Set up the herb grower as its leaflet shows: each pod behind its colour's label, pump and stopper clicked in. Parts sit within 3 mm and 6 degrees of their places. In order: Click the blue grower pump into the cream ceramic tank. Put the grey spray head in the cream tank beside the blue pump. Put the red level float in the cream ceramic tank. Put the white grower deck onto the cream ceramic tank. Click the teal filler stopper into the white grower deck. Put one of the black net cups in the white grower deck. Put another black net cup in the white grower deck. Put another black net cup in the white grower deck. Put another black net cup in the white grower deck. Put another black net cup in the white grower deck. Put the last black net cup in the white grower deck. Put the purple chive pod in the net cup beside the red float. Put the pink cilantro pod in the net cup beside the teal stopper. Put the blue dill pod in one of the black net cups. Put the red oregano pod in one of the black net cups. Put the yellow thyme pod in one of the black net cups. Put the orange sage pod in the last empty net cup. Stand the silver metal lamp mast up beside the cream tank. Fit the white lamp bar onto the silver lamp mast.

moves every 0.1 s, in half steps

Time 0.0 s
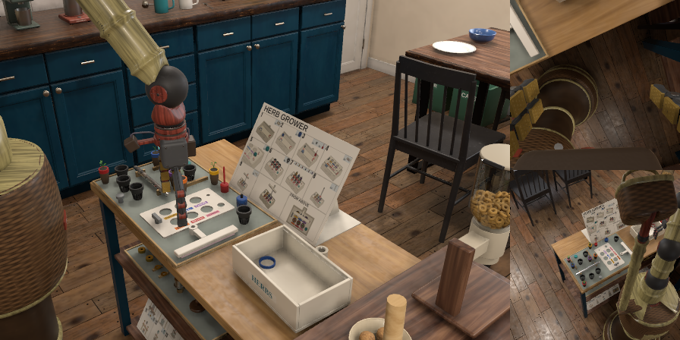C529 R455662495499600500529500404132e386516513

R498496502
B502495500
B506484500
B512469500
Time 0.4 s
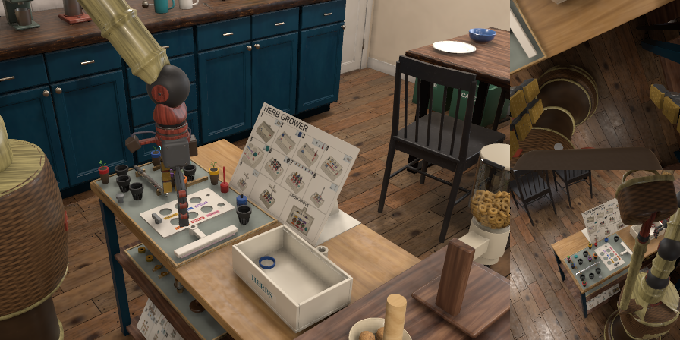C529 R457661492500600499529499404132e388516511

B517456500
B520450500
B519451501
B516459501
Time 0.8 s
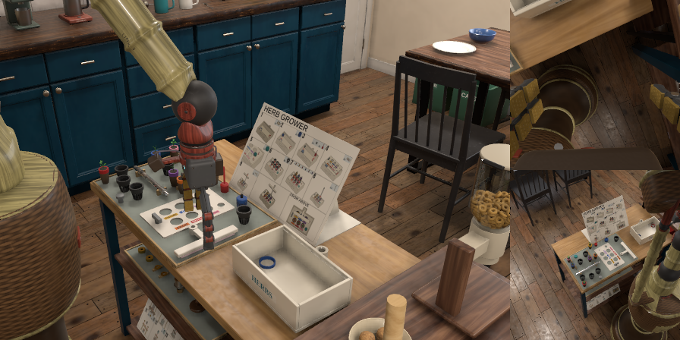C529 R471663474499600500529501404132e401516495

B511473500
R489492509
hold
hold
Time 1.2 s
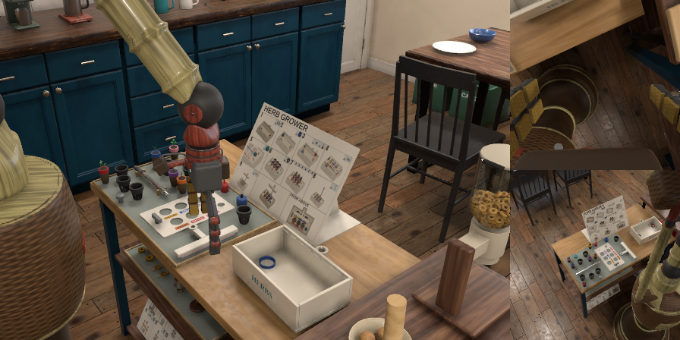C529 R473662472499600500529500404132e404516490

hold
hold
R503496510500500500460
R501492534500500500460
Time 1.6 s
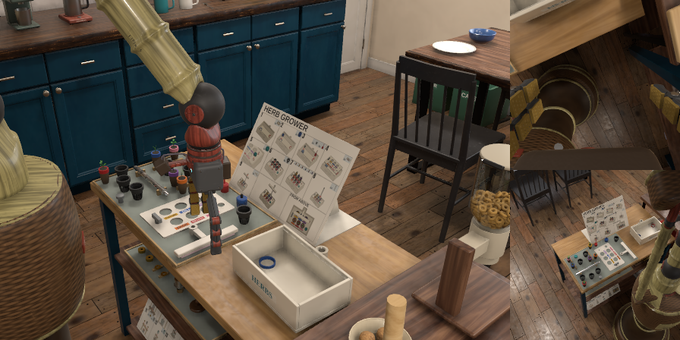C529 R474662472499600500529500404132e405516490

R502498562500498500460
R504512583
R507526597500496500500
R510534605502494500460
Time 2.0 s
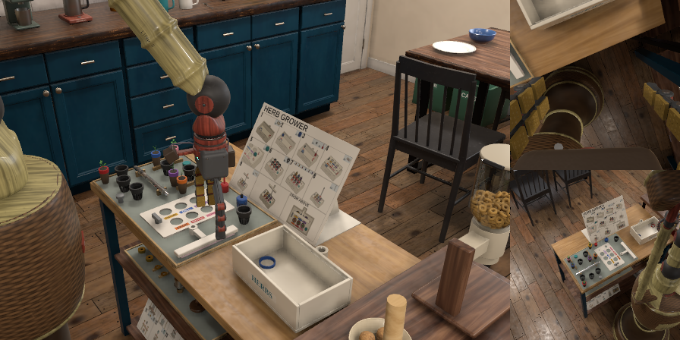C529 R475665490499600499531499405116e407517496

R510538609502490498460
R510538609502490498460
R510538609502488498460
R510540609502488500460
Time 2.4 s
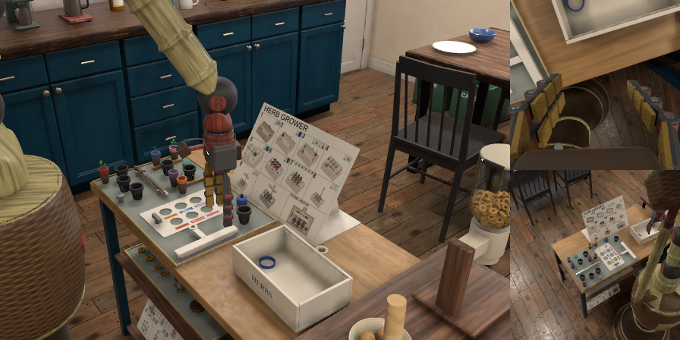C529 R478674512499600499537499407079e413521506

R510540609502488500465
R510540607502490500500
R510540607502490498500
R510540607504490498500
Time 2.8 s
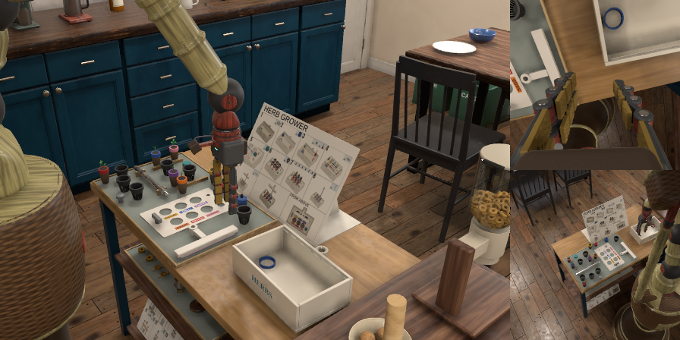C529 R481683534499600498544499410049e420528519

R510538607504488498500
R510538607502488500500
R510540609502488500500
R512540610502490500500
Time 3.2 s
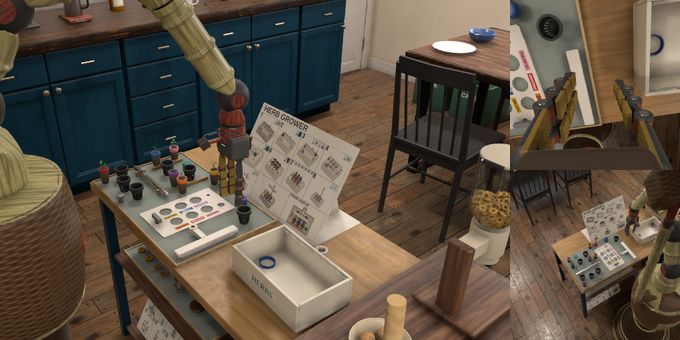C529 R483691557498600498551500414049e425537532

R510540607502490498500
R510538605502490498500
R510538605504488498500
R512538606504490500500
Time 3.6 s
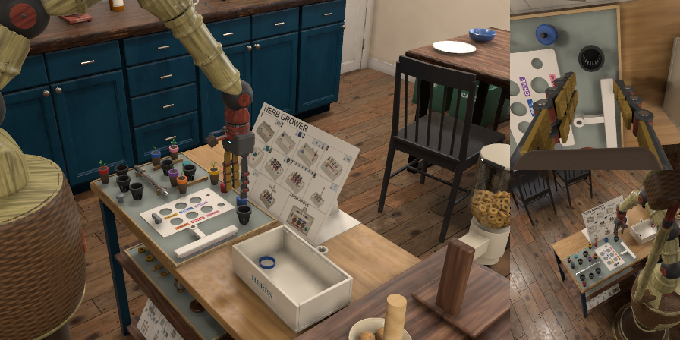C529 R486700579499600499557500418049e428547545

R512542604502492500500
R511544601502494498500
R510544589
R506542569504498498500
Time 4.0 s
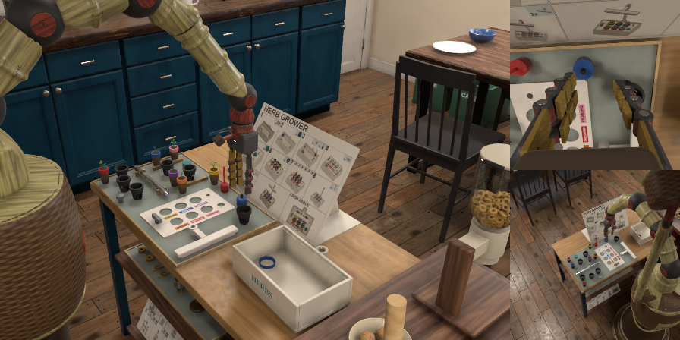C529 R488710599498600498560499420049e431560558

R504538539
R503530514
R500516500
hold
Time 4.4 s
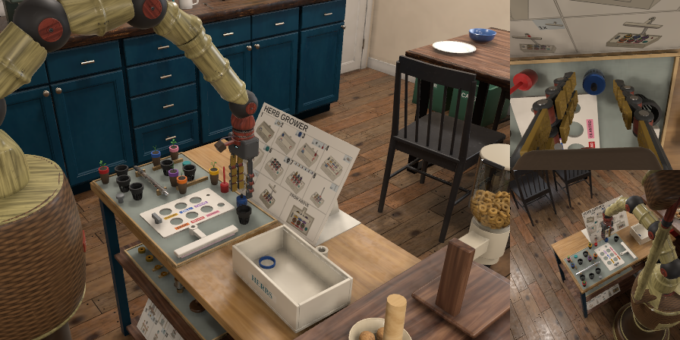C529 R488715602498600499560500420049e432567561

hold
R500496498500500500500
R500498498
R498502498
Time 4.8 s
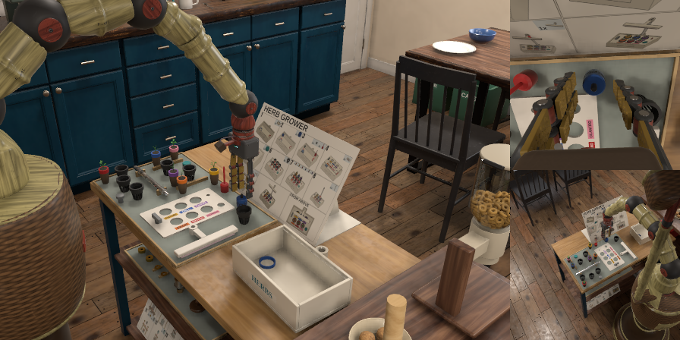C529 R488715602498600499560500420049e432567561

R494510495500500498500
R492520495
R492526495
R496526498
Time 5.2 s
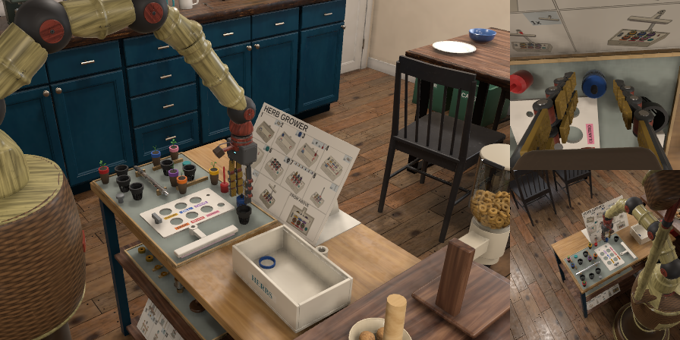C529 R487720602499600499560500420049e433570562

R498522498
R498514498
hold
R498496498
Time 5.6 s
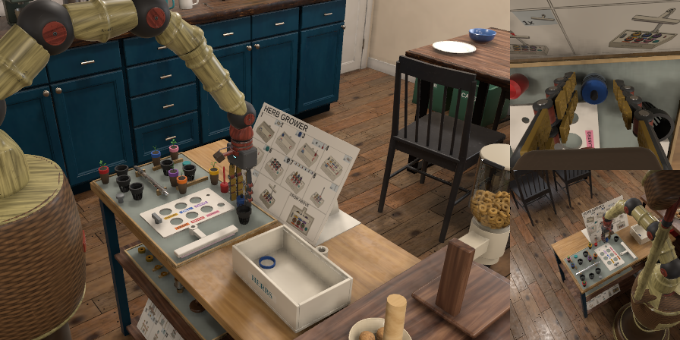C529 R488723602499600499560500420049e434573563

R498496498498500500460
R498498498498500500460
R498496498500500500460
R498496498
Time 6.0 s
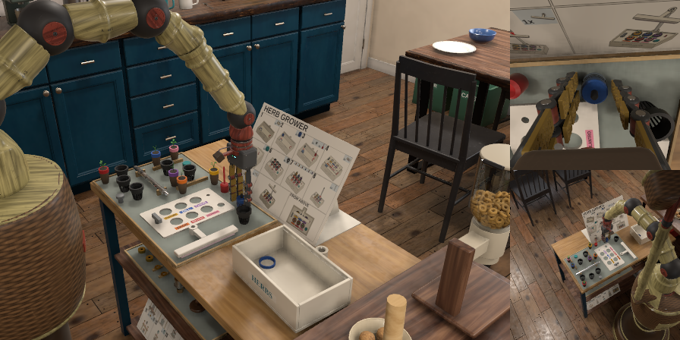C529 R487724602499600498560499420040e433573563

R500496498500500500460
R498496498500500500464
hold
hold
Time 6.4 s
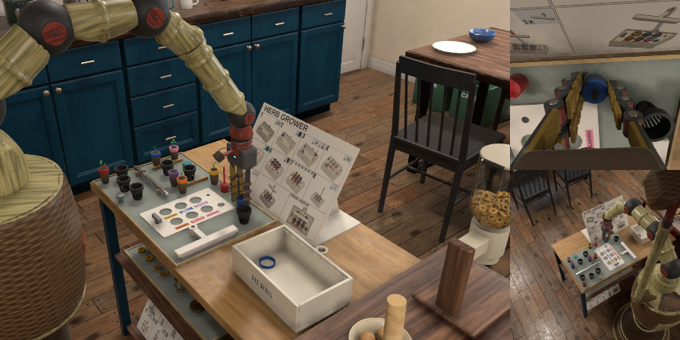C529 R487724602499600498560499420032e433573563

hold
hold
hold
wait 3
R498494496
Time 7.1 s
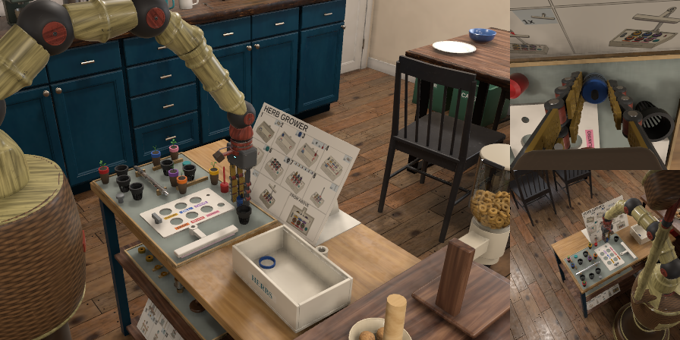C529 R487724602499600498560499420031e433573563

R498492496
hold
hold
hold
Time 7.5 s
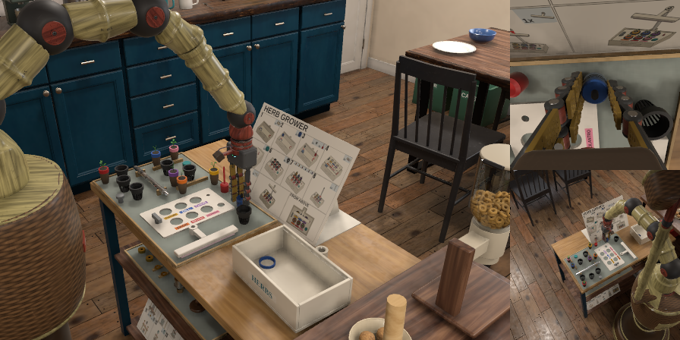C529 R487723602499600498560499420031e433572563

R498482498
R498464496
R501440488
R504428474500496500500
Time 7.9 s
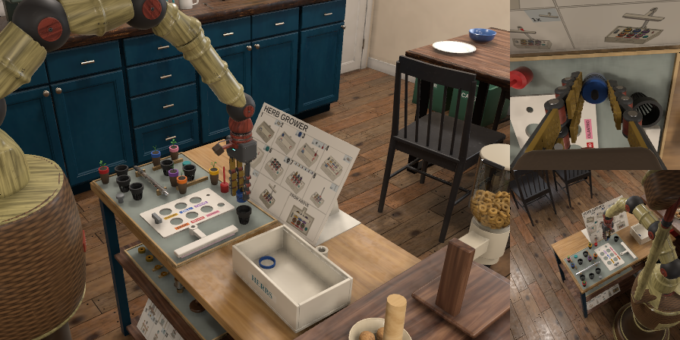C529 R487715600500600499561499420031e432567561

R513424449500484500500
R519432425500468500500
R520448413500454502500
R522462410500442502500
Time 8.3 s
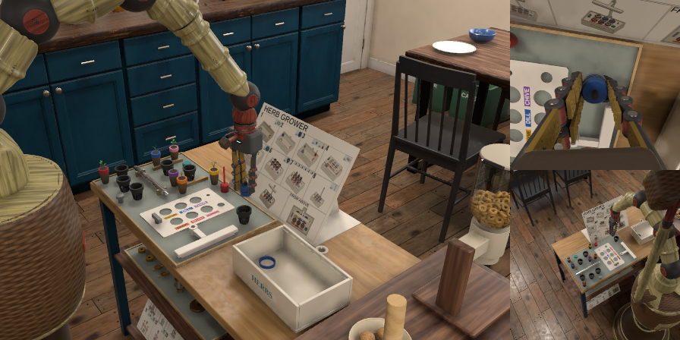C529 R491703586499600499579500438031e431555552

R523474408498438502500
R525478408498436500500
R521480408498436500500
R523480408500436500500
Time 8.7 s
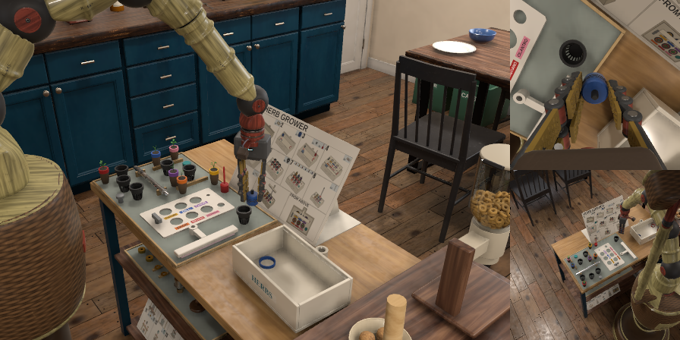C529 R496699567499600499598501479031e433551541

R523482408500438500500
R523484408500438500500
R523486408500436500500
R523488406500438500500
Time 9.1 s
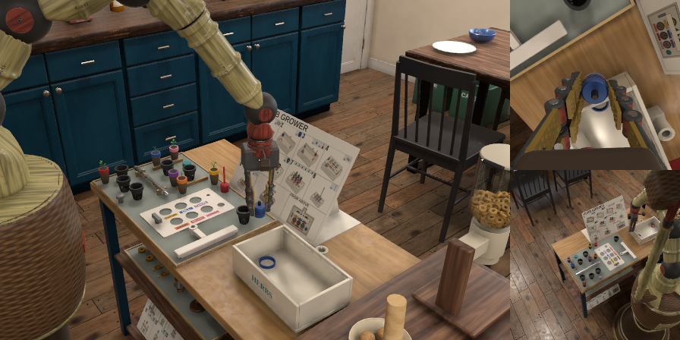C529 R501697549499600500597501524031e435548530

R523492402498446500500
R521500404498456500500
R517518423498472500500
R511532449
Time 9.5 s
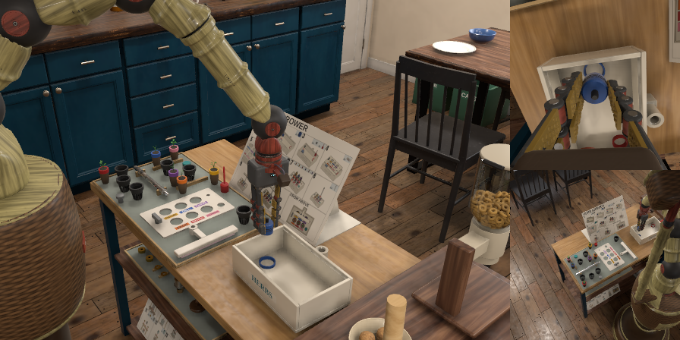C529 R505699531499600499587502549031e438549520

R504538474
R501530492500500498500
R498514500
hold
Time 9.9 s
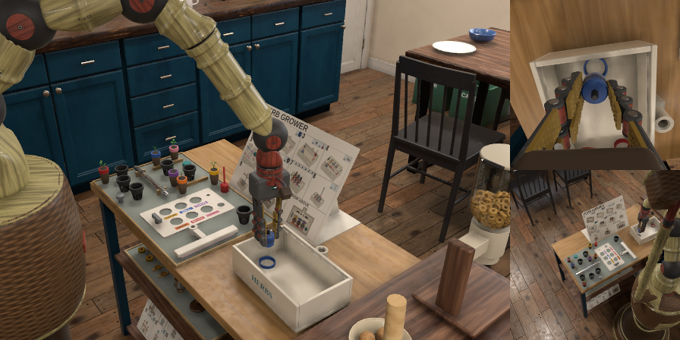C529 R506705529499600499587501549031e441553519

R498496500
hold
hold
hold
hold
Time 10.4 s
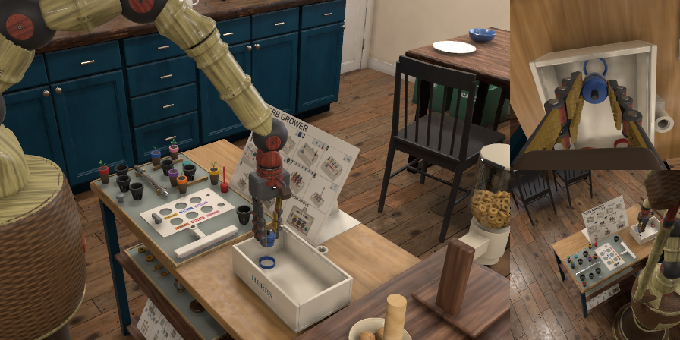C529 R506705530499600499587501549031e441553519

R498496500
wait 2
R498510502
R498524502
R498540502
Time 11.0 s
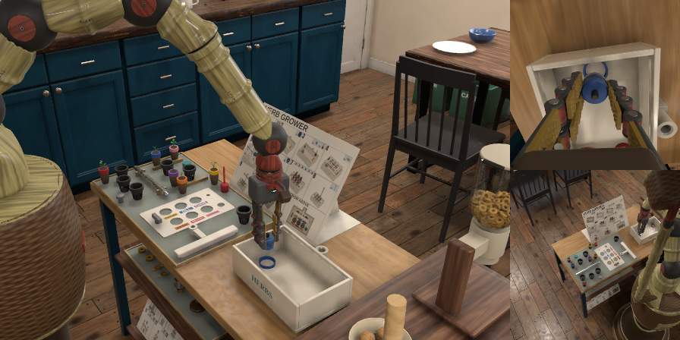C529 R506708530499600499587501549031e442555519

R500544502500500498500
R496546502
R496540500
R496530500
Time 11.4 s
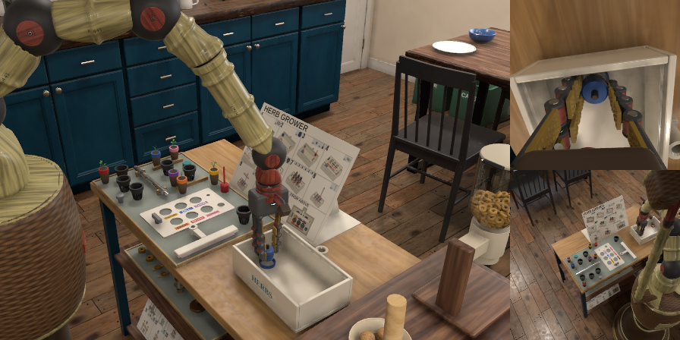C529 R506718530499600499587501549031e445562520

R498520500
R500514500
R498512498
R498506498
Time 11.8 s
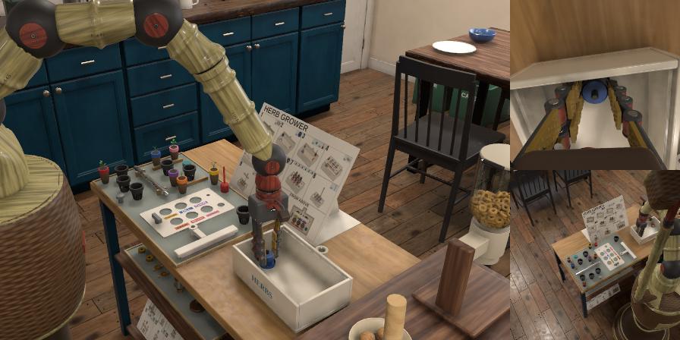C529 R506722530499600499587501549031e447565520

hold
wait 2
R498504500
R498512500
R498518500
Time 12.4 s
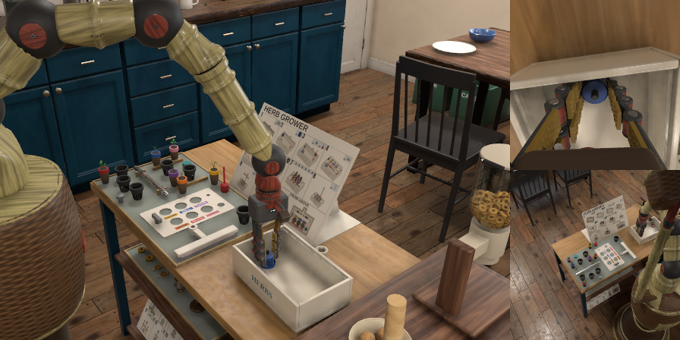C529 R506722530500600499587501549031e447566520

R498522500
hold
hold
R500514498
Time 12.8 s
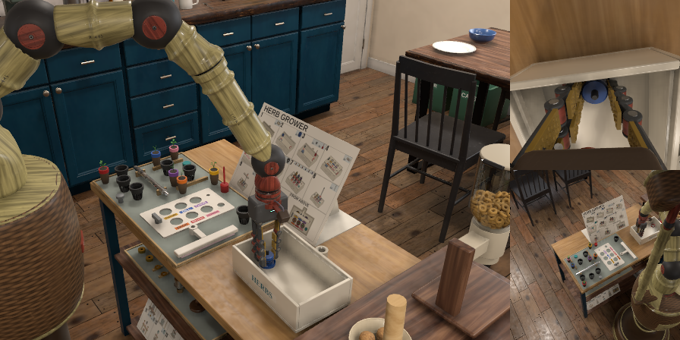C529 R506722530500600499587501549031e447567520

R500506498
R500498498
R500490500
R500488500
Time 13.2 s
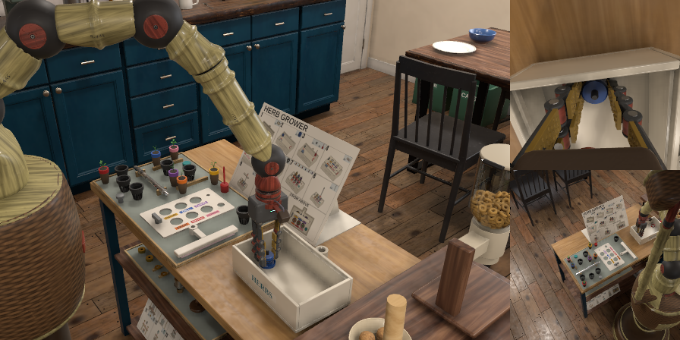C529 R506722530500600499587501549031e447566520

hold
hold
R500492500
R500496500500500500512
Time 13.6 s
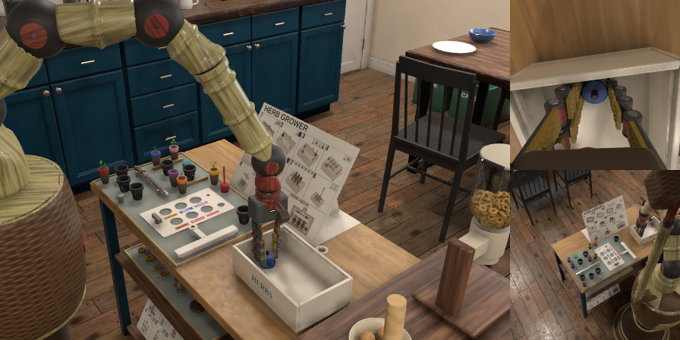C529 R506722530500600499587501549031e447566520

hold
hold
hold
hold
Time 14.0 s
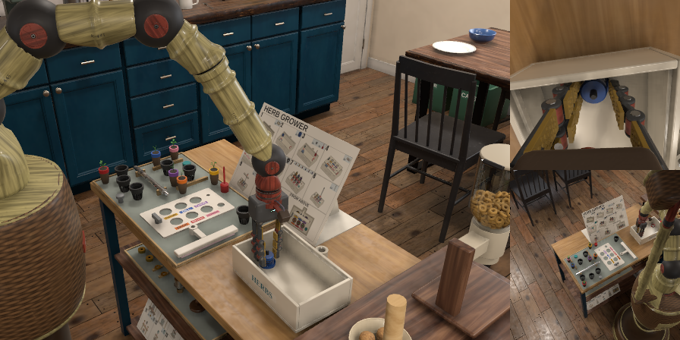C529 R506722531500600499587501549036e447566520

hold
hold
R496498498
hold
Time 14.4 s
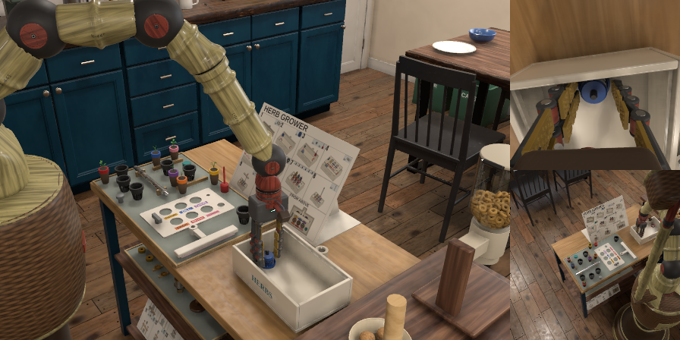C529 R506722530500600499587501549044e447566520

hold
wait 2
R498482500
R498462500
R498436498
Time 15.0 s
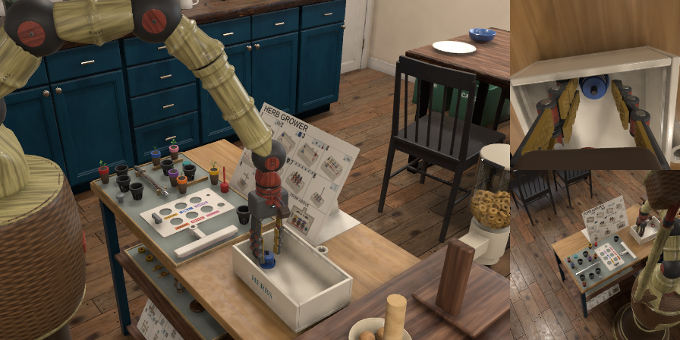C529 R506717531500600499587501549044e446563520

R496424500500500500497
R489424507
R474434518
R449452533500498500500
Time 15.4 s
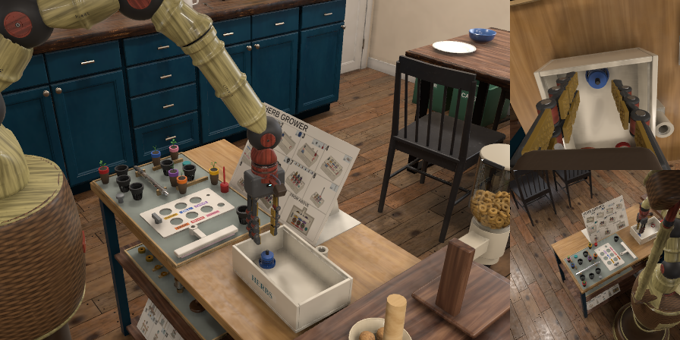C529 R502703533500600499587500549043e440552520

R425470549500494500500
R408486560500488502500
R406492564500484502500
R404498563500482502500
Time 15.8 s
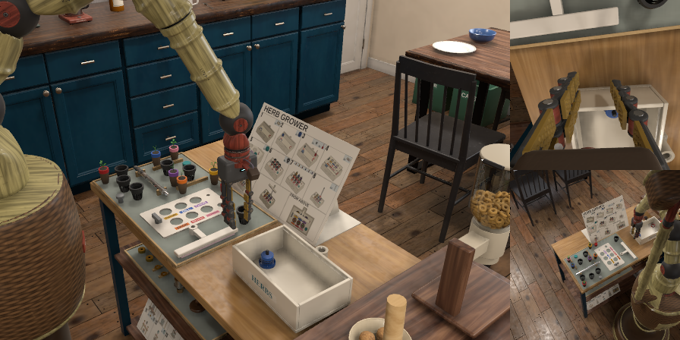C529 R484701545500600498582501557041e431544527

R406500564502480500500
R404502563502478502500
R404502563502476502500
R404502563500476502500
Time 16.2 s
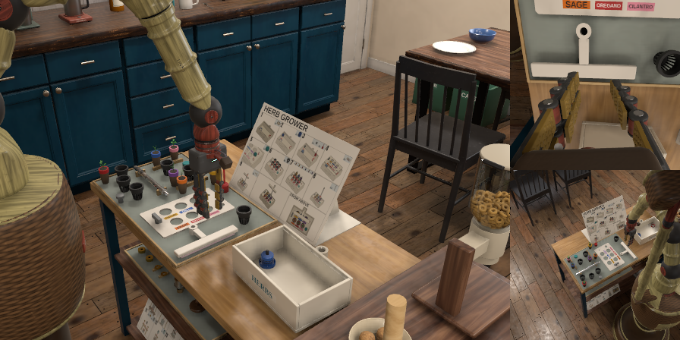C529 R465702558500600499572501569041e422540537

R406502562502478500500
R404502561502478502500
R406502562502476502500
R406502564502476502500
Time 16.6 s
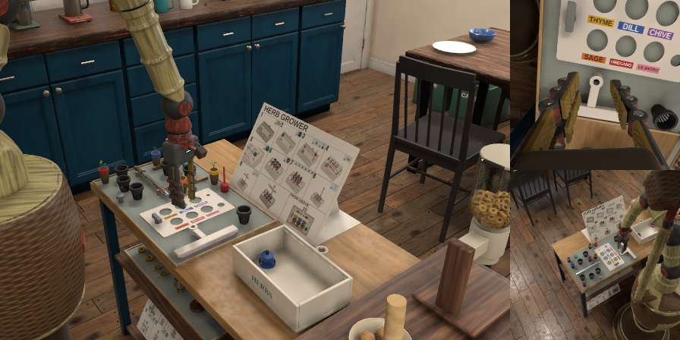C529 R445703572501600498560501580041e413537546

R404502563502476502500
R404502563502478502500
R404502563502478502500
R406502564502478502500
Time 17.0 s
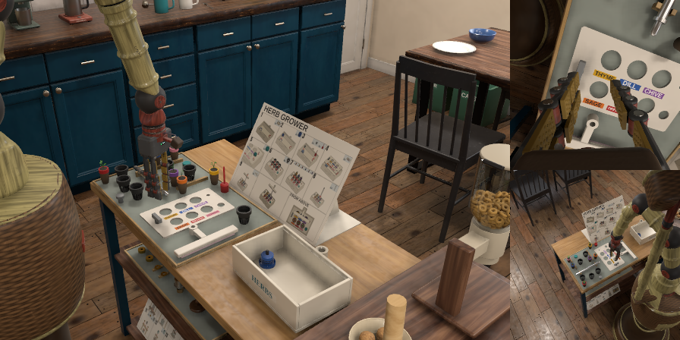C529 R428704583500600498549501587040e402537556

R404500561502476502500
R404502563502478502500
R404502563502480502500
R406506564502484502500
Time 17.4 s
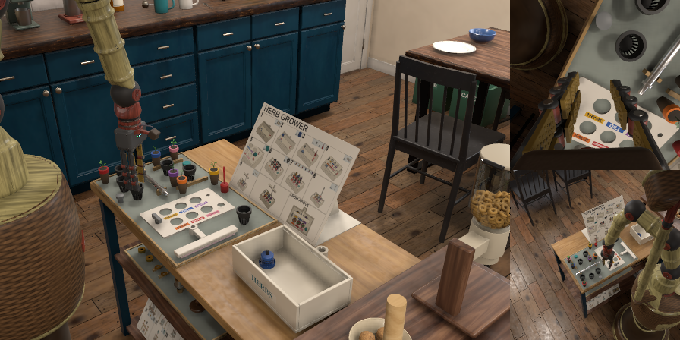C529 R407705598500600498533502594041e390537566

R410508560502488502500
R423514553
R440518541502496502500
R464524523
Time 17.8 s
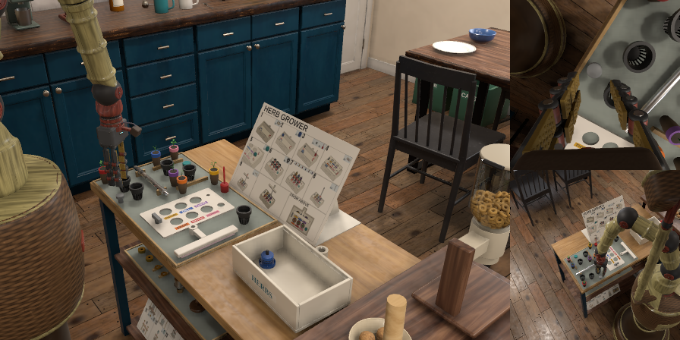C529 R392708608500600498528502596041e380540574

R485524509
R498516502
hold
hold
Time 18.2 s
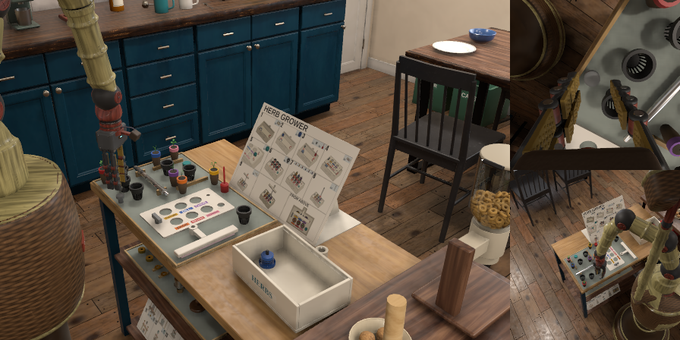C529 R391712609500600499528501596041e379543577

hold
hold
R499510494
R499526490502502498500
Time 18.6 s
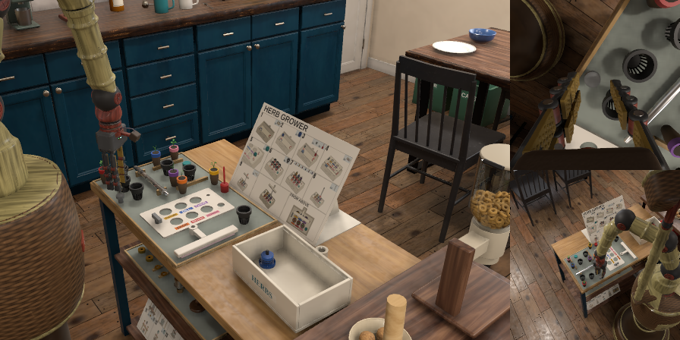C529 R391713608500600499528501596041e380544577

R499540490
R499546494
R500540498
R500530498
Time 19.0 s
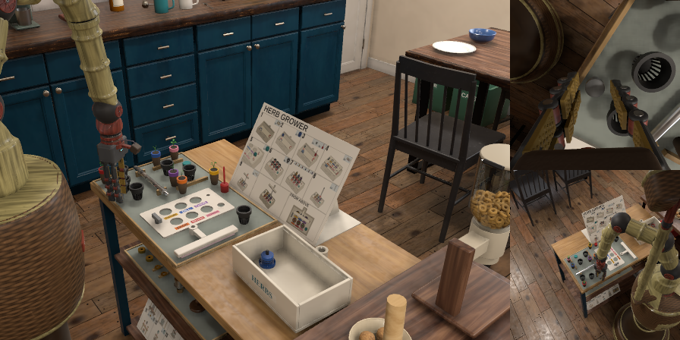C529 R391722607500600499529501596041e381551581

R500514498
hold
hold
R498496498500500500460
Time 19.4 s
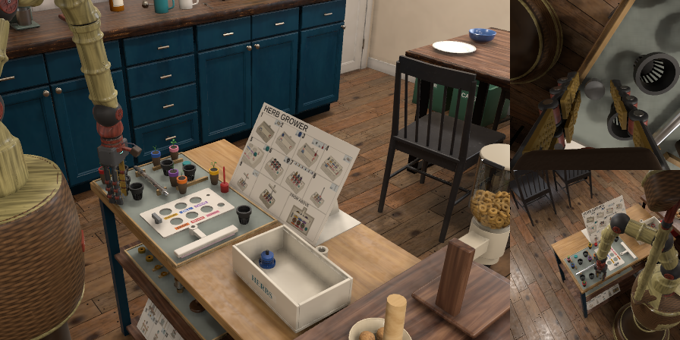C529 R391724607500600500529500596041e382553582

hold
hold
hold
hold
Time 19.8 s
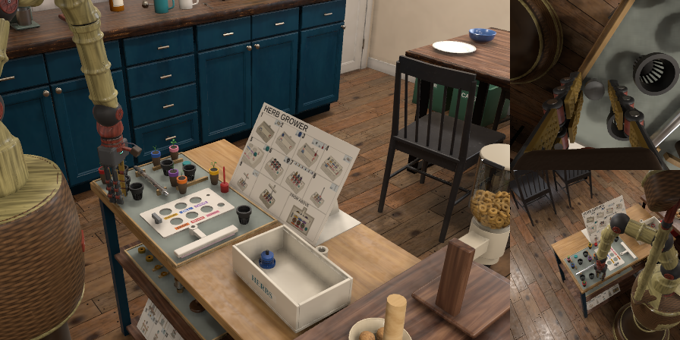C529 R391724607500600499529501596030e382553582

hold
hold
hold
hold
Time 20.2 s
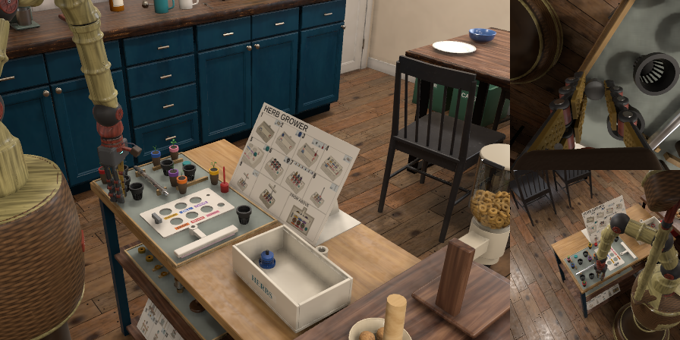C529 R391724607500600499529501596023e382553582

hold
hold
hold
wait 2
R498496496
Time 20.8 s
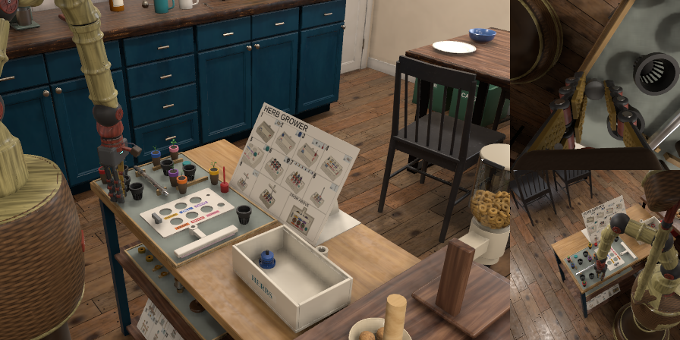C529 R391724607500600499529501596023e382553582

hold
hold
hold
R500482498
R500464498
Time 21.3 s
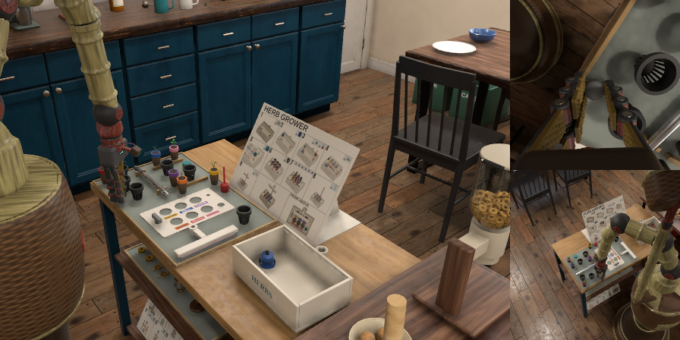C529 R391724607500600499529501596023e382553582

R500440498
R505428492
R528426481
R552434463
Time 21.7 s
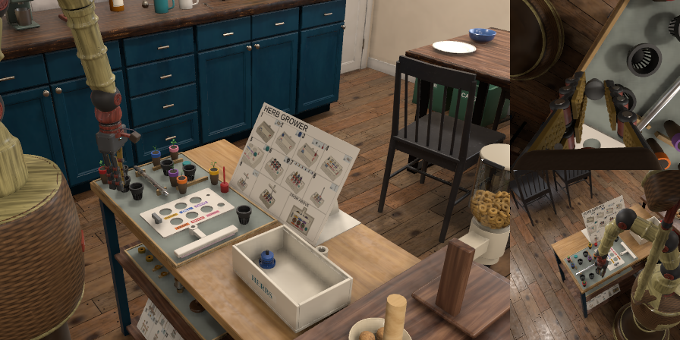C529 R394710606501600500529500596023e381542574

R573452447500502500500
R586466442500504500500
R590480436498506500500
R592486436498506498500
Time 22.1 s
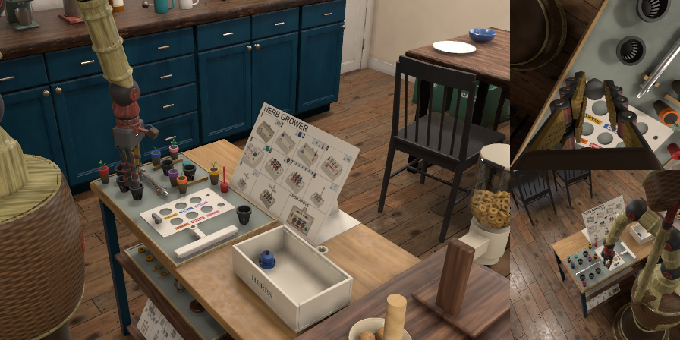C529 R410703595499600500531500595023e391535563

R590492436498506498500
R592492436498506498500
R592492436498508498500
R594492436498508498500
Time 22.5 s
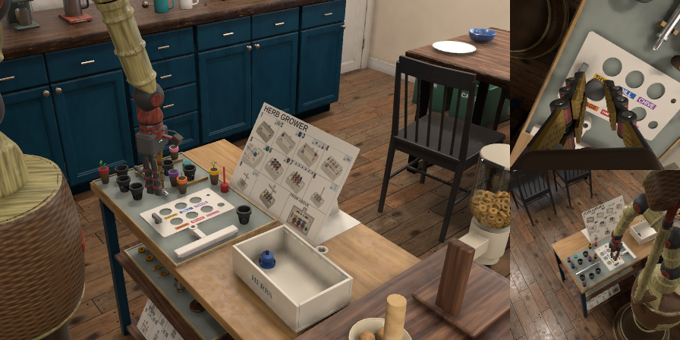C529 R429702582499600500536500593023e402535554

R592492436498508498500
R592494436498506498500
R593494434498506498500
R593492434498508498500
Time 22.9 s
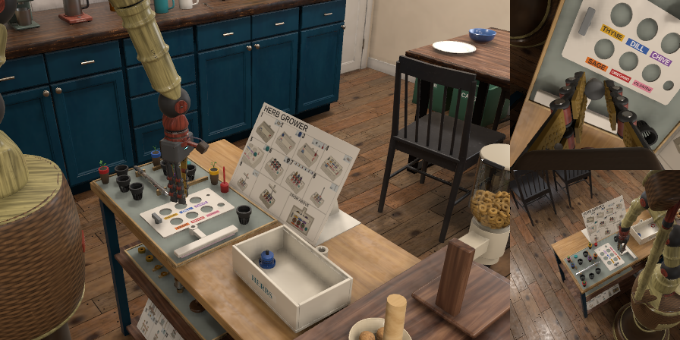C529 R448701569499600500540500592023e412536544

R592492436498508498500
R592492436498508498500
R594494436498506498500
R592492436498506498500
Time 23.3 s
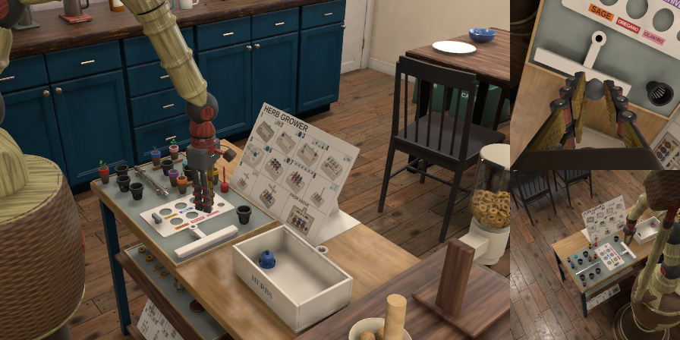C529 R467699557499600500545501589023e421538535

R590494436498508498500
R592492436500508498500
R592494436500506498500
R593496434500506498500
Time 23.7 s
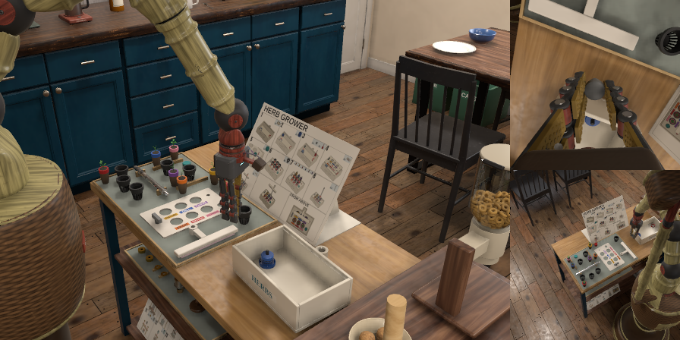C529 R483699546499600500549501587023e429542527

R590504436498504498500
R584512440
R565526452
R543538466500502498500
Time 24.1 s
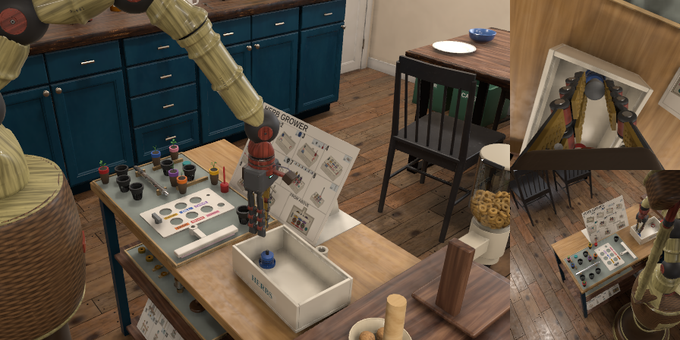C529 R501701533499600500551501586023e438550520

R522540484
R507532495
R498516502
hold
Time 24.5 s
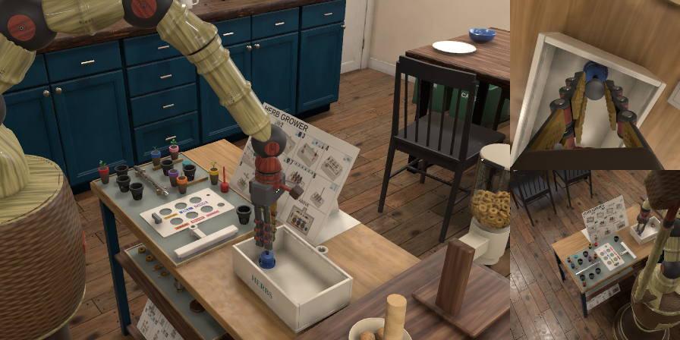C529 R506709530500600500551500586023e442556519

hold
hold
R500506498
R500516498
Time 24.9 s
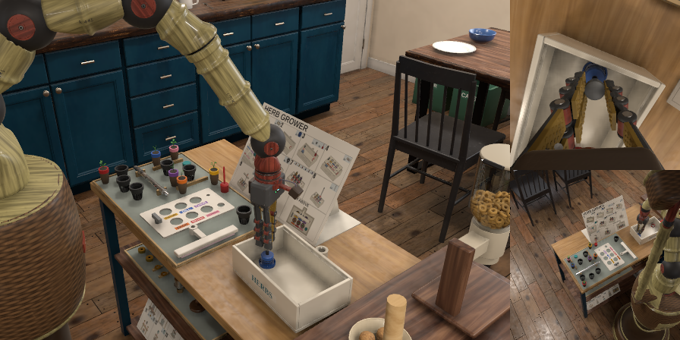C529 R506709530500600500551500586023e442556519

R500520498
R498516498
R498514498
R498512498
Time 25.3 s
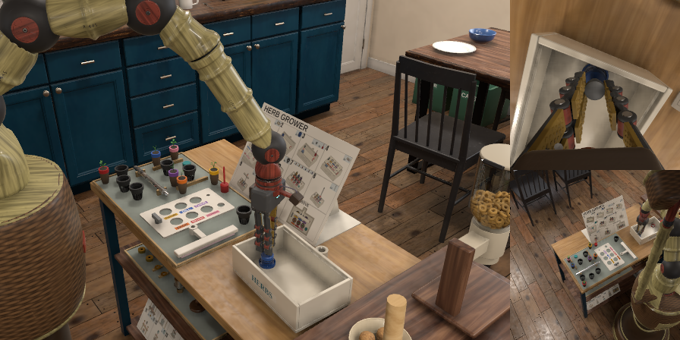C529 R506713530500600500551500586023e444559519

hold
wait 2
R498498500500500500513
hold
hold
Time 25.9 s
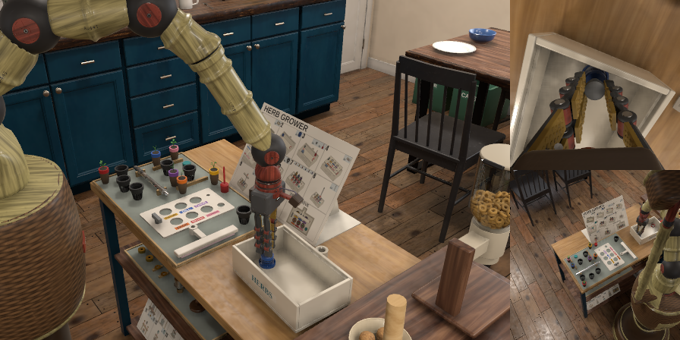C529 R506715530500600500551500586023e444560519

hold
hold
hold
hold
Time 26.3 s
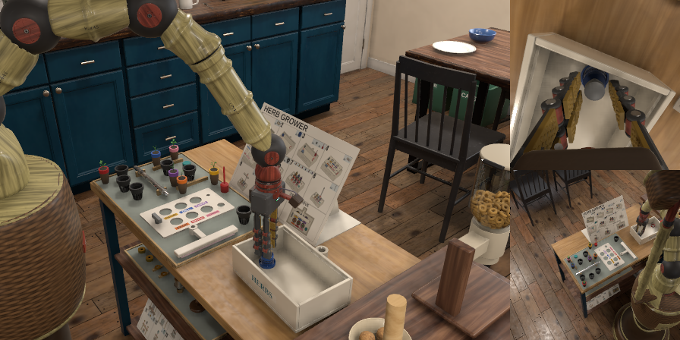C529 R506715530500600500551500586036e444561519

hold
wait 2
R498480498
R498464502500500500485
R495442514
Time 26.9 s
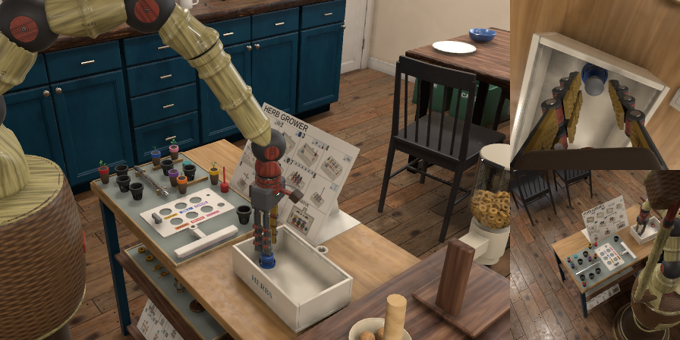C529 R506710531500600500551500586036e443558519

R487434531500502500500
R478438560500514500500
R470452586500526502500
R465468599500542502500
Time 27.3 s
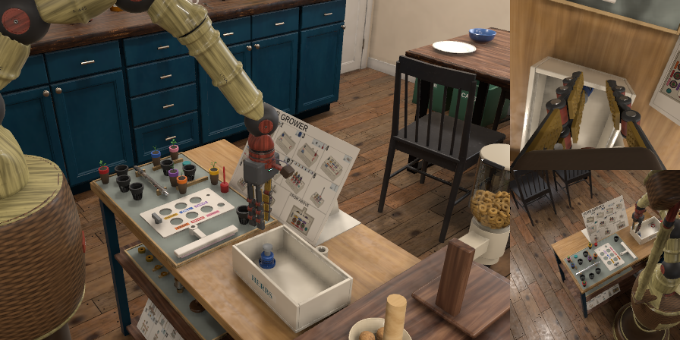C529 R502700541500600499559500581029e437550525

R466478603500554500500
R462486603500562500500
R460490603502564500500
R462490603502564500500
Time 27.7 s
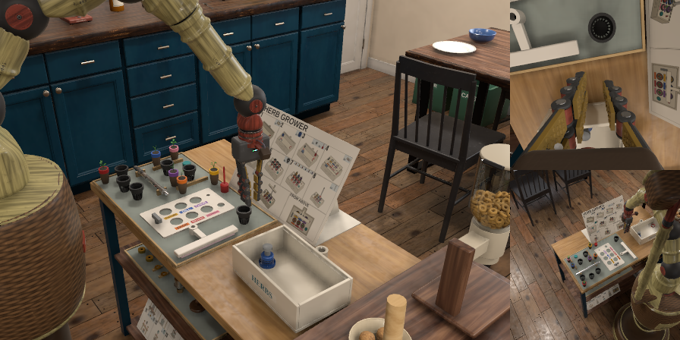C529 R494697566500600499589500545021e432547537

R462492603502564502500
R464490603502566502500
R462492601502566500500
R462490601502566500500
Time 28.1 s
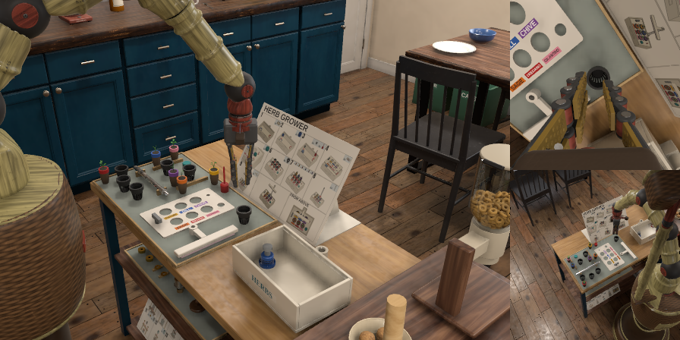C529 R487696587500600498600500500021e427548549

R462490603502564500500
R464490603502564500500
R462492601500562500500
R464494601500552500500
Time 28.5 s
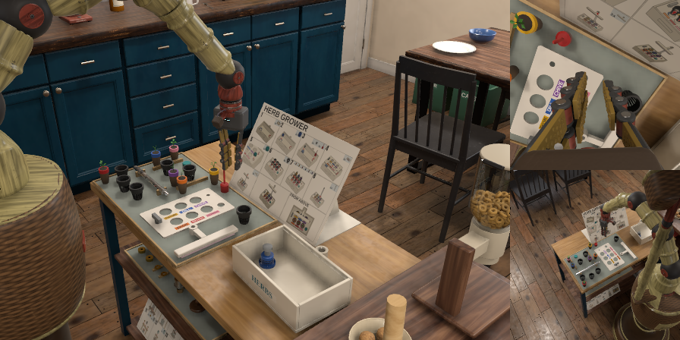C529 R479695609500600498590499457021e422551560

R465496597502540500500
R468506581502526500500
R476512562502512500500
R487518535
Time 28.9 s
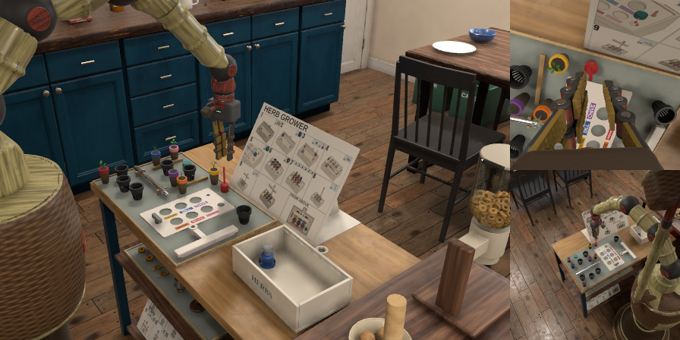C529 R474697625500600498582499443021e419556570

R495522512
R498514500502500500500
hold
hold
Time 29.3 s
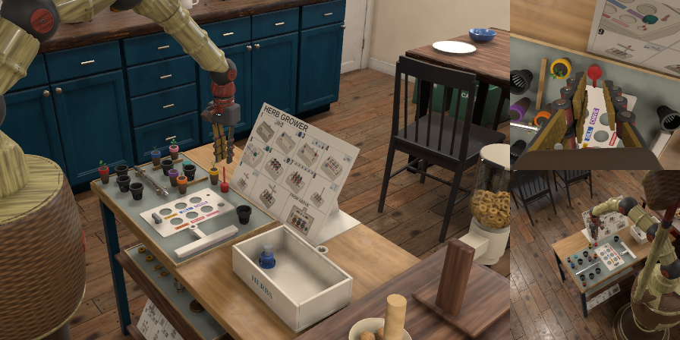C529 R474700626500600498582499443021e419559571

hold
R498510496
R498522496502500500500
R498536496
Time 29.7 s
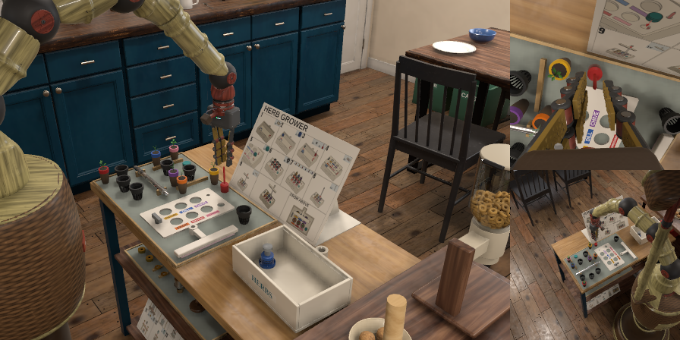C529 R474703626499600499582500443021e420561572

R498538498
R496536498
R498524498
R498510498
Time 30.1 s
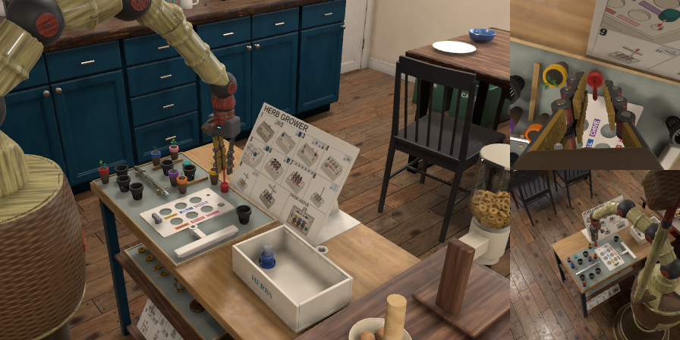C529 R474711626499600499582500443021e421566573

hold
hold
R498496498500500500479
hold
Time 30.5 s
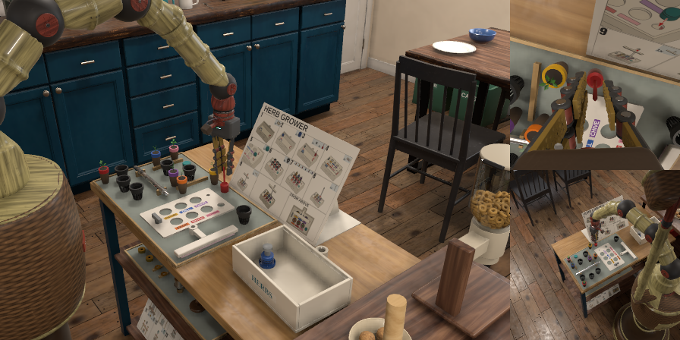C529 R474711626499600499582500443021e421566573

hold
hold
hold
hold
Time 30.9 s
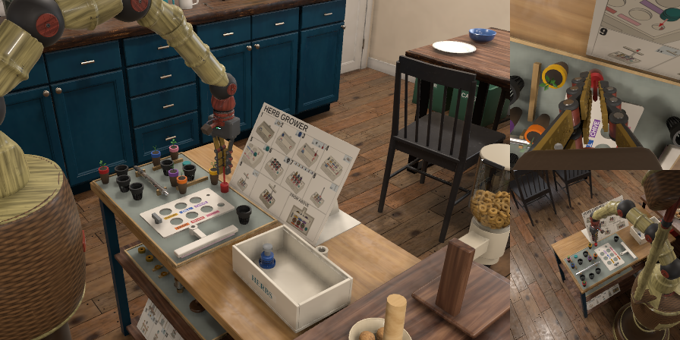C529 R474711626499600499582500443006e421566573

hold
hold
hold
hold
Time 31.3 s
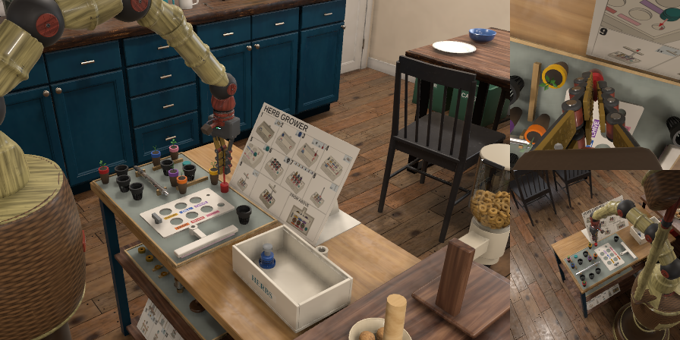C529 R474711626499600499582500443004e421566573

hold
hold
R500480496
R501460494
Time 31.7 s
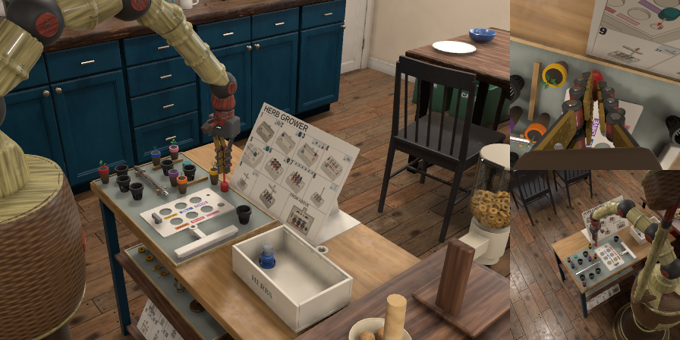C529 R474709625500600499582500443004e421566573

R510438479
R518430457
R535434431
R547448410
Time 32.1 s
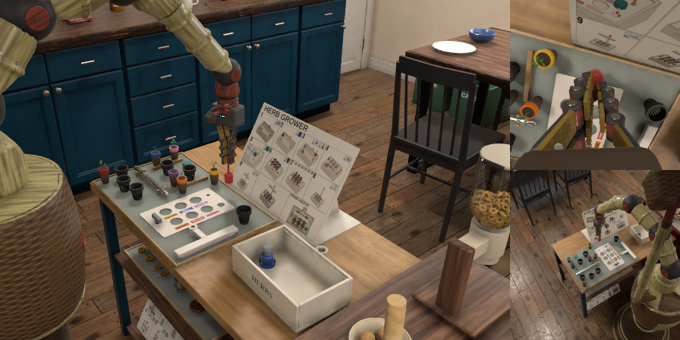C529 R479696616500600500582500443004e421555566

R552464398500502500500
R554472397
R552478394
R554480395
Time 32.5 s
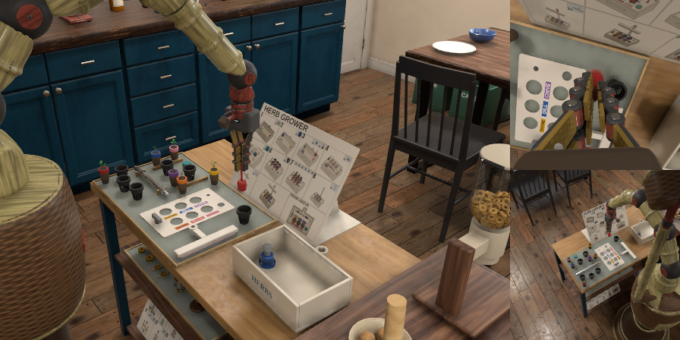C529 R490691594499600500582501443004e426549554

R554480395
R554480395
R554480395
R554480395
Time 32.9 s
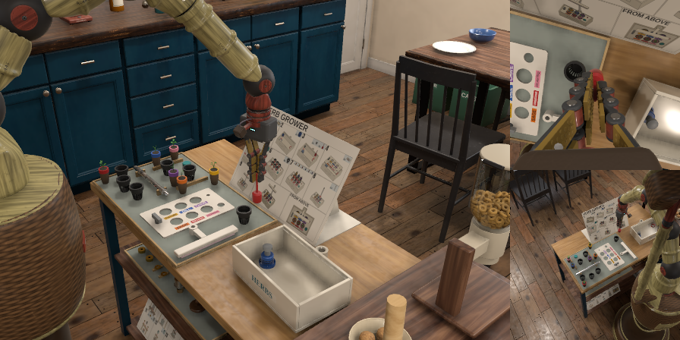C529 R501688573499600500582501443004e431547542

R554480395
R552480394
R554480395
R554480395
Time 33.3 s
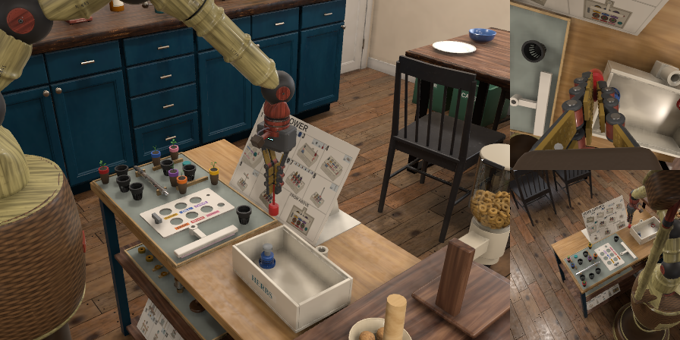C529 R511685555499600500582501443004e435546530

R554480395498502498500
R552480394
R552480394
R552482394
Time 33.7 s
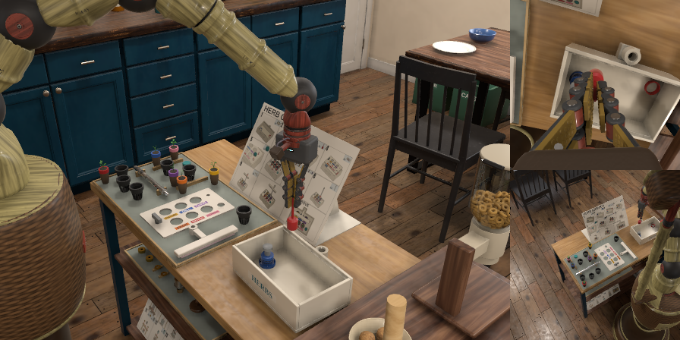C529 R524681530500600500581500442004e440548519

R554482397
R554486397
R552498396
R549516400
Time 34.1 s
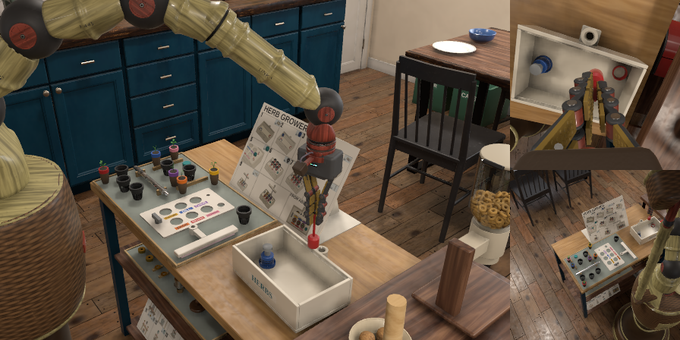C529 R535680509499600500581500442004e445553508

R542546412
R535570429
R520586458
R510582481
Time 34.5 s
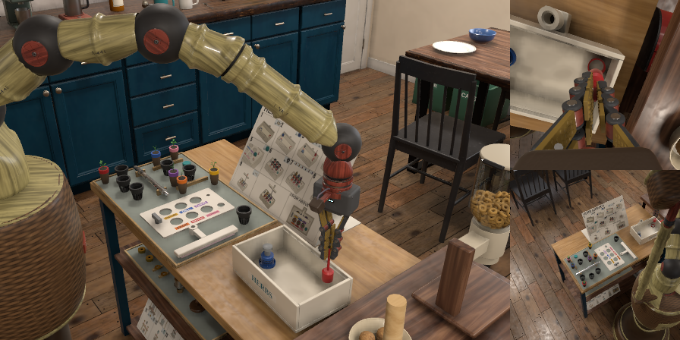C529 R542695496499600500581501442004e453567500

R500564496
R498542502
R498518504
hold
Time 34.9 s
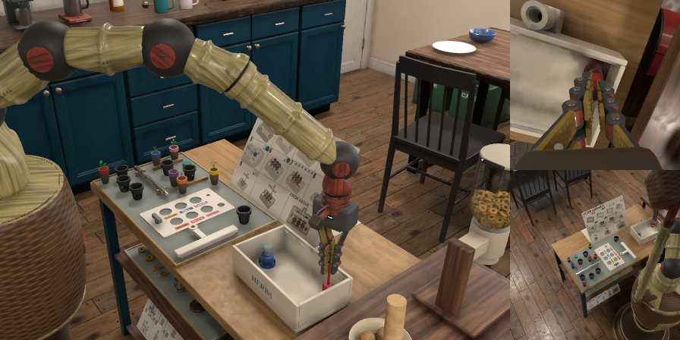C529 R542703496500600500581500442004e455574499

hold
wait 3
R496496504
hold
R496496504
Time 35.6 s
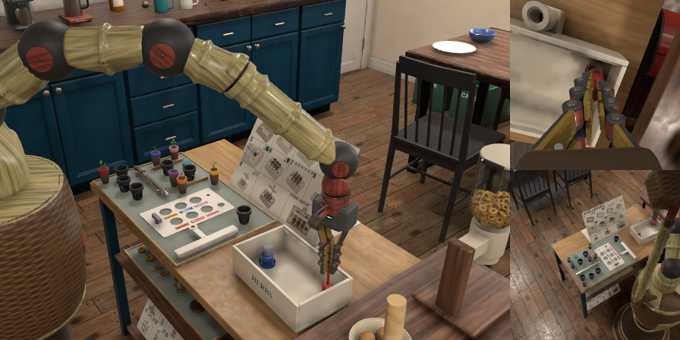C529 R542704496500600500581500442004e455574500

hold
hold
R498506502
R498514502
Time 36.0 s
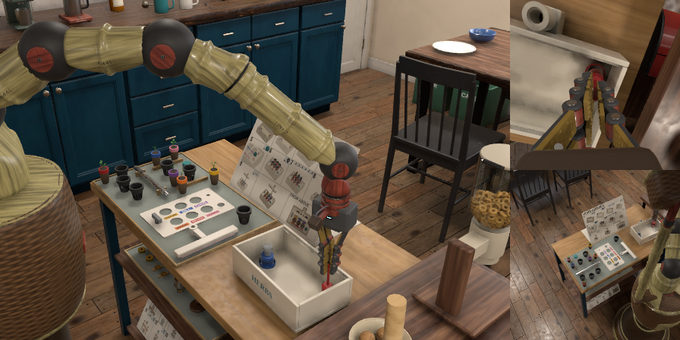C529 R542704496500600500581500442004e455574500

R498520502
R498514502498502500500
R498512500
R498510502
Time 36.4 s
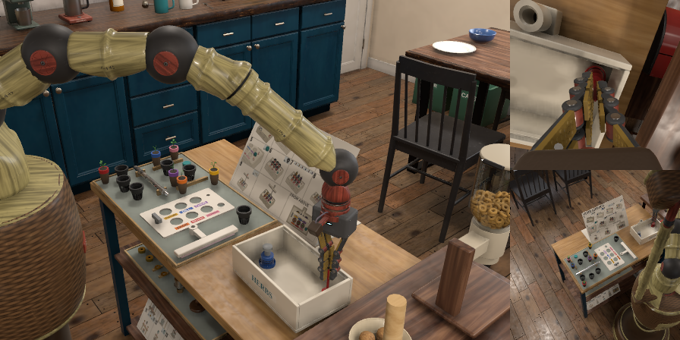C529 R542709496499600499581500441004e456577500

R496506502
hold
hold
R498498500500500500510
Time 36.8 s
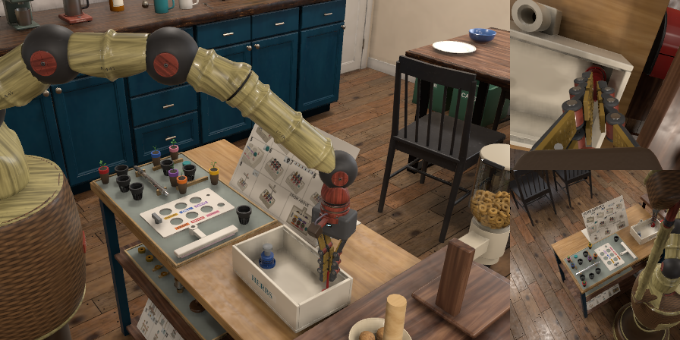C529 R542709497500600499581499441004e456578500

hold
hold
hold
hold
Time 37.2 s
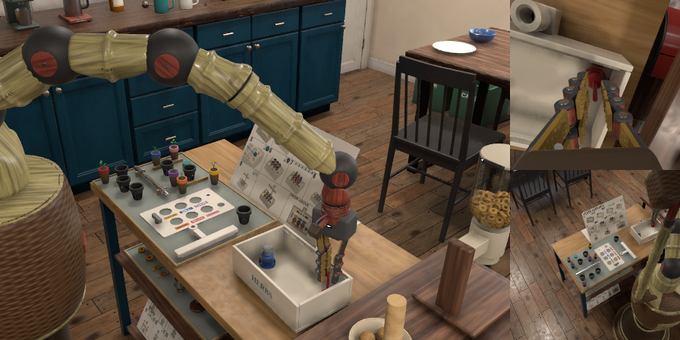C529 R542710496499600499581500441016e456579500

hold
hold
hold
R498478502
R496462502500498500512
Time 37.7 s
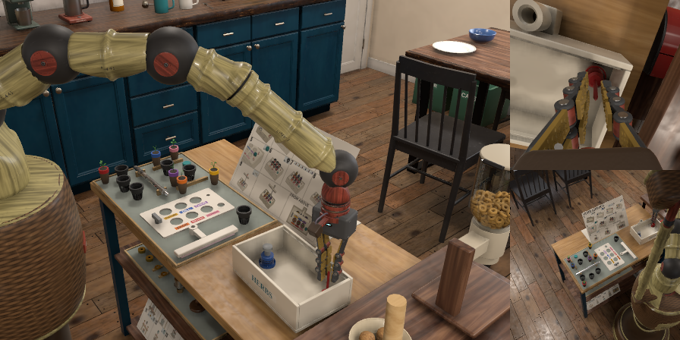C529 R542708496500600499581500441016e456578500

R489442507
R474442516
R452450536500498500500
R425468551500492500500
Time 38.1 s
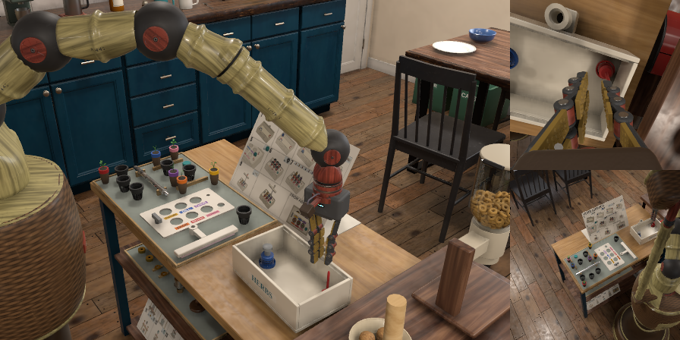C529 R535698501500600499582499443020e452566502

R408484564500484502500
R403494567500478502500
R401502567500470502500
R401506567500464502500
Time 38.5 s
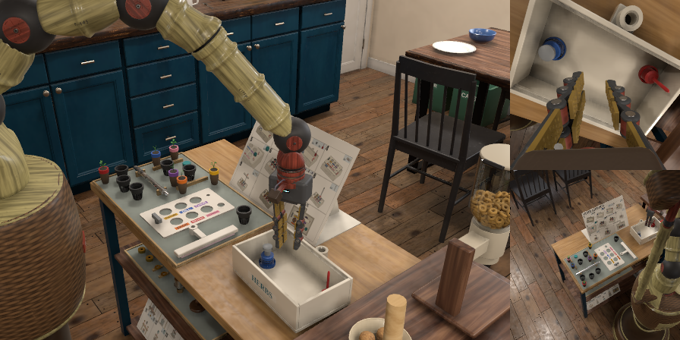C529 R516697515500600498591499458028e443554509

R401504567502462502500
R399506567502462502500
R400506565502462500500
R402506565500462500500
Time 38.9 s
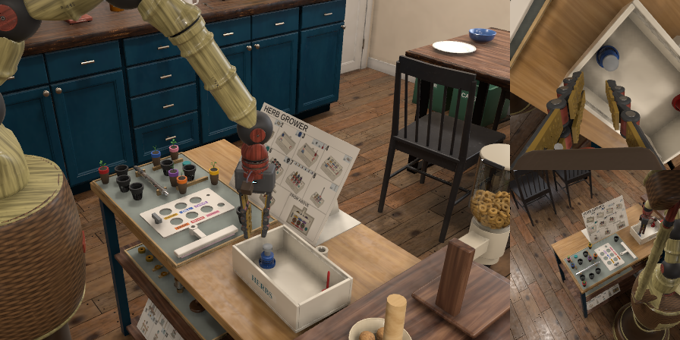C529 R496699528501600499599499484028e435546517

R402504565500462502500
R402506565500462502500
R402508565502462502500
R402506565502462502500
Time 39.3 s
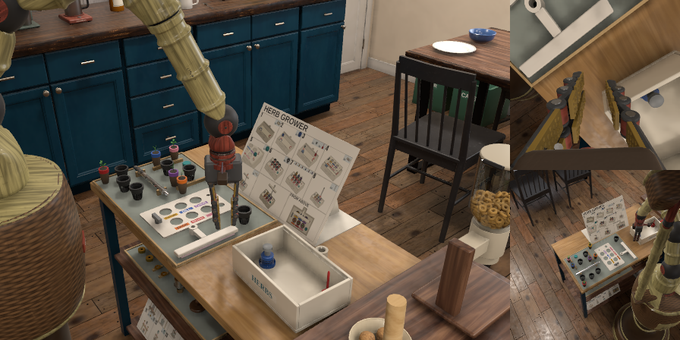C529 R475701542500600499599500512028e426541526

R402506565502462502500
R402506565502462502500
R402506565502462502500
R402506565502462500500
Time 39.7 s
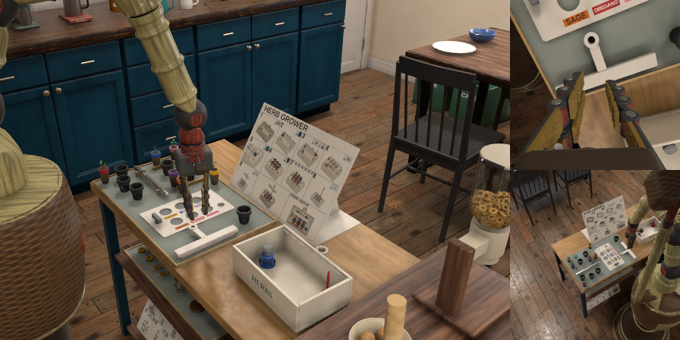C529 R455703556500600499592500538028e418538536

R402508565502464500500
R402508565502466502500
R402512563502472502500
R408518564502480502500
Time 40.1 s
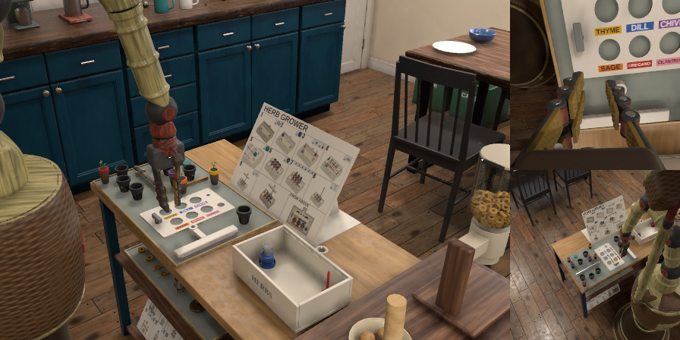C529 R438705568501600499583500556028e409537547

R419532555502488502500
R436542542
R464542523
R487534509502500500500
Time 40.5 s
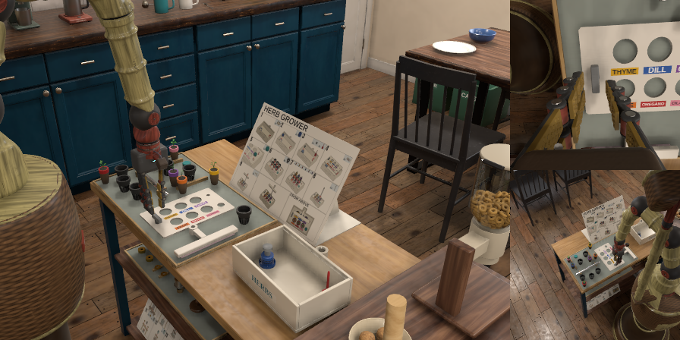C529 R425713577500600499579501561028e404543557

R498518500
R500504498
hold
hold
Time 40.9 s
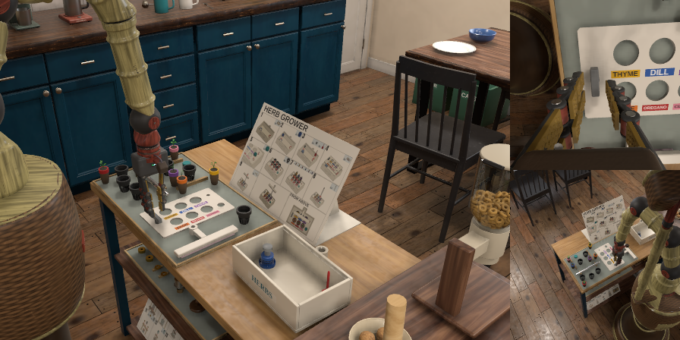C529 R425715577500600500579500561028e405545558

hold
hold
R500498496
R501498494
hold
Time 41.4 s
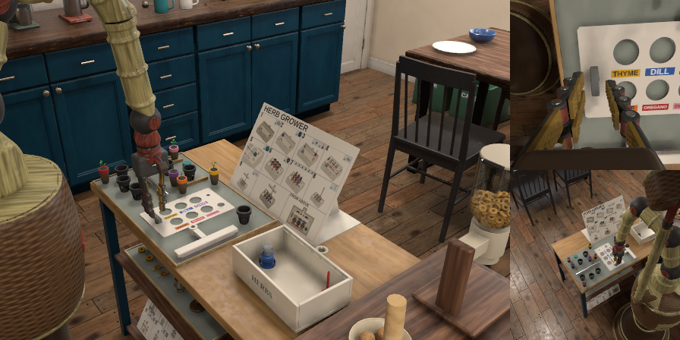C529 R425716577500600500579500561028e406545558

hold
hold
R498506498
R498516498
R498526498
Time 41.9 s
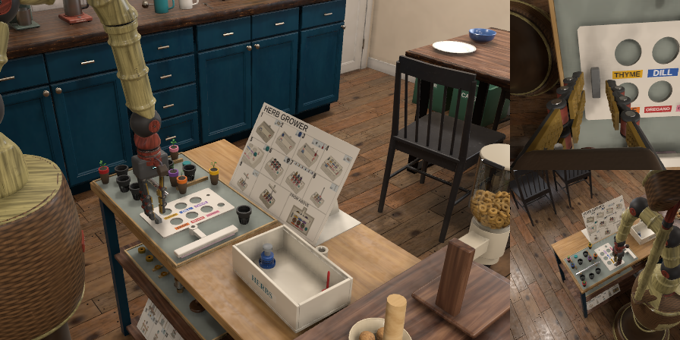C529 R425718577500600499579500561028e406547558

R498528500500500500500
R498526498
R498518498
R498508498
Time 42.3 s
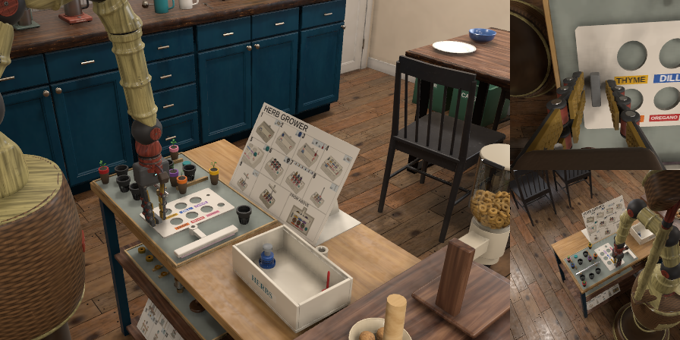C529 R425723577500600499579501561028e409552561

hold
hold
R498496498500500500472
hold
hold
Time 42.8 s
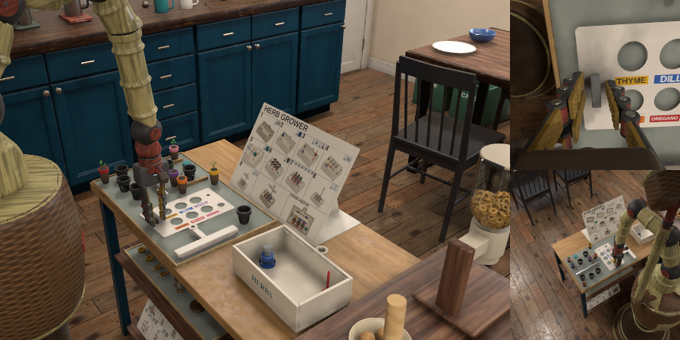C529 R425724577500600499579501561027e409552561

hold
hold
hold
hold
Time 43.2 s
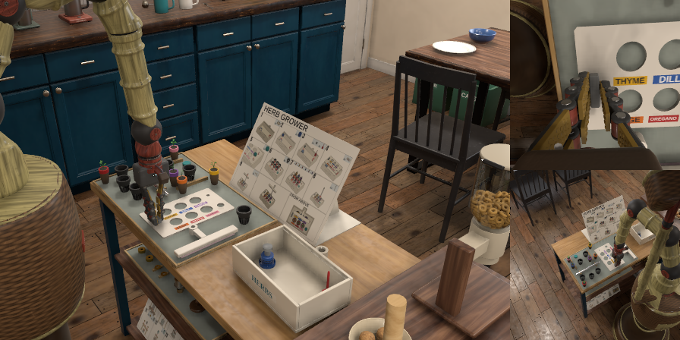C529 R425724577500600499579501561013e409552561

hold
hold
hold
hold
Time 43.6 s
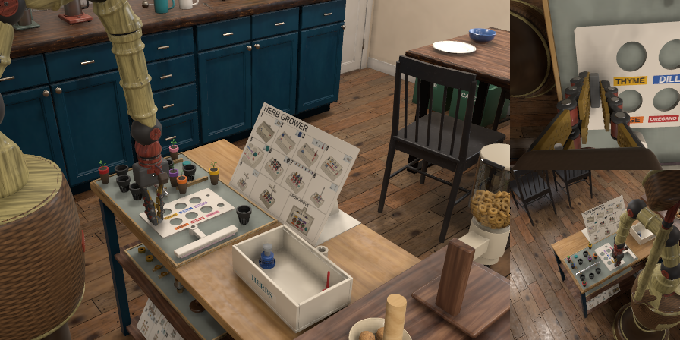C529 R425724577500600499579500561012e409552561

hold
R500486498
R500472498
R500456498
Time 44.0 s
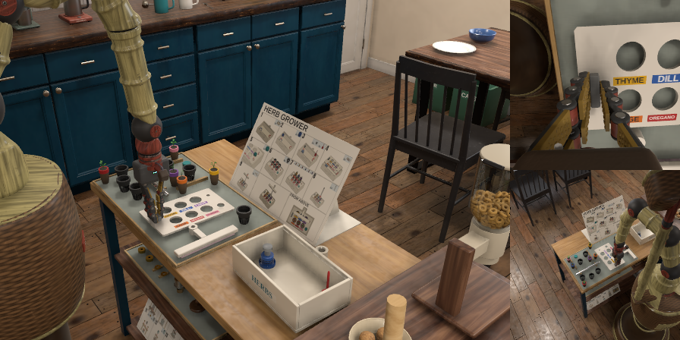C529 R425720577500600499579501561012e408550560

R498448498
R498452498
R500464500
R500480500
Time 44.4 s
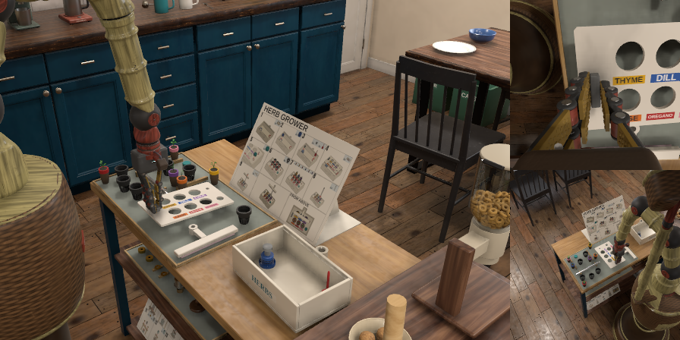C529 R425713577500600499579501561012e405543557

hold
hold
R498482498
R501464494
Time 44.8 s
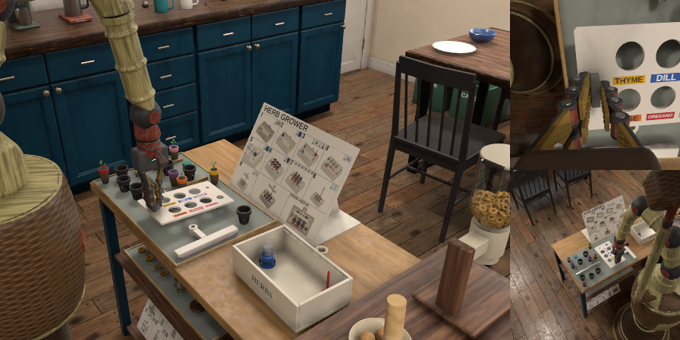C529 R425711577500600499579501561012e404542556

R511444485502500498500
R523434470502504498500
R542436456502516498500
R556448443500530498500
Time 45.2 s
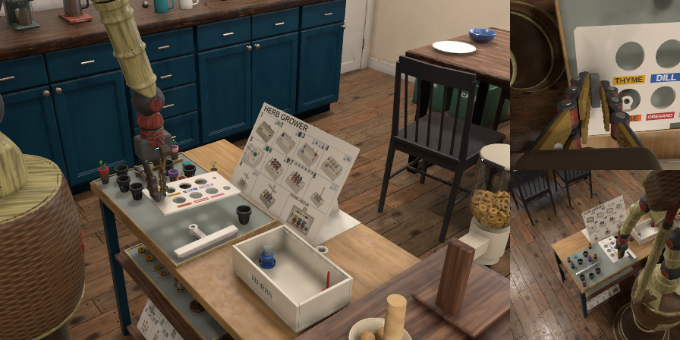C529 R431699571500600500583500555012e402533547

R557466447500540498500
R552478459500546498500
R547486468500550496500
R549488470500550496500
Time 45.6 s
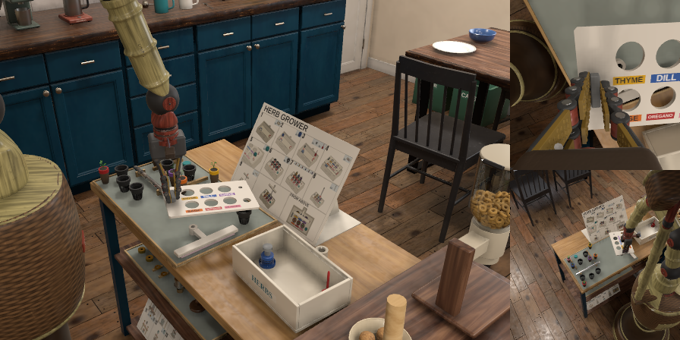C529 R441695563501600500597499525012e405530539

R555488473500550496500
R561488474500550496500
R563490472500550496500
R567490472501548494500
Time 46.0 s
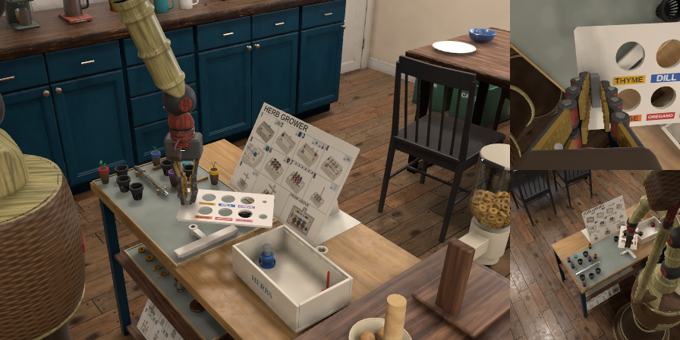C529 R454694557502600500599498489012e410531535

R569488472498548496500
R573488473498550496500
R577490471498550496500
R583488470499548494500
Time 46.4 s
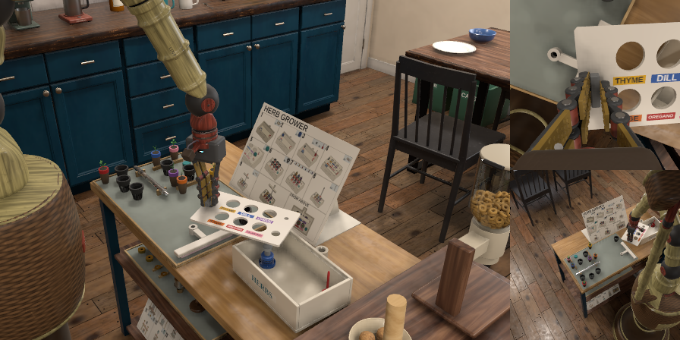C529 R470692552503600498589496455012e416533532

R585488468498548496500
R588488466498548496500
R592490460498546496500
R593490452496542496500
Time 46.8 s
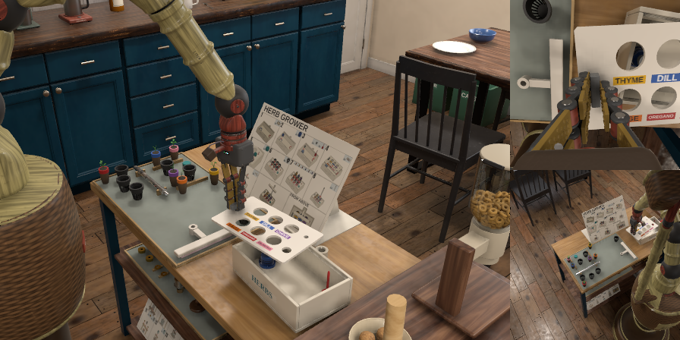C529 R488691545503600496569495428012e424538528

R588492444496534496500
R578496443498524496500
R557506449498512496500
R536516461
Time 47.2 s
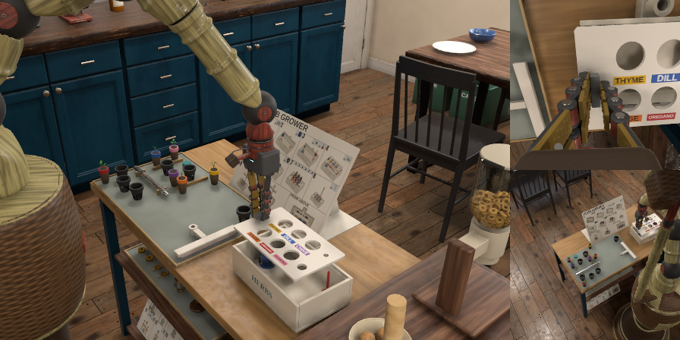C529 R503692534503600494557494418011e432543522

R516524479
R505522494
R498514500
hold
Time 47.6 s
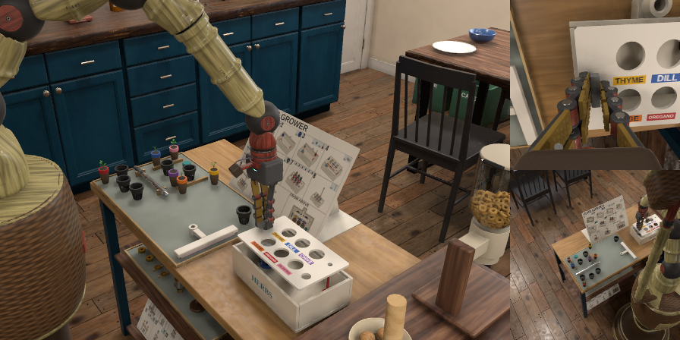C529 R505697533504600494557493418011e435547522

hold
hold
hold
R498506498496502502500
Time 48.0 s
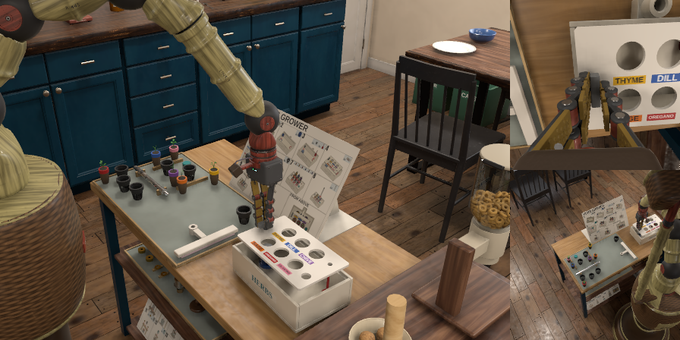C529 R504697532504600494557493418011e435547522

R498516498493502505500
R498522498491500505500
R500520498492500503500
R498514498494500501500
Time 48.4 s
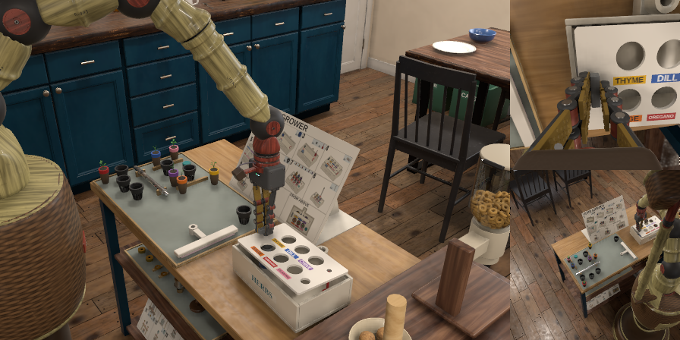C529 R505702532499599489557491418011e438552524

R496512498
R498506498
R498506498
R500502502
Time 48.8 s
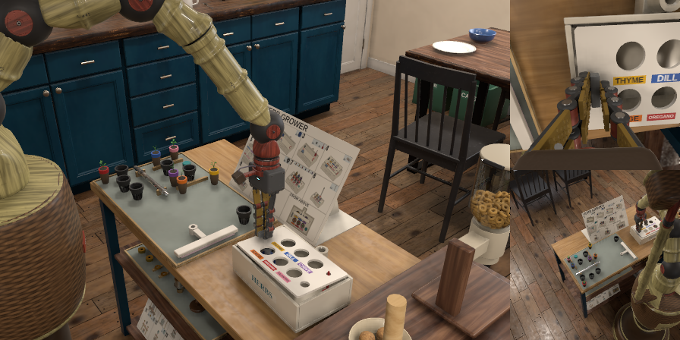C529 R504704532499599488557491418011e439554524

R499502506500500498500
R498502504503500494500
R496504498507500493500
R496504496509500495500
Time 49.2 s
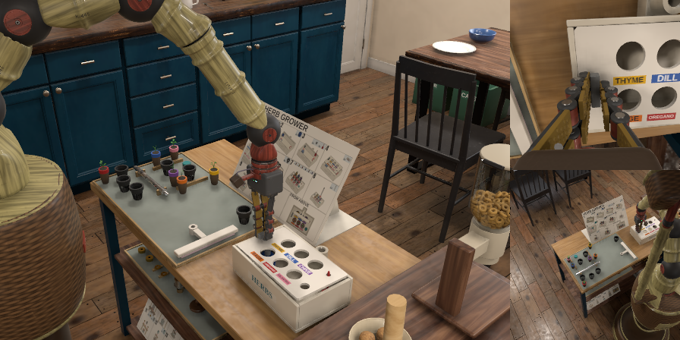C529 R504705533502600491557491418011e439554524

R499502494506500499500
Re518504496
hold
R498498500
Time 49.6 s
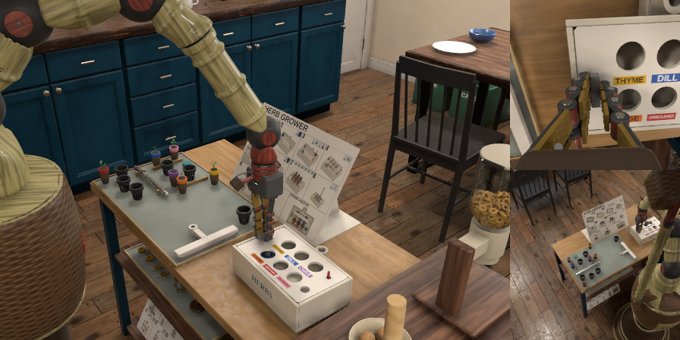C529 R504706532502600494557494418011e440554522

hold
R498500498500500500511
R498500498
hold
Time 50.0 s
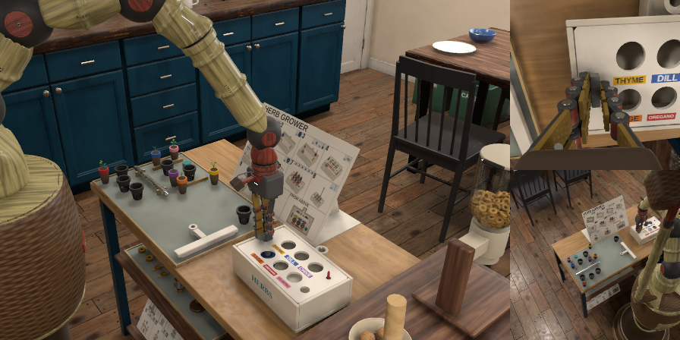C529 R504706532502600495557495418011e440554522

hold
hold
hold
hold
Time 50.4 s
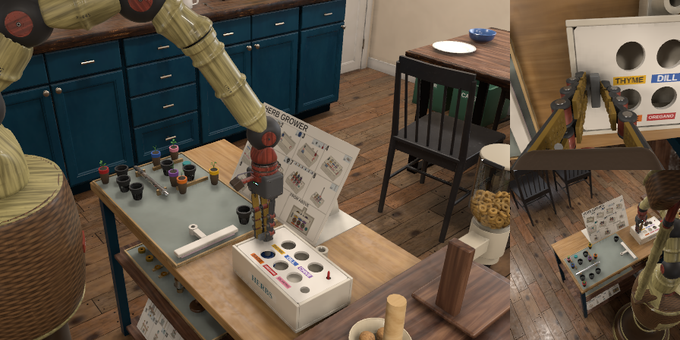C529 R504706533502600494557494418022e440554522

hold
hold
hold
R496482498
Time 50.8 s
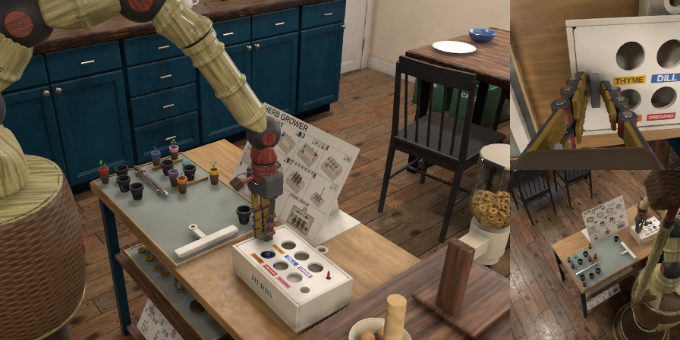C529 R504706532502600494557494418022e440554522

R496466502500500500522
R491452513
R481452530
R468460559
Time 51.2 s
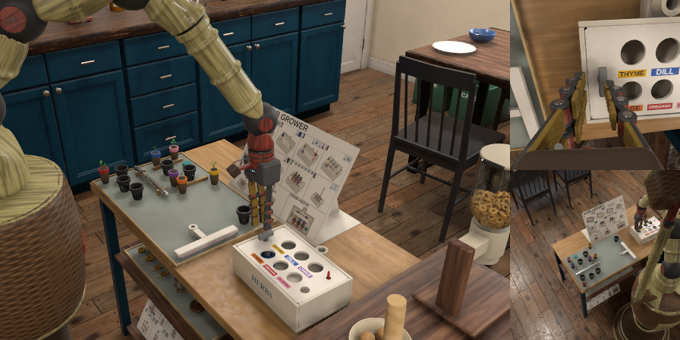C529 R502698537503600494557494418026e436548524

R456474582502500502500
R451488596
R451494600
R447500599
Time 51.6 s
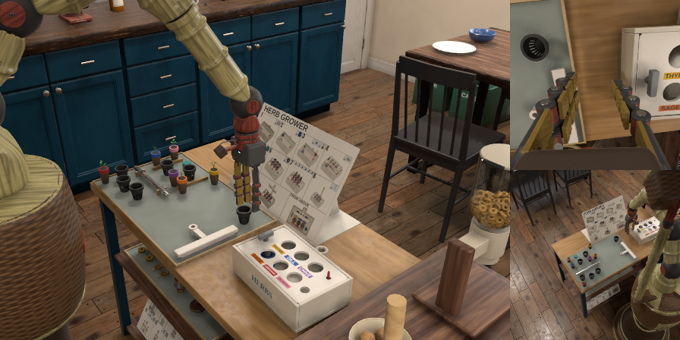C529 R492696557502600494557494418045e430545534

R447502597
R449502596504500500500
R449502598
R449502598504500502500
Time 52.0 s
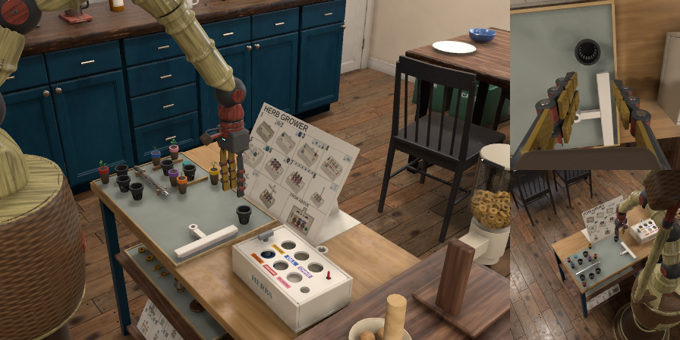C529 R482697577502600495557495418045e425545545

R447502597
R449502598
R447502597504500500500
R449502598
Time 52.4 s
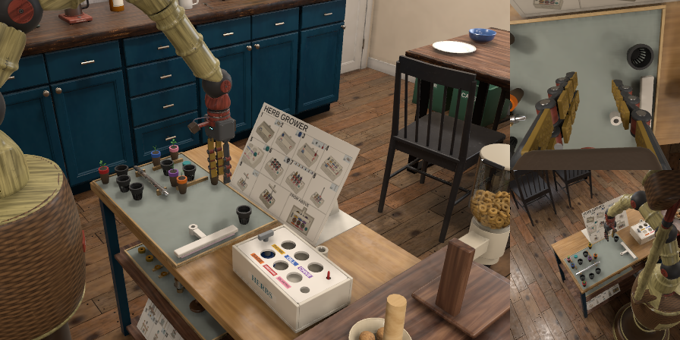C529 R471698598502600496557496418045e419547556

R449502596504502502500
R447502595
R449502598504500502500
R447502595
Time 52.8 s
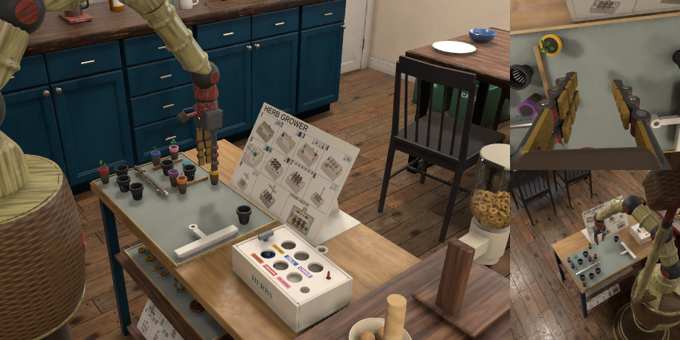C529 R461699618500600497556497417045e413551567

R449500596
R447502595504500500500
R447502597
R447502597
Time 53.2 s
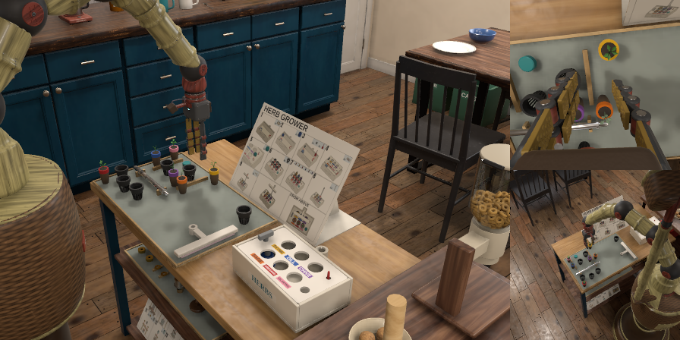C529 R452700636501600498556498417045e407556578

R449502598504500502500
R449506596
R451508590
R457512576
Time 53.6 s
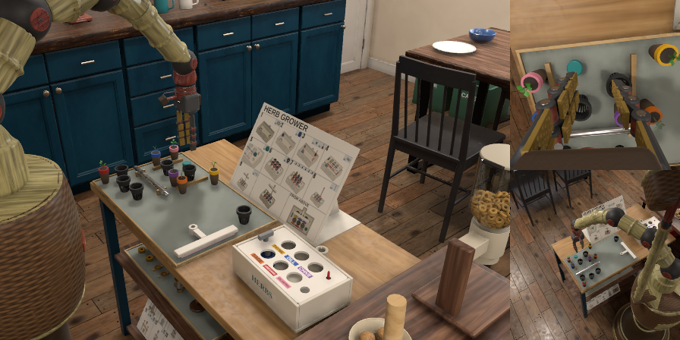C529 R441703658500600498556499417045e402563588

R468516559
R481522532
R493524511
R498516498
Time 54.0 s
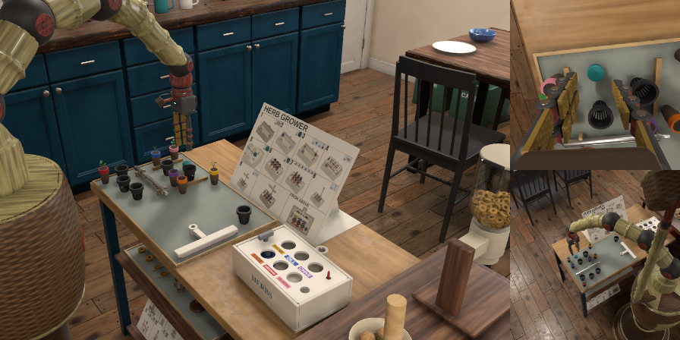C529 R438708665500600499556499417045e399570593

hold
hold
hold
hold
hold
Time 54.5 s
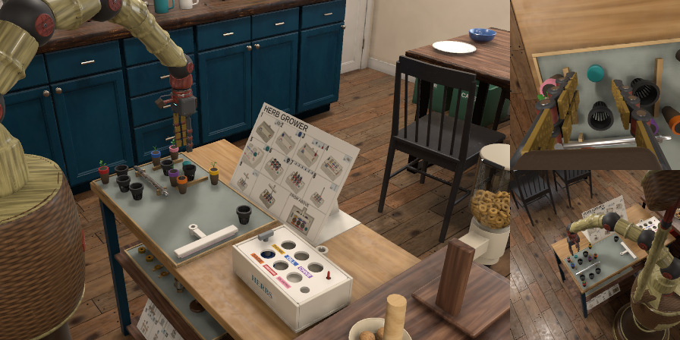C529 R438708664500600499556500417045e400571593

R500508496
R500520496
R499538494
R498546496500500498500
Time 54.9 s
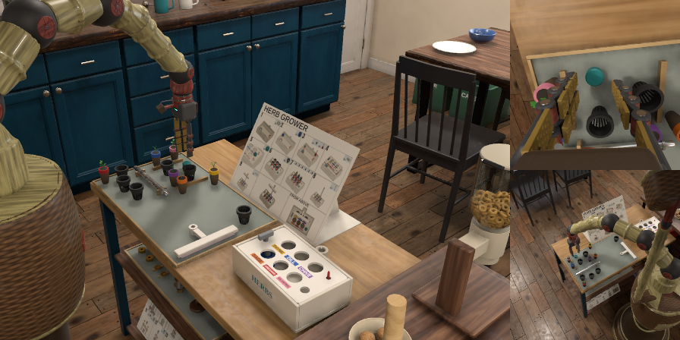C529 R438714664499600499556499417045e400574594

R498548496
R498542498
R498534498
R498524498
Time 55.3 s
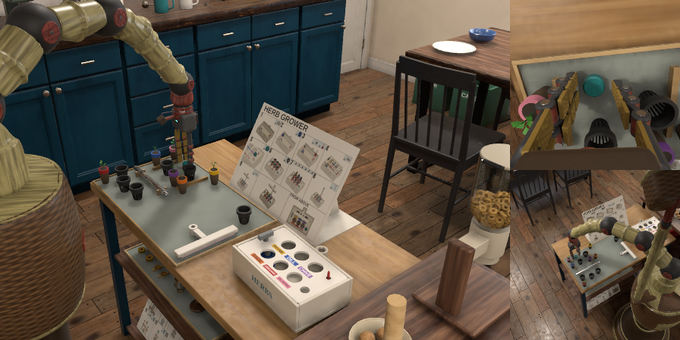C529 R438723664500600499556499417045e401582596

R500510498
hold
hold
R498496498500500500460
R498496498500500500460
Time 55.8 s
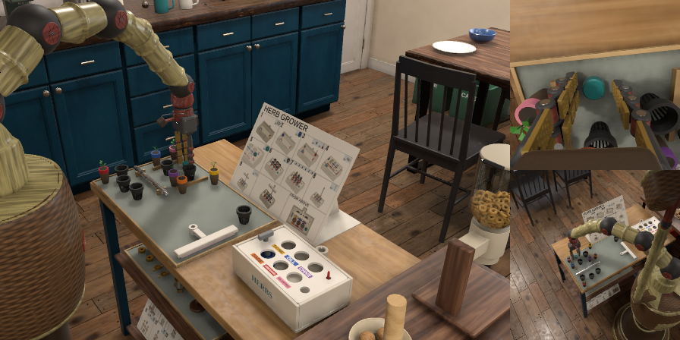C529 R438725664500600499556499417045e401583596

R498496498500500500460
hold
R498496498500500500460
R498496498500500500464
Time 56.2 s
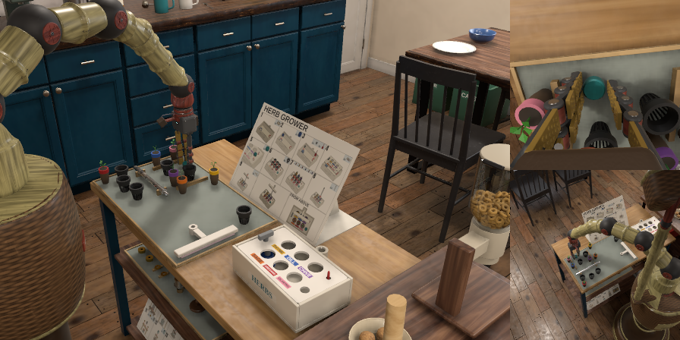C529 R438725664500600499556499417029e401583596

hold
hold
hold
hold
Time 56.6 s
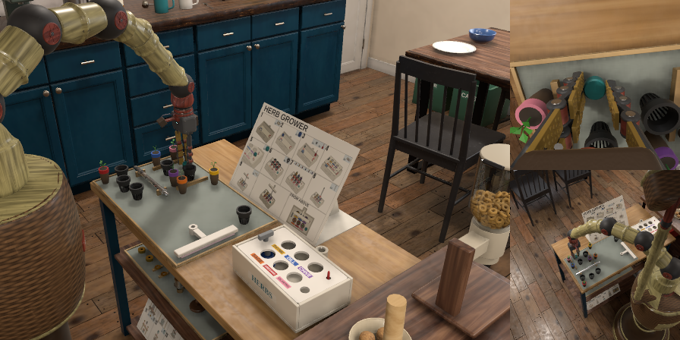C529 R438725664500600499556499417028e401583596

hold
hold
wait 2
R498494496
hold
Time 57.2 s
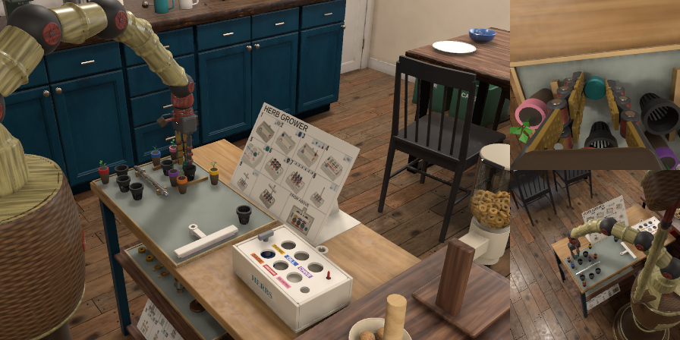C529 R438725664500600499556499417027e401583596

hold
hold
R498480498
R498462498
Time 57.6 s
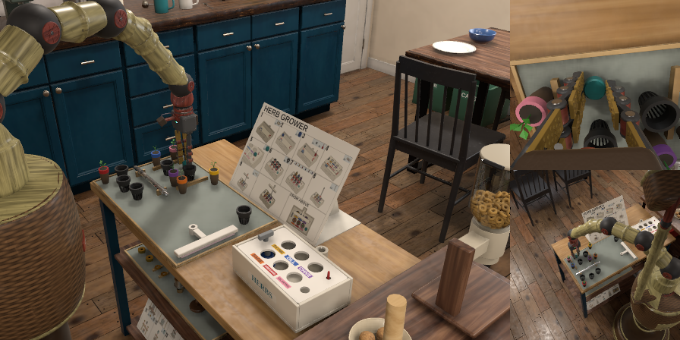C529 R438723664500600499556499417027e401582596

R501434494
R505418484
R515406467
R525408446
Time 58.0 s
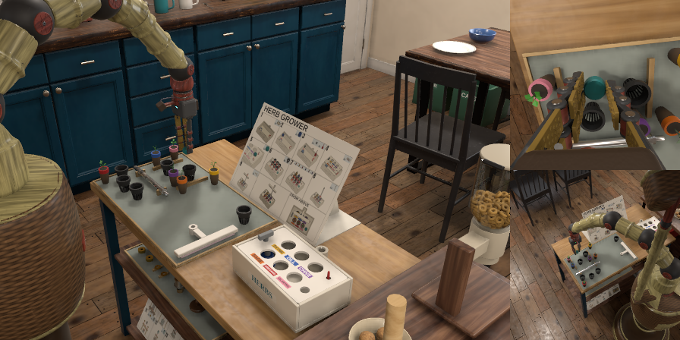C529 R440707660501600499556499417027e400569592

R535424425
R543444410
R547466400
R550480398
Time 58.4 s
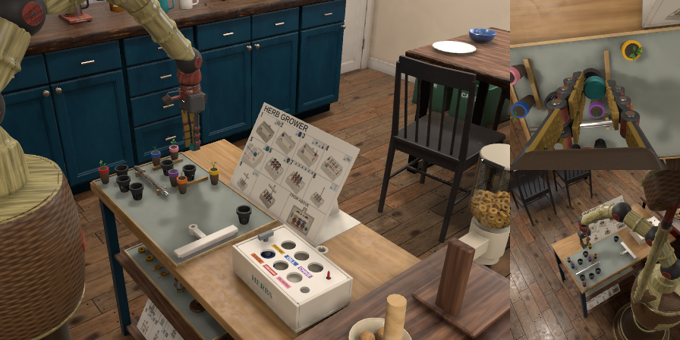C529 R449697641500600499556500417027e404555580

R550490394
R550492396
R550494394
R550492396
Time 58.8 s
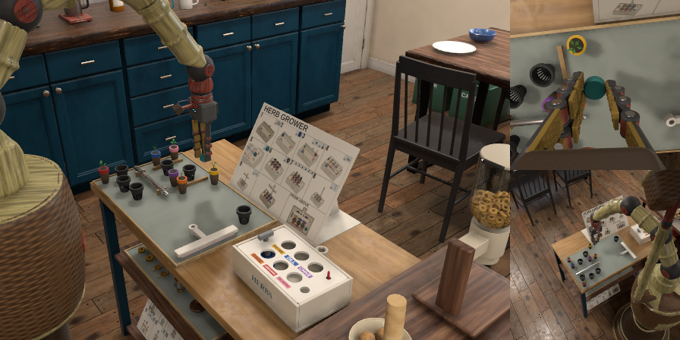C529 R458696623500600499556500417027e410549569

R550494396
R550492396
R550492396
R550494396
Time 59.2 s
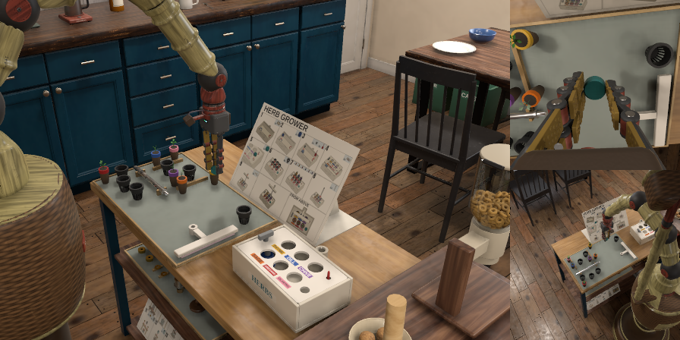C529 R469695600499600499556500417027e416545558

R550494396
R550494396
R550492396
R550492396
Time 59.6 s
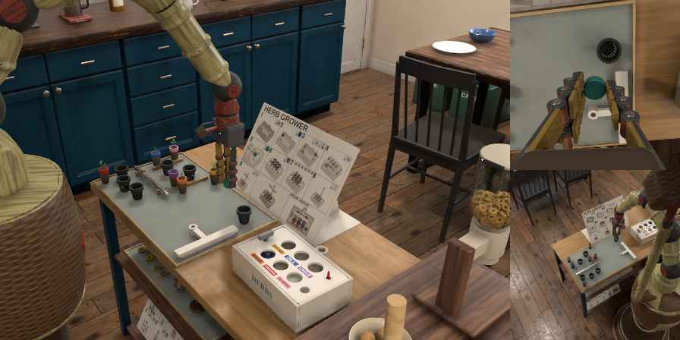C529 R480694579499600499556500417027e422543547

R550492396
R550494396
R550494396
R550494396
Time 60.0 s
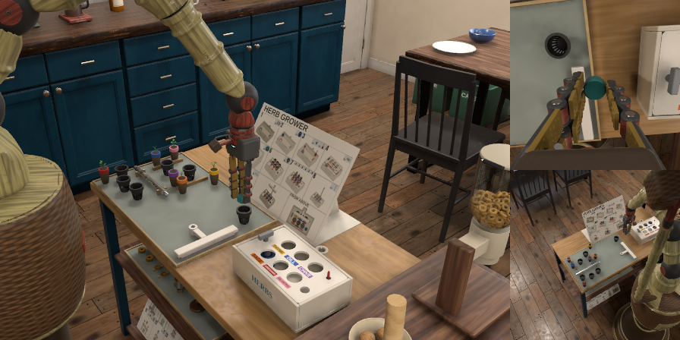C529 R490694558499600499556500417027e428543535

R550492396
R550492396
R550492396
R550494396
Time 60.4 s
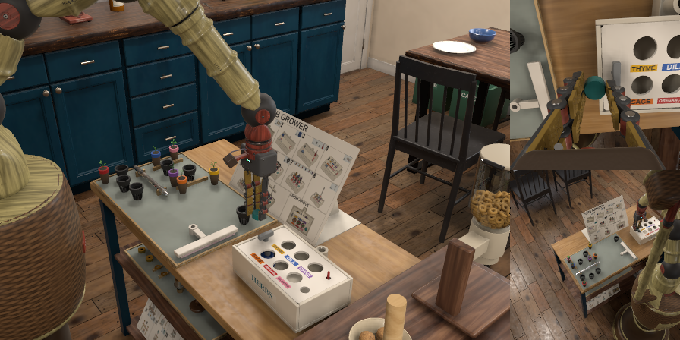C529 R499693539499600499556500417027e433544523

R550492396
R548494396
R550492398
R550492398
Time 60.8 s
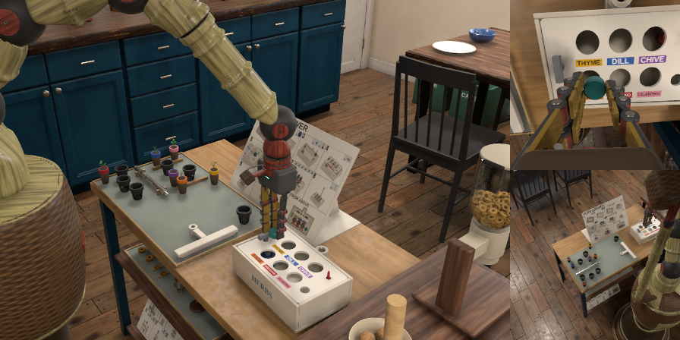C529 R511692516499600500556500417027e438547511

R550494398
R548498396
R550504398
R545512404
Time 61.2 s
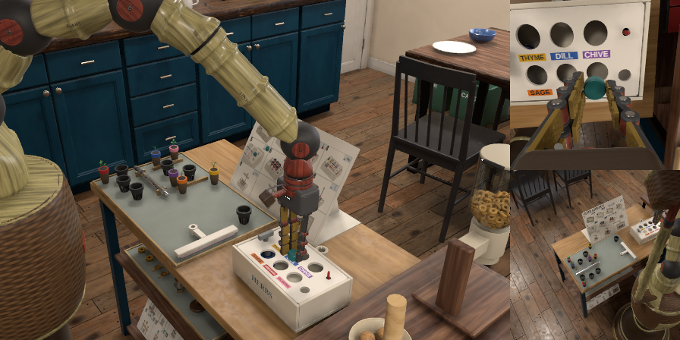C529 R522693494499600500556500417027e443552500

R535526425
R523538448
R510540475
R503532494
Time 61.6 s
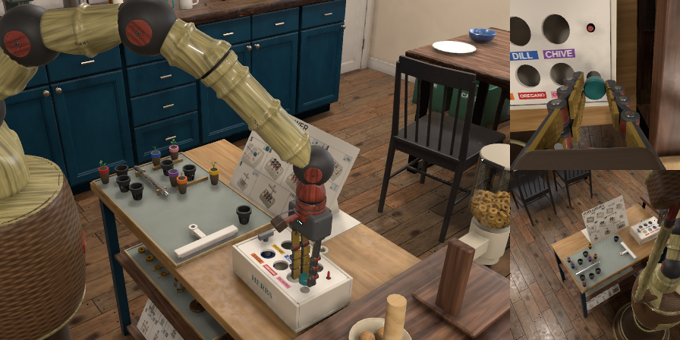C529 R527701485499600499556500417027e447561493

R498516502
hold
hold
hold
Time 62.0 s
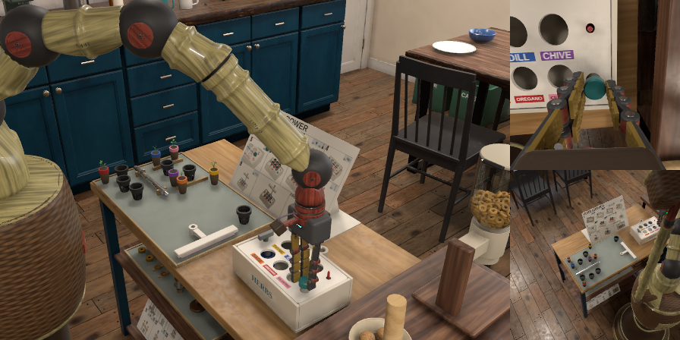C529 R526702485499600499556500417027e448563493

hold
hold
R498496504
R497496506
hold
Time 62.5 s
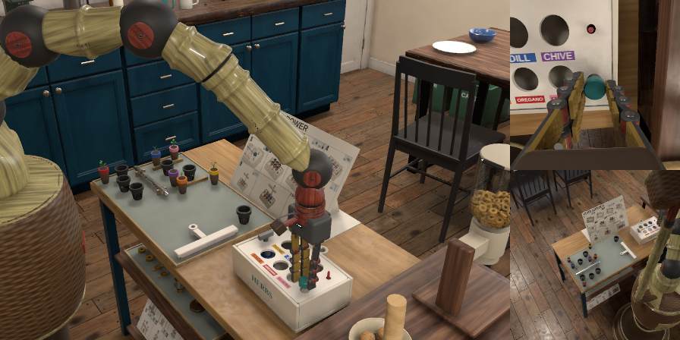C529 R526702485499600499556500417027e448563493

hold
hold
R498504502
R498514502
R498518502
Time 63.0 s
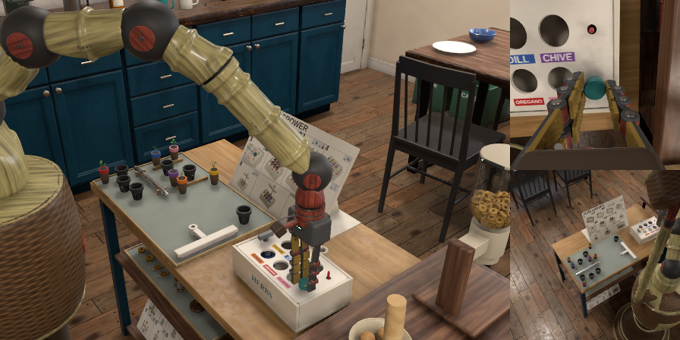C529 R526705485499600499556500417027e449564494

R498516502
R498508502
hold
hold
hold
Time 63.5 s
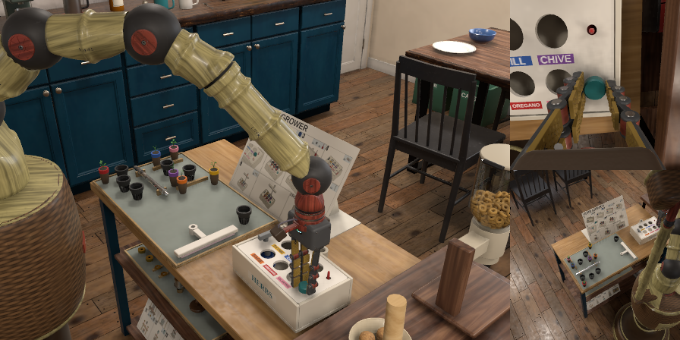C529 R526707485499600499556500417027e449566494

hold
R498504500
R498510500
R498516500
R496522500
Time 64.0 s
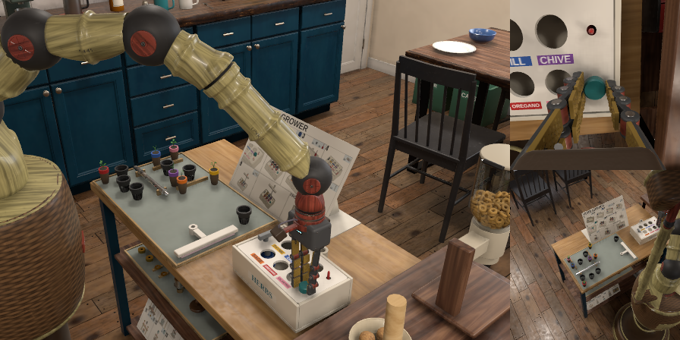C529 R527707485499600499556500417027e450567493

hold
hold
R498514502
R496506502
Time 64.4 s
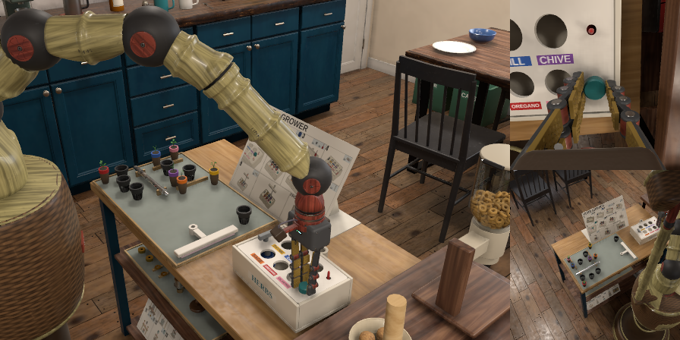C529 R527707485499600499556499417027e450567493

R496496502
R496488502
R496486502
hold
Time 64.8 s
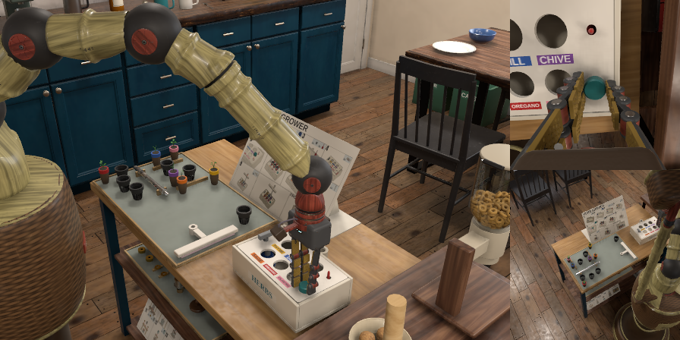C529 R527706485499600498556499417027e449565494

hold
hold
hold
R498508500
R498520500
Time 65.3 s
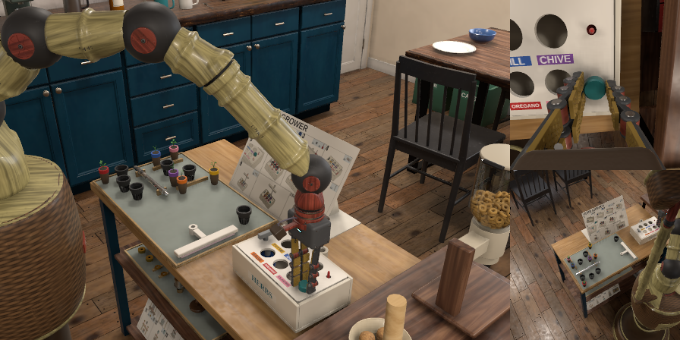C529 R526706485500600499556499417027e449565494

R498524500
R498526502
hold
hold
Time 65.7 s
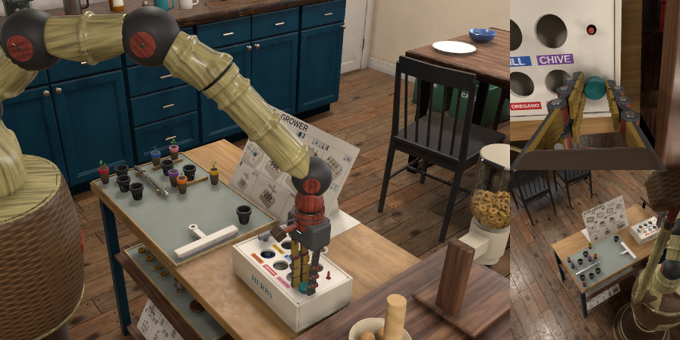C529 R526707485499600499556499417027e450568494

R498518502
R498508500
R498498500
R496488502
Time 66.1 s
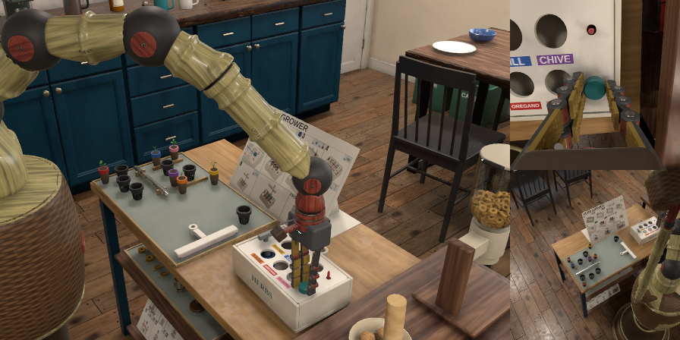C529 R527707485499600499556500417027e450567494

R496486502
hold
hold
hold
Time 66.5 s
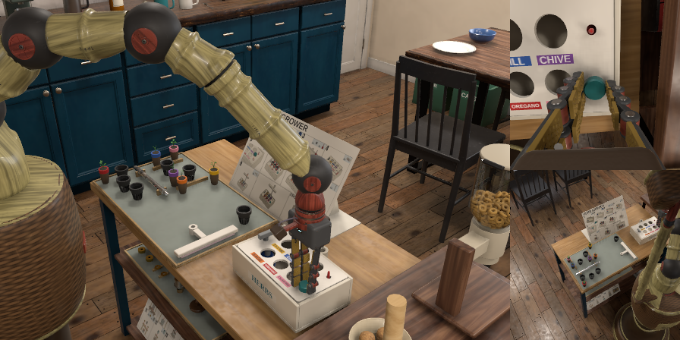C529 R526706485499600498556499417027e449565494

hold
hold
R498510500
R498522500
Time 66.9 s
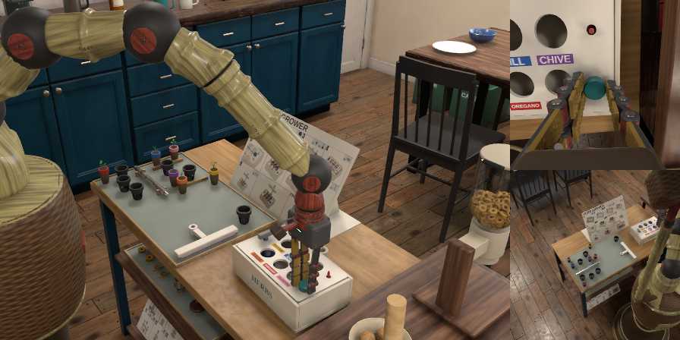C529 R526706485500600499556499417027e449566494

R498528502
R498530502
R498532502
R496530502
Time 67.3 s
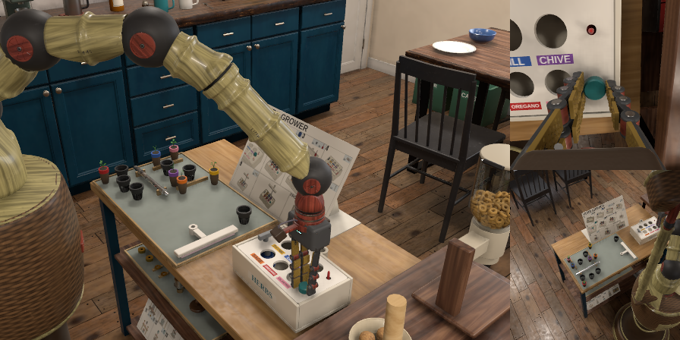C529 R527707485499600499556499417027e450568493

R496522502
R496510502
R496498502
R496488502
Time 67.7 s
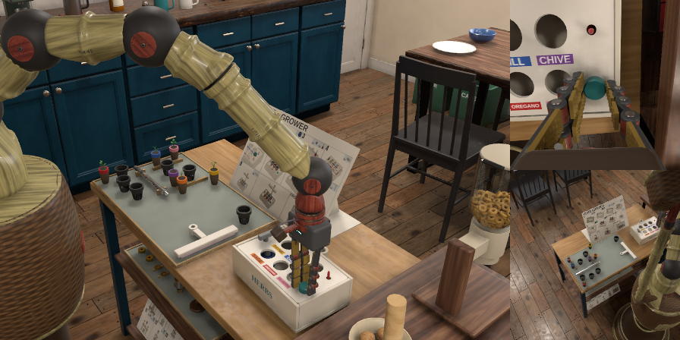C529 R527707485499600499556499417027e450567494

R496486502
hold
R496488502
hold
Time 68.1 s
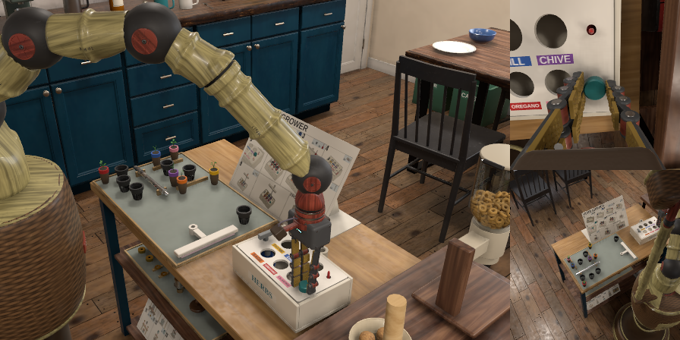C529 R526706485499600498556499417027e449565494

hold
hold
R498500500
R498504502502500500512
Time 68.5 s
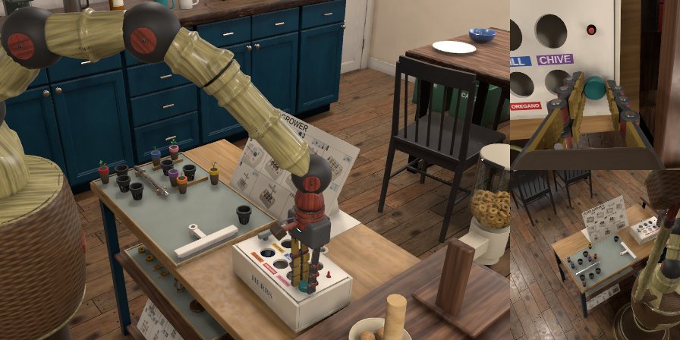C529 R527706485500600499556499417027e449565494

hold
hold
hold
hold
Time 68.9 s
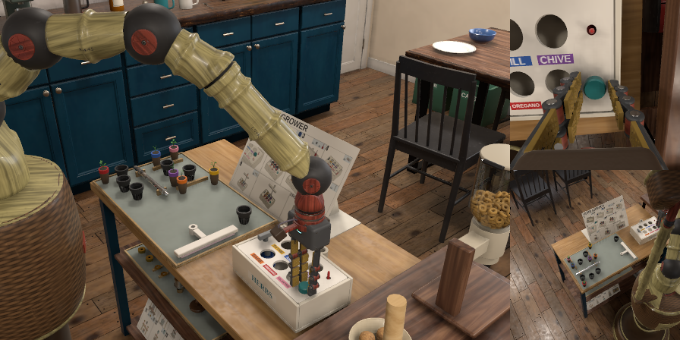C529 R526707485499600499556500417039e449566493

hold
hold
R498496500
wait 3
R498482502500500500521
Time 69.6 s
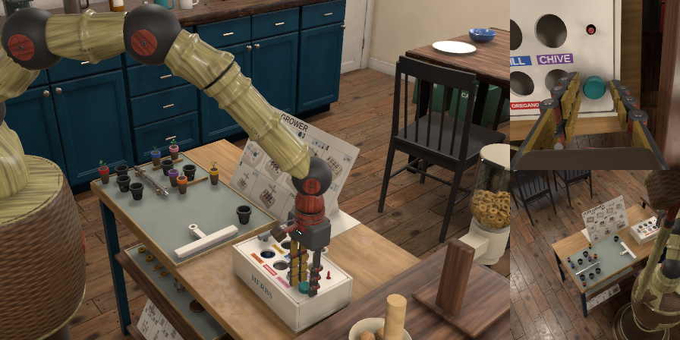C529 R526707485499600499556500417040e449566493

R495464506
R490446521
R480442544
R471448574
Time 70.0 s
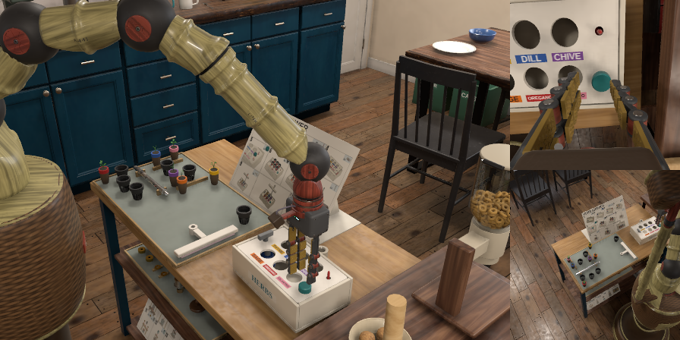C529 R525698489500600500556500417042e446559496

R461464595500502500500
R456482604
R458492605500504502500
R458498605500504502500
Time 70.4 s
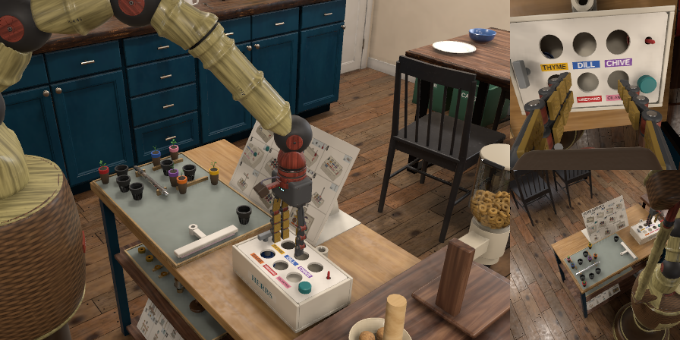C529 R517694509500600499555499416061e441551507

R456500604500504500500
R456498604502504500500
R456500604502504500500
R456500604502504502500
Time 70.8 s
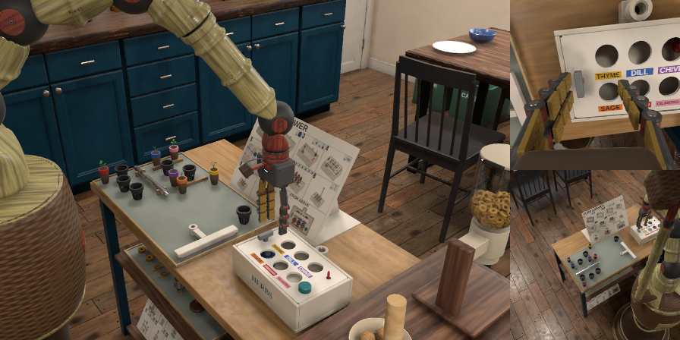C529 R509694531500600499552499415061e437548519

R456502604502504502500
R458500605502504500500
R456500602502504500500
R456502602502504500500
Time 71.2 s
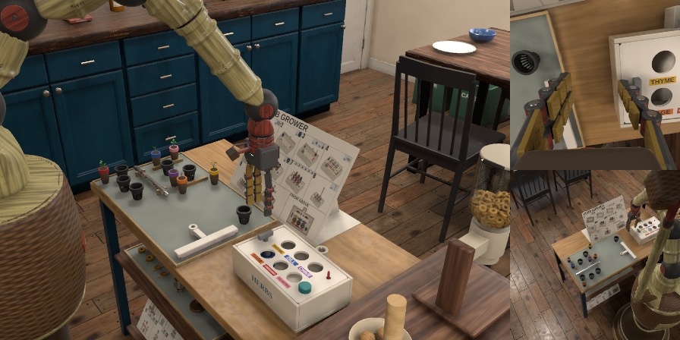C529 R500695553500600498550499413061e433547531

R456506602
R458518601502502500500
R461528595502502500500
R469544573
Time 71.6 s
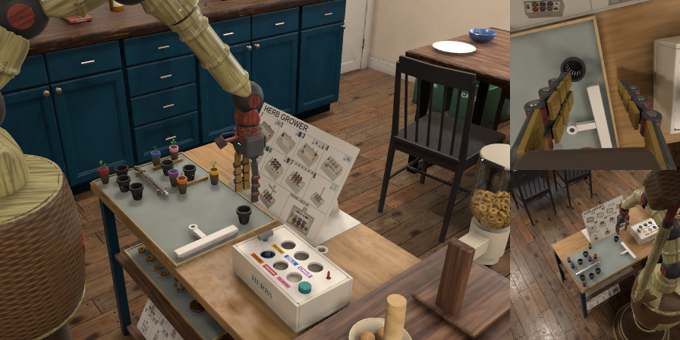C529 R492699574500600498548499412061e430550543

R479552548
R488548521
R495534506502502500500
R498516498
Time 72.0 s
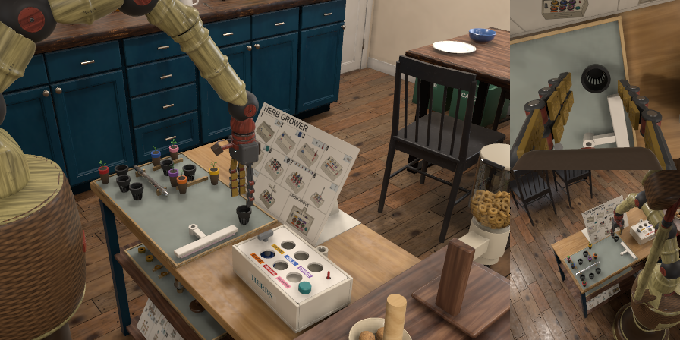C529 R489709581499600499547499412061e432557549

hold
hold
R498496498
hold
hold
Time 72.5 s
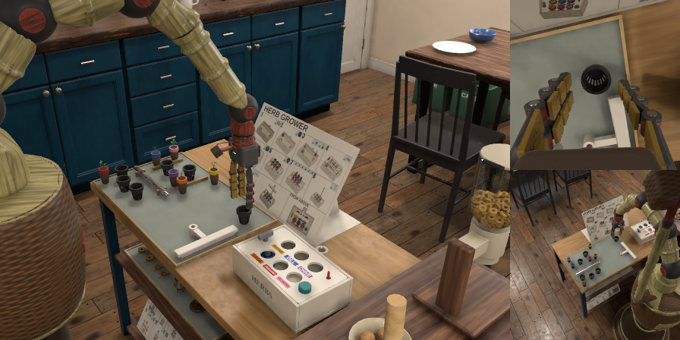C529 R489710581499600499547499412061e432558549

R500496496
R501496494
hold
hold
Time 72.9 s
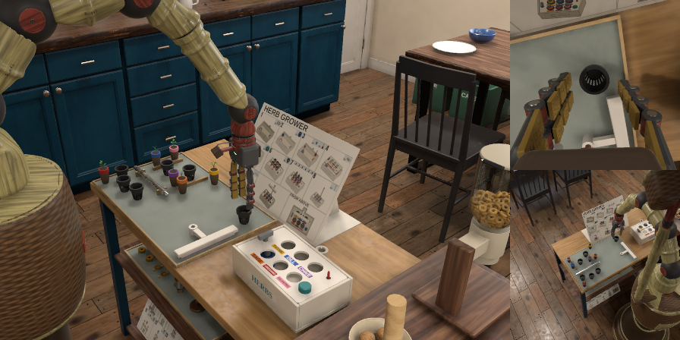C529 R489710580499600499547499412061e432558548

hold
R498512498500498500500
R496528498
R496536498
R498530498
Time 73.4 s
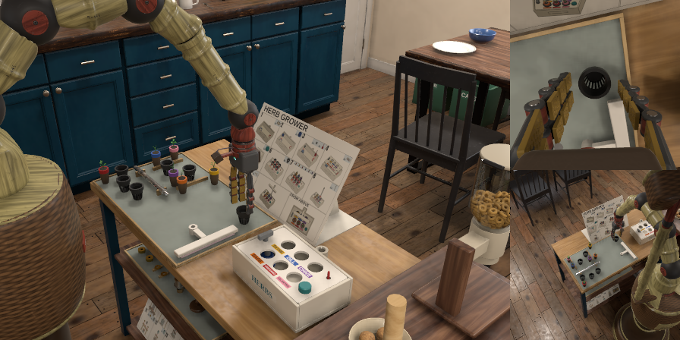C529 R489715580499600499548499412061e434562549

R498516498
hold
hold
R498494498500500500460
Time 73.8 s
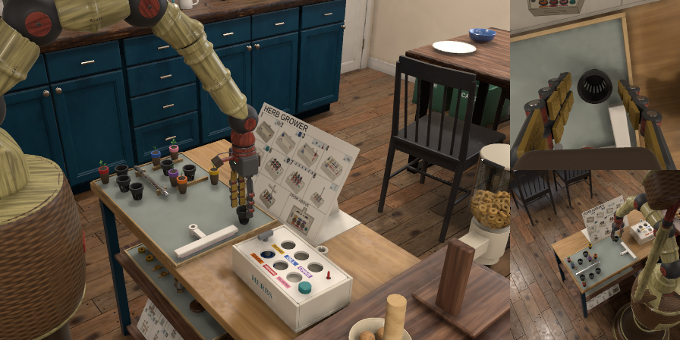C529 R489717580499600499548499412061e434563550

R498496498500500500460
R500496498500500500460
hold
R500496498500500500460
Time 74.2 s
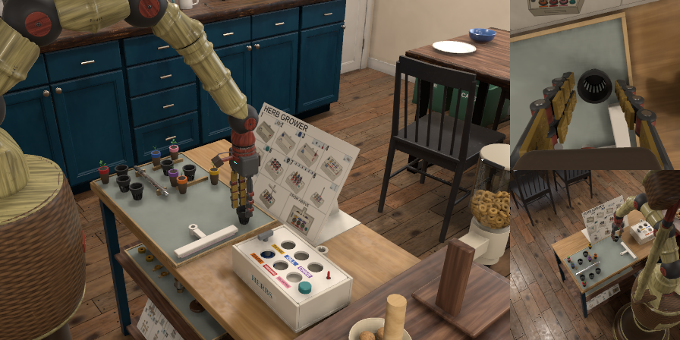C529 R489717580499600499548499412049e434564550

R498496498500500500460
R498496498500500500490
R498496498500500500490
R498496498502500500490
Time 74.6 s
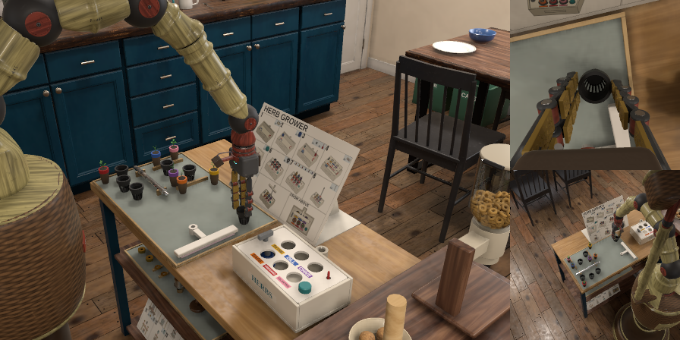C529 R489717580499600498548499412042e434564550

Re511506507
hold
hold
R498498498
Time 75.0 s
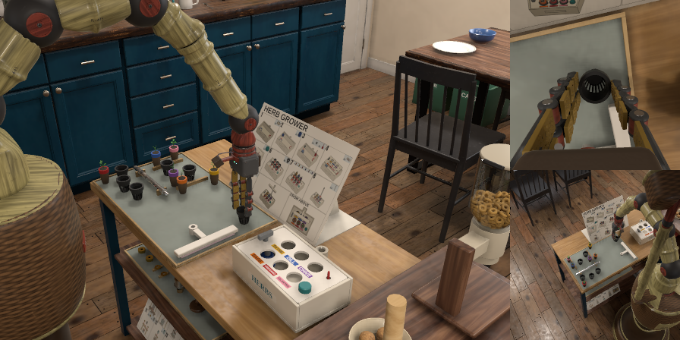C529 R489717580499600499548500412041e435563550

hold
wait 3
R498482498
R498464498
R503438494
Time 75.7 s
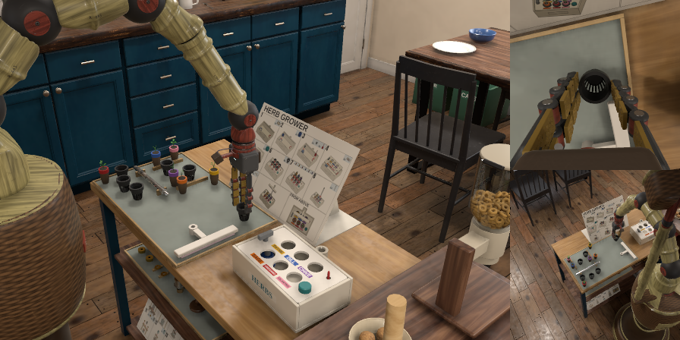C529 R489714580499600499548500412041e434561549

R505422486
R515410473
R524408456498502500500
R536418435498506502500
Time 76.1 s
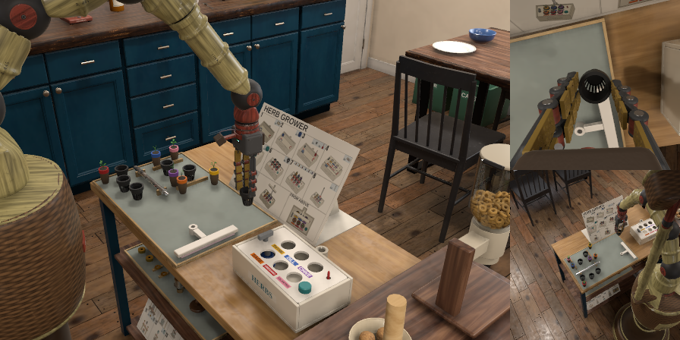C529 R493695574500600499547499412041e430549544

R545434422500508502500
R551456410500510500500
R555468407500510498500
R555478405498512500500
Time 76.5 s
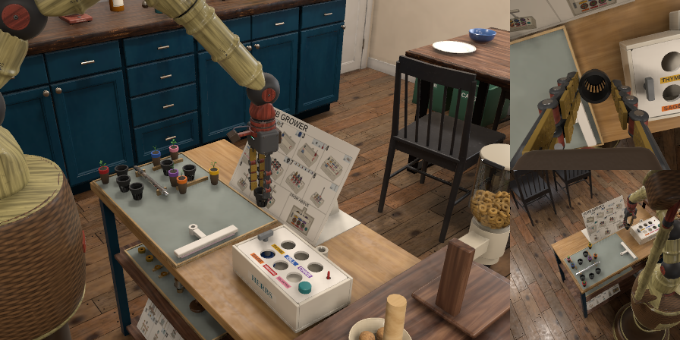C529 R504687556499600500541500409041e432544533

R557484405498512500500
R555486403498510500500
R555486403498510498500
R555484403498510498500
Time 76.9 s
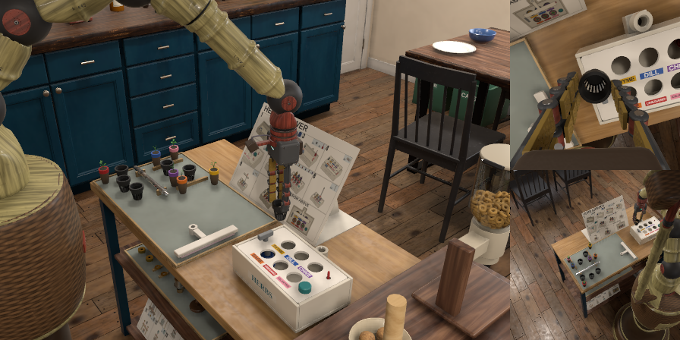C529 R515685537499600499534500406041e437546522

R555486403500510498500
R555488405500510500500
R555494405498510500500
R553506407498508498500
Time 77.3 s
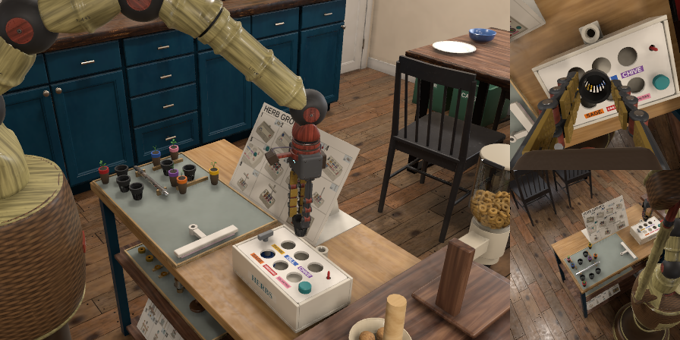C529 R527684517499600499527500404041e443551512

R550520414498506498500
R536538435
R522550460498502498500
R508548483
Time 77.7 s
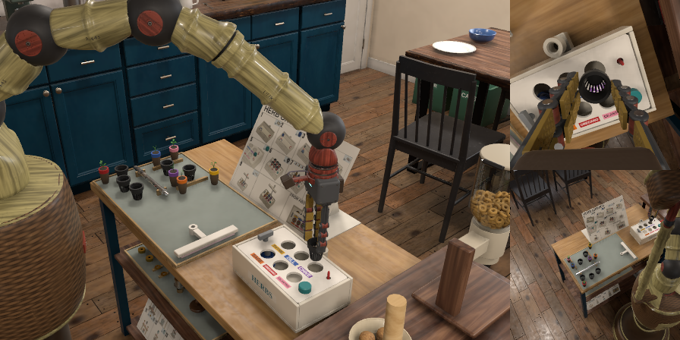C529 R534692505498600499525499403041e449560505

R500534498
R498514504
hold
R496498502
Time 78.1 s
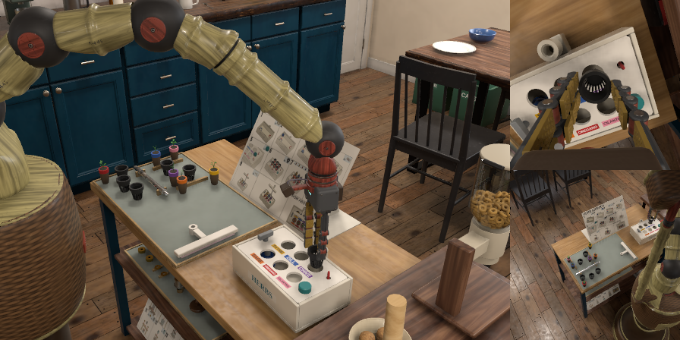C529 R535696505499600499525499403041e450563504

hold
hold
R498496500
R498496502
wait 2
R496496502
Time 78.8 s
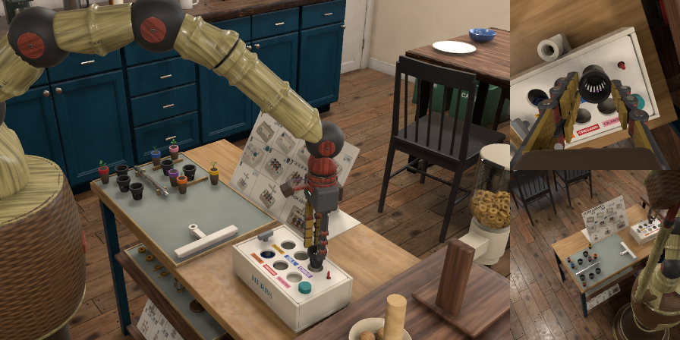C529 R534696505499600499525499403041e450563505

hold
hold
R498508500
R496524502
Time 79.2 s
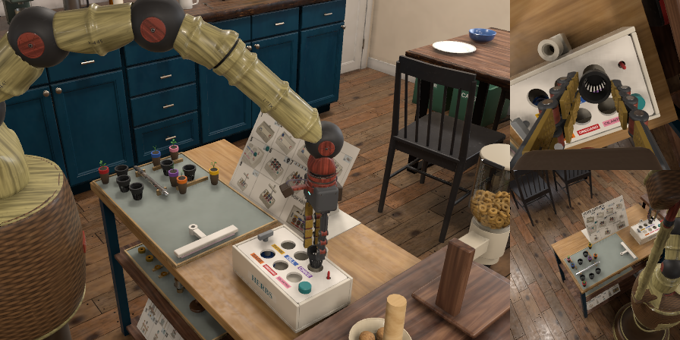C529 R534697505499600499525499403041e450564505

R496538502
R498540502
R498532500
R496524500
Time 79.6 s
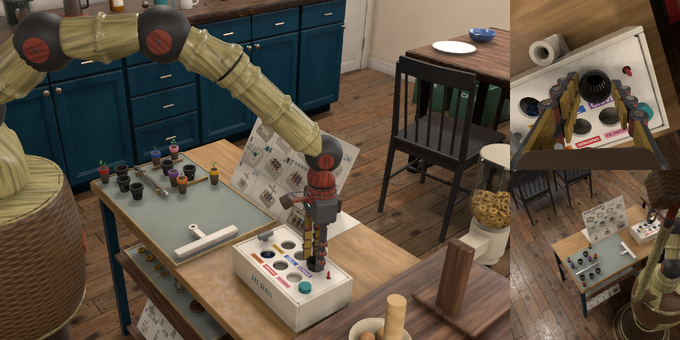C529 R534705505499600499525499403041e452569505

R498510500
hold
hold
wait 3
R496498502
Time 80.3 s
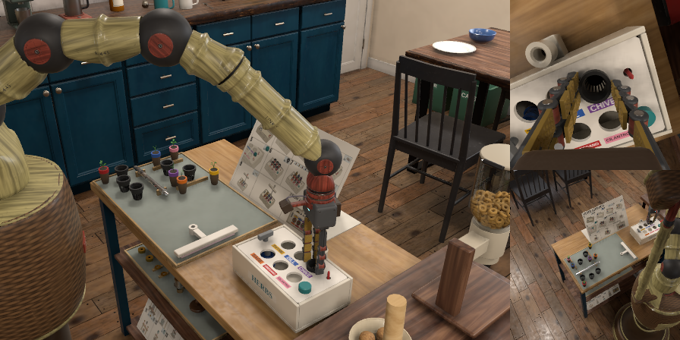C529 R534707505499600499525499403041e453570505

hold
hold
R496498502502500500515
hold
R496498500500500500500
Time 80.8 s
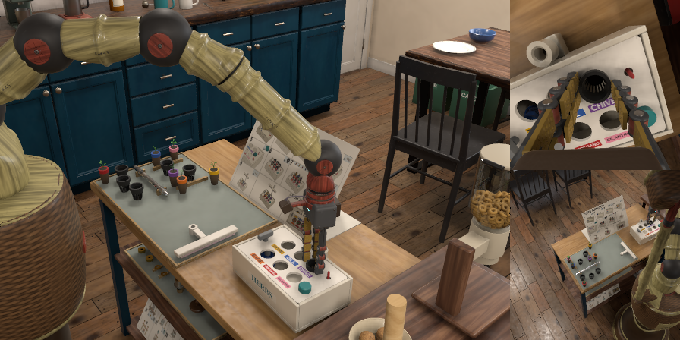C529 R534707505499600500525500403041e453570504

hold
hold
hold
hold
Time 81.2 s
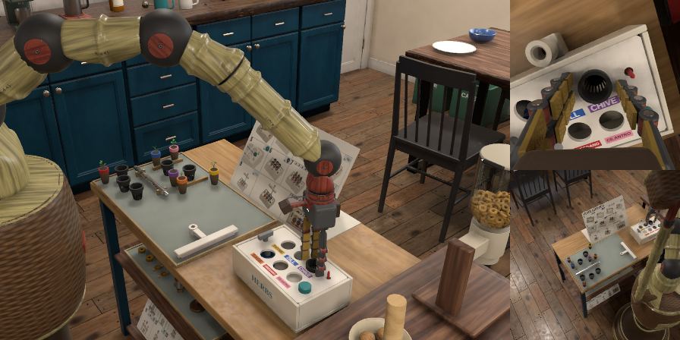C529 R534707505499600499525499403056e453571505

hold
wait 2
R498480502500500500505
R496464504
R488448519
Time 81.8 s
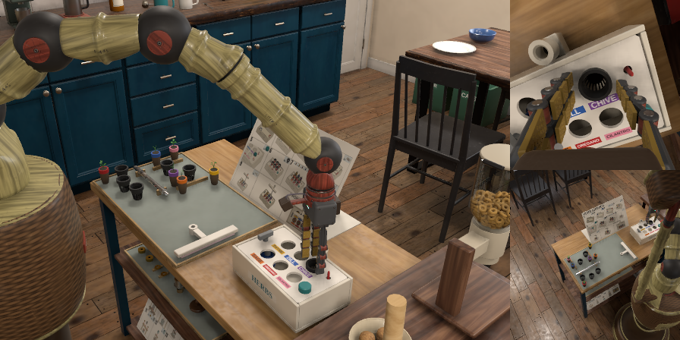C529 R534705505499600499525500403056e452568505

R472448540500498500500
R455458568500496500500
R442472587500494500500
R435484596500492500500
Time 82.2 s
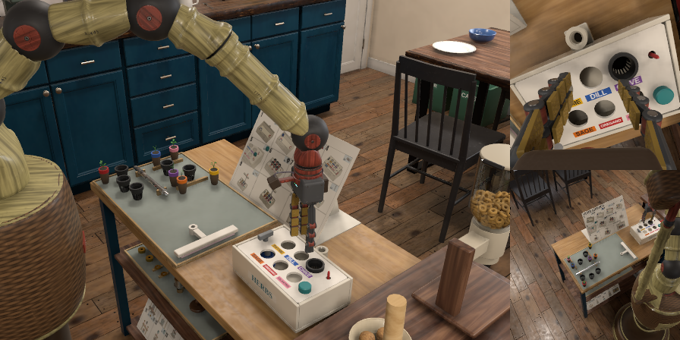C529 R526696517500600499527499404061e446558511

R435492598500488502500
R435496596500484502500
R433496596500482502500
R433496596502482500500
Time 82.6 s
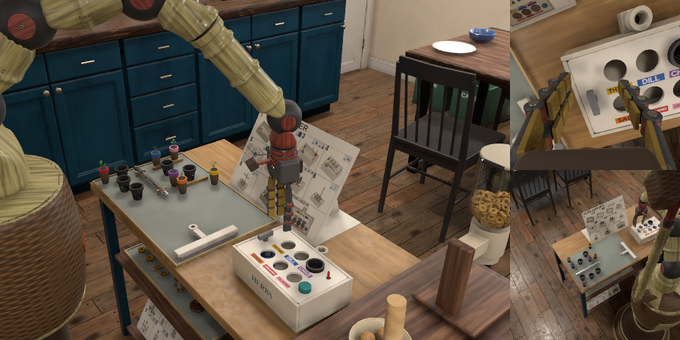C529 R513696538500600498537499407061e440552523

R433496596502480500500
R435498594502480500500
R435498594502480502500
R433498594502482502500
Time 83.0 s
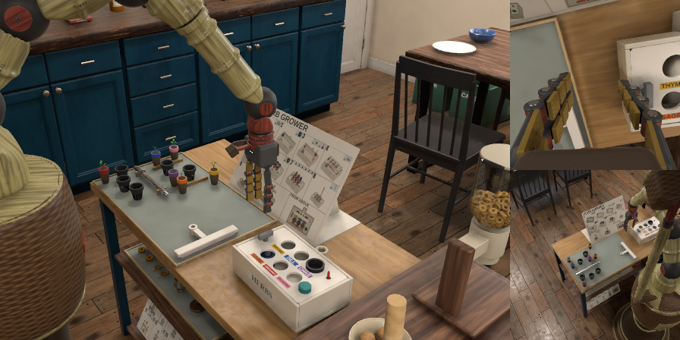C529 R500696558500600499549499413061e433548534

R433498594502482502500
R435496594502480500500
R435496594502480500500
R433496594502482500500
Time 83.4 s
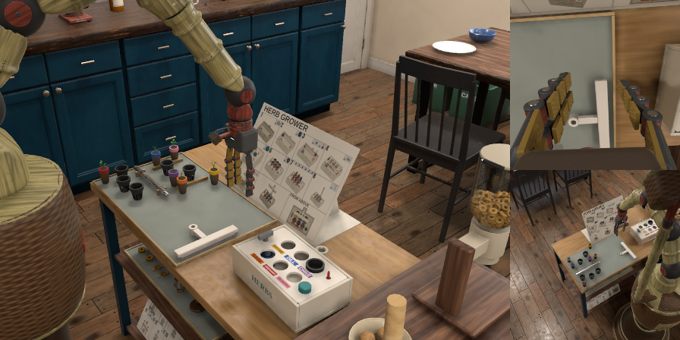C529 R486696578500600499561499421061e426546545

R433498594502482502500
R433498594502480502500
R435496594502480500500
R435496592502482500500
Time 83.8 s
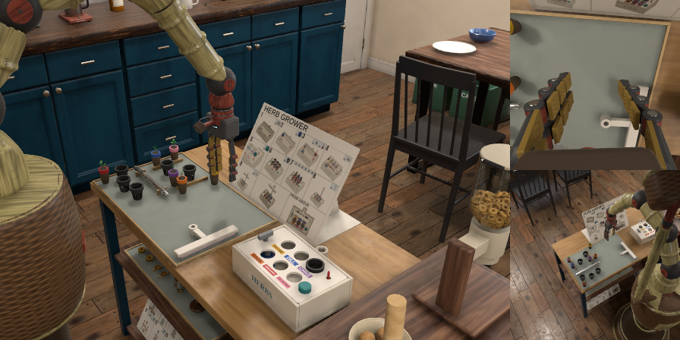C529 R473696598500600499571499430061e419546556

R433496592502482500500
R433498594502480500500
R435498594502480500500
R435498594500484502500
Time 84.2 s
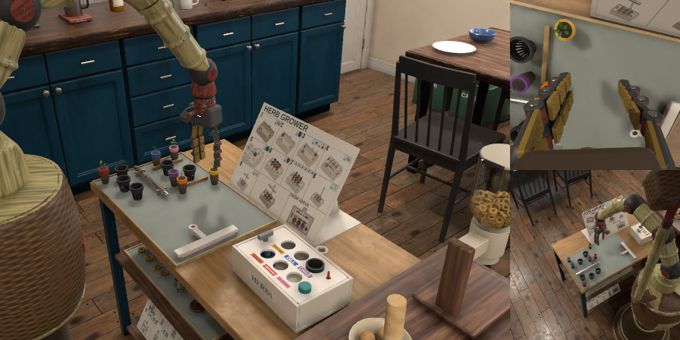C529 R460696617501600499580499440061e411548567

R435500594500486502500
R435510594502488500500
R438524587502492500500
R449540570
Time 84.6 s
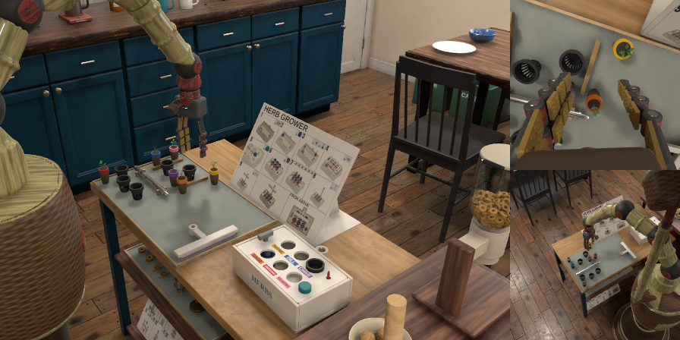C529 R447699637500600498585498447061e404553578

R465550549
R482548524
R495536506
R500516498
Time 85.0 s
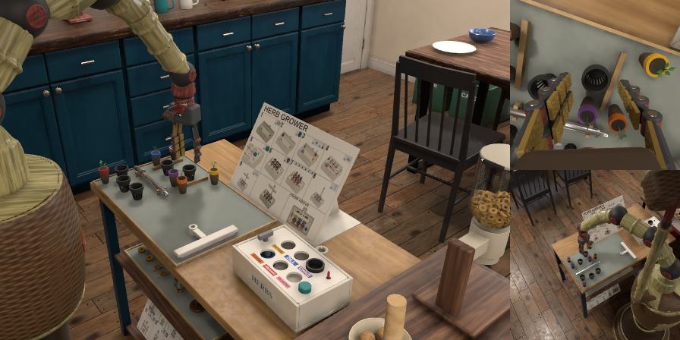C529 R442709644500600498585499447061e403562584

R499504494
R498496498502498500500
hold
hold
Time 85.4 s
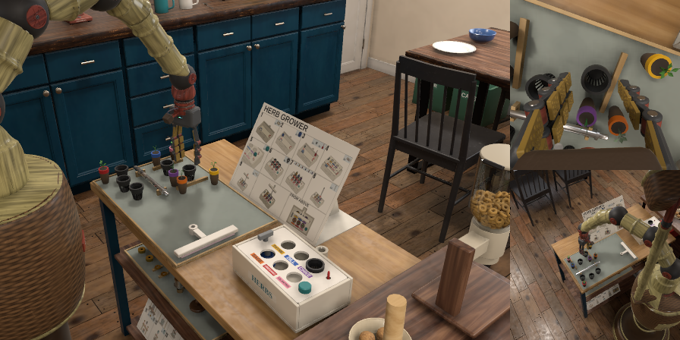C529 R442710644500600499585499448061e404563584

R500496498
hold
R500494496
R503494494
hold
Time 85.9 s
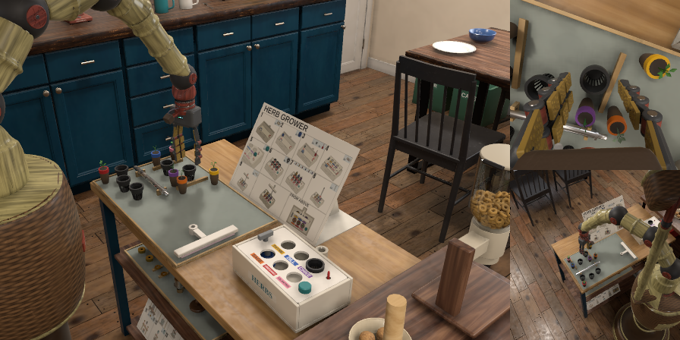C529 R443710643500600499585499448061e404562584

hold
R498496498
hold
R498502498
R496516498500502500500
R496528498
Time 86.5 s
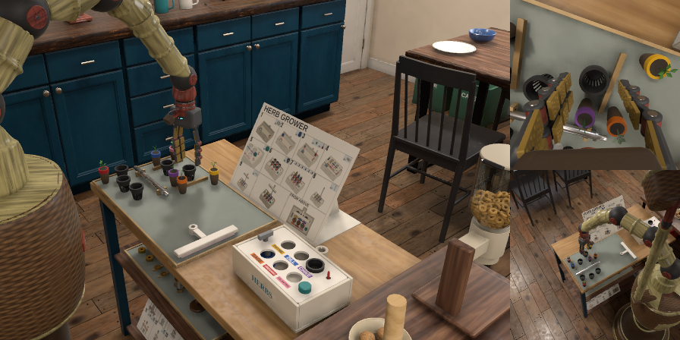C529 R442711643500600499585499447061e404564585

R498532498
R498524498
R498512496
hold
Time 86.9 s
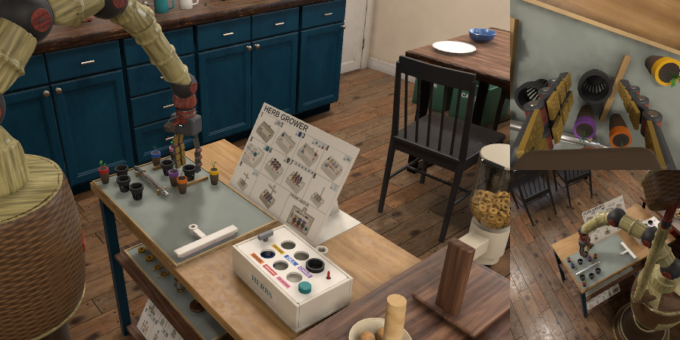C529 R442717644500600499585499447061e405568586

hold
R498496498500500500460
R498496498500500500460
R498496498500500500460
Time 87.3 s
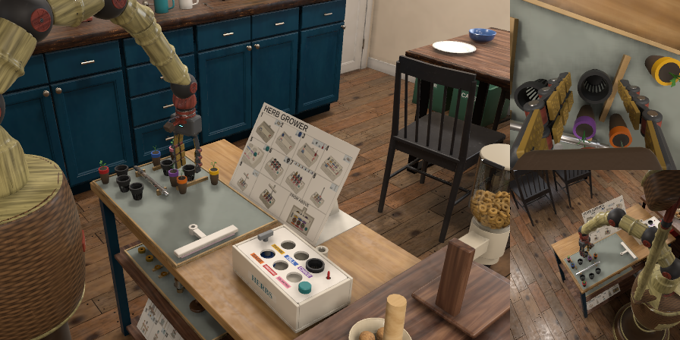C529 R442717643500600499585499447061e405568586

hold
hold
R498496498502500500460
R498496498502500500460
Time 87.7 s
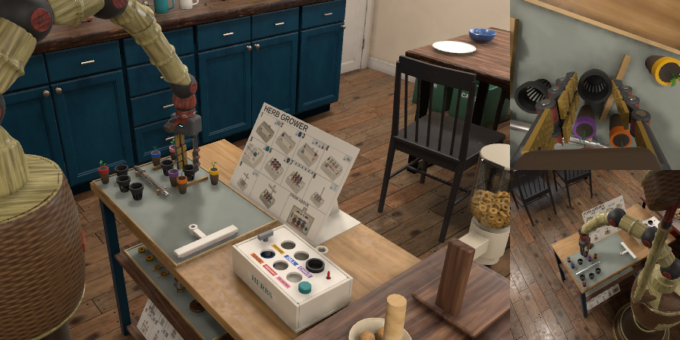C529 R442717643500600499585500447044e405568586

R500496498500500498490
R500496498500500498490
R498496498500500500490
hold
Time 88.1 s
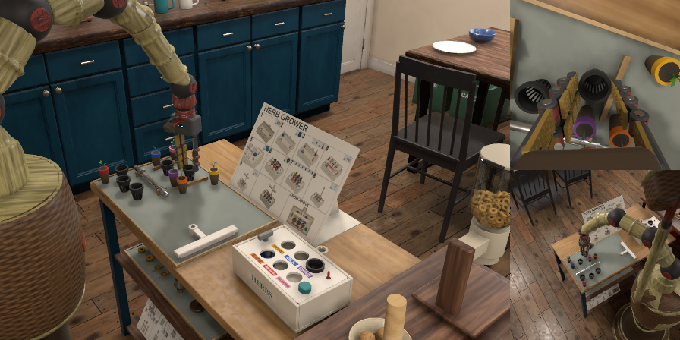C529 R442717643500600499585499447042e405567586

hold
hold
hold
R498480498
R500462496
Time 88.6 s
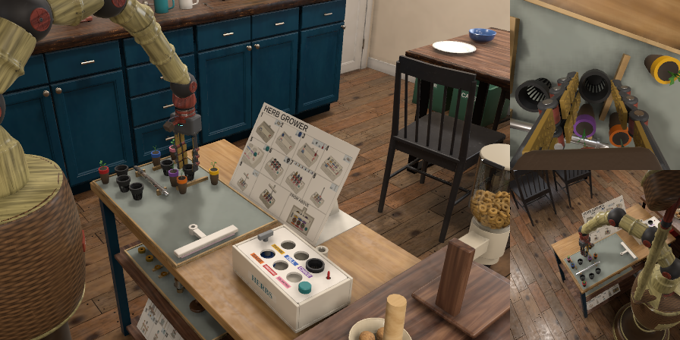C529 R442715643500600499585499447041e405567586

R505438488
R513426473
R525424446
R537436423
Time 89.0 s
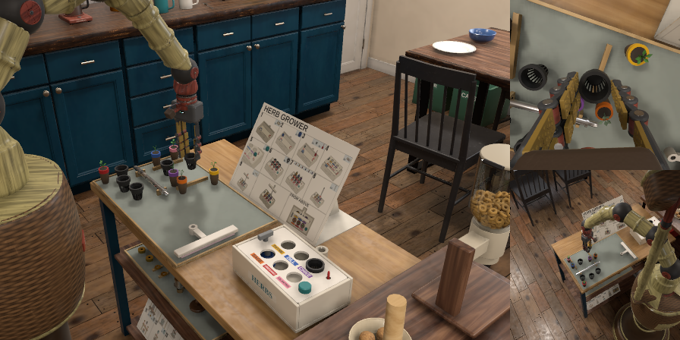C529 R446702636500600500585500447041e404556579

R547452408
R551466402498498500500
R553476401
R551482400498498500500
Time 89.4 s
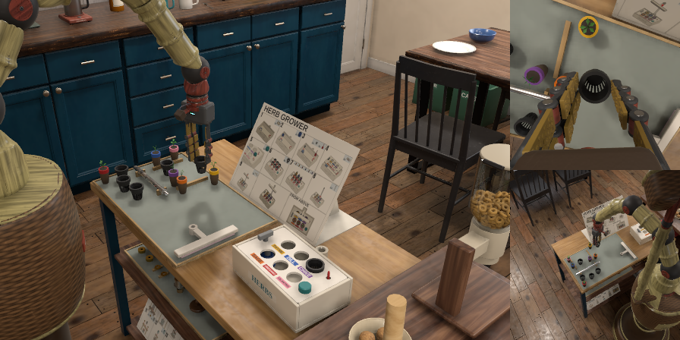C529 R457695617500600500585500448041e409547567

R552486398498498500500
R552486396498496500500
R554484399
R554484399
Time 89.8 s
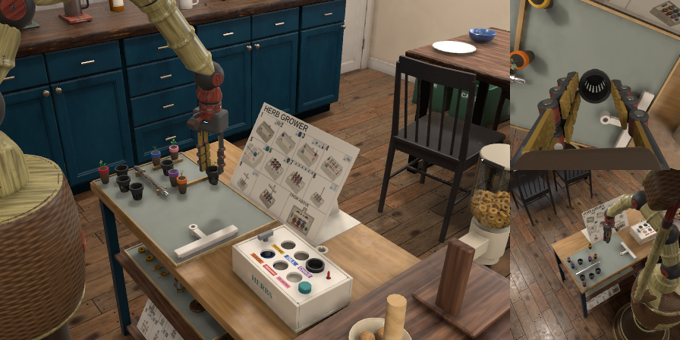C529 R467693596499600499586500450041e415543556

R554484399498498500500
R552484398498496500500
R552484398
R552486398500498498500
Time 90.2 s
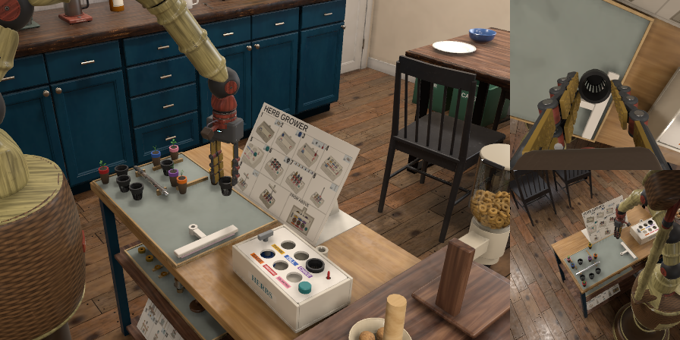C529 R478690576499600499587500451041e420540544

R554486399500498498500
R554484399498496500500
R552484398
R552484398498498500500
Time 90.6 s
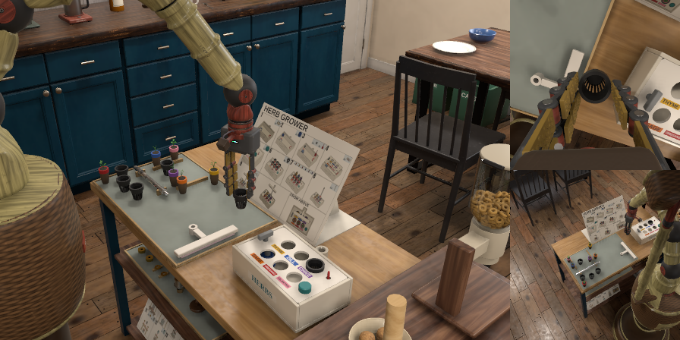C529 R489688555499600499588501453041e425539533

R554484399498498498500
R554484399
R554484399498498500500
R551486400500498500500
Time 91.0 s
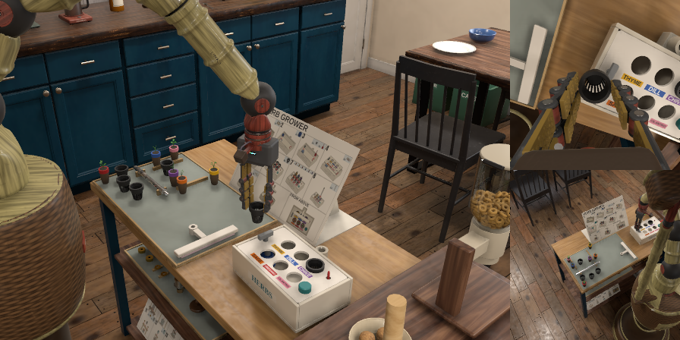C529 R501685535499600499589501454041e430539521

R551486400500496500500
R552486398
R554486399498498498500
R552492398
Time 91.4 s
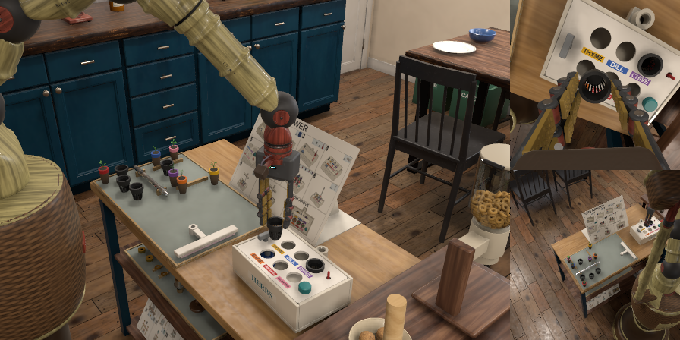C529 R511683514499600500590501456041e434542510

R549504402
R547518408
R535538431
R522550456498498498500
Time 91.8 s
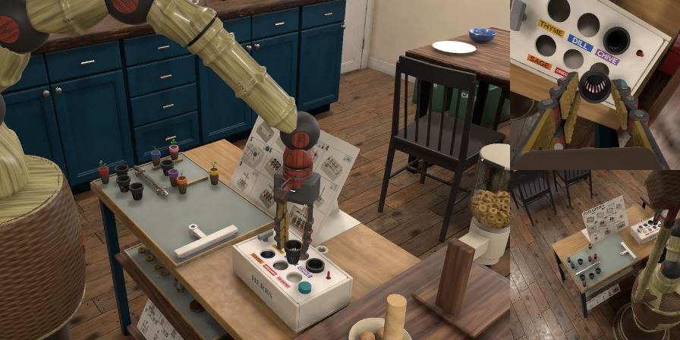C529 R520689497498600500590501456041e441549501

R508550483
R500536498
R498516504
hold
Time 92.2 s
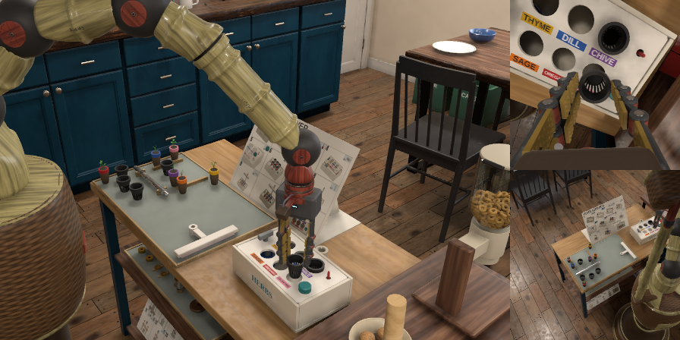C529 R521696496499600499590500457041e444555499

hold
hold
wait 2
R496496504
R495496506
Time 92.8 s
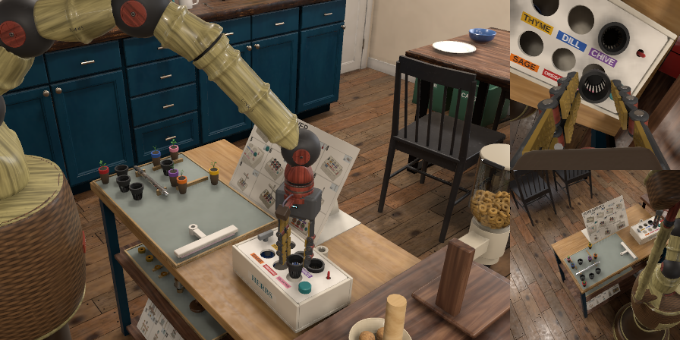C529 R521696496499600499590500457041e444555499

hold
hold
hold
R496512500
R494526499500502500500
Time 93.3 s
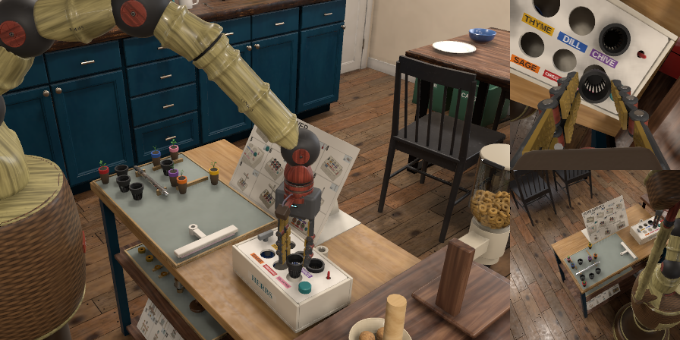C529 R521697496500600499590500457041e444555500

R494538499
R498538500
R498536500
R498524502
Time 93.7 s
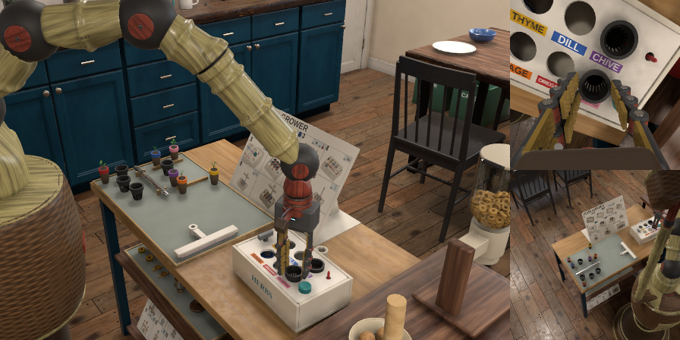C529 R521705496499600499590500456041e447561499

R496510502
hold
hold
hold
R498498500500500500515
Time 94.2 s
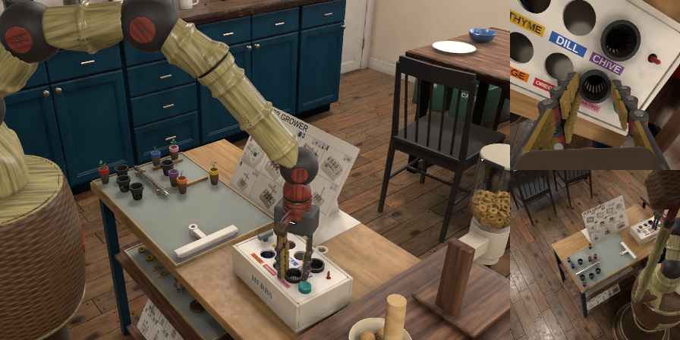C529 R521707496499600499590500456041e447562499

hold
hold
hold
hold
R498498502
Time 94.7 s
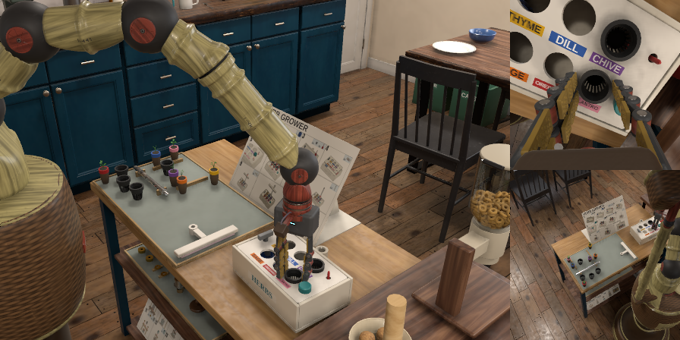C529 R521707496499600499590500456049e447562499

hold
hold
hold
hold
R498480502500500500505
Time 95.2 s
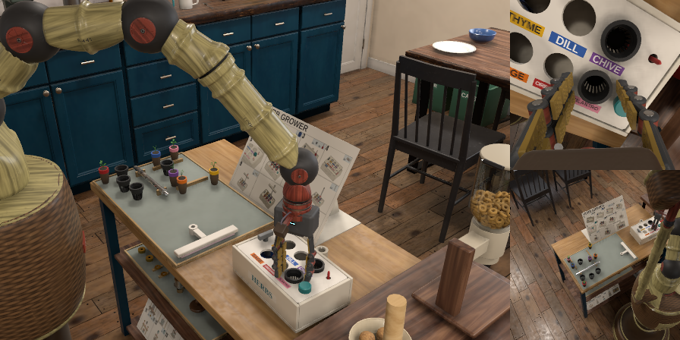C529 R520707496499600499590500456056e447562499

R496462504
R482444518
R460442536
R438450561500498500500
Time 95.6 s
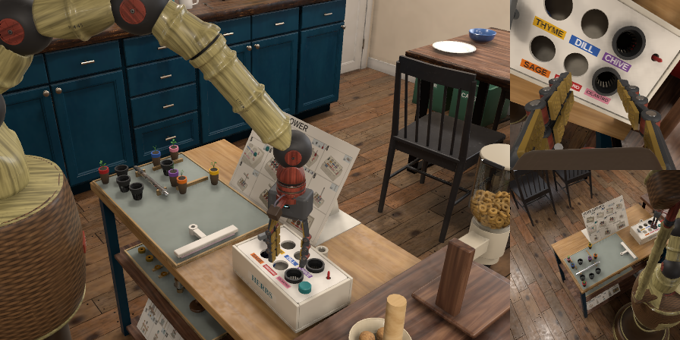C529 R516697501500600499590500456061e443554501

R425468575
R416486583500498502500
R416496585500496502500
R416502585
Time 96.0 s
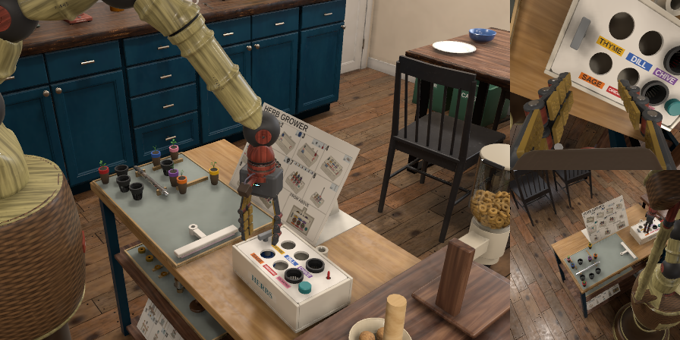C529 R501695516500600499591500458061e434544510

R416504585500496500500
R414504582502496500500
R414504582502494502500
R416504581502494502500
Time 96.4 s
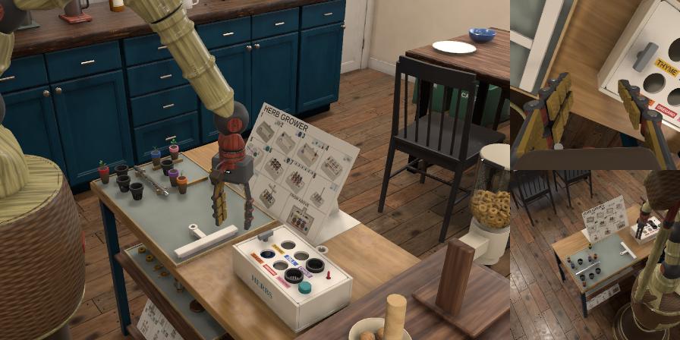C529 R482696535500600498592499461061e427539521

R416504581
R414504582502496500500
R414504582502494500500
R414504580502494502500
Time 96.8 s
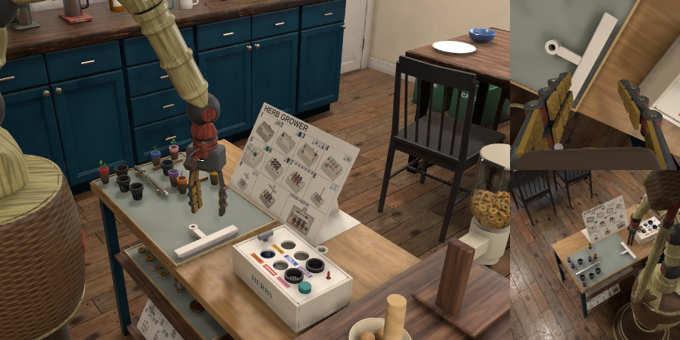C529 R465697552501600498594499465061e419536531

R416504581502496502500
R416504581502496502500
R416504581502494502500
R416504583
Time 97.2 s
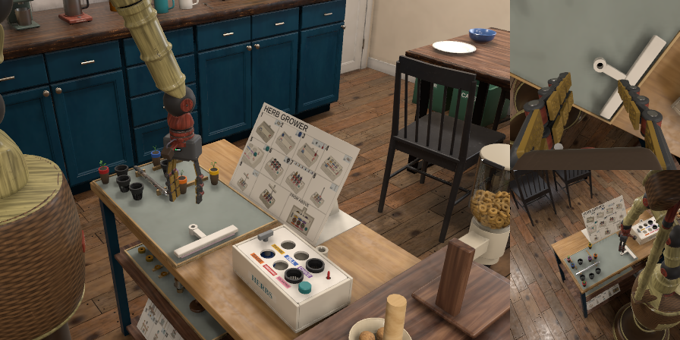C529 R448699569500600498595499468061e411535542

R416504583502496500500
R414504582502494500500
R414504580
R414504580504496502500
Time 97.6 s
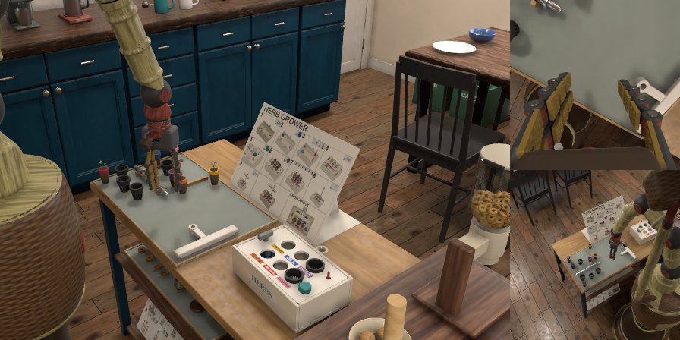C529 R430700586501600498596498471061e401535554

R416504581504494502500
R416504583
R416504585502496502500
R414504584502496502500
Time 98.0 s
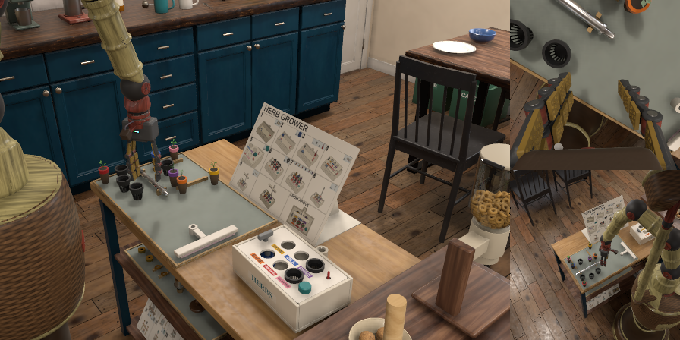C529 R413702603501600499597499474061e391537564

R416504583502496502500
R416506581502496502500
R418508581
R427514572
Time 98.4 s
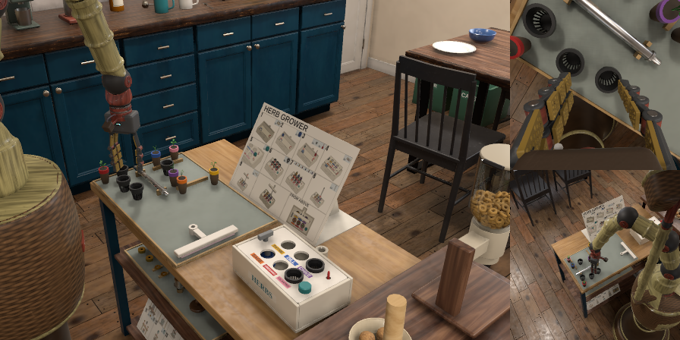C529 R397704619501600499597499476061e380540574

R440518559
R465526535
R485526515
R498518502
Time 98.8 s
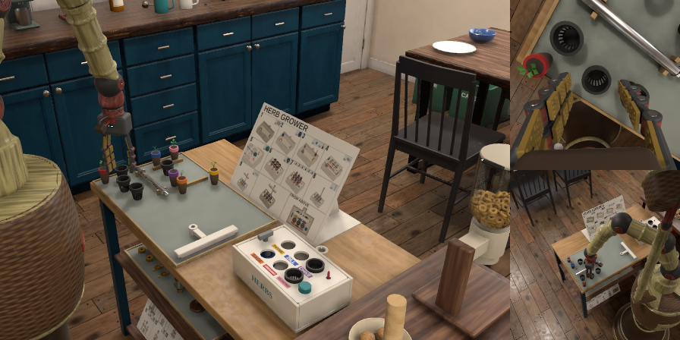C529 R390709626501600499597499476061e376546581

hold
hold
hold
hold
hold
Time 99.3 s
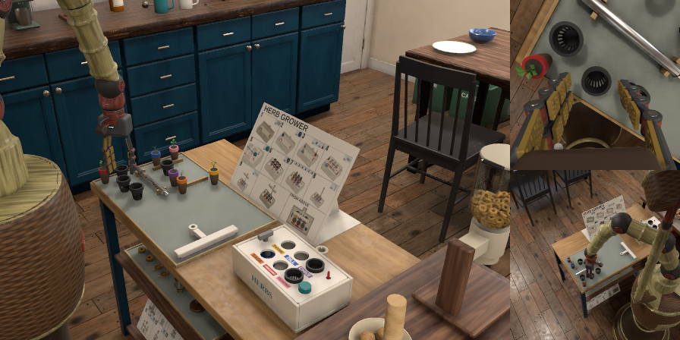C529 R390710626500600499597500476061e376547581

R500496496
hold
hold
hold
R499512494
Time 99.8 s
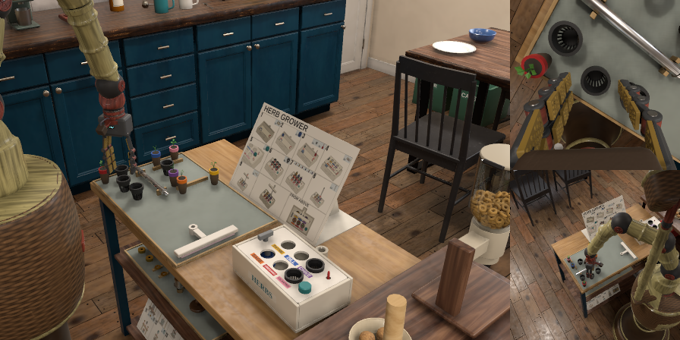C529 R391710626500600499597500476061e376546581

R499528492500498500500
R501536492
R500528498500500500500
R498516498
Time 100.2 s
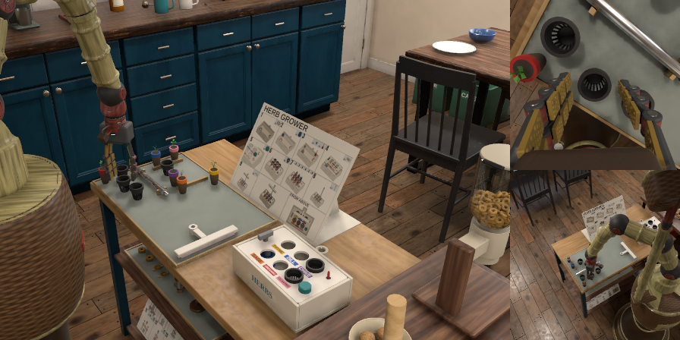C529 R391716625500600499597500477061e377551584

R498504498
hold
R498496496500500500460
R498496498500500500460
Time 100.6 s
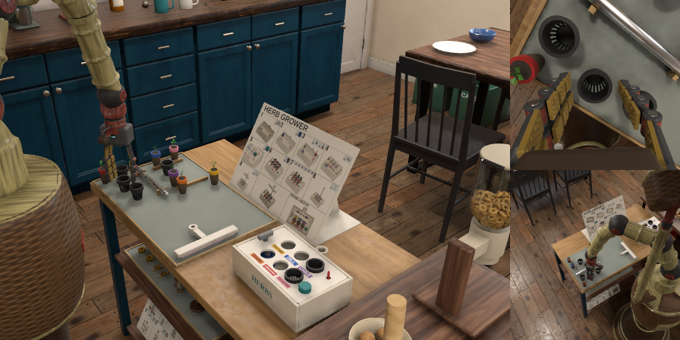C529 R391717625500600499597500476061e378552584

R500496498500500500460
hold
hold
R498496498500500500460
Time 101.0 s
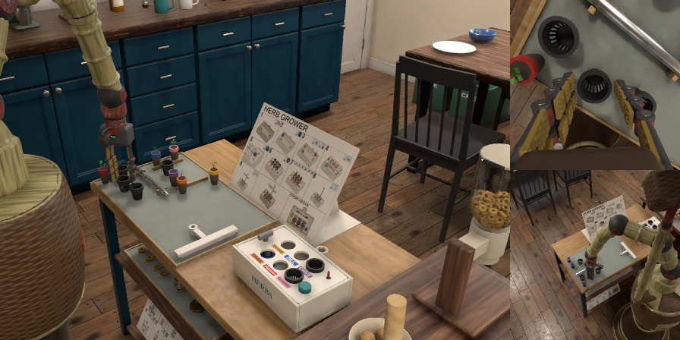C529 R391717625500600499597500476047e378552584

R498496498500500500460
R498496498502500500490
R498498498502500500490
R498498498500500500490
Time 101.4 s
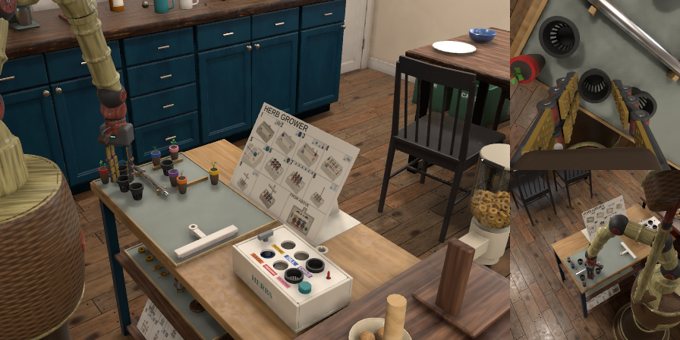C529 R391717625500600499597500476043e378552584

hold
hold
hold
hold
R500480498
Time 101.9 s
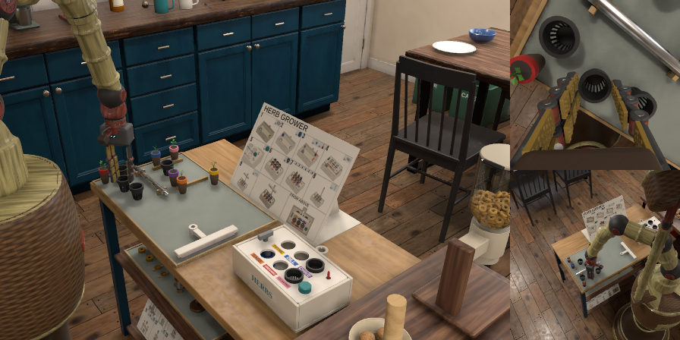C529 R391717625500600499597500476042e378552584

R502462496
R511436489
R522424476
R548424460
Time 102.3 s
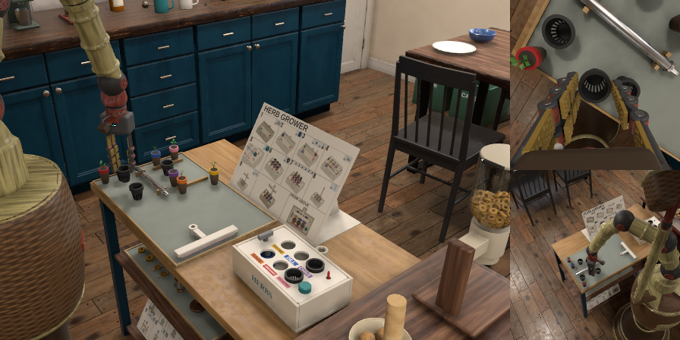C529 R393707623500600499597500477042e378544578

R569436444
R585454432
R589468428
R589478424498498498500
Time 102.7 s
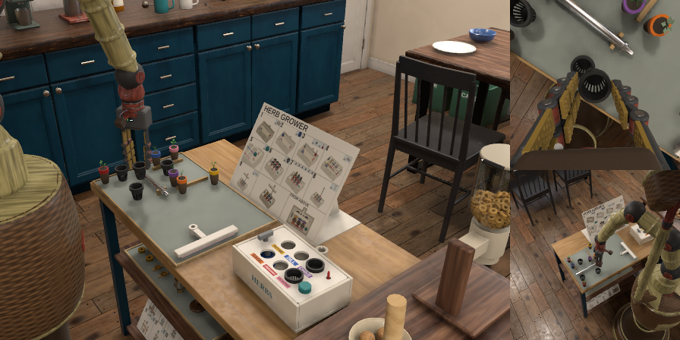C529 R409697610499600500597501476042e386535566

R591484424
R591486424
R591486424
R591484424498498498500
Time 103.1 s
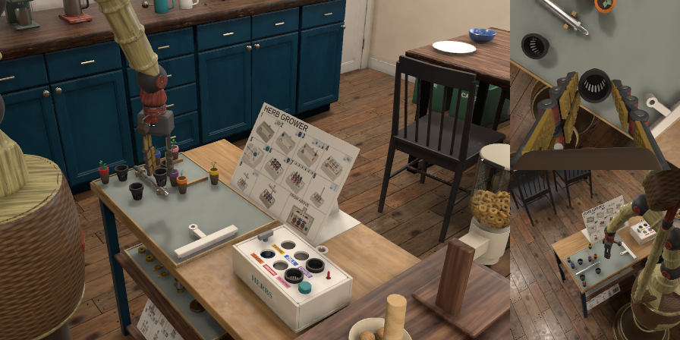C529 R427694596499600500597501477042e396533556

R591486424
R593486424
R593486424
R593484424498498498500
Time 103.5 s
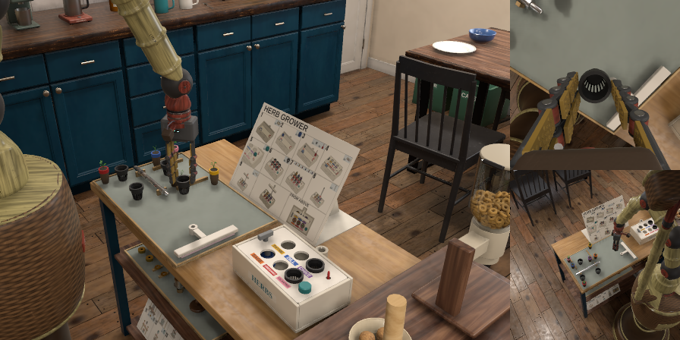C529 R448691579499600500598501478042e405532547

R591484424
R593486424
R591486424
R591486424
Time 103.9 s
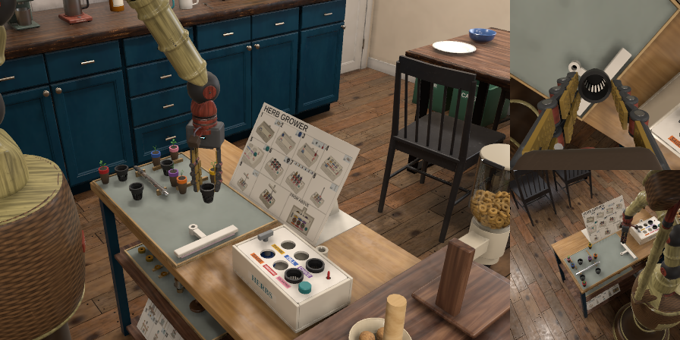C529 R467689564499600499598501479042e414533537

R591484424498498498500
R591486424
R593486424
R591486424
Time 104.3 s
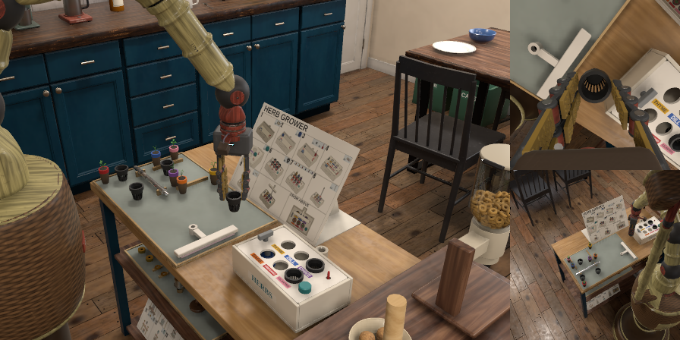C529 R484686551499600499598501480042e422535529

R591486424500498498500
R591484426
R589486426
R591488424
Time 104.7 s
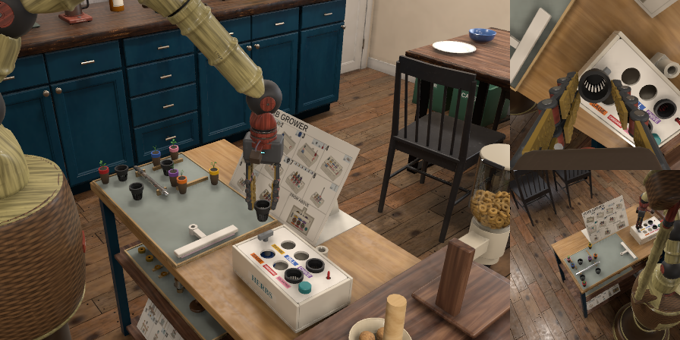C529 R505684534499600500598501481042e430540520

R591492424
R589502426
R583516429498498498500
R563538446
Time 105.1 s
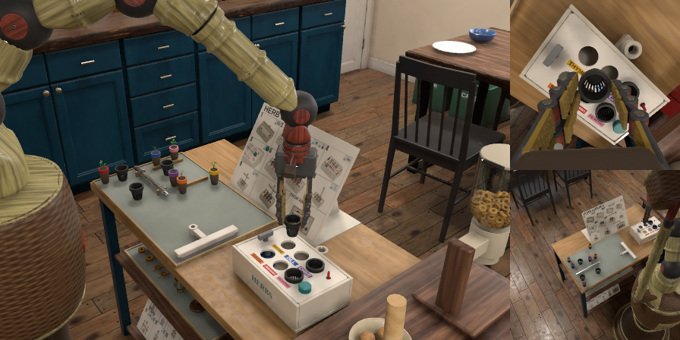C529 R523686519499600499598501482042e440549513

R542552464
R518550484
R504536496
R498518502
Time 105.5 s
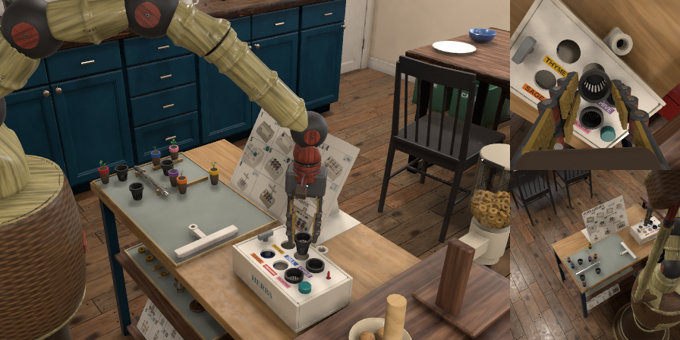C529 R527696516499600499598500482042e446558510

R496504502500500500500
hold
hold
hold
hold
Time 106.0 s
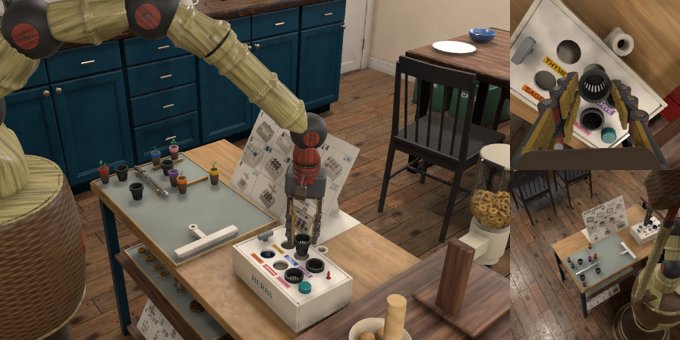C529 R527696516499600499598501482042e446559510

R496496502
hold
hold
R498498502
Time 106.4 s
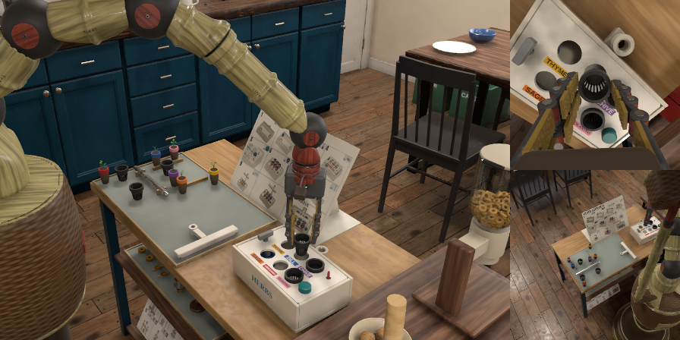C529 R527696516499600499598501482042e446559511

hold
hold
R498510498
R496524496
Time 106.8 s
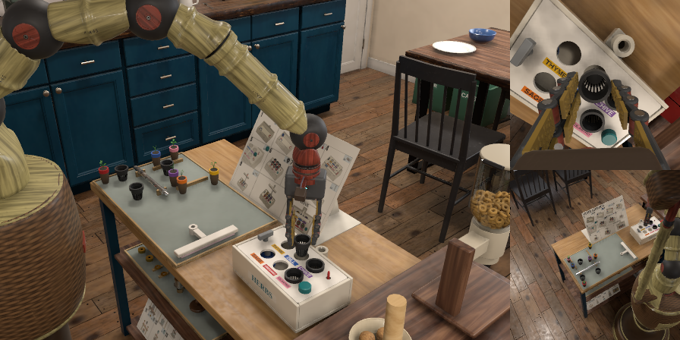C529 R527698516499600499598501482042e447559511

R496538498
R500540500500500498500
R498536500
R496526500
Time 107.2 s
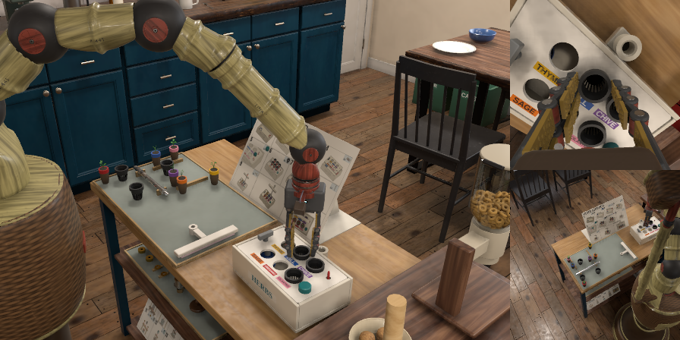C529 R527706516499600499598501482042e449565511

R496510500
hold
hold
hold
R498498500500500500514
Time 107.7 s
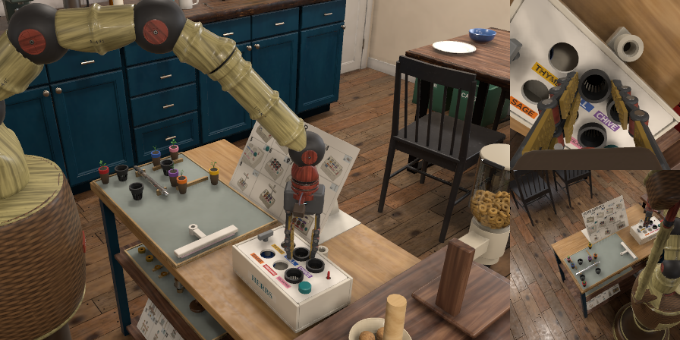C529 R526707516500600499598500482042e449566511

hold
hold
hold
hold
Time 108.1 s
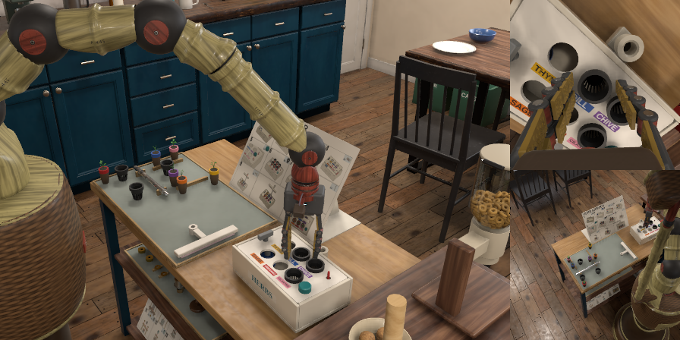C529 R527707516499600499598500482056e449566511

R498496500
hold
hold
R498480502500500500505
R494462503
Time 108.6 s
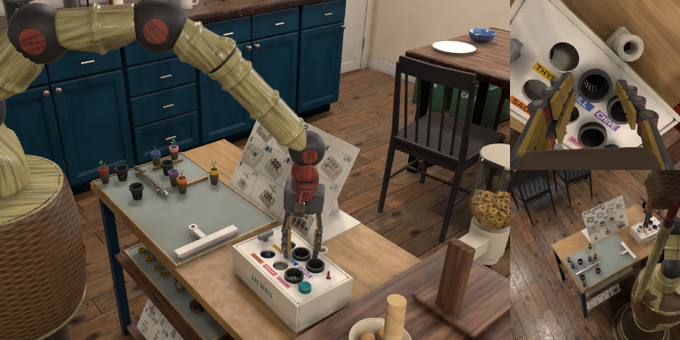C529 R526707516499600499598501482056e449565511

R480444516
R457442532
R435450552
R418466565
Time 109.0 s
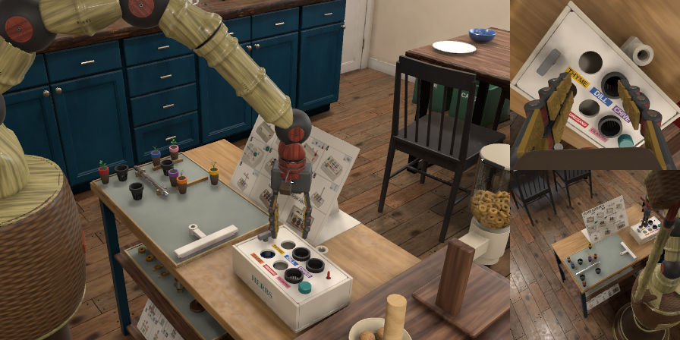C529 R517695524500600499598500482061e443554514

R407486572
R407494574
R407500572
R409502572
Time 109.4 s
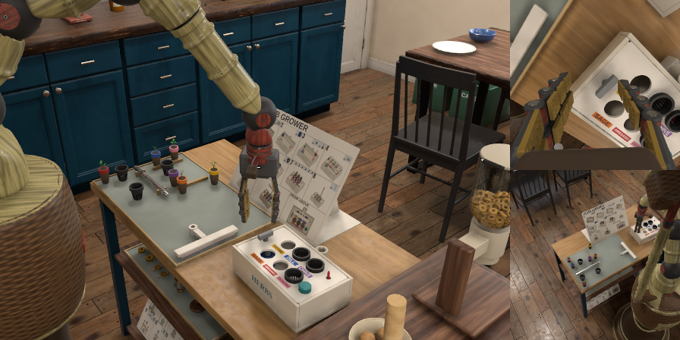C529 R498695539500600499598499482061e433545522

R407502570
R407502570
R407500570
R407502570
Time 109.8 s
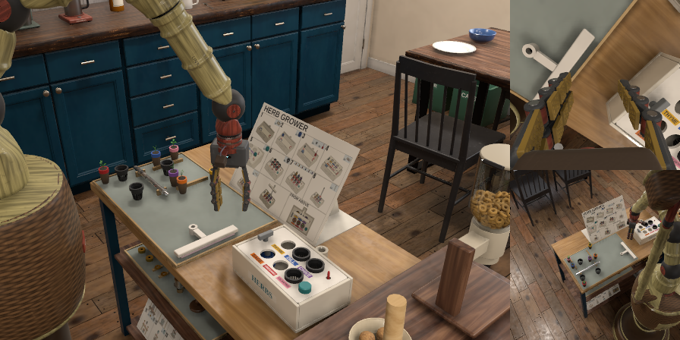C529 R482696552500600499598499482061e425540531

R407502570
R407502570
R409500570
R407502570
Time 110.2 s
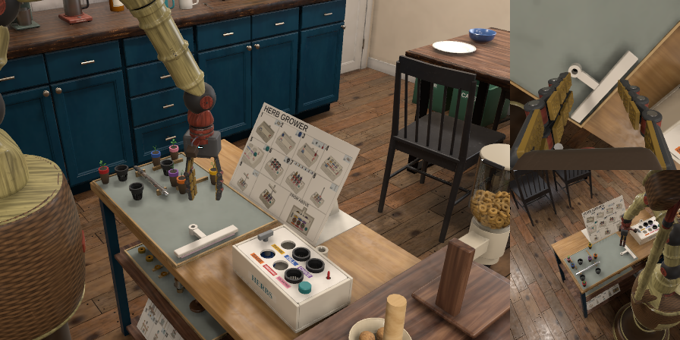C529 R461697568500600498598499482061e416537540

R407502570
R407502570
R407502572
R405502569
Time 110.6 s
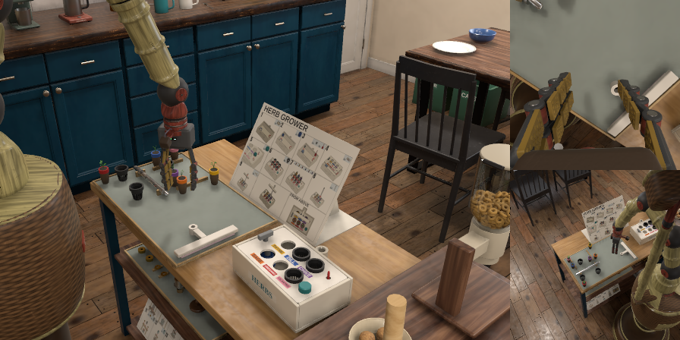C529 R442698583500600498598499482061e406536550

R407502572
R409500572
R407502570
R407504570
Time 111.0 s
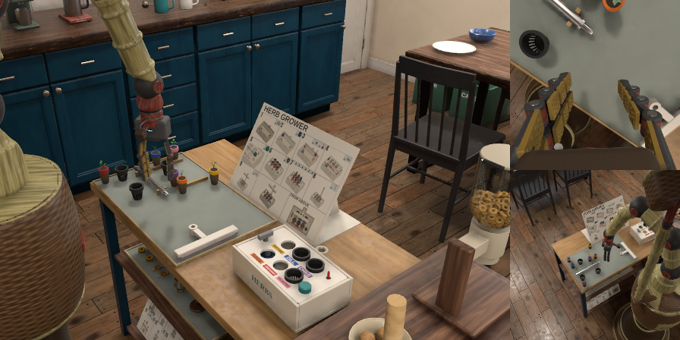C529 R423699598501600498598499482061e395536559

R407510570
R411514570
R424526561
R441538547
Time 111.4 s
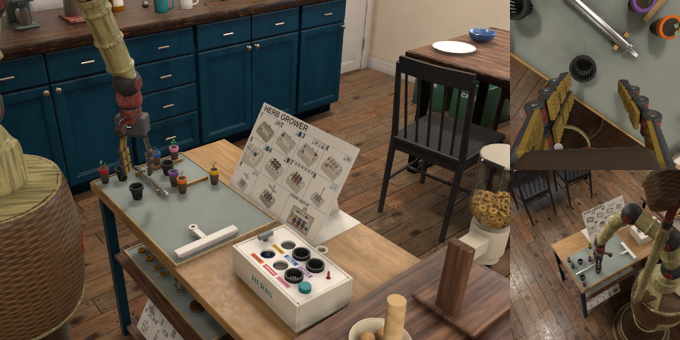C529 R406703611501600498598499482061e386539569

R466540525
R487534509
R498518500
hold
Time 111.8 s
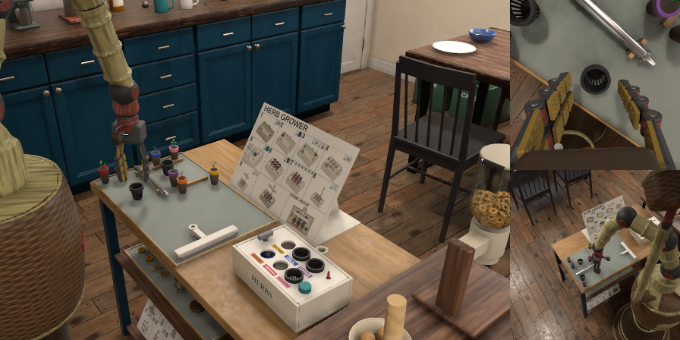C529 R403710613500600498598500482061e385545575

R500496500
hold
hold
hold
R500496498
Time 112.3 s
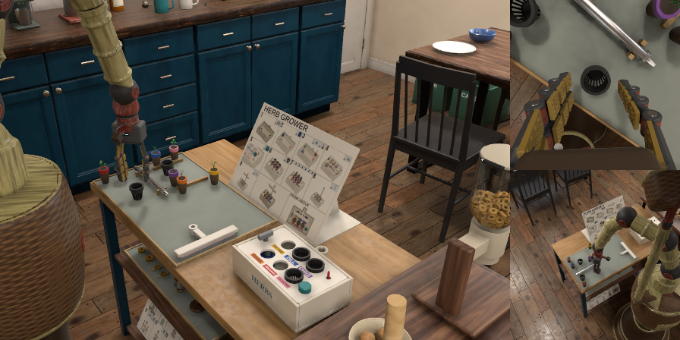C529 R403710614500600499598500482061e385545575

R500496496
hold
hold
hold
R500512498
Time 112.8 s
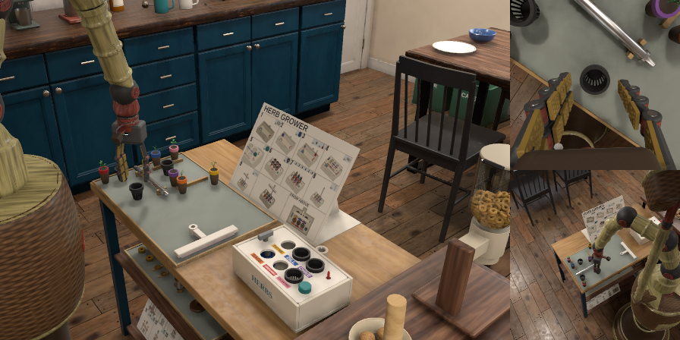C529 R404710613500600499598500482061e385545575

R500526498
R498534496
R498528498
R498516496
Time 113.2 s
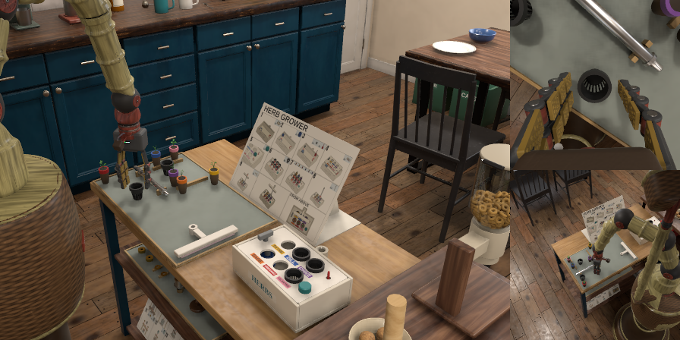C529 R404717613500600499598500482061e387550577

hold
hold
R498496498500502498460
R498498498500502498460
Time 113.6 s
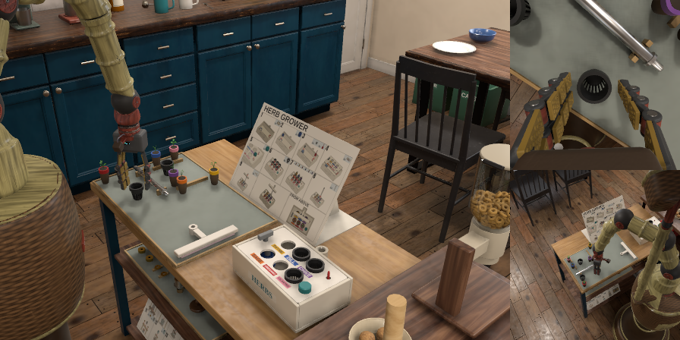C529 R404717613501600499598499481061e387550578

R498498498500500500460
hold
R500496498502500500460
R500496498502500500460
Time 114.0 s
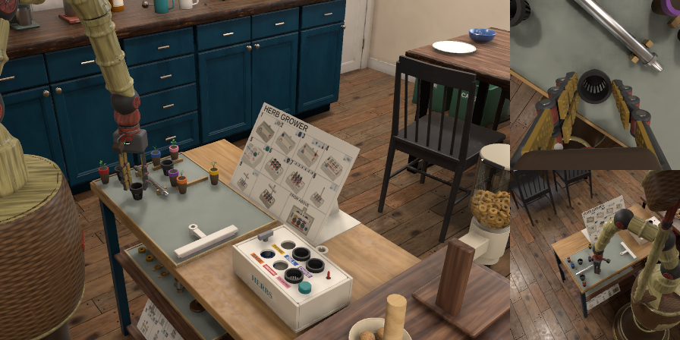C529 R404717613500600499598500481044e387550578

R498496498500500500490
R498496498500500500490
R498496498500500500490
hold
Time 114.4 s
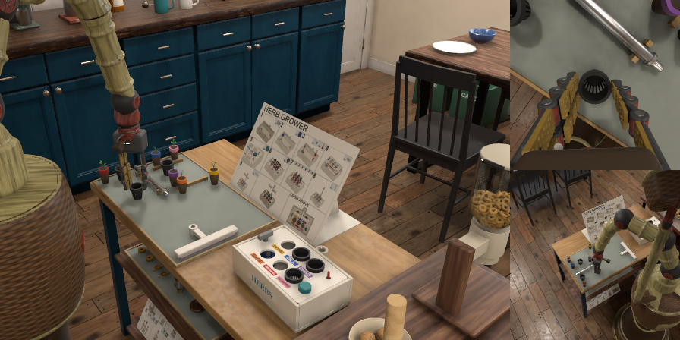C529 R404717613500600499598500481042e387550578

hold
hold
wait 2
R500480498
R503464494
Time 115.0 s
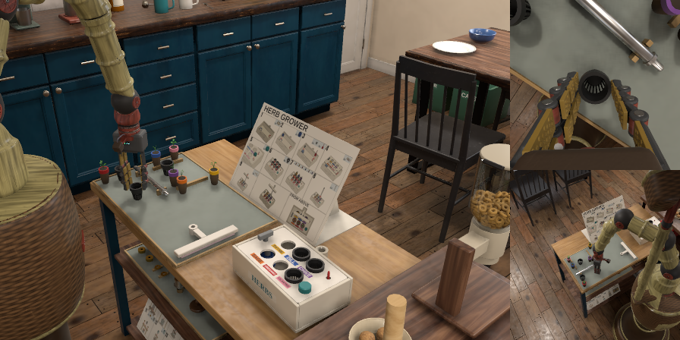C529 R404716613500600499598500481041e387550577

R520448480
R538444457
R560448439
R573458426
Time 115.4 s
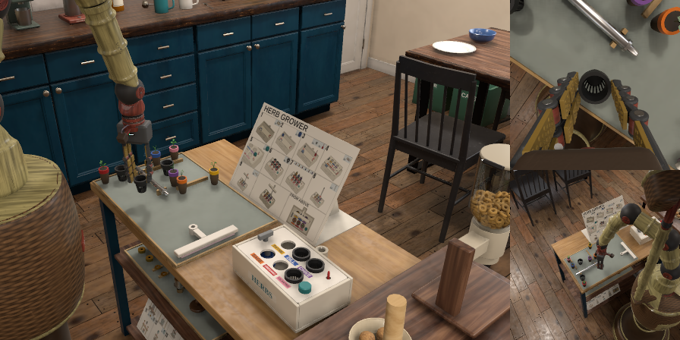C529 R411706606500600500598500481041e389541568

R580470419
R582474419498500498500
R582478417
R584476419
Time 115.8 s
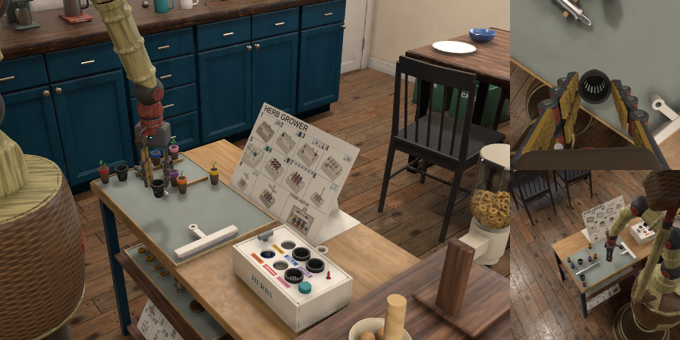C529 R428701590500600500598501481041e399536556

R582478419
R582478417
R582478417
R584478417
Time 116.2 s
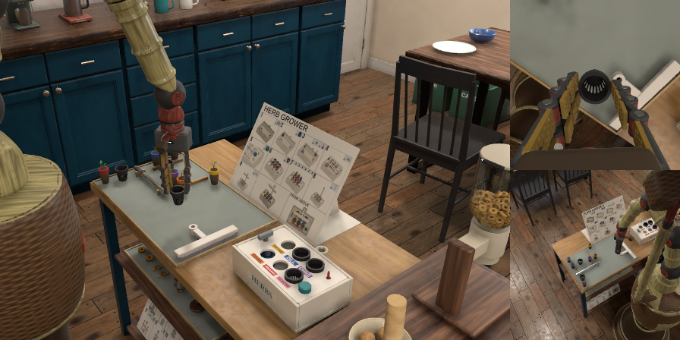C529 R444697574499600500598501481041e407534545

R584480419
R584480419
R584478419
R582478417
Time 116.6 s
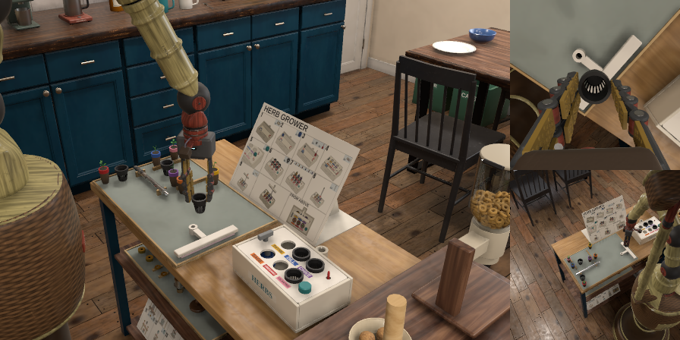C529 R462693557499600500598501481041e414533534

R582478417
R584478417
R584478417
R584478417
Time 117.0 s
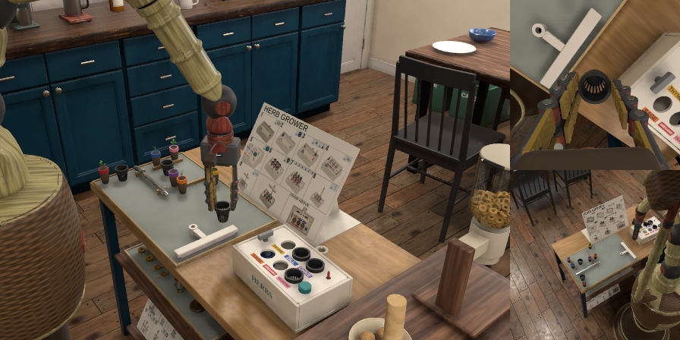C529 R478689541499600500598501481041e421534524

R584478419
R582480419498500500500
R582482417
R582486417
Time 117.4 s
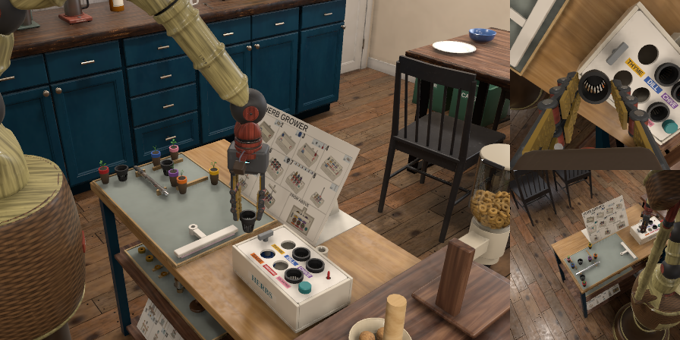C529 R496685524499600500598501481041e428537514

R582494419
R577508423498500498500
R558532441
R538550461
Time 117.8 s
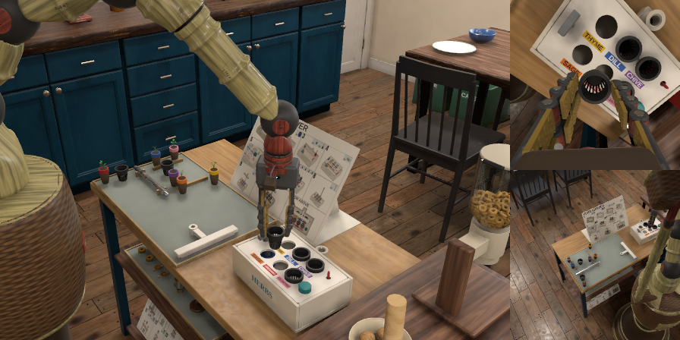C529 R511687509499600500598501481041e436545507

R516550483
R504538496
R496518502
R496504502
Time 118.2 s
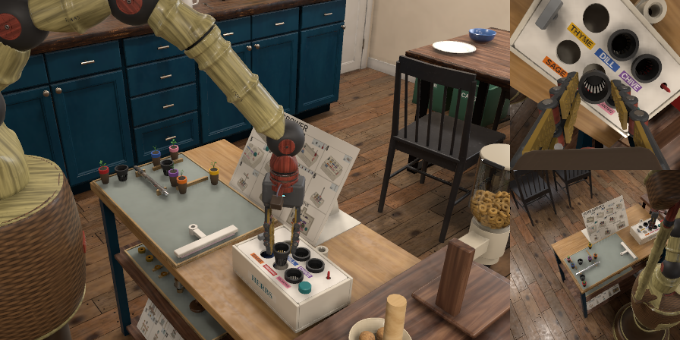C529 R513696507499600499598501481041e440551505

hold
hold
hold
hold
R498496502
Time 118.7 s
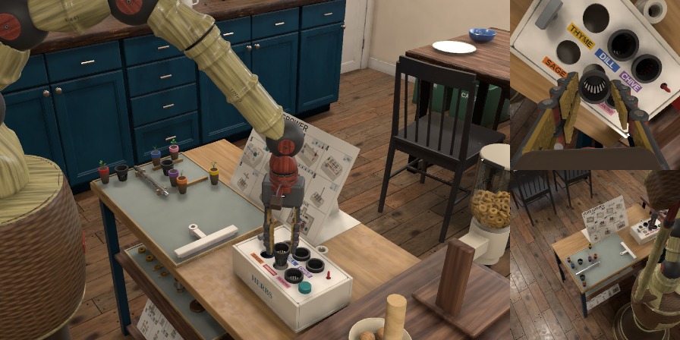C529 R513696507500600499598500481041e440551506

R496496504
hold
hold
hold
R500512498
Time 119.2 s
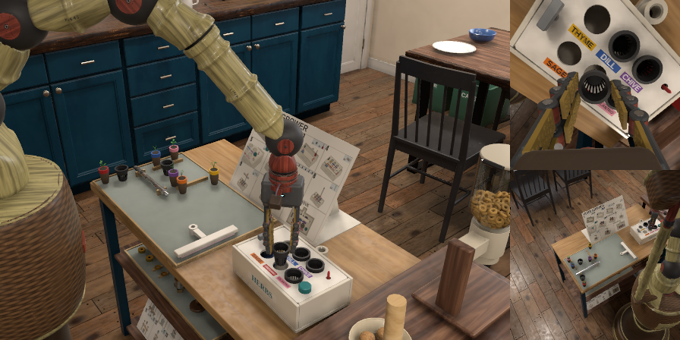C529 R513696507500600499598500481041e440551506

R500526498
R498538498
R498538500
R496534500
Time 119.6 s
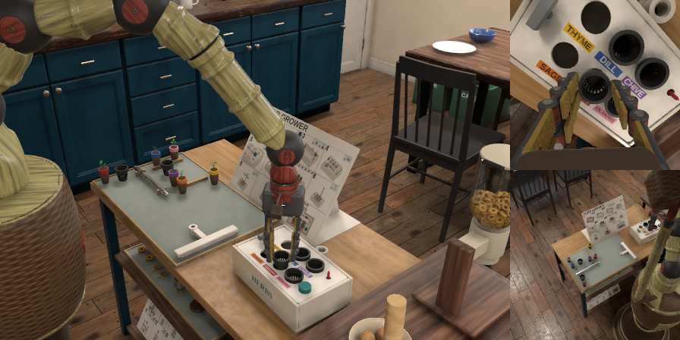C529 R514703507499600499598501481041e443556506

R496526500
R498510500
hold
hold
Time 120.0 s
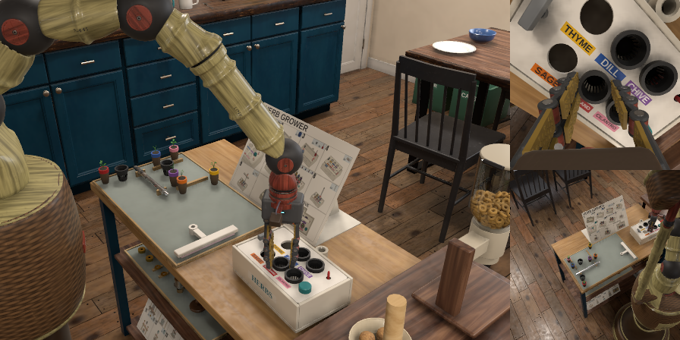C529 R513707507500600499598500481041e444558506

R498498502500498500514
hold
hold
hold
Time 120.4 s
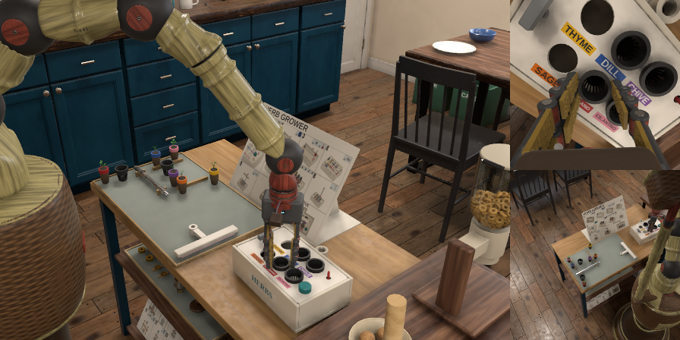C529 R513707507500600499598500482044e444558506

hold
hold
hold
hold
R496480500500500500506
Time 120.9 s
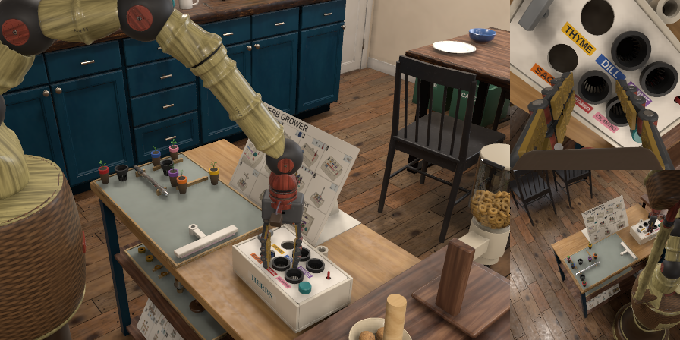C529 R513707507499600499598500482055e444558506

R494462503
R486444523
R470440545
R453450572
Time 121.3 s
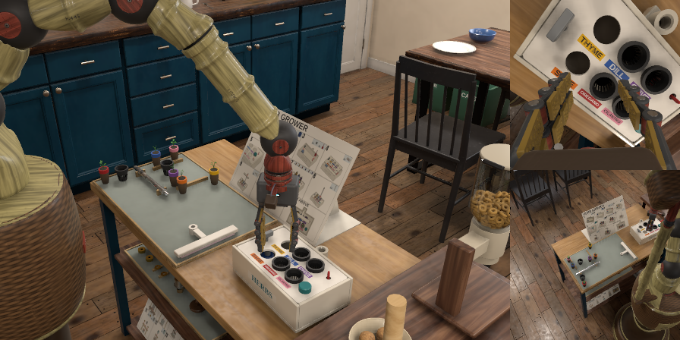C529 R511698511500600499598500482061e440551508

R441466591
R436484601
R438492601
R437498599
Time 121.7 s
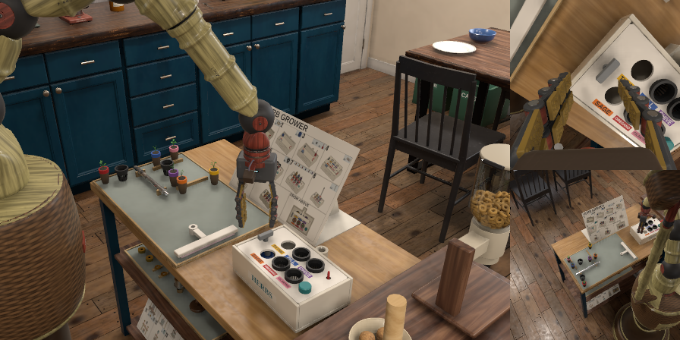C529 R497694533500600498598500482061e432544519

R435500598
R437500599502498500500
R435500598
R437500599
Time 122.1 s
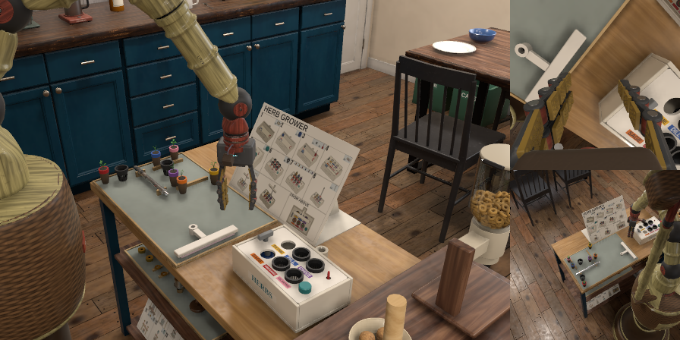C529 R484695554500600498599499483061e426541530

R437500599
R437500599502498502500
R437500599
R435500596
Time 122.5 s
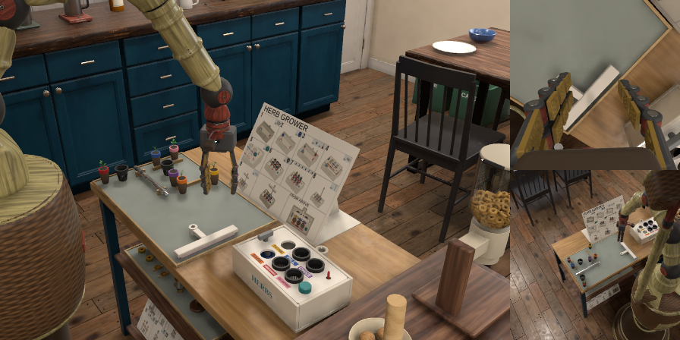C529 R472695574500600498599500484061e420540542

R435500596502498500500
R437500599
R437500599
R437500599
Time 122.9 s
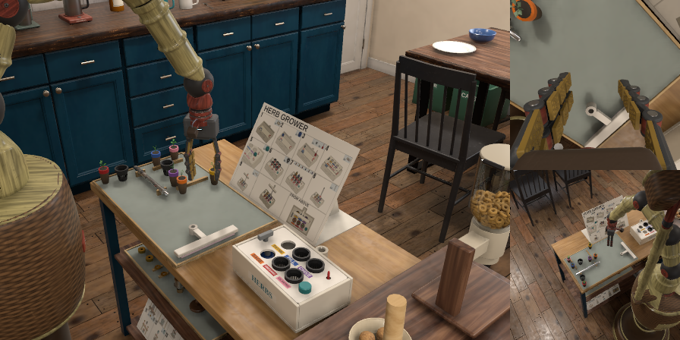C529 R459696595501600498599499484061e412541554

R437500597502498502500
R437500599
R437498599
R437498599
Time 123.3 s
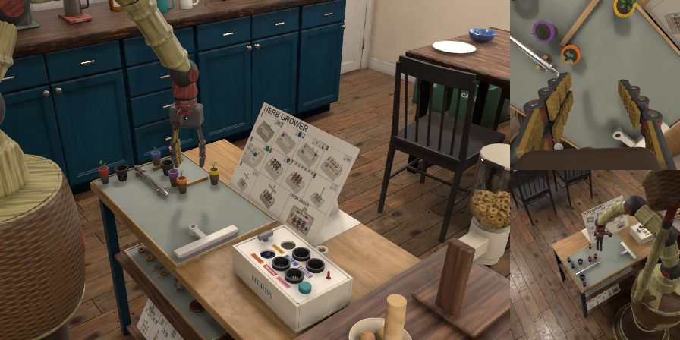C529 R446696615500600498599499485061e405544565

R435500596502498500500
R437500599
R437500599
R439502599
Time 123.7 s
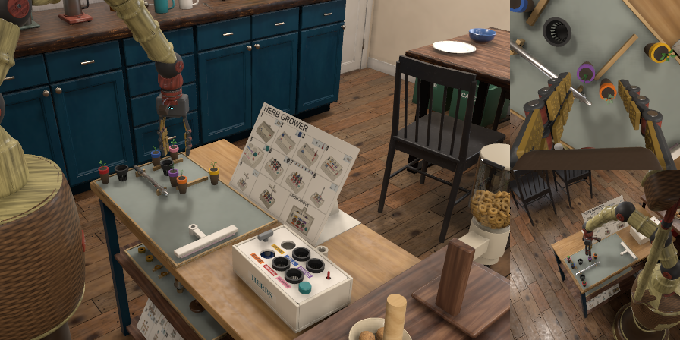C529 R433697636501600498599499486061e397548576

R439506593
R446510581
R456514564
R474522538
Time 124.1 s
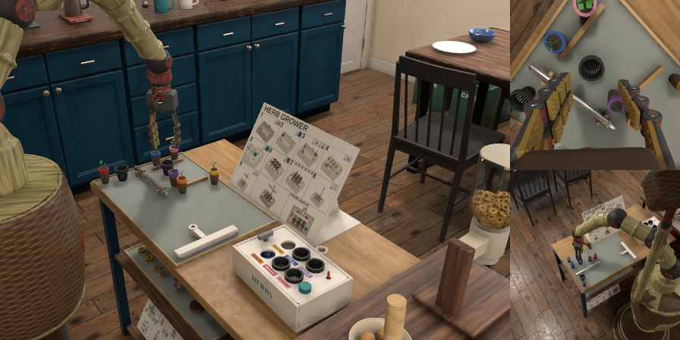C529 R423701652501600498599499486061e391554586

R491524515
R498518500
Re507506513
hold
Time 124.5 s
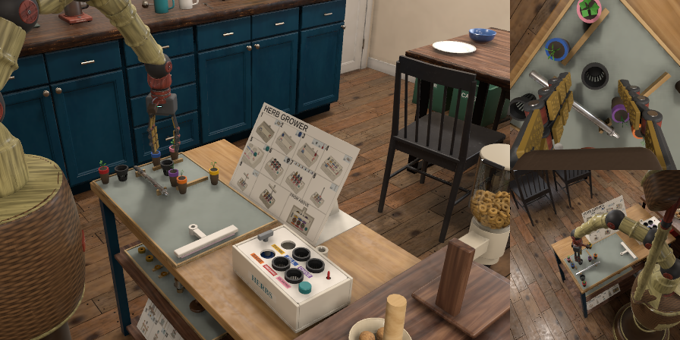C529 R423704653500600499599499486061e391558588

hold
R499510494502498500500
R499526492
R499544492
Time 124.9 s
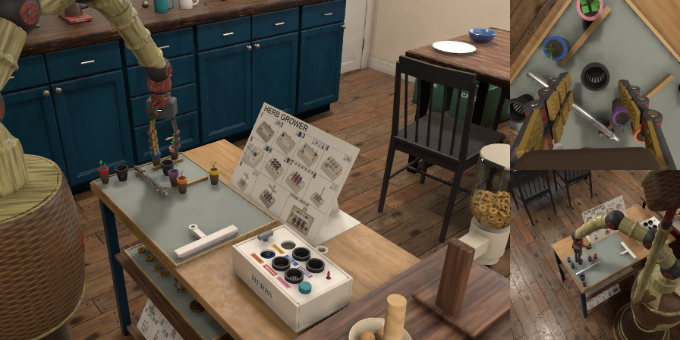C529 R422708652500600499599500487061e392559589

R500550496
R498544496
R498530498
R498512498
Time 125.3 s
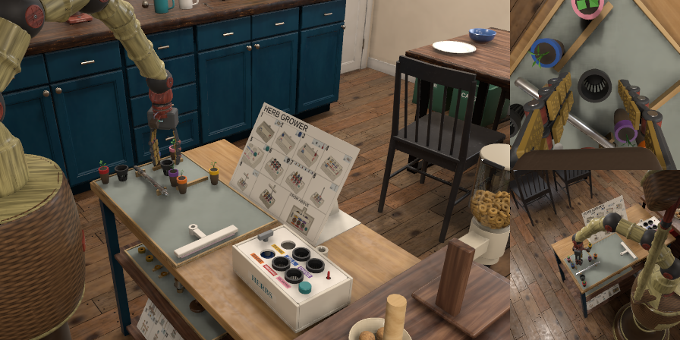C529 R423716652500600499599500487061e393565591

hold
hold
R500496498500500500460
R500498498500500500460
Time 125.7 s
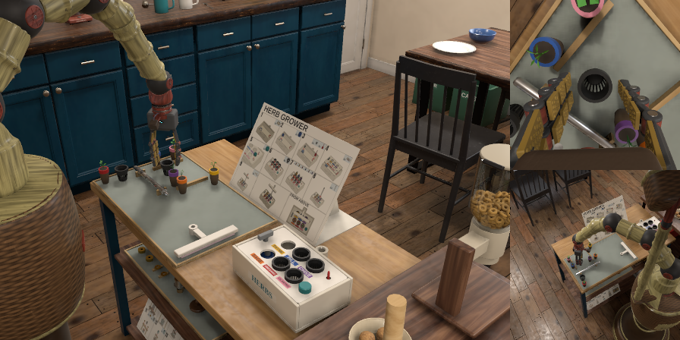C529 R422717652500600499599500487061e394566591

R498496498500500500460
R498496498
R498494498500500500460
R498496498500500500460
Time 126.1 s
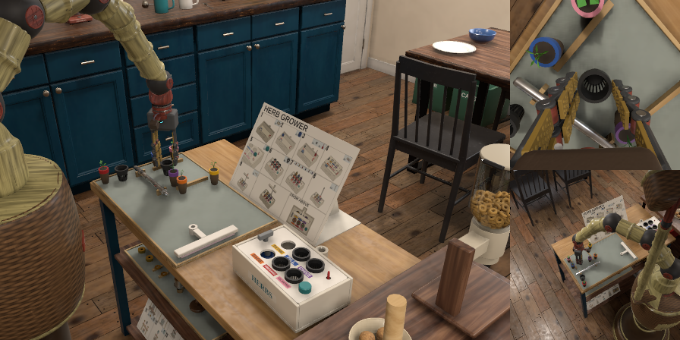C529 R422717652500600499599500487044e394566592

R498496498500500500490
R498496498500500500490
R500496498500500500490
hold
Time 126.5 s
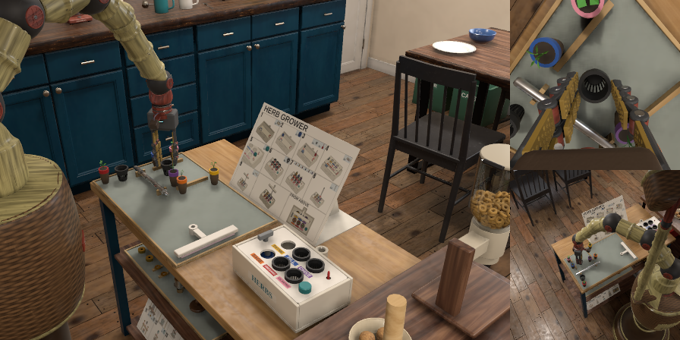C529 R422717652500600499599500487042e394566592

hold
R498496498
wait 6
R499496494
hold
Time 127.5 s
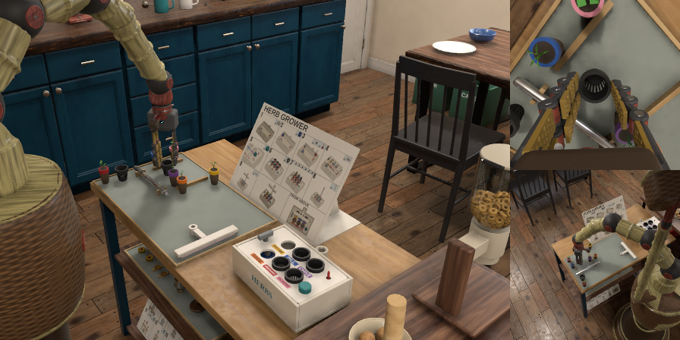C529 R422717652500600499599500487041e394566592

hold
hold
R500480498
R500462498
R500436496
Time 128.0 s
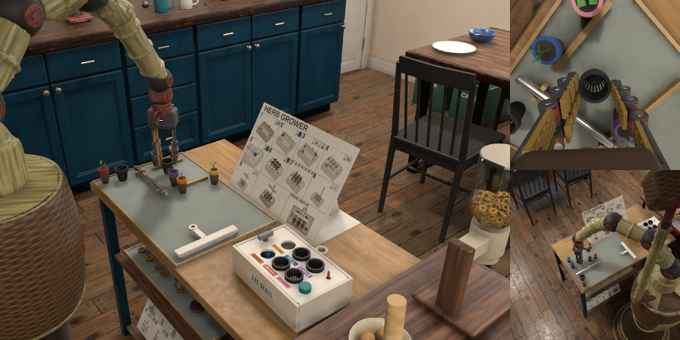C529 R423715652500600499599500487041e393564590

R503418490
R514402479
R525400466
R539410449500498500500
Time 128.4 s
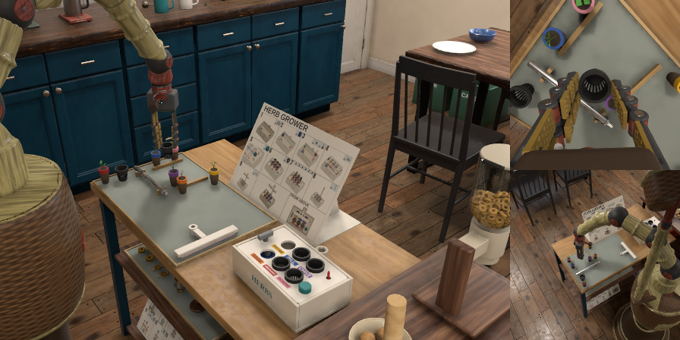C529 R425696648500600500599500487041e392550583

R548426434
R560448419498498500500
R564468414498496500500
R569486410
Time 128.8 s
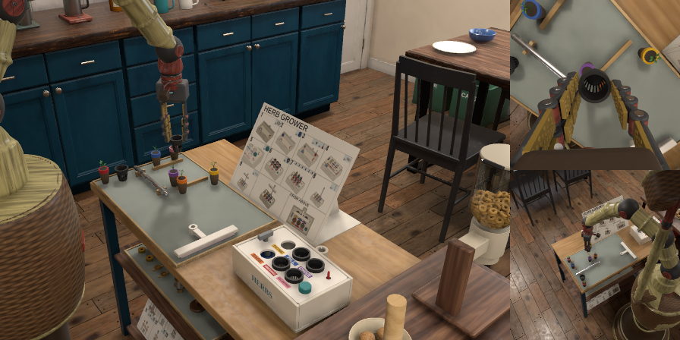C529 R437685633500600500599500489041e396540572

R569494410498496500500
R569496408498494500500
R569496410
R569496410500496498500
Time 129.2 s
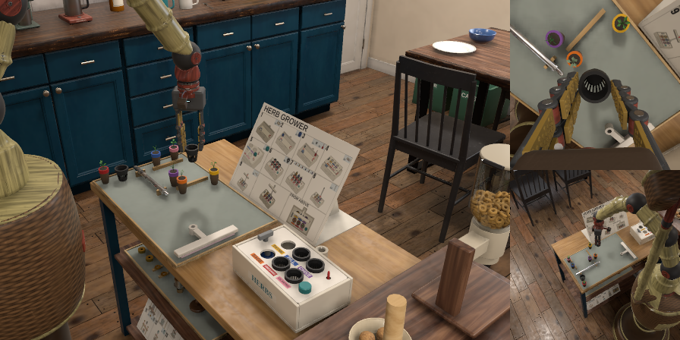C529 R451685615499600500600501492041e404537562

R569496410500494498500
R567496408498494498500
R567498408498494500500
R569496410
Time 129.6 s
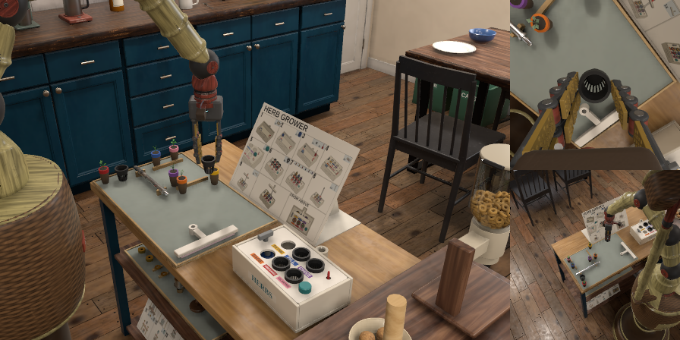C529 R465685597499600500600501497041e411536552

R569496410498496498500
R569496410498494498500
R567498410498494498500
R569498410498496500500
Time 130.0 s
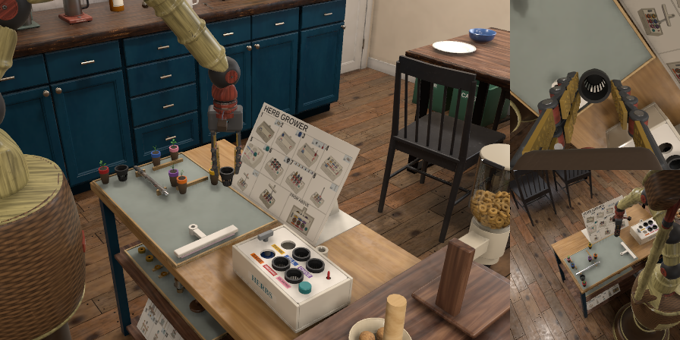C529 R479685579499600500600501500041e419537543

R567498410498496500500
R569496410498496498500
R569496410498494498500
R569496410
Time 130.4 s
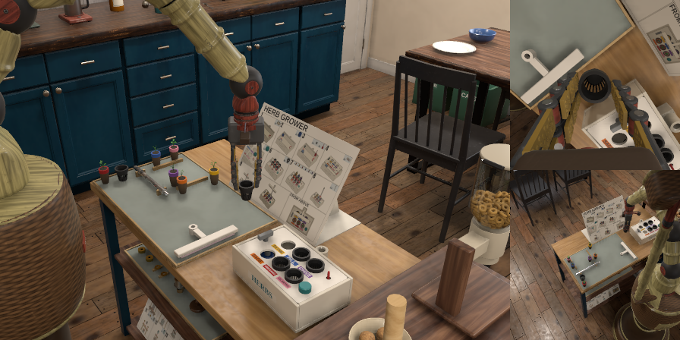C529 R492685563499600499600501503041e426539534

R569496410500496498500
R567498410500496498500
R567500410
R566506412498498498500
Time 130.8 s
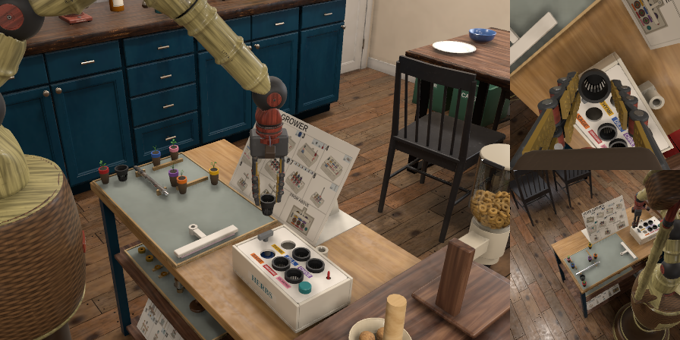C529 R508685542499600499600501506041e434543524

R562516415498498500500
R549530432
R535540453
R514540477
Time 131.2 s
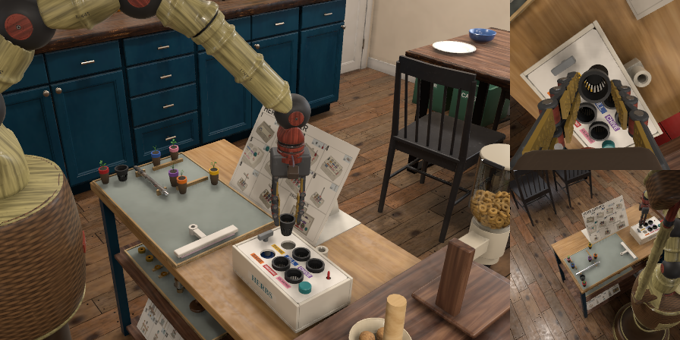C529 R519691528498600499600502507041e441551517

R501532494
R496516502
R496504502500500498500
hold
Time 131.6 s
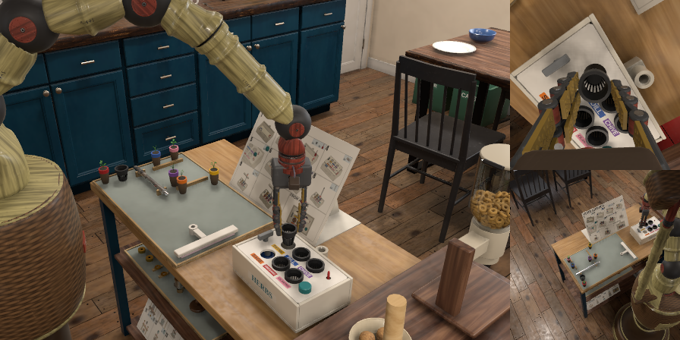C529 R519696527499600499600501507041e443554517

hold
hold
hold
R498498502
hold
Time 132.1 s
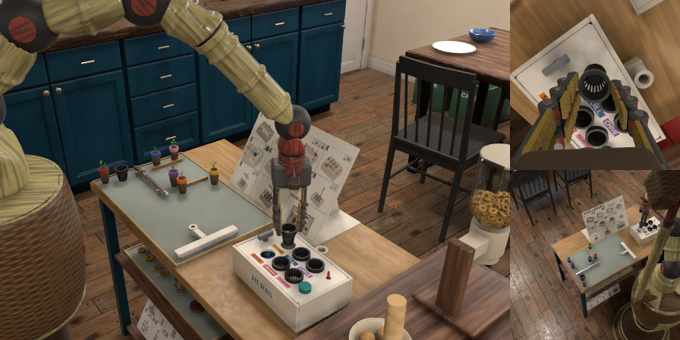C529 R519696527500600499600501507041e443554517

hold
hold
R500510498
R500524498500498500500
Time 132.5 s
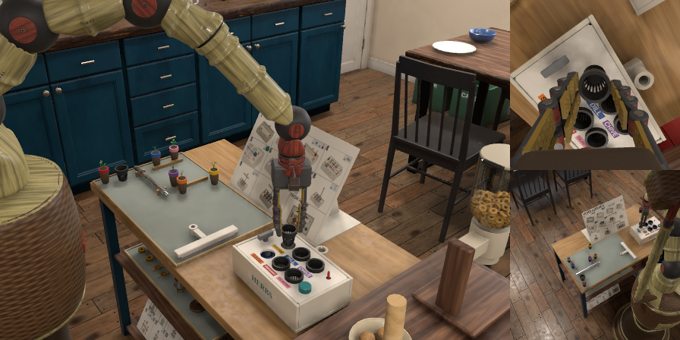C529 R519698527499600499600501507041e443555517

R498538498
R498540498
R498536498500500498500
R500524500
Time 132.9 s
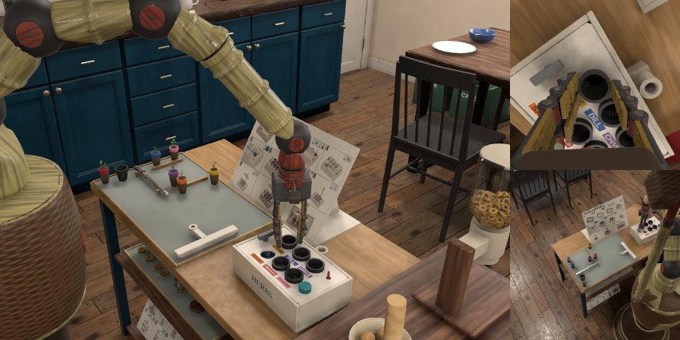C529 R519706527500600499600501508041e446561517

R498510500
hold
hold
R496498500500500500510
hold
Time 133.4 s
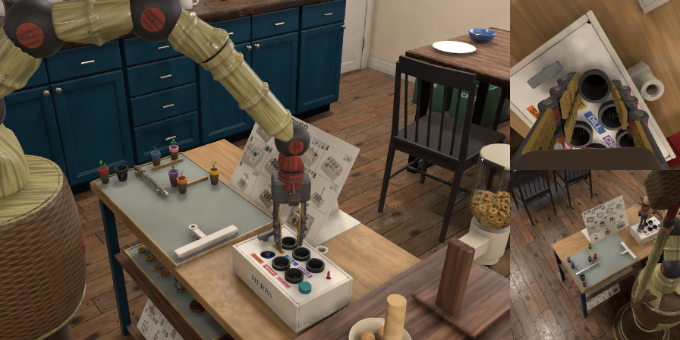C529 R519707527500600499600500508041e446562517

hold
R498498498
hold
hold
hold
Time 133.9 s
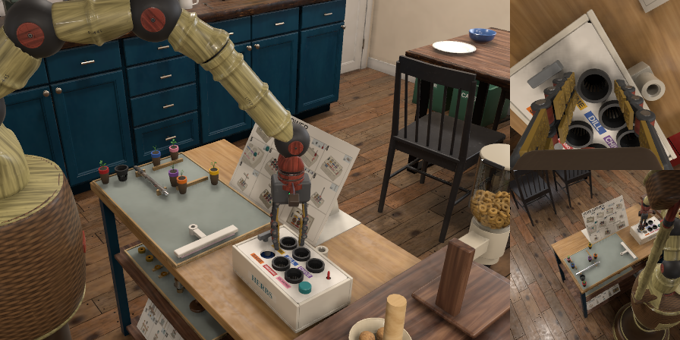C529 R519707527500600499600500508051e446562517

hold
R498480500
R496464502500500500510
R487448511
R470448523
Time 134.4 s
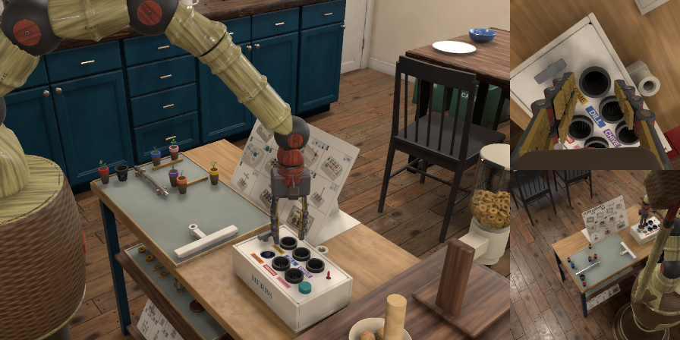C529 R519703527500600499600500508051e444557517

R448456543500502500500
R428470562500504500500
R415482572500506500500
R413490576500508502500
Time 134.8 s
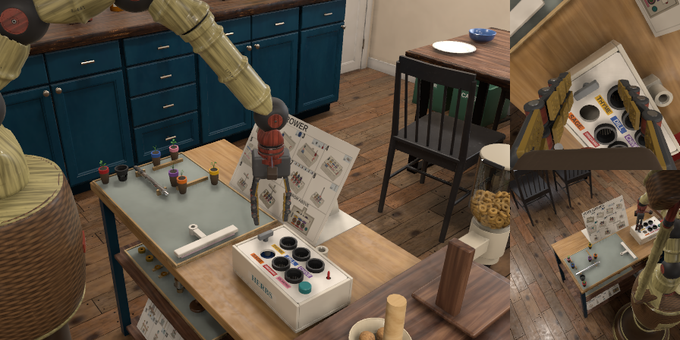C529 R505695539501600499600499505061e436548523

R411496576500510502500
R413500574502512502500
R411500574502514502500
R411500574502514502500
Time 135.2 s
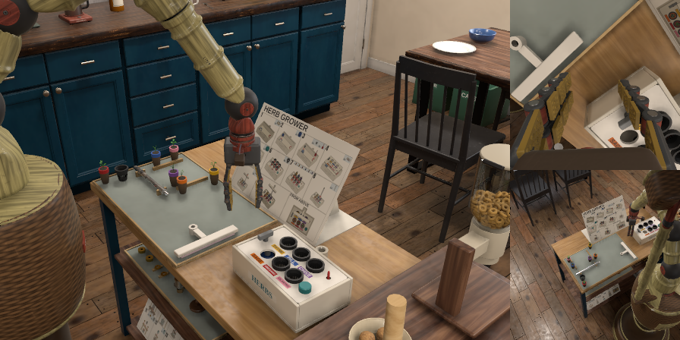C529 R487695555500600498600500497061e427542533

R411498574502514500500
R413498572502516500500
R413498572502516502500
R413498572502514502500
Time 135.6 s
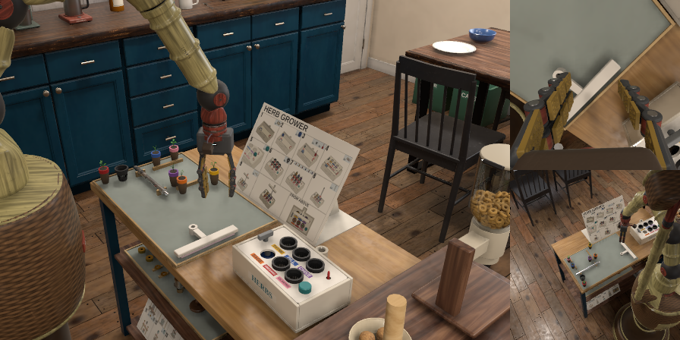C529 R472695568501600498599499487061e418539542

R411500572502514502500
R411500572502514502500
R411500574502516502500
R411498574502516500500
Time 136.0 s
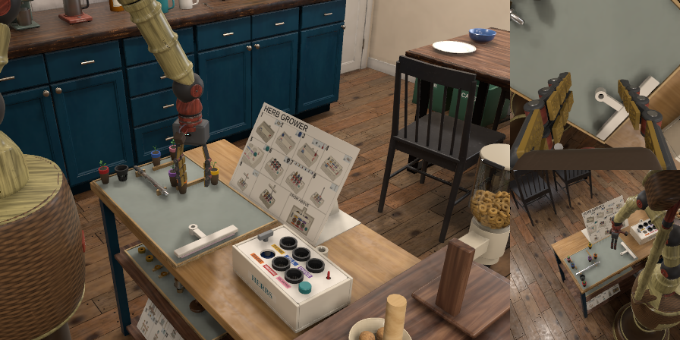C529 R452696586500600498597499476061e409537551

R413498574502514500500
R413498574502514502500
R411500572502514502500
R411500572502514502500
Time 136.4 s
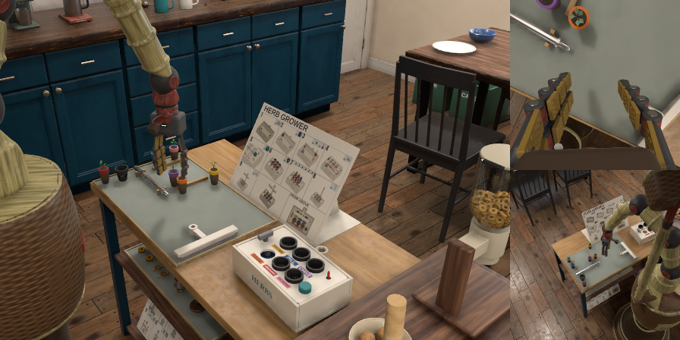C529 R434696601501600498594499466061e399537561

R411498572502516502500
R411498574502516502500
R411498574502514502500
R411500574502514502500
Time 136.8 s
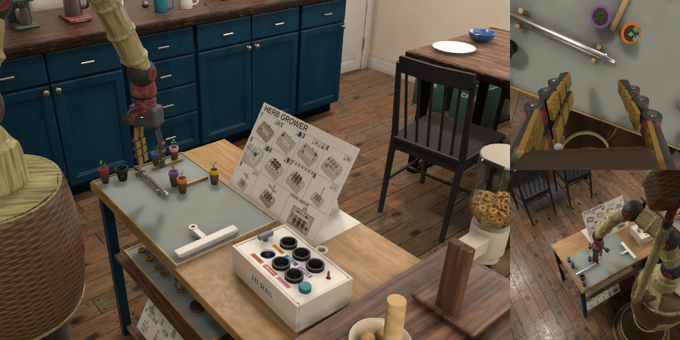C529 R416697616501600498590498456061e388538569

R413500574502512502500
R411500574502510502500
R413500576502508502500
R415504572502506502500
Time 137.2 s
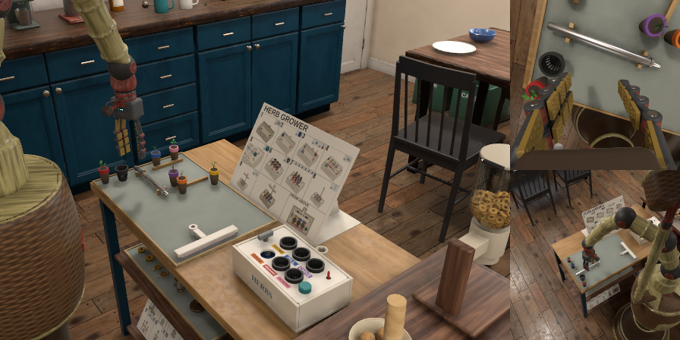C529 R398697632501600498586499449061e378541578

R426510563502504502500
R441516551
R465522529
R485524511
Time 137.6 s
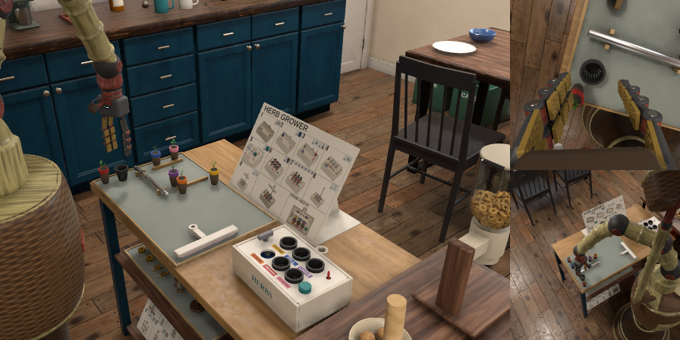C529 R386701643500600498585499448061e371546585

R498516502502500500500
R500504500
hold
hold
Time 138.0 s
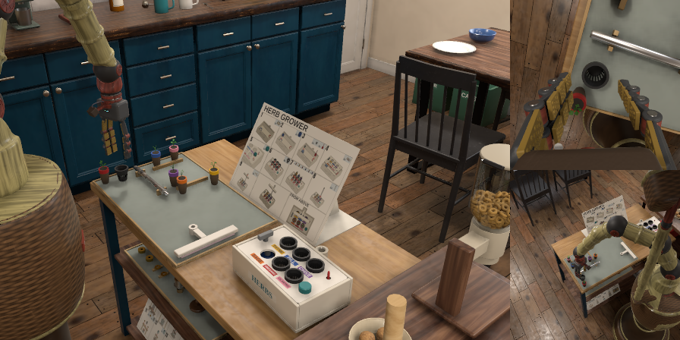C529 R385704643500600499585499448061e371548586

hold
hold
R500496496
hold
hold
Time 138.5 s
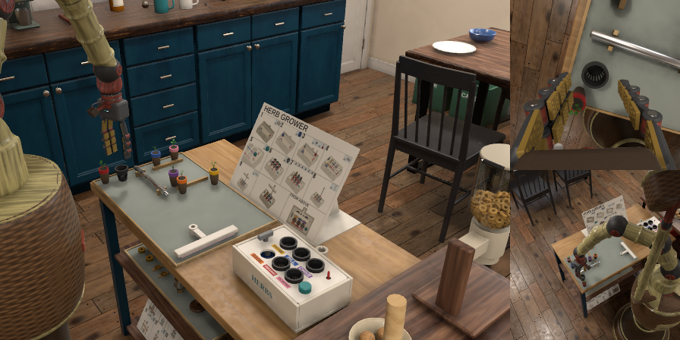C529 R385704643500600499585499448061e371547586

hold
R498512496
R500528496
R500546496
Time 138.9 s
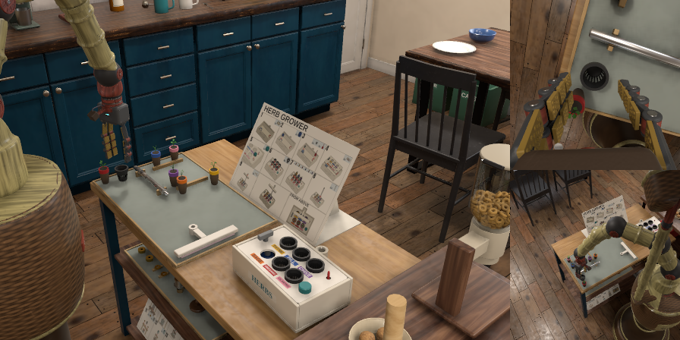C529 R386707642500600499585499448061e372550587

R500550498
R498544498
R498530496
R498514498
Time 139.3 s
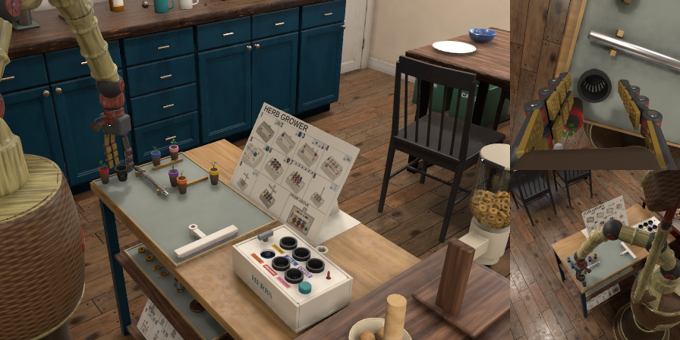C529 R386717642500600499585499448061e373556591

hold
R498496498
R498496498500502500460
R498496498500502500460
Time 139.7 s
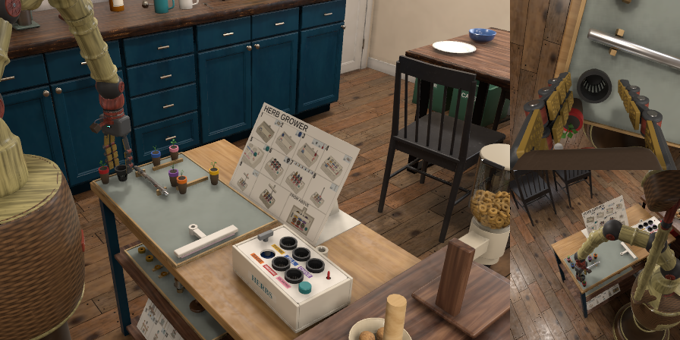C529 R386717643500600499585499447061e373557591

R500496498500500500460
hold
hold
R498496498500500500460
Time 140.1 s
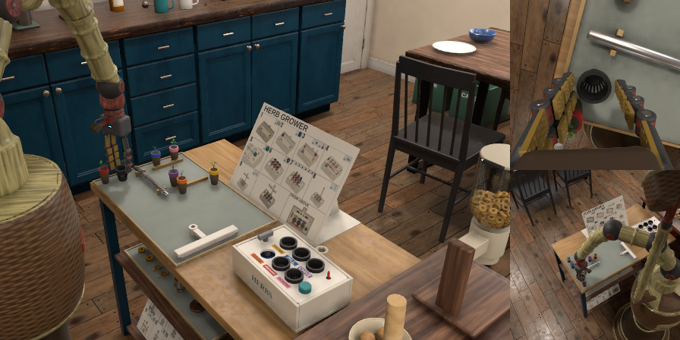C529 R386717642500600499585499447049e373557591

R498496498500500500460
R498496498502500500460
R498496498502500500490
R498496498500500500490
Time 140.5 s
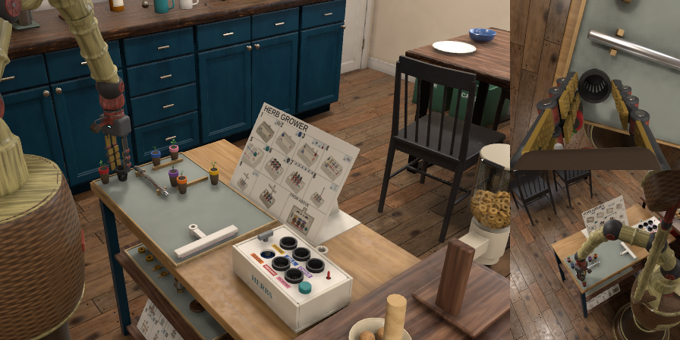C529 R386717642500600499585500447042e373557591

R500496500500500500490
hold
hold
R498496496
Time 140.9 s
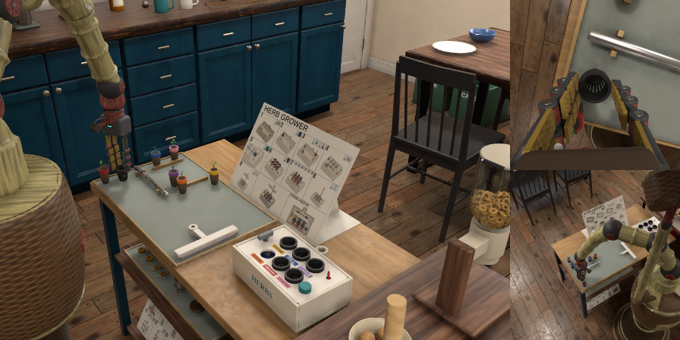C529 R386717643500600499585500447041e373557591

hold
hold
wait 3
R498480498
R500466496
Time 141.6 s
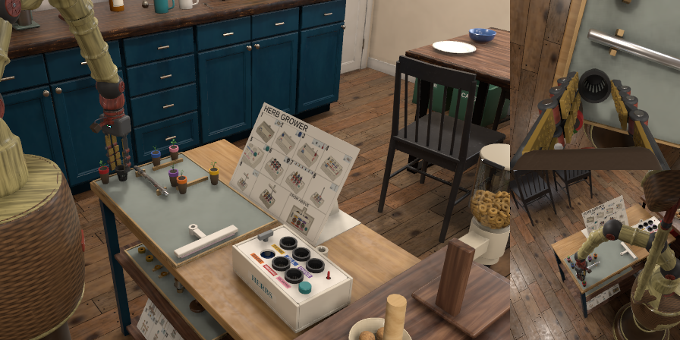C529 R386716642500600499585500447041e373556590

R514456483
R532460463
R554464443
R567470428498498500500
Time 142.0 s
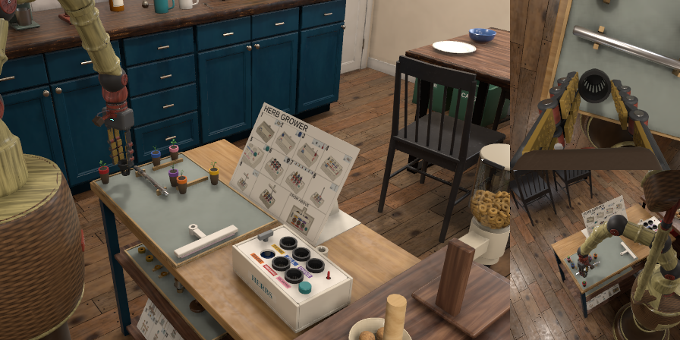C529 R392708636500600500585500447041e376549584

R576474419498496498500
R578476417498494498500
R578478415498492498500
R578478415498492498500
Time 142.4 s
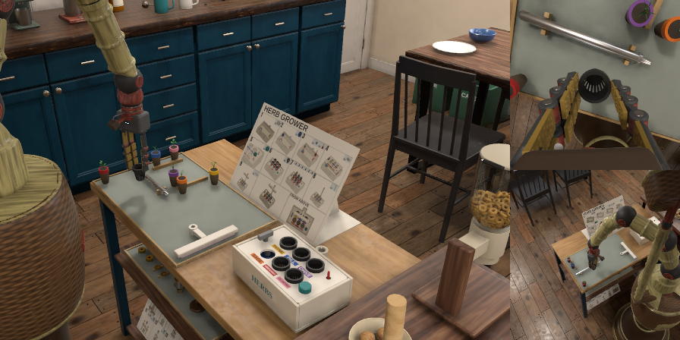C529 R407704620500600499587500451041e386542574

R578478417498492498500
R578478417498492500500
R580478417498490500500
R580478417500490498500
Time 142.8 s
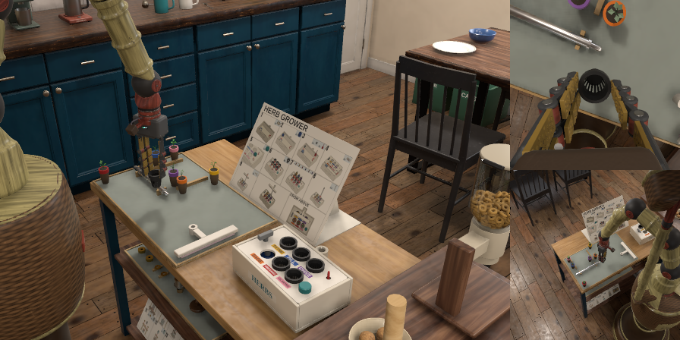C529 R421700605499600499589501455041e395538563

R580480415498492498500
R578480415498492498500
R580478417498492498500
R580478417498490498500
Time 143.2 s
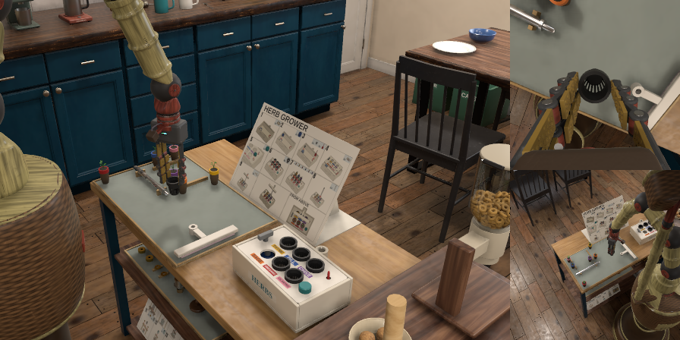C529 R440696586499600500592501461041e404535552

R580478417498490498500
R580478415498492498500
R580478415498492498500
R580478417498490500500
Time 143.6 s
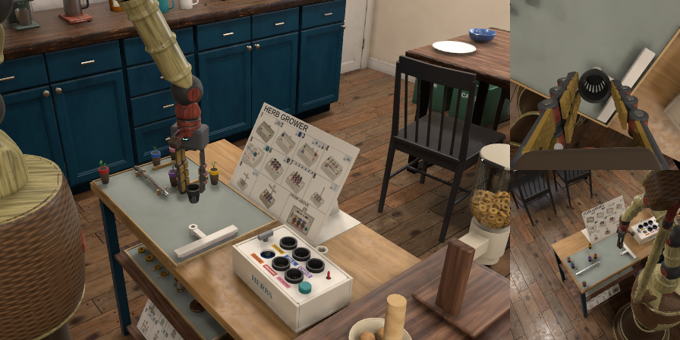C529 R456692569500600500595500467041e411533541

R580478417498490500500
R580478417498492498500
R580478415498492498500
R580478417498492498500
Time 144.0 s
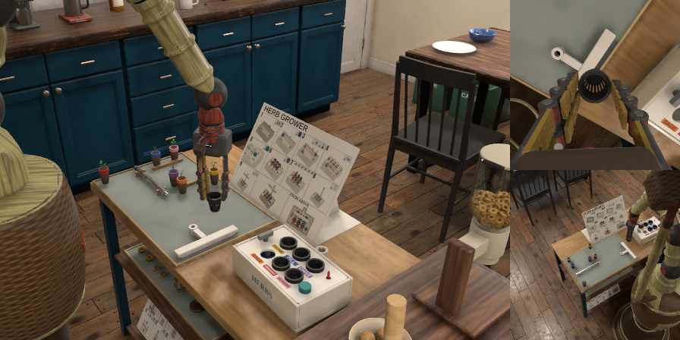C529 R472689553499600500596501473041e417533530

R580478415498492500500
R580478417498492498500
R580482415498492498500
R580486415498494498500
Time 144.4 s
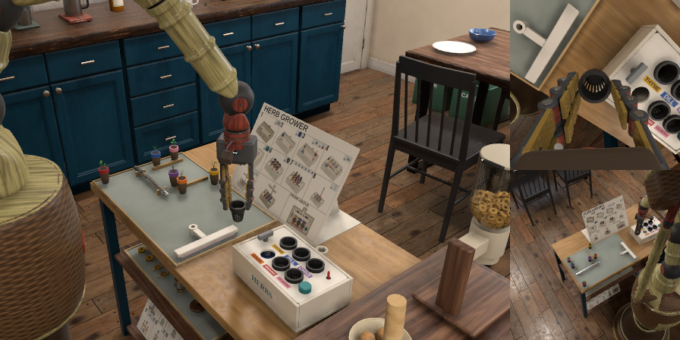C529 R489685536499600499598501479041e424534521

R580496417498496500500
R574510421
R556532439498498498500
R536548459
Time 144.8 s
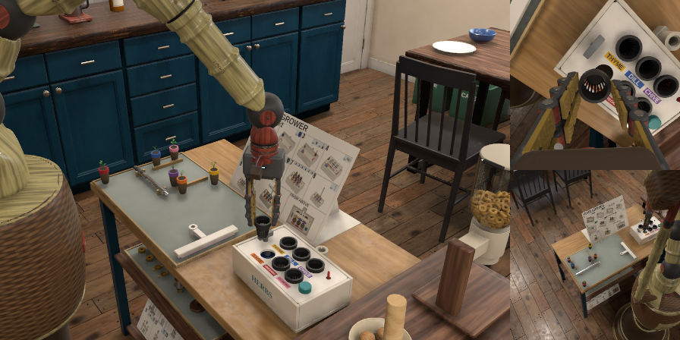C529 R504687520498600499598501481041e433541513

R516548481
R502536496500500498500
R498518502
hold
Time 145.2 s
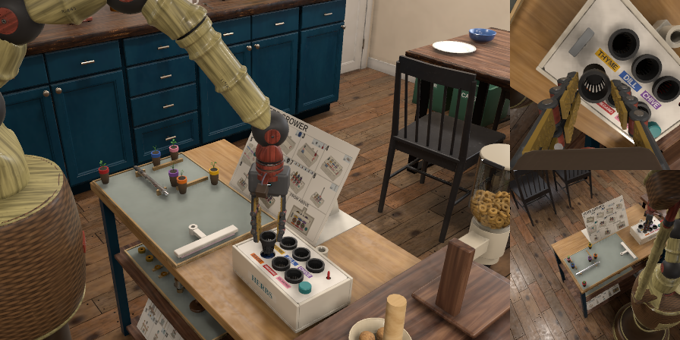C529 R506695518499600499598501481041e437547512

hold
hold
hold
hold
R498498502
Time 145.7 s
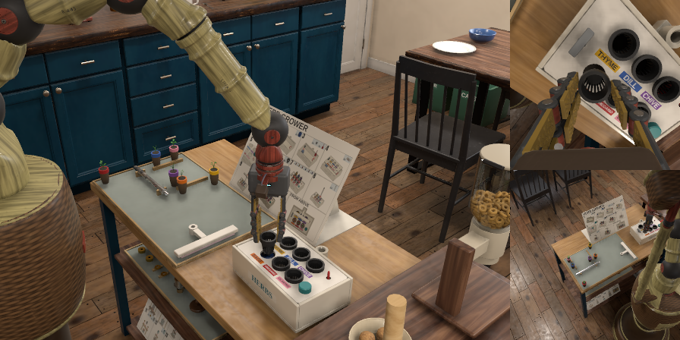C529 R506696518500600499598500481041e437547512

hold
R496498502
hold
hold
hold
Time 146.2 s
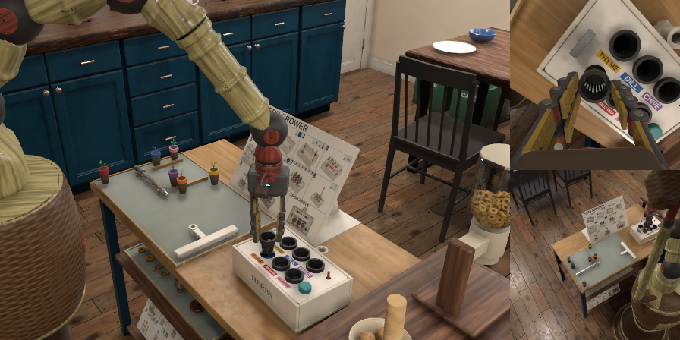C529 R505696518500600499598500481041e437547512

R500510498
R500526496
R498538496
R498538498
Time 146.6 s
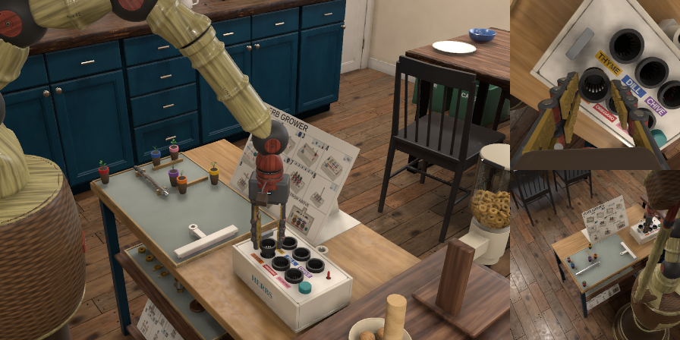C529 R506702518499600499598501481041e439551512

R498532500
R498524500
R498510500
hold
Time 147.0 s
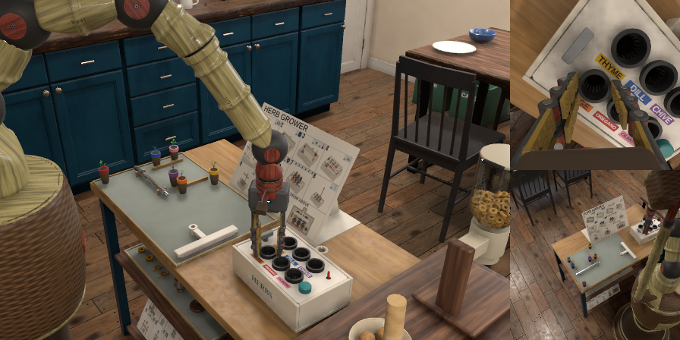C529 R506707518500600499598500481041e441555512

hold
R498498500
R498498500500500500514
hold
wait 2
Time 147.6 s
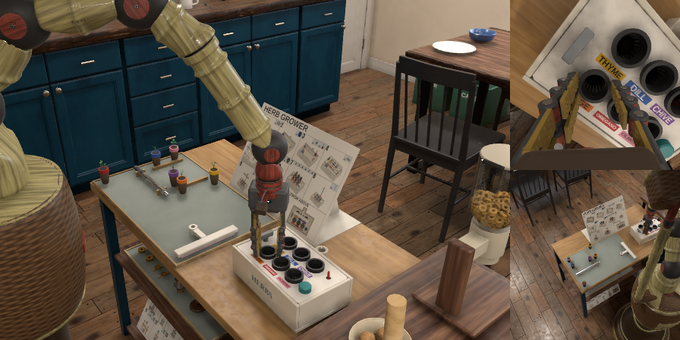C529 R506707518499600499598500481041e441555512

hold
hold
hold
hold
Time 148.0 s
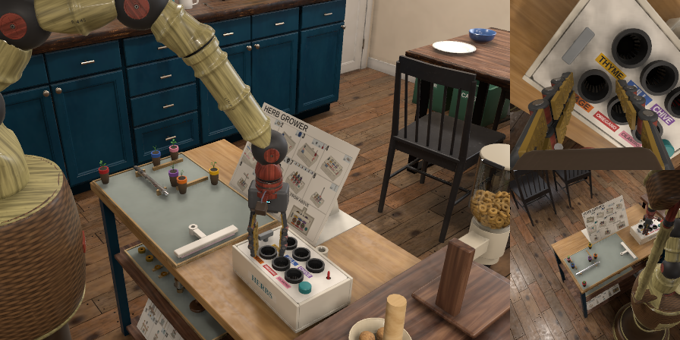C529 R506707518499600499598500481055e441555512

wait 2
R498482500500500500493
R496464504
R488448517
R474442538
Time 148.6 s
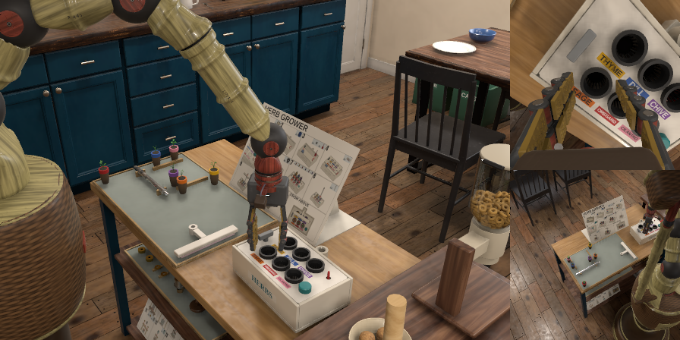C529 R505701519500600499598500481055e439550513

R458450562
R446464581
R439482593
R439492595
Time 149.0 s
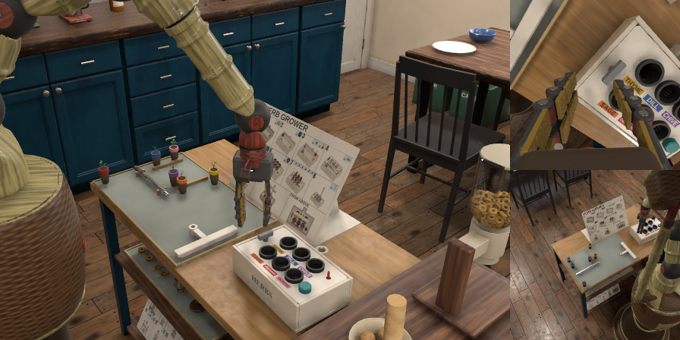C529 R495694534500600499598500481048e431542521

R437498593
R437500591
R435500590
R435502590
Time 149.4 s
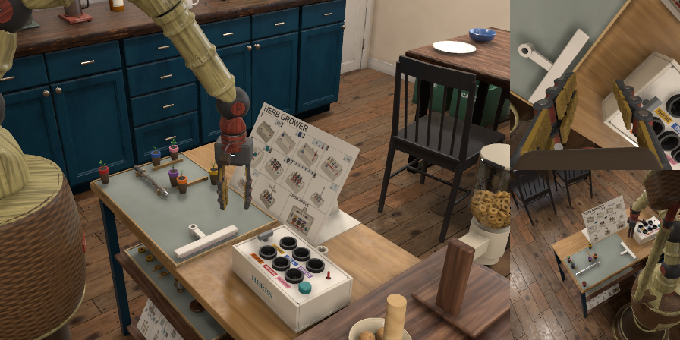C529 R483694554500600498598499481048e425540532

R435502590
R439500591
R439500593
R437500591
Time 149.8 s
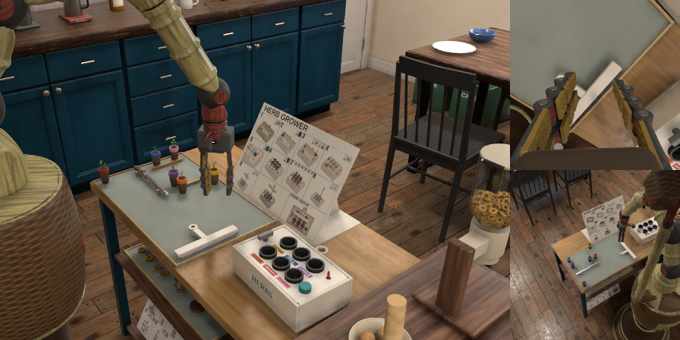C529 R470695573500600498598499481048e418539543

R437500591
R437500591
R437500591
R437500591
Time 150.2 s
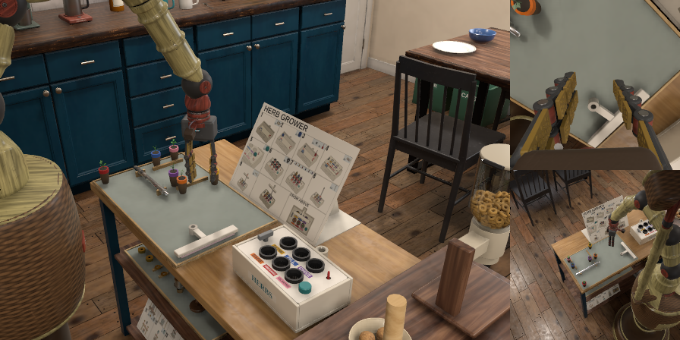C529 R457696592500600498598499481048e411540554

R437500591
R437500593
R437500593
R437502591
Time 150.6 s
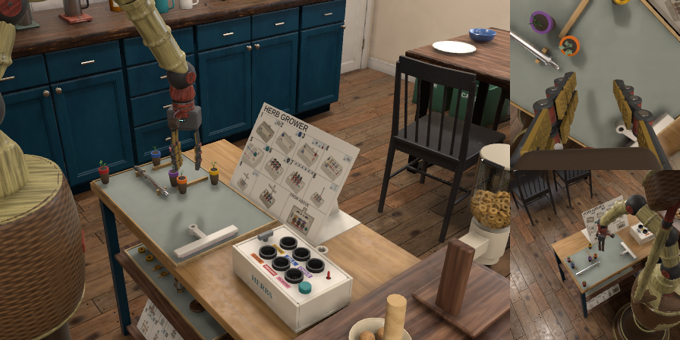C529 R446696609500600498598499481048e404542565

R439504589
R442508585
R451512574
R461516557
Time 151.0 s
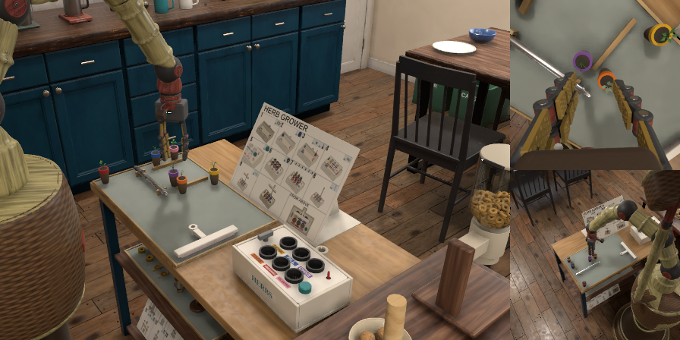C529 R433699629500600498598499481048e398547575

R477522530
R491522511
R498516498
hold
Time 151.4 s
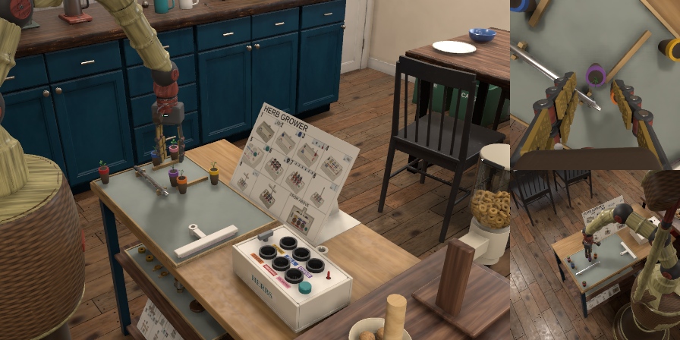C529 R430703633500600498598500481048e397551579

hold
hold
hold
R500496498
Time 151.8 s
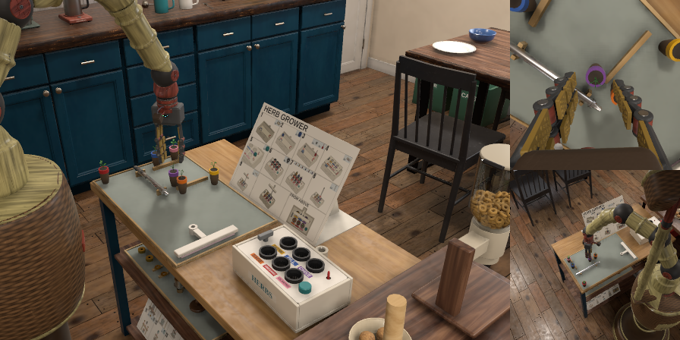C529 R430704633500600499598500481048e397551579

Re507500509
R502496496
R501496494
hold
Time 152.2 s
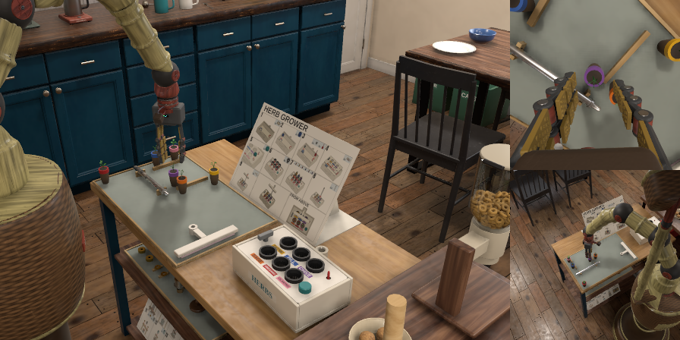C529 R431704633500600499598500481048e397551579

hold
hold
R498510500
R498524500
R498538498
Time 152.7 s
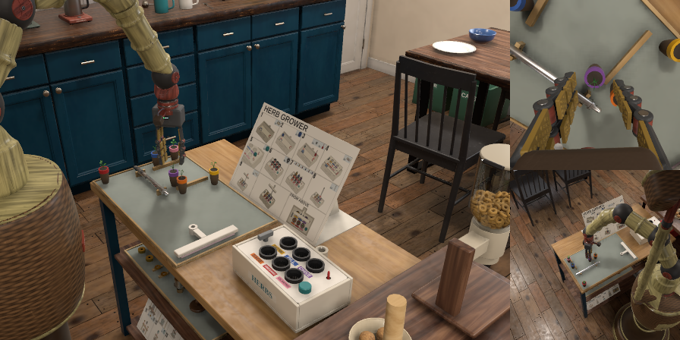C529 R431706633500600498598500481048e398553580

R500542500502500498500
R498538498
R498526496
R498512498
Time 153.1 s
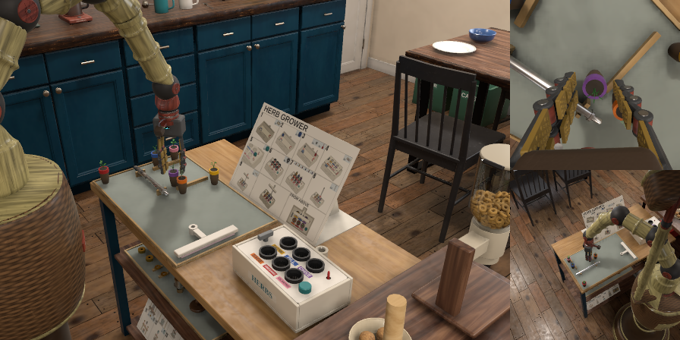C529 R431714633500600499598500481048e399558582

hold
R498496498
R498494498500500500460
R498496498500500500460
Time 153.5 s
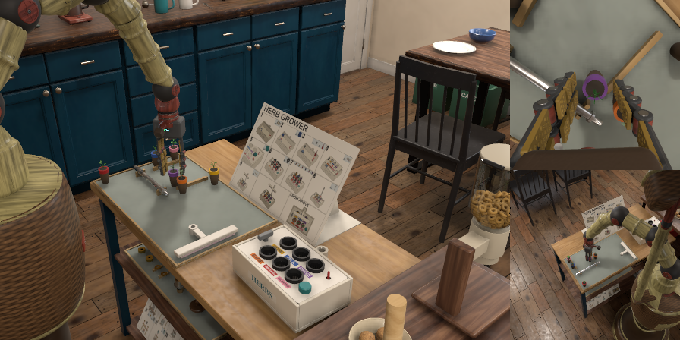C529 R430715633500600499598499481048e399559582

R500496498500500500460
hold
hold
R498496498500500500460
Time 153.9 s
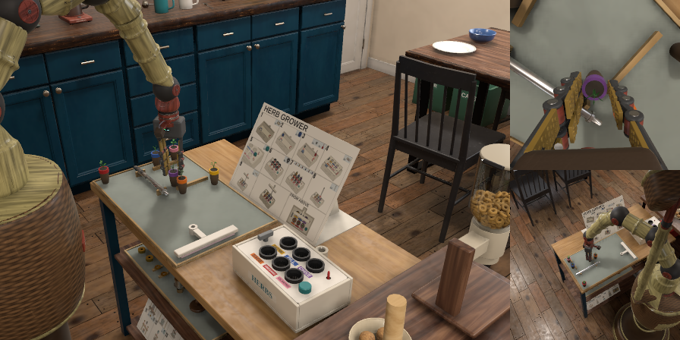C529 R431715633500600499598500481032e400559582

R498496498500500500466
hold
hold
hold
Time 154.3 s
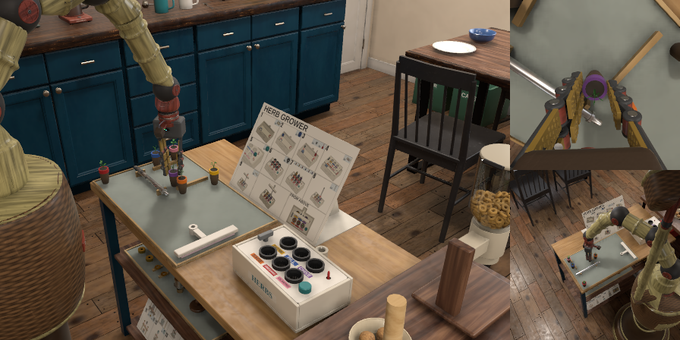C529 R431715633500600499598500481031e400559583

hold
hold
R498480498
R498460498
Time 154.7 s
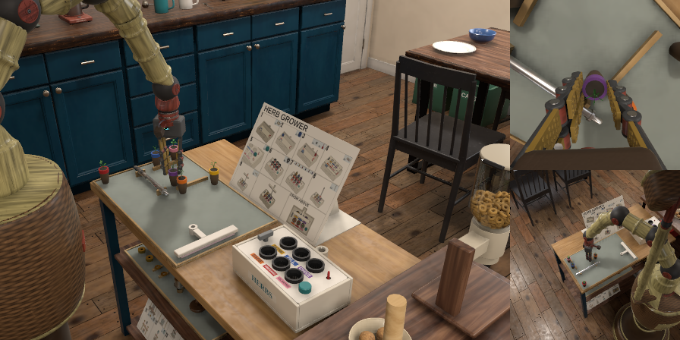C529 R431713633500600499598499481030e399558582

R502434496
R505416488500500500500
R516400477
R526398462
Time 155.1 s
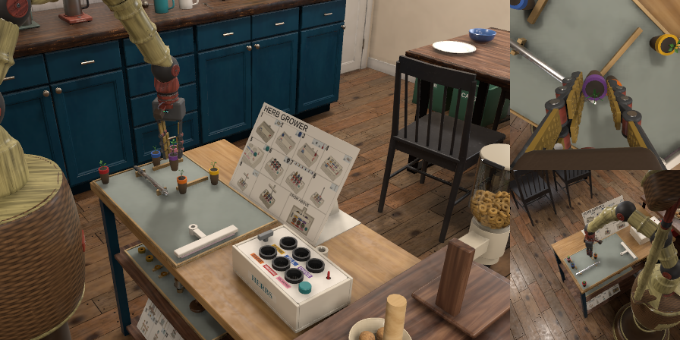C529 R433696630501600500598499481030e397546576

R543410446
R557428431
R566452418
R569472410
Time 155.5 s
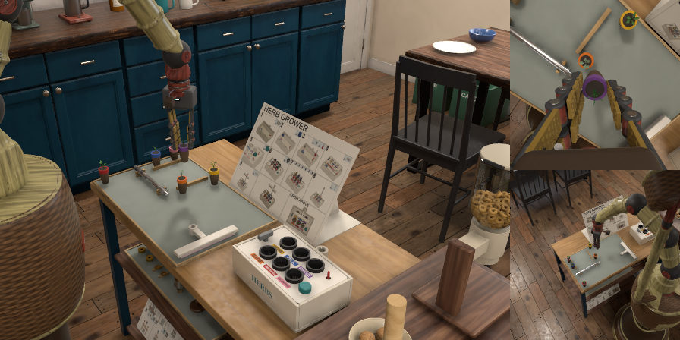C529 R443684618500600500598500481030e399536564

R571488408
R573496406
R575498407
R573496408
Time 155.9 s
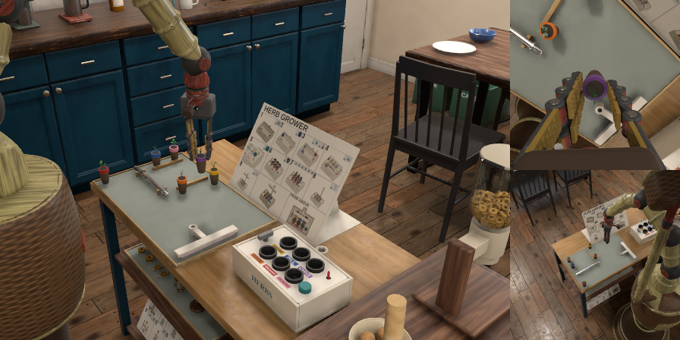C529 R458683600500600500598500481030e407534554

R573496408
R573496406
R573496406
R575496409
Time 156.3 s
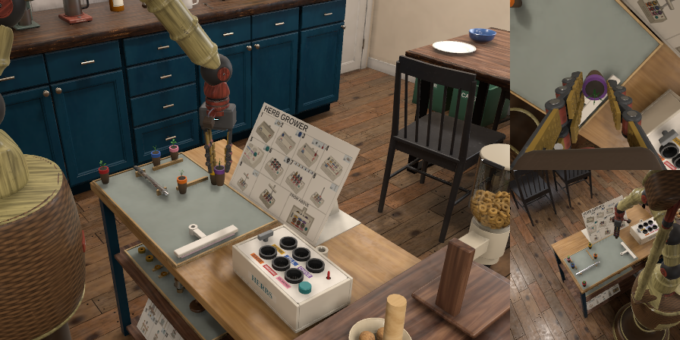C529 R474683579499600500598500481030e415534544

R575496409
R573496408
R571498406
R573496406
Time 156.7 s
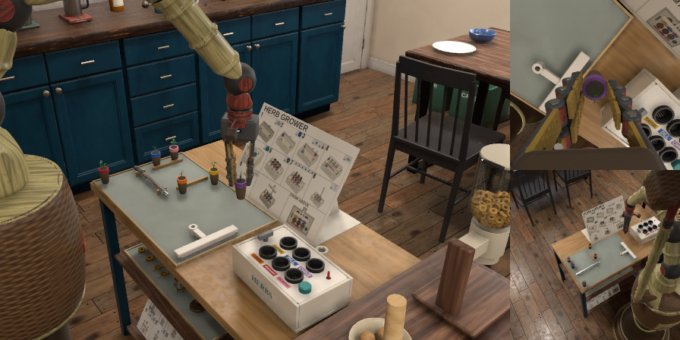C529 R490683560499600500598500481030e423536534

R573496408
R573496408
R573498408
R571498408
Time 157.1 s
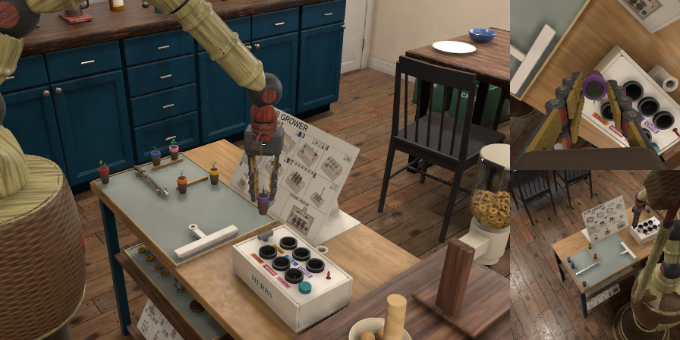C529 R505683542499600500598501481030e430540524

R573496408
R573496408
R571498408
R571498408
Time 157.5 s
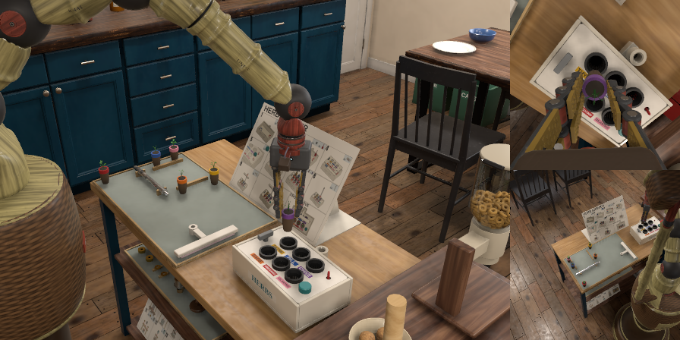C529 R520683523499600500598501481030e438546515

R569500410
R566504414
R553514431
R539522449
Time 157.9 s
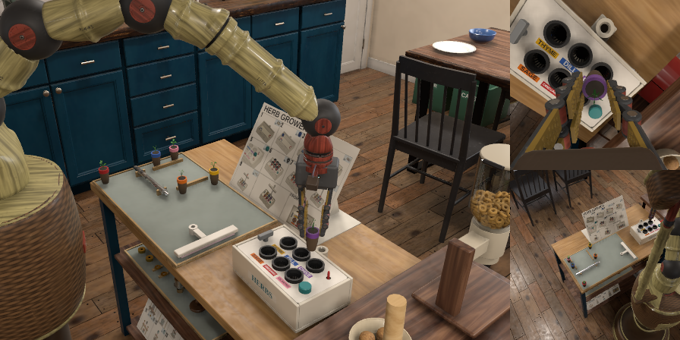C529 R532685508499600500598501481030e446555506

R519528474
R505526492
R496516504
hold
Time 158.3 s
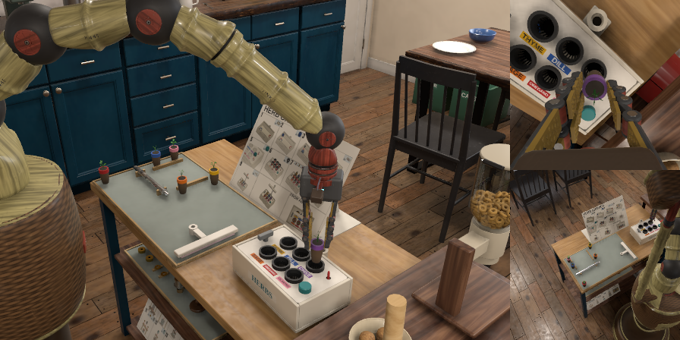C529 R535690505500600499598500481030e448560504

hold
hold
hold
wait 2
R496496504
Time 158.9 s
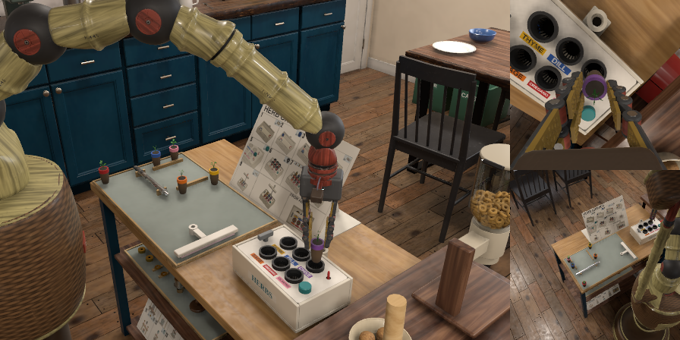C529 R535690505500600499598500481030e448560504

hold
hold
hold
R498508500
R498520500498500500500
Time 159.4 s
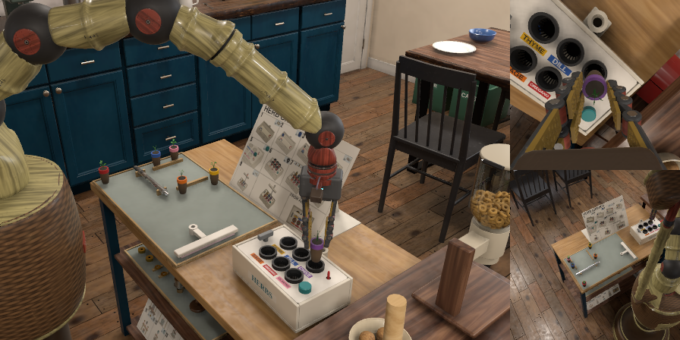C529 R534690505500600499598500481030e449560504

R496536500
R498540502
R498540502
R498532500
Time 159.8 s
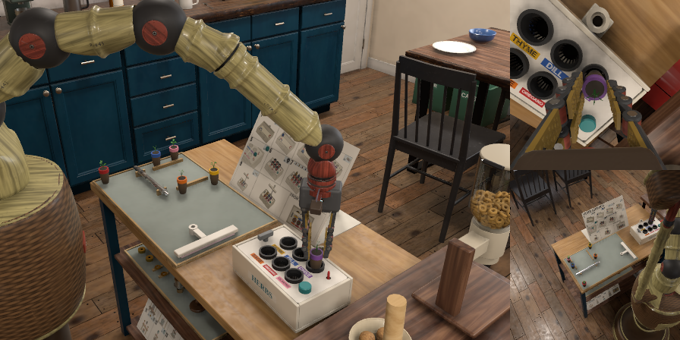C529 R534698505499600499598500481030e451565505

R496526500
R496518500
hold
hold
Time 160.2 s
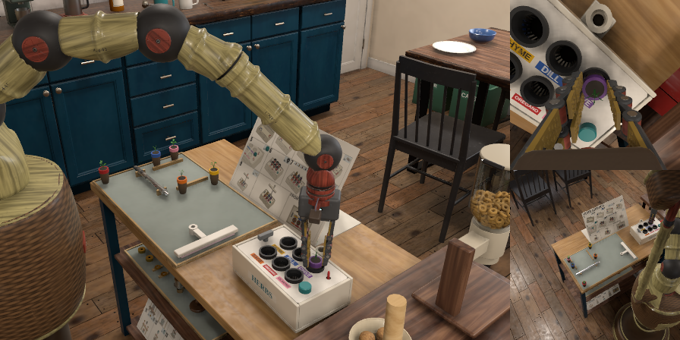C529 R534704505500600499598500481030e452568505

hold
hold
R498498502500500500513
hold
hold
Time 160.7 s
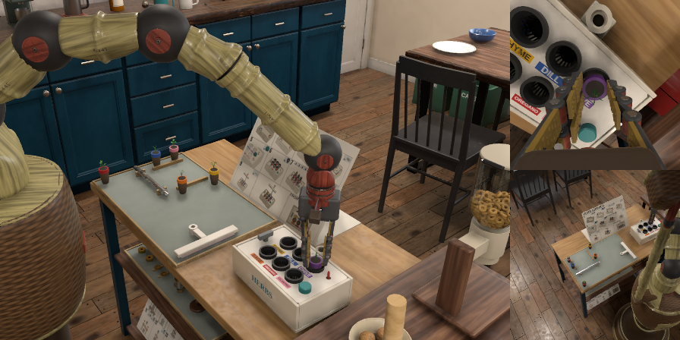C529 R534704505500600499598500481030e452569505

hold
hold
hold
hold
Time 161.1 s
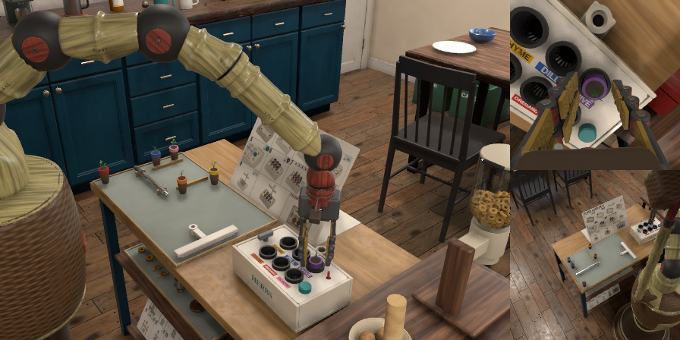C529 R534704505500600499598500481044e452568505

R498496500
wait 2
R498478500
R496460502500500500505
R493440507
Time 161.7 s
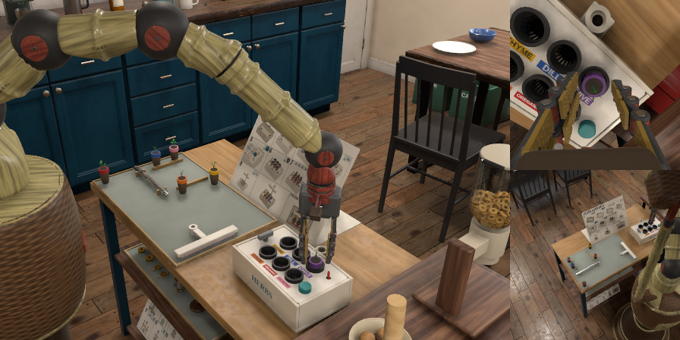C529 R535701505500600499598500481043e451566505

R484438517
R472444544
R455462572
R441480593
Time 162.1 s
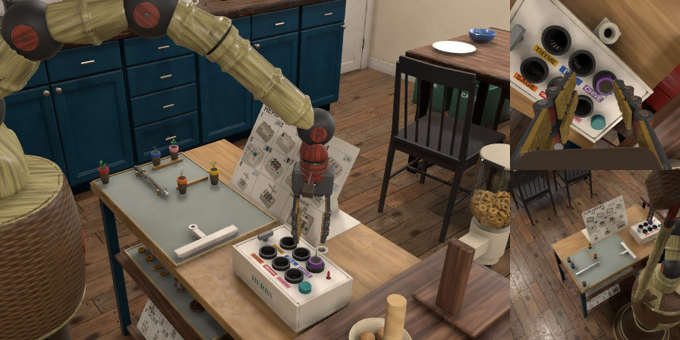C529 R531691511500600499598500481048e446556509

R437488599
R434496600
R434500600
R432502600
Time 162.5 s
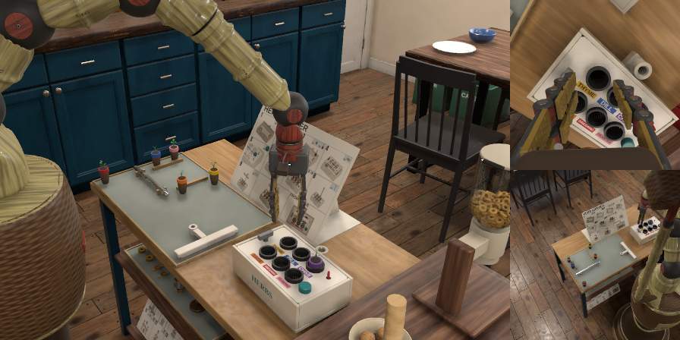C529 R516690534500600498598499481048e439550520

R434502600
R435502598
R435502598
R435500598
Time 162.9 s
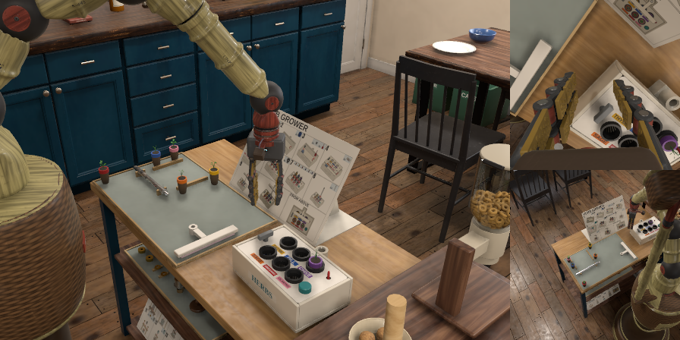C529 R503691554500600498598499481048e433546532

R435500598
R435502596
R435504596
R435502596
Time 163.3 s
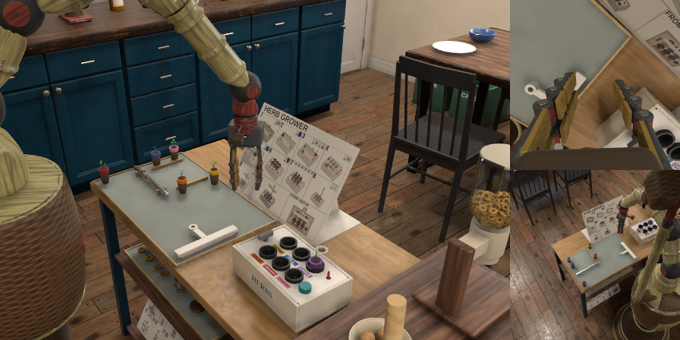C529 R490692575500600498598499481048e427545543

R435500598
R435500596
R435502596
R435502596
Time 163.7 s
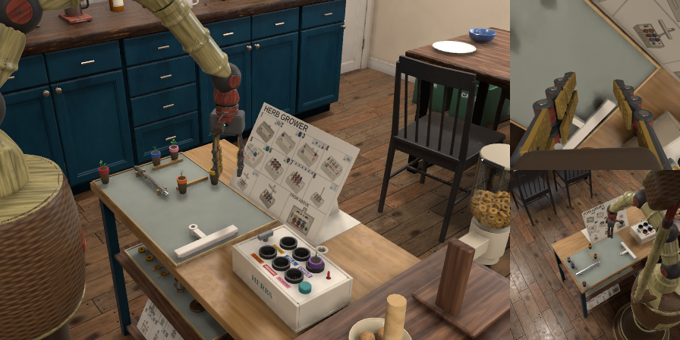C529 R477693595500600498598499481048e420546554

R437500599
R437500599
R435502596
R433502596504500500500
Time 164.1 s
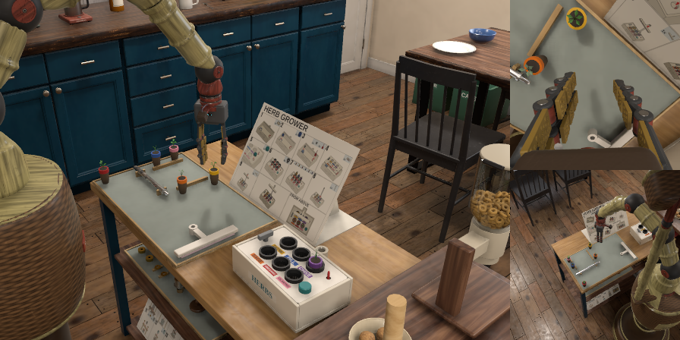C529 R464694616500600498598499481048e413548566

R433500596
R435502596
R437500597
R435502596
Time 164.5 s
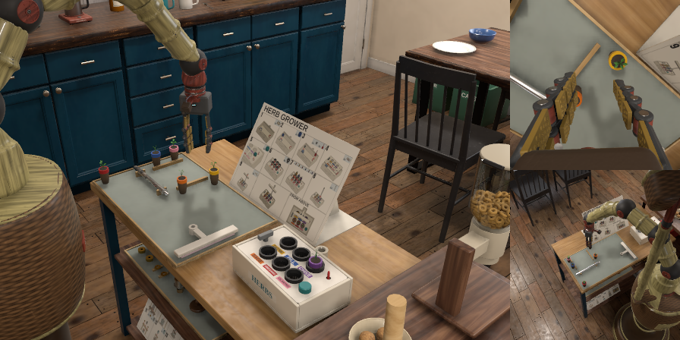C529 R451695637501600498598499481048e405552577

R435500596
R435502596
R435502596
R435504596
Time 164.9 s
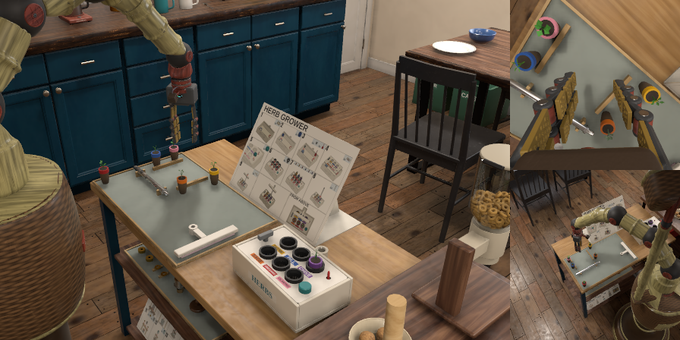C529 R438696657501600498598499481048e398559587

R437506593
R444512583
R456518566
R472524538
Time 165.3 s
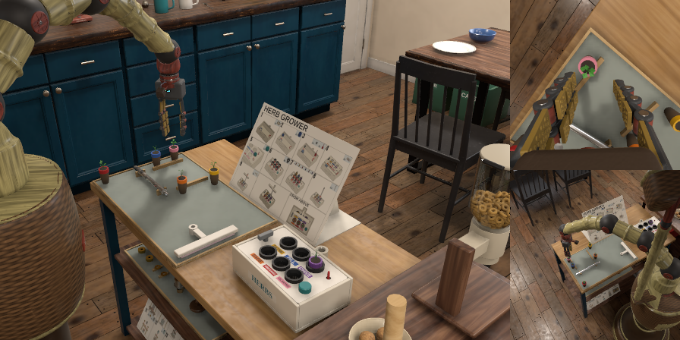C529 R426700675501600498598499481048e392569597

R489524515
R496516500
hold
hold
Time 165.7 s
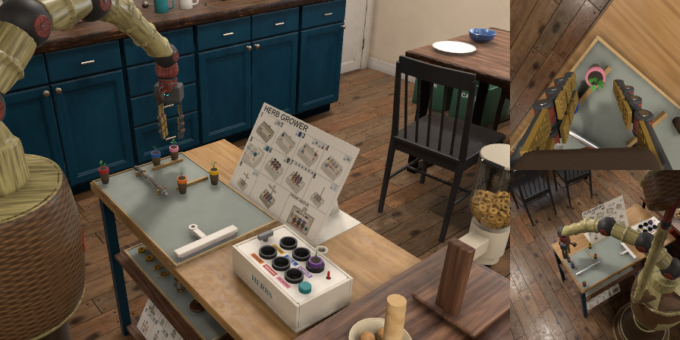C529 R425704677501600499598499481049e391572598

hold
hold
hold
R500496496
R501496492
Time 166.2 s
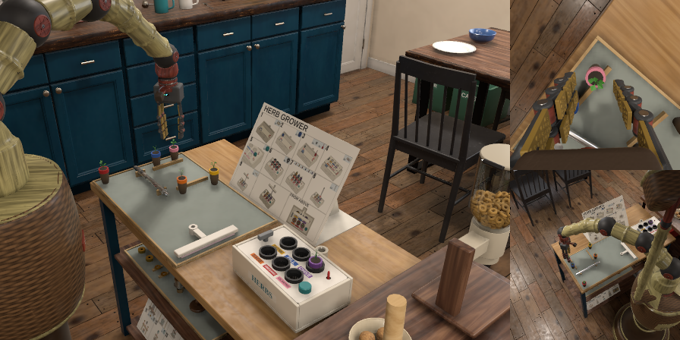C529 R425704677501600499598499481048e391572598

hold
hold
hold
R498508500
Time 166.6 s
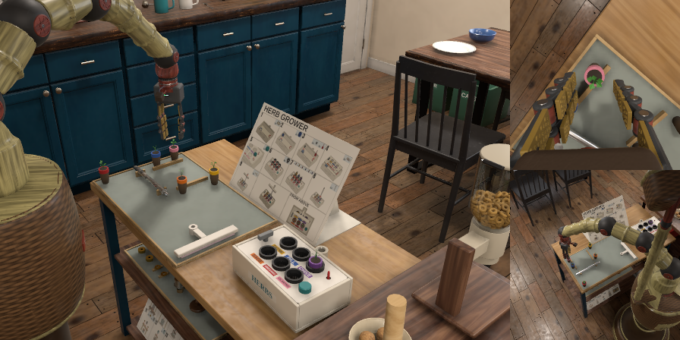C529 R425704677501600499598499481048e392572598

R498524500
R498540498
R500542498
R500536498
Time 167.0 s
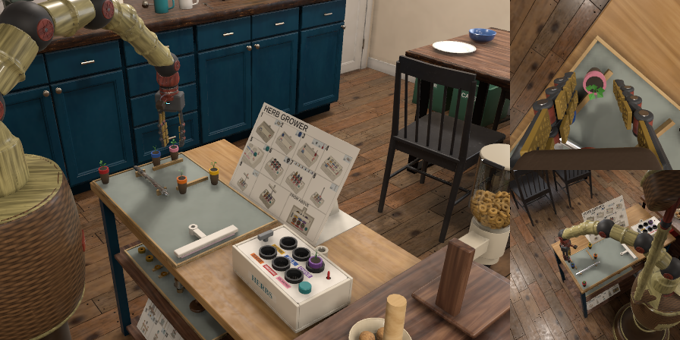C529 R425712677500600499598499481048e392578600

R498526498
R498512498
hold
hold
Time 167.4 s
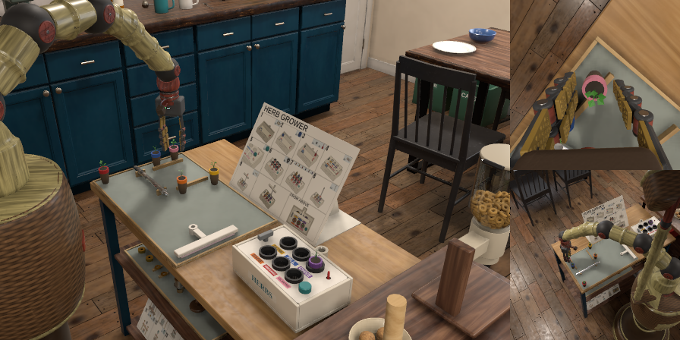C529 R425715677501600499598499481048e393581600

R498494496500500500460
R498496496500500500460
R498496498500500500460
hold
hold
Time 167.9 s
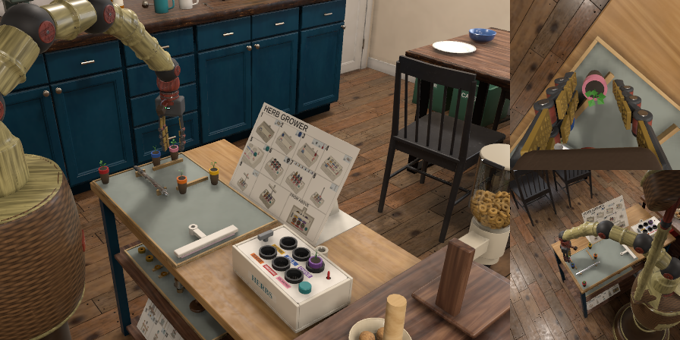C529 R425715677500600499598499481047e393581600

R498494498500500500460
R498494498500500500462
hold
hold
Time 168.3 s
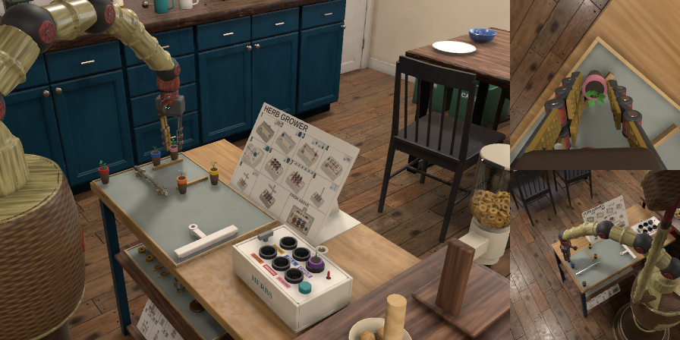C529 R425715677500600499598499481031e393581600

hold
hold
hold
R501480494
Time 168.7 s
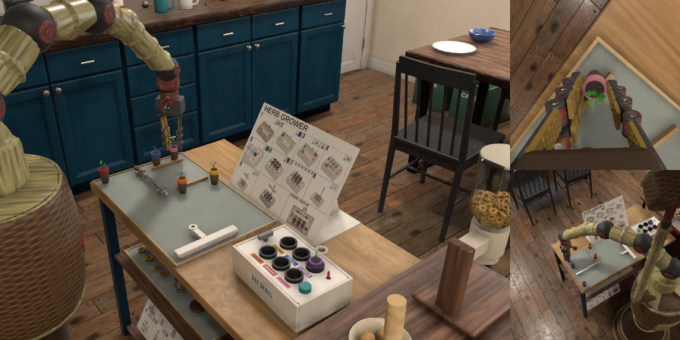C529 R425715677500600499598499481030e393581600

R503464490
R515456469
R525462442
R540466419
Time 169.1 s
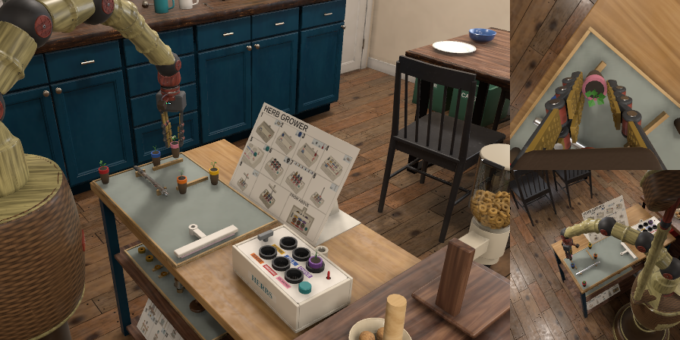C529 R428709671501600499598499481030e394572597

R549468404
R554474397
R554476395
R554478395
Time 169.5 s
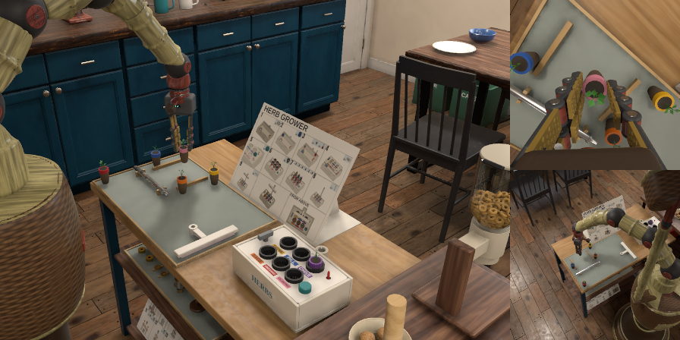C529 R439704651500600500598500481030e400560586

R554478395
R554478395
R554476395
R554478395
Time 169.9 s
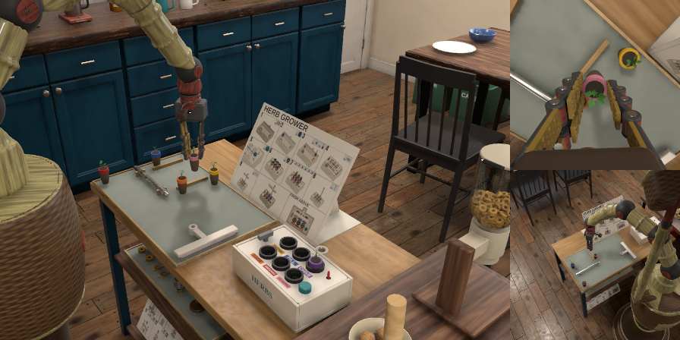C529 R450700630500600500598500481030e407552574

R554478395
R554478395
R554476397
R554476397
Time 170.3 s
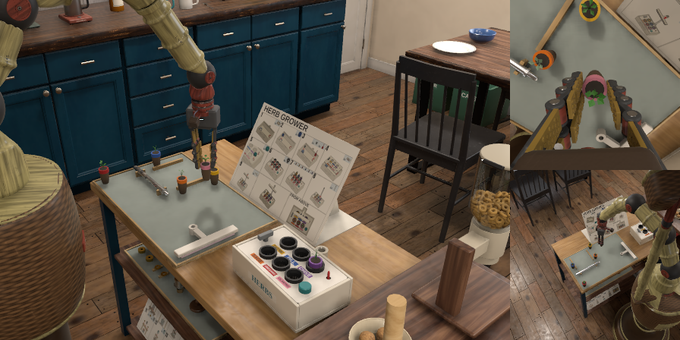C529 R461696609500600500598500481030e412545562

R554478395
R556478395
R554478395
R554478395
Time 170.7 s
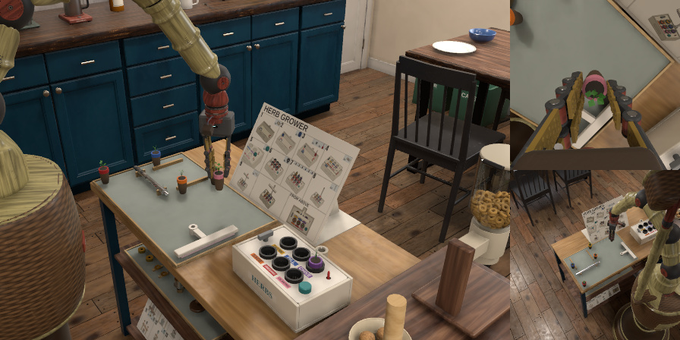C529 R472692588500600500598500481030e418541549

R554478395
R556478395
R556476395
R554478395
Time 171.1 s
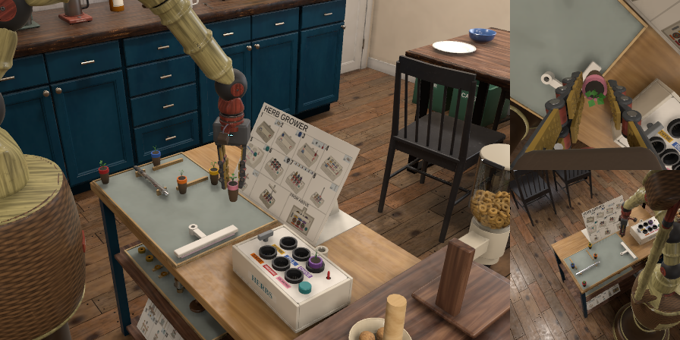C529 R484688566499600500598500481030e422538537

R554478395
R554478395
R554478395
R556478397
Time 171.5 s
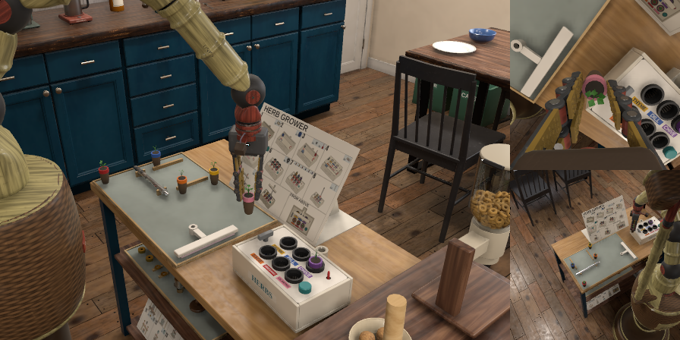C529 R495684545499600500598501481030e426537525

R556478397
R554478395
R554478395
R552480394
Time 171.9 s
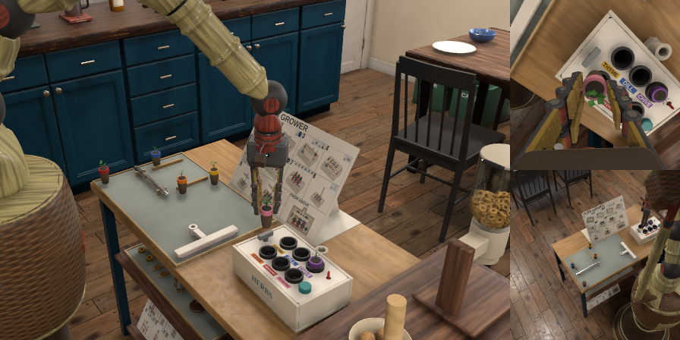C529 R506680524499600500598501481030e431538514

R554484395
R554494397
R549508402
R537532423
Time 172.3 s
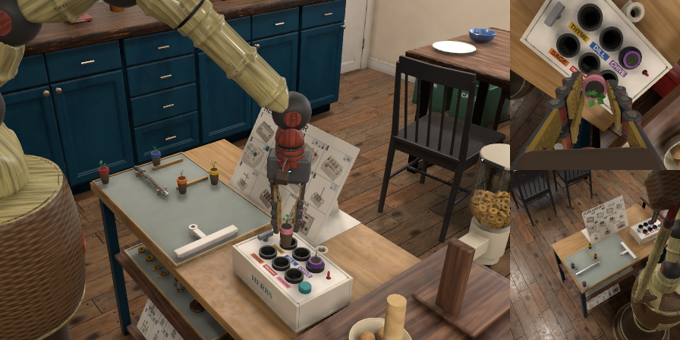C529 R517680502499600500598501481030e437543503

R525548450
R510550477
R503536494
R498518504
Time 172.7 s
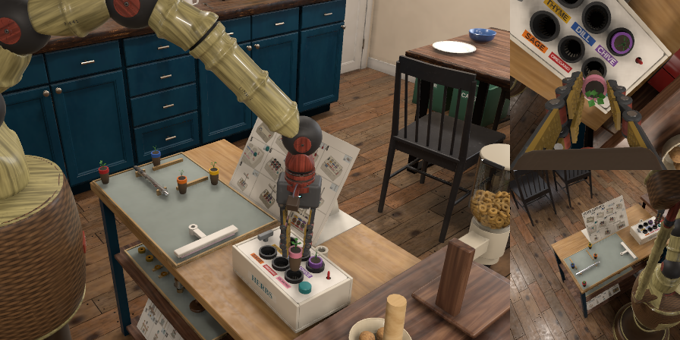C529 R521689495499600499598501481030e442551499

hold
hold
hold
hold
hold
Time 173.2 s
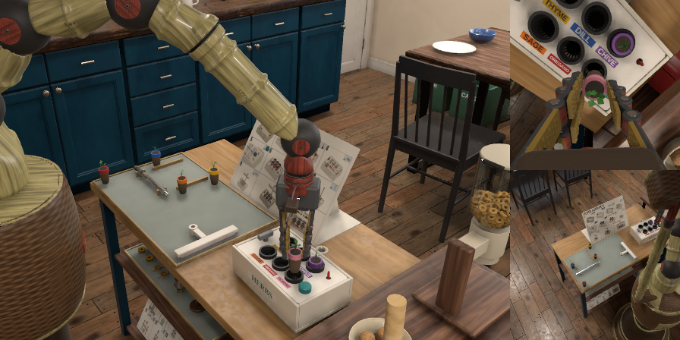C529 R521691496500600499598500481030e442551499

hold
R497496506
hold
hold
hold
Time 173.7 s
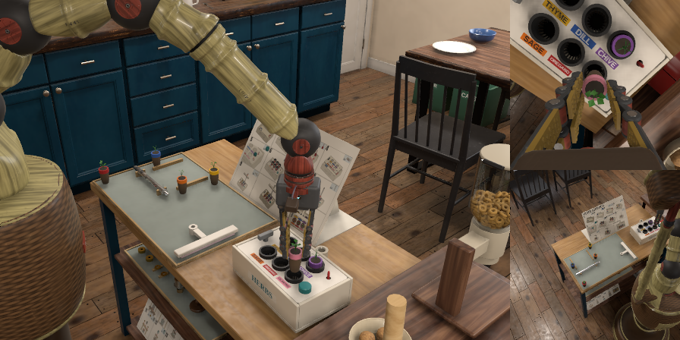C529 R521690496500600499598500481030e442551500

R496506500
R496518500
R496534500
R498540500
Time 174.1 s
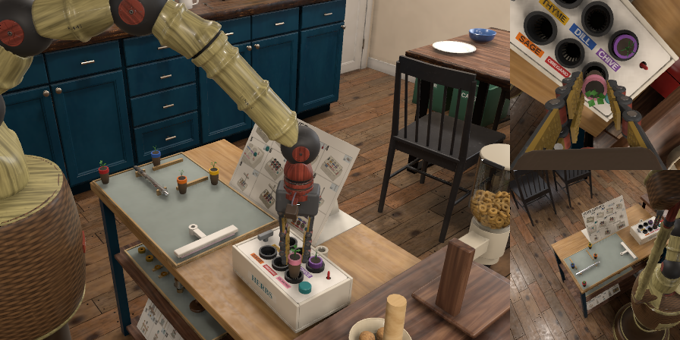C529 R521696496499600499598501481030e443554500

R496540500
R496532500
R498524500
R498518502
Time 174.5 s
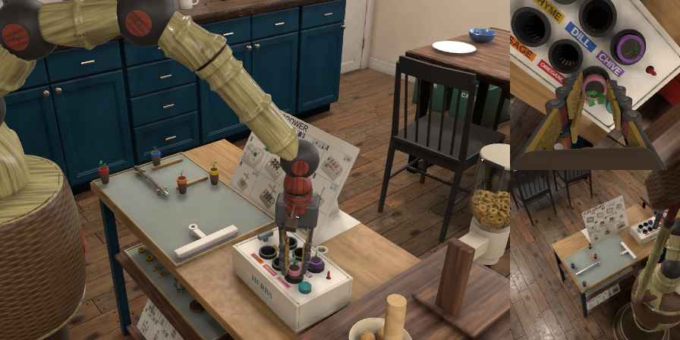C529 R521702496499600499598501481030e446559499

R498510502
hold
Re510502503
hold
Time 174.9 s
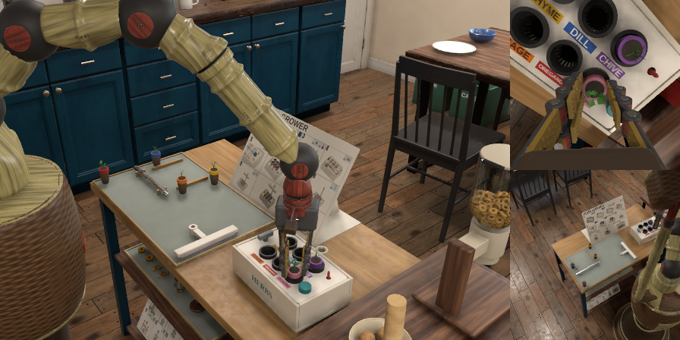C529 R521704496500600499598500481030e446560499

hold
R498496502498500500513
hold
hold
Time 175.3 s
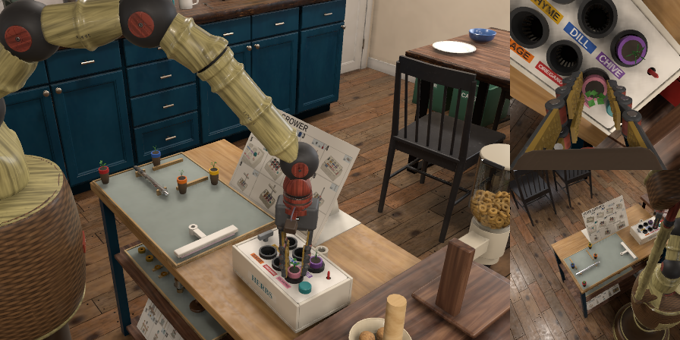C529 R521704496500600498598500481030e447560500

hold
hold
hold
hold
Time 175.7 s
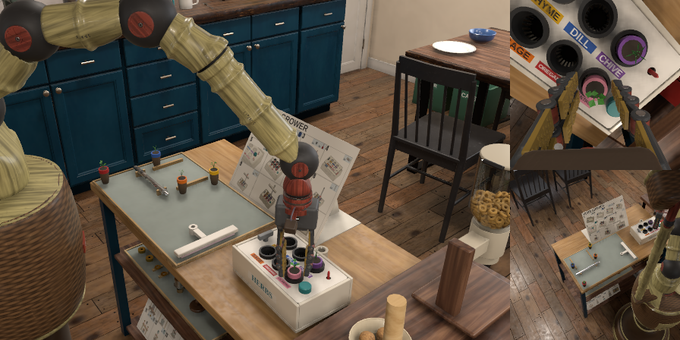C529 R521704496500600498598500481043e447560500

hold
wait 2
R498480500
R496462502500500500505
R493440505
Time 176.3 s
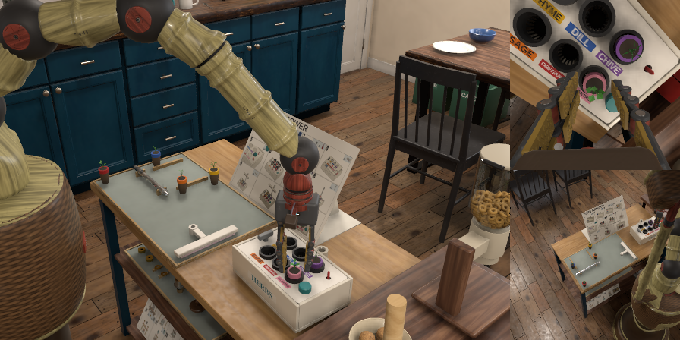C529 R521700496500600498598500481043e445557500

R486434517
R472442544
R453462570
R441480591
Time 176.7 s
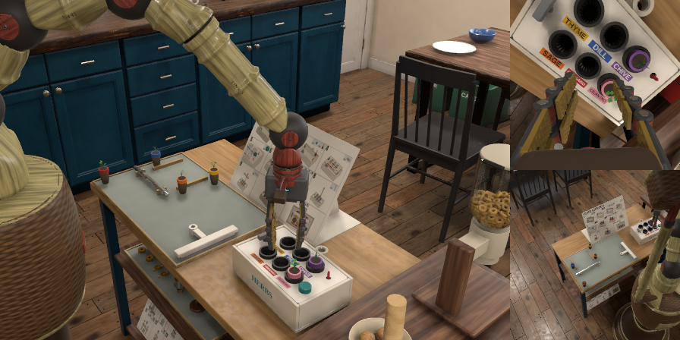C529 R514690506500600498598500481048e439548504

R439488599
R432496600
R434500600
R432502600
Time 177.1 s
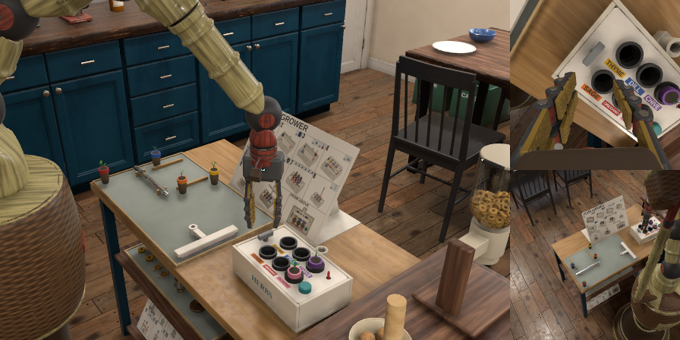C529 R501690527500600498598499481048e433542515

R435502598
R435502598
R433504598
R433504598
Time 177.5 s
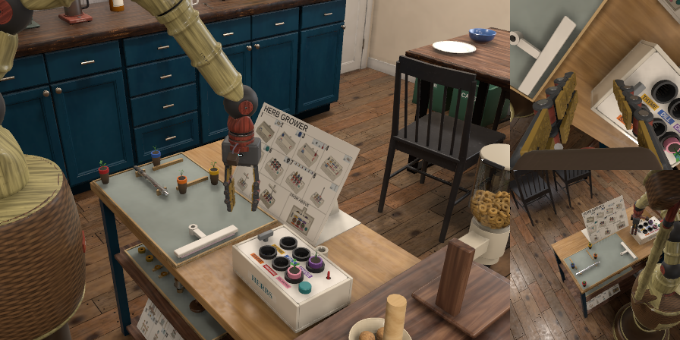C529 R489691545500600497598499481048e427539527

R435502598
R435502596
R435502598504500500500
R435502598
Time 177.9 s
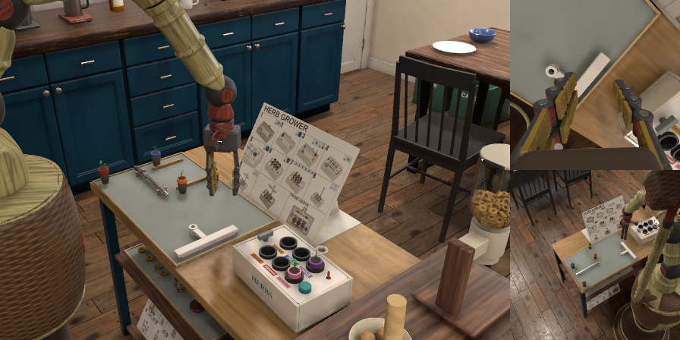C529 R475692568501600498598499481048e420538538

R435502596
R435502596
R435502598
R435502598
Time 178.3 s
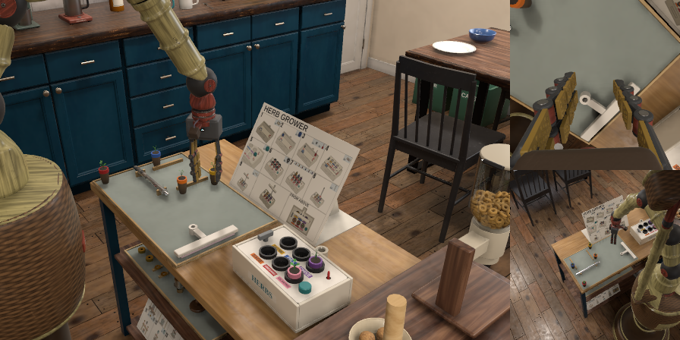C529 R461693588501600498598499481048e413538550

R435502598
R433502596
R435502596
R435502598
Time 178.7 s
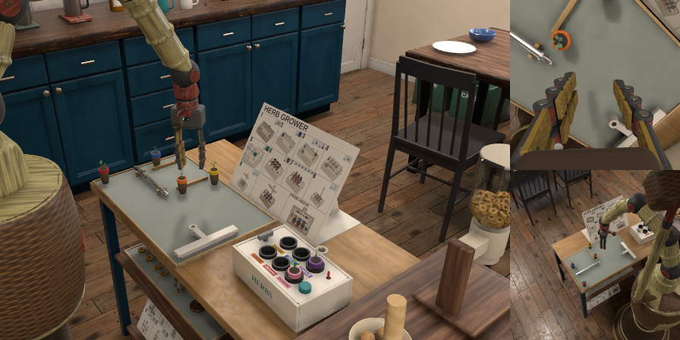C529 R448694608501600498598499481048e406540561

R435502598
R435502598
R435502598
R435502598
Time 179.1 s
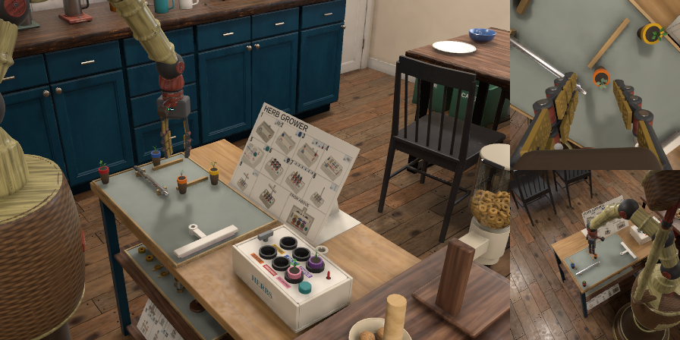C529 R435696629501600498598499481048e399544573

R435500598
R435500596
R435502596
R435504596
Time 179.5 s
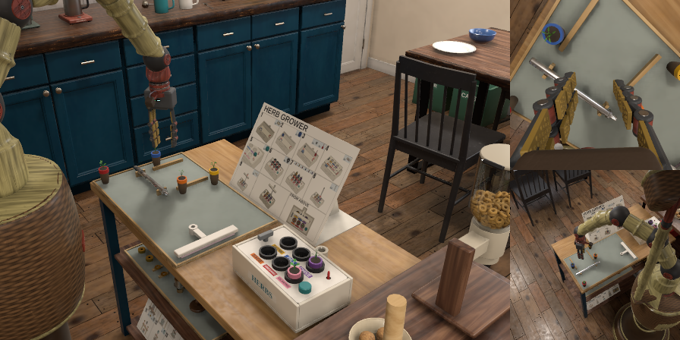C529 R422697649501600498598499481048e391550583

R437508595
R444512583
R454518566
R472522538
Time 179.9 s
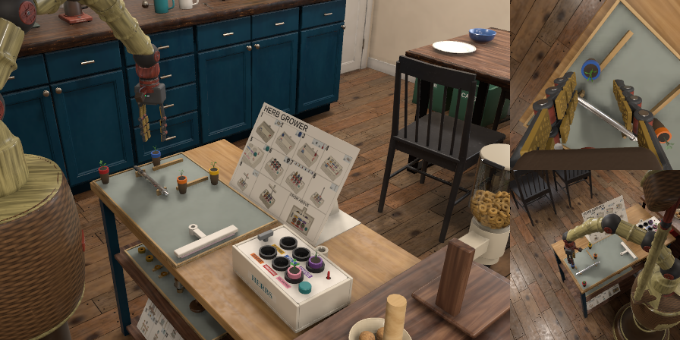C529 R411700666501600498598499481048e385558593

R489524515
R498516500
hold
hold
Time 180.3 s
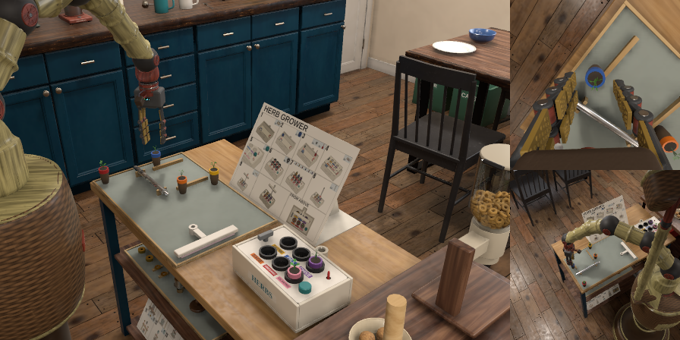C529 R411704667501600499598499481048e384562595

hold
R498498498
hold
R498498496
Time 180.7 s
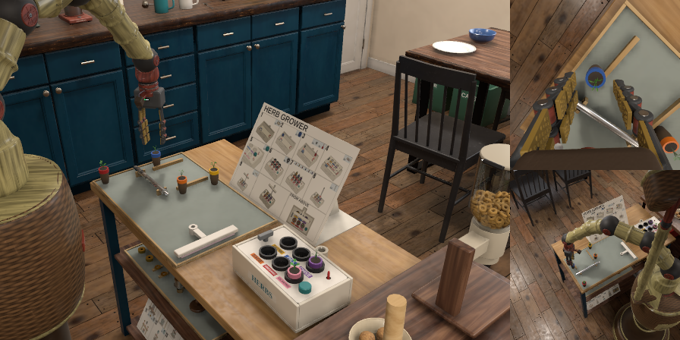C529 R411704667501600499598499481048e384562595

R499496494
hold
R500496496
hold
hold
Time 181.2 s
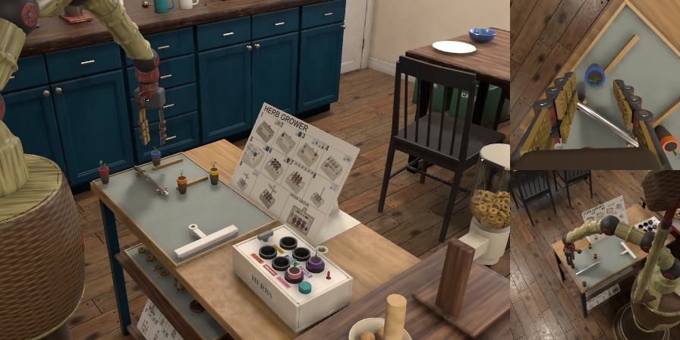C529 R411704666501600499598499481048e384562595

R498508498
R500522496
R500538496
R500542498
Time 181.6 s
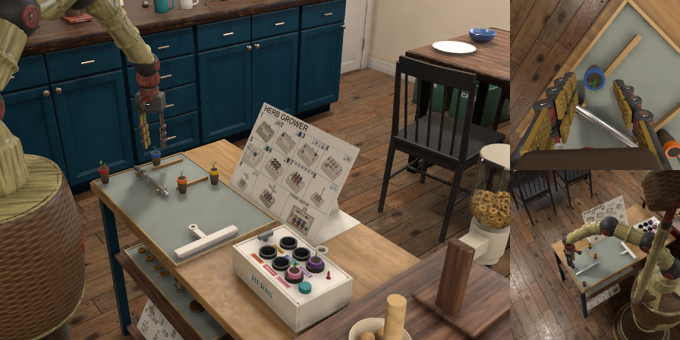C529 R411707666500600499598499481048e385565596

R498536498
R498526498
R498510498
R498502496
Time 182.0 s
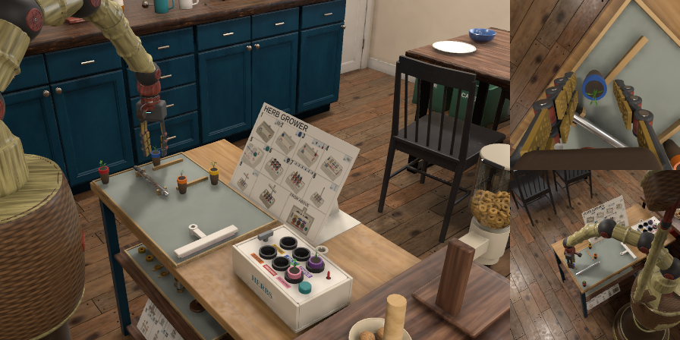C529 R411715666500600498598499481048e386570598

hold
R498496498502500500460
R498496498502500500460
R500496498500500500460
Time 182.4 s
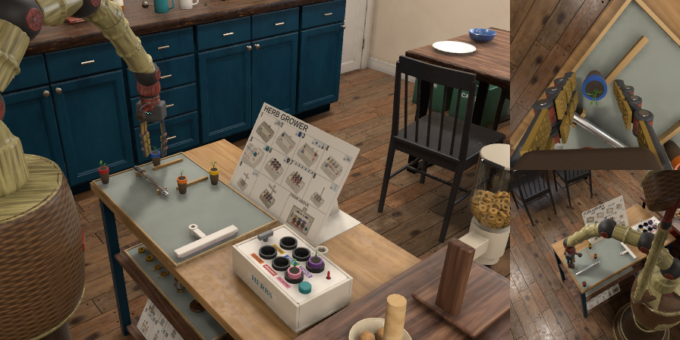C529 R411715666500600499598500481048e386570597

hold
R498496498500500500460
R498496498500500500462
hold
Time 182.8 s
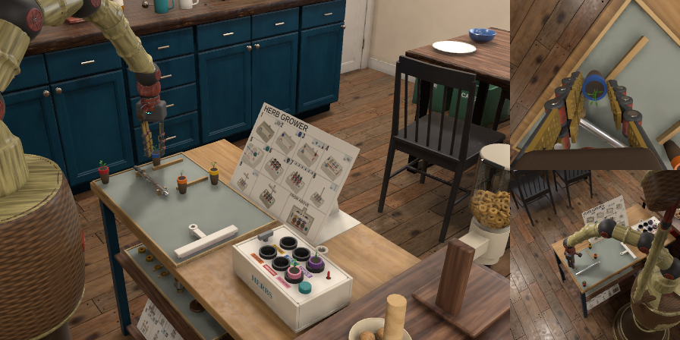C529 R411715666500600499598500481031e386570597

hold
hold
hold
hold
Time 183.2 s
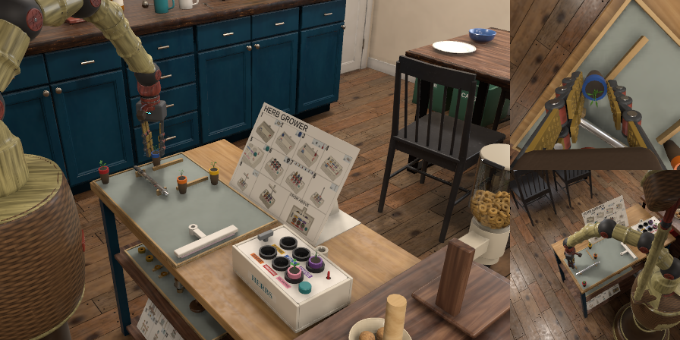C529 R411715666500600499598500481030e386570598

hold
hold
R498494498
hold
R498494498
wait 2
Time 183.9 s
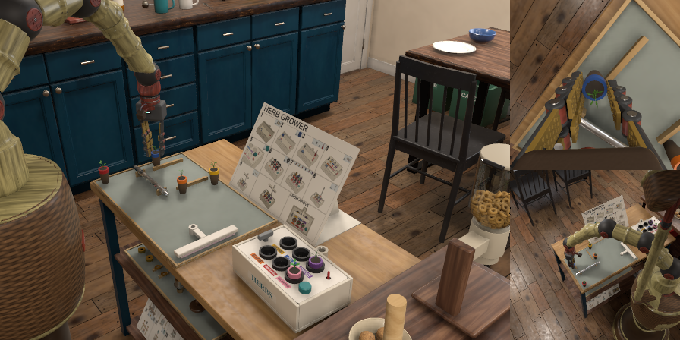C529 R411715666500600499598500481030e386570597

R498478496
R500460496
R503434494
R507418487
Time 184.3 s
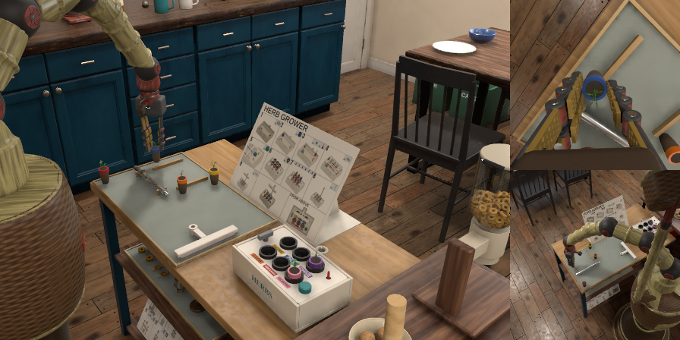C529 R411709666500600499598499481030e385565595

R521406470
R535408451
R550426432
R560446419
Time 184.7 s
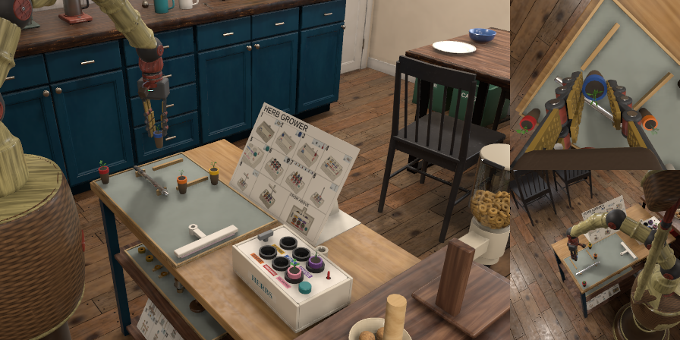C529 R416693659500600500598500481030e387550586

R567468410
R569480408
R569490408
R569492408
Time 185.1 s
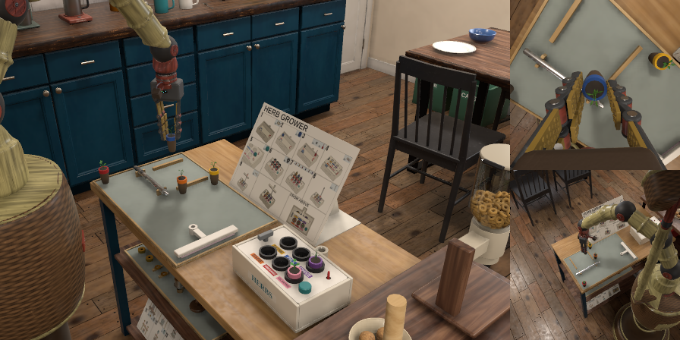C529 R432687639500600500598500481030e394542575

R569494406
R571494408
R569494408
R569494408
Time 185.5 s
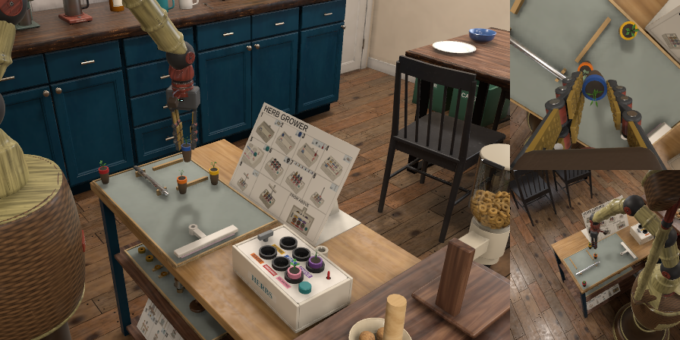C529 R446686621500600500598500481030e402539565

R569494406
R569494406
R571492408
R569492408
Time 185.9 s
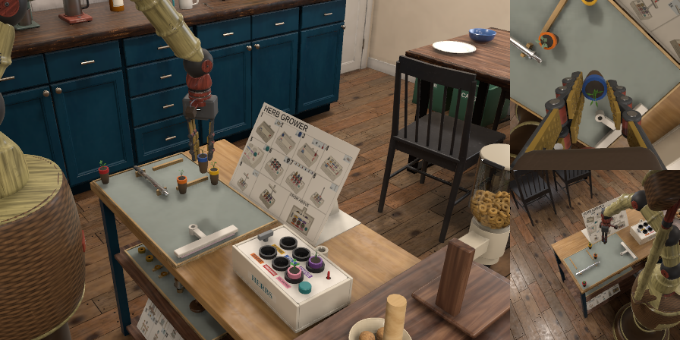C529 R460686602499600500598500481030e409537555

R569492408
R569494408
R571494408
R571494408
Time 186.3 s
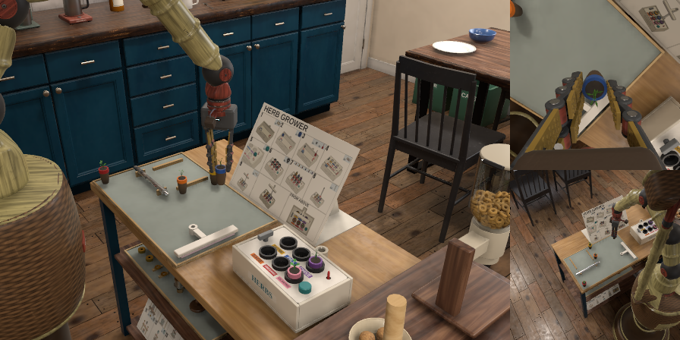C529 R475685583499600500598501481030e417537545

R569492406
R569492408
R569492408
R569494408
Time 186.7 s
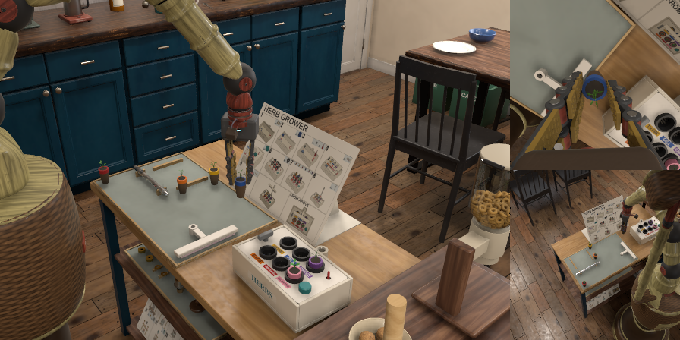C529 R489684565499600500598501481030e424538535

R569494408
R571494408
R569494408
R569494408
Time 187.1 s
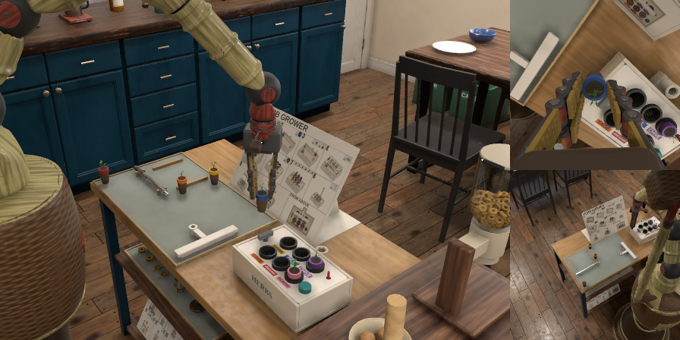C529 R502684548499600500598501481030e431541526

R569494408
R569494408
R567498408
R562502413
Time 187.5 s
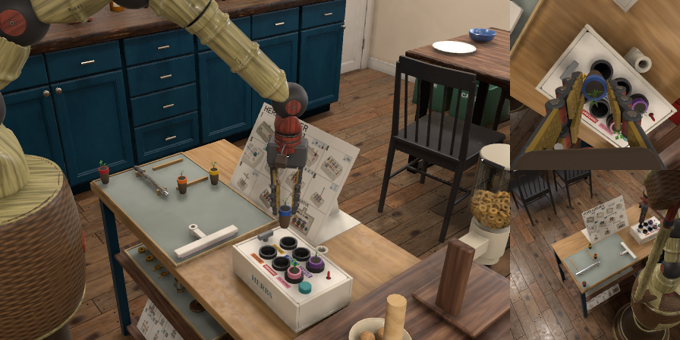C529 R518683527499600500598501481030e438547516

R551512430
R537520449
R519526474
R503526492
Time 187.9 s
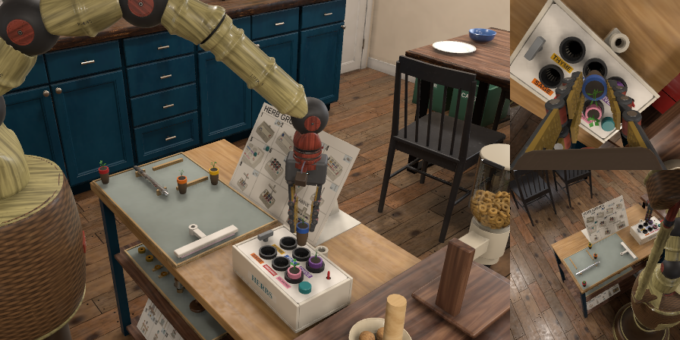C529 R527688516499600500598501481030e444554510

R496516502
hold
hold
hold
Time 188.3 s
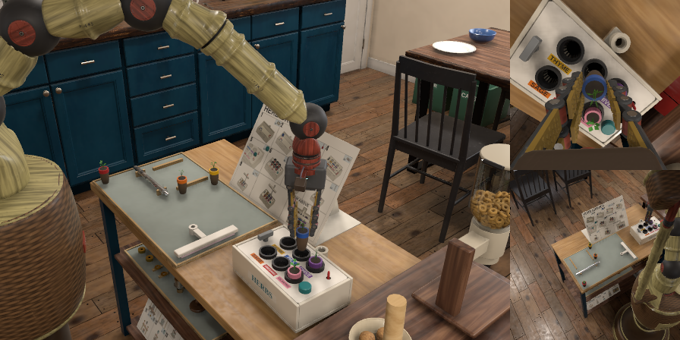C529 R527690516500600499598500481030e445555510

hold
hold
R498498502
R498498504
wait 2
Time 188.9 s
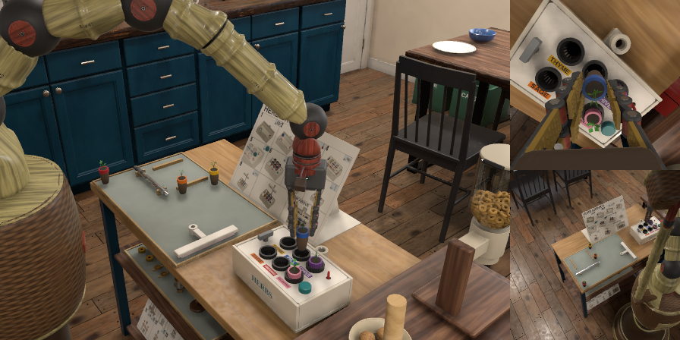C529 R527690516500600499598500481030e445555511

hold
R498506498
R498520498
R498536498
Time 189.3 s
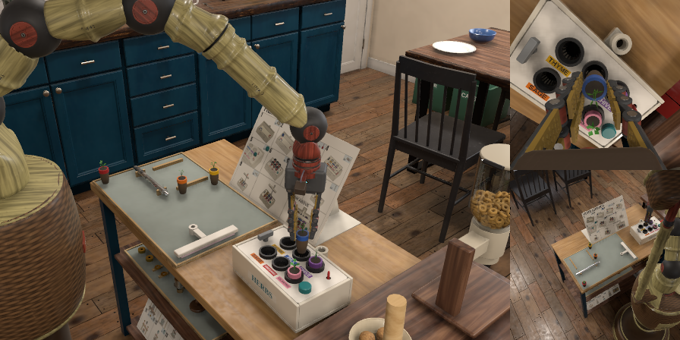C529 R527694516499600499598500481030e445556510

R498542500
R496538500
R498532500498498498500
R498522500
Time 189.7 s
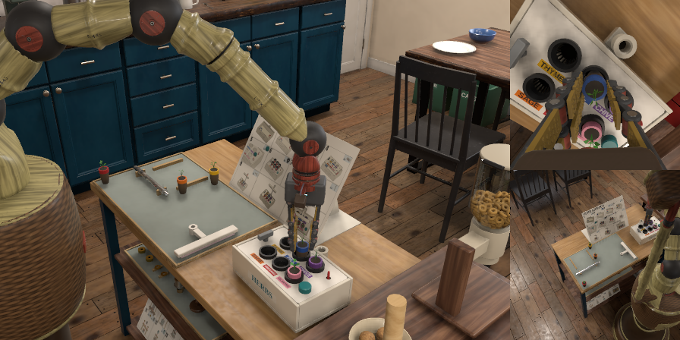C529 R527701516500600499598500482030e448562511

R496518500
R498508500
hold
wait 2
R498496500500500500513
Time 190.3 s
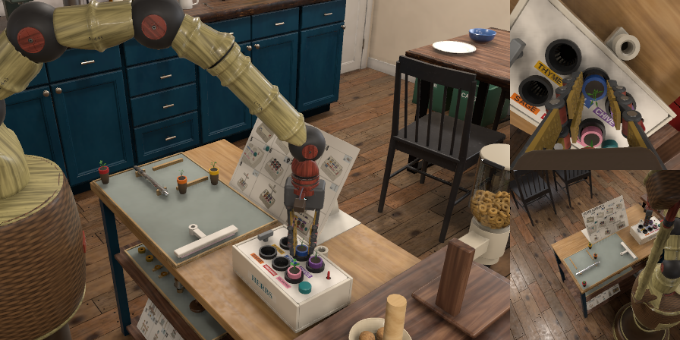C529 R527704516500600498598500482030e449564511

hold
hold
hold
hold
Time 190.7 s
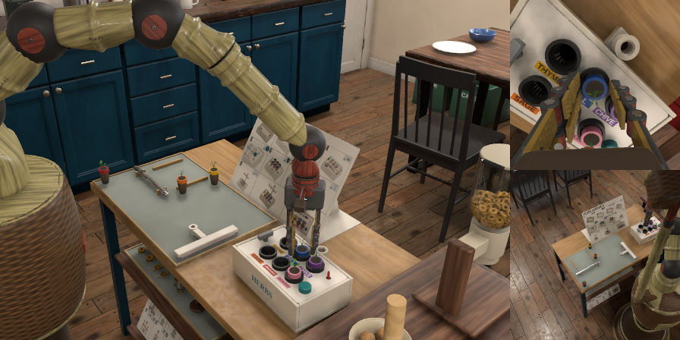C529 R527704516500600498598500482042e449564511

hold
hold
hold
R498482500
R496464502500500500505
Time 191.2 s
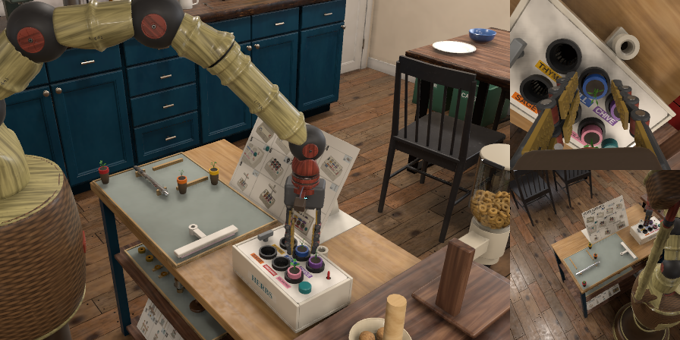C529 R527702516500600498598500482043e448563511

R494442503
R483436510
R461442529
R437460548
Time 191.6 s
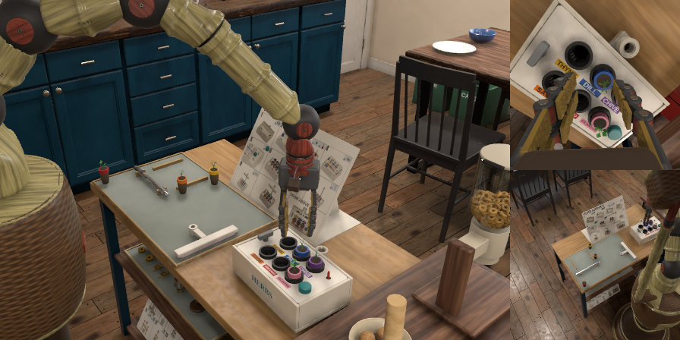C529 R522691520500600498598499482048e443554512

R420478565
R411488570
R407498572
R407500572
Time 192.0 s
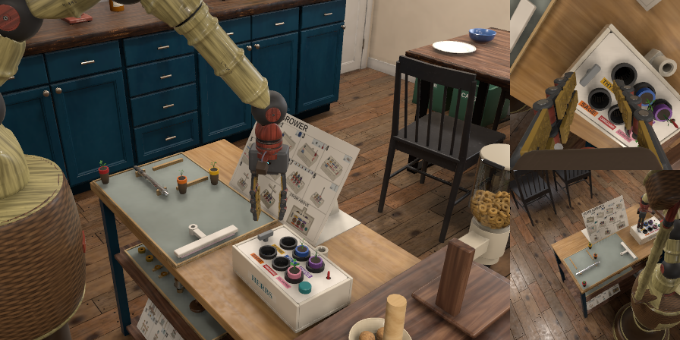C529 R504690534501600498598499482048e434544520

R407502572
R409502570
R409502570
R407502568502502502500
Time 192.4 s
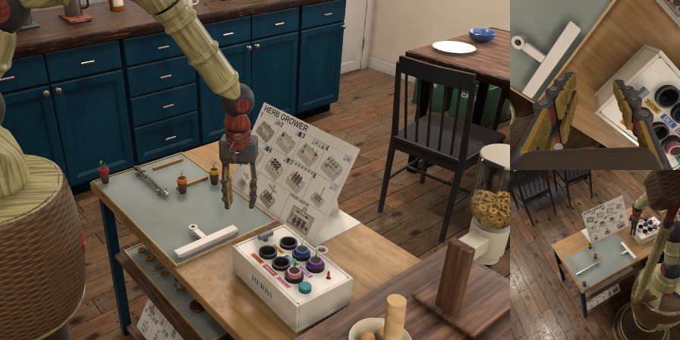C529 R485691549501600498598499482048e425539528

R407502568
R407504568
R409502570
R409502570
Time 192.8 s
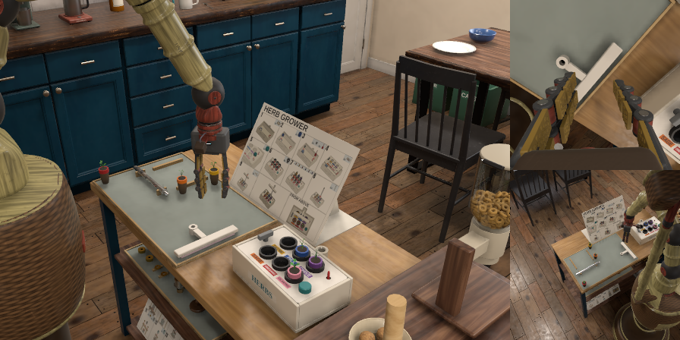C529 R467692564501600498598499481048e416535537

R409502570
R409502568
R407502568
R407502568
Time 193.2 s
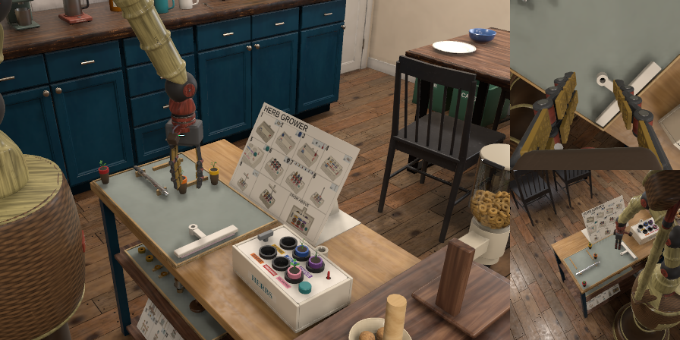C529 R448693578501600498598499481048e407533545

R409502570
R407502570
R407502570
R409502570
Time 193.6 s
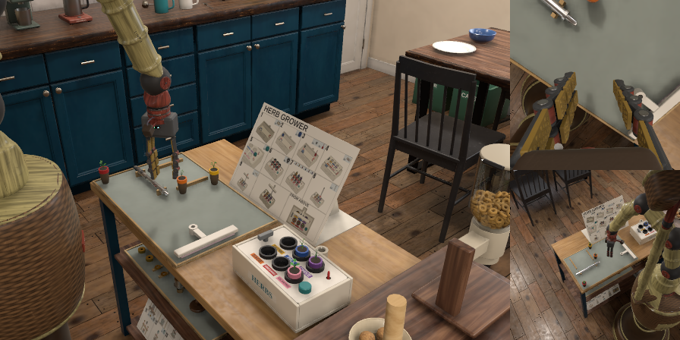C529 R429694593501600498598499481048e397532555

R409502570
R407502570
R407502570
R407502570504500502500
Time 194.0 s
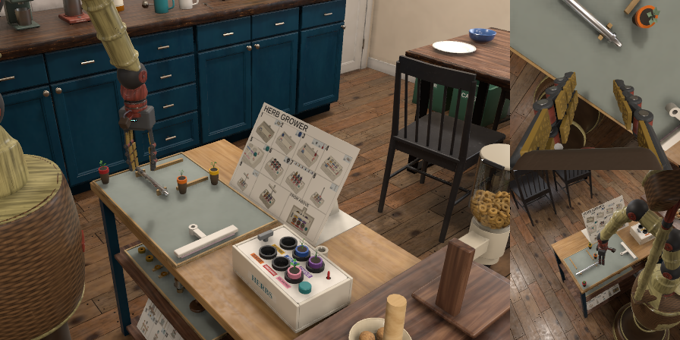C529 R413695605501600498598499481048e387533563

R409502570
R407502570
R407502570
R407502572
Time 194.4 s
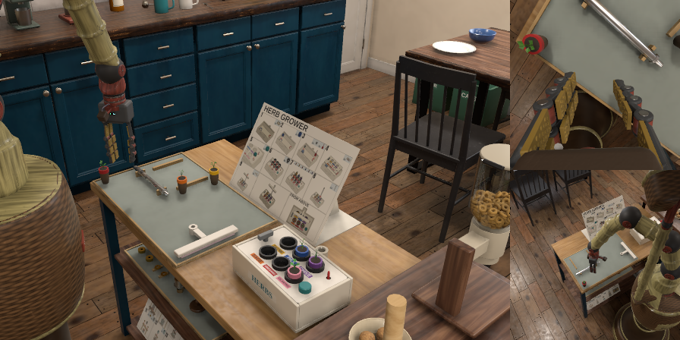C529 R392696621501600499598499481048e376536571

R409506572
R411508570
R422514561
R437518548
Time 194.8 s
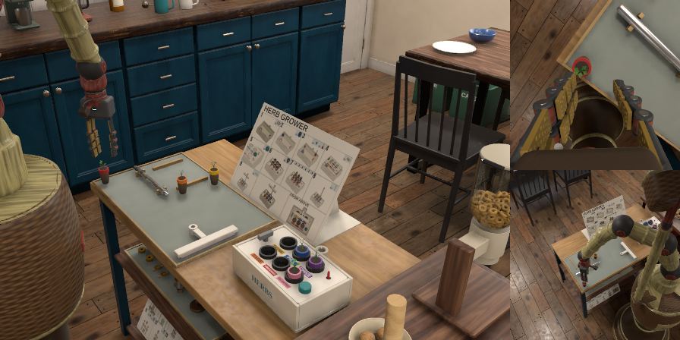C529 R377698634501600499598499481048e366540580

R461524529
R485524513
R498516502
hold
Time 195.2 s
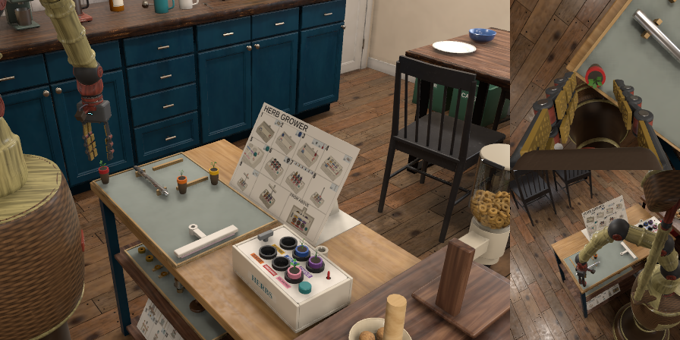C529 R372704638500600499598499481048e364545584

hold
hold
hold
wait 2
R498496496
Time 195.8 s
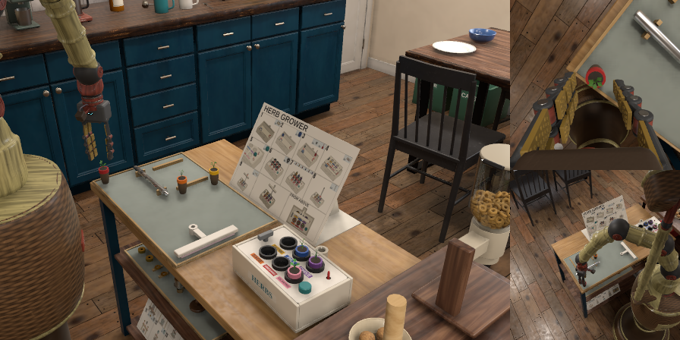C529 R372704638500600499598500481048e364545584

hold
hold
hold
R500510498
R502524496
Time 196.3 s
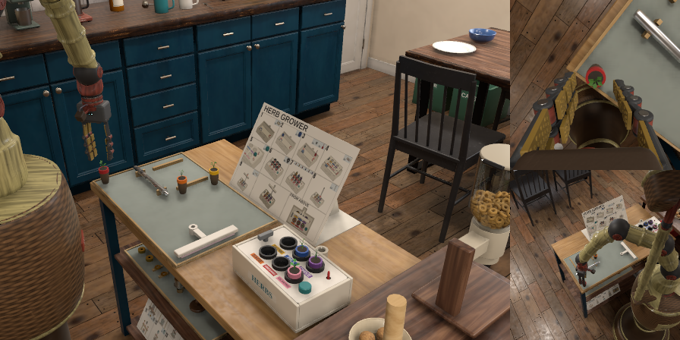C529 R372704638500600499598500481048e364545584

R503538494
R500542496
R498538496500500498500
R498528498
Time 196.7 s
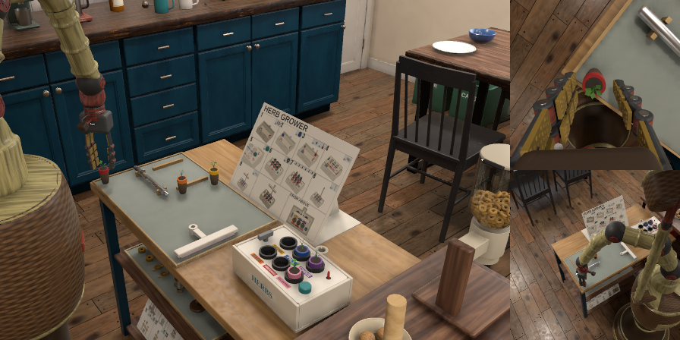C529 R372713637500600499598499481048e365552588

R498512498
hold
hold
R498496498500500500460
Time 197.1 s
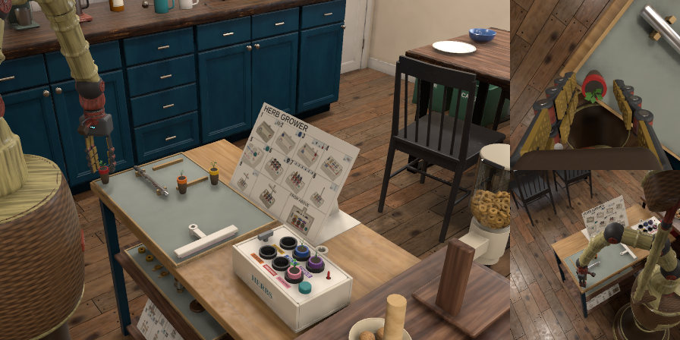C529 R372715637501600499598499481048e364553589

R498498498500500500460
R498498498500500500460
R500496498
hold
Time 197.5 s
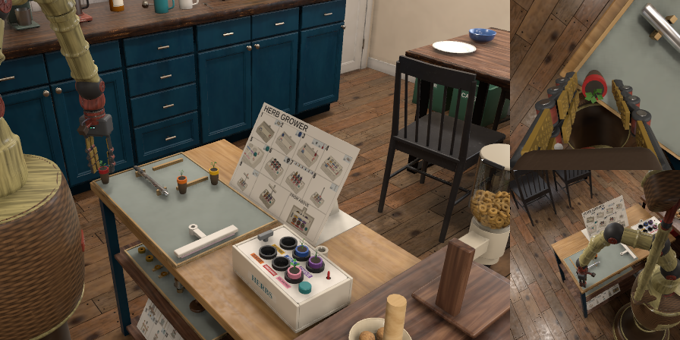C529 R372715637501600499598499481042e365553589

R500496498500500500460
R498496498500500500466
hold
hold
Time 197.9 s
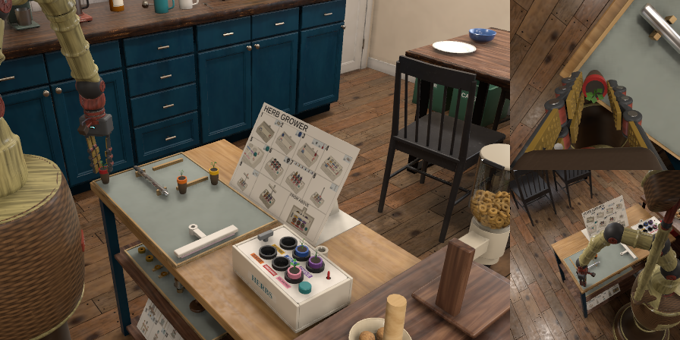C529 R372715637501600499598499481031e365553589

hold
hold
hold
R500482496
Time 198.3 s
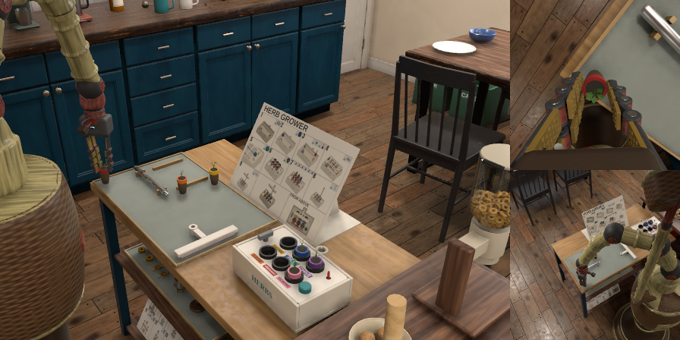C529 R372715637501600499598499481030e365553589

R505466492
R520458478
R540462458
R564468438
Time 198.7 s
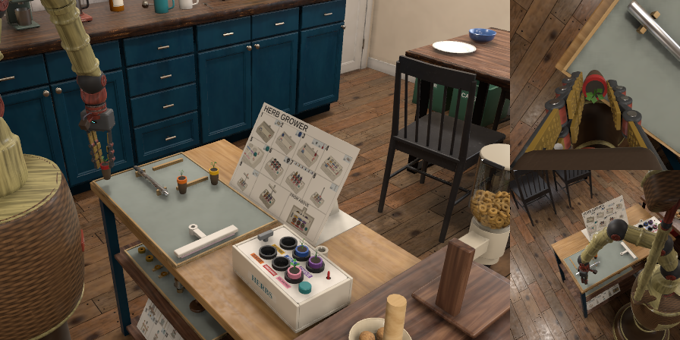C529 R376709633501600499598499481030e367547584

R577472427
R584476421
R584478419
R584478419
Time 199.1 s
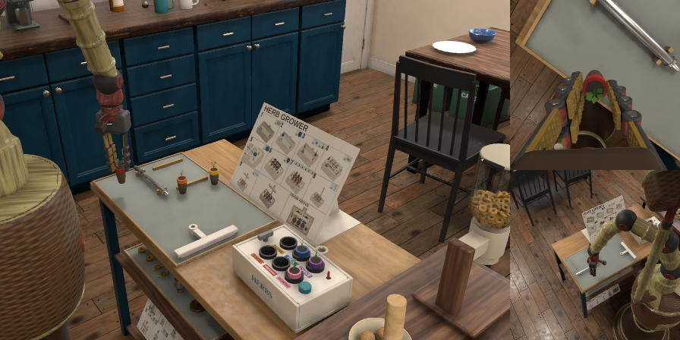C529 R393704618500600499598500481030e377540575

R584480419
R586480418
R586480418
R586480420
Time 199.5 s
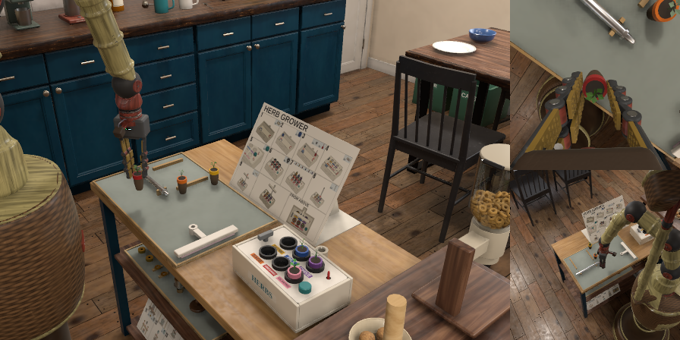C529 R411700602500600500598500481030e388536564

R584480419
R586478420
R586478420
R586480420
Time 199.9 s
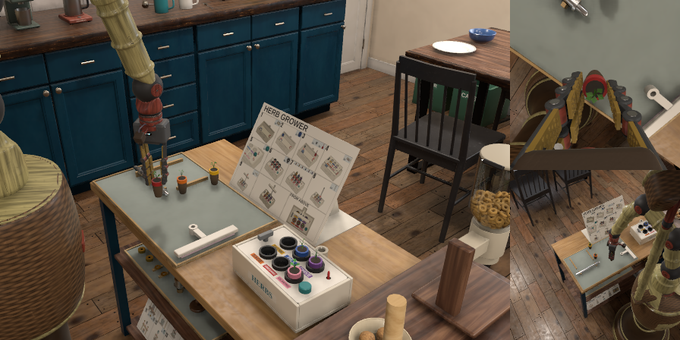C529 R428696586499600500598500481030e398532553

R586480420
R586478420
R588478420
R588478420
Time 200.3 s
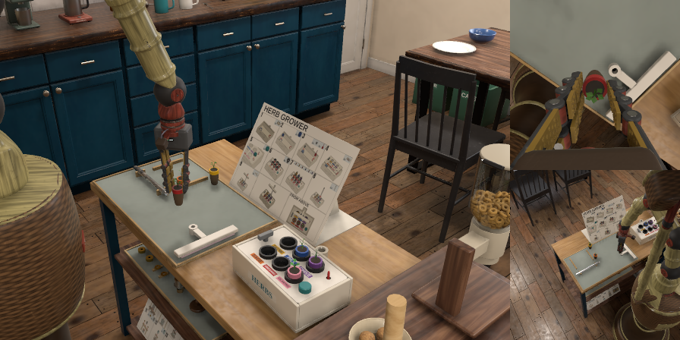C529 R445693570499600500598500481030e406531541

R586480420
R586480420
R586480420
R586478420
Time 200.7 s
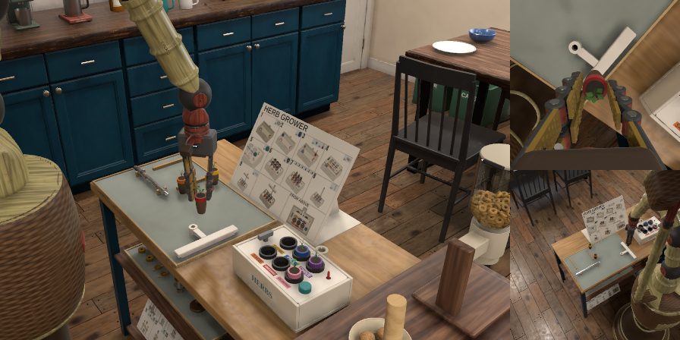C529 R463689553499600500598500481030e413531531

R586478420
R586478420
R588480420
R588480420
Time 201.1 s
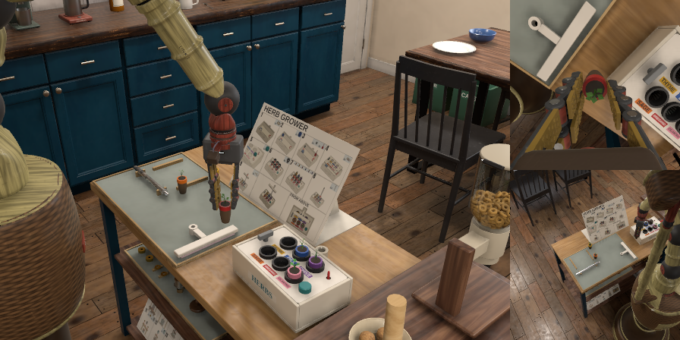C529 R481686537499600500598500481030e420532521

R586480420
R586480420
R586482420
R584488419
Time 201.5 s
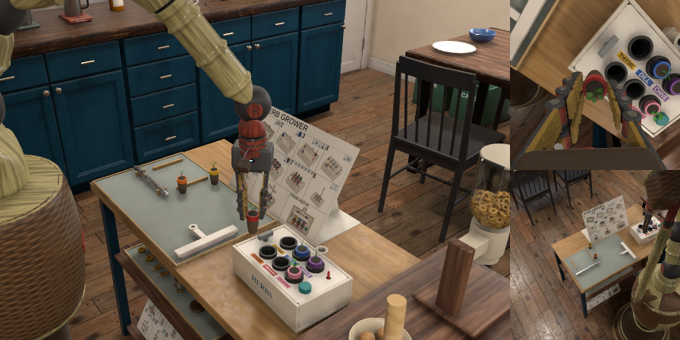C529 R498682521499600499598501481030e428536513

R579498423
R564516438
R546530456
R522538478
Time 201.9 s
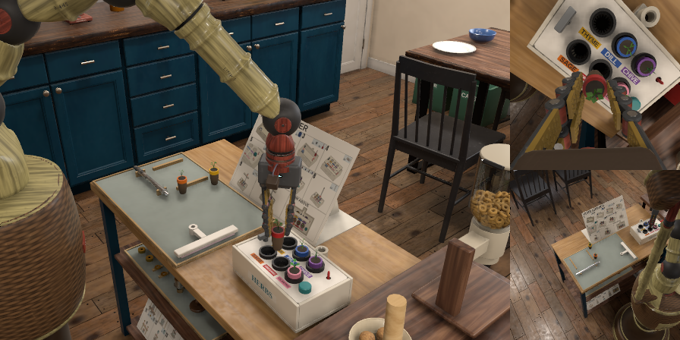C529 R512685508499600499598501481030e436544506

R507532495
R498518502
hold
Re516506503
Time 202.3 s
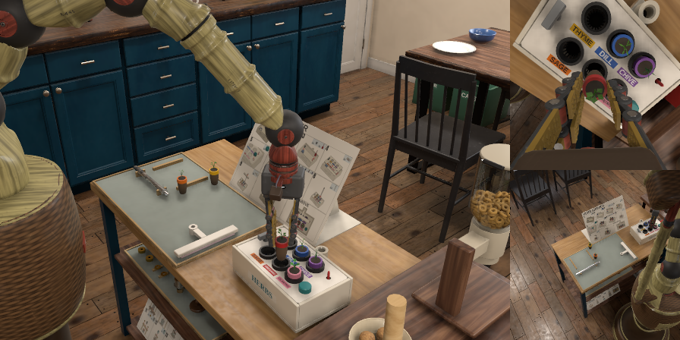C529 R513690507500600499598500481030e438547506

hold
hold
R496510500500498502500
R496522500
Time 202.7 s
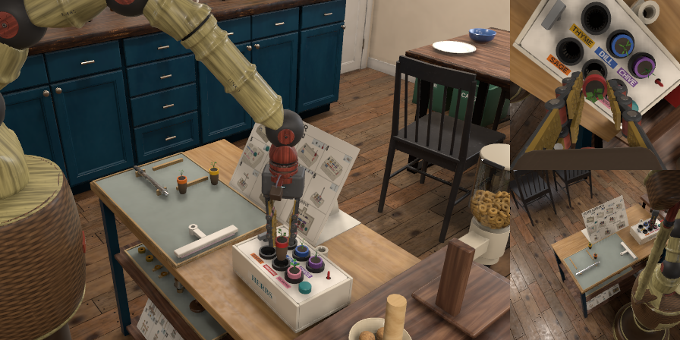C529 R514690507500600499598500481030e439547506

R496536502
R498540502
R498540500
R498534500
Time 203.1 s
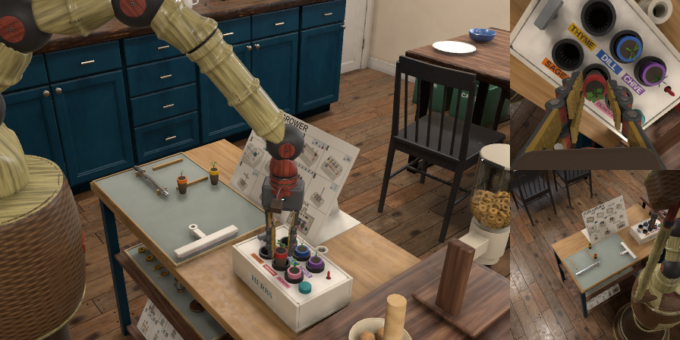C529 R513699507499600499598501482030e442553506

R498526500
R498518500
R500506500
hold
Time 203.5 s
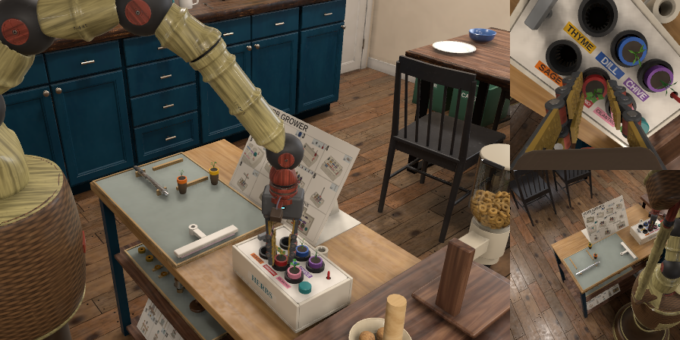C529 R513704507499600499598501482030e444556506

hold
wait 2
R496498502
hold
R496496502
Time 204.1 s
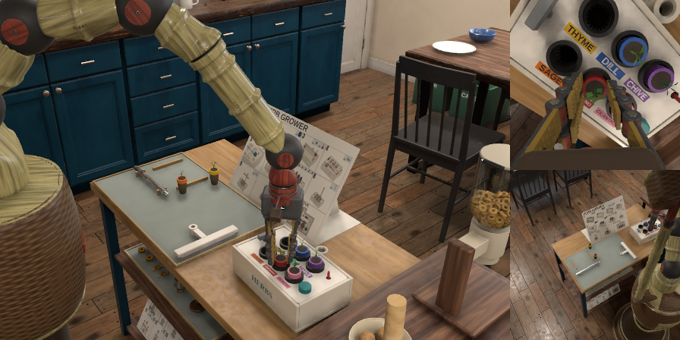C529 R513704507499600499598500482030e444556506

hold
hold
hold
R498496500500500500513
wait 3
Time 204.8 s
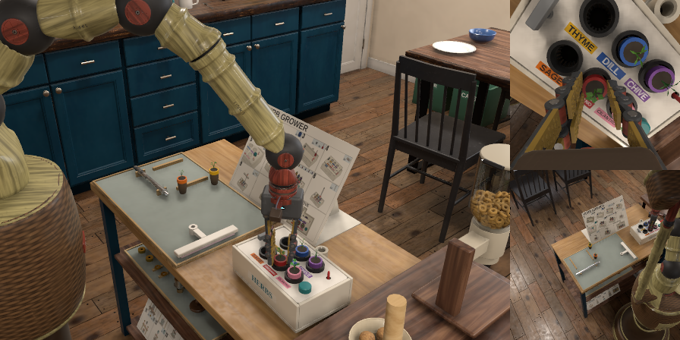C529 R513704507499600499598501482032e444556506

hold
hold
hold
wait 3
R498482502
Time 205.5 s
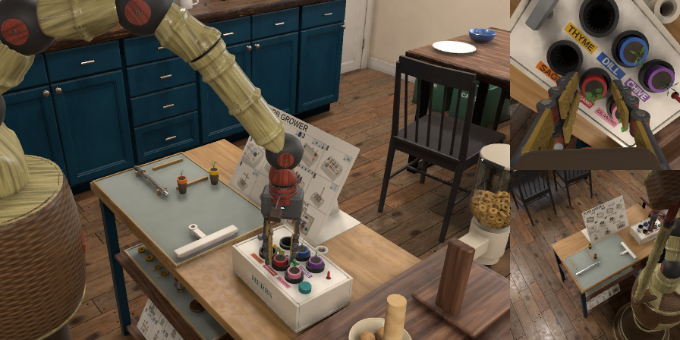C529 R513704507499600499598501482043e444556506

R498462502500500500505
R497442506
R493436513
R482446543
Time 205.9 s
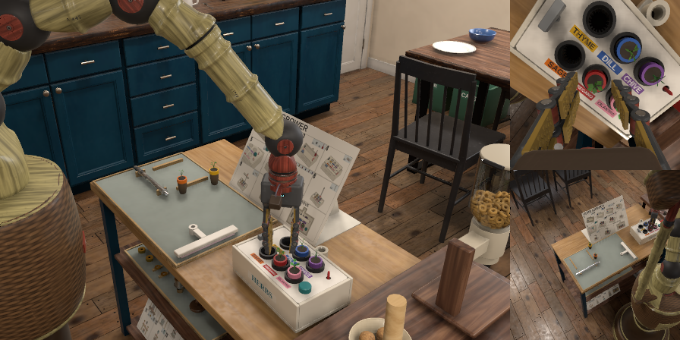C529 R513695508499600499598500482043e440549506

R471460574
R461480597
R458490607
R456498610
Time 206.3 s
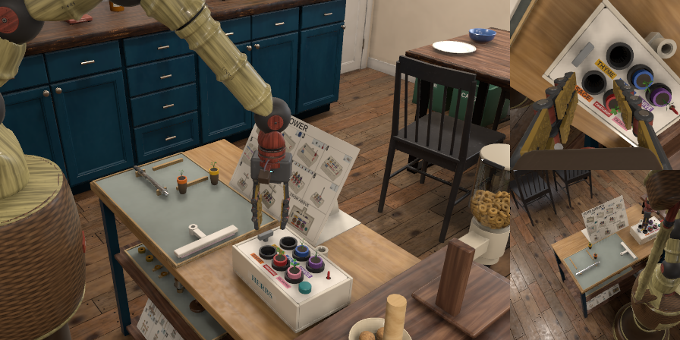C529 R506690526499600498598500482048e435544516

R456502608
R454504606502500500500
R454506606
R456504608
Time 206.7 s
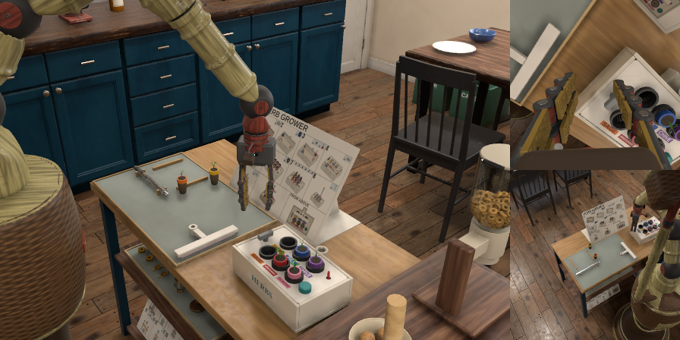C529 R497691548500600498598500482048e431543528

R456504606
R456504606
R456504606
R456504606
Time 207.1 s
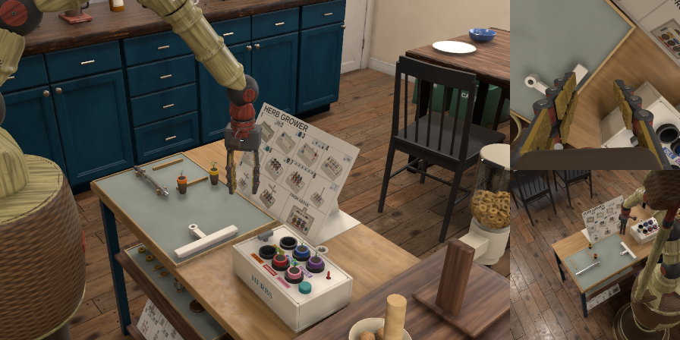C529 R489693571500600498598500482048e427544541

R458504605
R458504605
R456504606
R456504606
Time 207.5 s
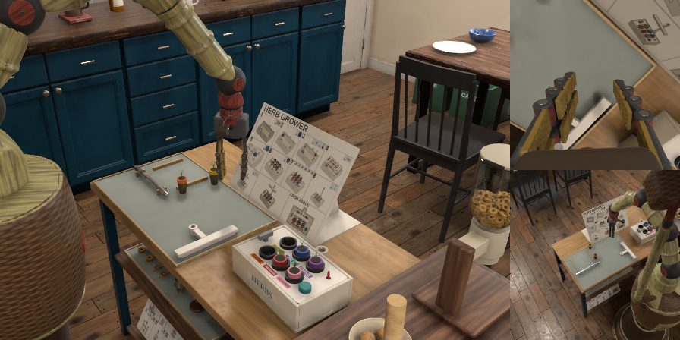C529 R480694593500600498598500482048e422547553

R456504606
R456504604
R456506604
R458506605
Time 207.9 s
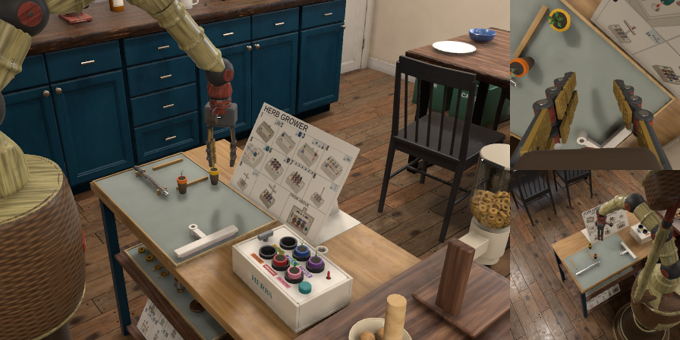C529 R472696613500600498598500482048e417552566

R458510601
R464514587
R472520568
R484524539
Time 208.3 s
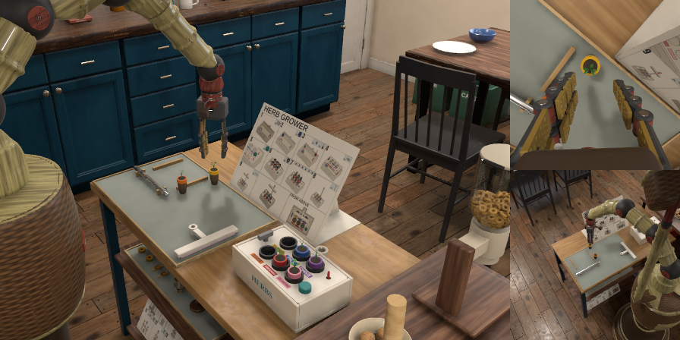C529 R464700634500600498598500482048e414559576

R493524513
R500514500
hold
hold
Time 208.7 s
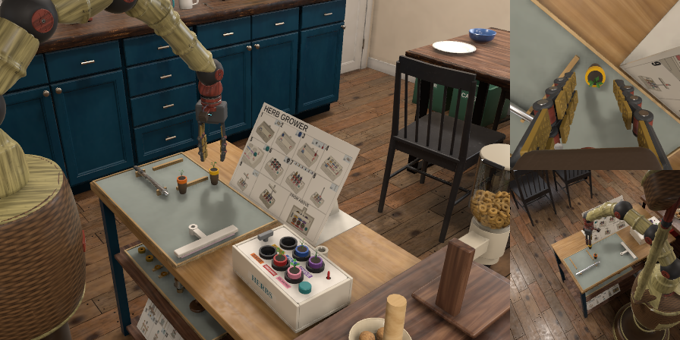C529 R464704636500600498598500482048e414562578

hold
hold
hold
R499496494
hold
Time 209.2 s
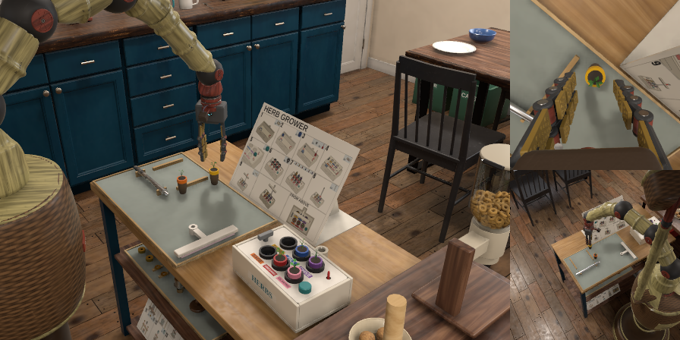C529 R464704636500600499598500482048e414562578

hold
hold
R500510498502502498500
R500524498
R500538496
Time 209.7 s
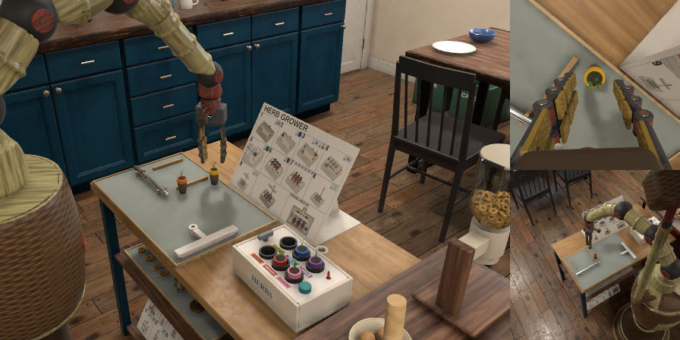C529 R464706636500600499598500481048e414563578

R500542498
R498538498500500500500
R498526498
R498510498
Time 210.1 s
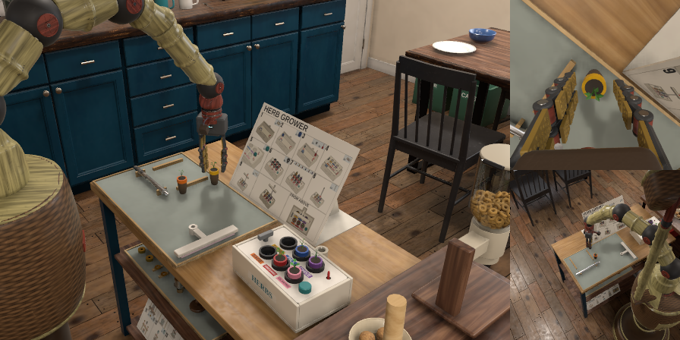C529 R464714636500600499598500481048e416569580

hold
R498496498
R500496500500500500460
R500496498500500500460
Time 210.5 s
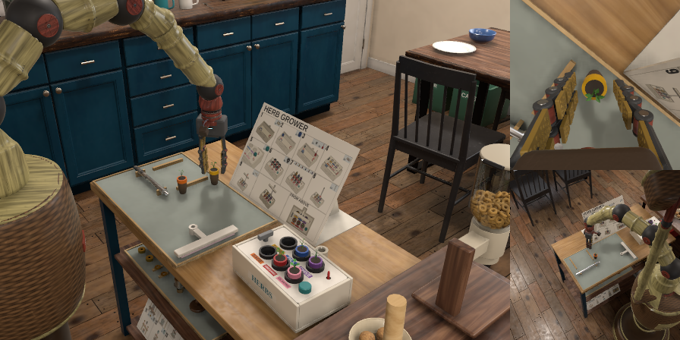C529 R464715636500600499598500481048e416570580

R500496498500500500460
hold
R498496498500500500460
R498496498500500500460
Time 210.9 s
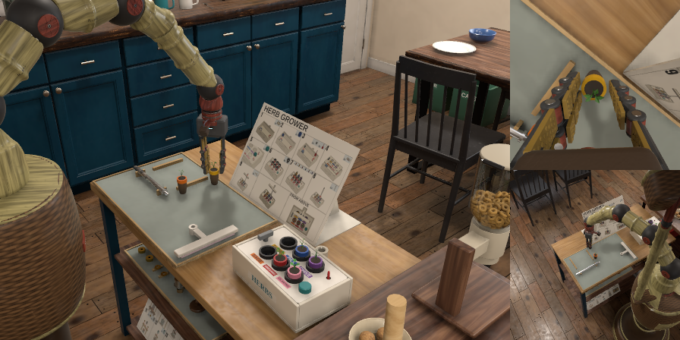C529 R464715636500600499598500481033e416570580

hold
hold
hold
hold
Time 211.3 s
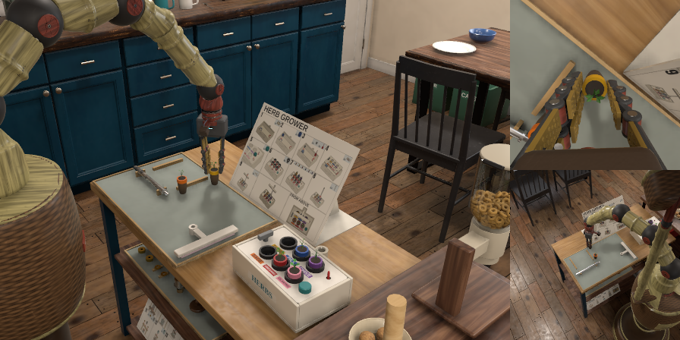C529 R464715636500600499598500481031e416570580

hold
hold
R498480498
R501466494
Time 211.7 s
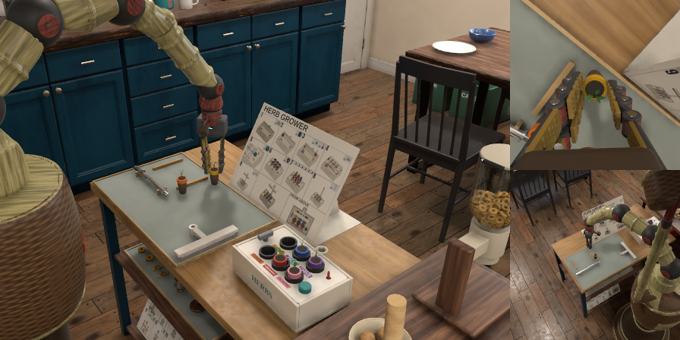C529 R464715636500600499598500481030e416570580

R510456477
R521460452
R535460429
R542462414500500500500
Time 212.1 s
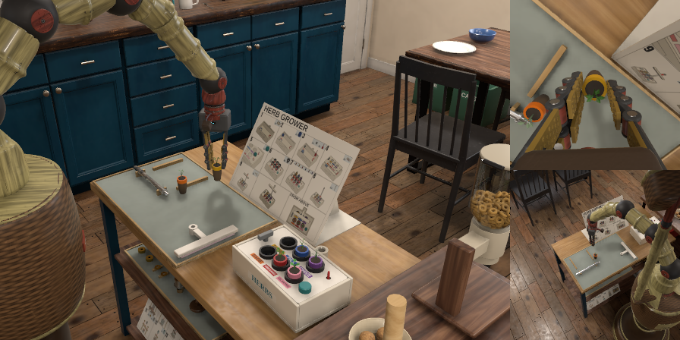C529 R468707628500600499598500481030e417562574

R547466404
R547468400
R547470400
R547470402
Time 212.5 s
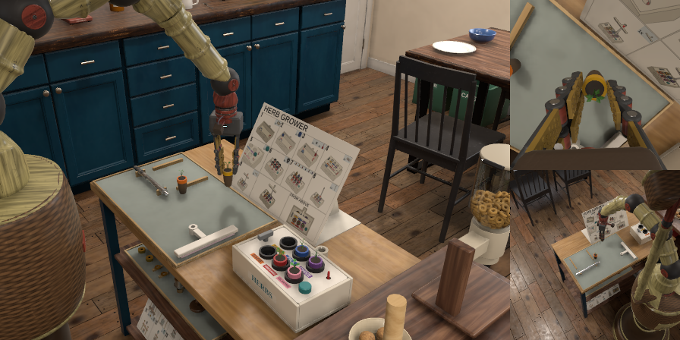C529 R478701608500600500598500481030e422554562

R547470402
R549470402
R549470402
R549472402
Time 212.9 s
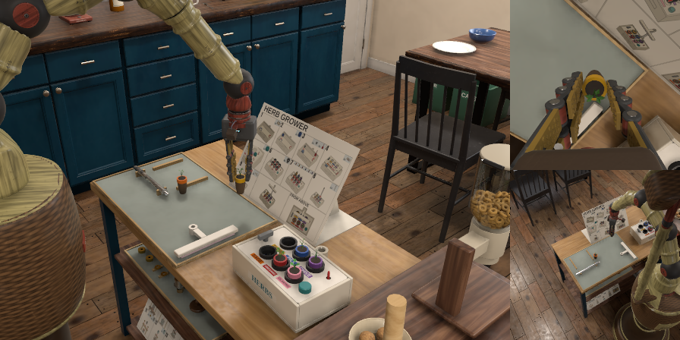C529 R488695588500600500598500481030e427549550

R549470402
R547470400498500500500
R547470400
R547470402
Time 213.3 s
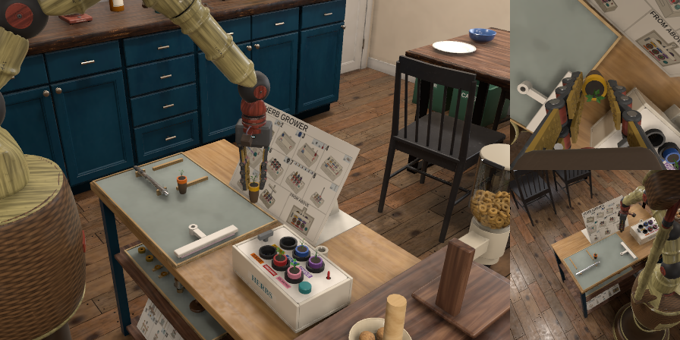C529 R498690568500600500598500481030e430546538

R549470402
R549472402
R549472402
R547476400
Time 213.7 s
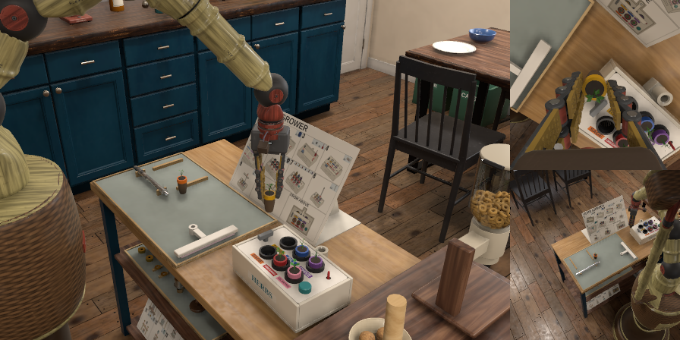C529 R508685549500600500598500481030e434544527

R547482402498498500500
R545492408
R535510427
R523528450
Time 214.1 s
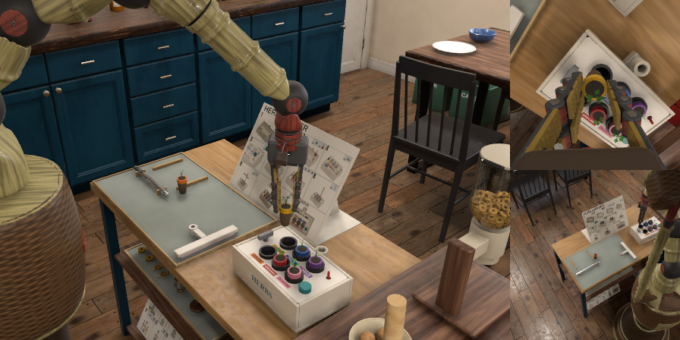C529 R518684530499600499598501482030e438547518

R508534477
R501530492
R498516500
hold
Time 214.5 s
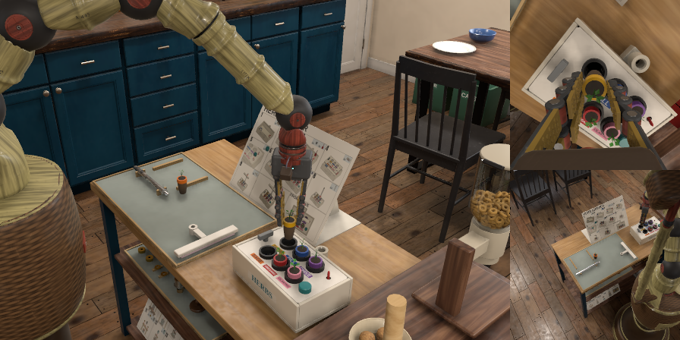C529 R519690527499600499598500482030e441551516

hold
hold
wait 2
R498496502
hold
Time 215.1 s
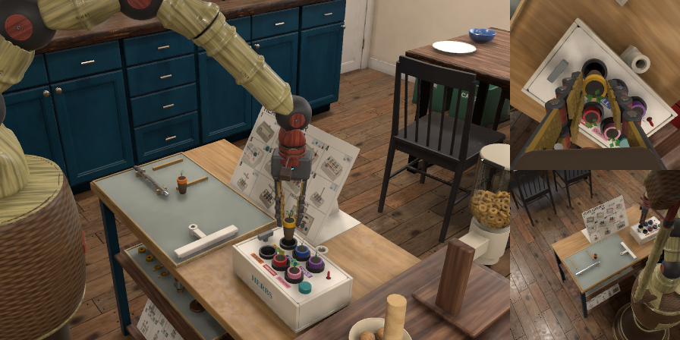C529 R519690527500600499598500482030e441551516

hold
hold
R496508498
R496522498500502500500
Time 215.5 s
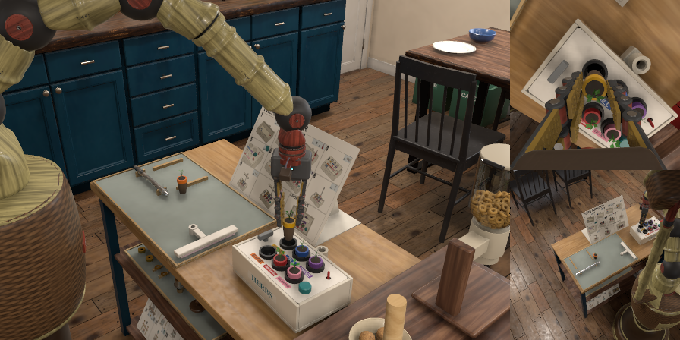C529 R519692527499600499598500482030e441551517

R496538498
R500542498
R500540500
R498532500
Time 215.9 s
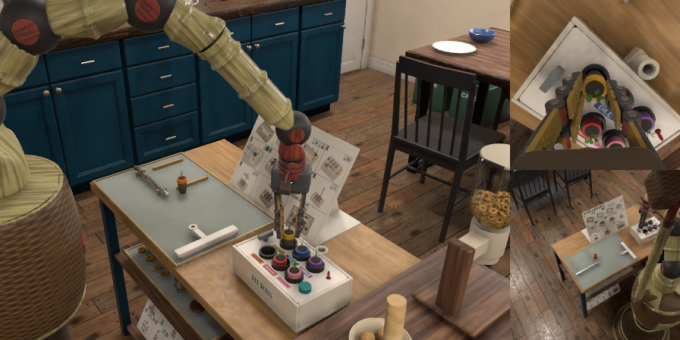C529 R519701527499600499598501481030e444557517

R496524500
R496518498
R498508498
hold
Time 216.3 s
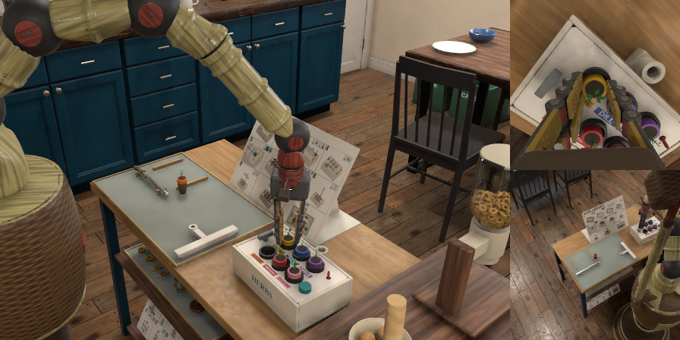C529 R519704527499600499598500481030e446560517

hold
R498496500500500500513
hold
hold
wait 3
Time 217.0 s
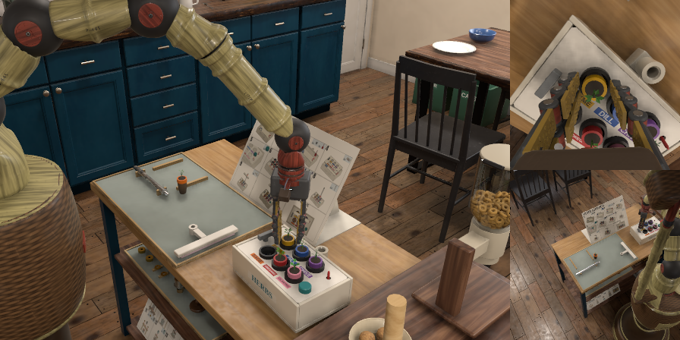C529 R519704527499600499598500481043e446560517

hold
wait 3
R498482500
R498464500500500498505
R496444504
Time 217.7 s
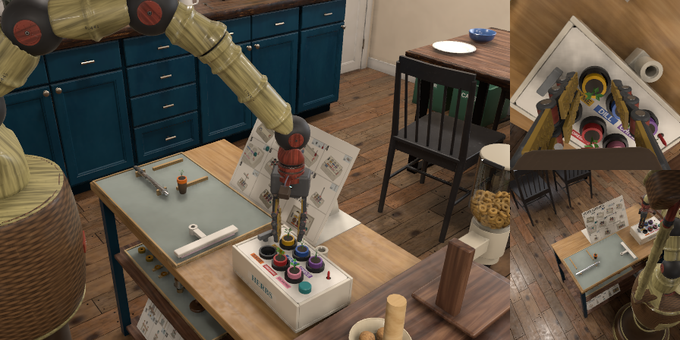C529 R519701527500600499598500481043e444558517

R487436511500500500500
R471444533
R453462556
R435482576
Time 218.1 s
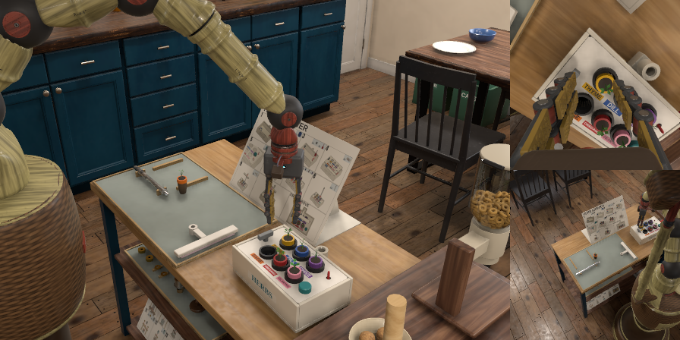C529 R515692532500600499598500481048e438549520

R428490586
R424498587
R424502585
R422506585
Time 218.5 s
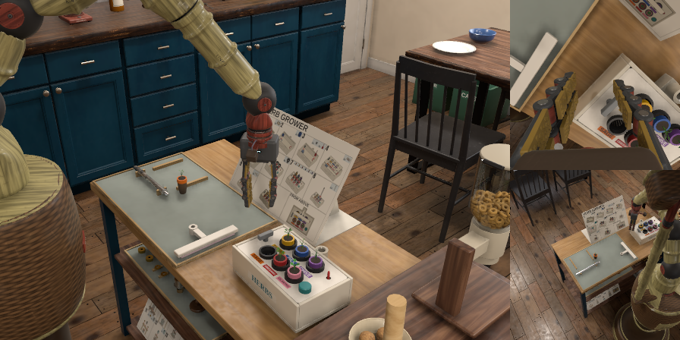C529 R499691551500600498598499481048e431544530

R424504585
R424506585
R424506585
R424504585
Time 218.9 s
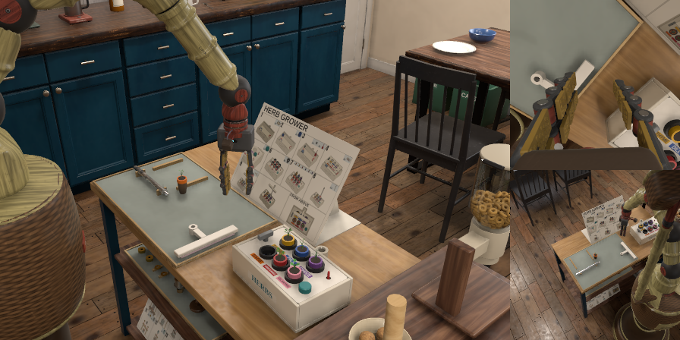C529 R483693569501600498598499481048e424542540

R424504583
R424506583
R424506585
R424504585
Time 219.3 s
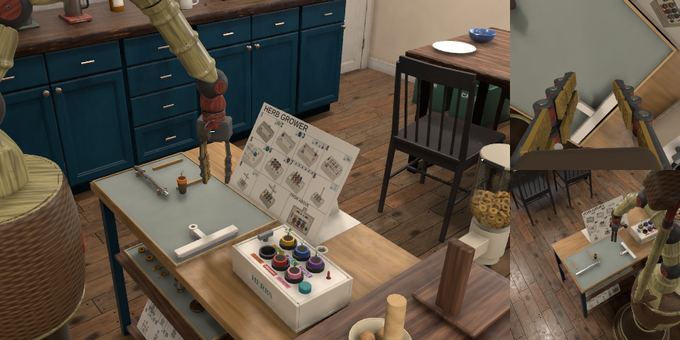C529 R468694587501600498598499481048e416541551

R426504585
R426504585
R426506585
R426508583
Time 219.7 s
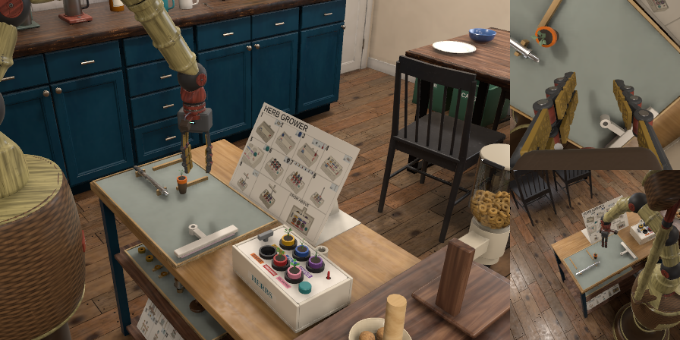C529 R453696605501600498598499481048e408542561

R426512581
R437516572
R450520558504500500500
R471524531
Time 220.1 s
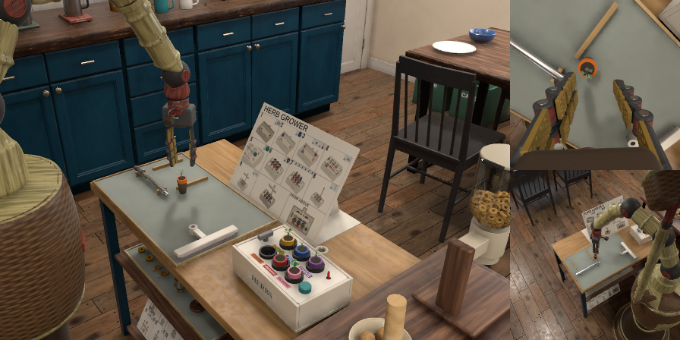C529 R440700620501600498598499481048e402546571

R489524511
R500514500
R500504496
hold
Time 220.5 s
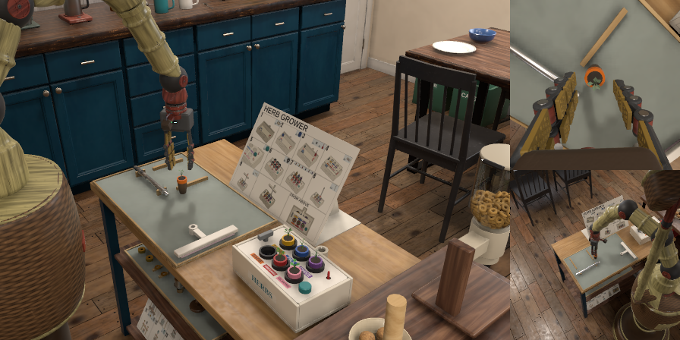C529 R439704622500600499598499481048e402549573

hold
hold
hold
hold
R500496496
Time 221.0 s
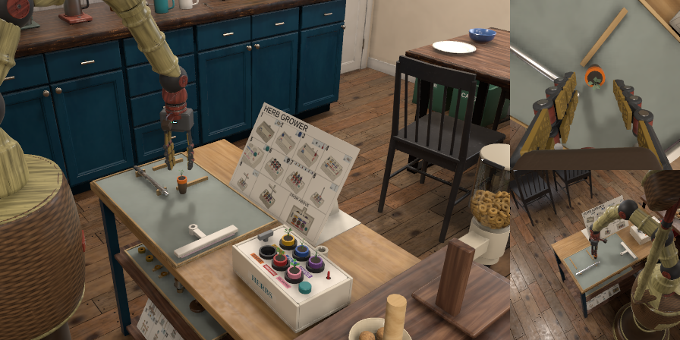C529 R439704622500600499598499481048e402549573

hold
hold
hold
R498510498
R498524498500498502500
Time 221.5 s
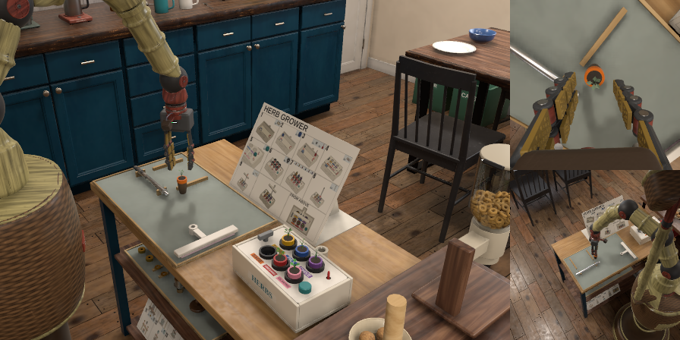C529 R439704622501600499598499481048e402549573

R496538496
R498542498500500500500
R498538498
R498526498
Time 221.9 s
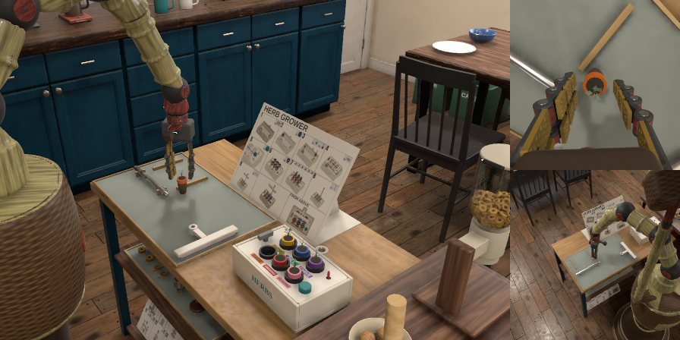C529 R439712622500600499598500482048e405556576

R498512498
hold
hold
R500494498500500500460
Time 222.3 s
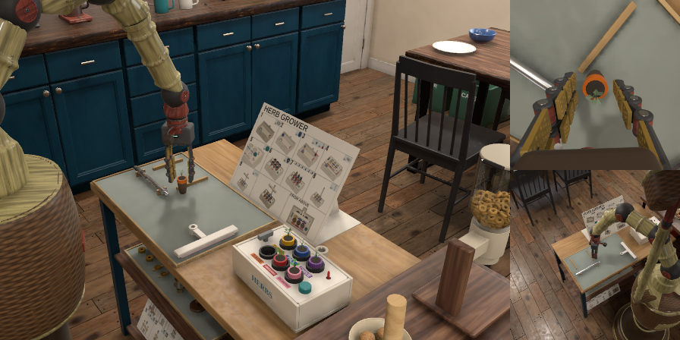C529 R439715622500600499598500482048e405557576

R500496498500500500460
R500496498500500500460
hold
hold
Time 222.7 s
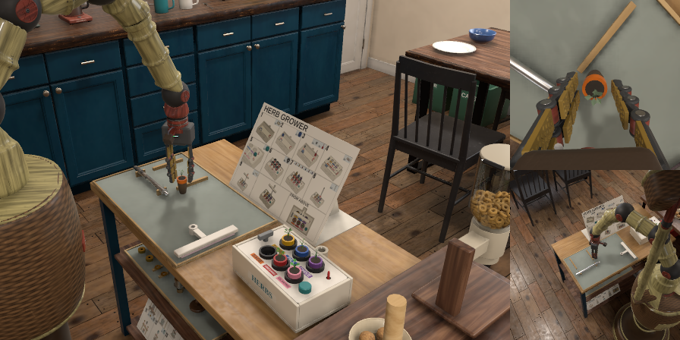C529 R439715622500600499598500482040e405557576

R498496498500500500460
R498496498500500500464
hold
hold
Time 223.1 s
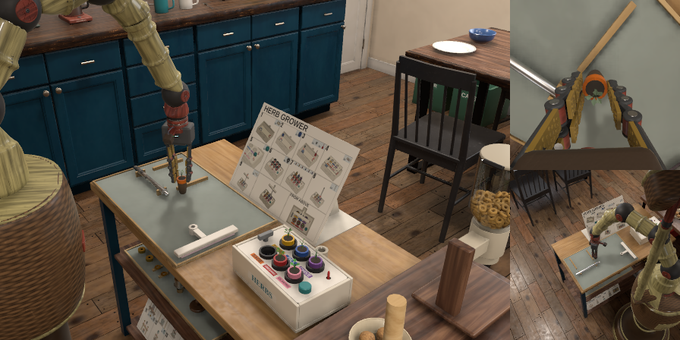C529 R439715622500600499598500482031e405557576

hold
hold
hold
R498482498
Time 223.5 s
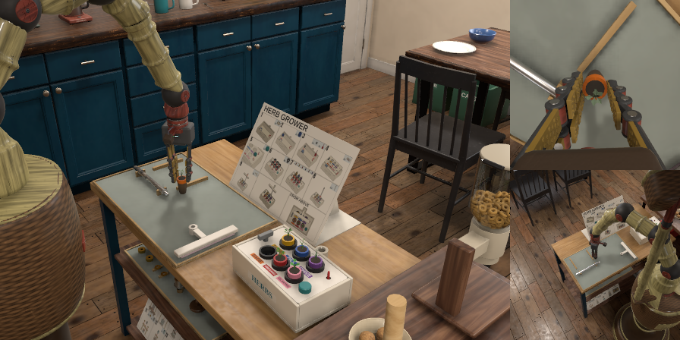C529 R439715622500600498598500482030e405557576

R501468494
R512458477
R526458454
R543460432
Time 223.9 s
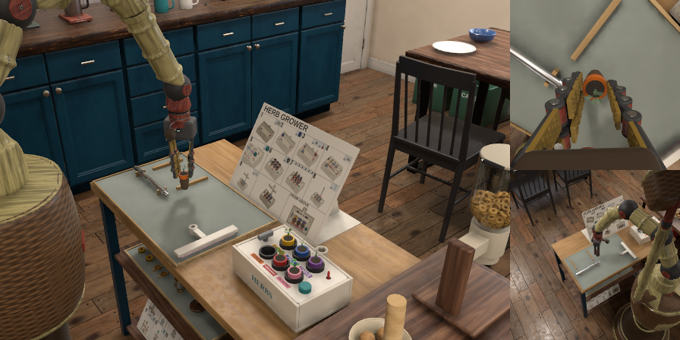C529 R442707616500600499598500482030e405551572

R552464416500500500500
R557468407
R559468405
R559470407
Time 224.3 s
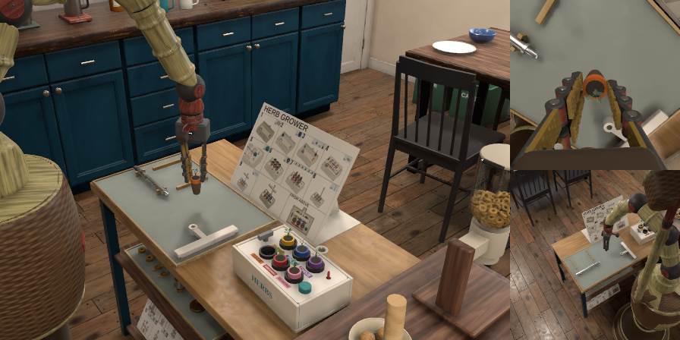C529 R454701598499600500598501482030e411545560

R559470407
R557472405
R559470405
R559472405
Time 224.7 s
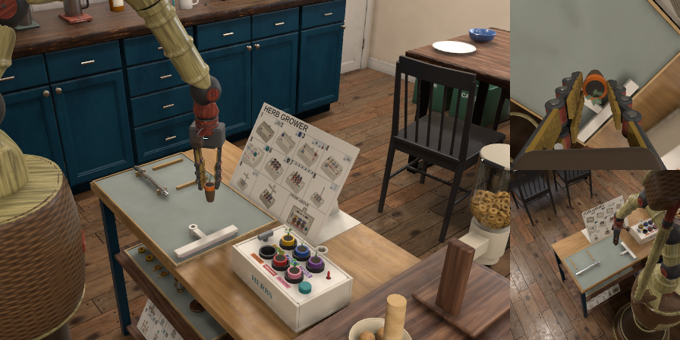C529 R466696579499600500598501482030e416540548

R561470407
R559470407
R559470405
R559472405
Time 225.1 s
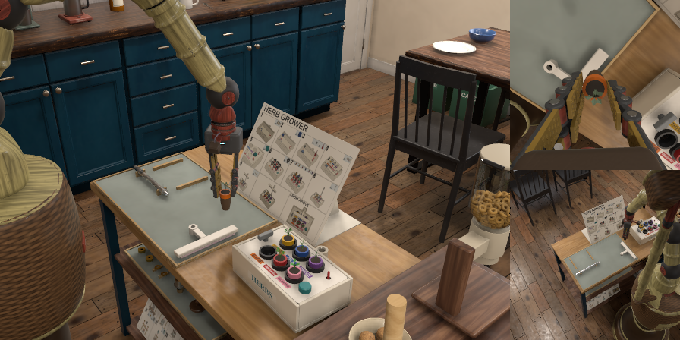C529 R479691560499600500598501482030e421537536

R561472405
R561472407
R559470407
R559472405
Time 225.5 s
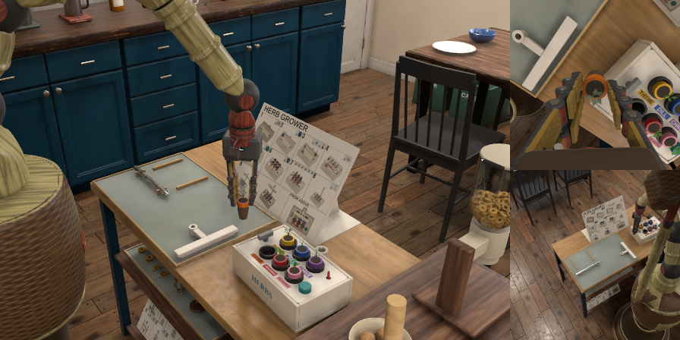C529 R491685541499600500598501482030e425536525

R559476405
R559482407
R556490413
R541510429
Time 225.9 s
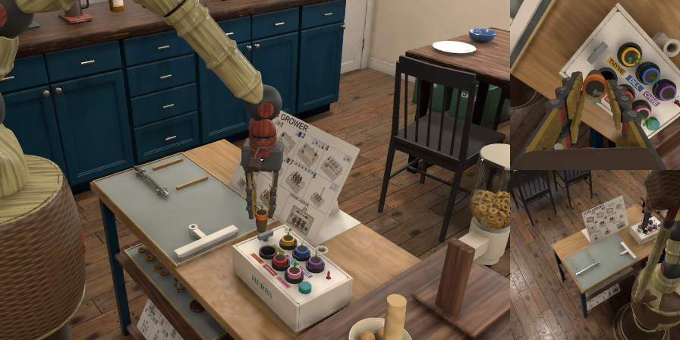C529 R503683523499600500598501482030e430538514

R529528450
R512536475
R505530494
R498516502
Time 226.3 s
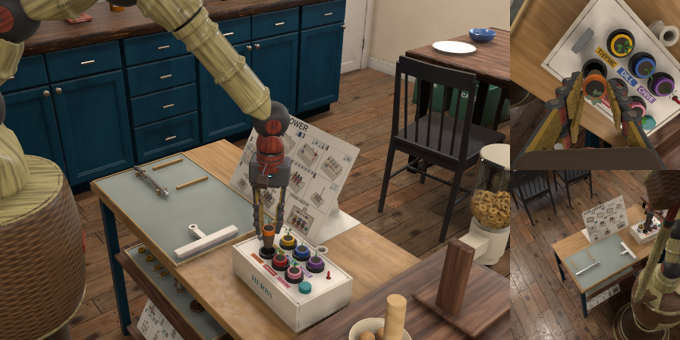C529 R506690518499600499598501482030e435543511

hold
hold
hold
hold
hold
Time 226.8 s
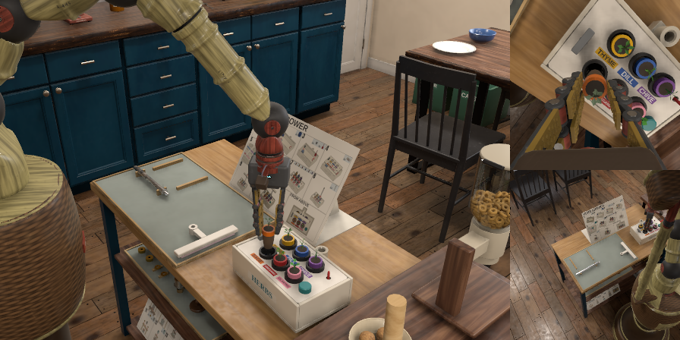C529 R506690518499600499598500482030e435544512

R498498502
Re512500505
hold
hold
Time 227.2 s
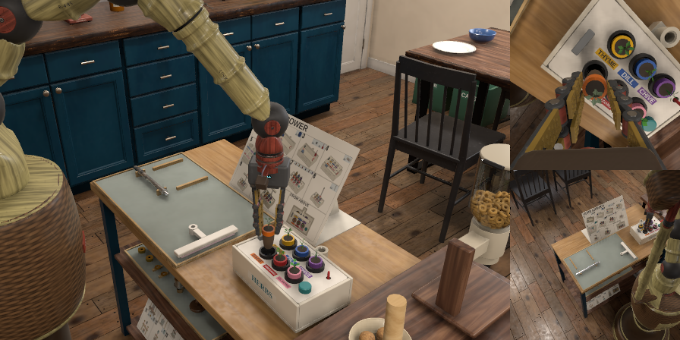C529 R506691518499600499598500482030e435543512

hold
R498496500
R498502500
R496512498
R496526498
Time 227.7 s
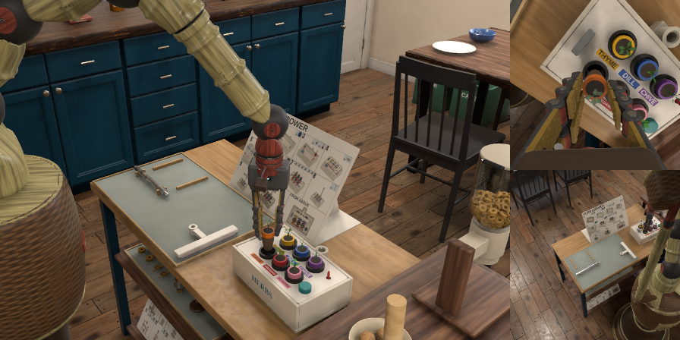C529 R506693518499600499598501482030e436544512

R496538498500500498500
R496542498
R496538500
R500526500
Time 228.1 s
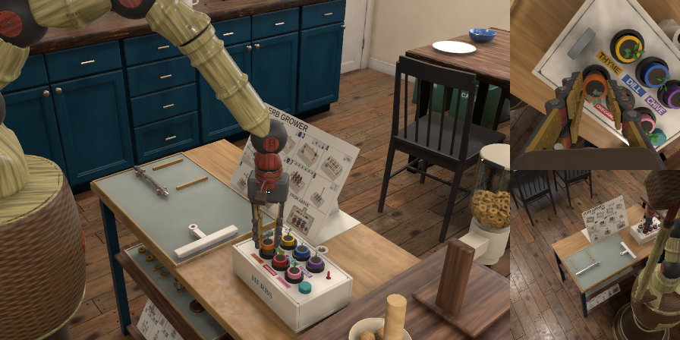C529 R505701518500600499598500482030e439549512

R498520500
R498512500
R498504500
hold
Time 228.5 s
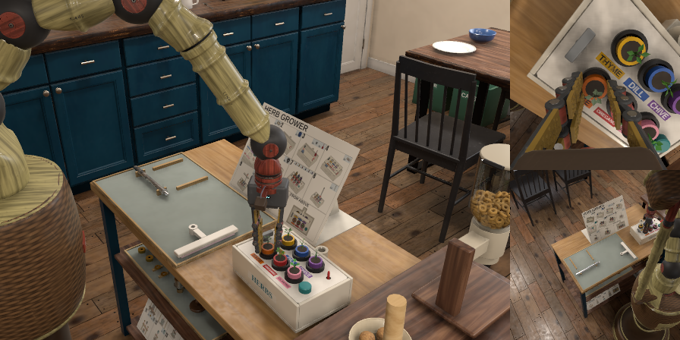C529 R505704518500600499598500482030e440552512

hold
R498498500500500500512
hold
hold
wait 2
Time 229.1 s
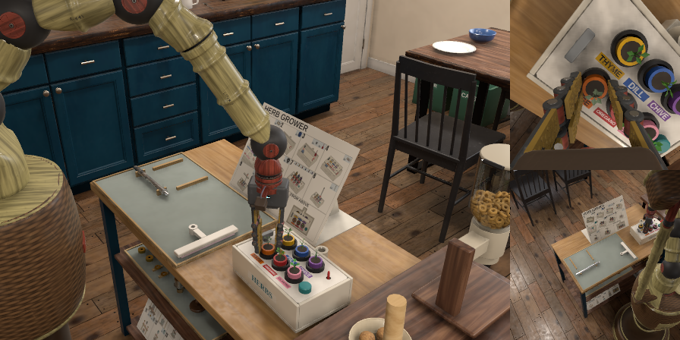C529 R506704518500600499598500482037e440552512

hold
hold
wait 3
R498480500
R496462500500500500488
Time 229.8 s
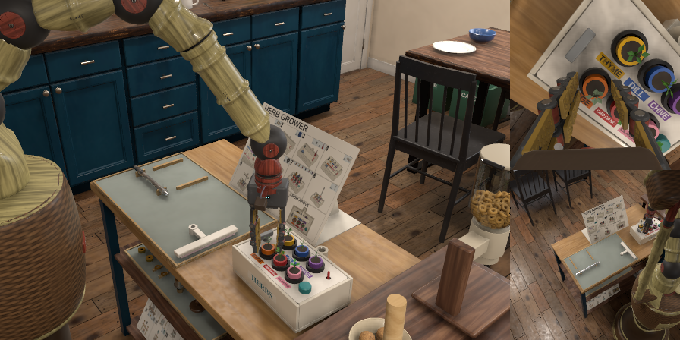C529 R505704518500600499598500482043e440551512

R496440504
R489430509
R473436532
R455454556500498502500
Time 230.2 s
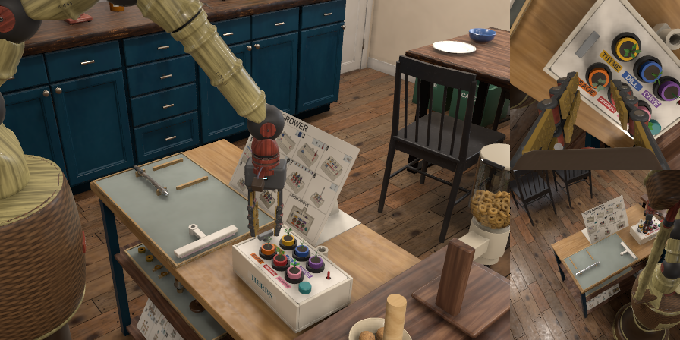C529 R504692519500600499598499482042e434542513

R437478576500494502500
R430494586500488500500
R426508587500484500500
R428514588500480500500
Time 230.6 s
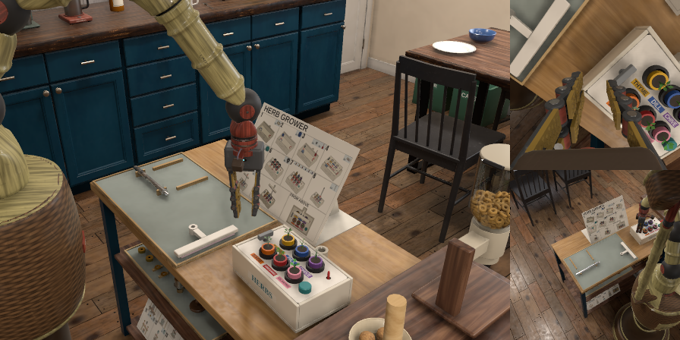C529 R490689538501600498599499489031e426537522

R428516586500478502500
R428518586502476502500
R428518586502476502500
R426518585502476500500
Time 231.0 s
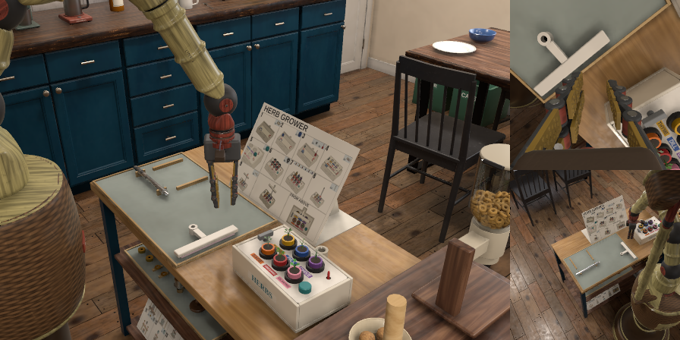C529 R475693556500600498600500505031e421537534

R426518583502476500500
R428518584502476502500
R430518584502476502500
R428518586502476502500
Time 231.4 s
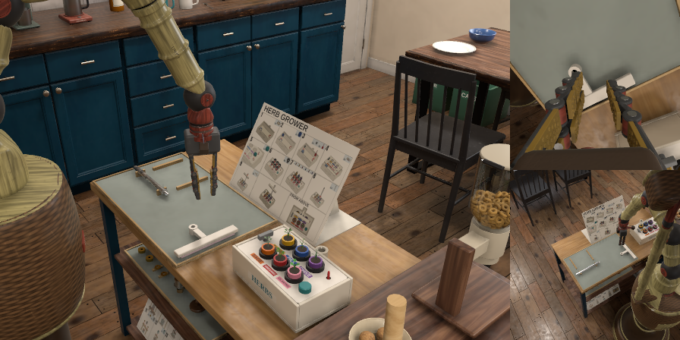C529 R461698573500600498597500522031e415538545

R426518585502476500500
R428518586504478500500
R428516586504478500500
R428516586502476502500
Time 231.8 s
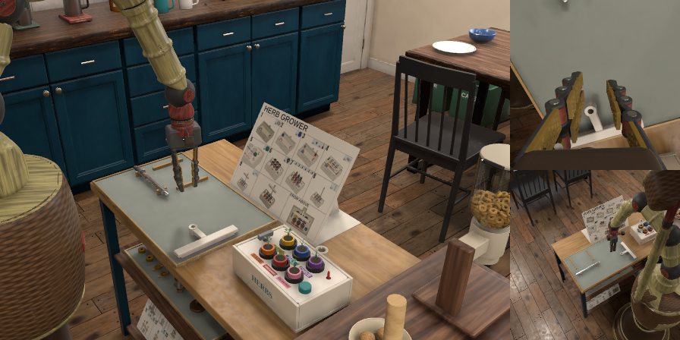C529 R448702589501600498593500536031e408541557

R428518586502476502500
R428518586502476502500
R428518586502478500500
R428518586502480500500
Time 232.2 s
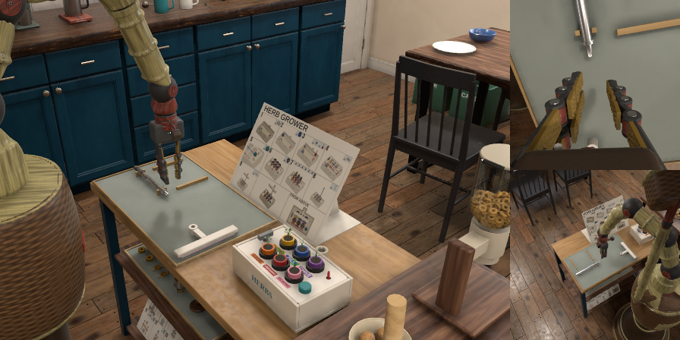C529 R431706609501600498585500553031e400545569

R430520584502484502500
R432522582502488502500
R441526571
R453528556
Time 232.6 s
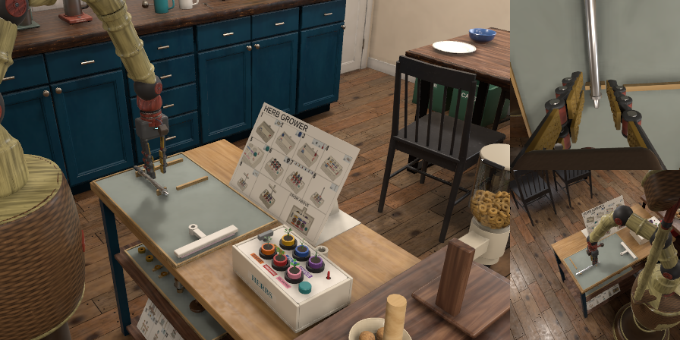C529 R419711624501600498580501560031e392551580

R473528532
R491526511504498500500
R500516500
R500504498502500500500
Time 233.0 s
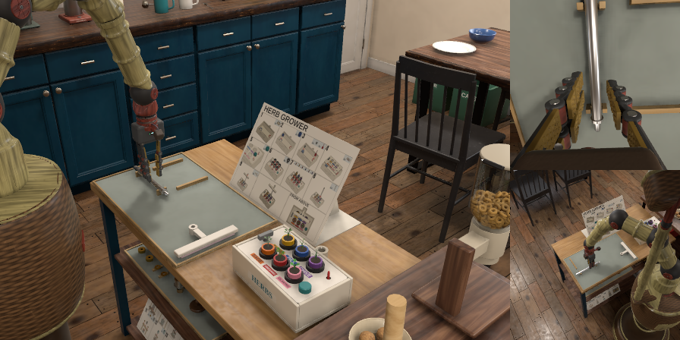C529 R414717630500600499579500561031e391556584

hold
hold
hold
hold
R500496496
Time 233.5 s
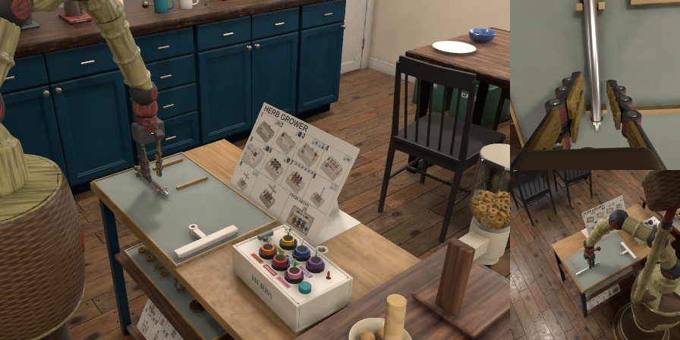C529 R414717630500600499580500561031e391557584

hold
R500496496
hold
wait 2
R498506498
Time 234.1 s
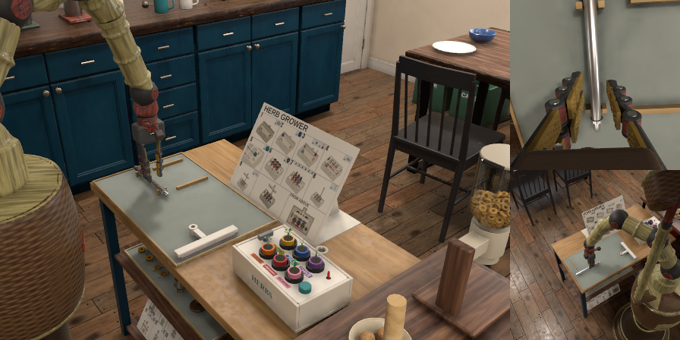C529 R414717630500600499580500561031e391556584

R498516496
R498526496
R500530496
R498526496
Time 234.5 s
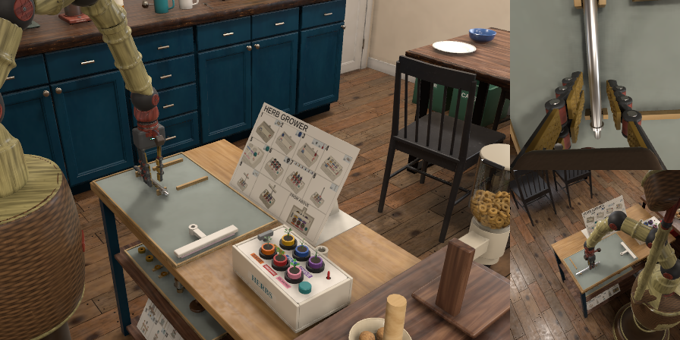C529 R414723630500600499580501561031e392561586

R498518498
R498508500
hold
hold
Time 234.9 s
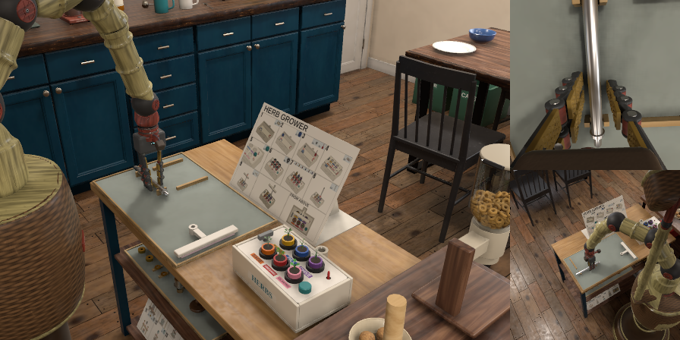C529 R414726630500600499580500561031e393563587

R498496496502500500469
hold
hold
R500494500
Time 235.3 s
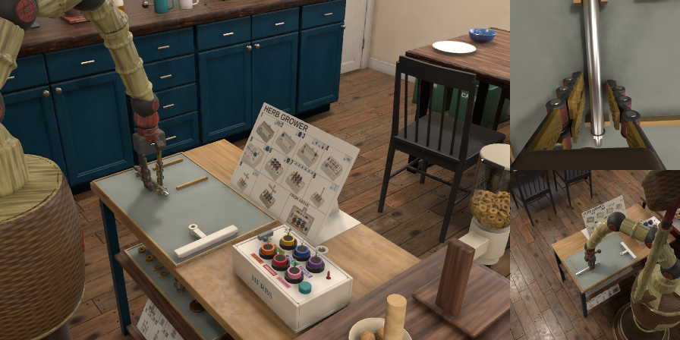C529 R414726630500600500579500561026e393563586

hold
hold
hold
hold
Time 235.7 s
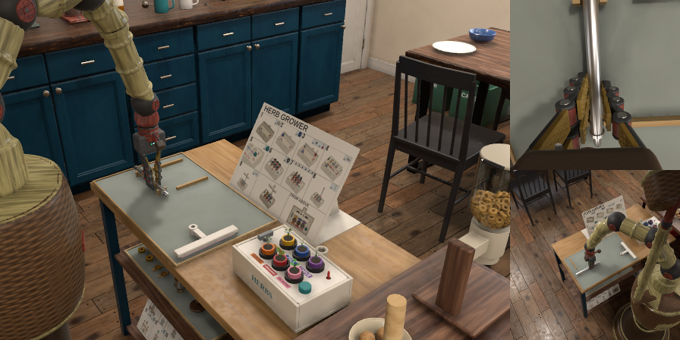C529 R414726630500600500580500561015e393563586

hold
hold
hold
hold
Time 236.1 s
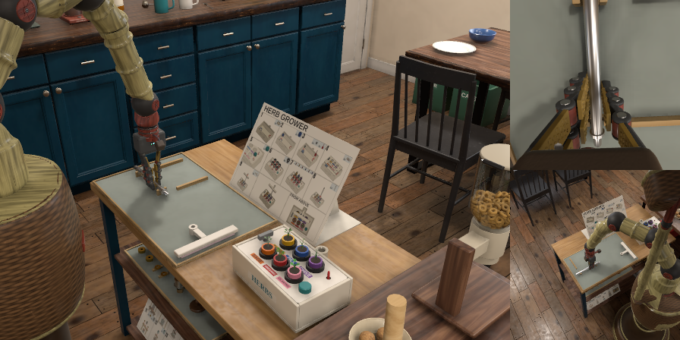C529 R414726630500600500580500561014e393563586

R498480498
R503464494
R520446482
R540442462496500500500
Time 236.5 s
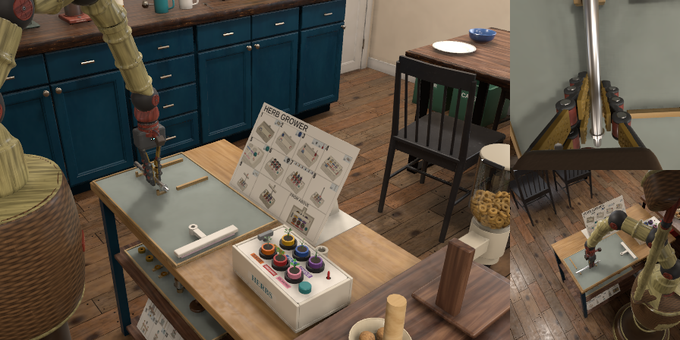C529 R415721629500600500580500561014e393558584

R562444443494500495500
R577452433491498493500
R583456425485498489500
R585456426481498486500
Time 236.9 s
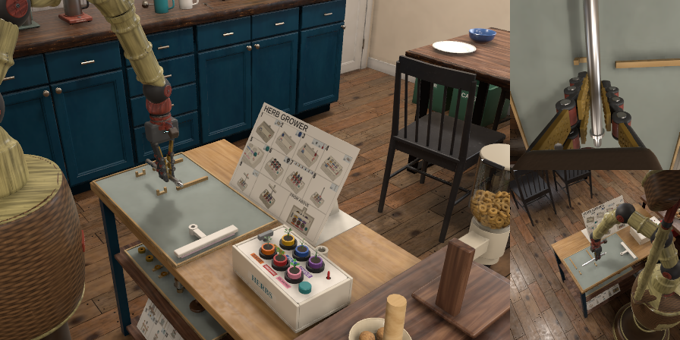C529 R430710616504600494579500561014e398550575

R583456427476496482500
R585454428472496477500
R587452430470496475500
R587452430470496473500
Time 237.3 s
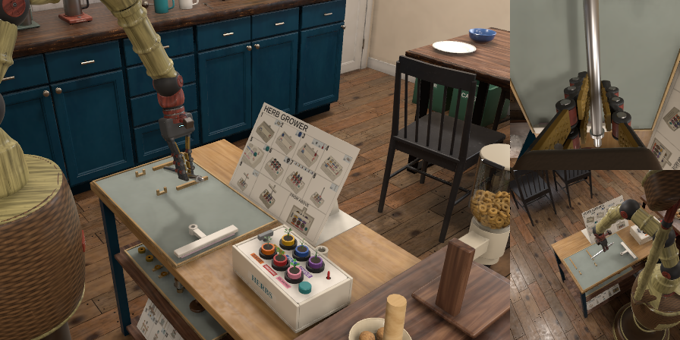C529 R446702603515597480578500563014e401547570

R585452428468494473500
R587452430468494473500
R587450430468494473500
R587452430469494471500
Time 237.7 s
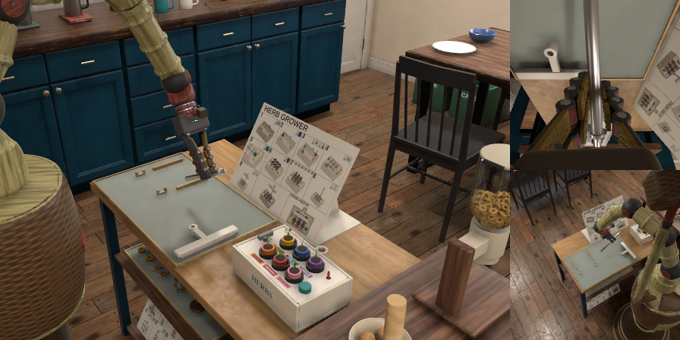C529 R466692588534585460575501566014e404547568

R587452428469494469500
R587454430469494469500
R587454428467494469500
R585458428467494469500
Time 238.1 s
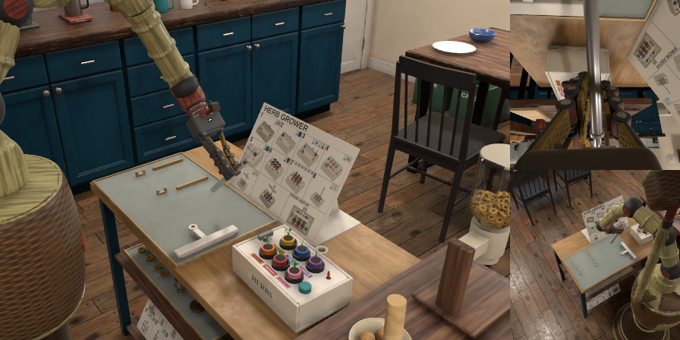C529 R484683573551566445572501569014e408550567

R587458428467494467500
R587458428467492467500
R587460426467492465500
R585464426467492465500
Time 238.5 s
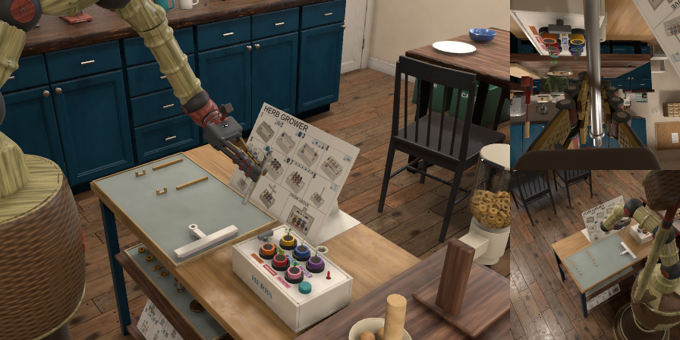C529 R502675559565540436570502572014e416558564

R585468424469492465500
R585470424471494467500
R586472422475494470500
R586478422478494476500
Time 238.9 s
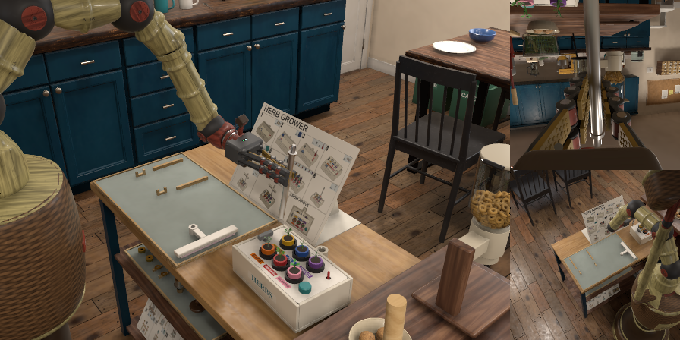C529 R520669544574512433567501574014e427570559

R584486421486494483500
R577496425491496489500
R562514439495498493500
R544532458
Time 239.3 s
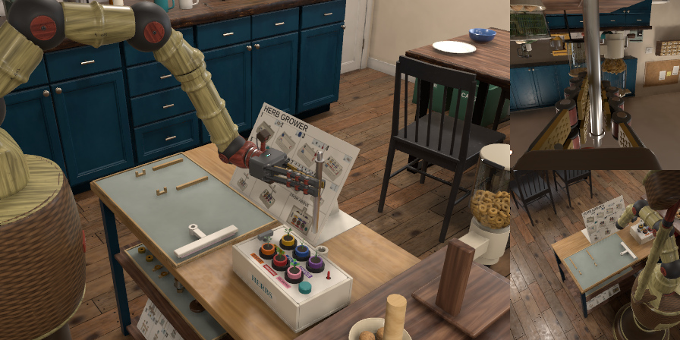C529 R536669529575500434566501575014e437578549

R522538478
R507534493
R498520500
hold
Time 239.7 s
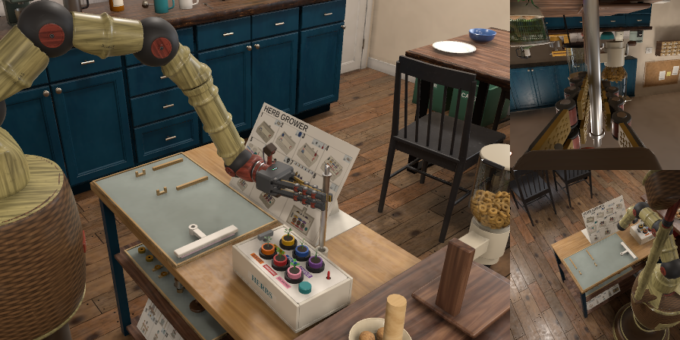C529 R539676527576499434566501576014e440585548

hold
R498498496
hold
hold
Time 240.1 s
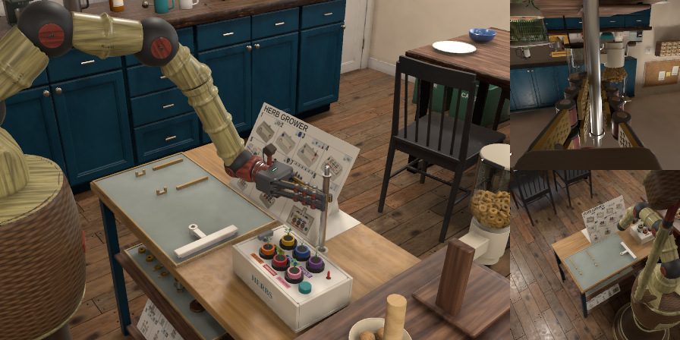C529 R539676527576500435565501576014e440585548

R498498498
hold
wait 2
R500510500502500498500
R500524500
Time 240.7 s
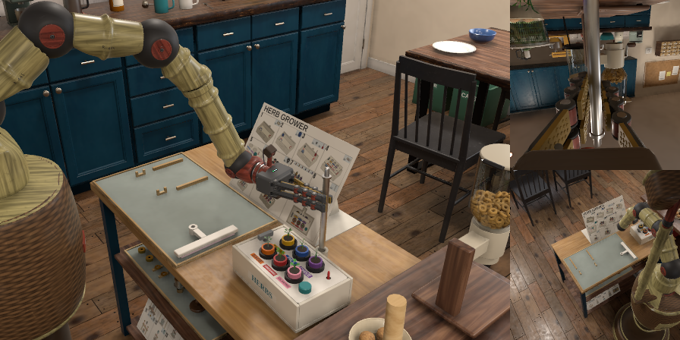C529 R539678527576500434566500576014e440586548

R500536500
R498538500
R498532498
R498522498502498500500
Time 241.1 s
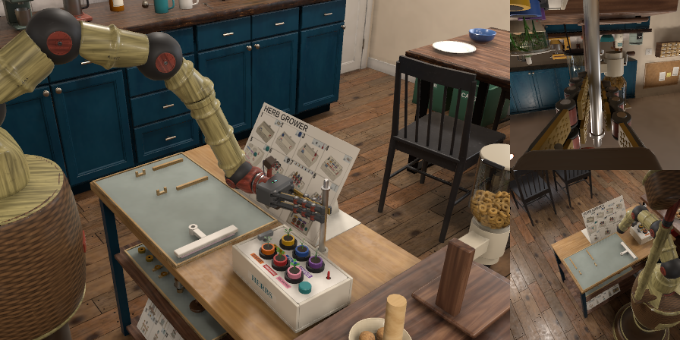C529 R539686527576499435565500576014e441594549

R498514498
R498514498
hold
hold
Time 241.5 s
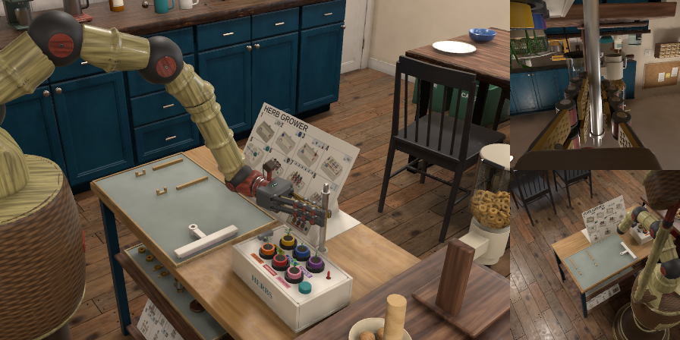C529 R539688527576500435565500576014e442596549

hold
R498500498500500500520
hold
hold
R498500496502500500500
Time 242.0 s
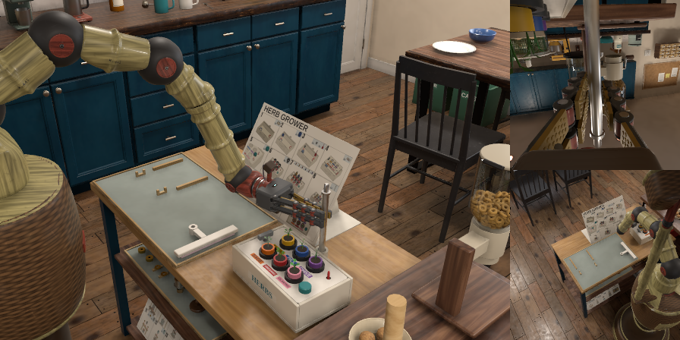C529 R539689527576500435565500576021e442597549

hold
hold
hold
hold
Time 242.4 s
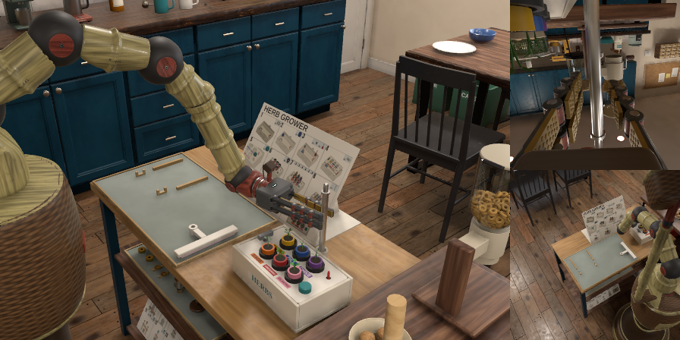C529 R539689527576500435565500576034e442596549

hold
hold
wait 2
R487494509500500500507
R472490521
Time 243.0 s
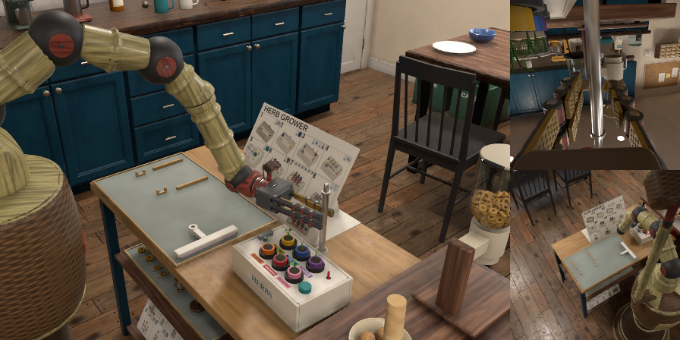C529 R539689527576500435565500576034e441596549

R452486538
R440486545502502500500
R423498547507514509500
R418510543515526515500
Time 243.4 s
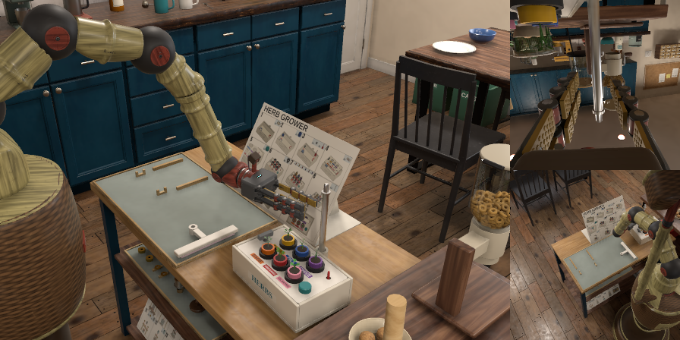C529 R529687535575501434566500575041e435591557

R427518533524538522500
R440518522532546525500
R450518517538550526500
R452518516540552524500
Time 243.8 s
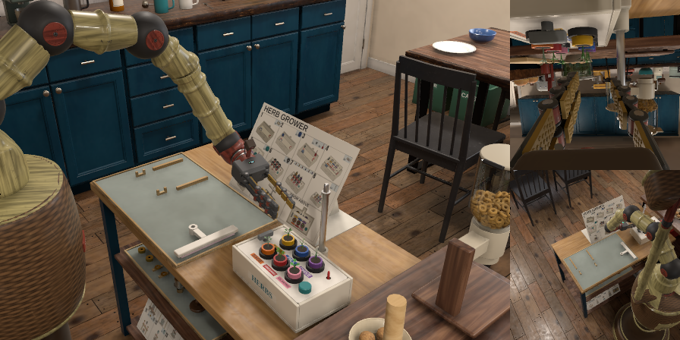C529 R514691542550527418586500552041e432585564

R452518516542552520500
R452518516545552518500
R452518516545550512500
R454518516545552508500
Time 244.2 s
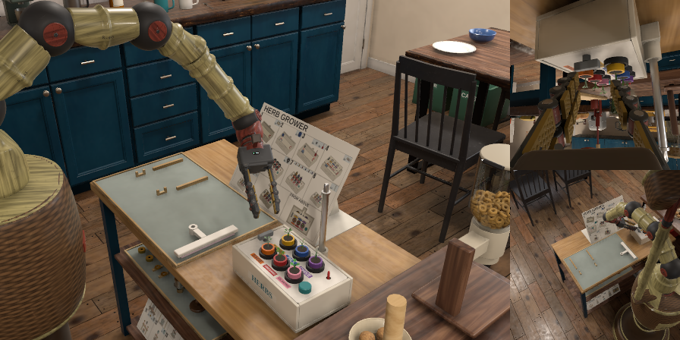C529 R504696546516556418598500519041e434579561

R452518516546552504500
R454518516548552500500
R456516516547550496500
R456516516545550492500
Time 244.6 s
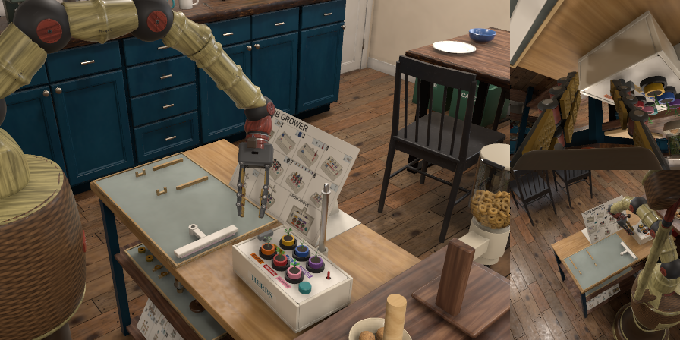C529 R494700550490579439599500483041e437571553

R456518516545552488500
R456518516543552486500
R458518516542552482500
R458518516540550478500
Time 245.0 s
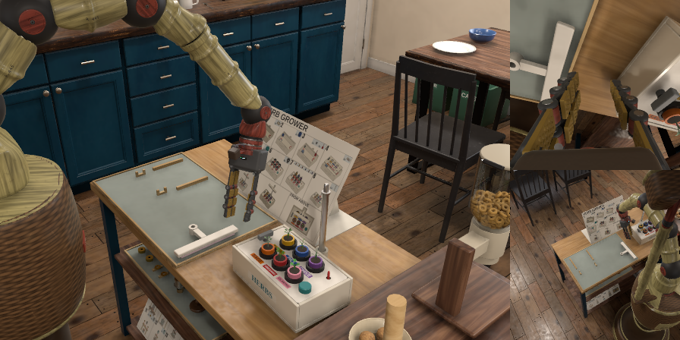C529 R486705554483594469587499450041e434561544

R457520514537550473500
R454524516533548471500
R450532517526540476500
R450538517518528484500
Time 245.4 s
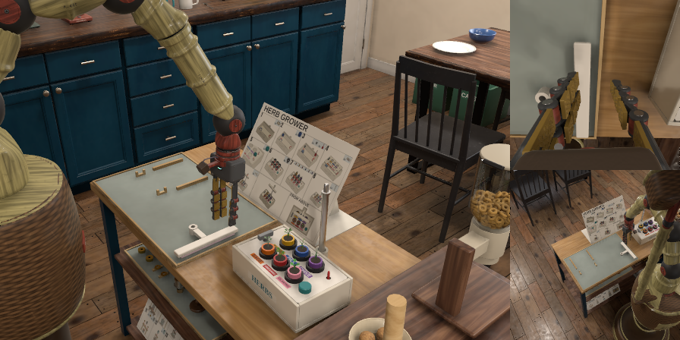C529 R476710557496600495566499425041e427553538

R467538511509514491500
R486532503
R498516498
R500504498
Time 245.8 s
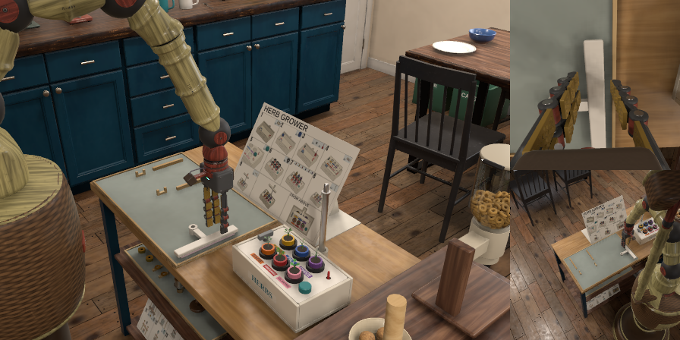C529 R472717559500600498561499421041e427556539

R498496498
hold
hold
hold
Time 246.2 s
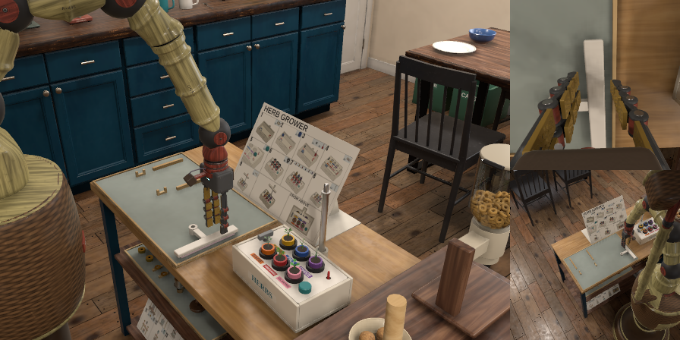C529 R472717559500600499561499421041e426556539

R500512496
R498526496502502500500
R498534496
R500526498
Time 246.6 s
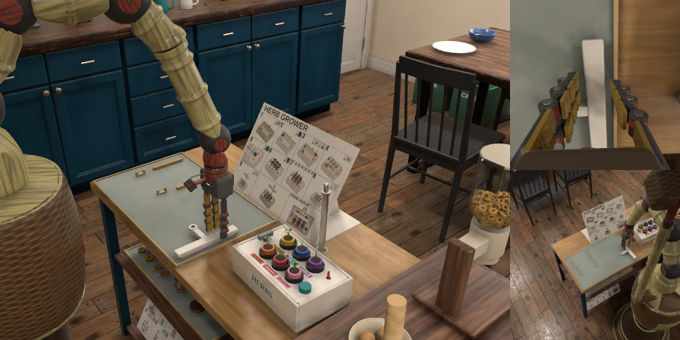C529 R471721559499600499561500420041e429559539

R498514496
hold
R498496498
R498498498500500500460
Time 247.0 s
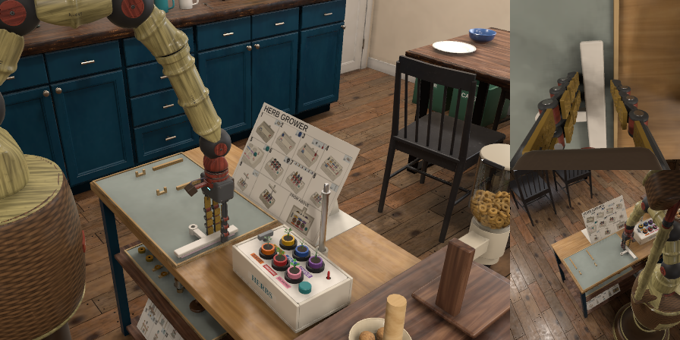C529 R472724559499600499561500420041e429561539

hold
hold
hold
hold
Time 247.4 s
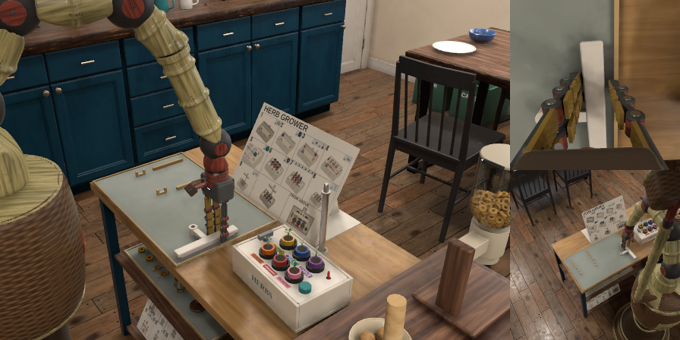C529 R472725559499600499561500420032e429561539

hold
hold
hold
hold
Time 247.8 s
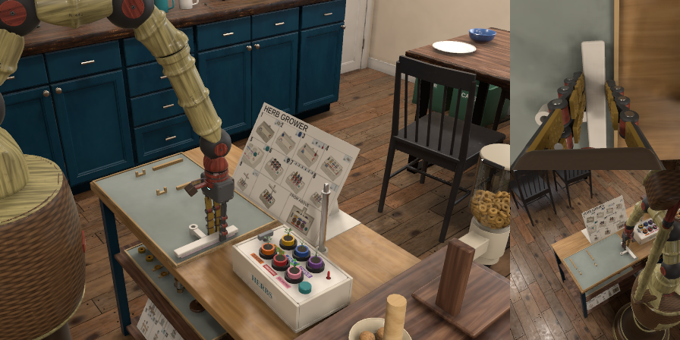C529 R472725559499600499561500420026e429561539

hold
hold
hold
R498480498
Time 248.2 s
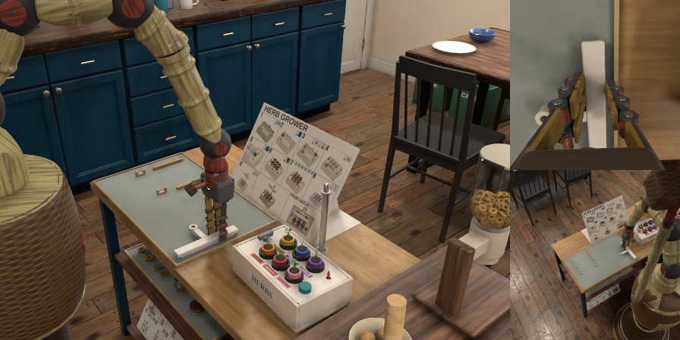C529 R472725559499600499561500420026e429561539

R500464498
R509440493
R517426486500504502500
R537414473500514500500
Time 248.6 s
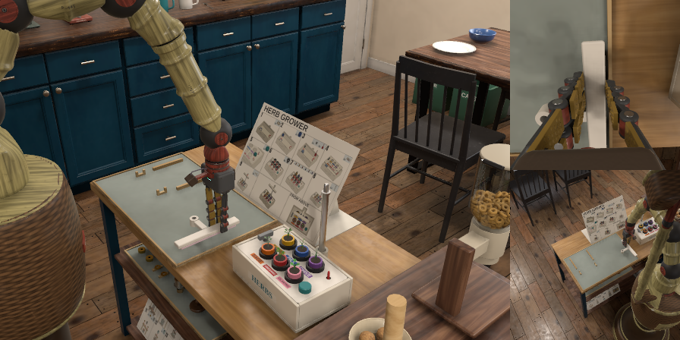C529 R473714558500600499560500420026e426554537

R550414460500526502500
R557422453500538502500
R561428449500546500500
R559436447498548500500
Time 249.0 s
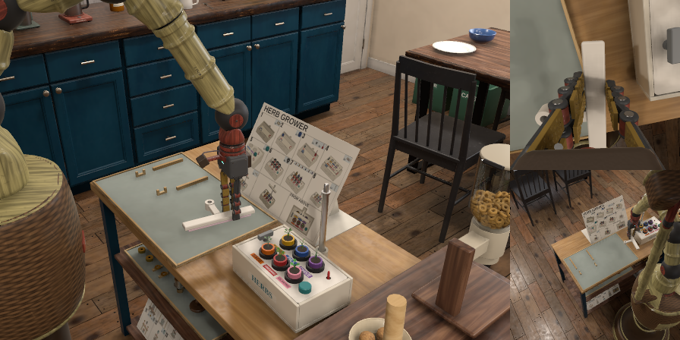C529 R484699549499600500539500408026e426545529

R557438447498550500500
R553442449498550500500
R553442449498550498500
R553442447500550498500
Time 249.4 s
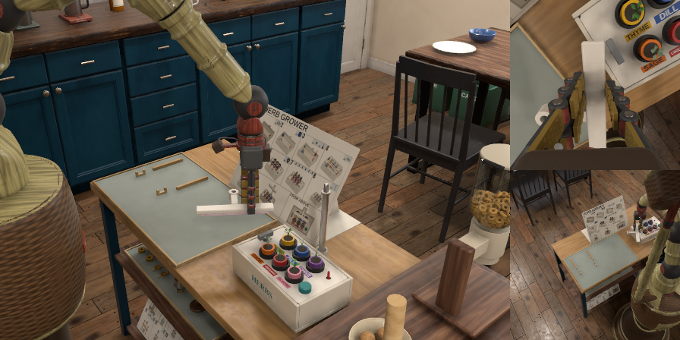C529 R495689540499600499509499400026e426541522

R549442446500550500500
R549442448500550500500
R547442450498550500500
R547444452498550500500
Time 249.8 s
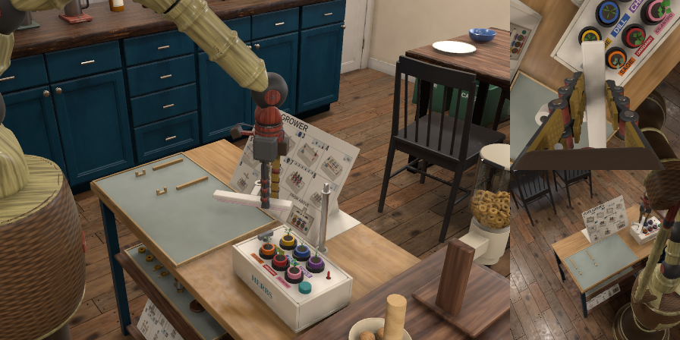C529 R507676528499600499468499405026e427539516

R545444452500550500500
R542444454500550498500
R542442454500548498500
R544438454498548500500
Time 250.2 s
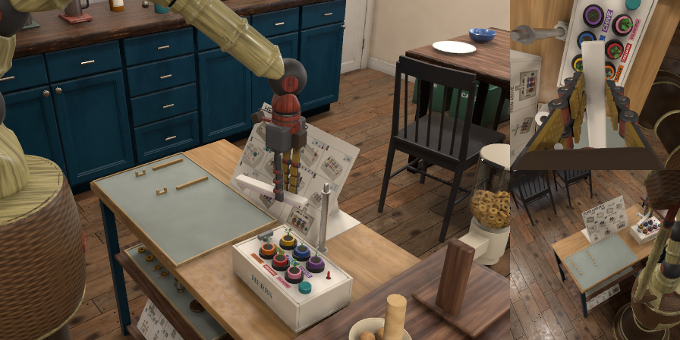C529 R516665519500600500437500422026e429537511

R548438454500546500500
R552440455500538500500
R552446459500526500500
R543466468
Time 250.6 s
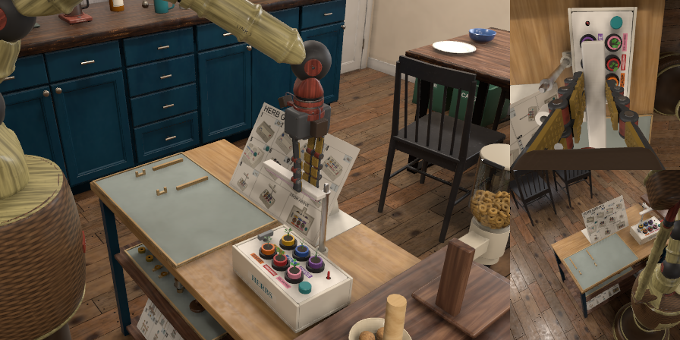C529 R526655510499600500419499441026e432538506

R532488479498504498500
R515510489
R502518496
R496514502500500500500
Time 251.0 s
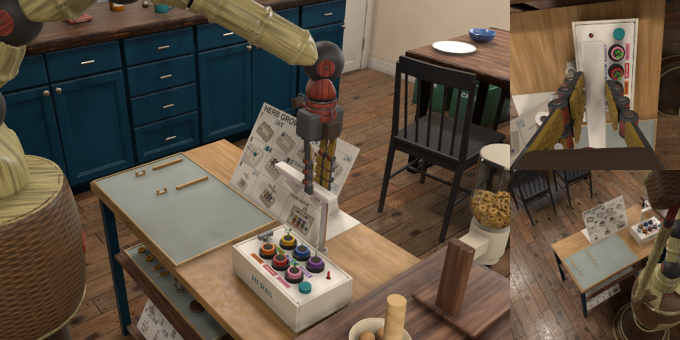C529 R532655506500600499417499444026e435541505

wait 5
R496496502
hold
hold
hold
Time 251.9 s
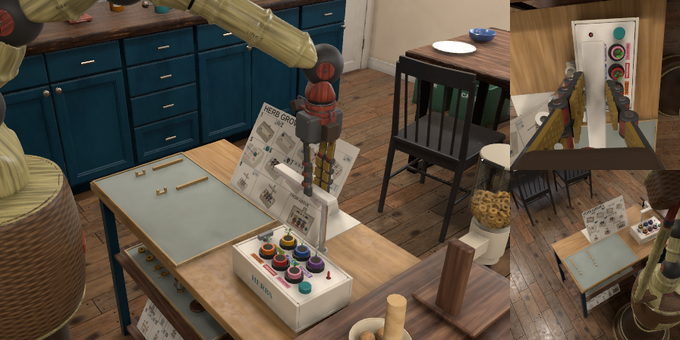C529 R531655507499600499417499444026e436541505

R498510502
R500524504502498500500
R500532504
R500526500
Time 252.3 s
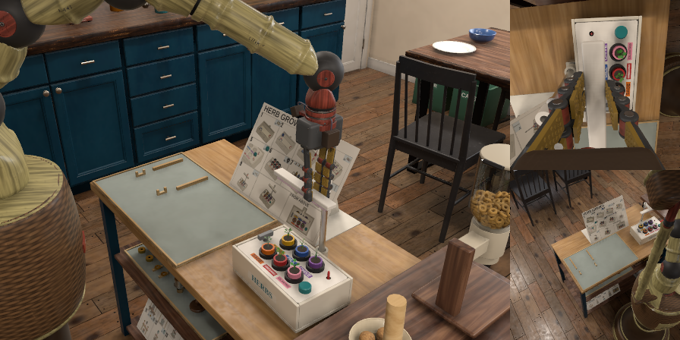C529 R532659507499600500418499443026e437544505

R498520500
R496514500
R496506502
hold
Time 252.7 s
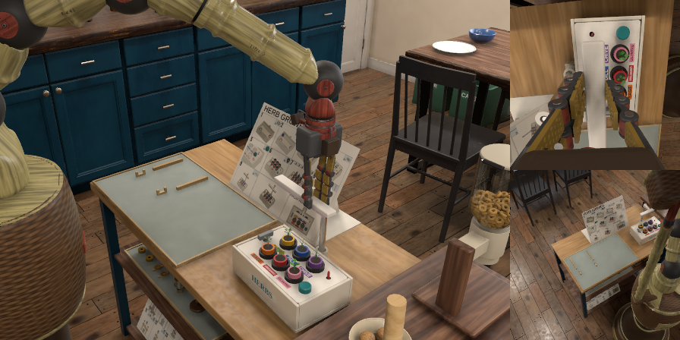C529 R532664507499600500418499443026e438546505

hold
R498496500
R496498500
R494500497502500496500
R490502495505500490500
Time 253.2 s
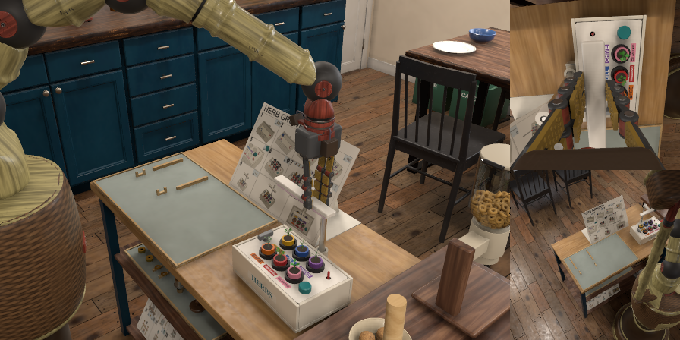C529 R532664507501600501418502443026e438545505

R489504491507500489500
R487504493507500489500
R489504493507500491500
R490502495505500490511
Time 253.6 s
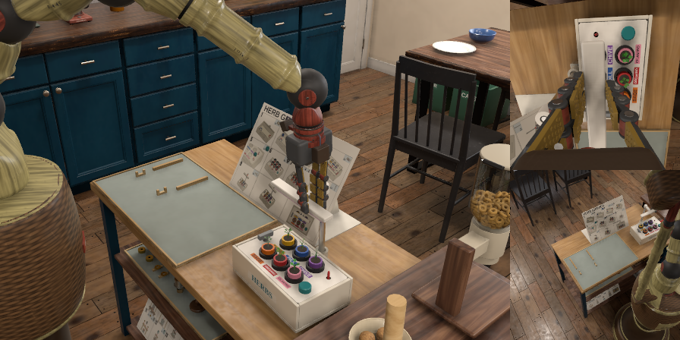C529 R529666505509599506418511443026e434542502

R492500495
hold
hold
hold
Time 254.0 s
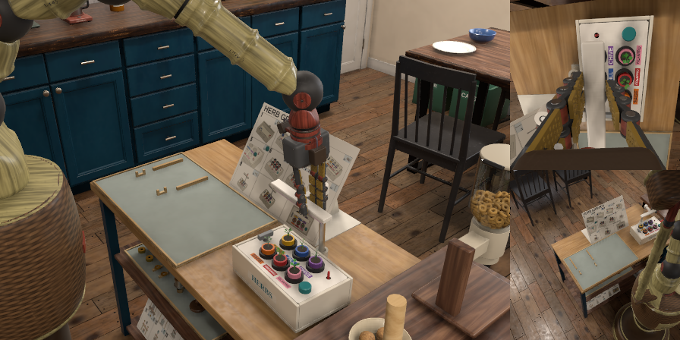C529 R529666505510599507418512443031e432541502

R498496500500500500500
hold
hold
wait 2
R498480502
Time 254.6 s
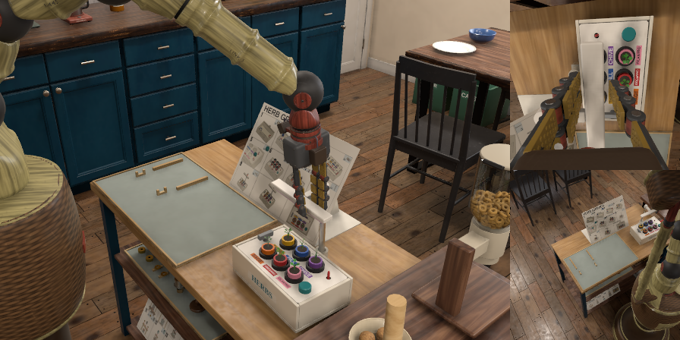C529 R529666505510599507418512443037e432541502

R496462502500500502540
R494436501498500504540
R484424501495500506540
R466424501495500506540
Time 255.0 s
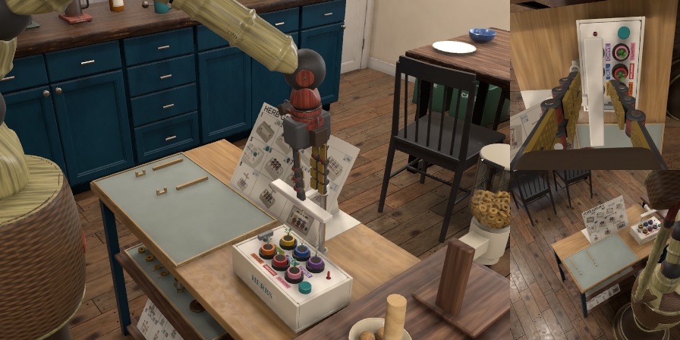C529 R527654505508600505418509443037e429536502

R440440500495500508540
R418464500495500508540
R408480499495500508540
R406490499495500508540
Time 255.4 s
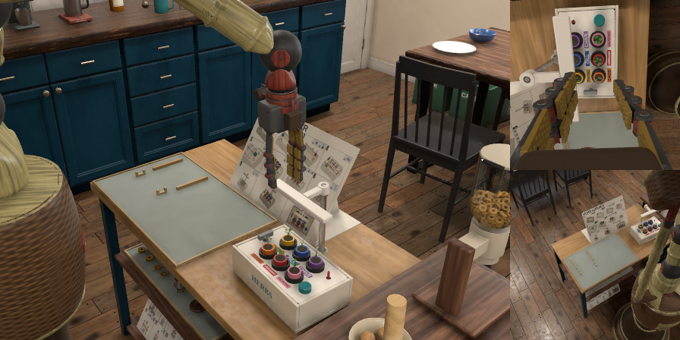C529 R511647505504600502418504443053e418526503

R416490500497500508540
R434492500497500508533
R454494500
R476498500
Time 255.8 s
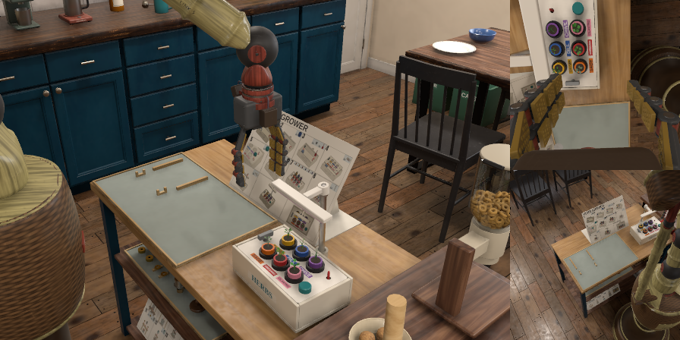C529 R499646505501600500418501443088e410521504

hold
hold
R498496500
hold
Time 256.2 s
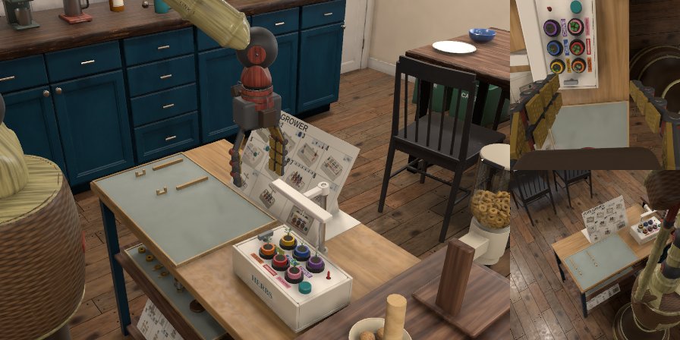C529 R499646505500600500418500443090e410521504

hold
hold
hold
hold
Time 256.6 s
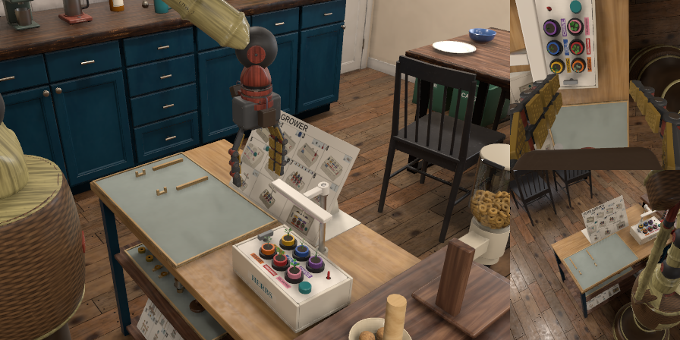C529 R499646505500600500418500443090e410521504

hold
hold
hold
hold
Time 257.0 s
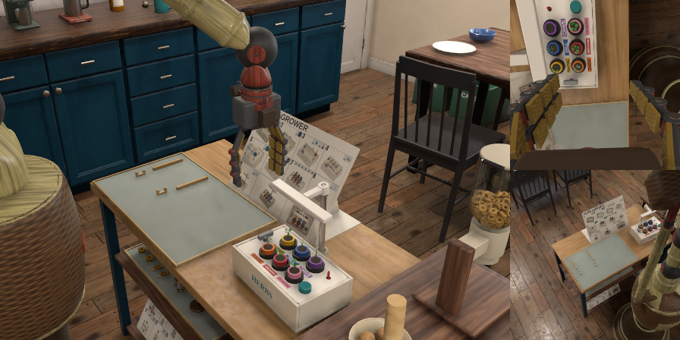C529 R499646505500600500418500443090e410521504

done
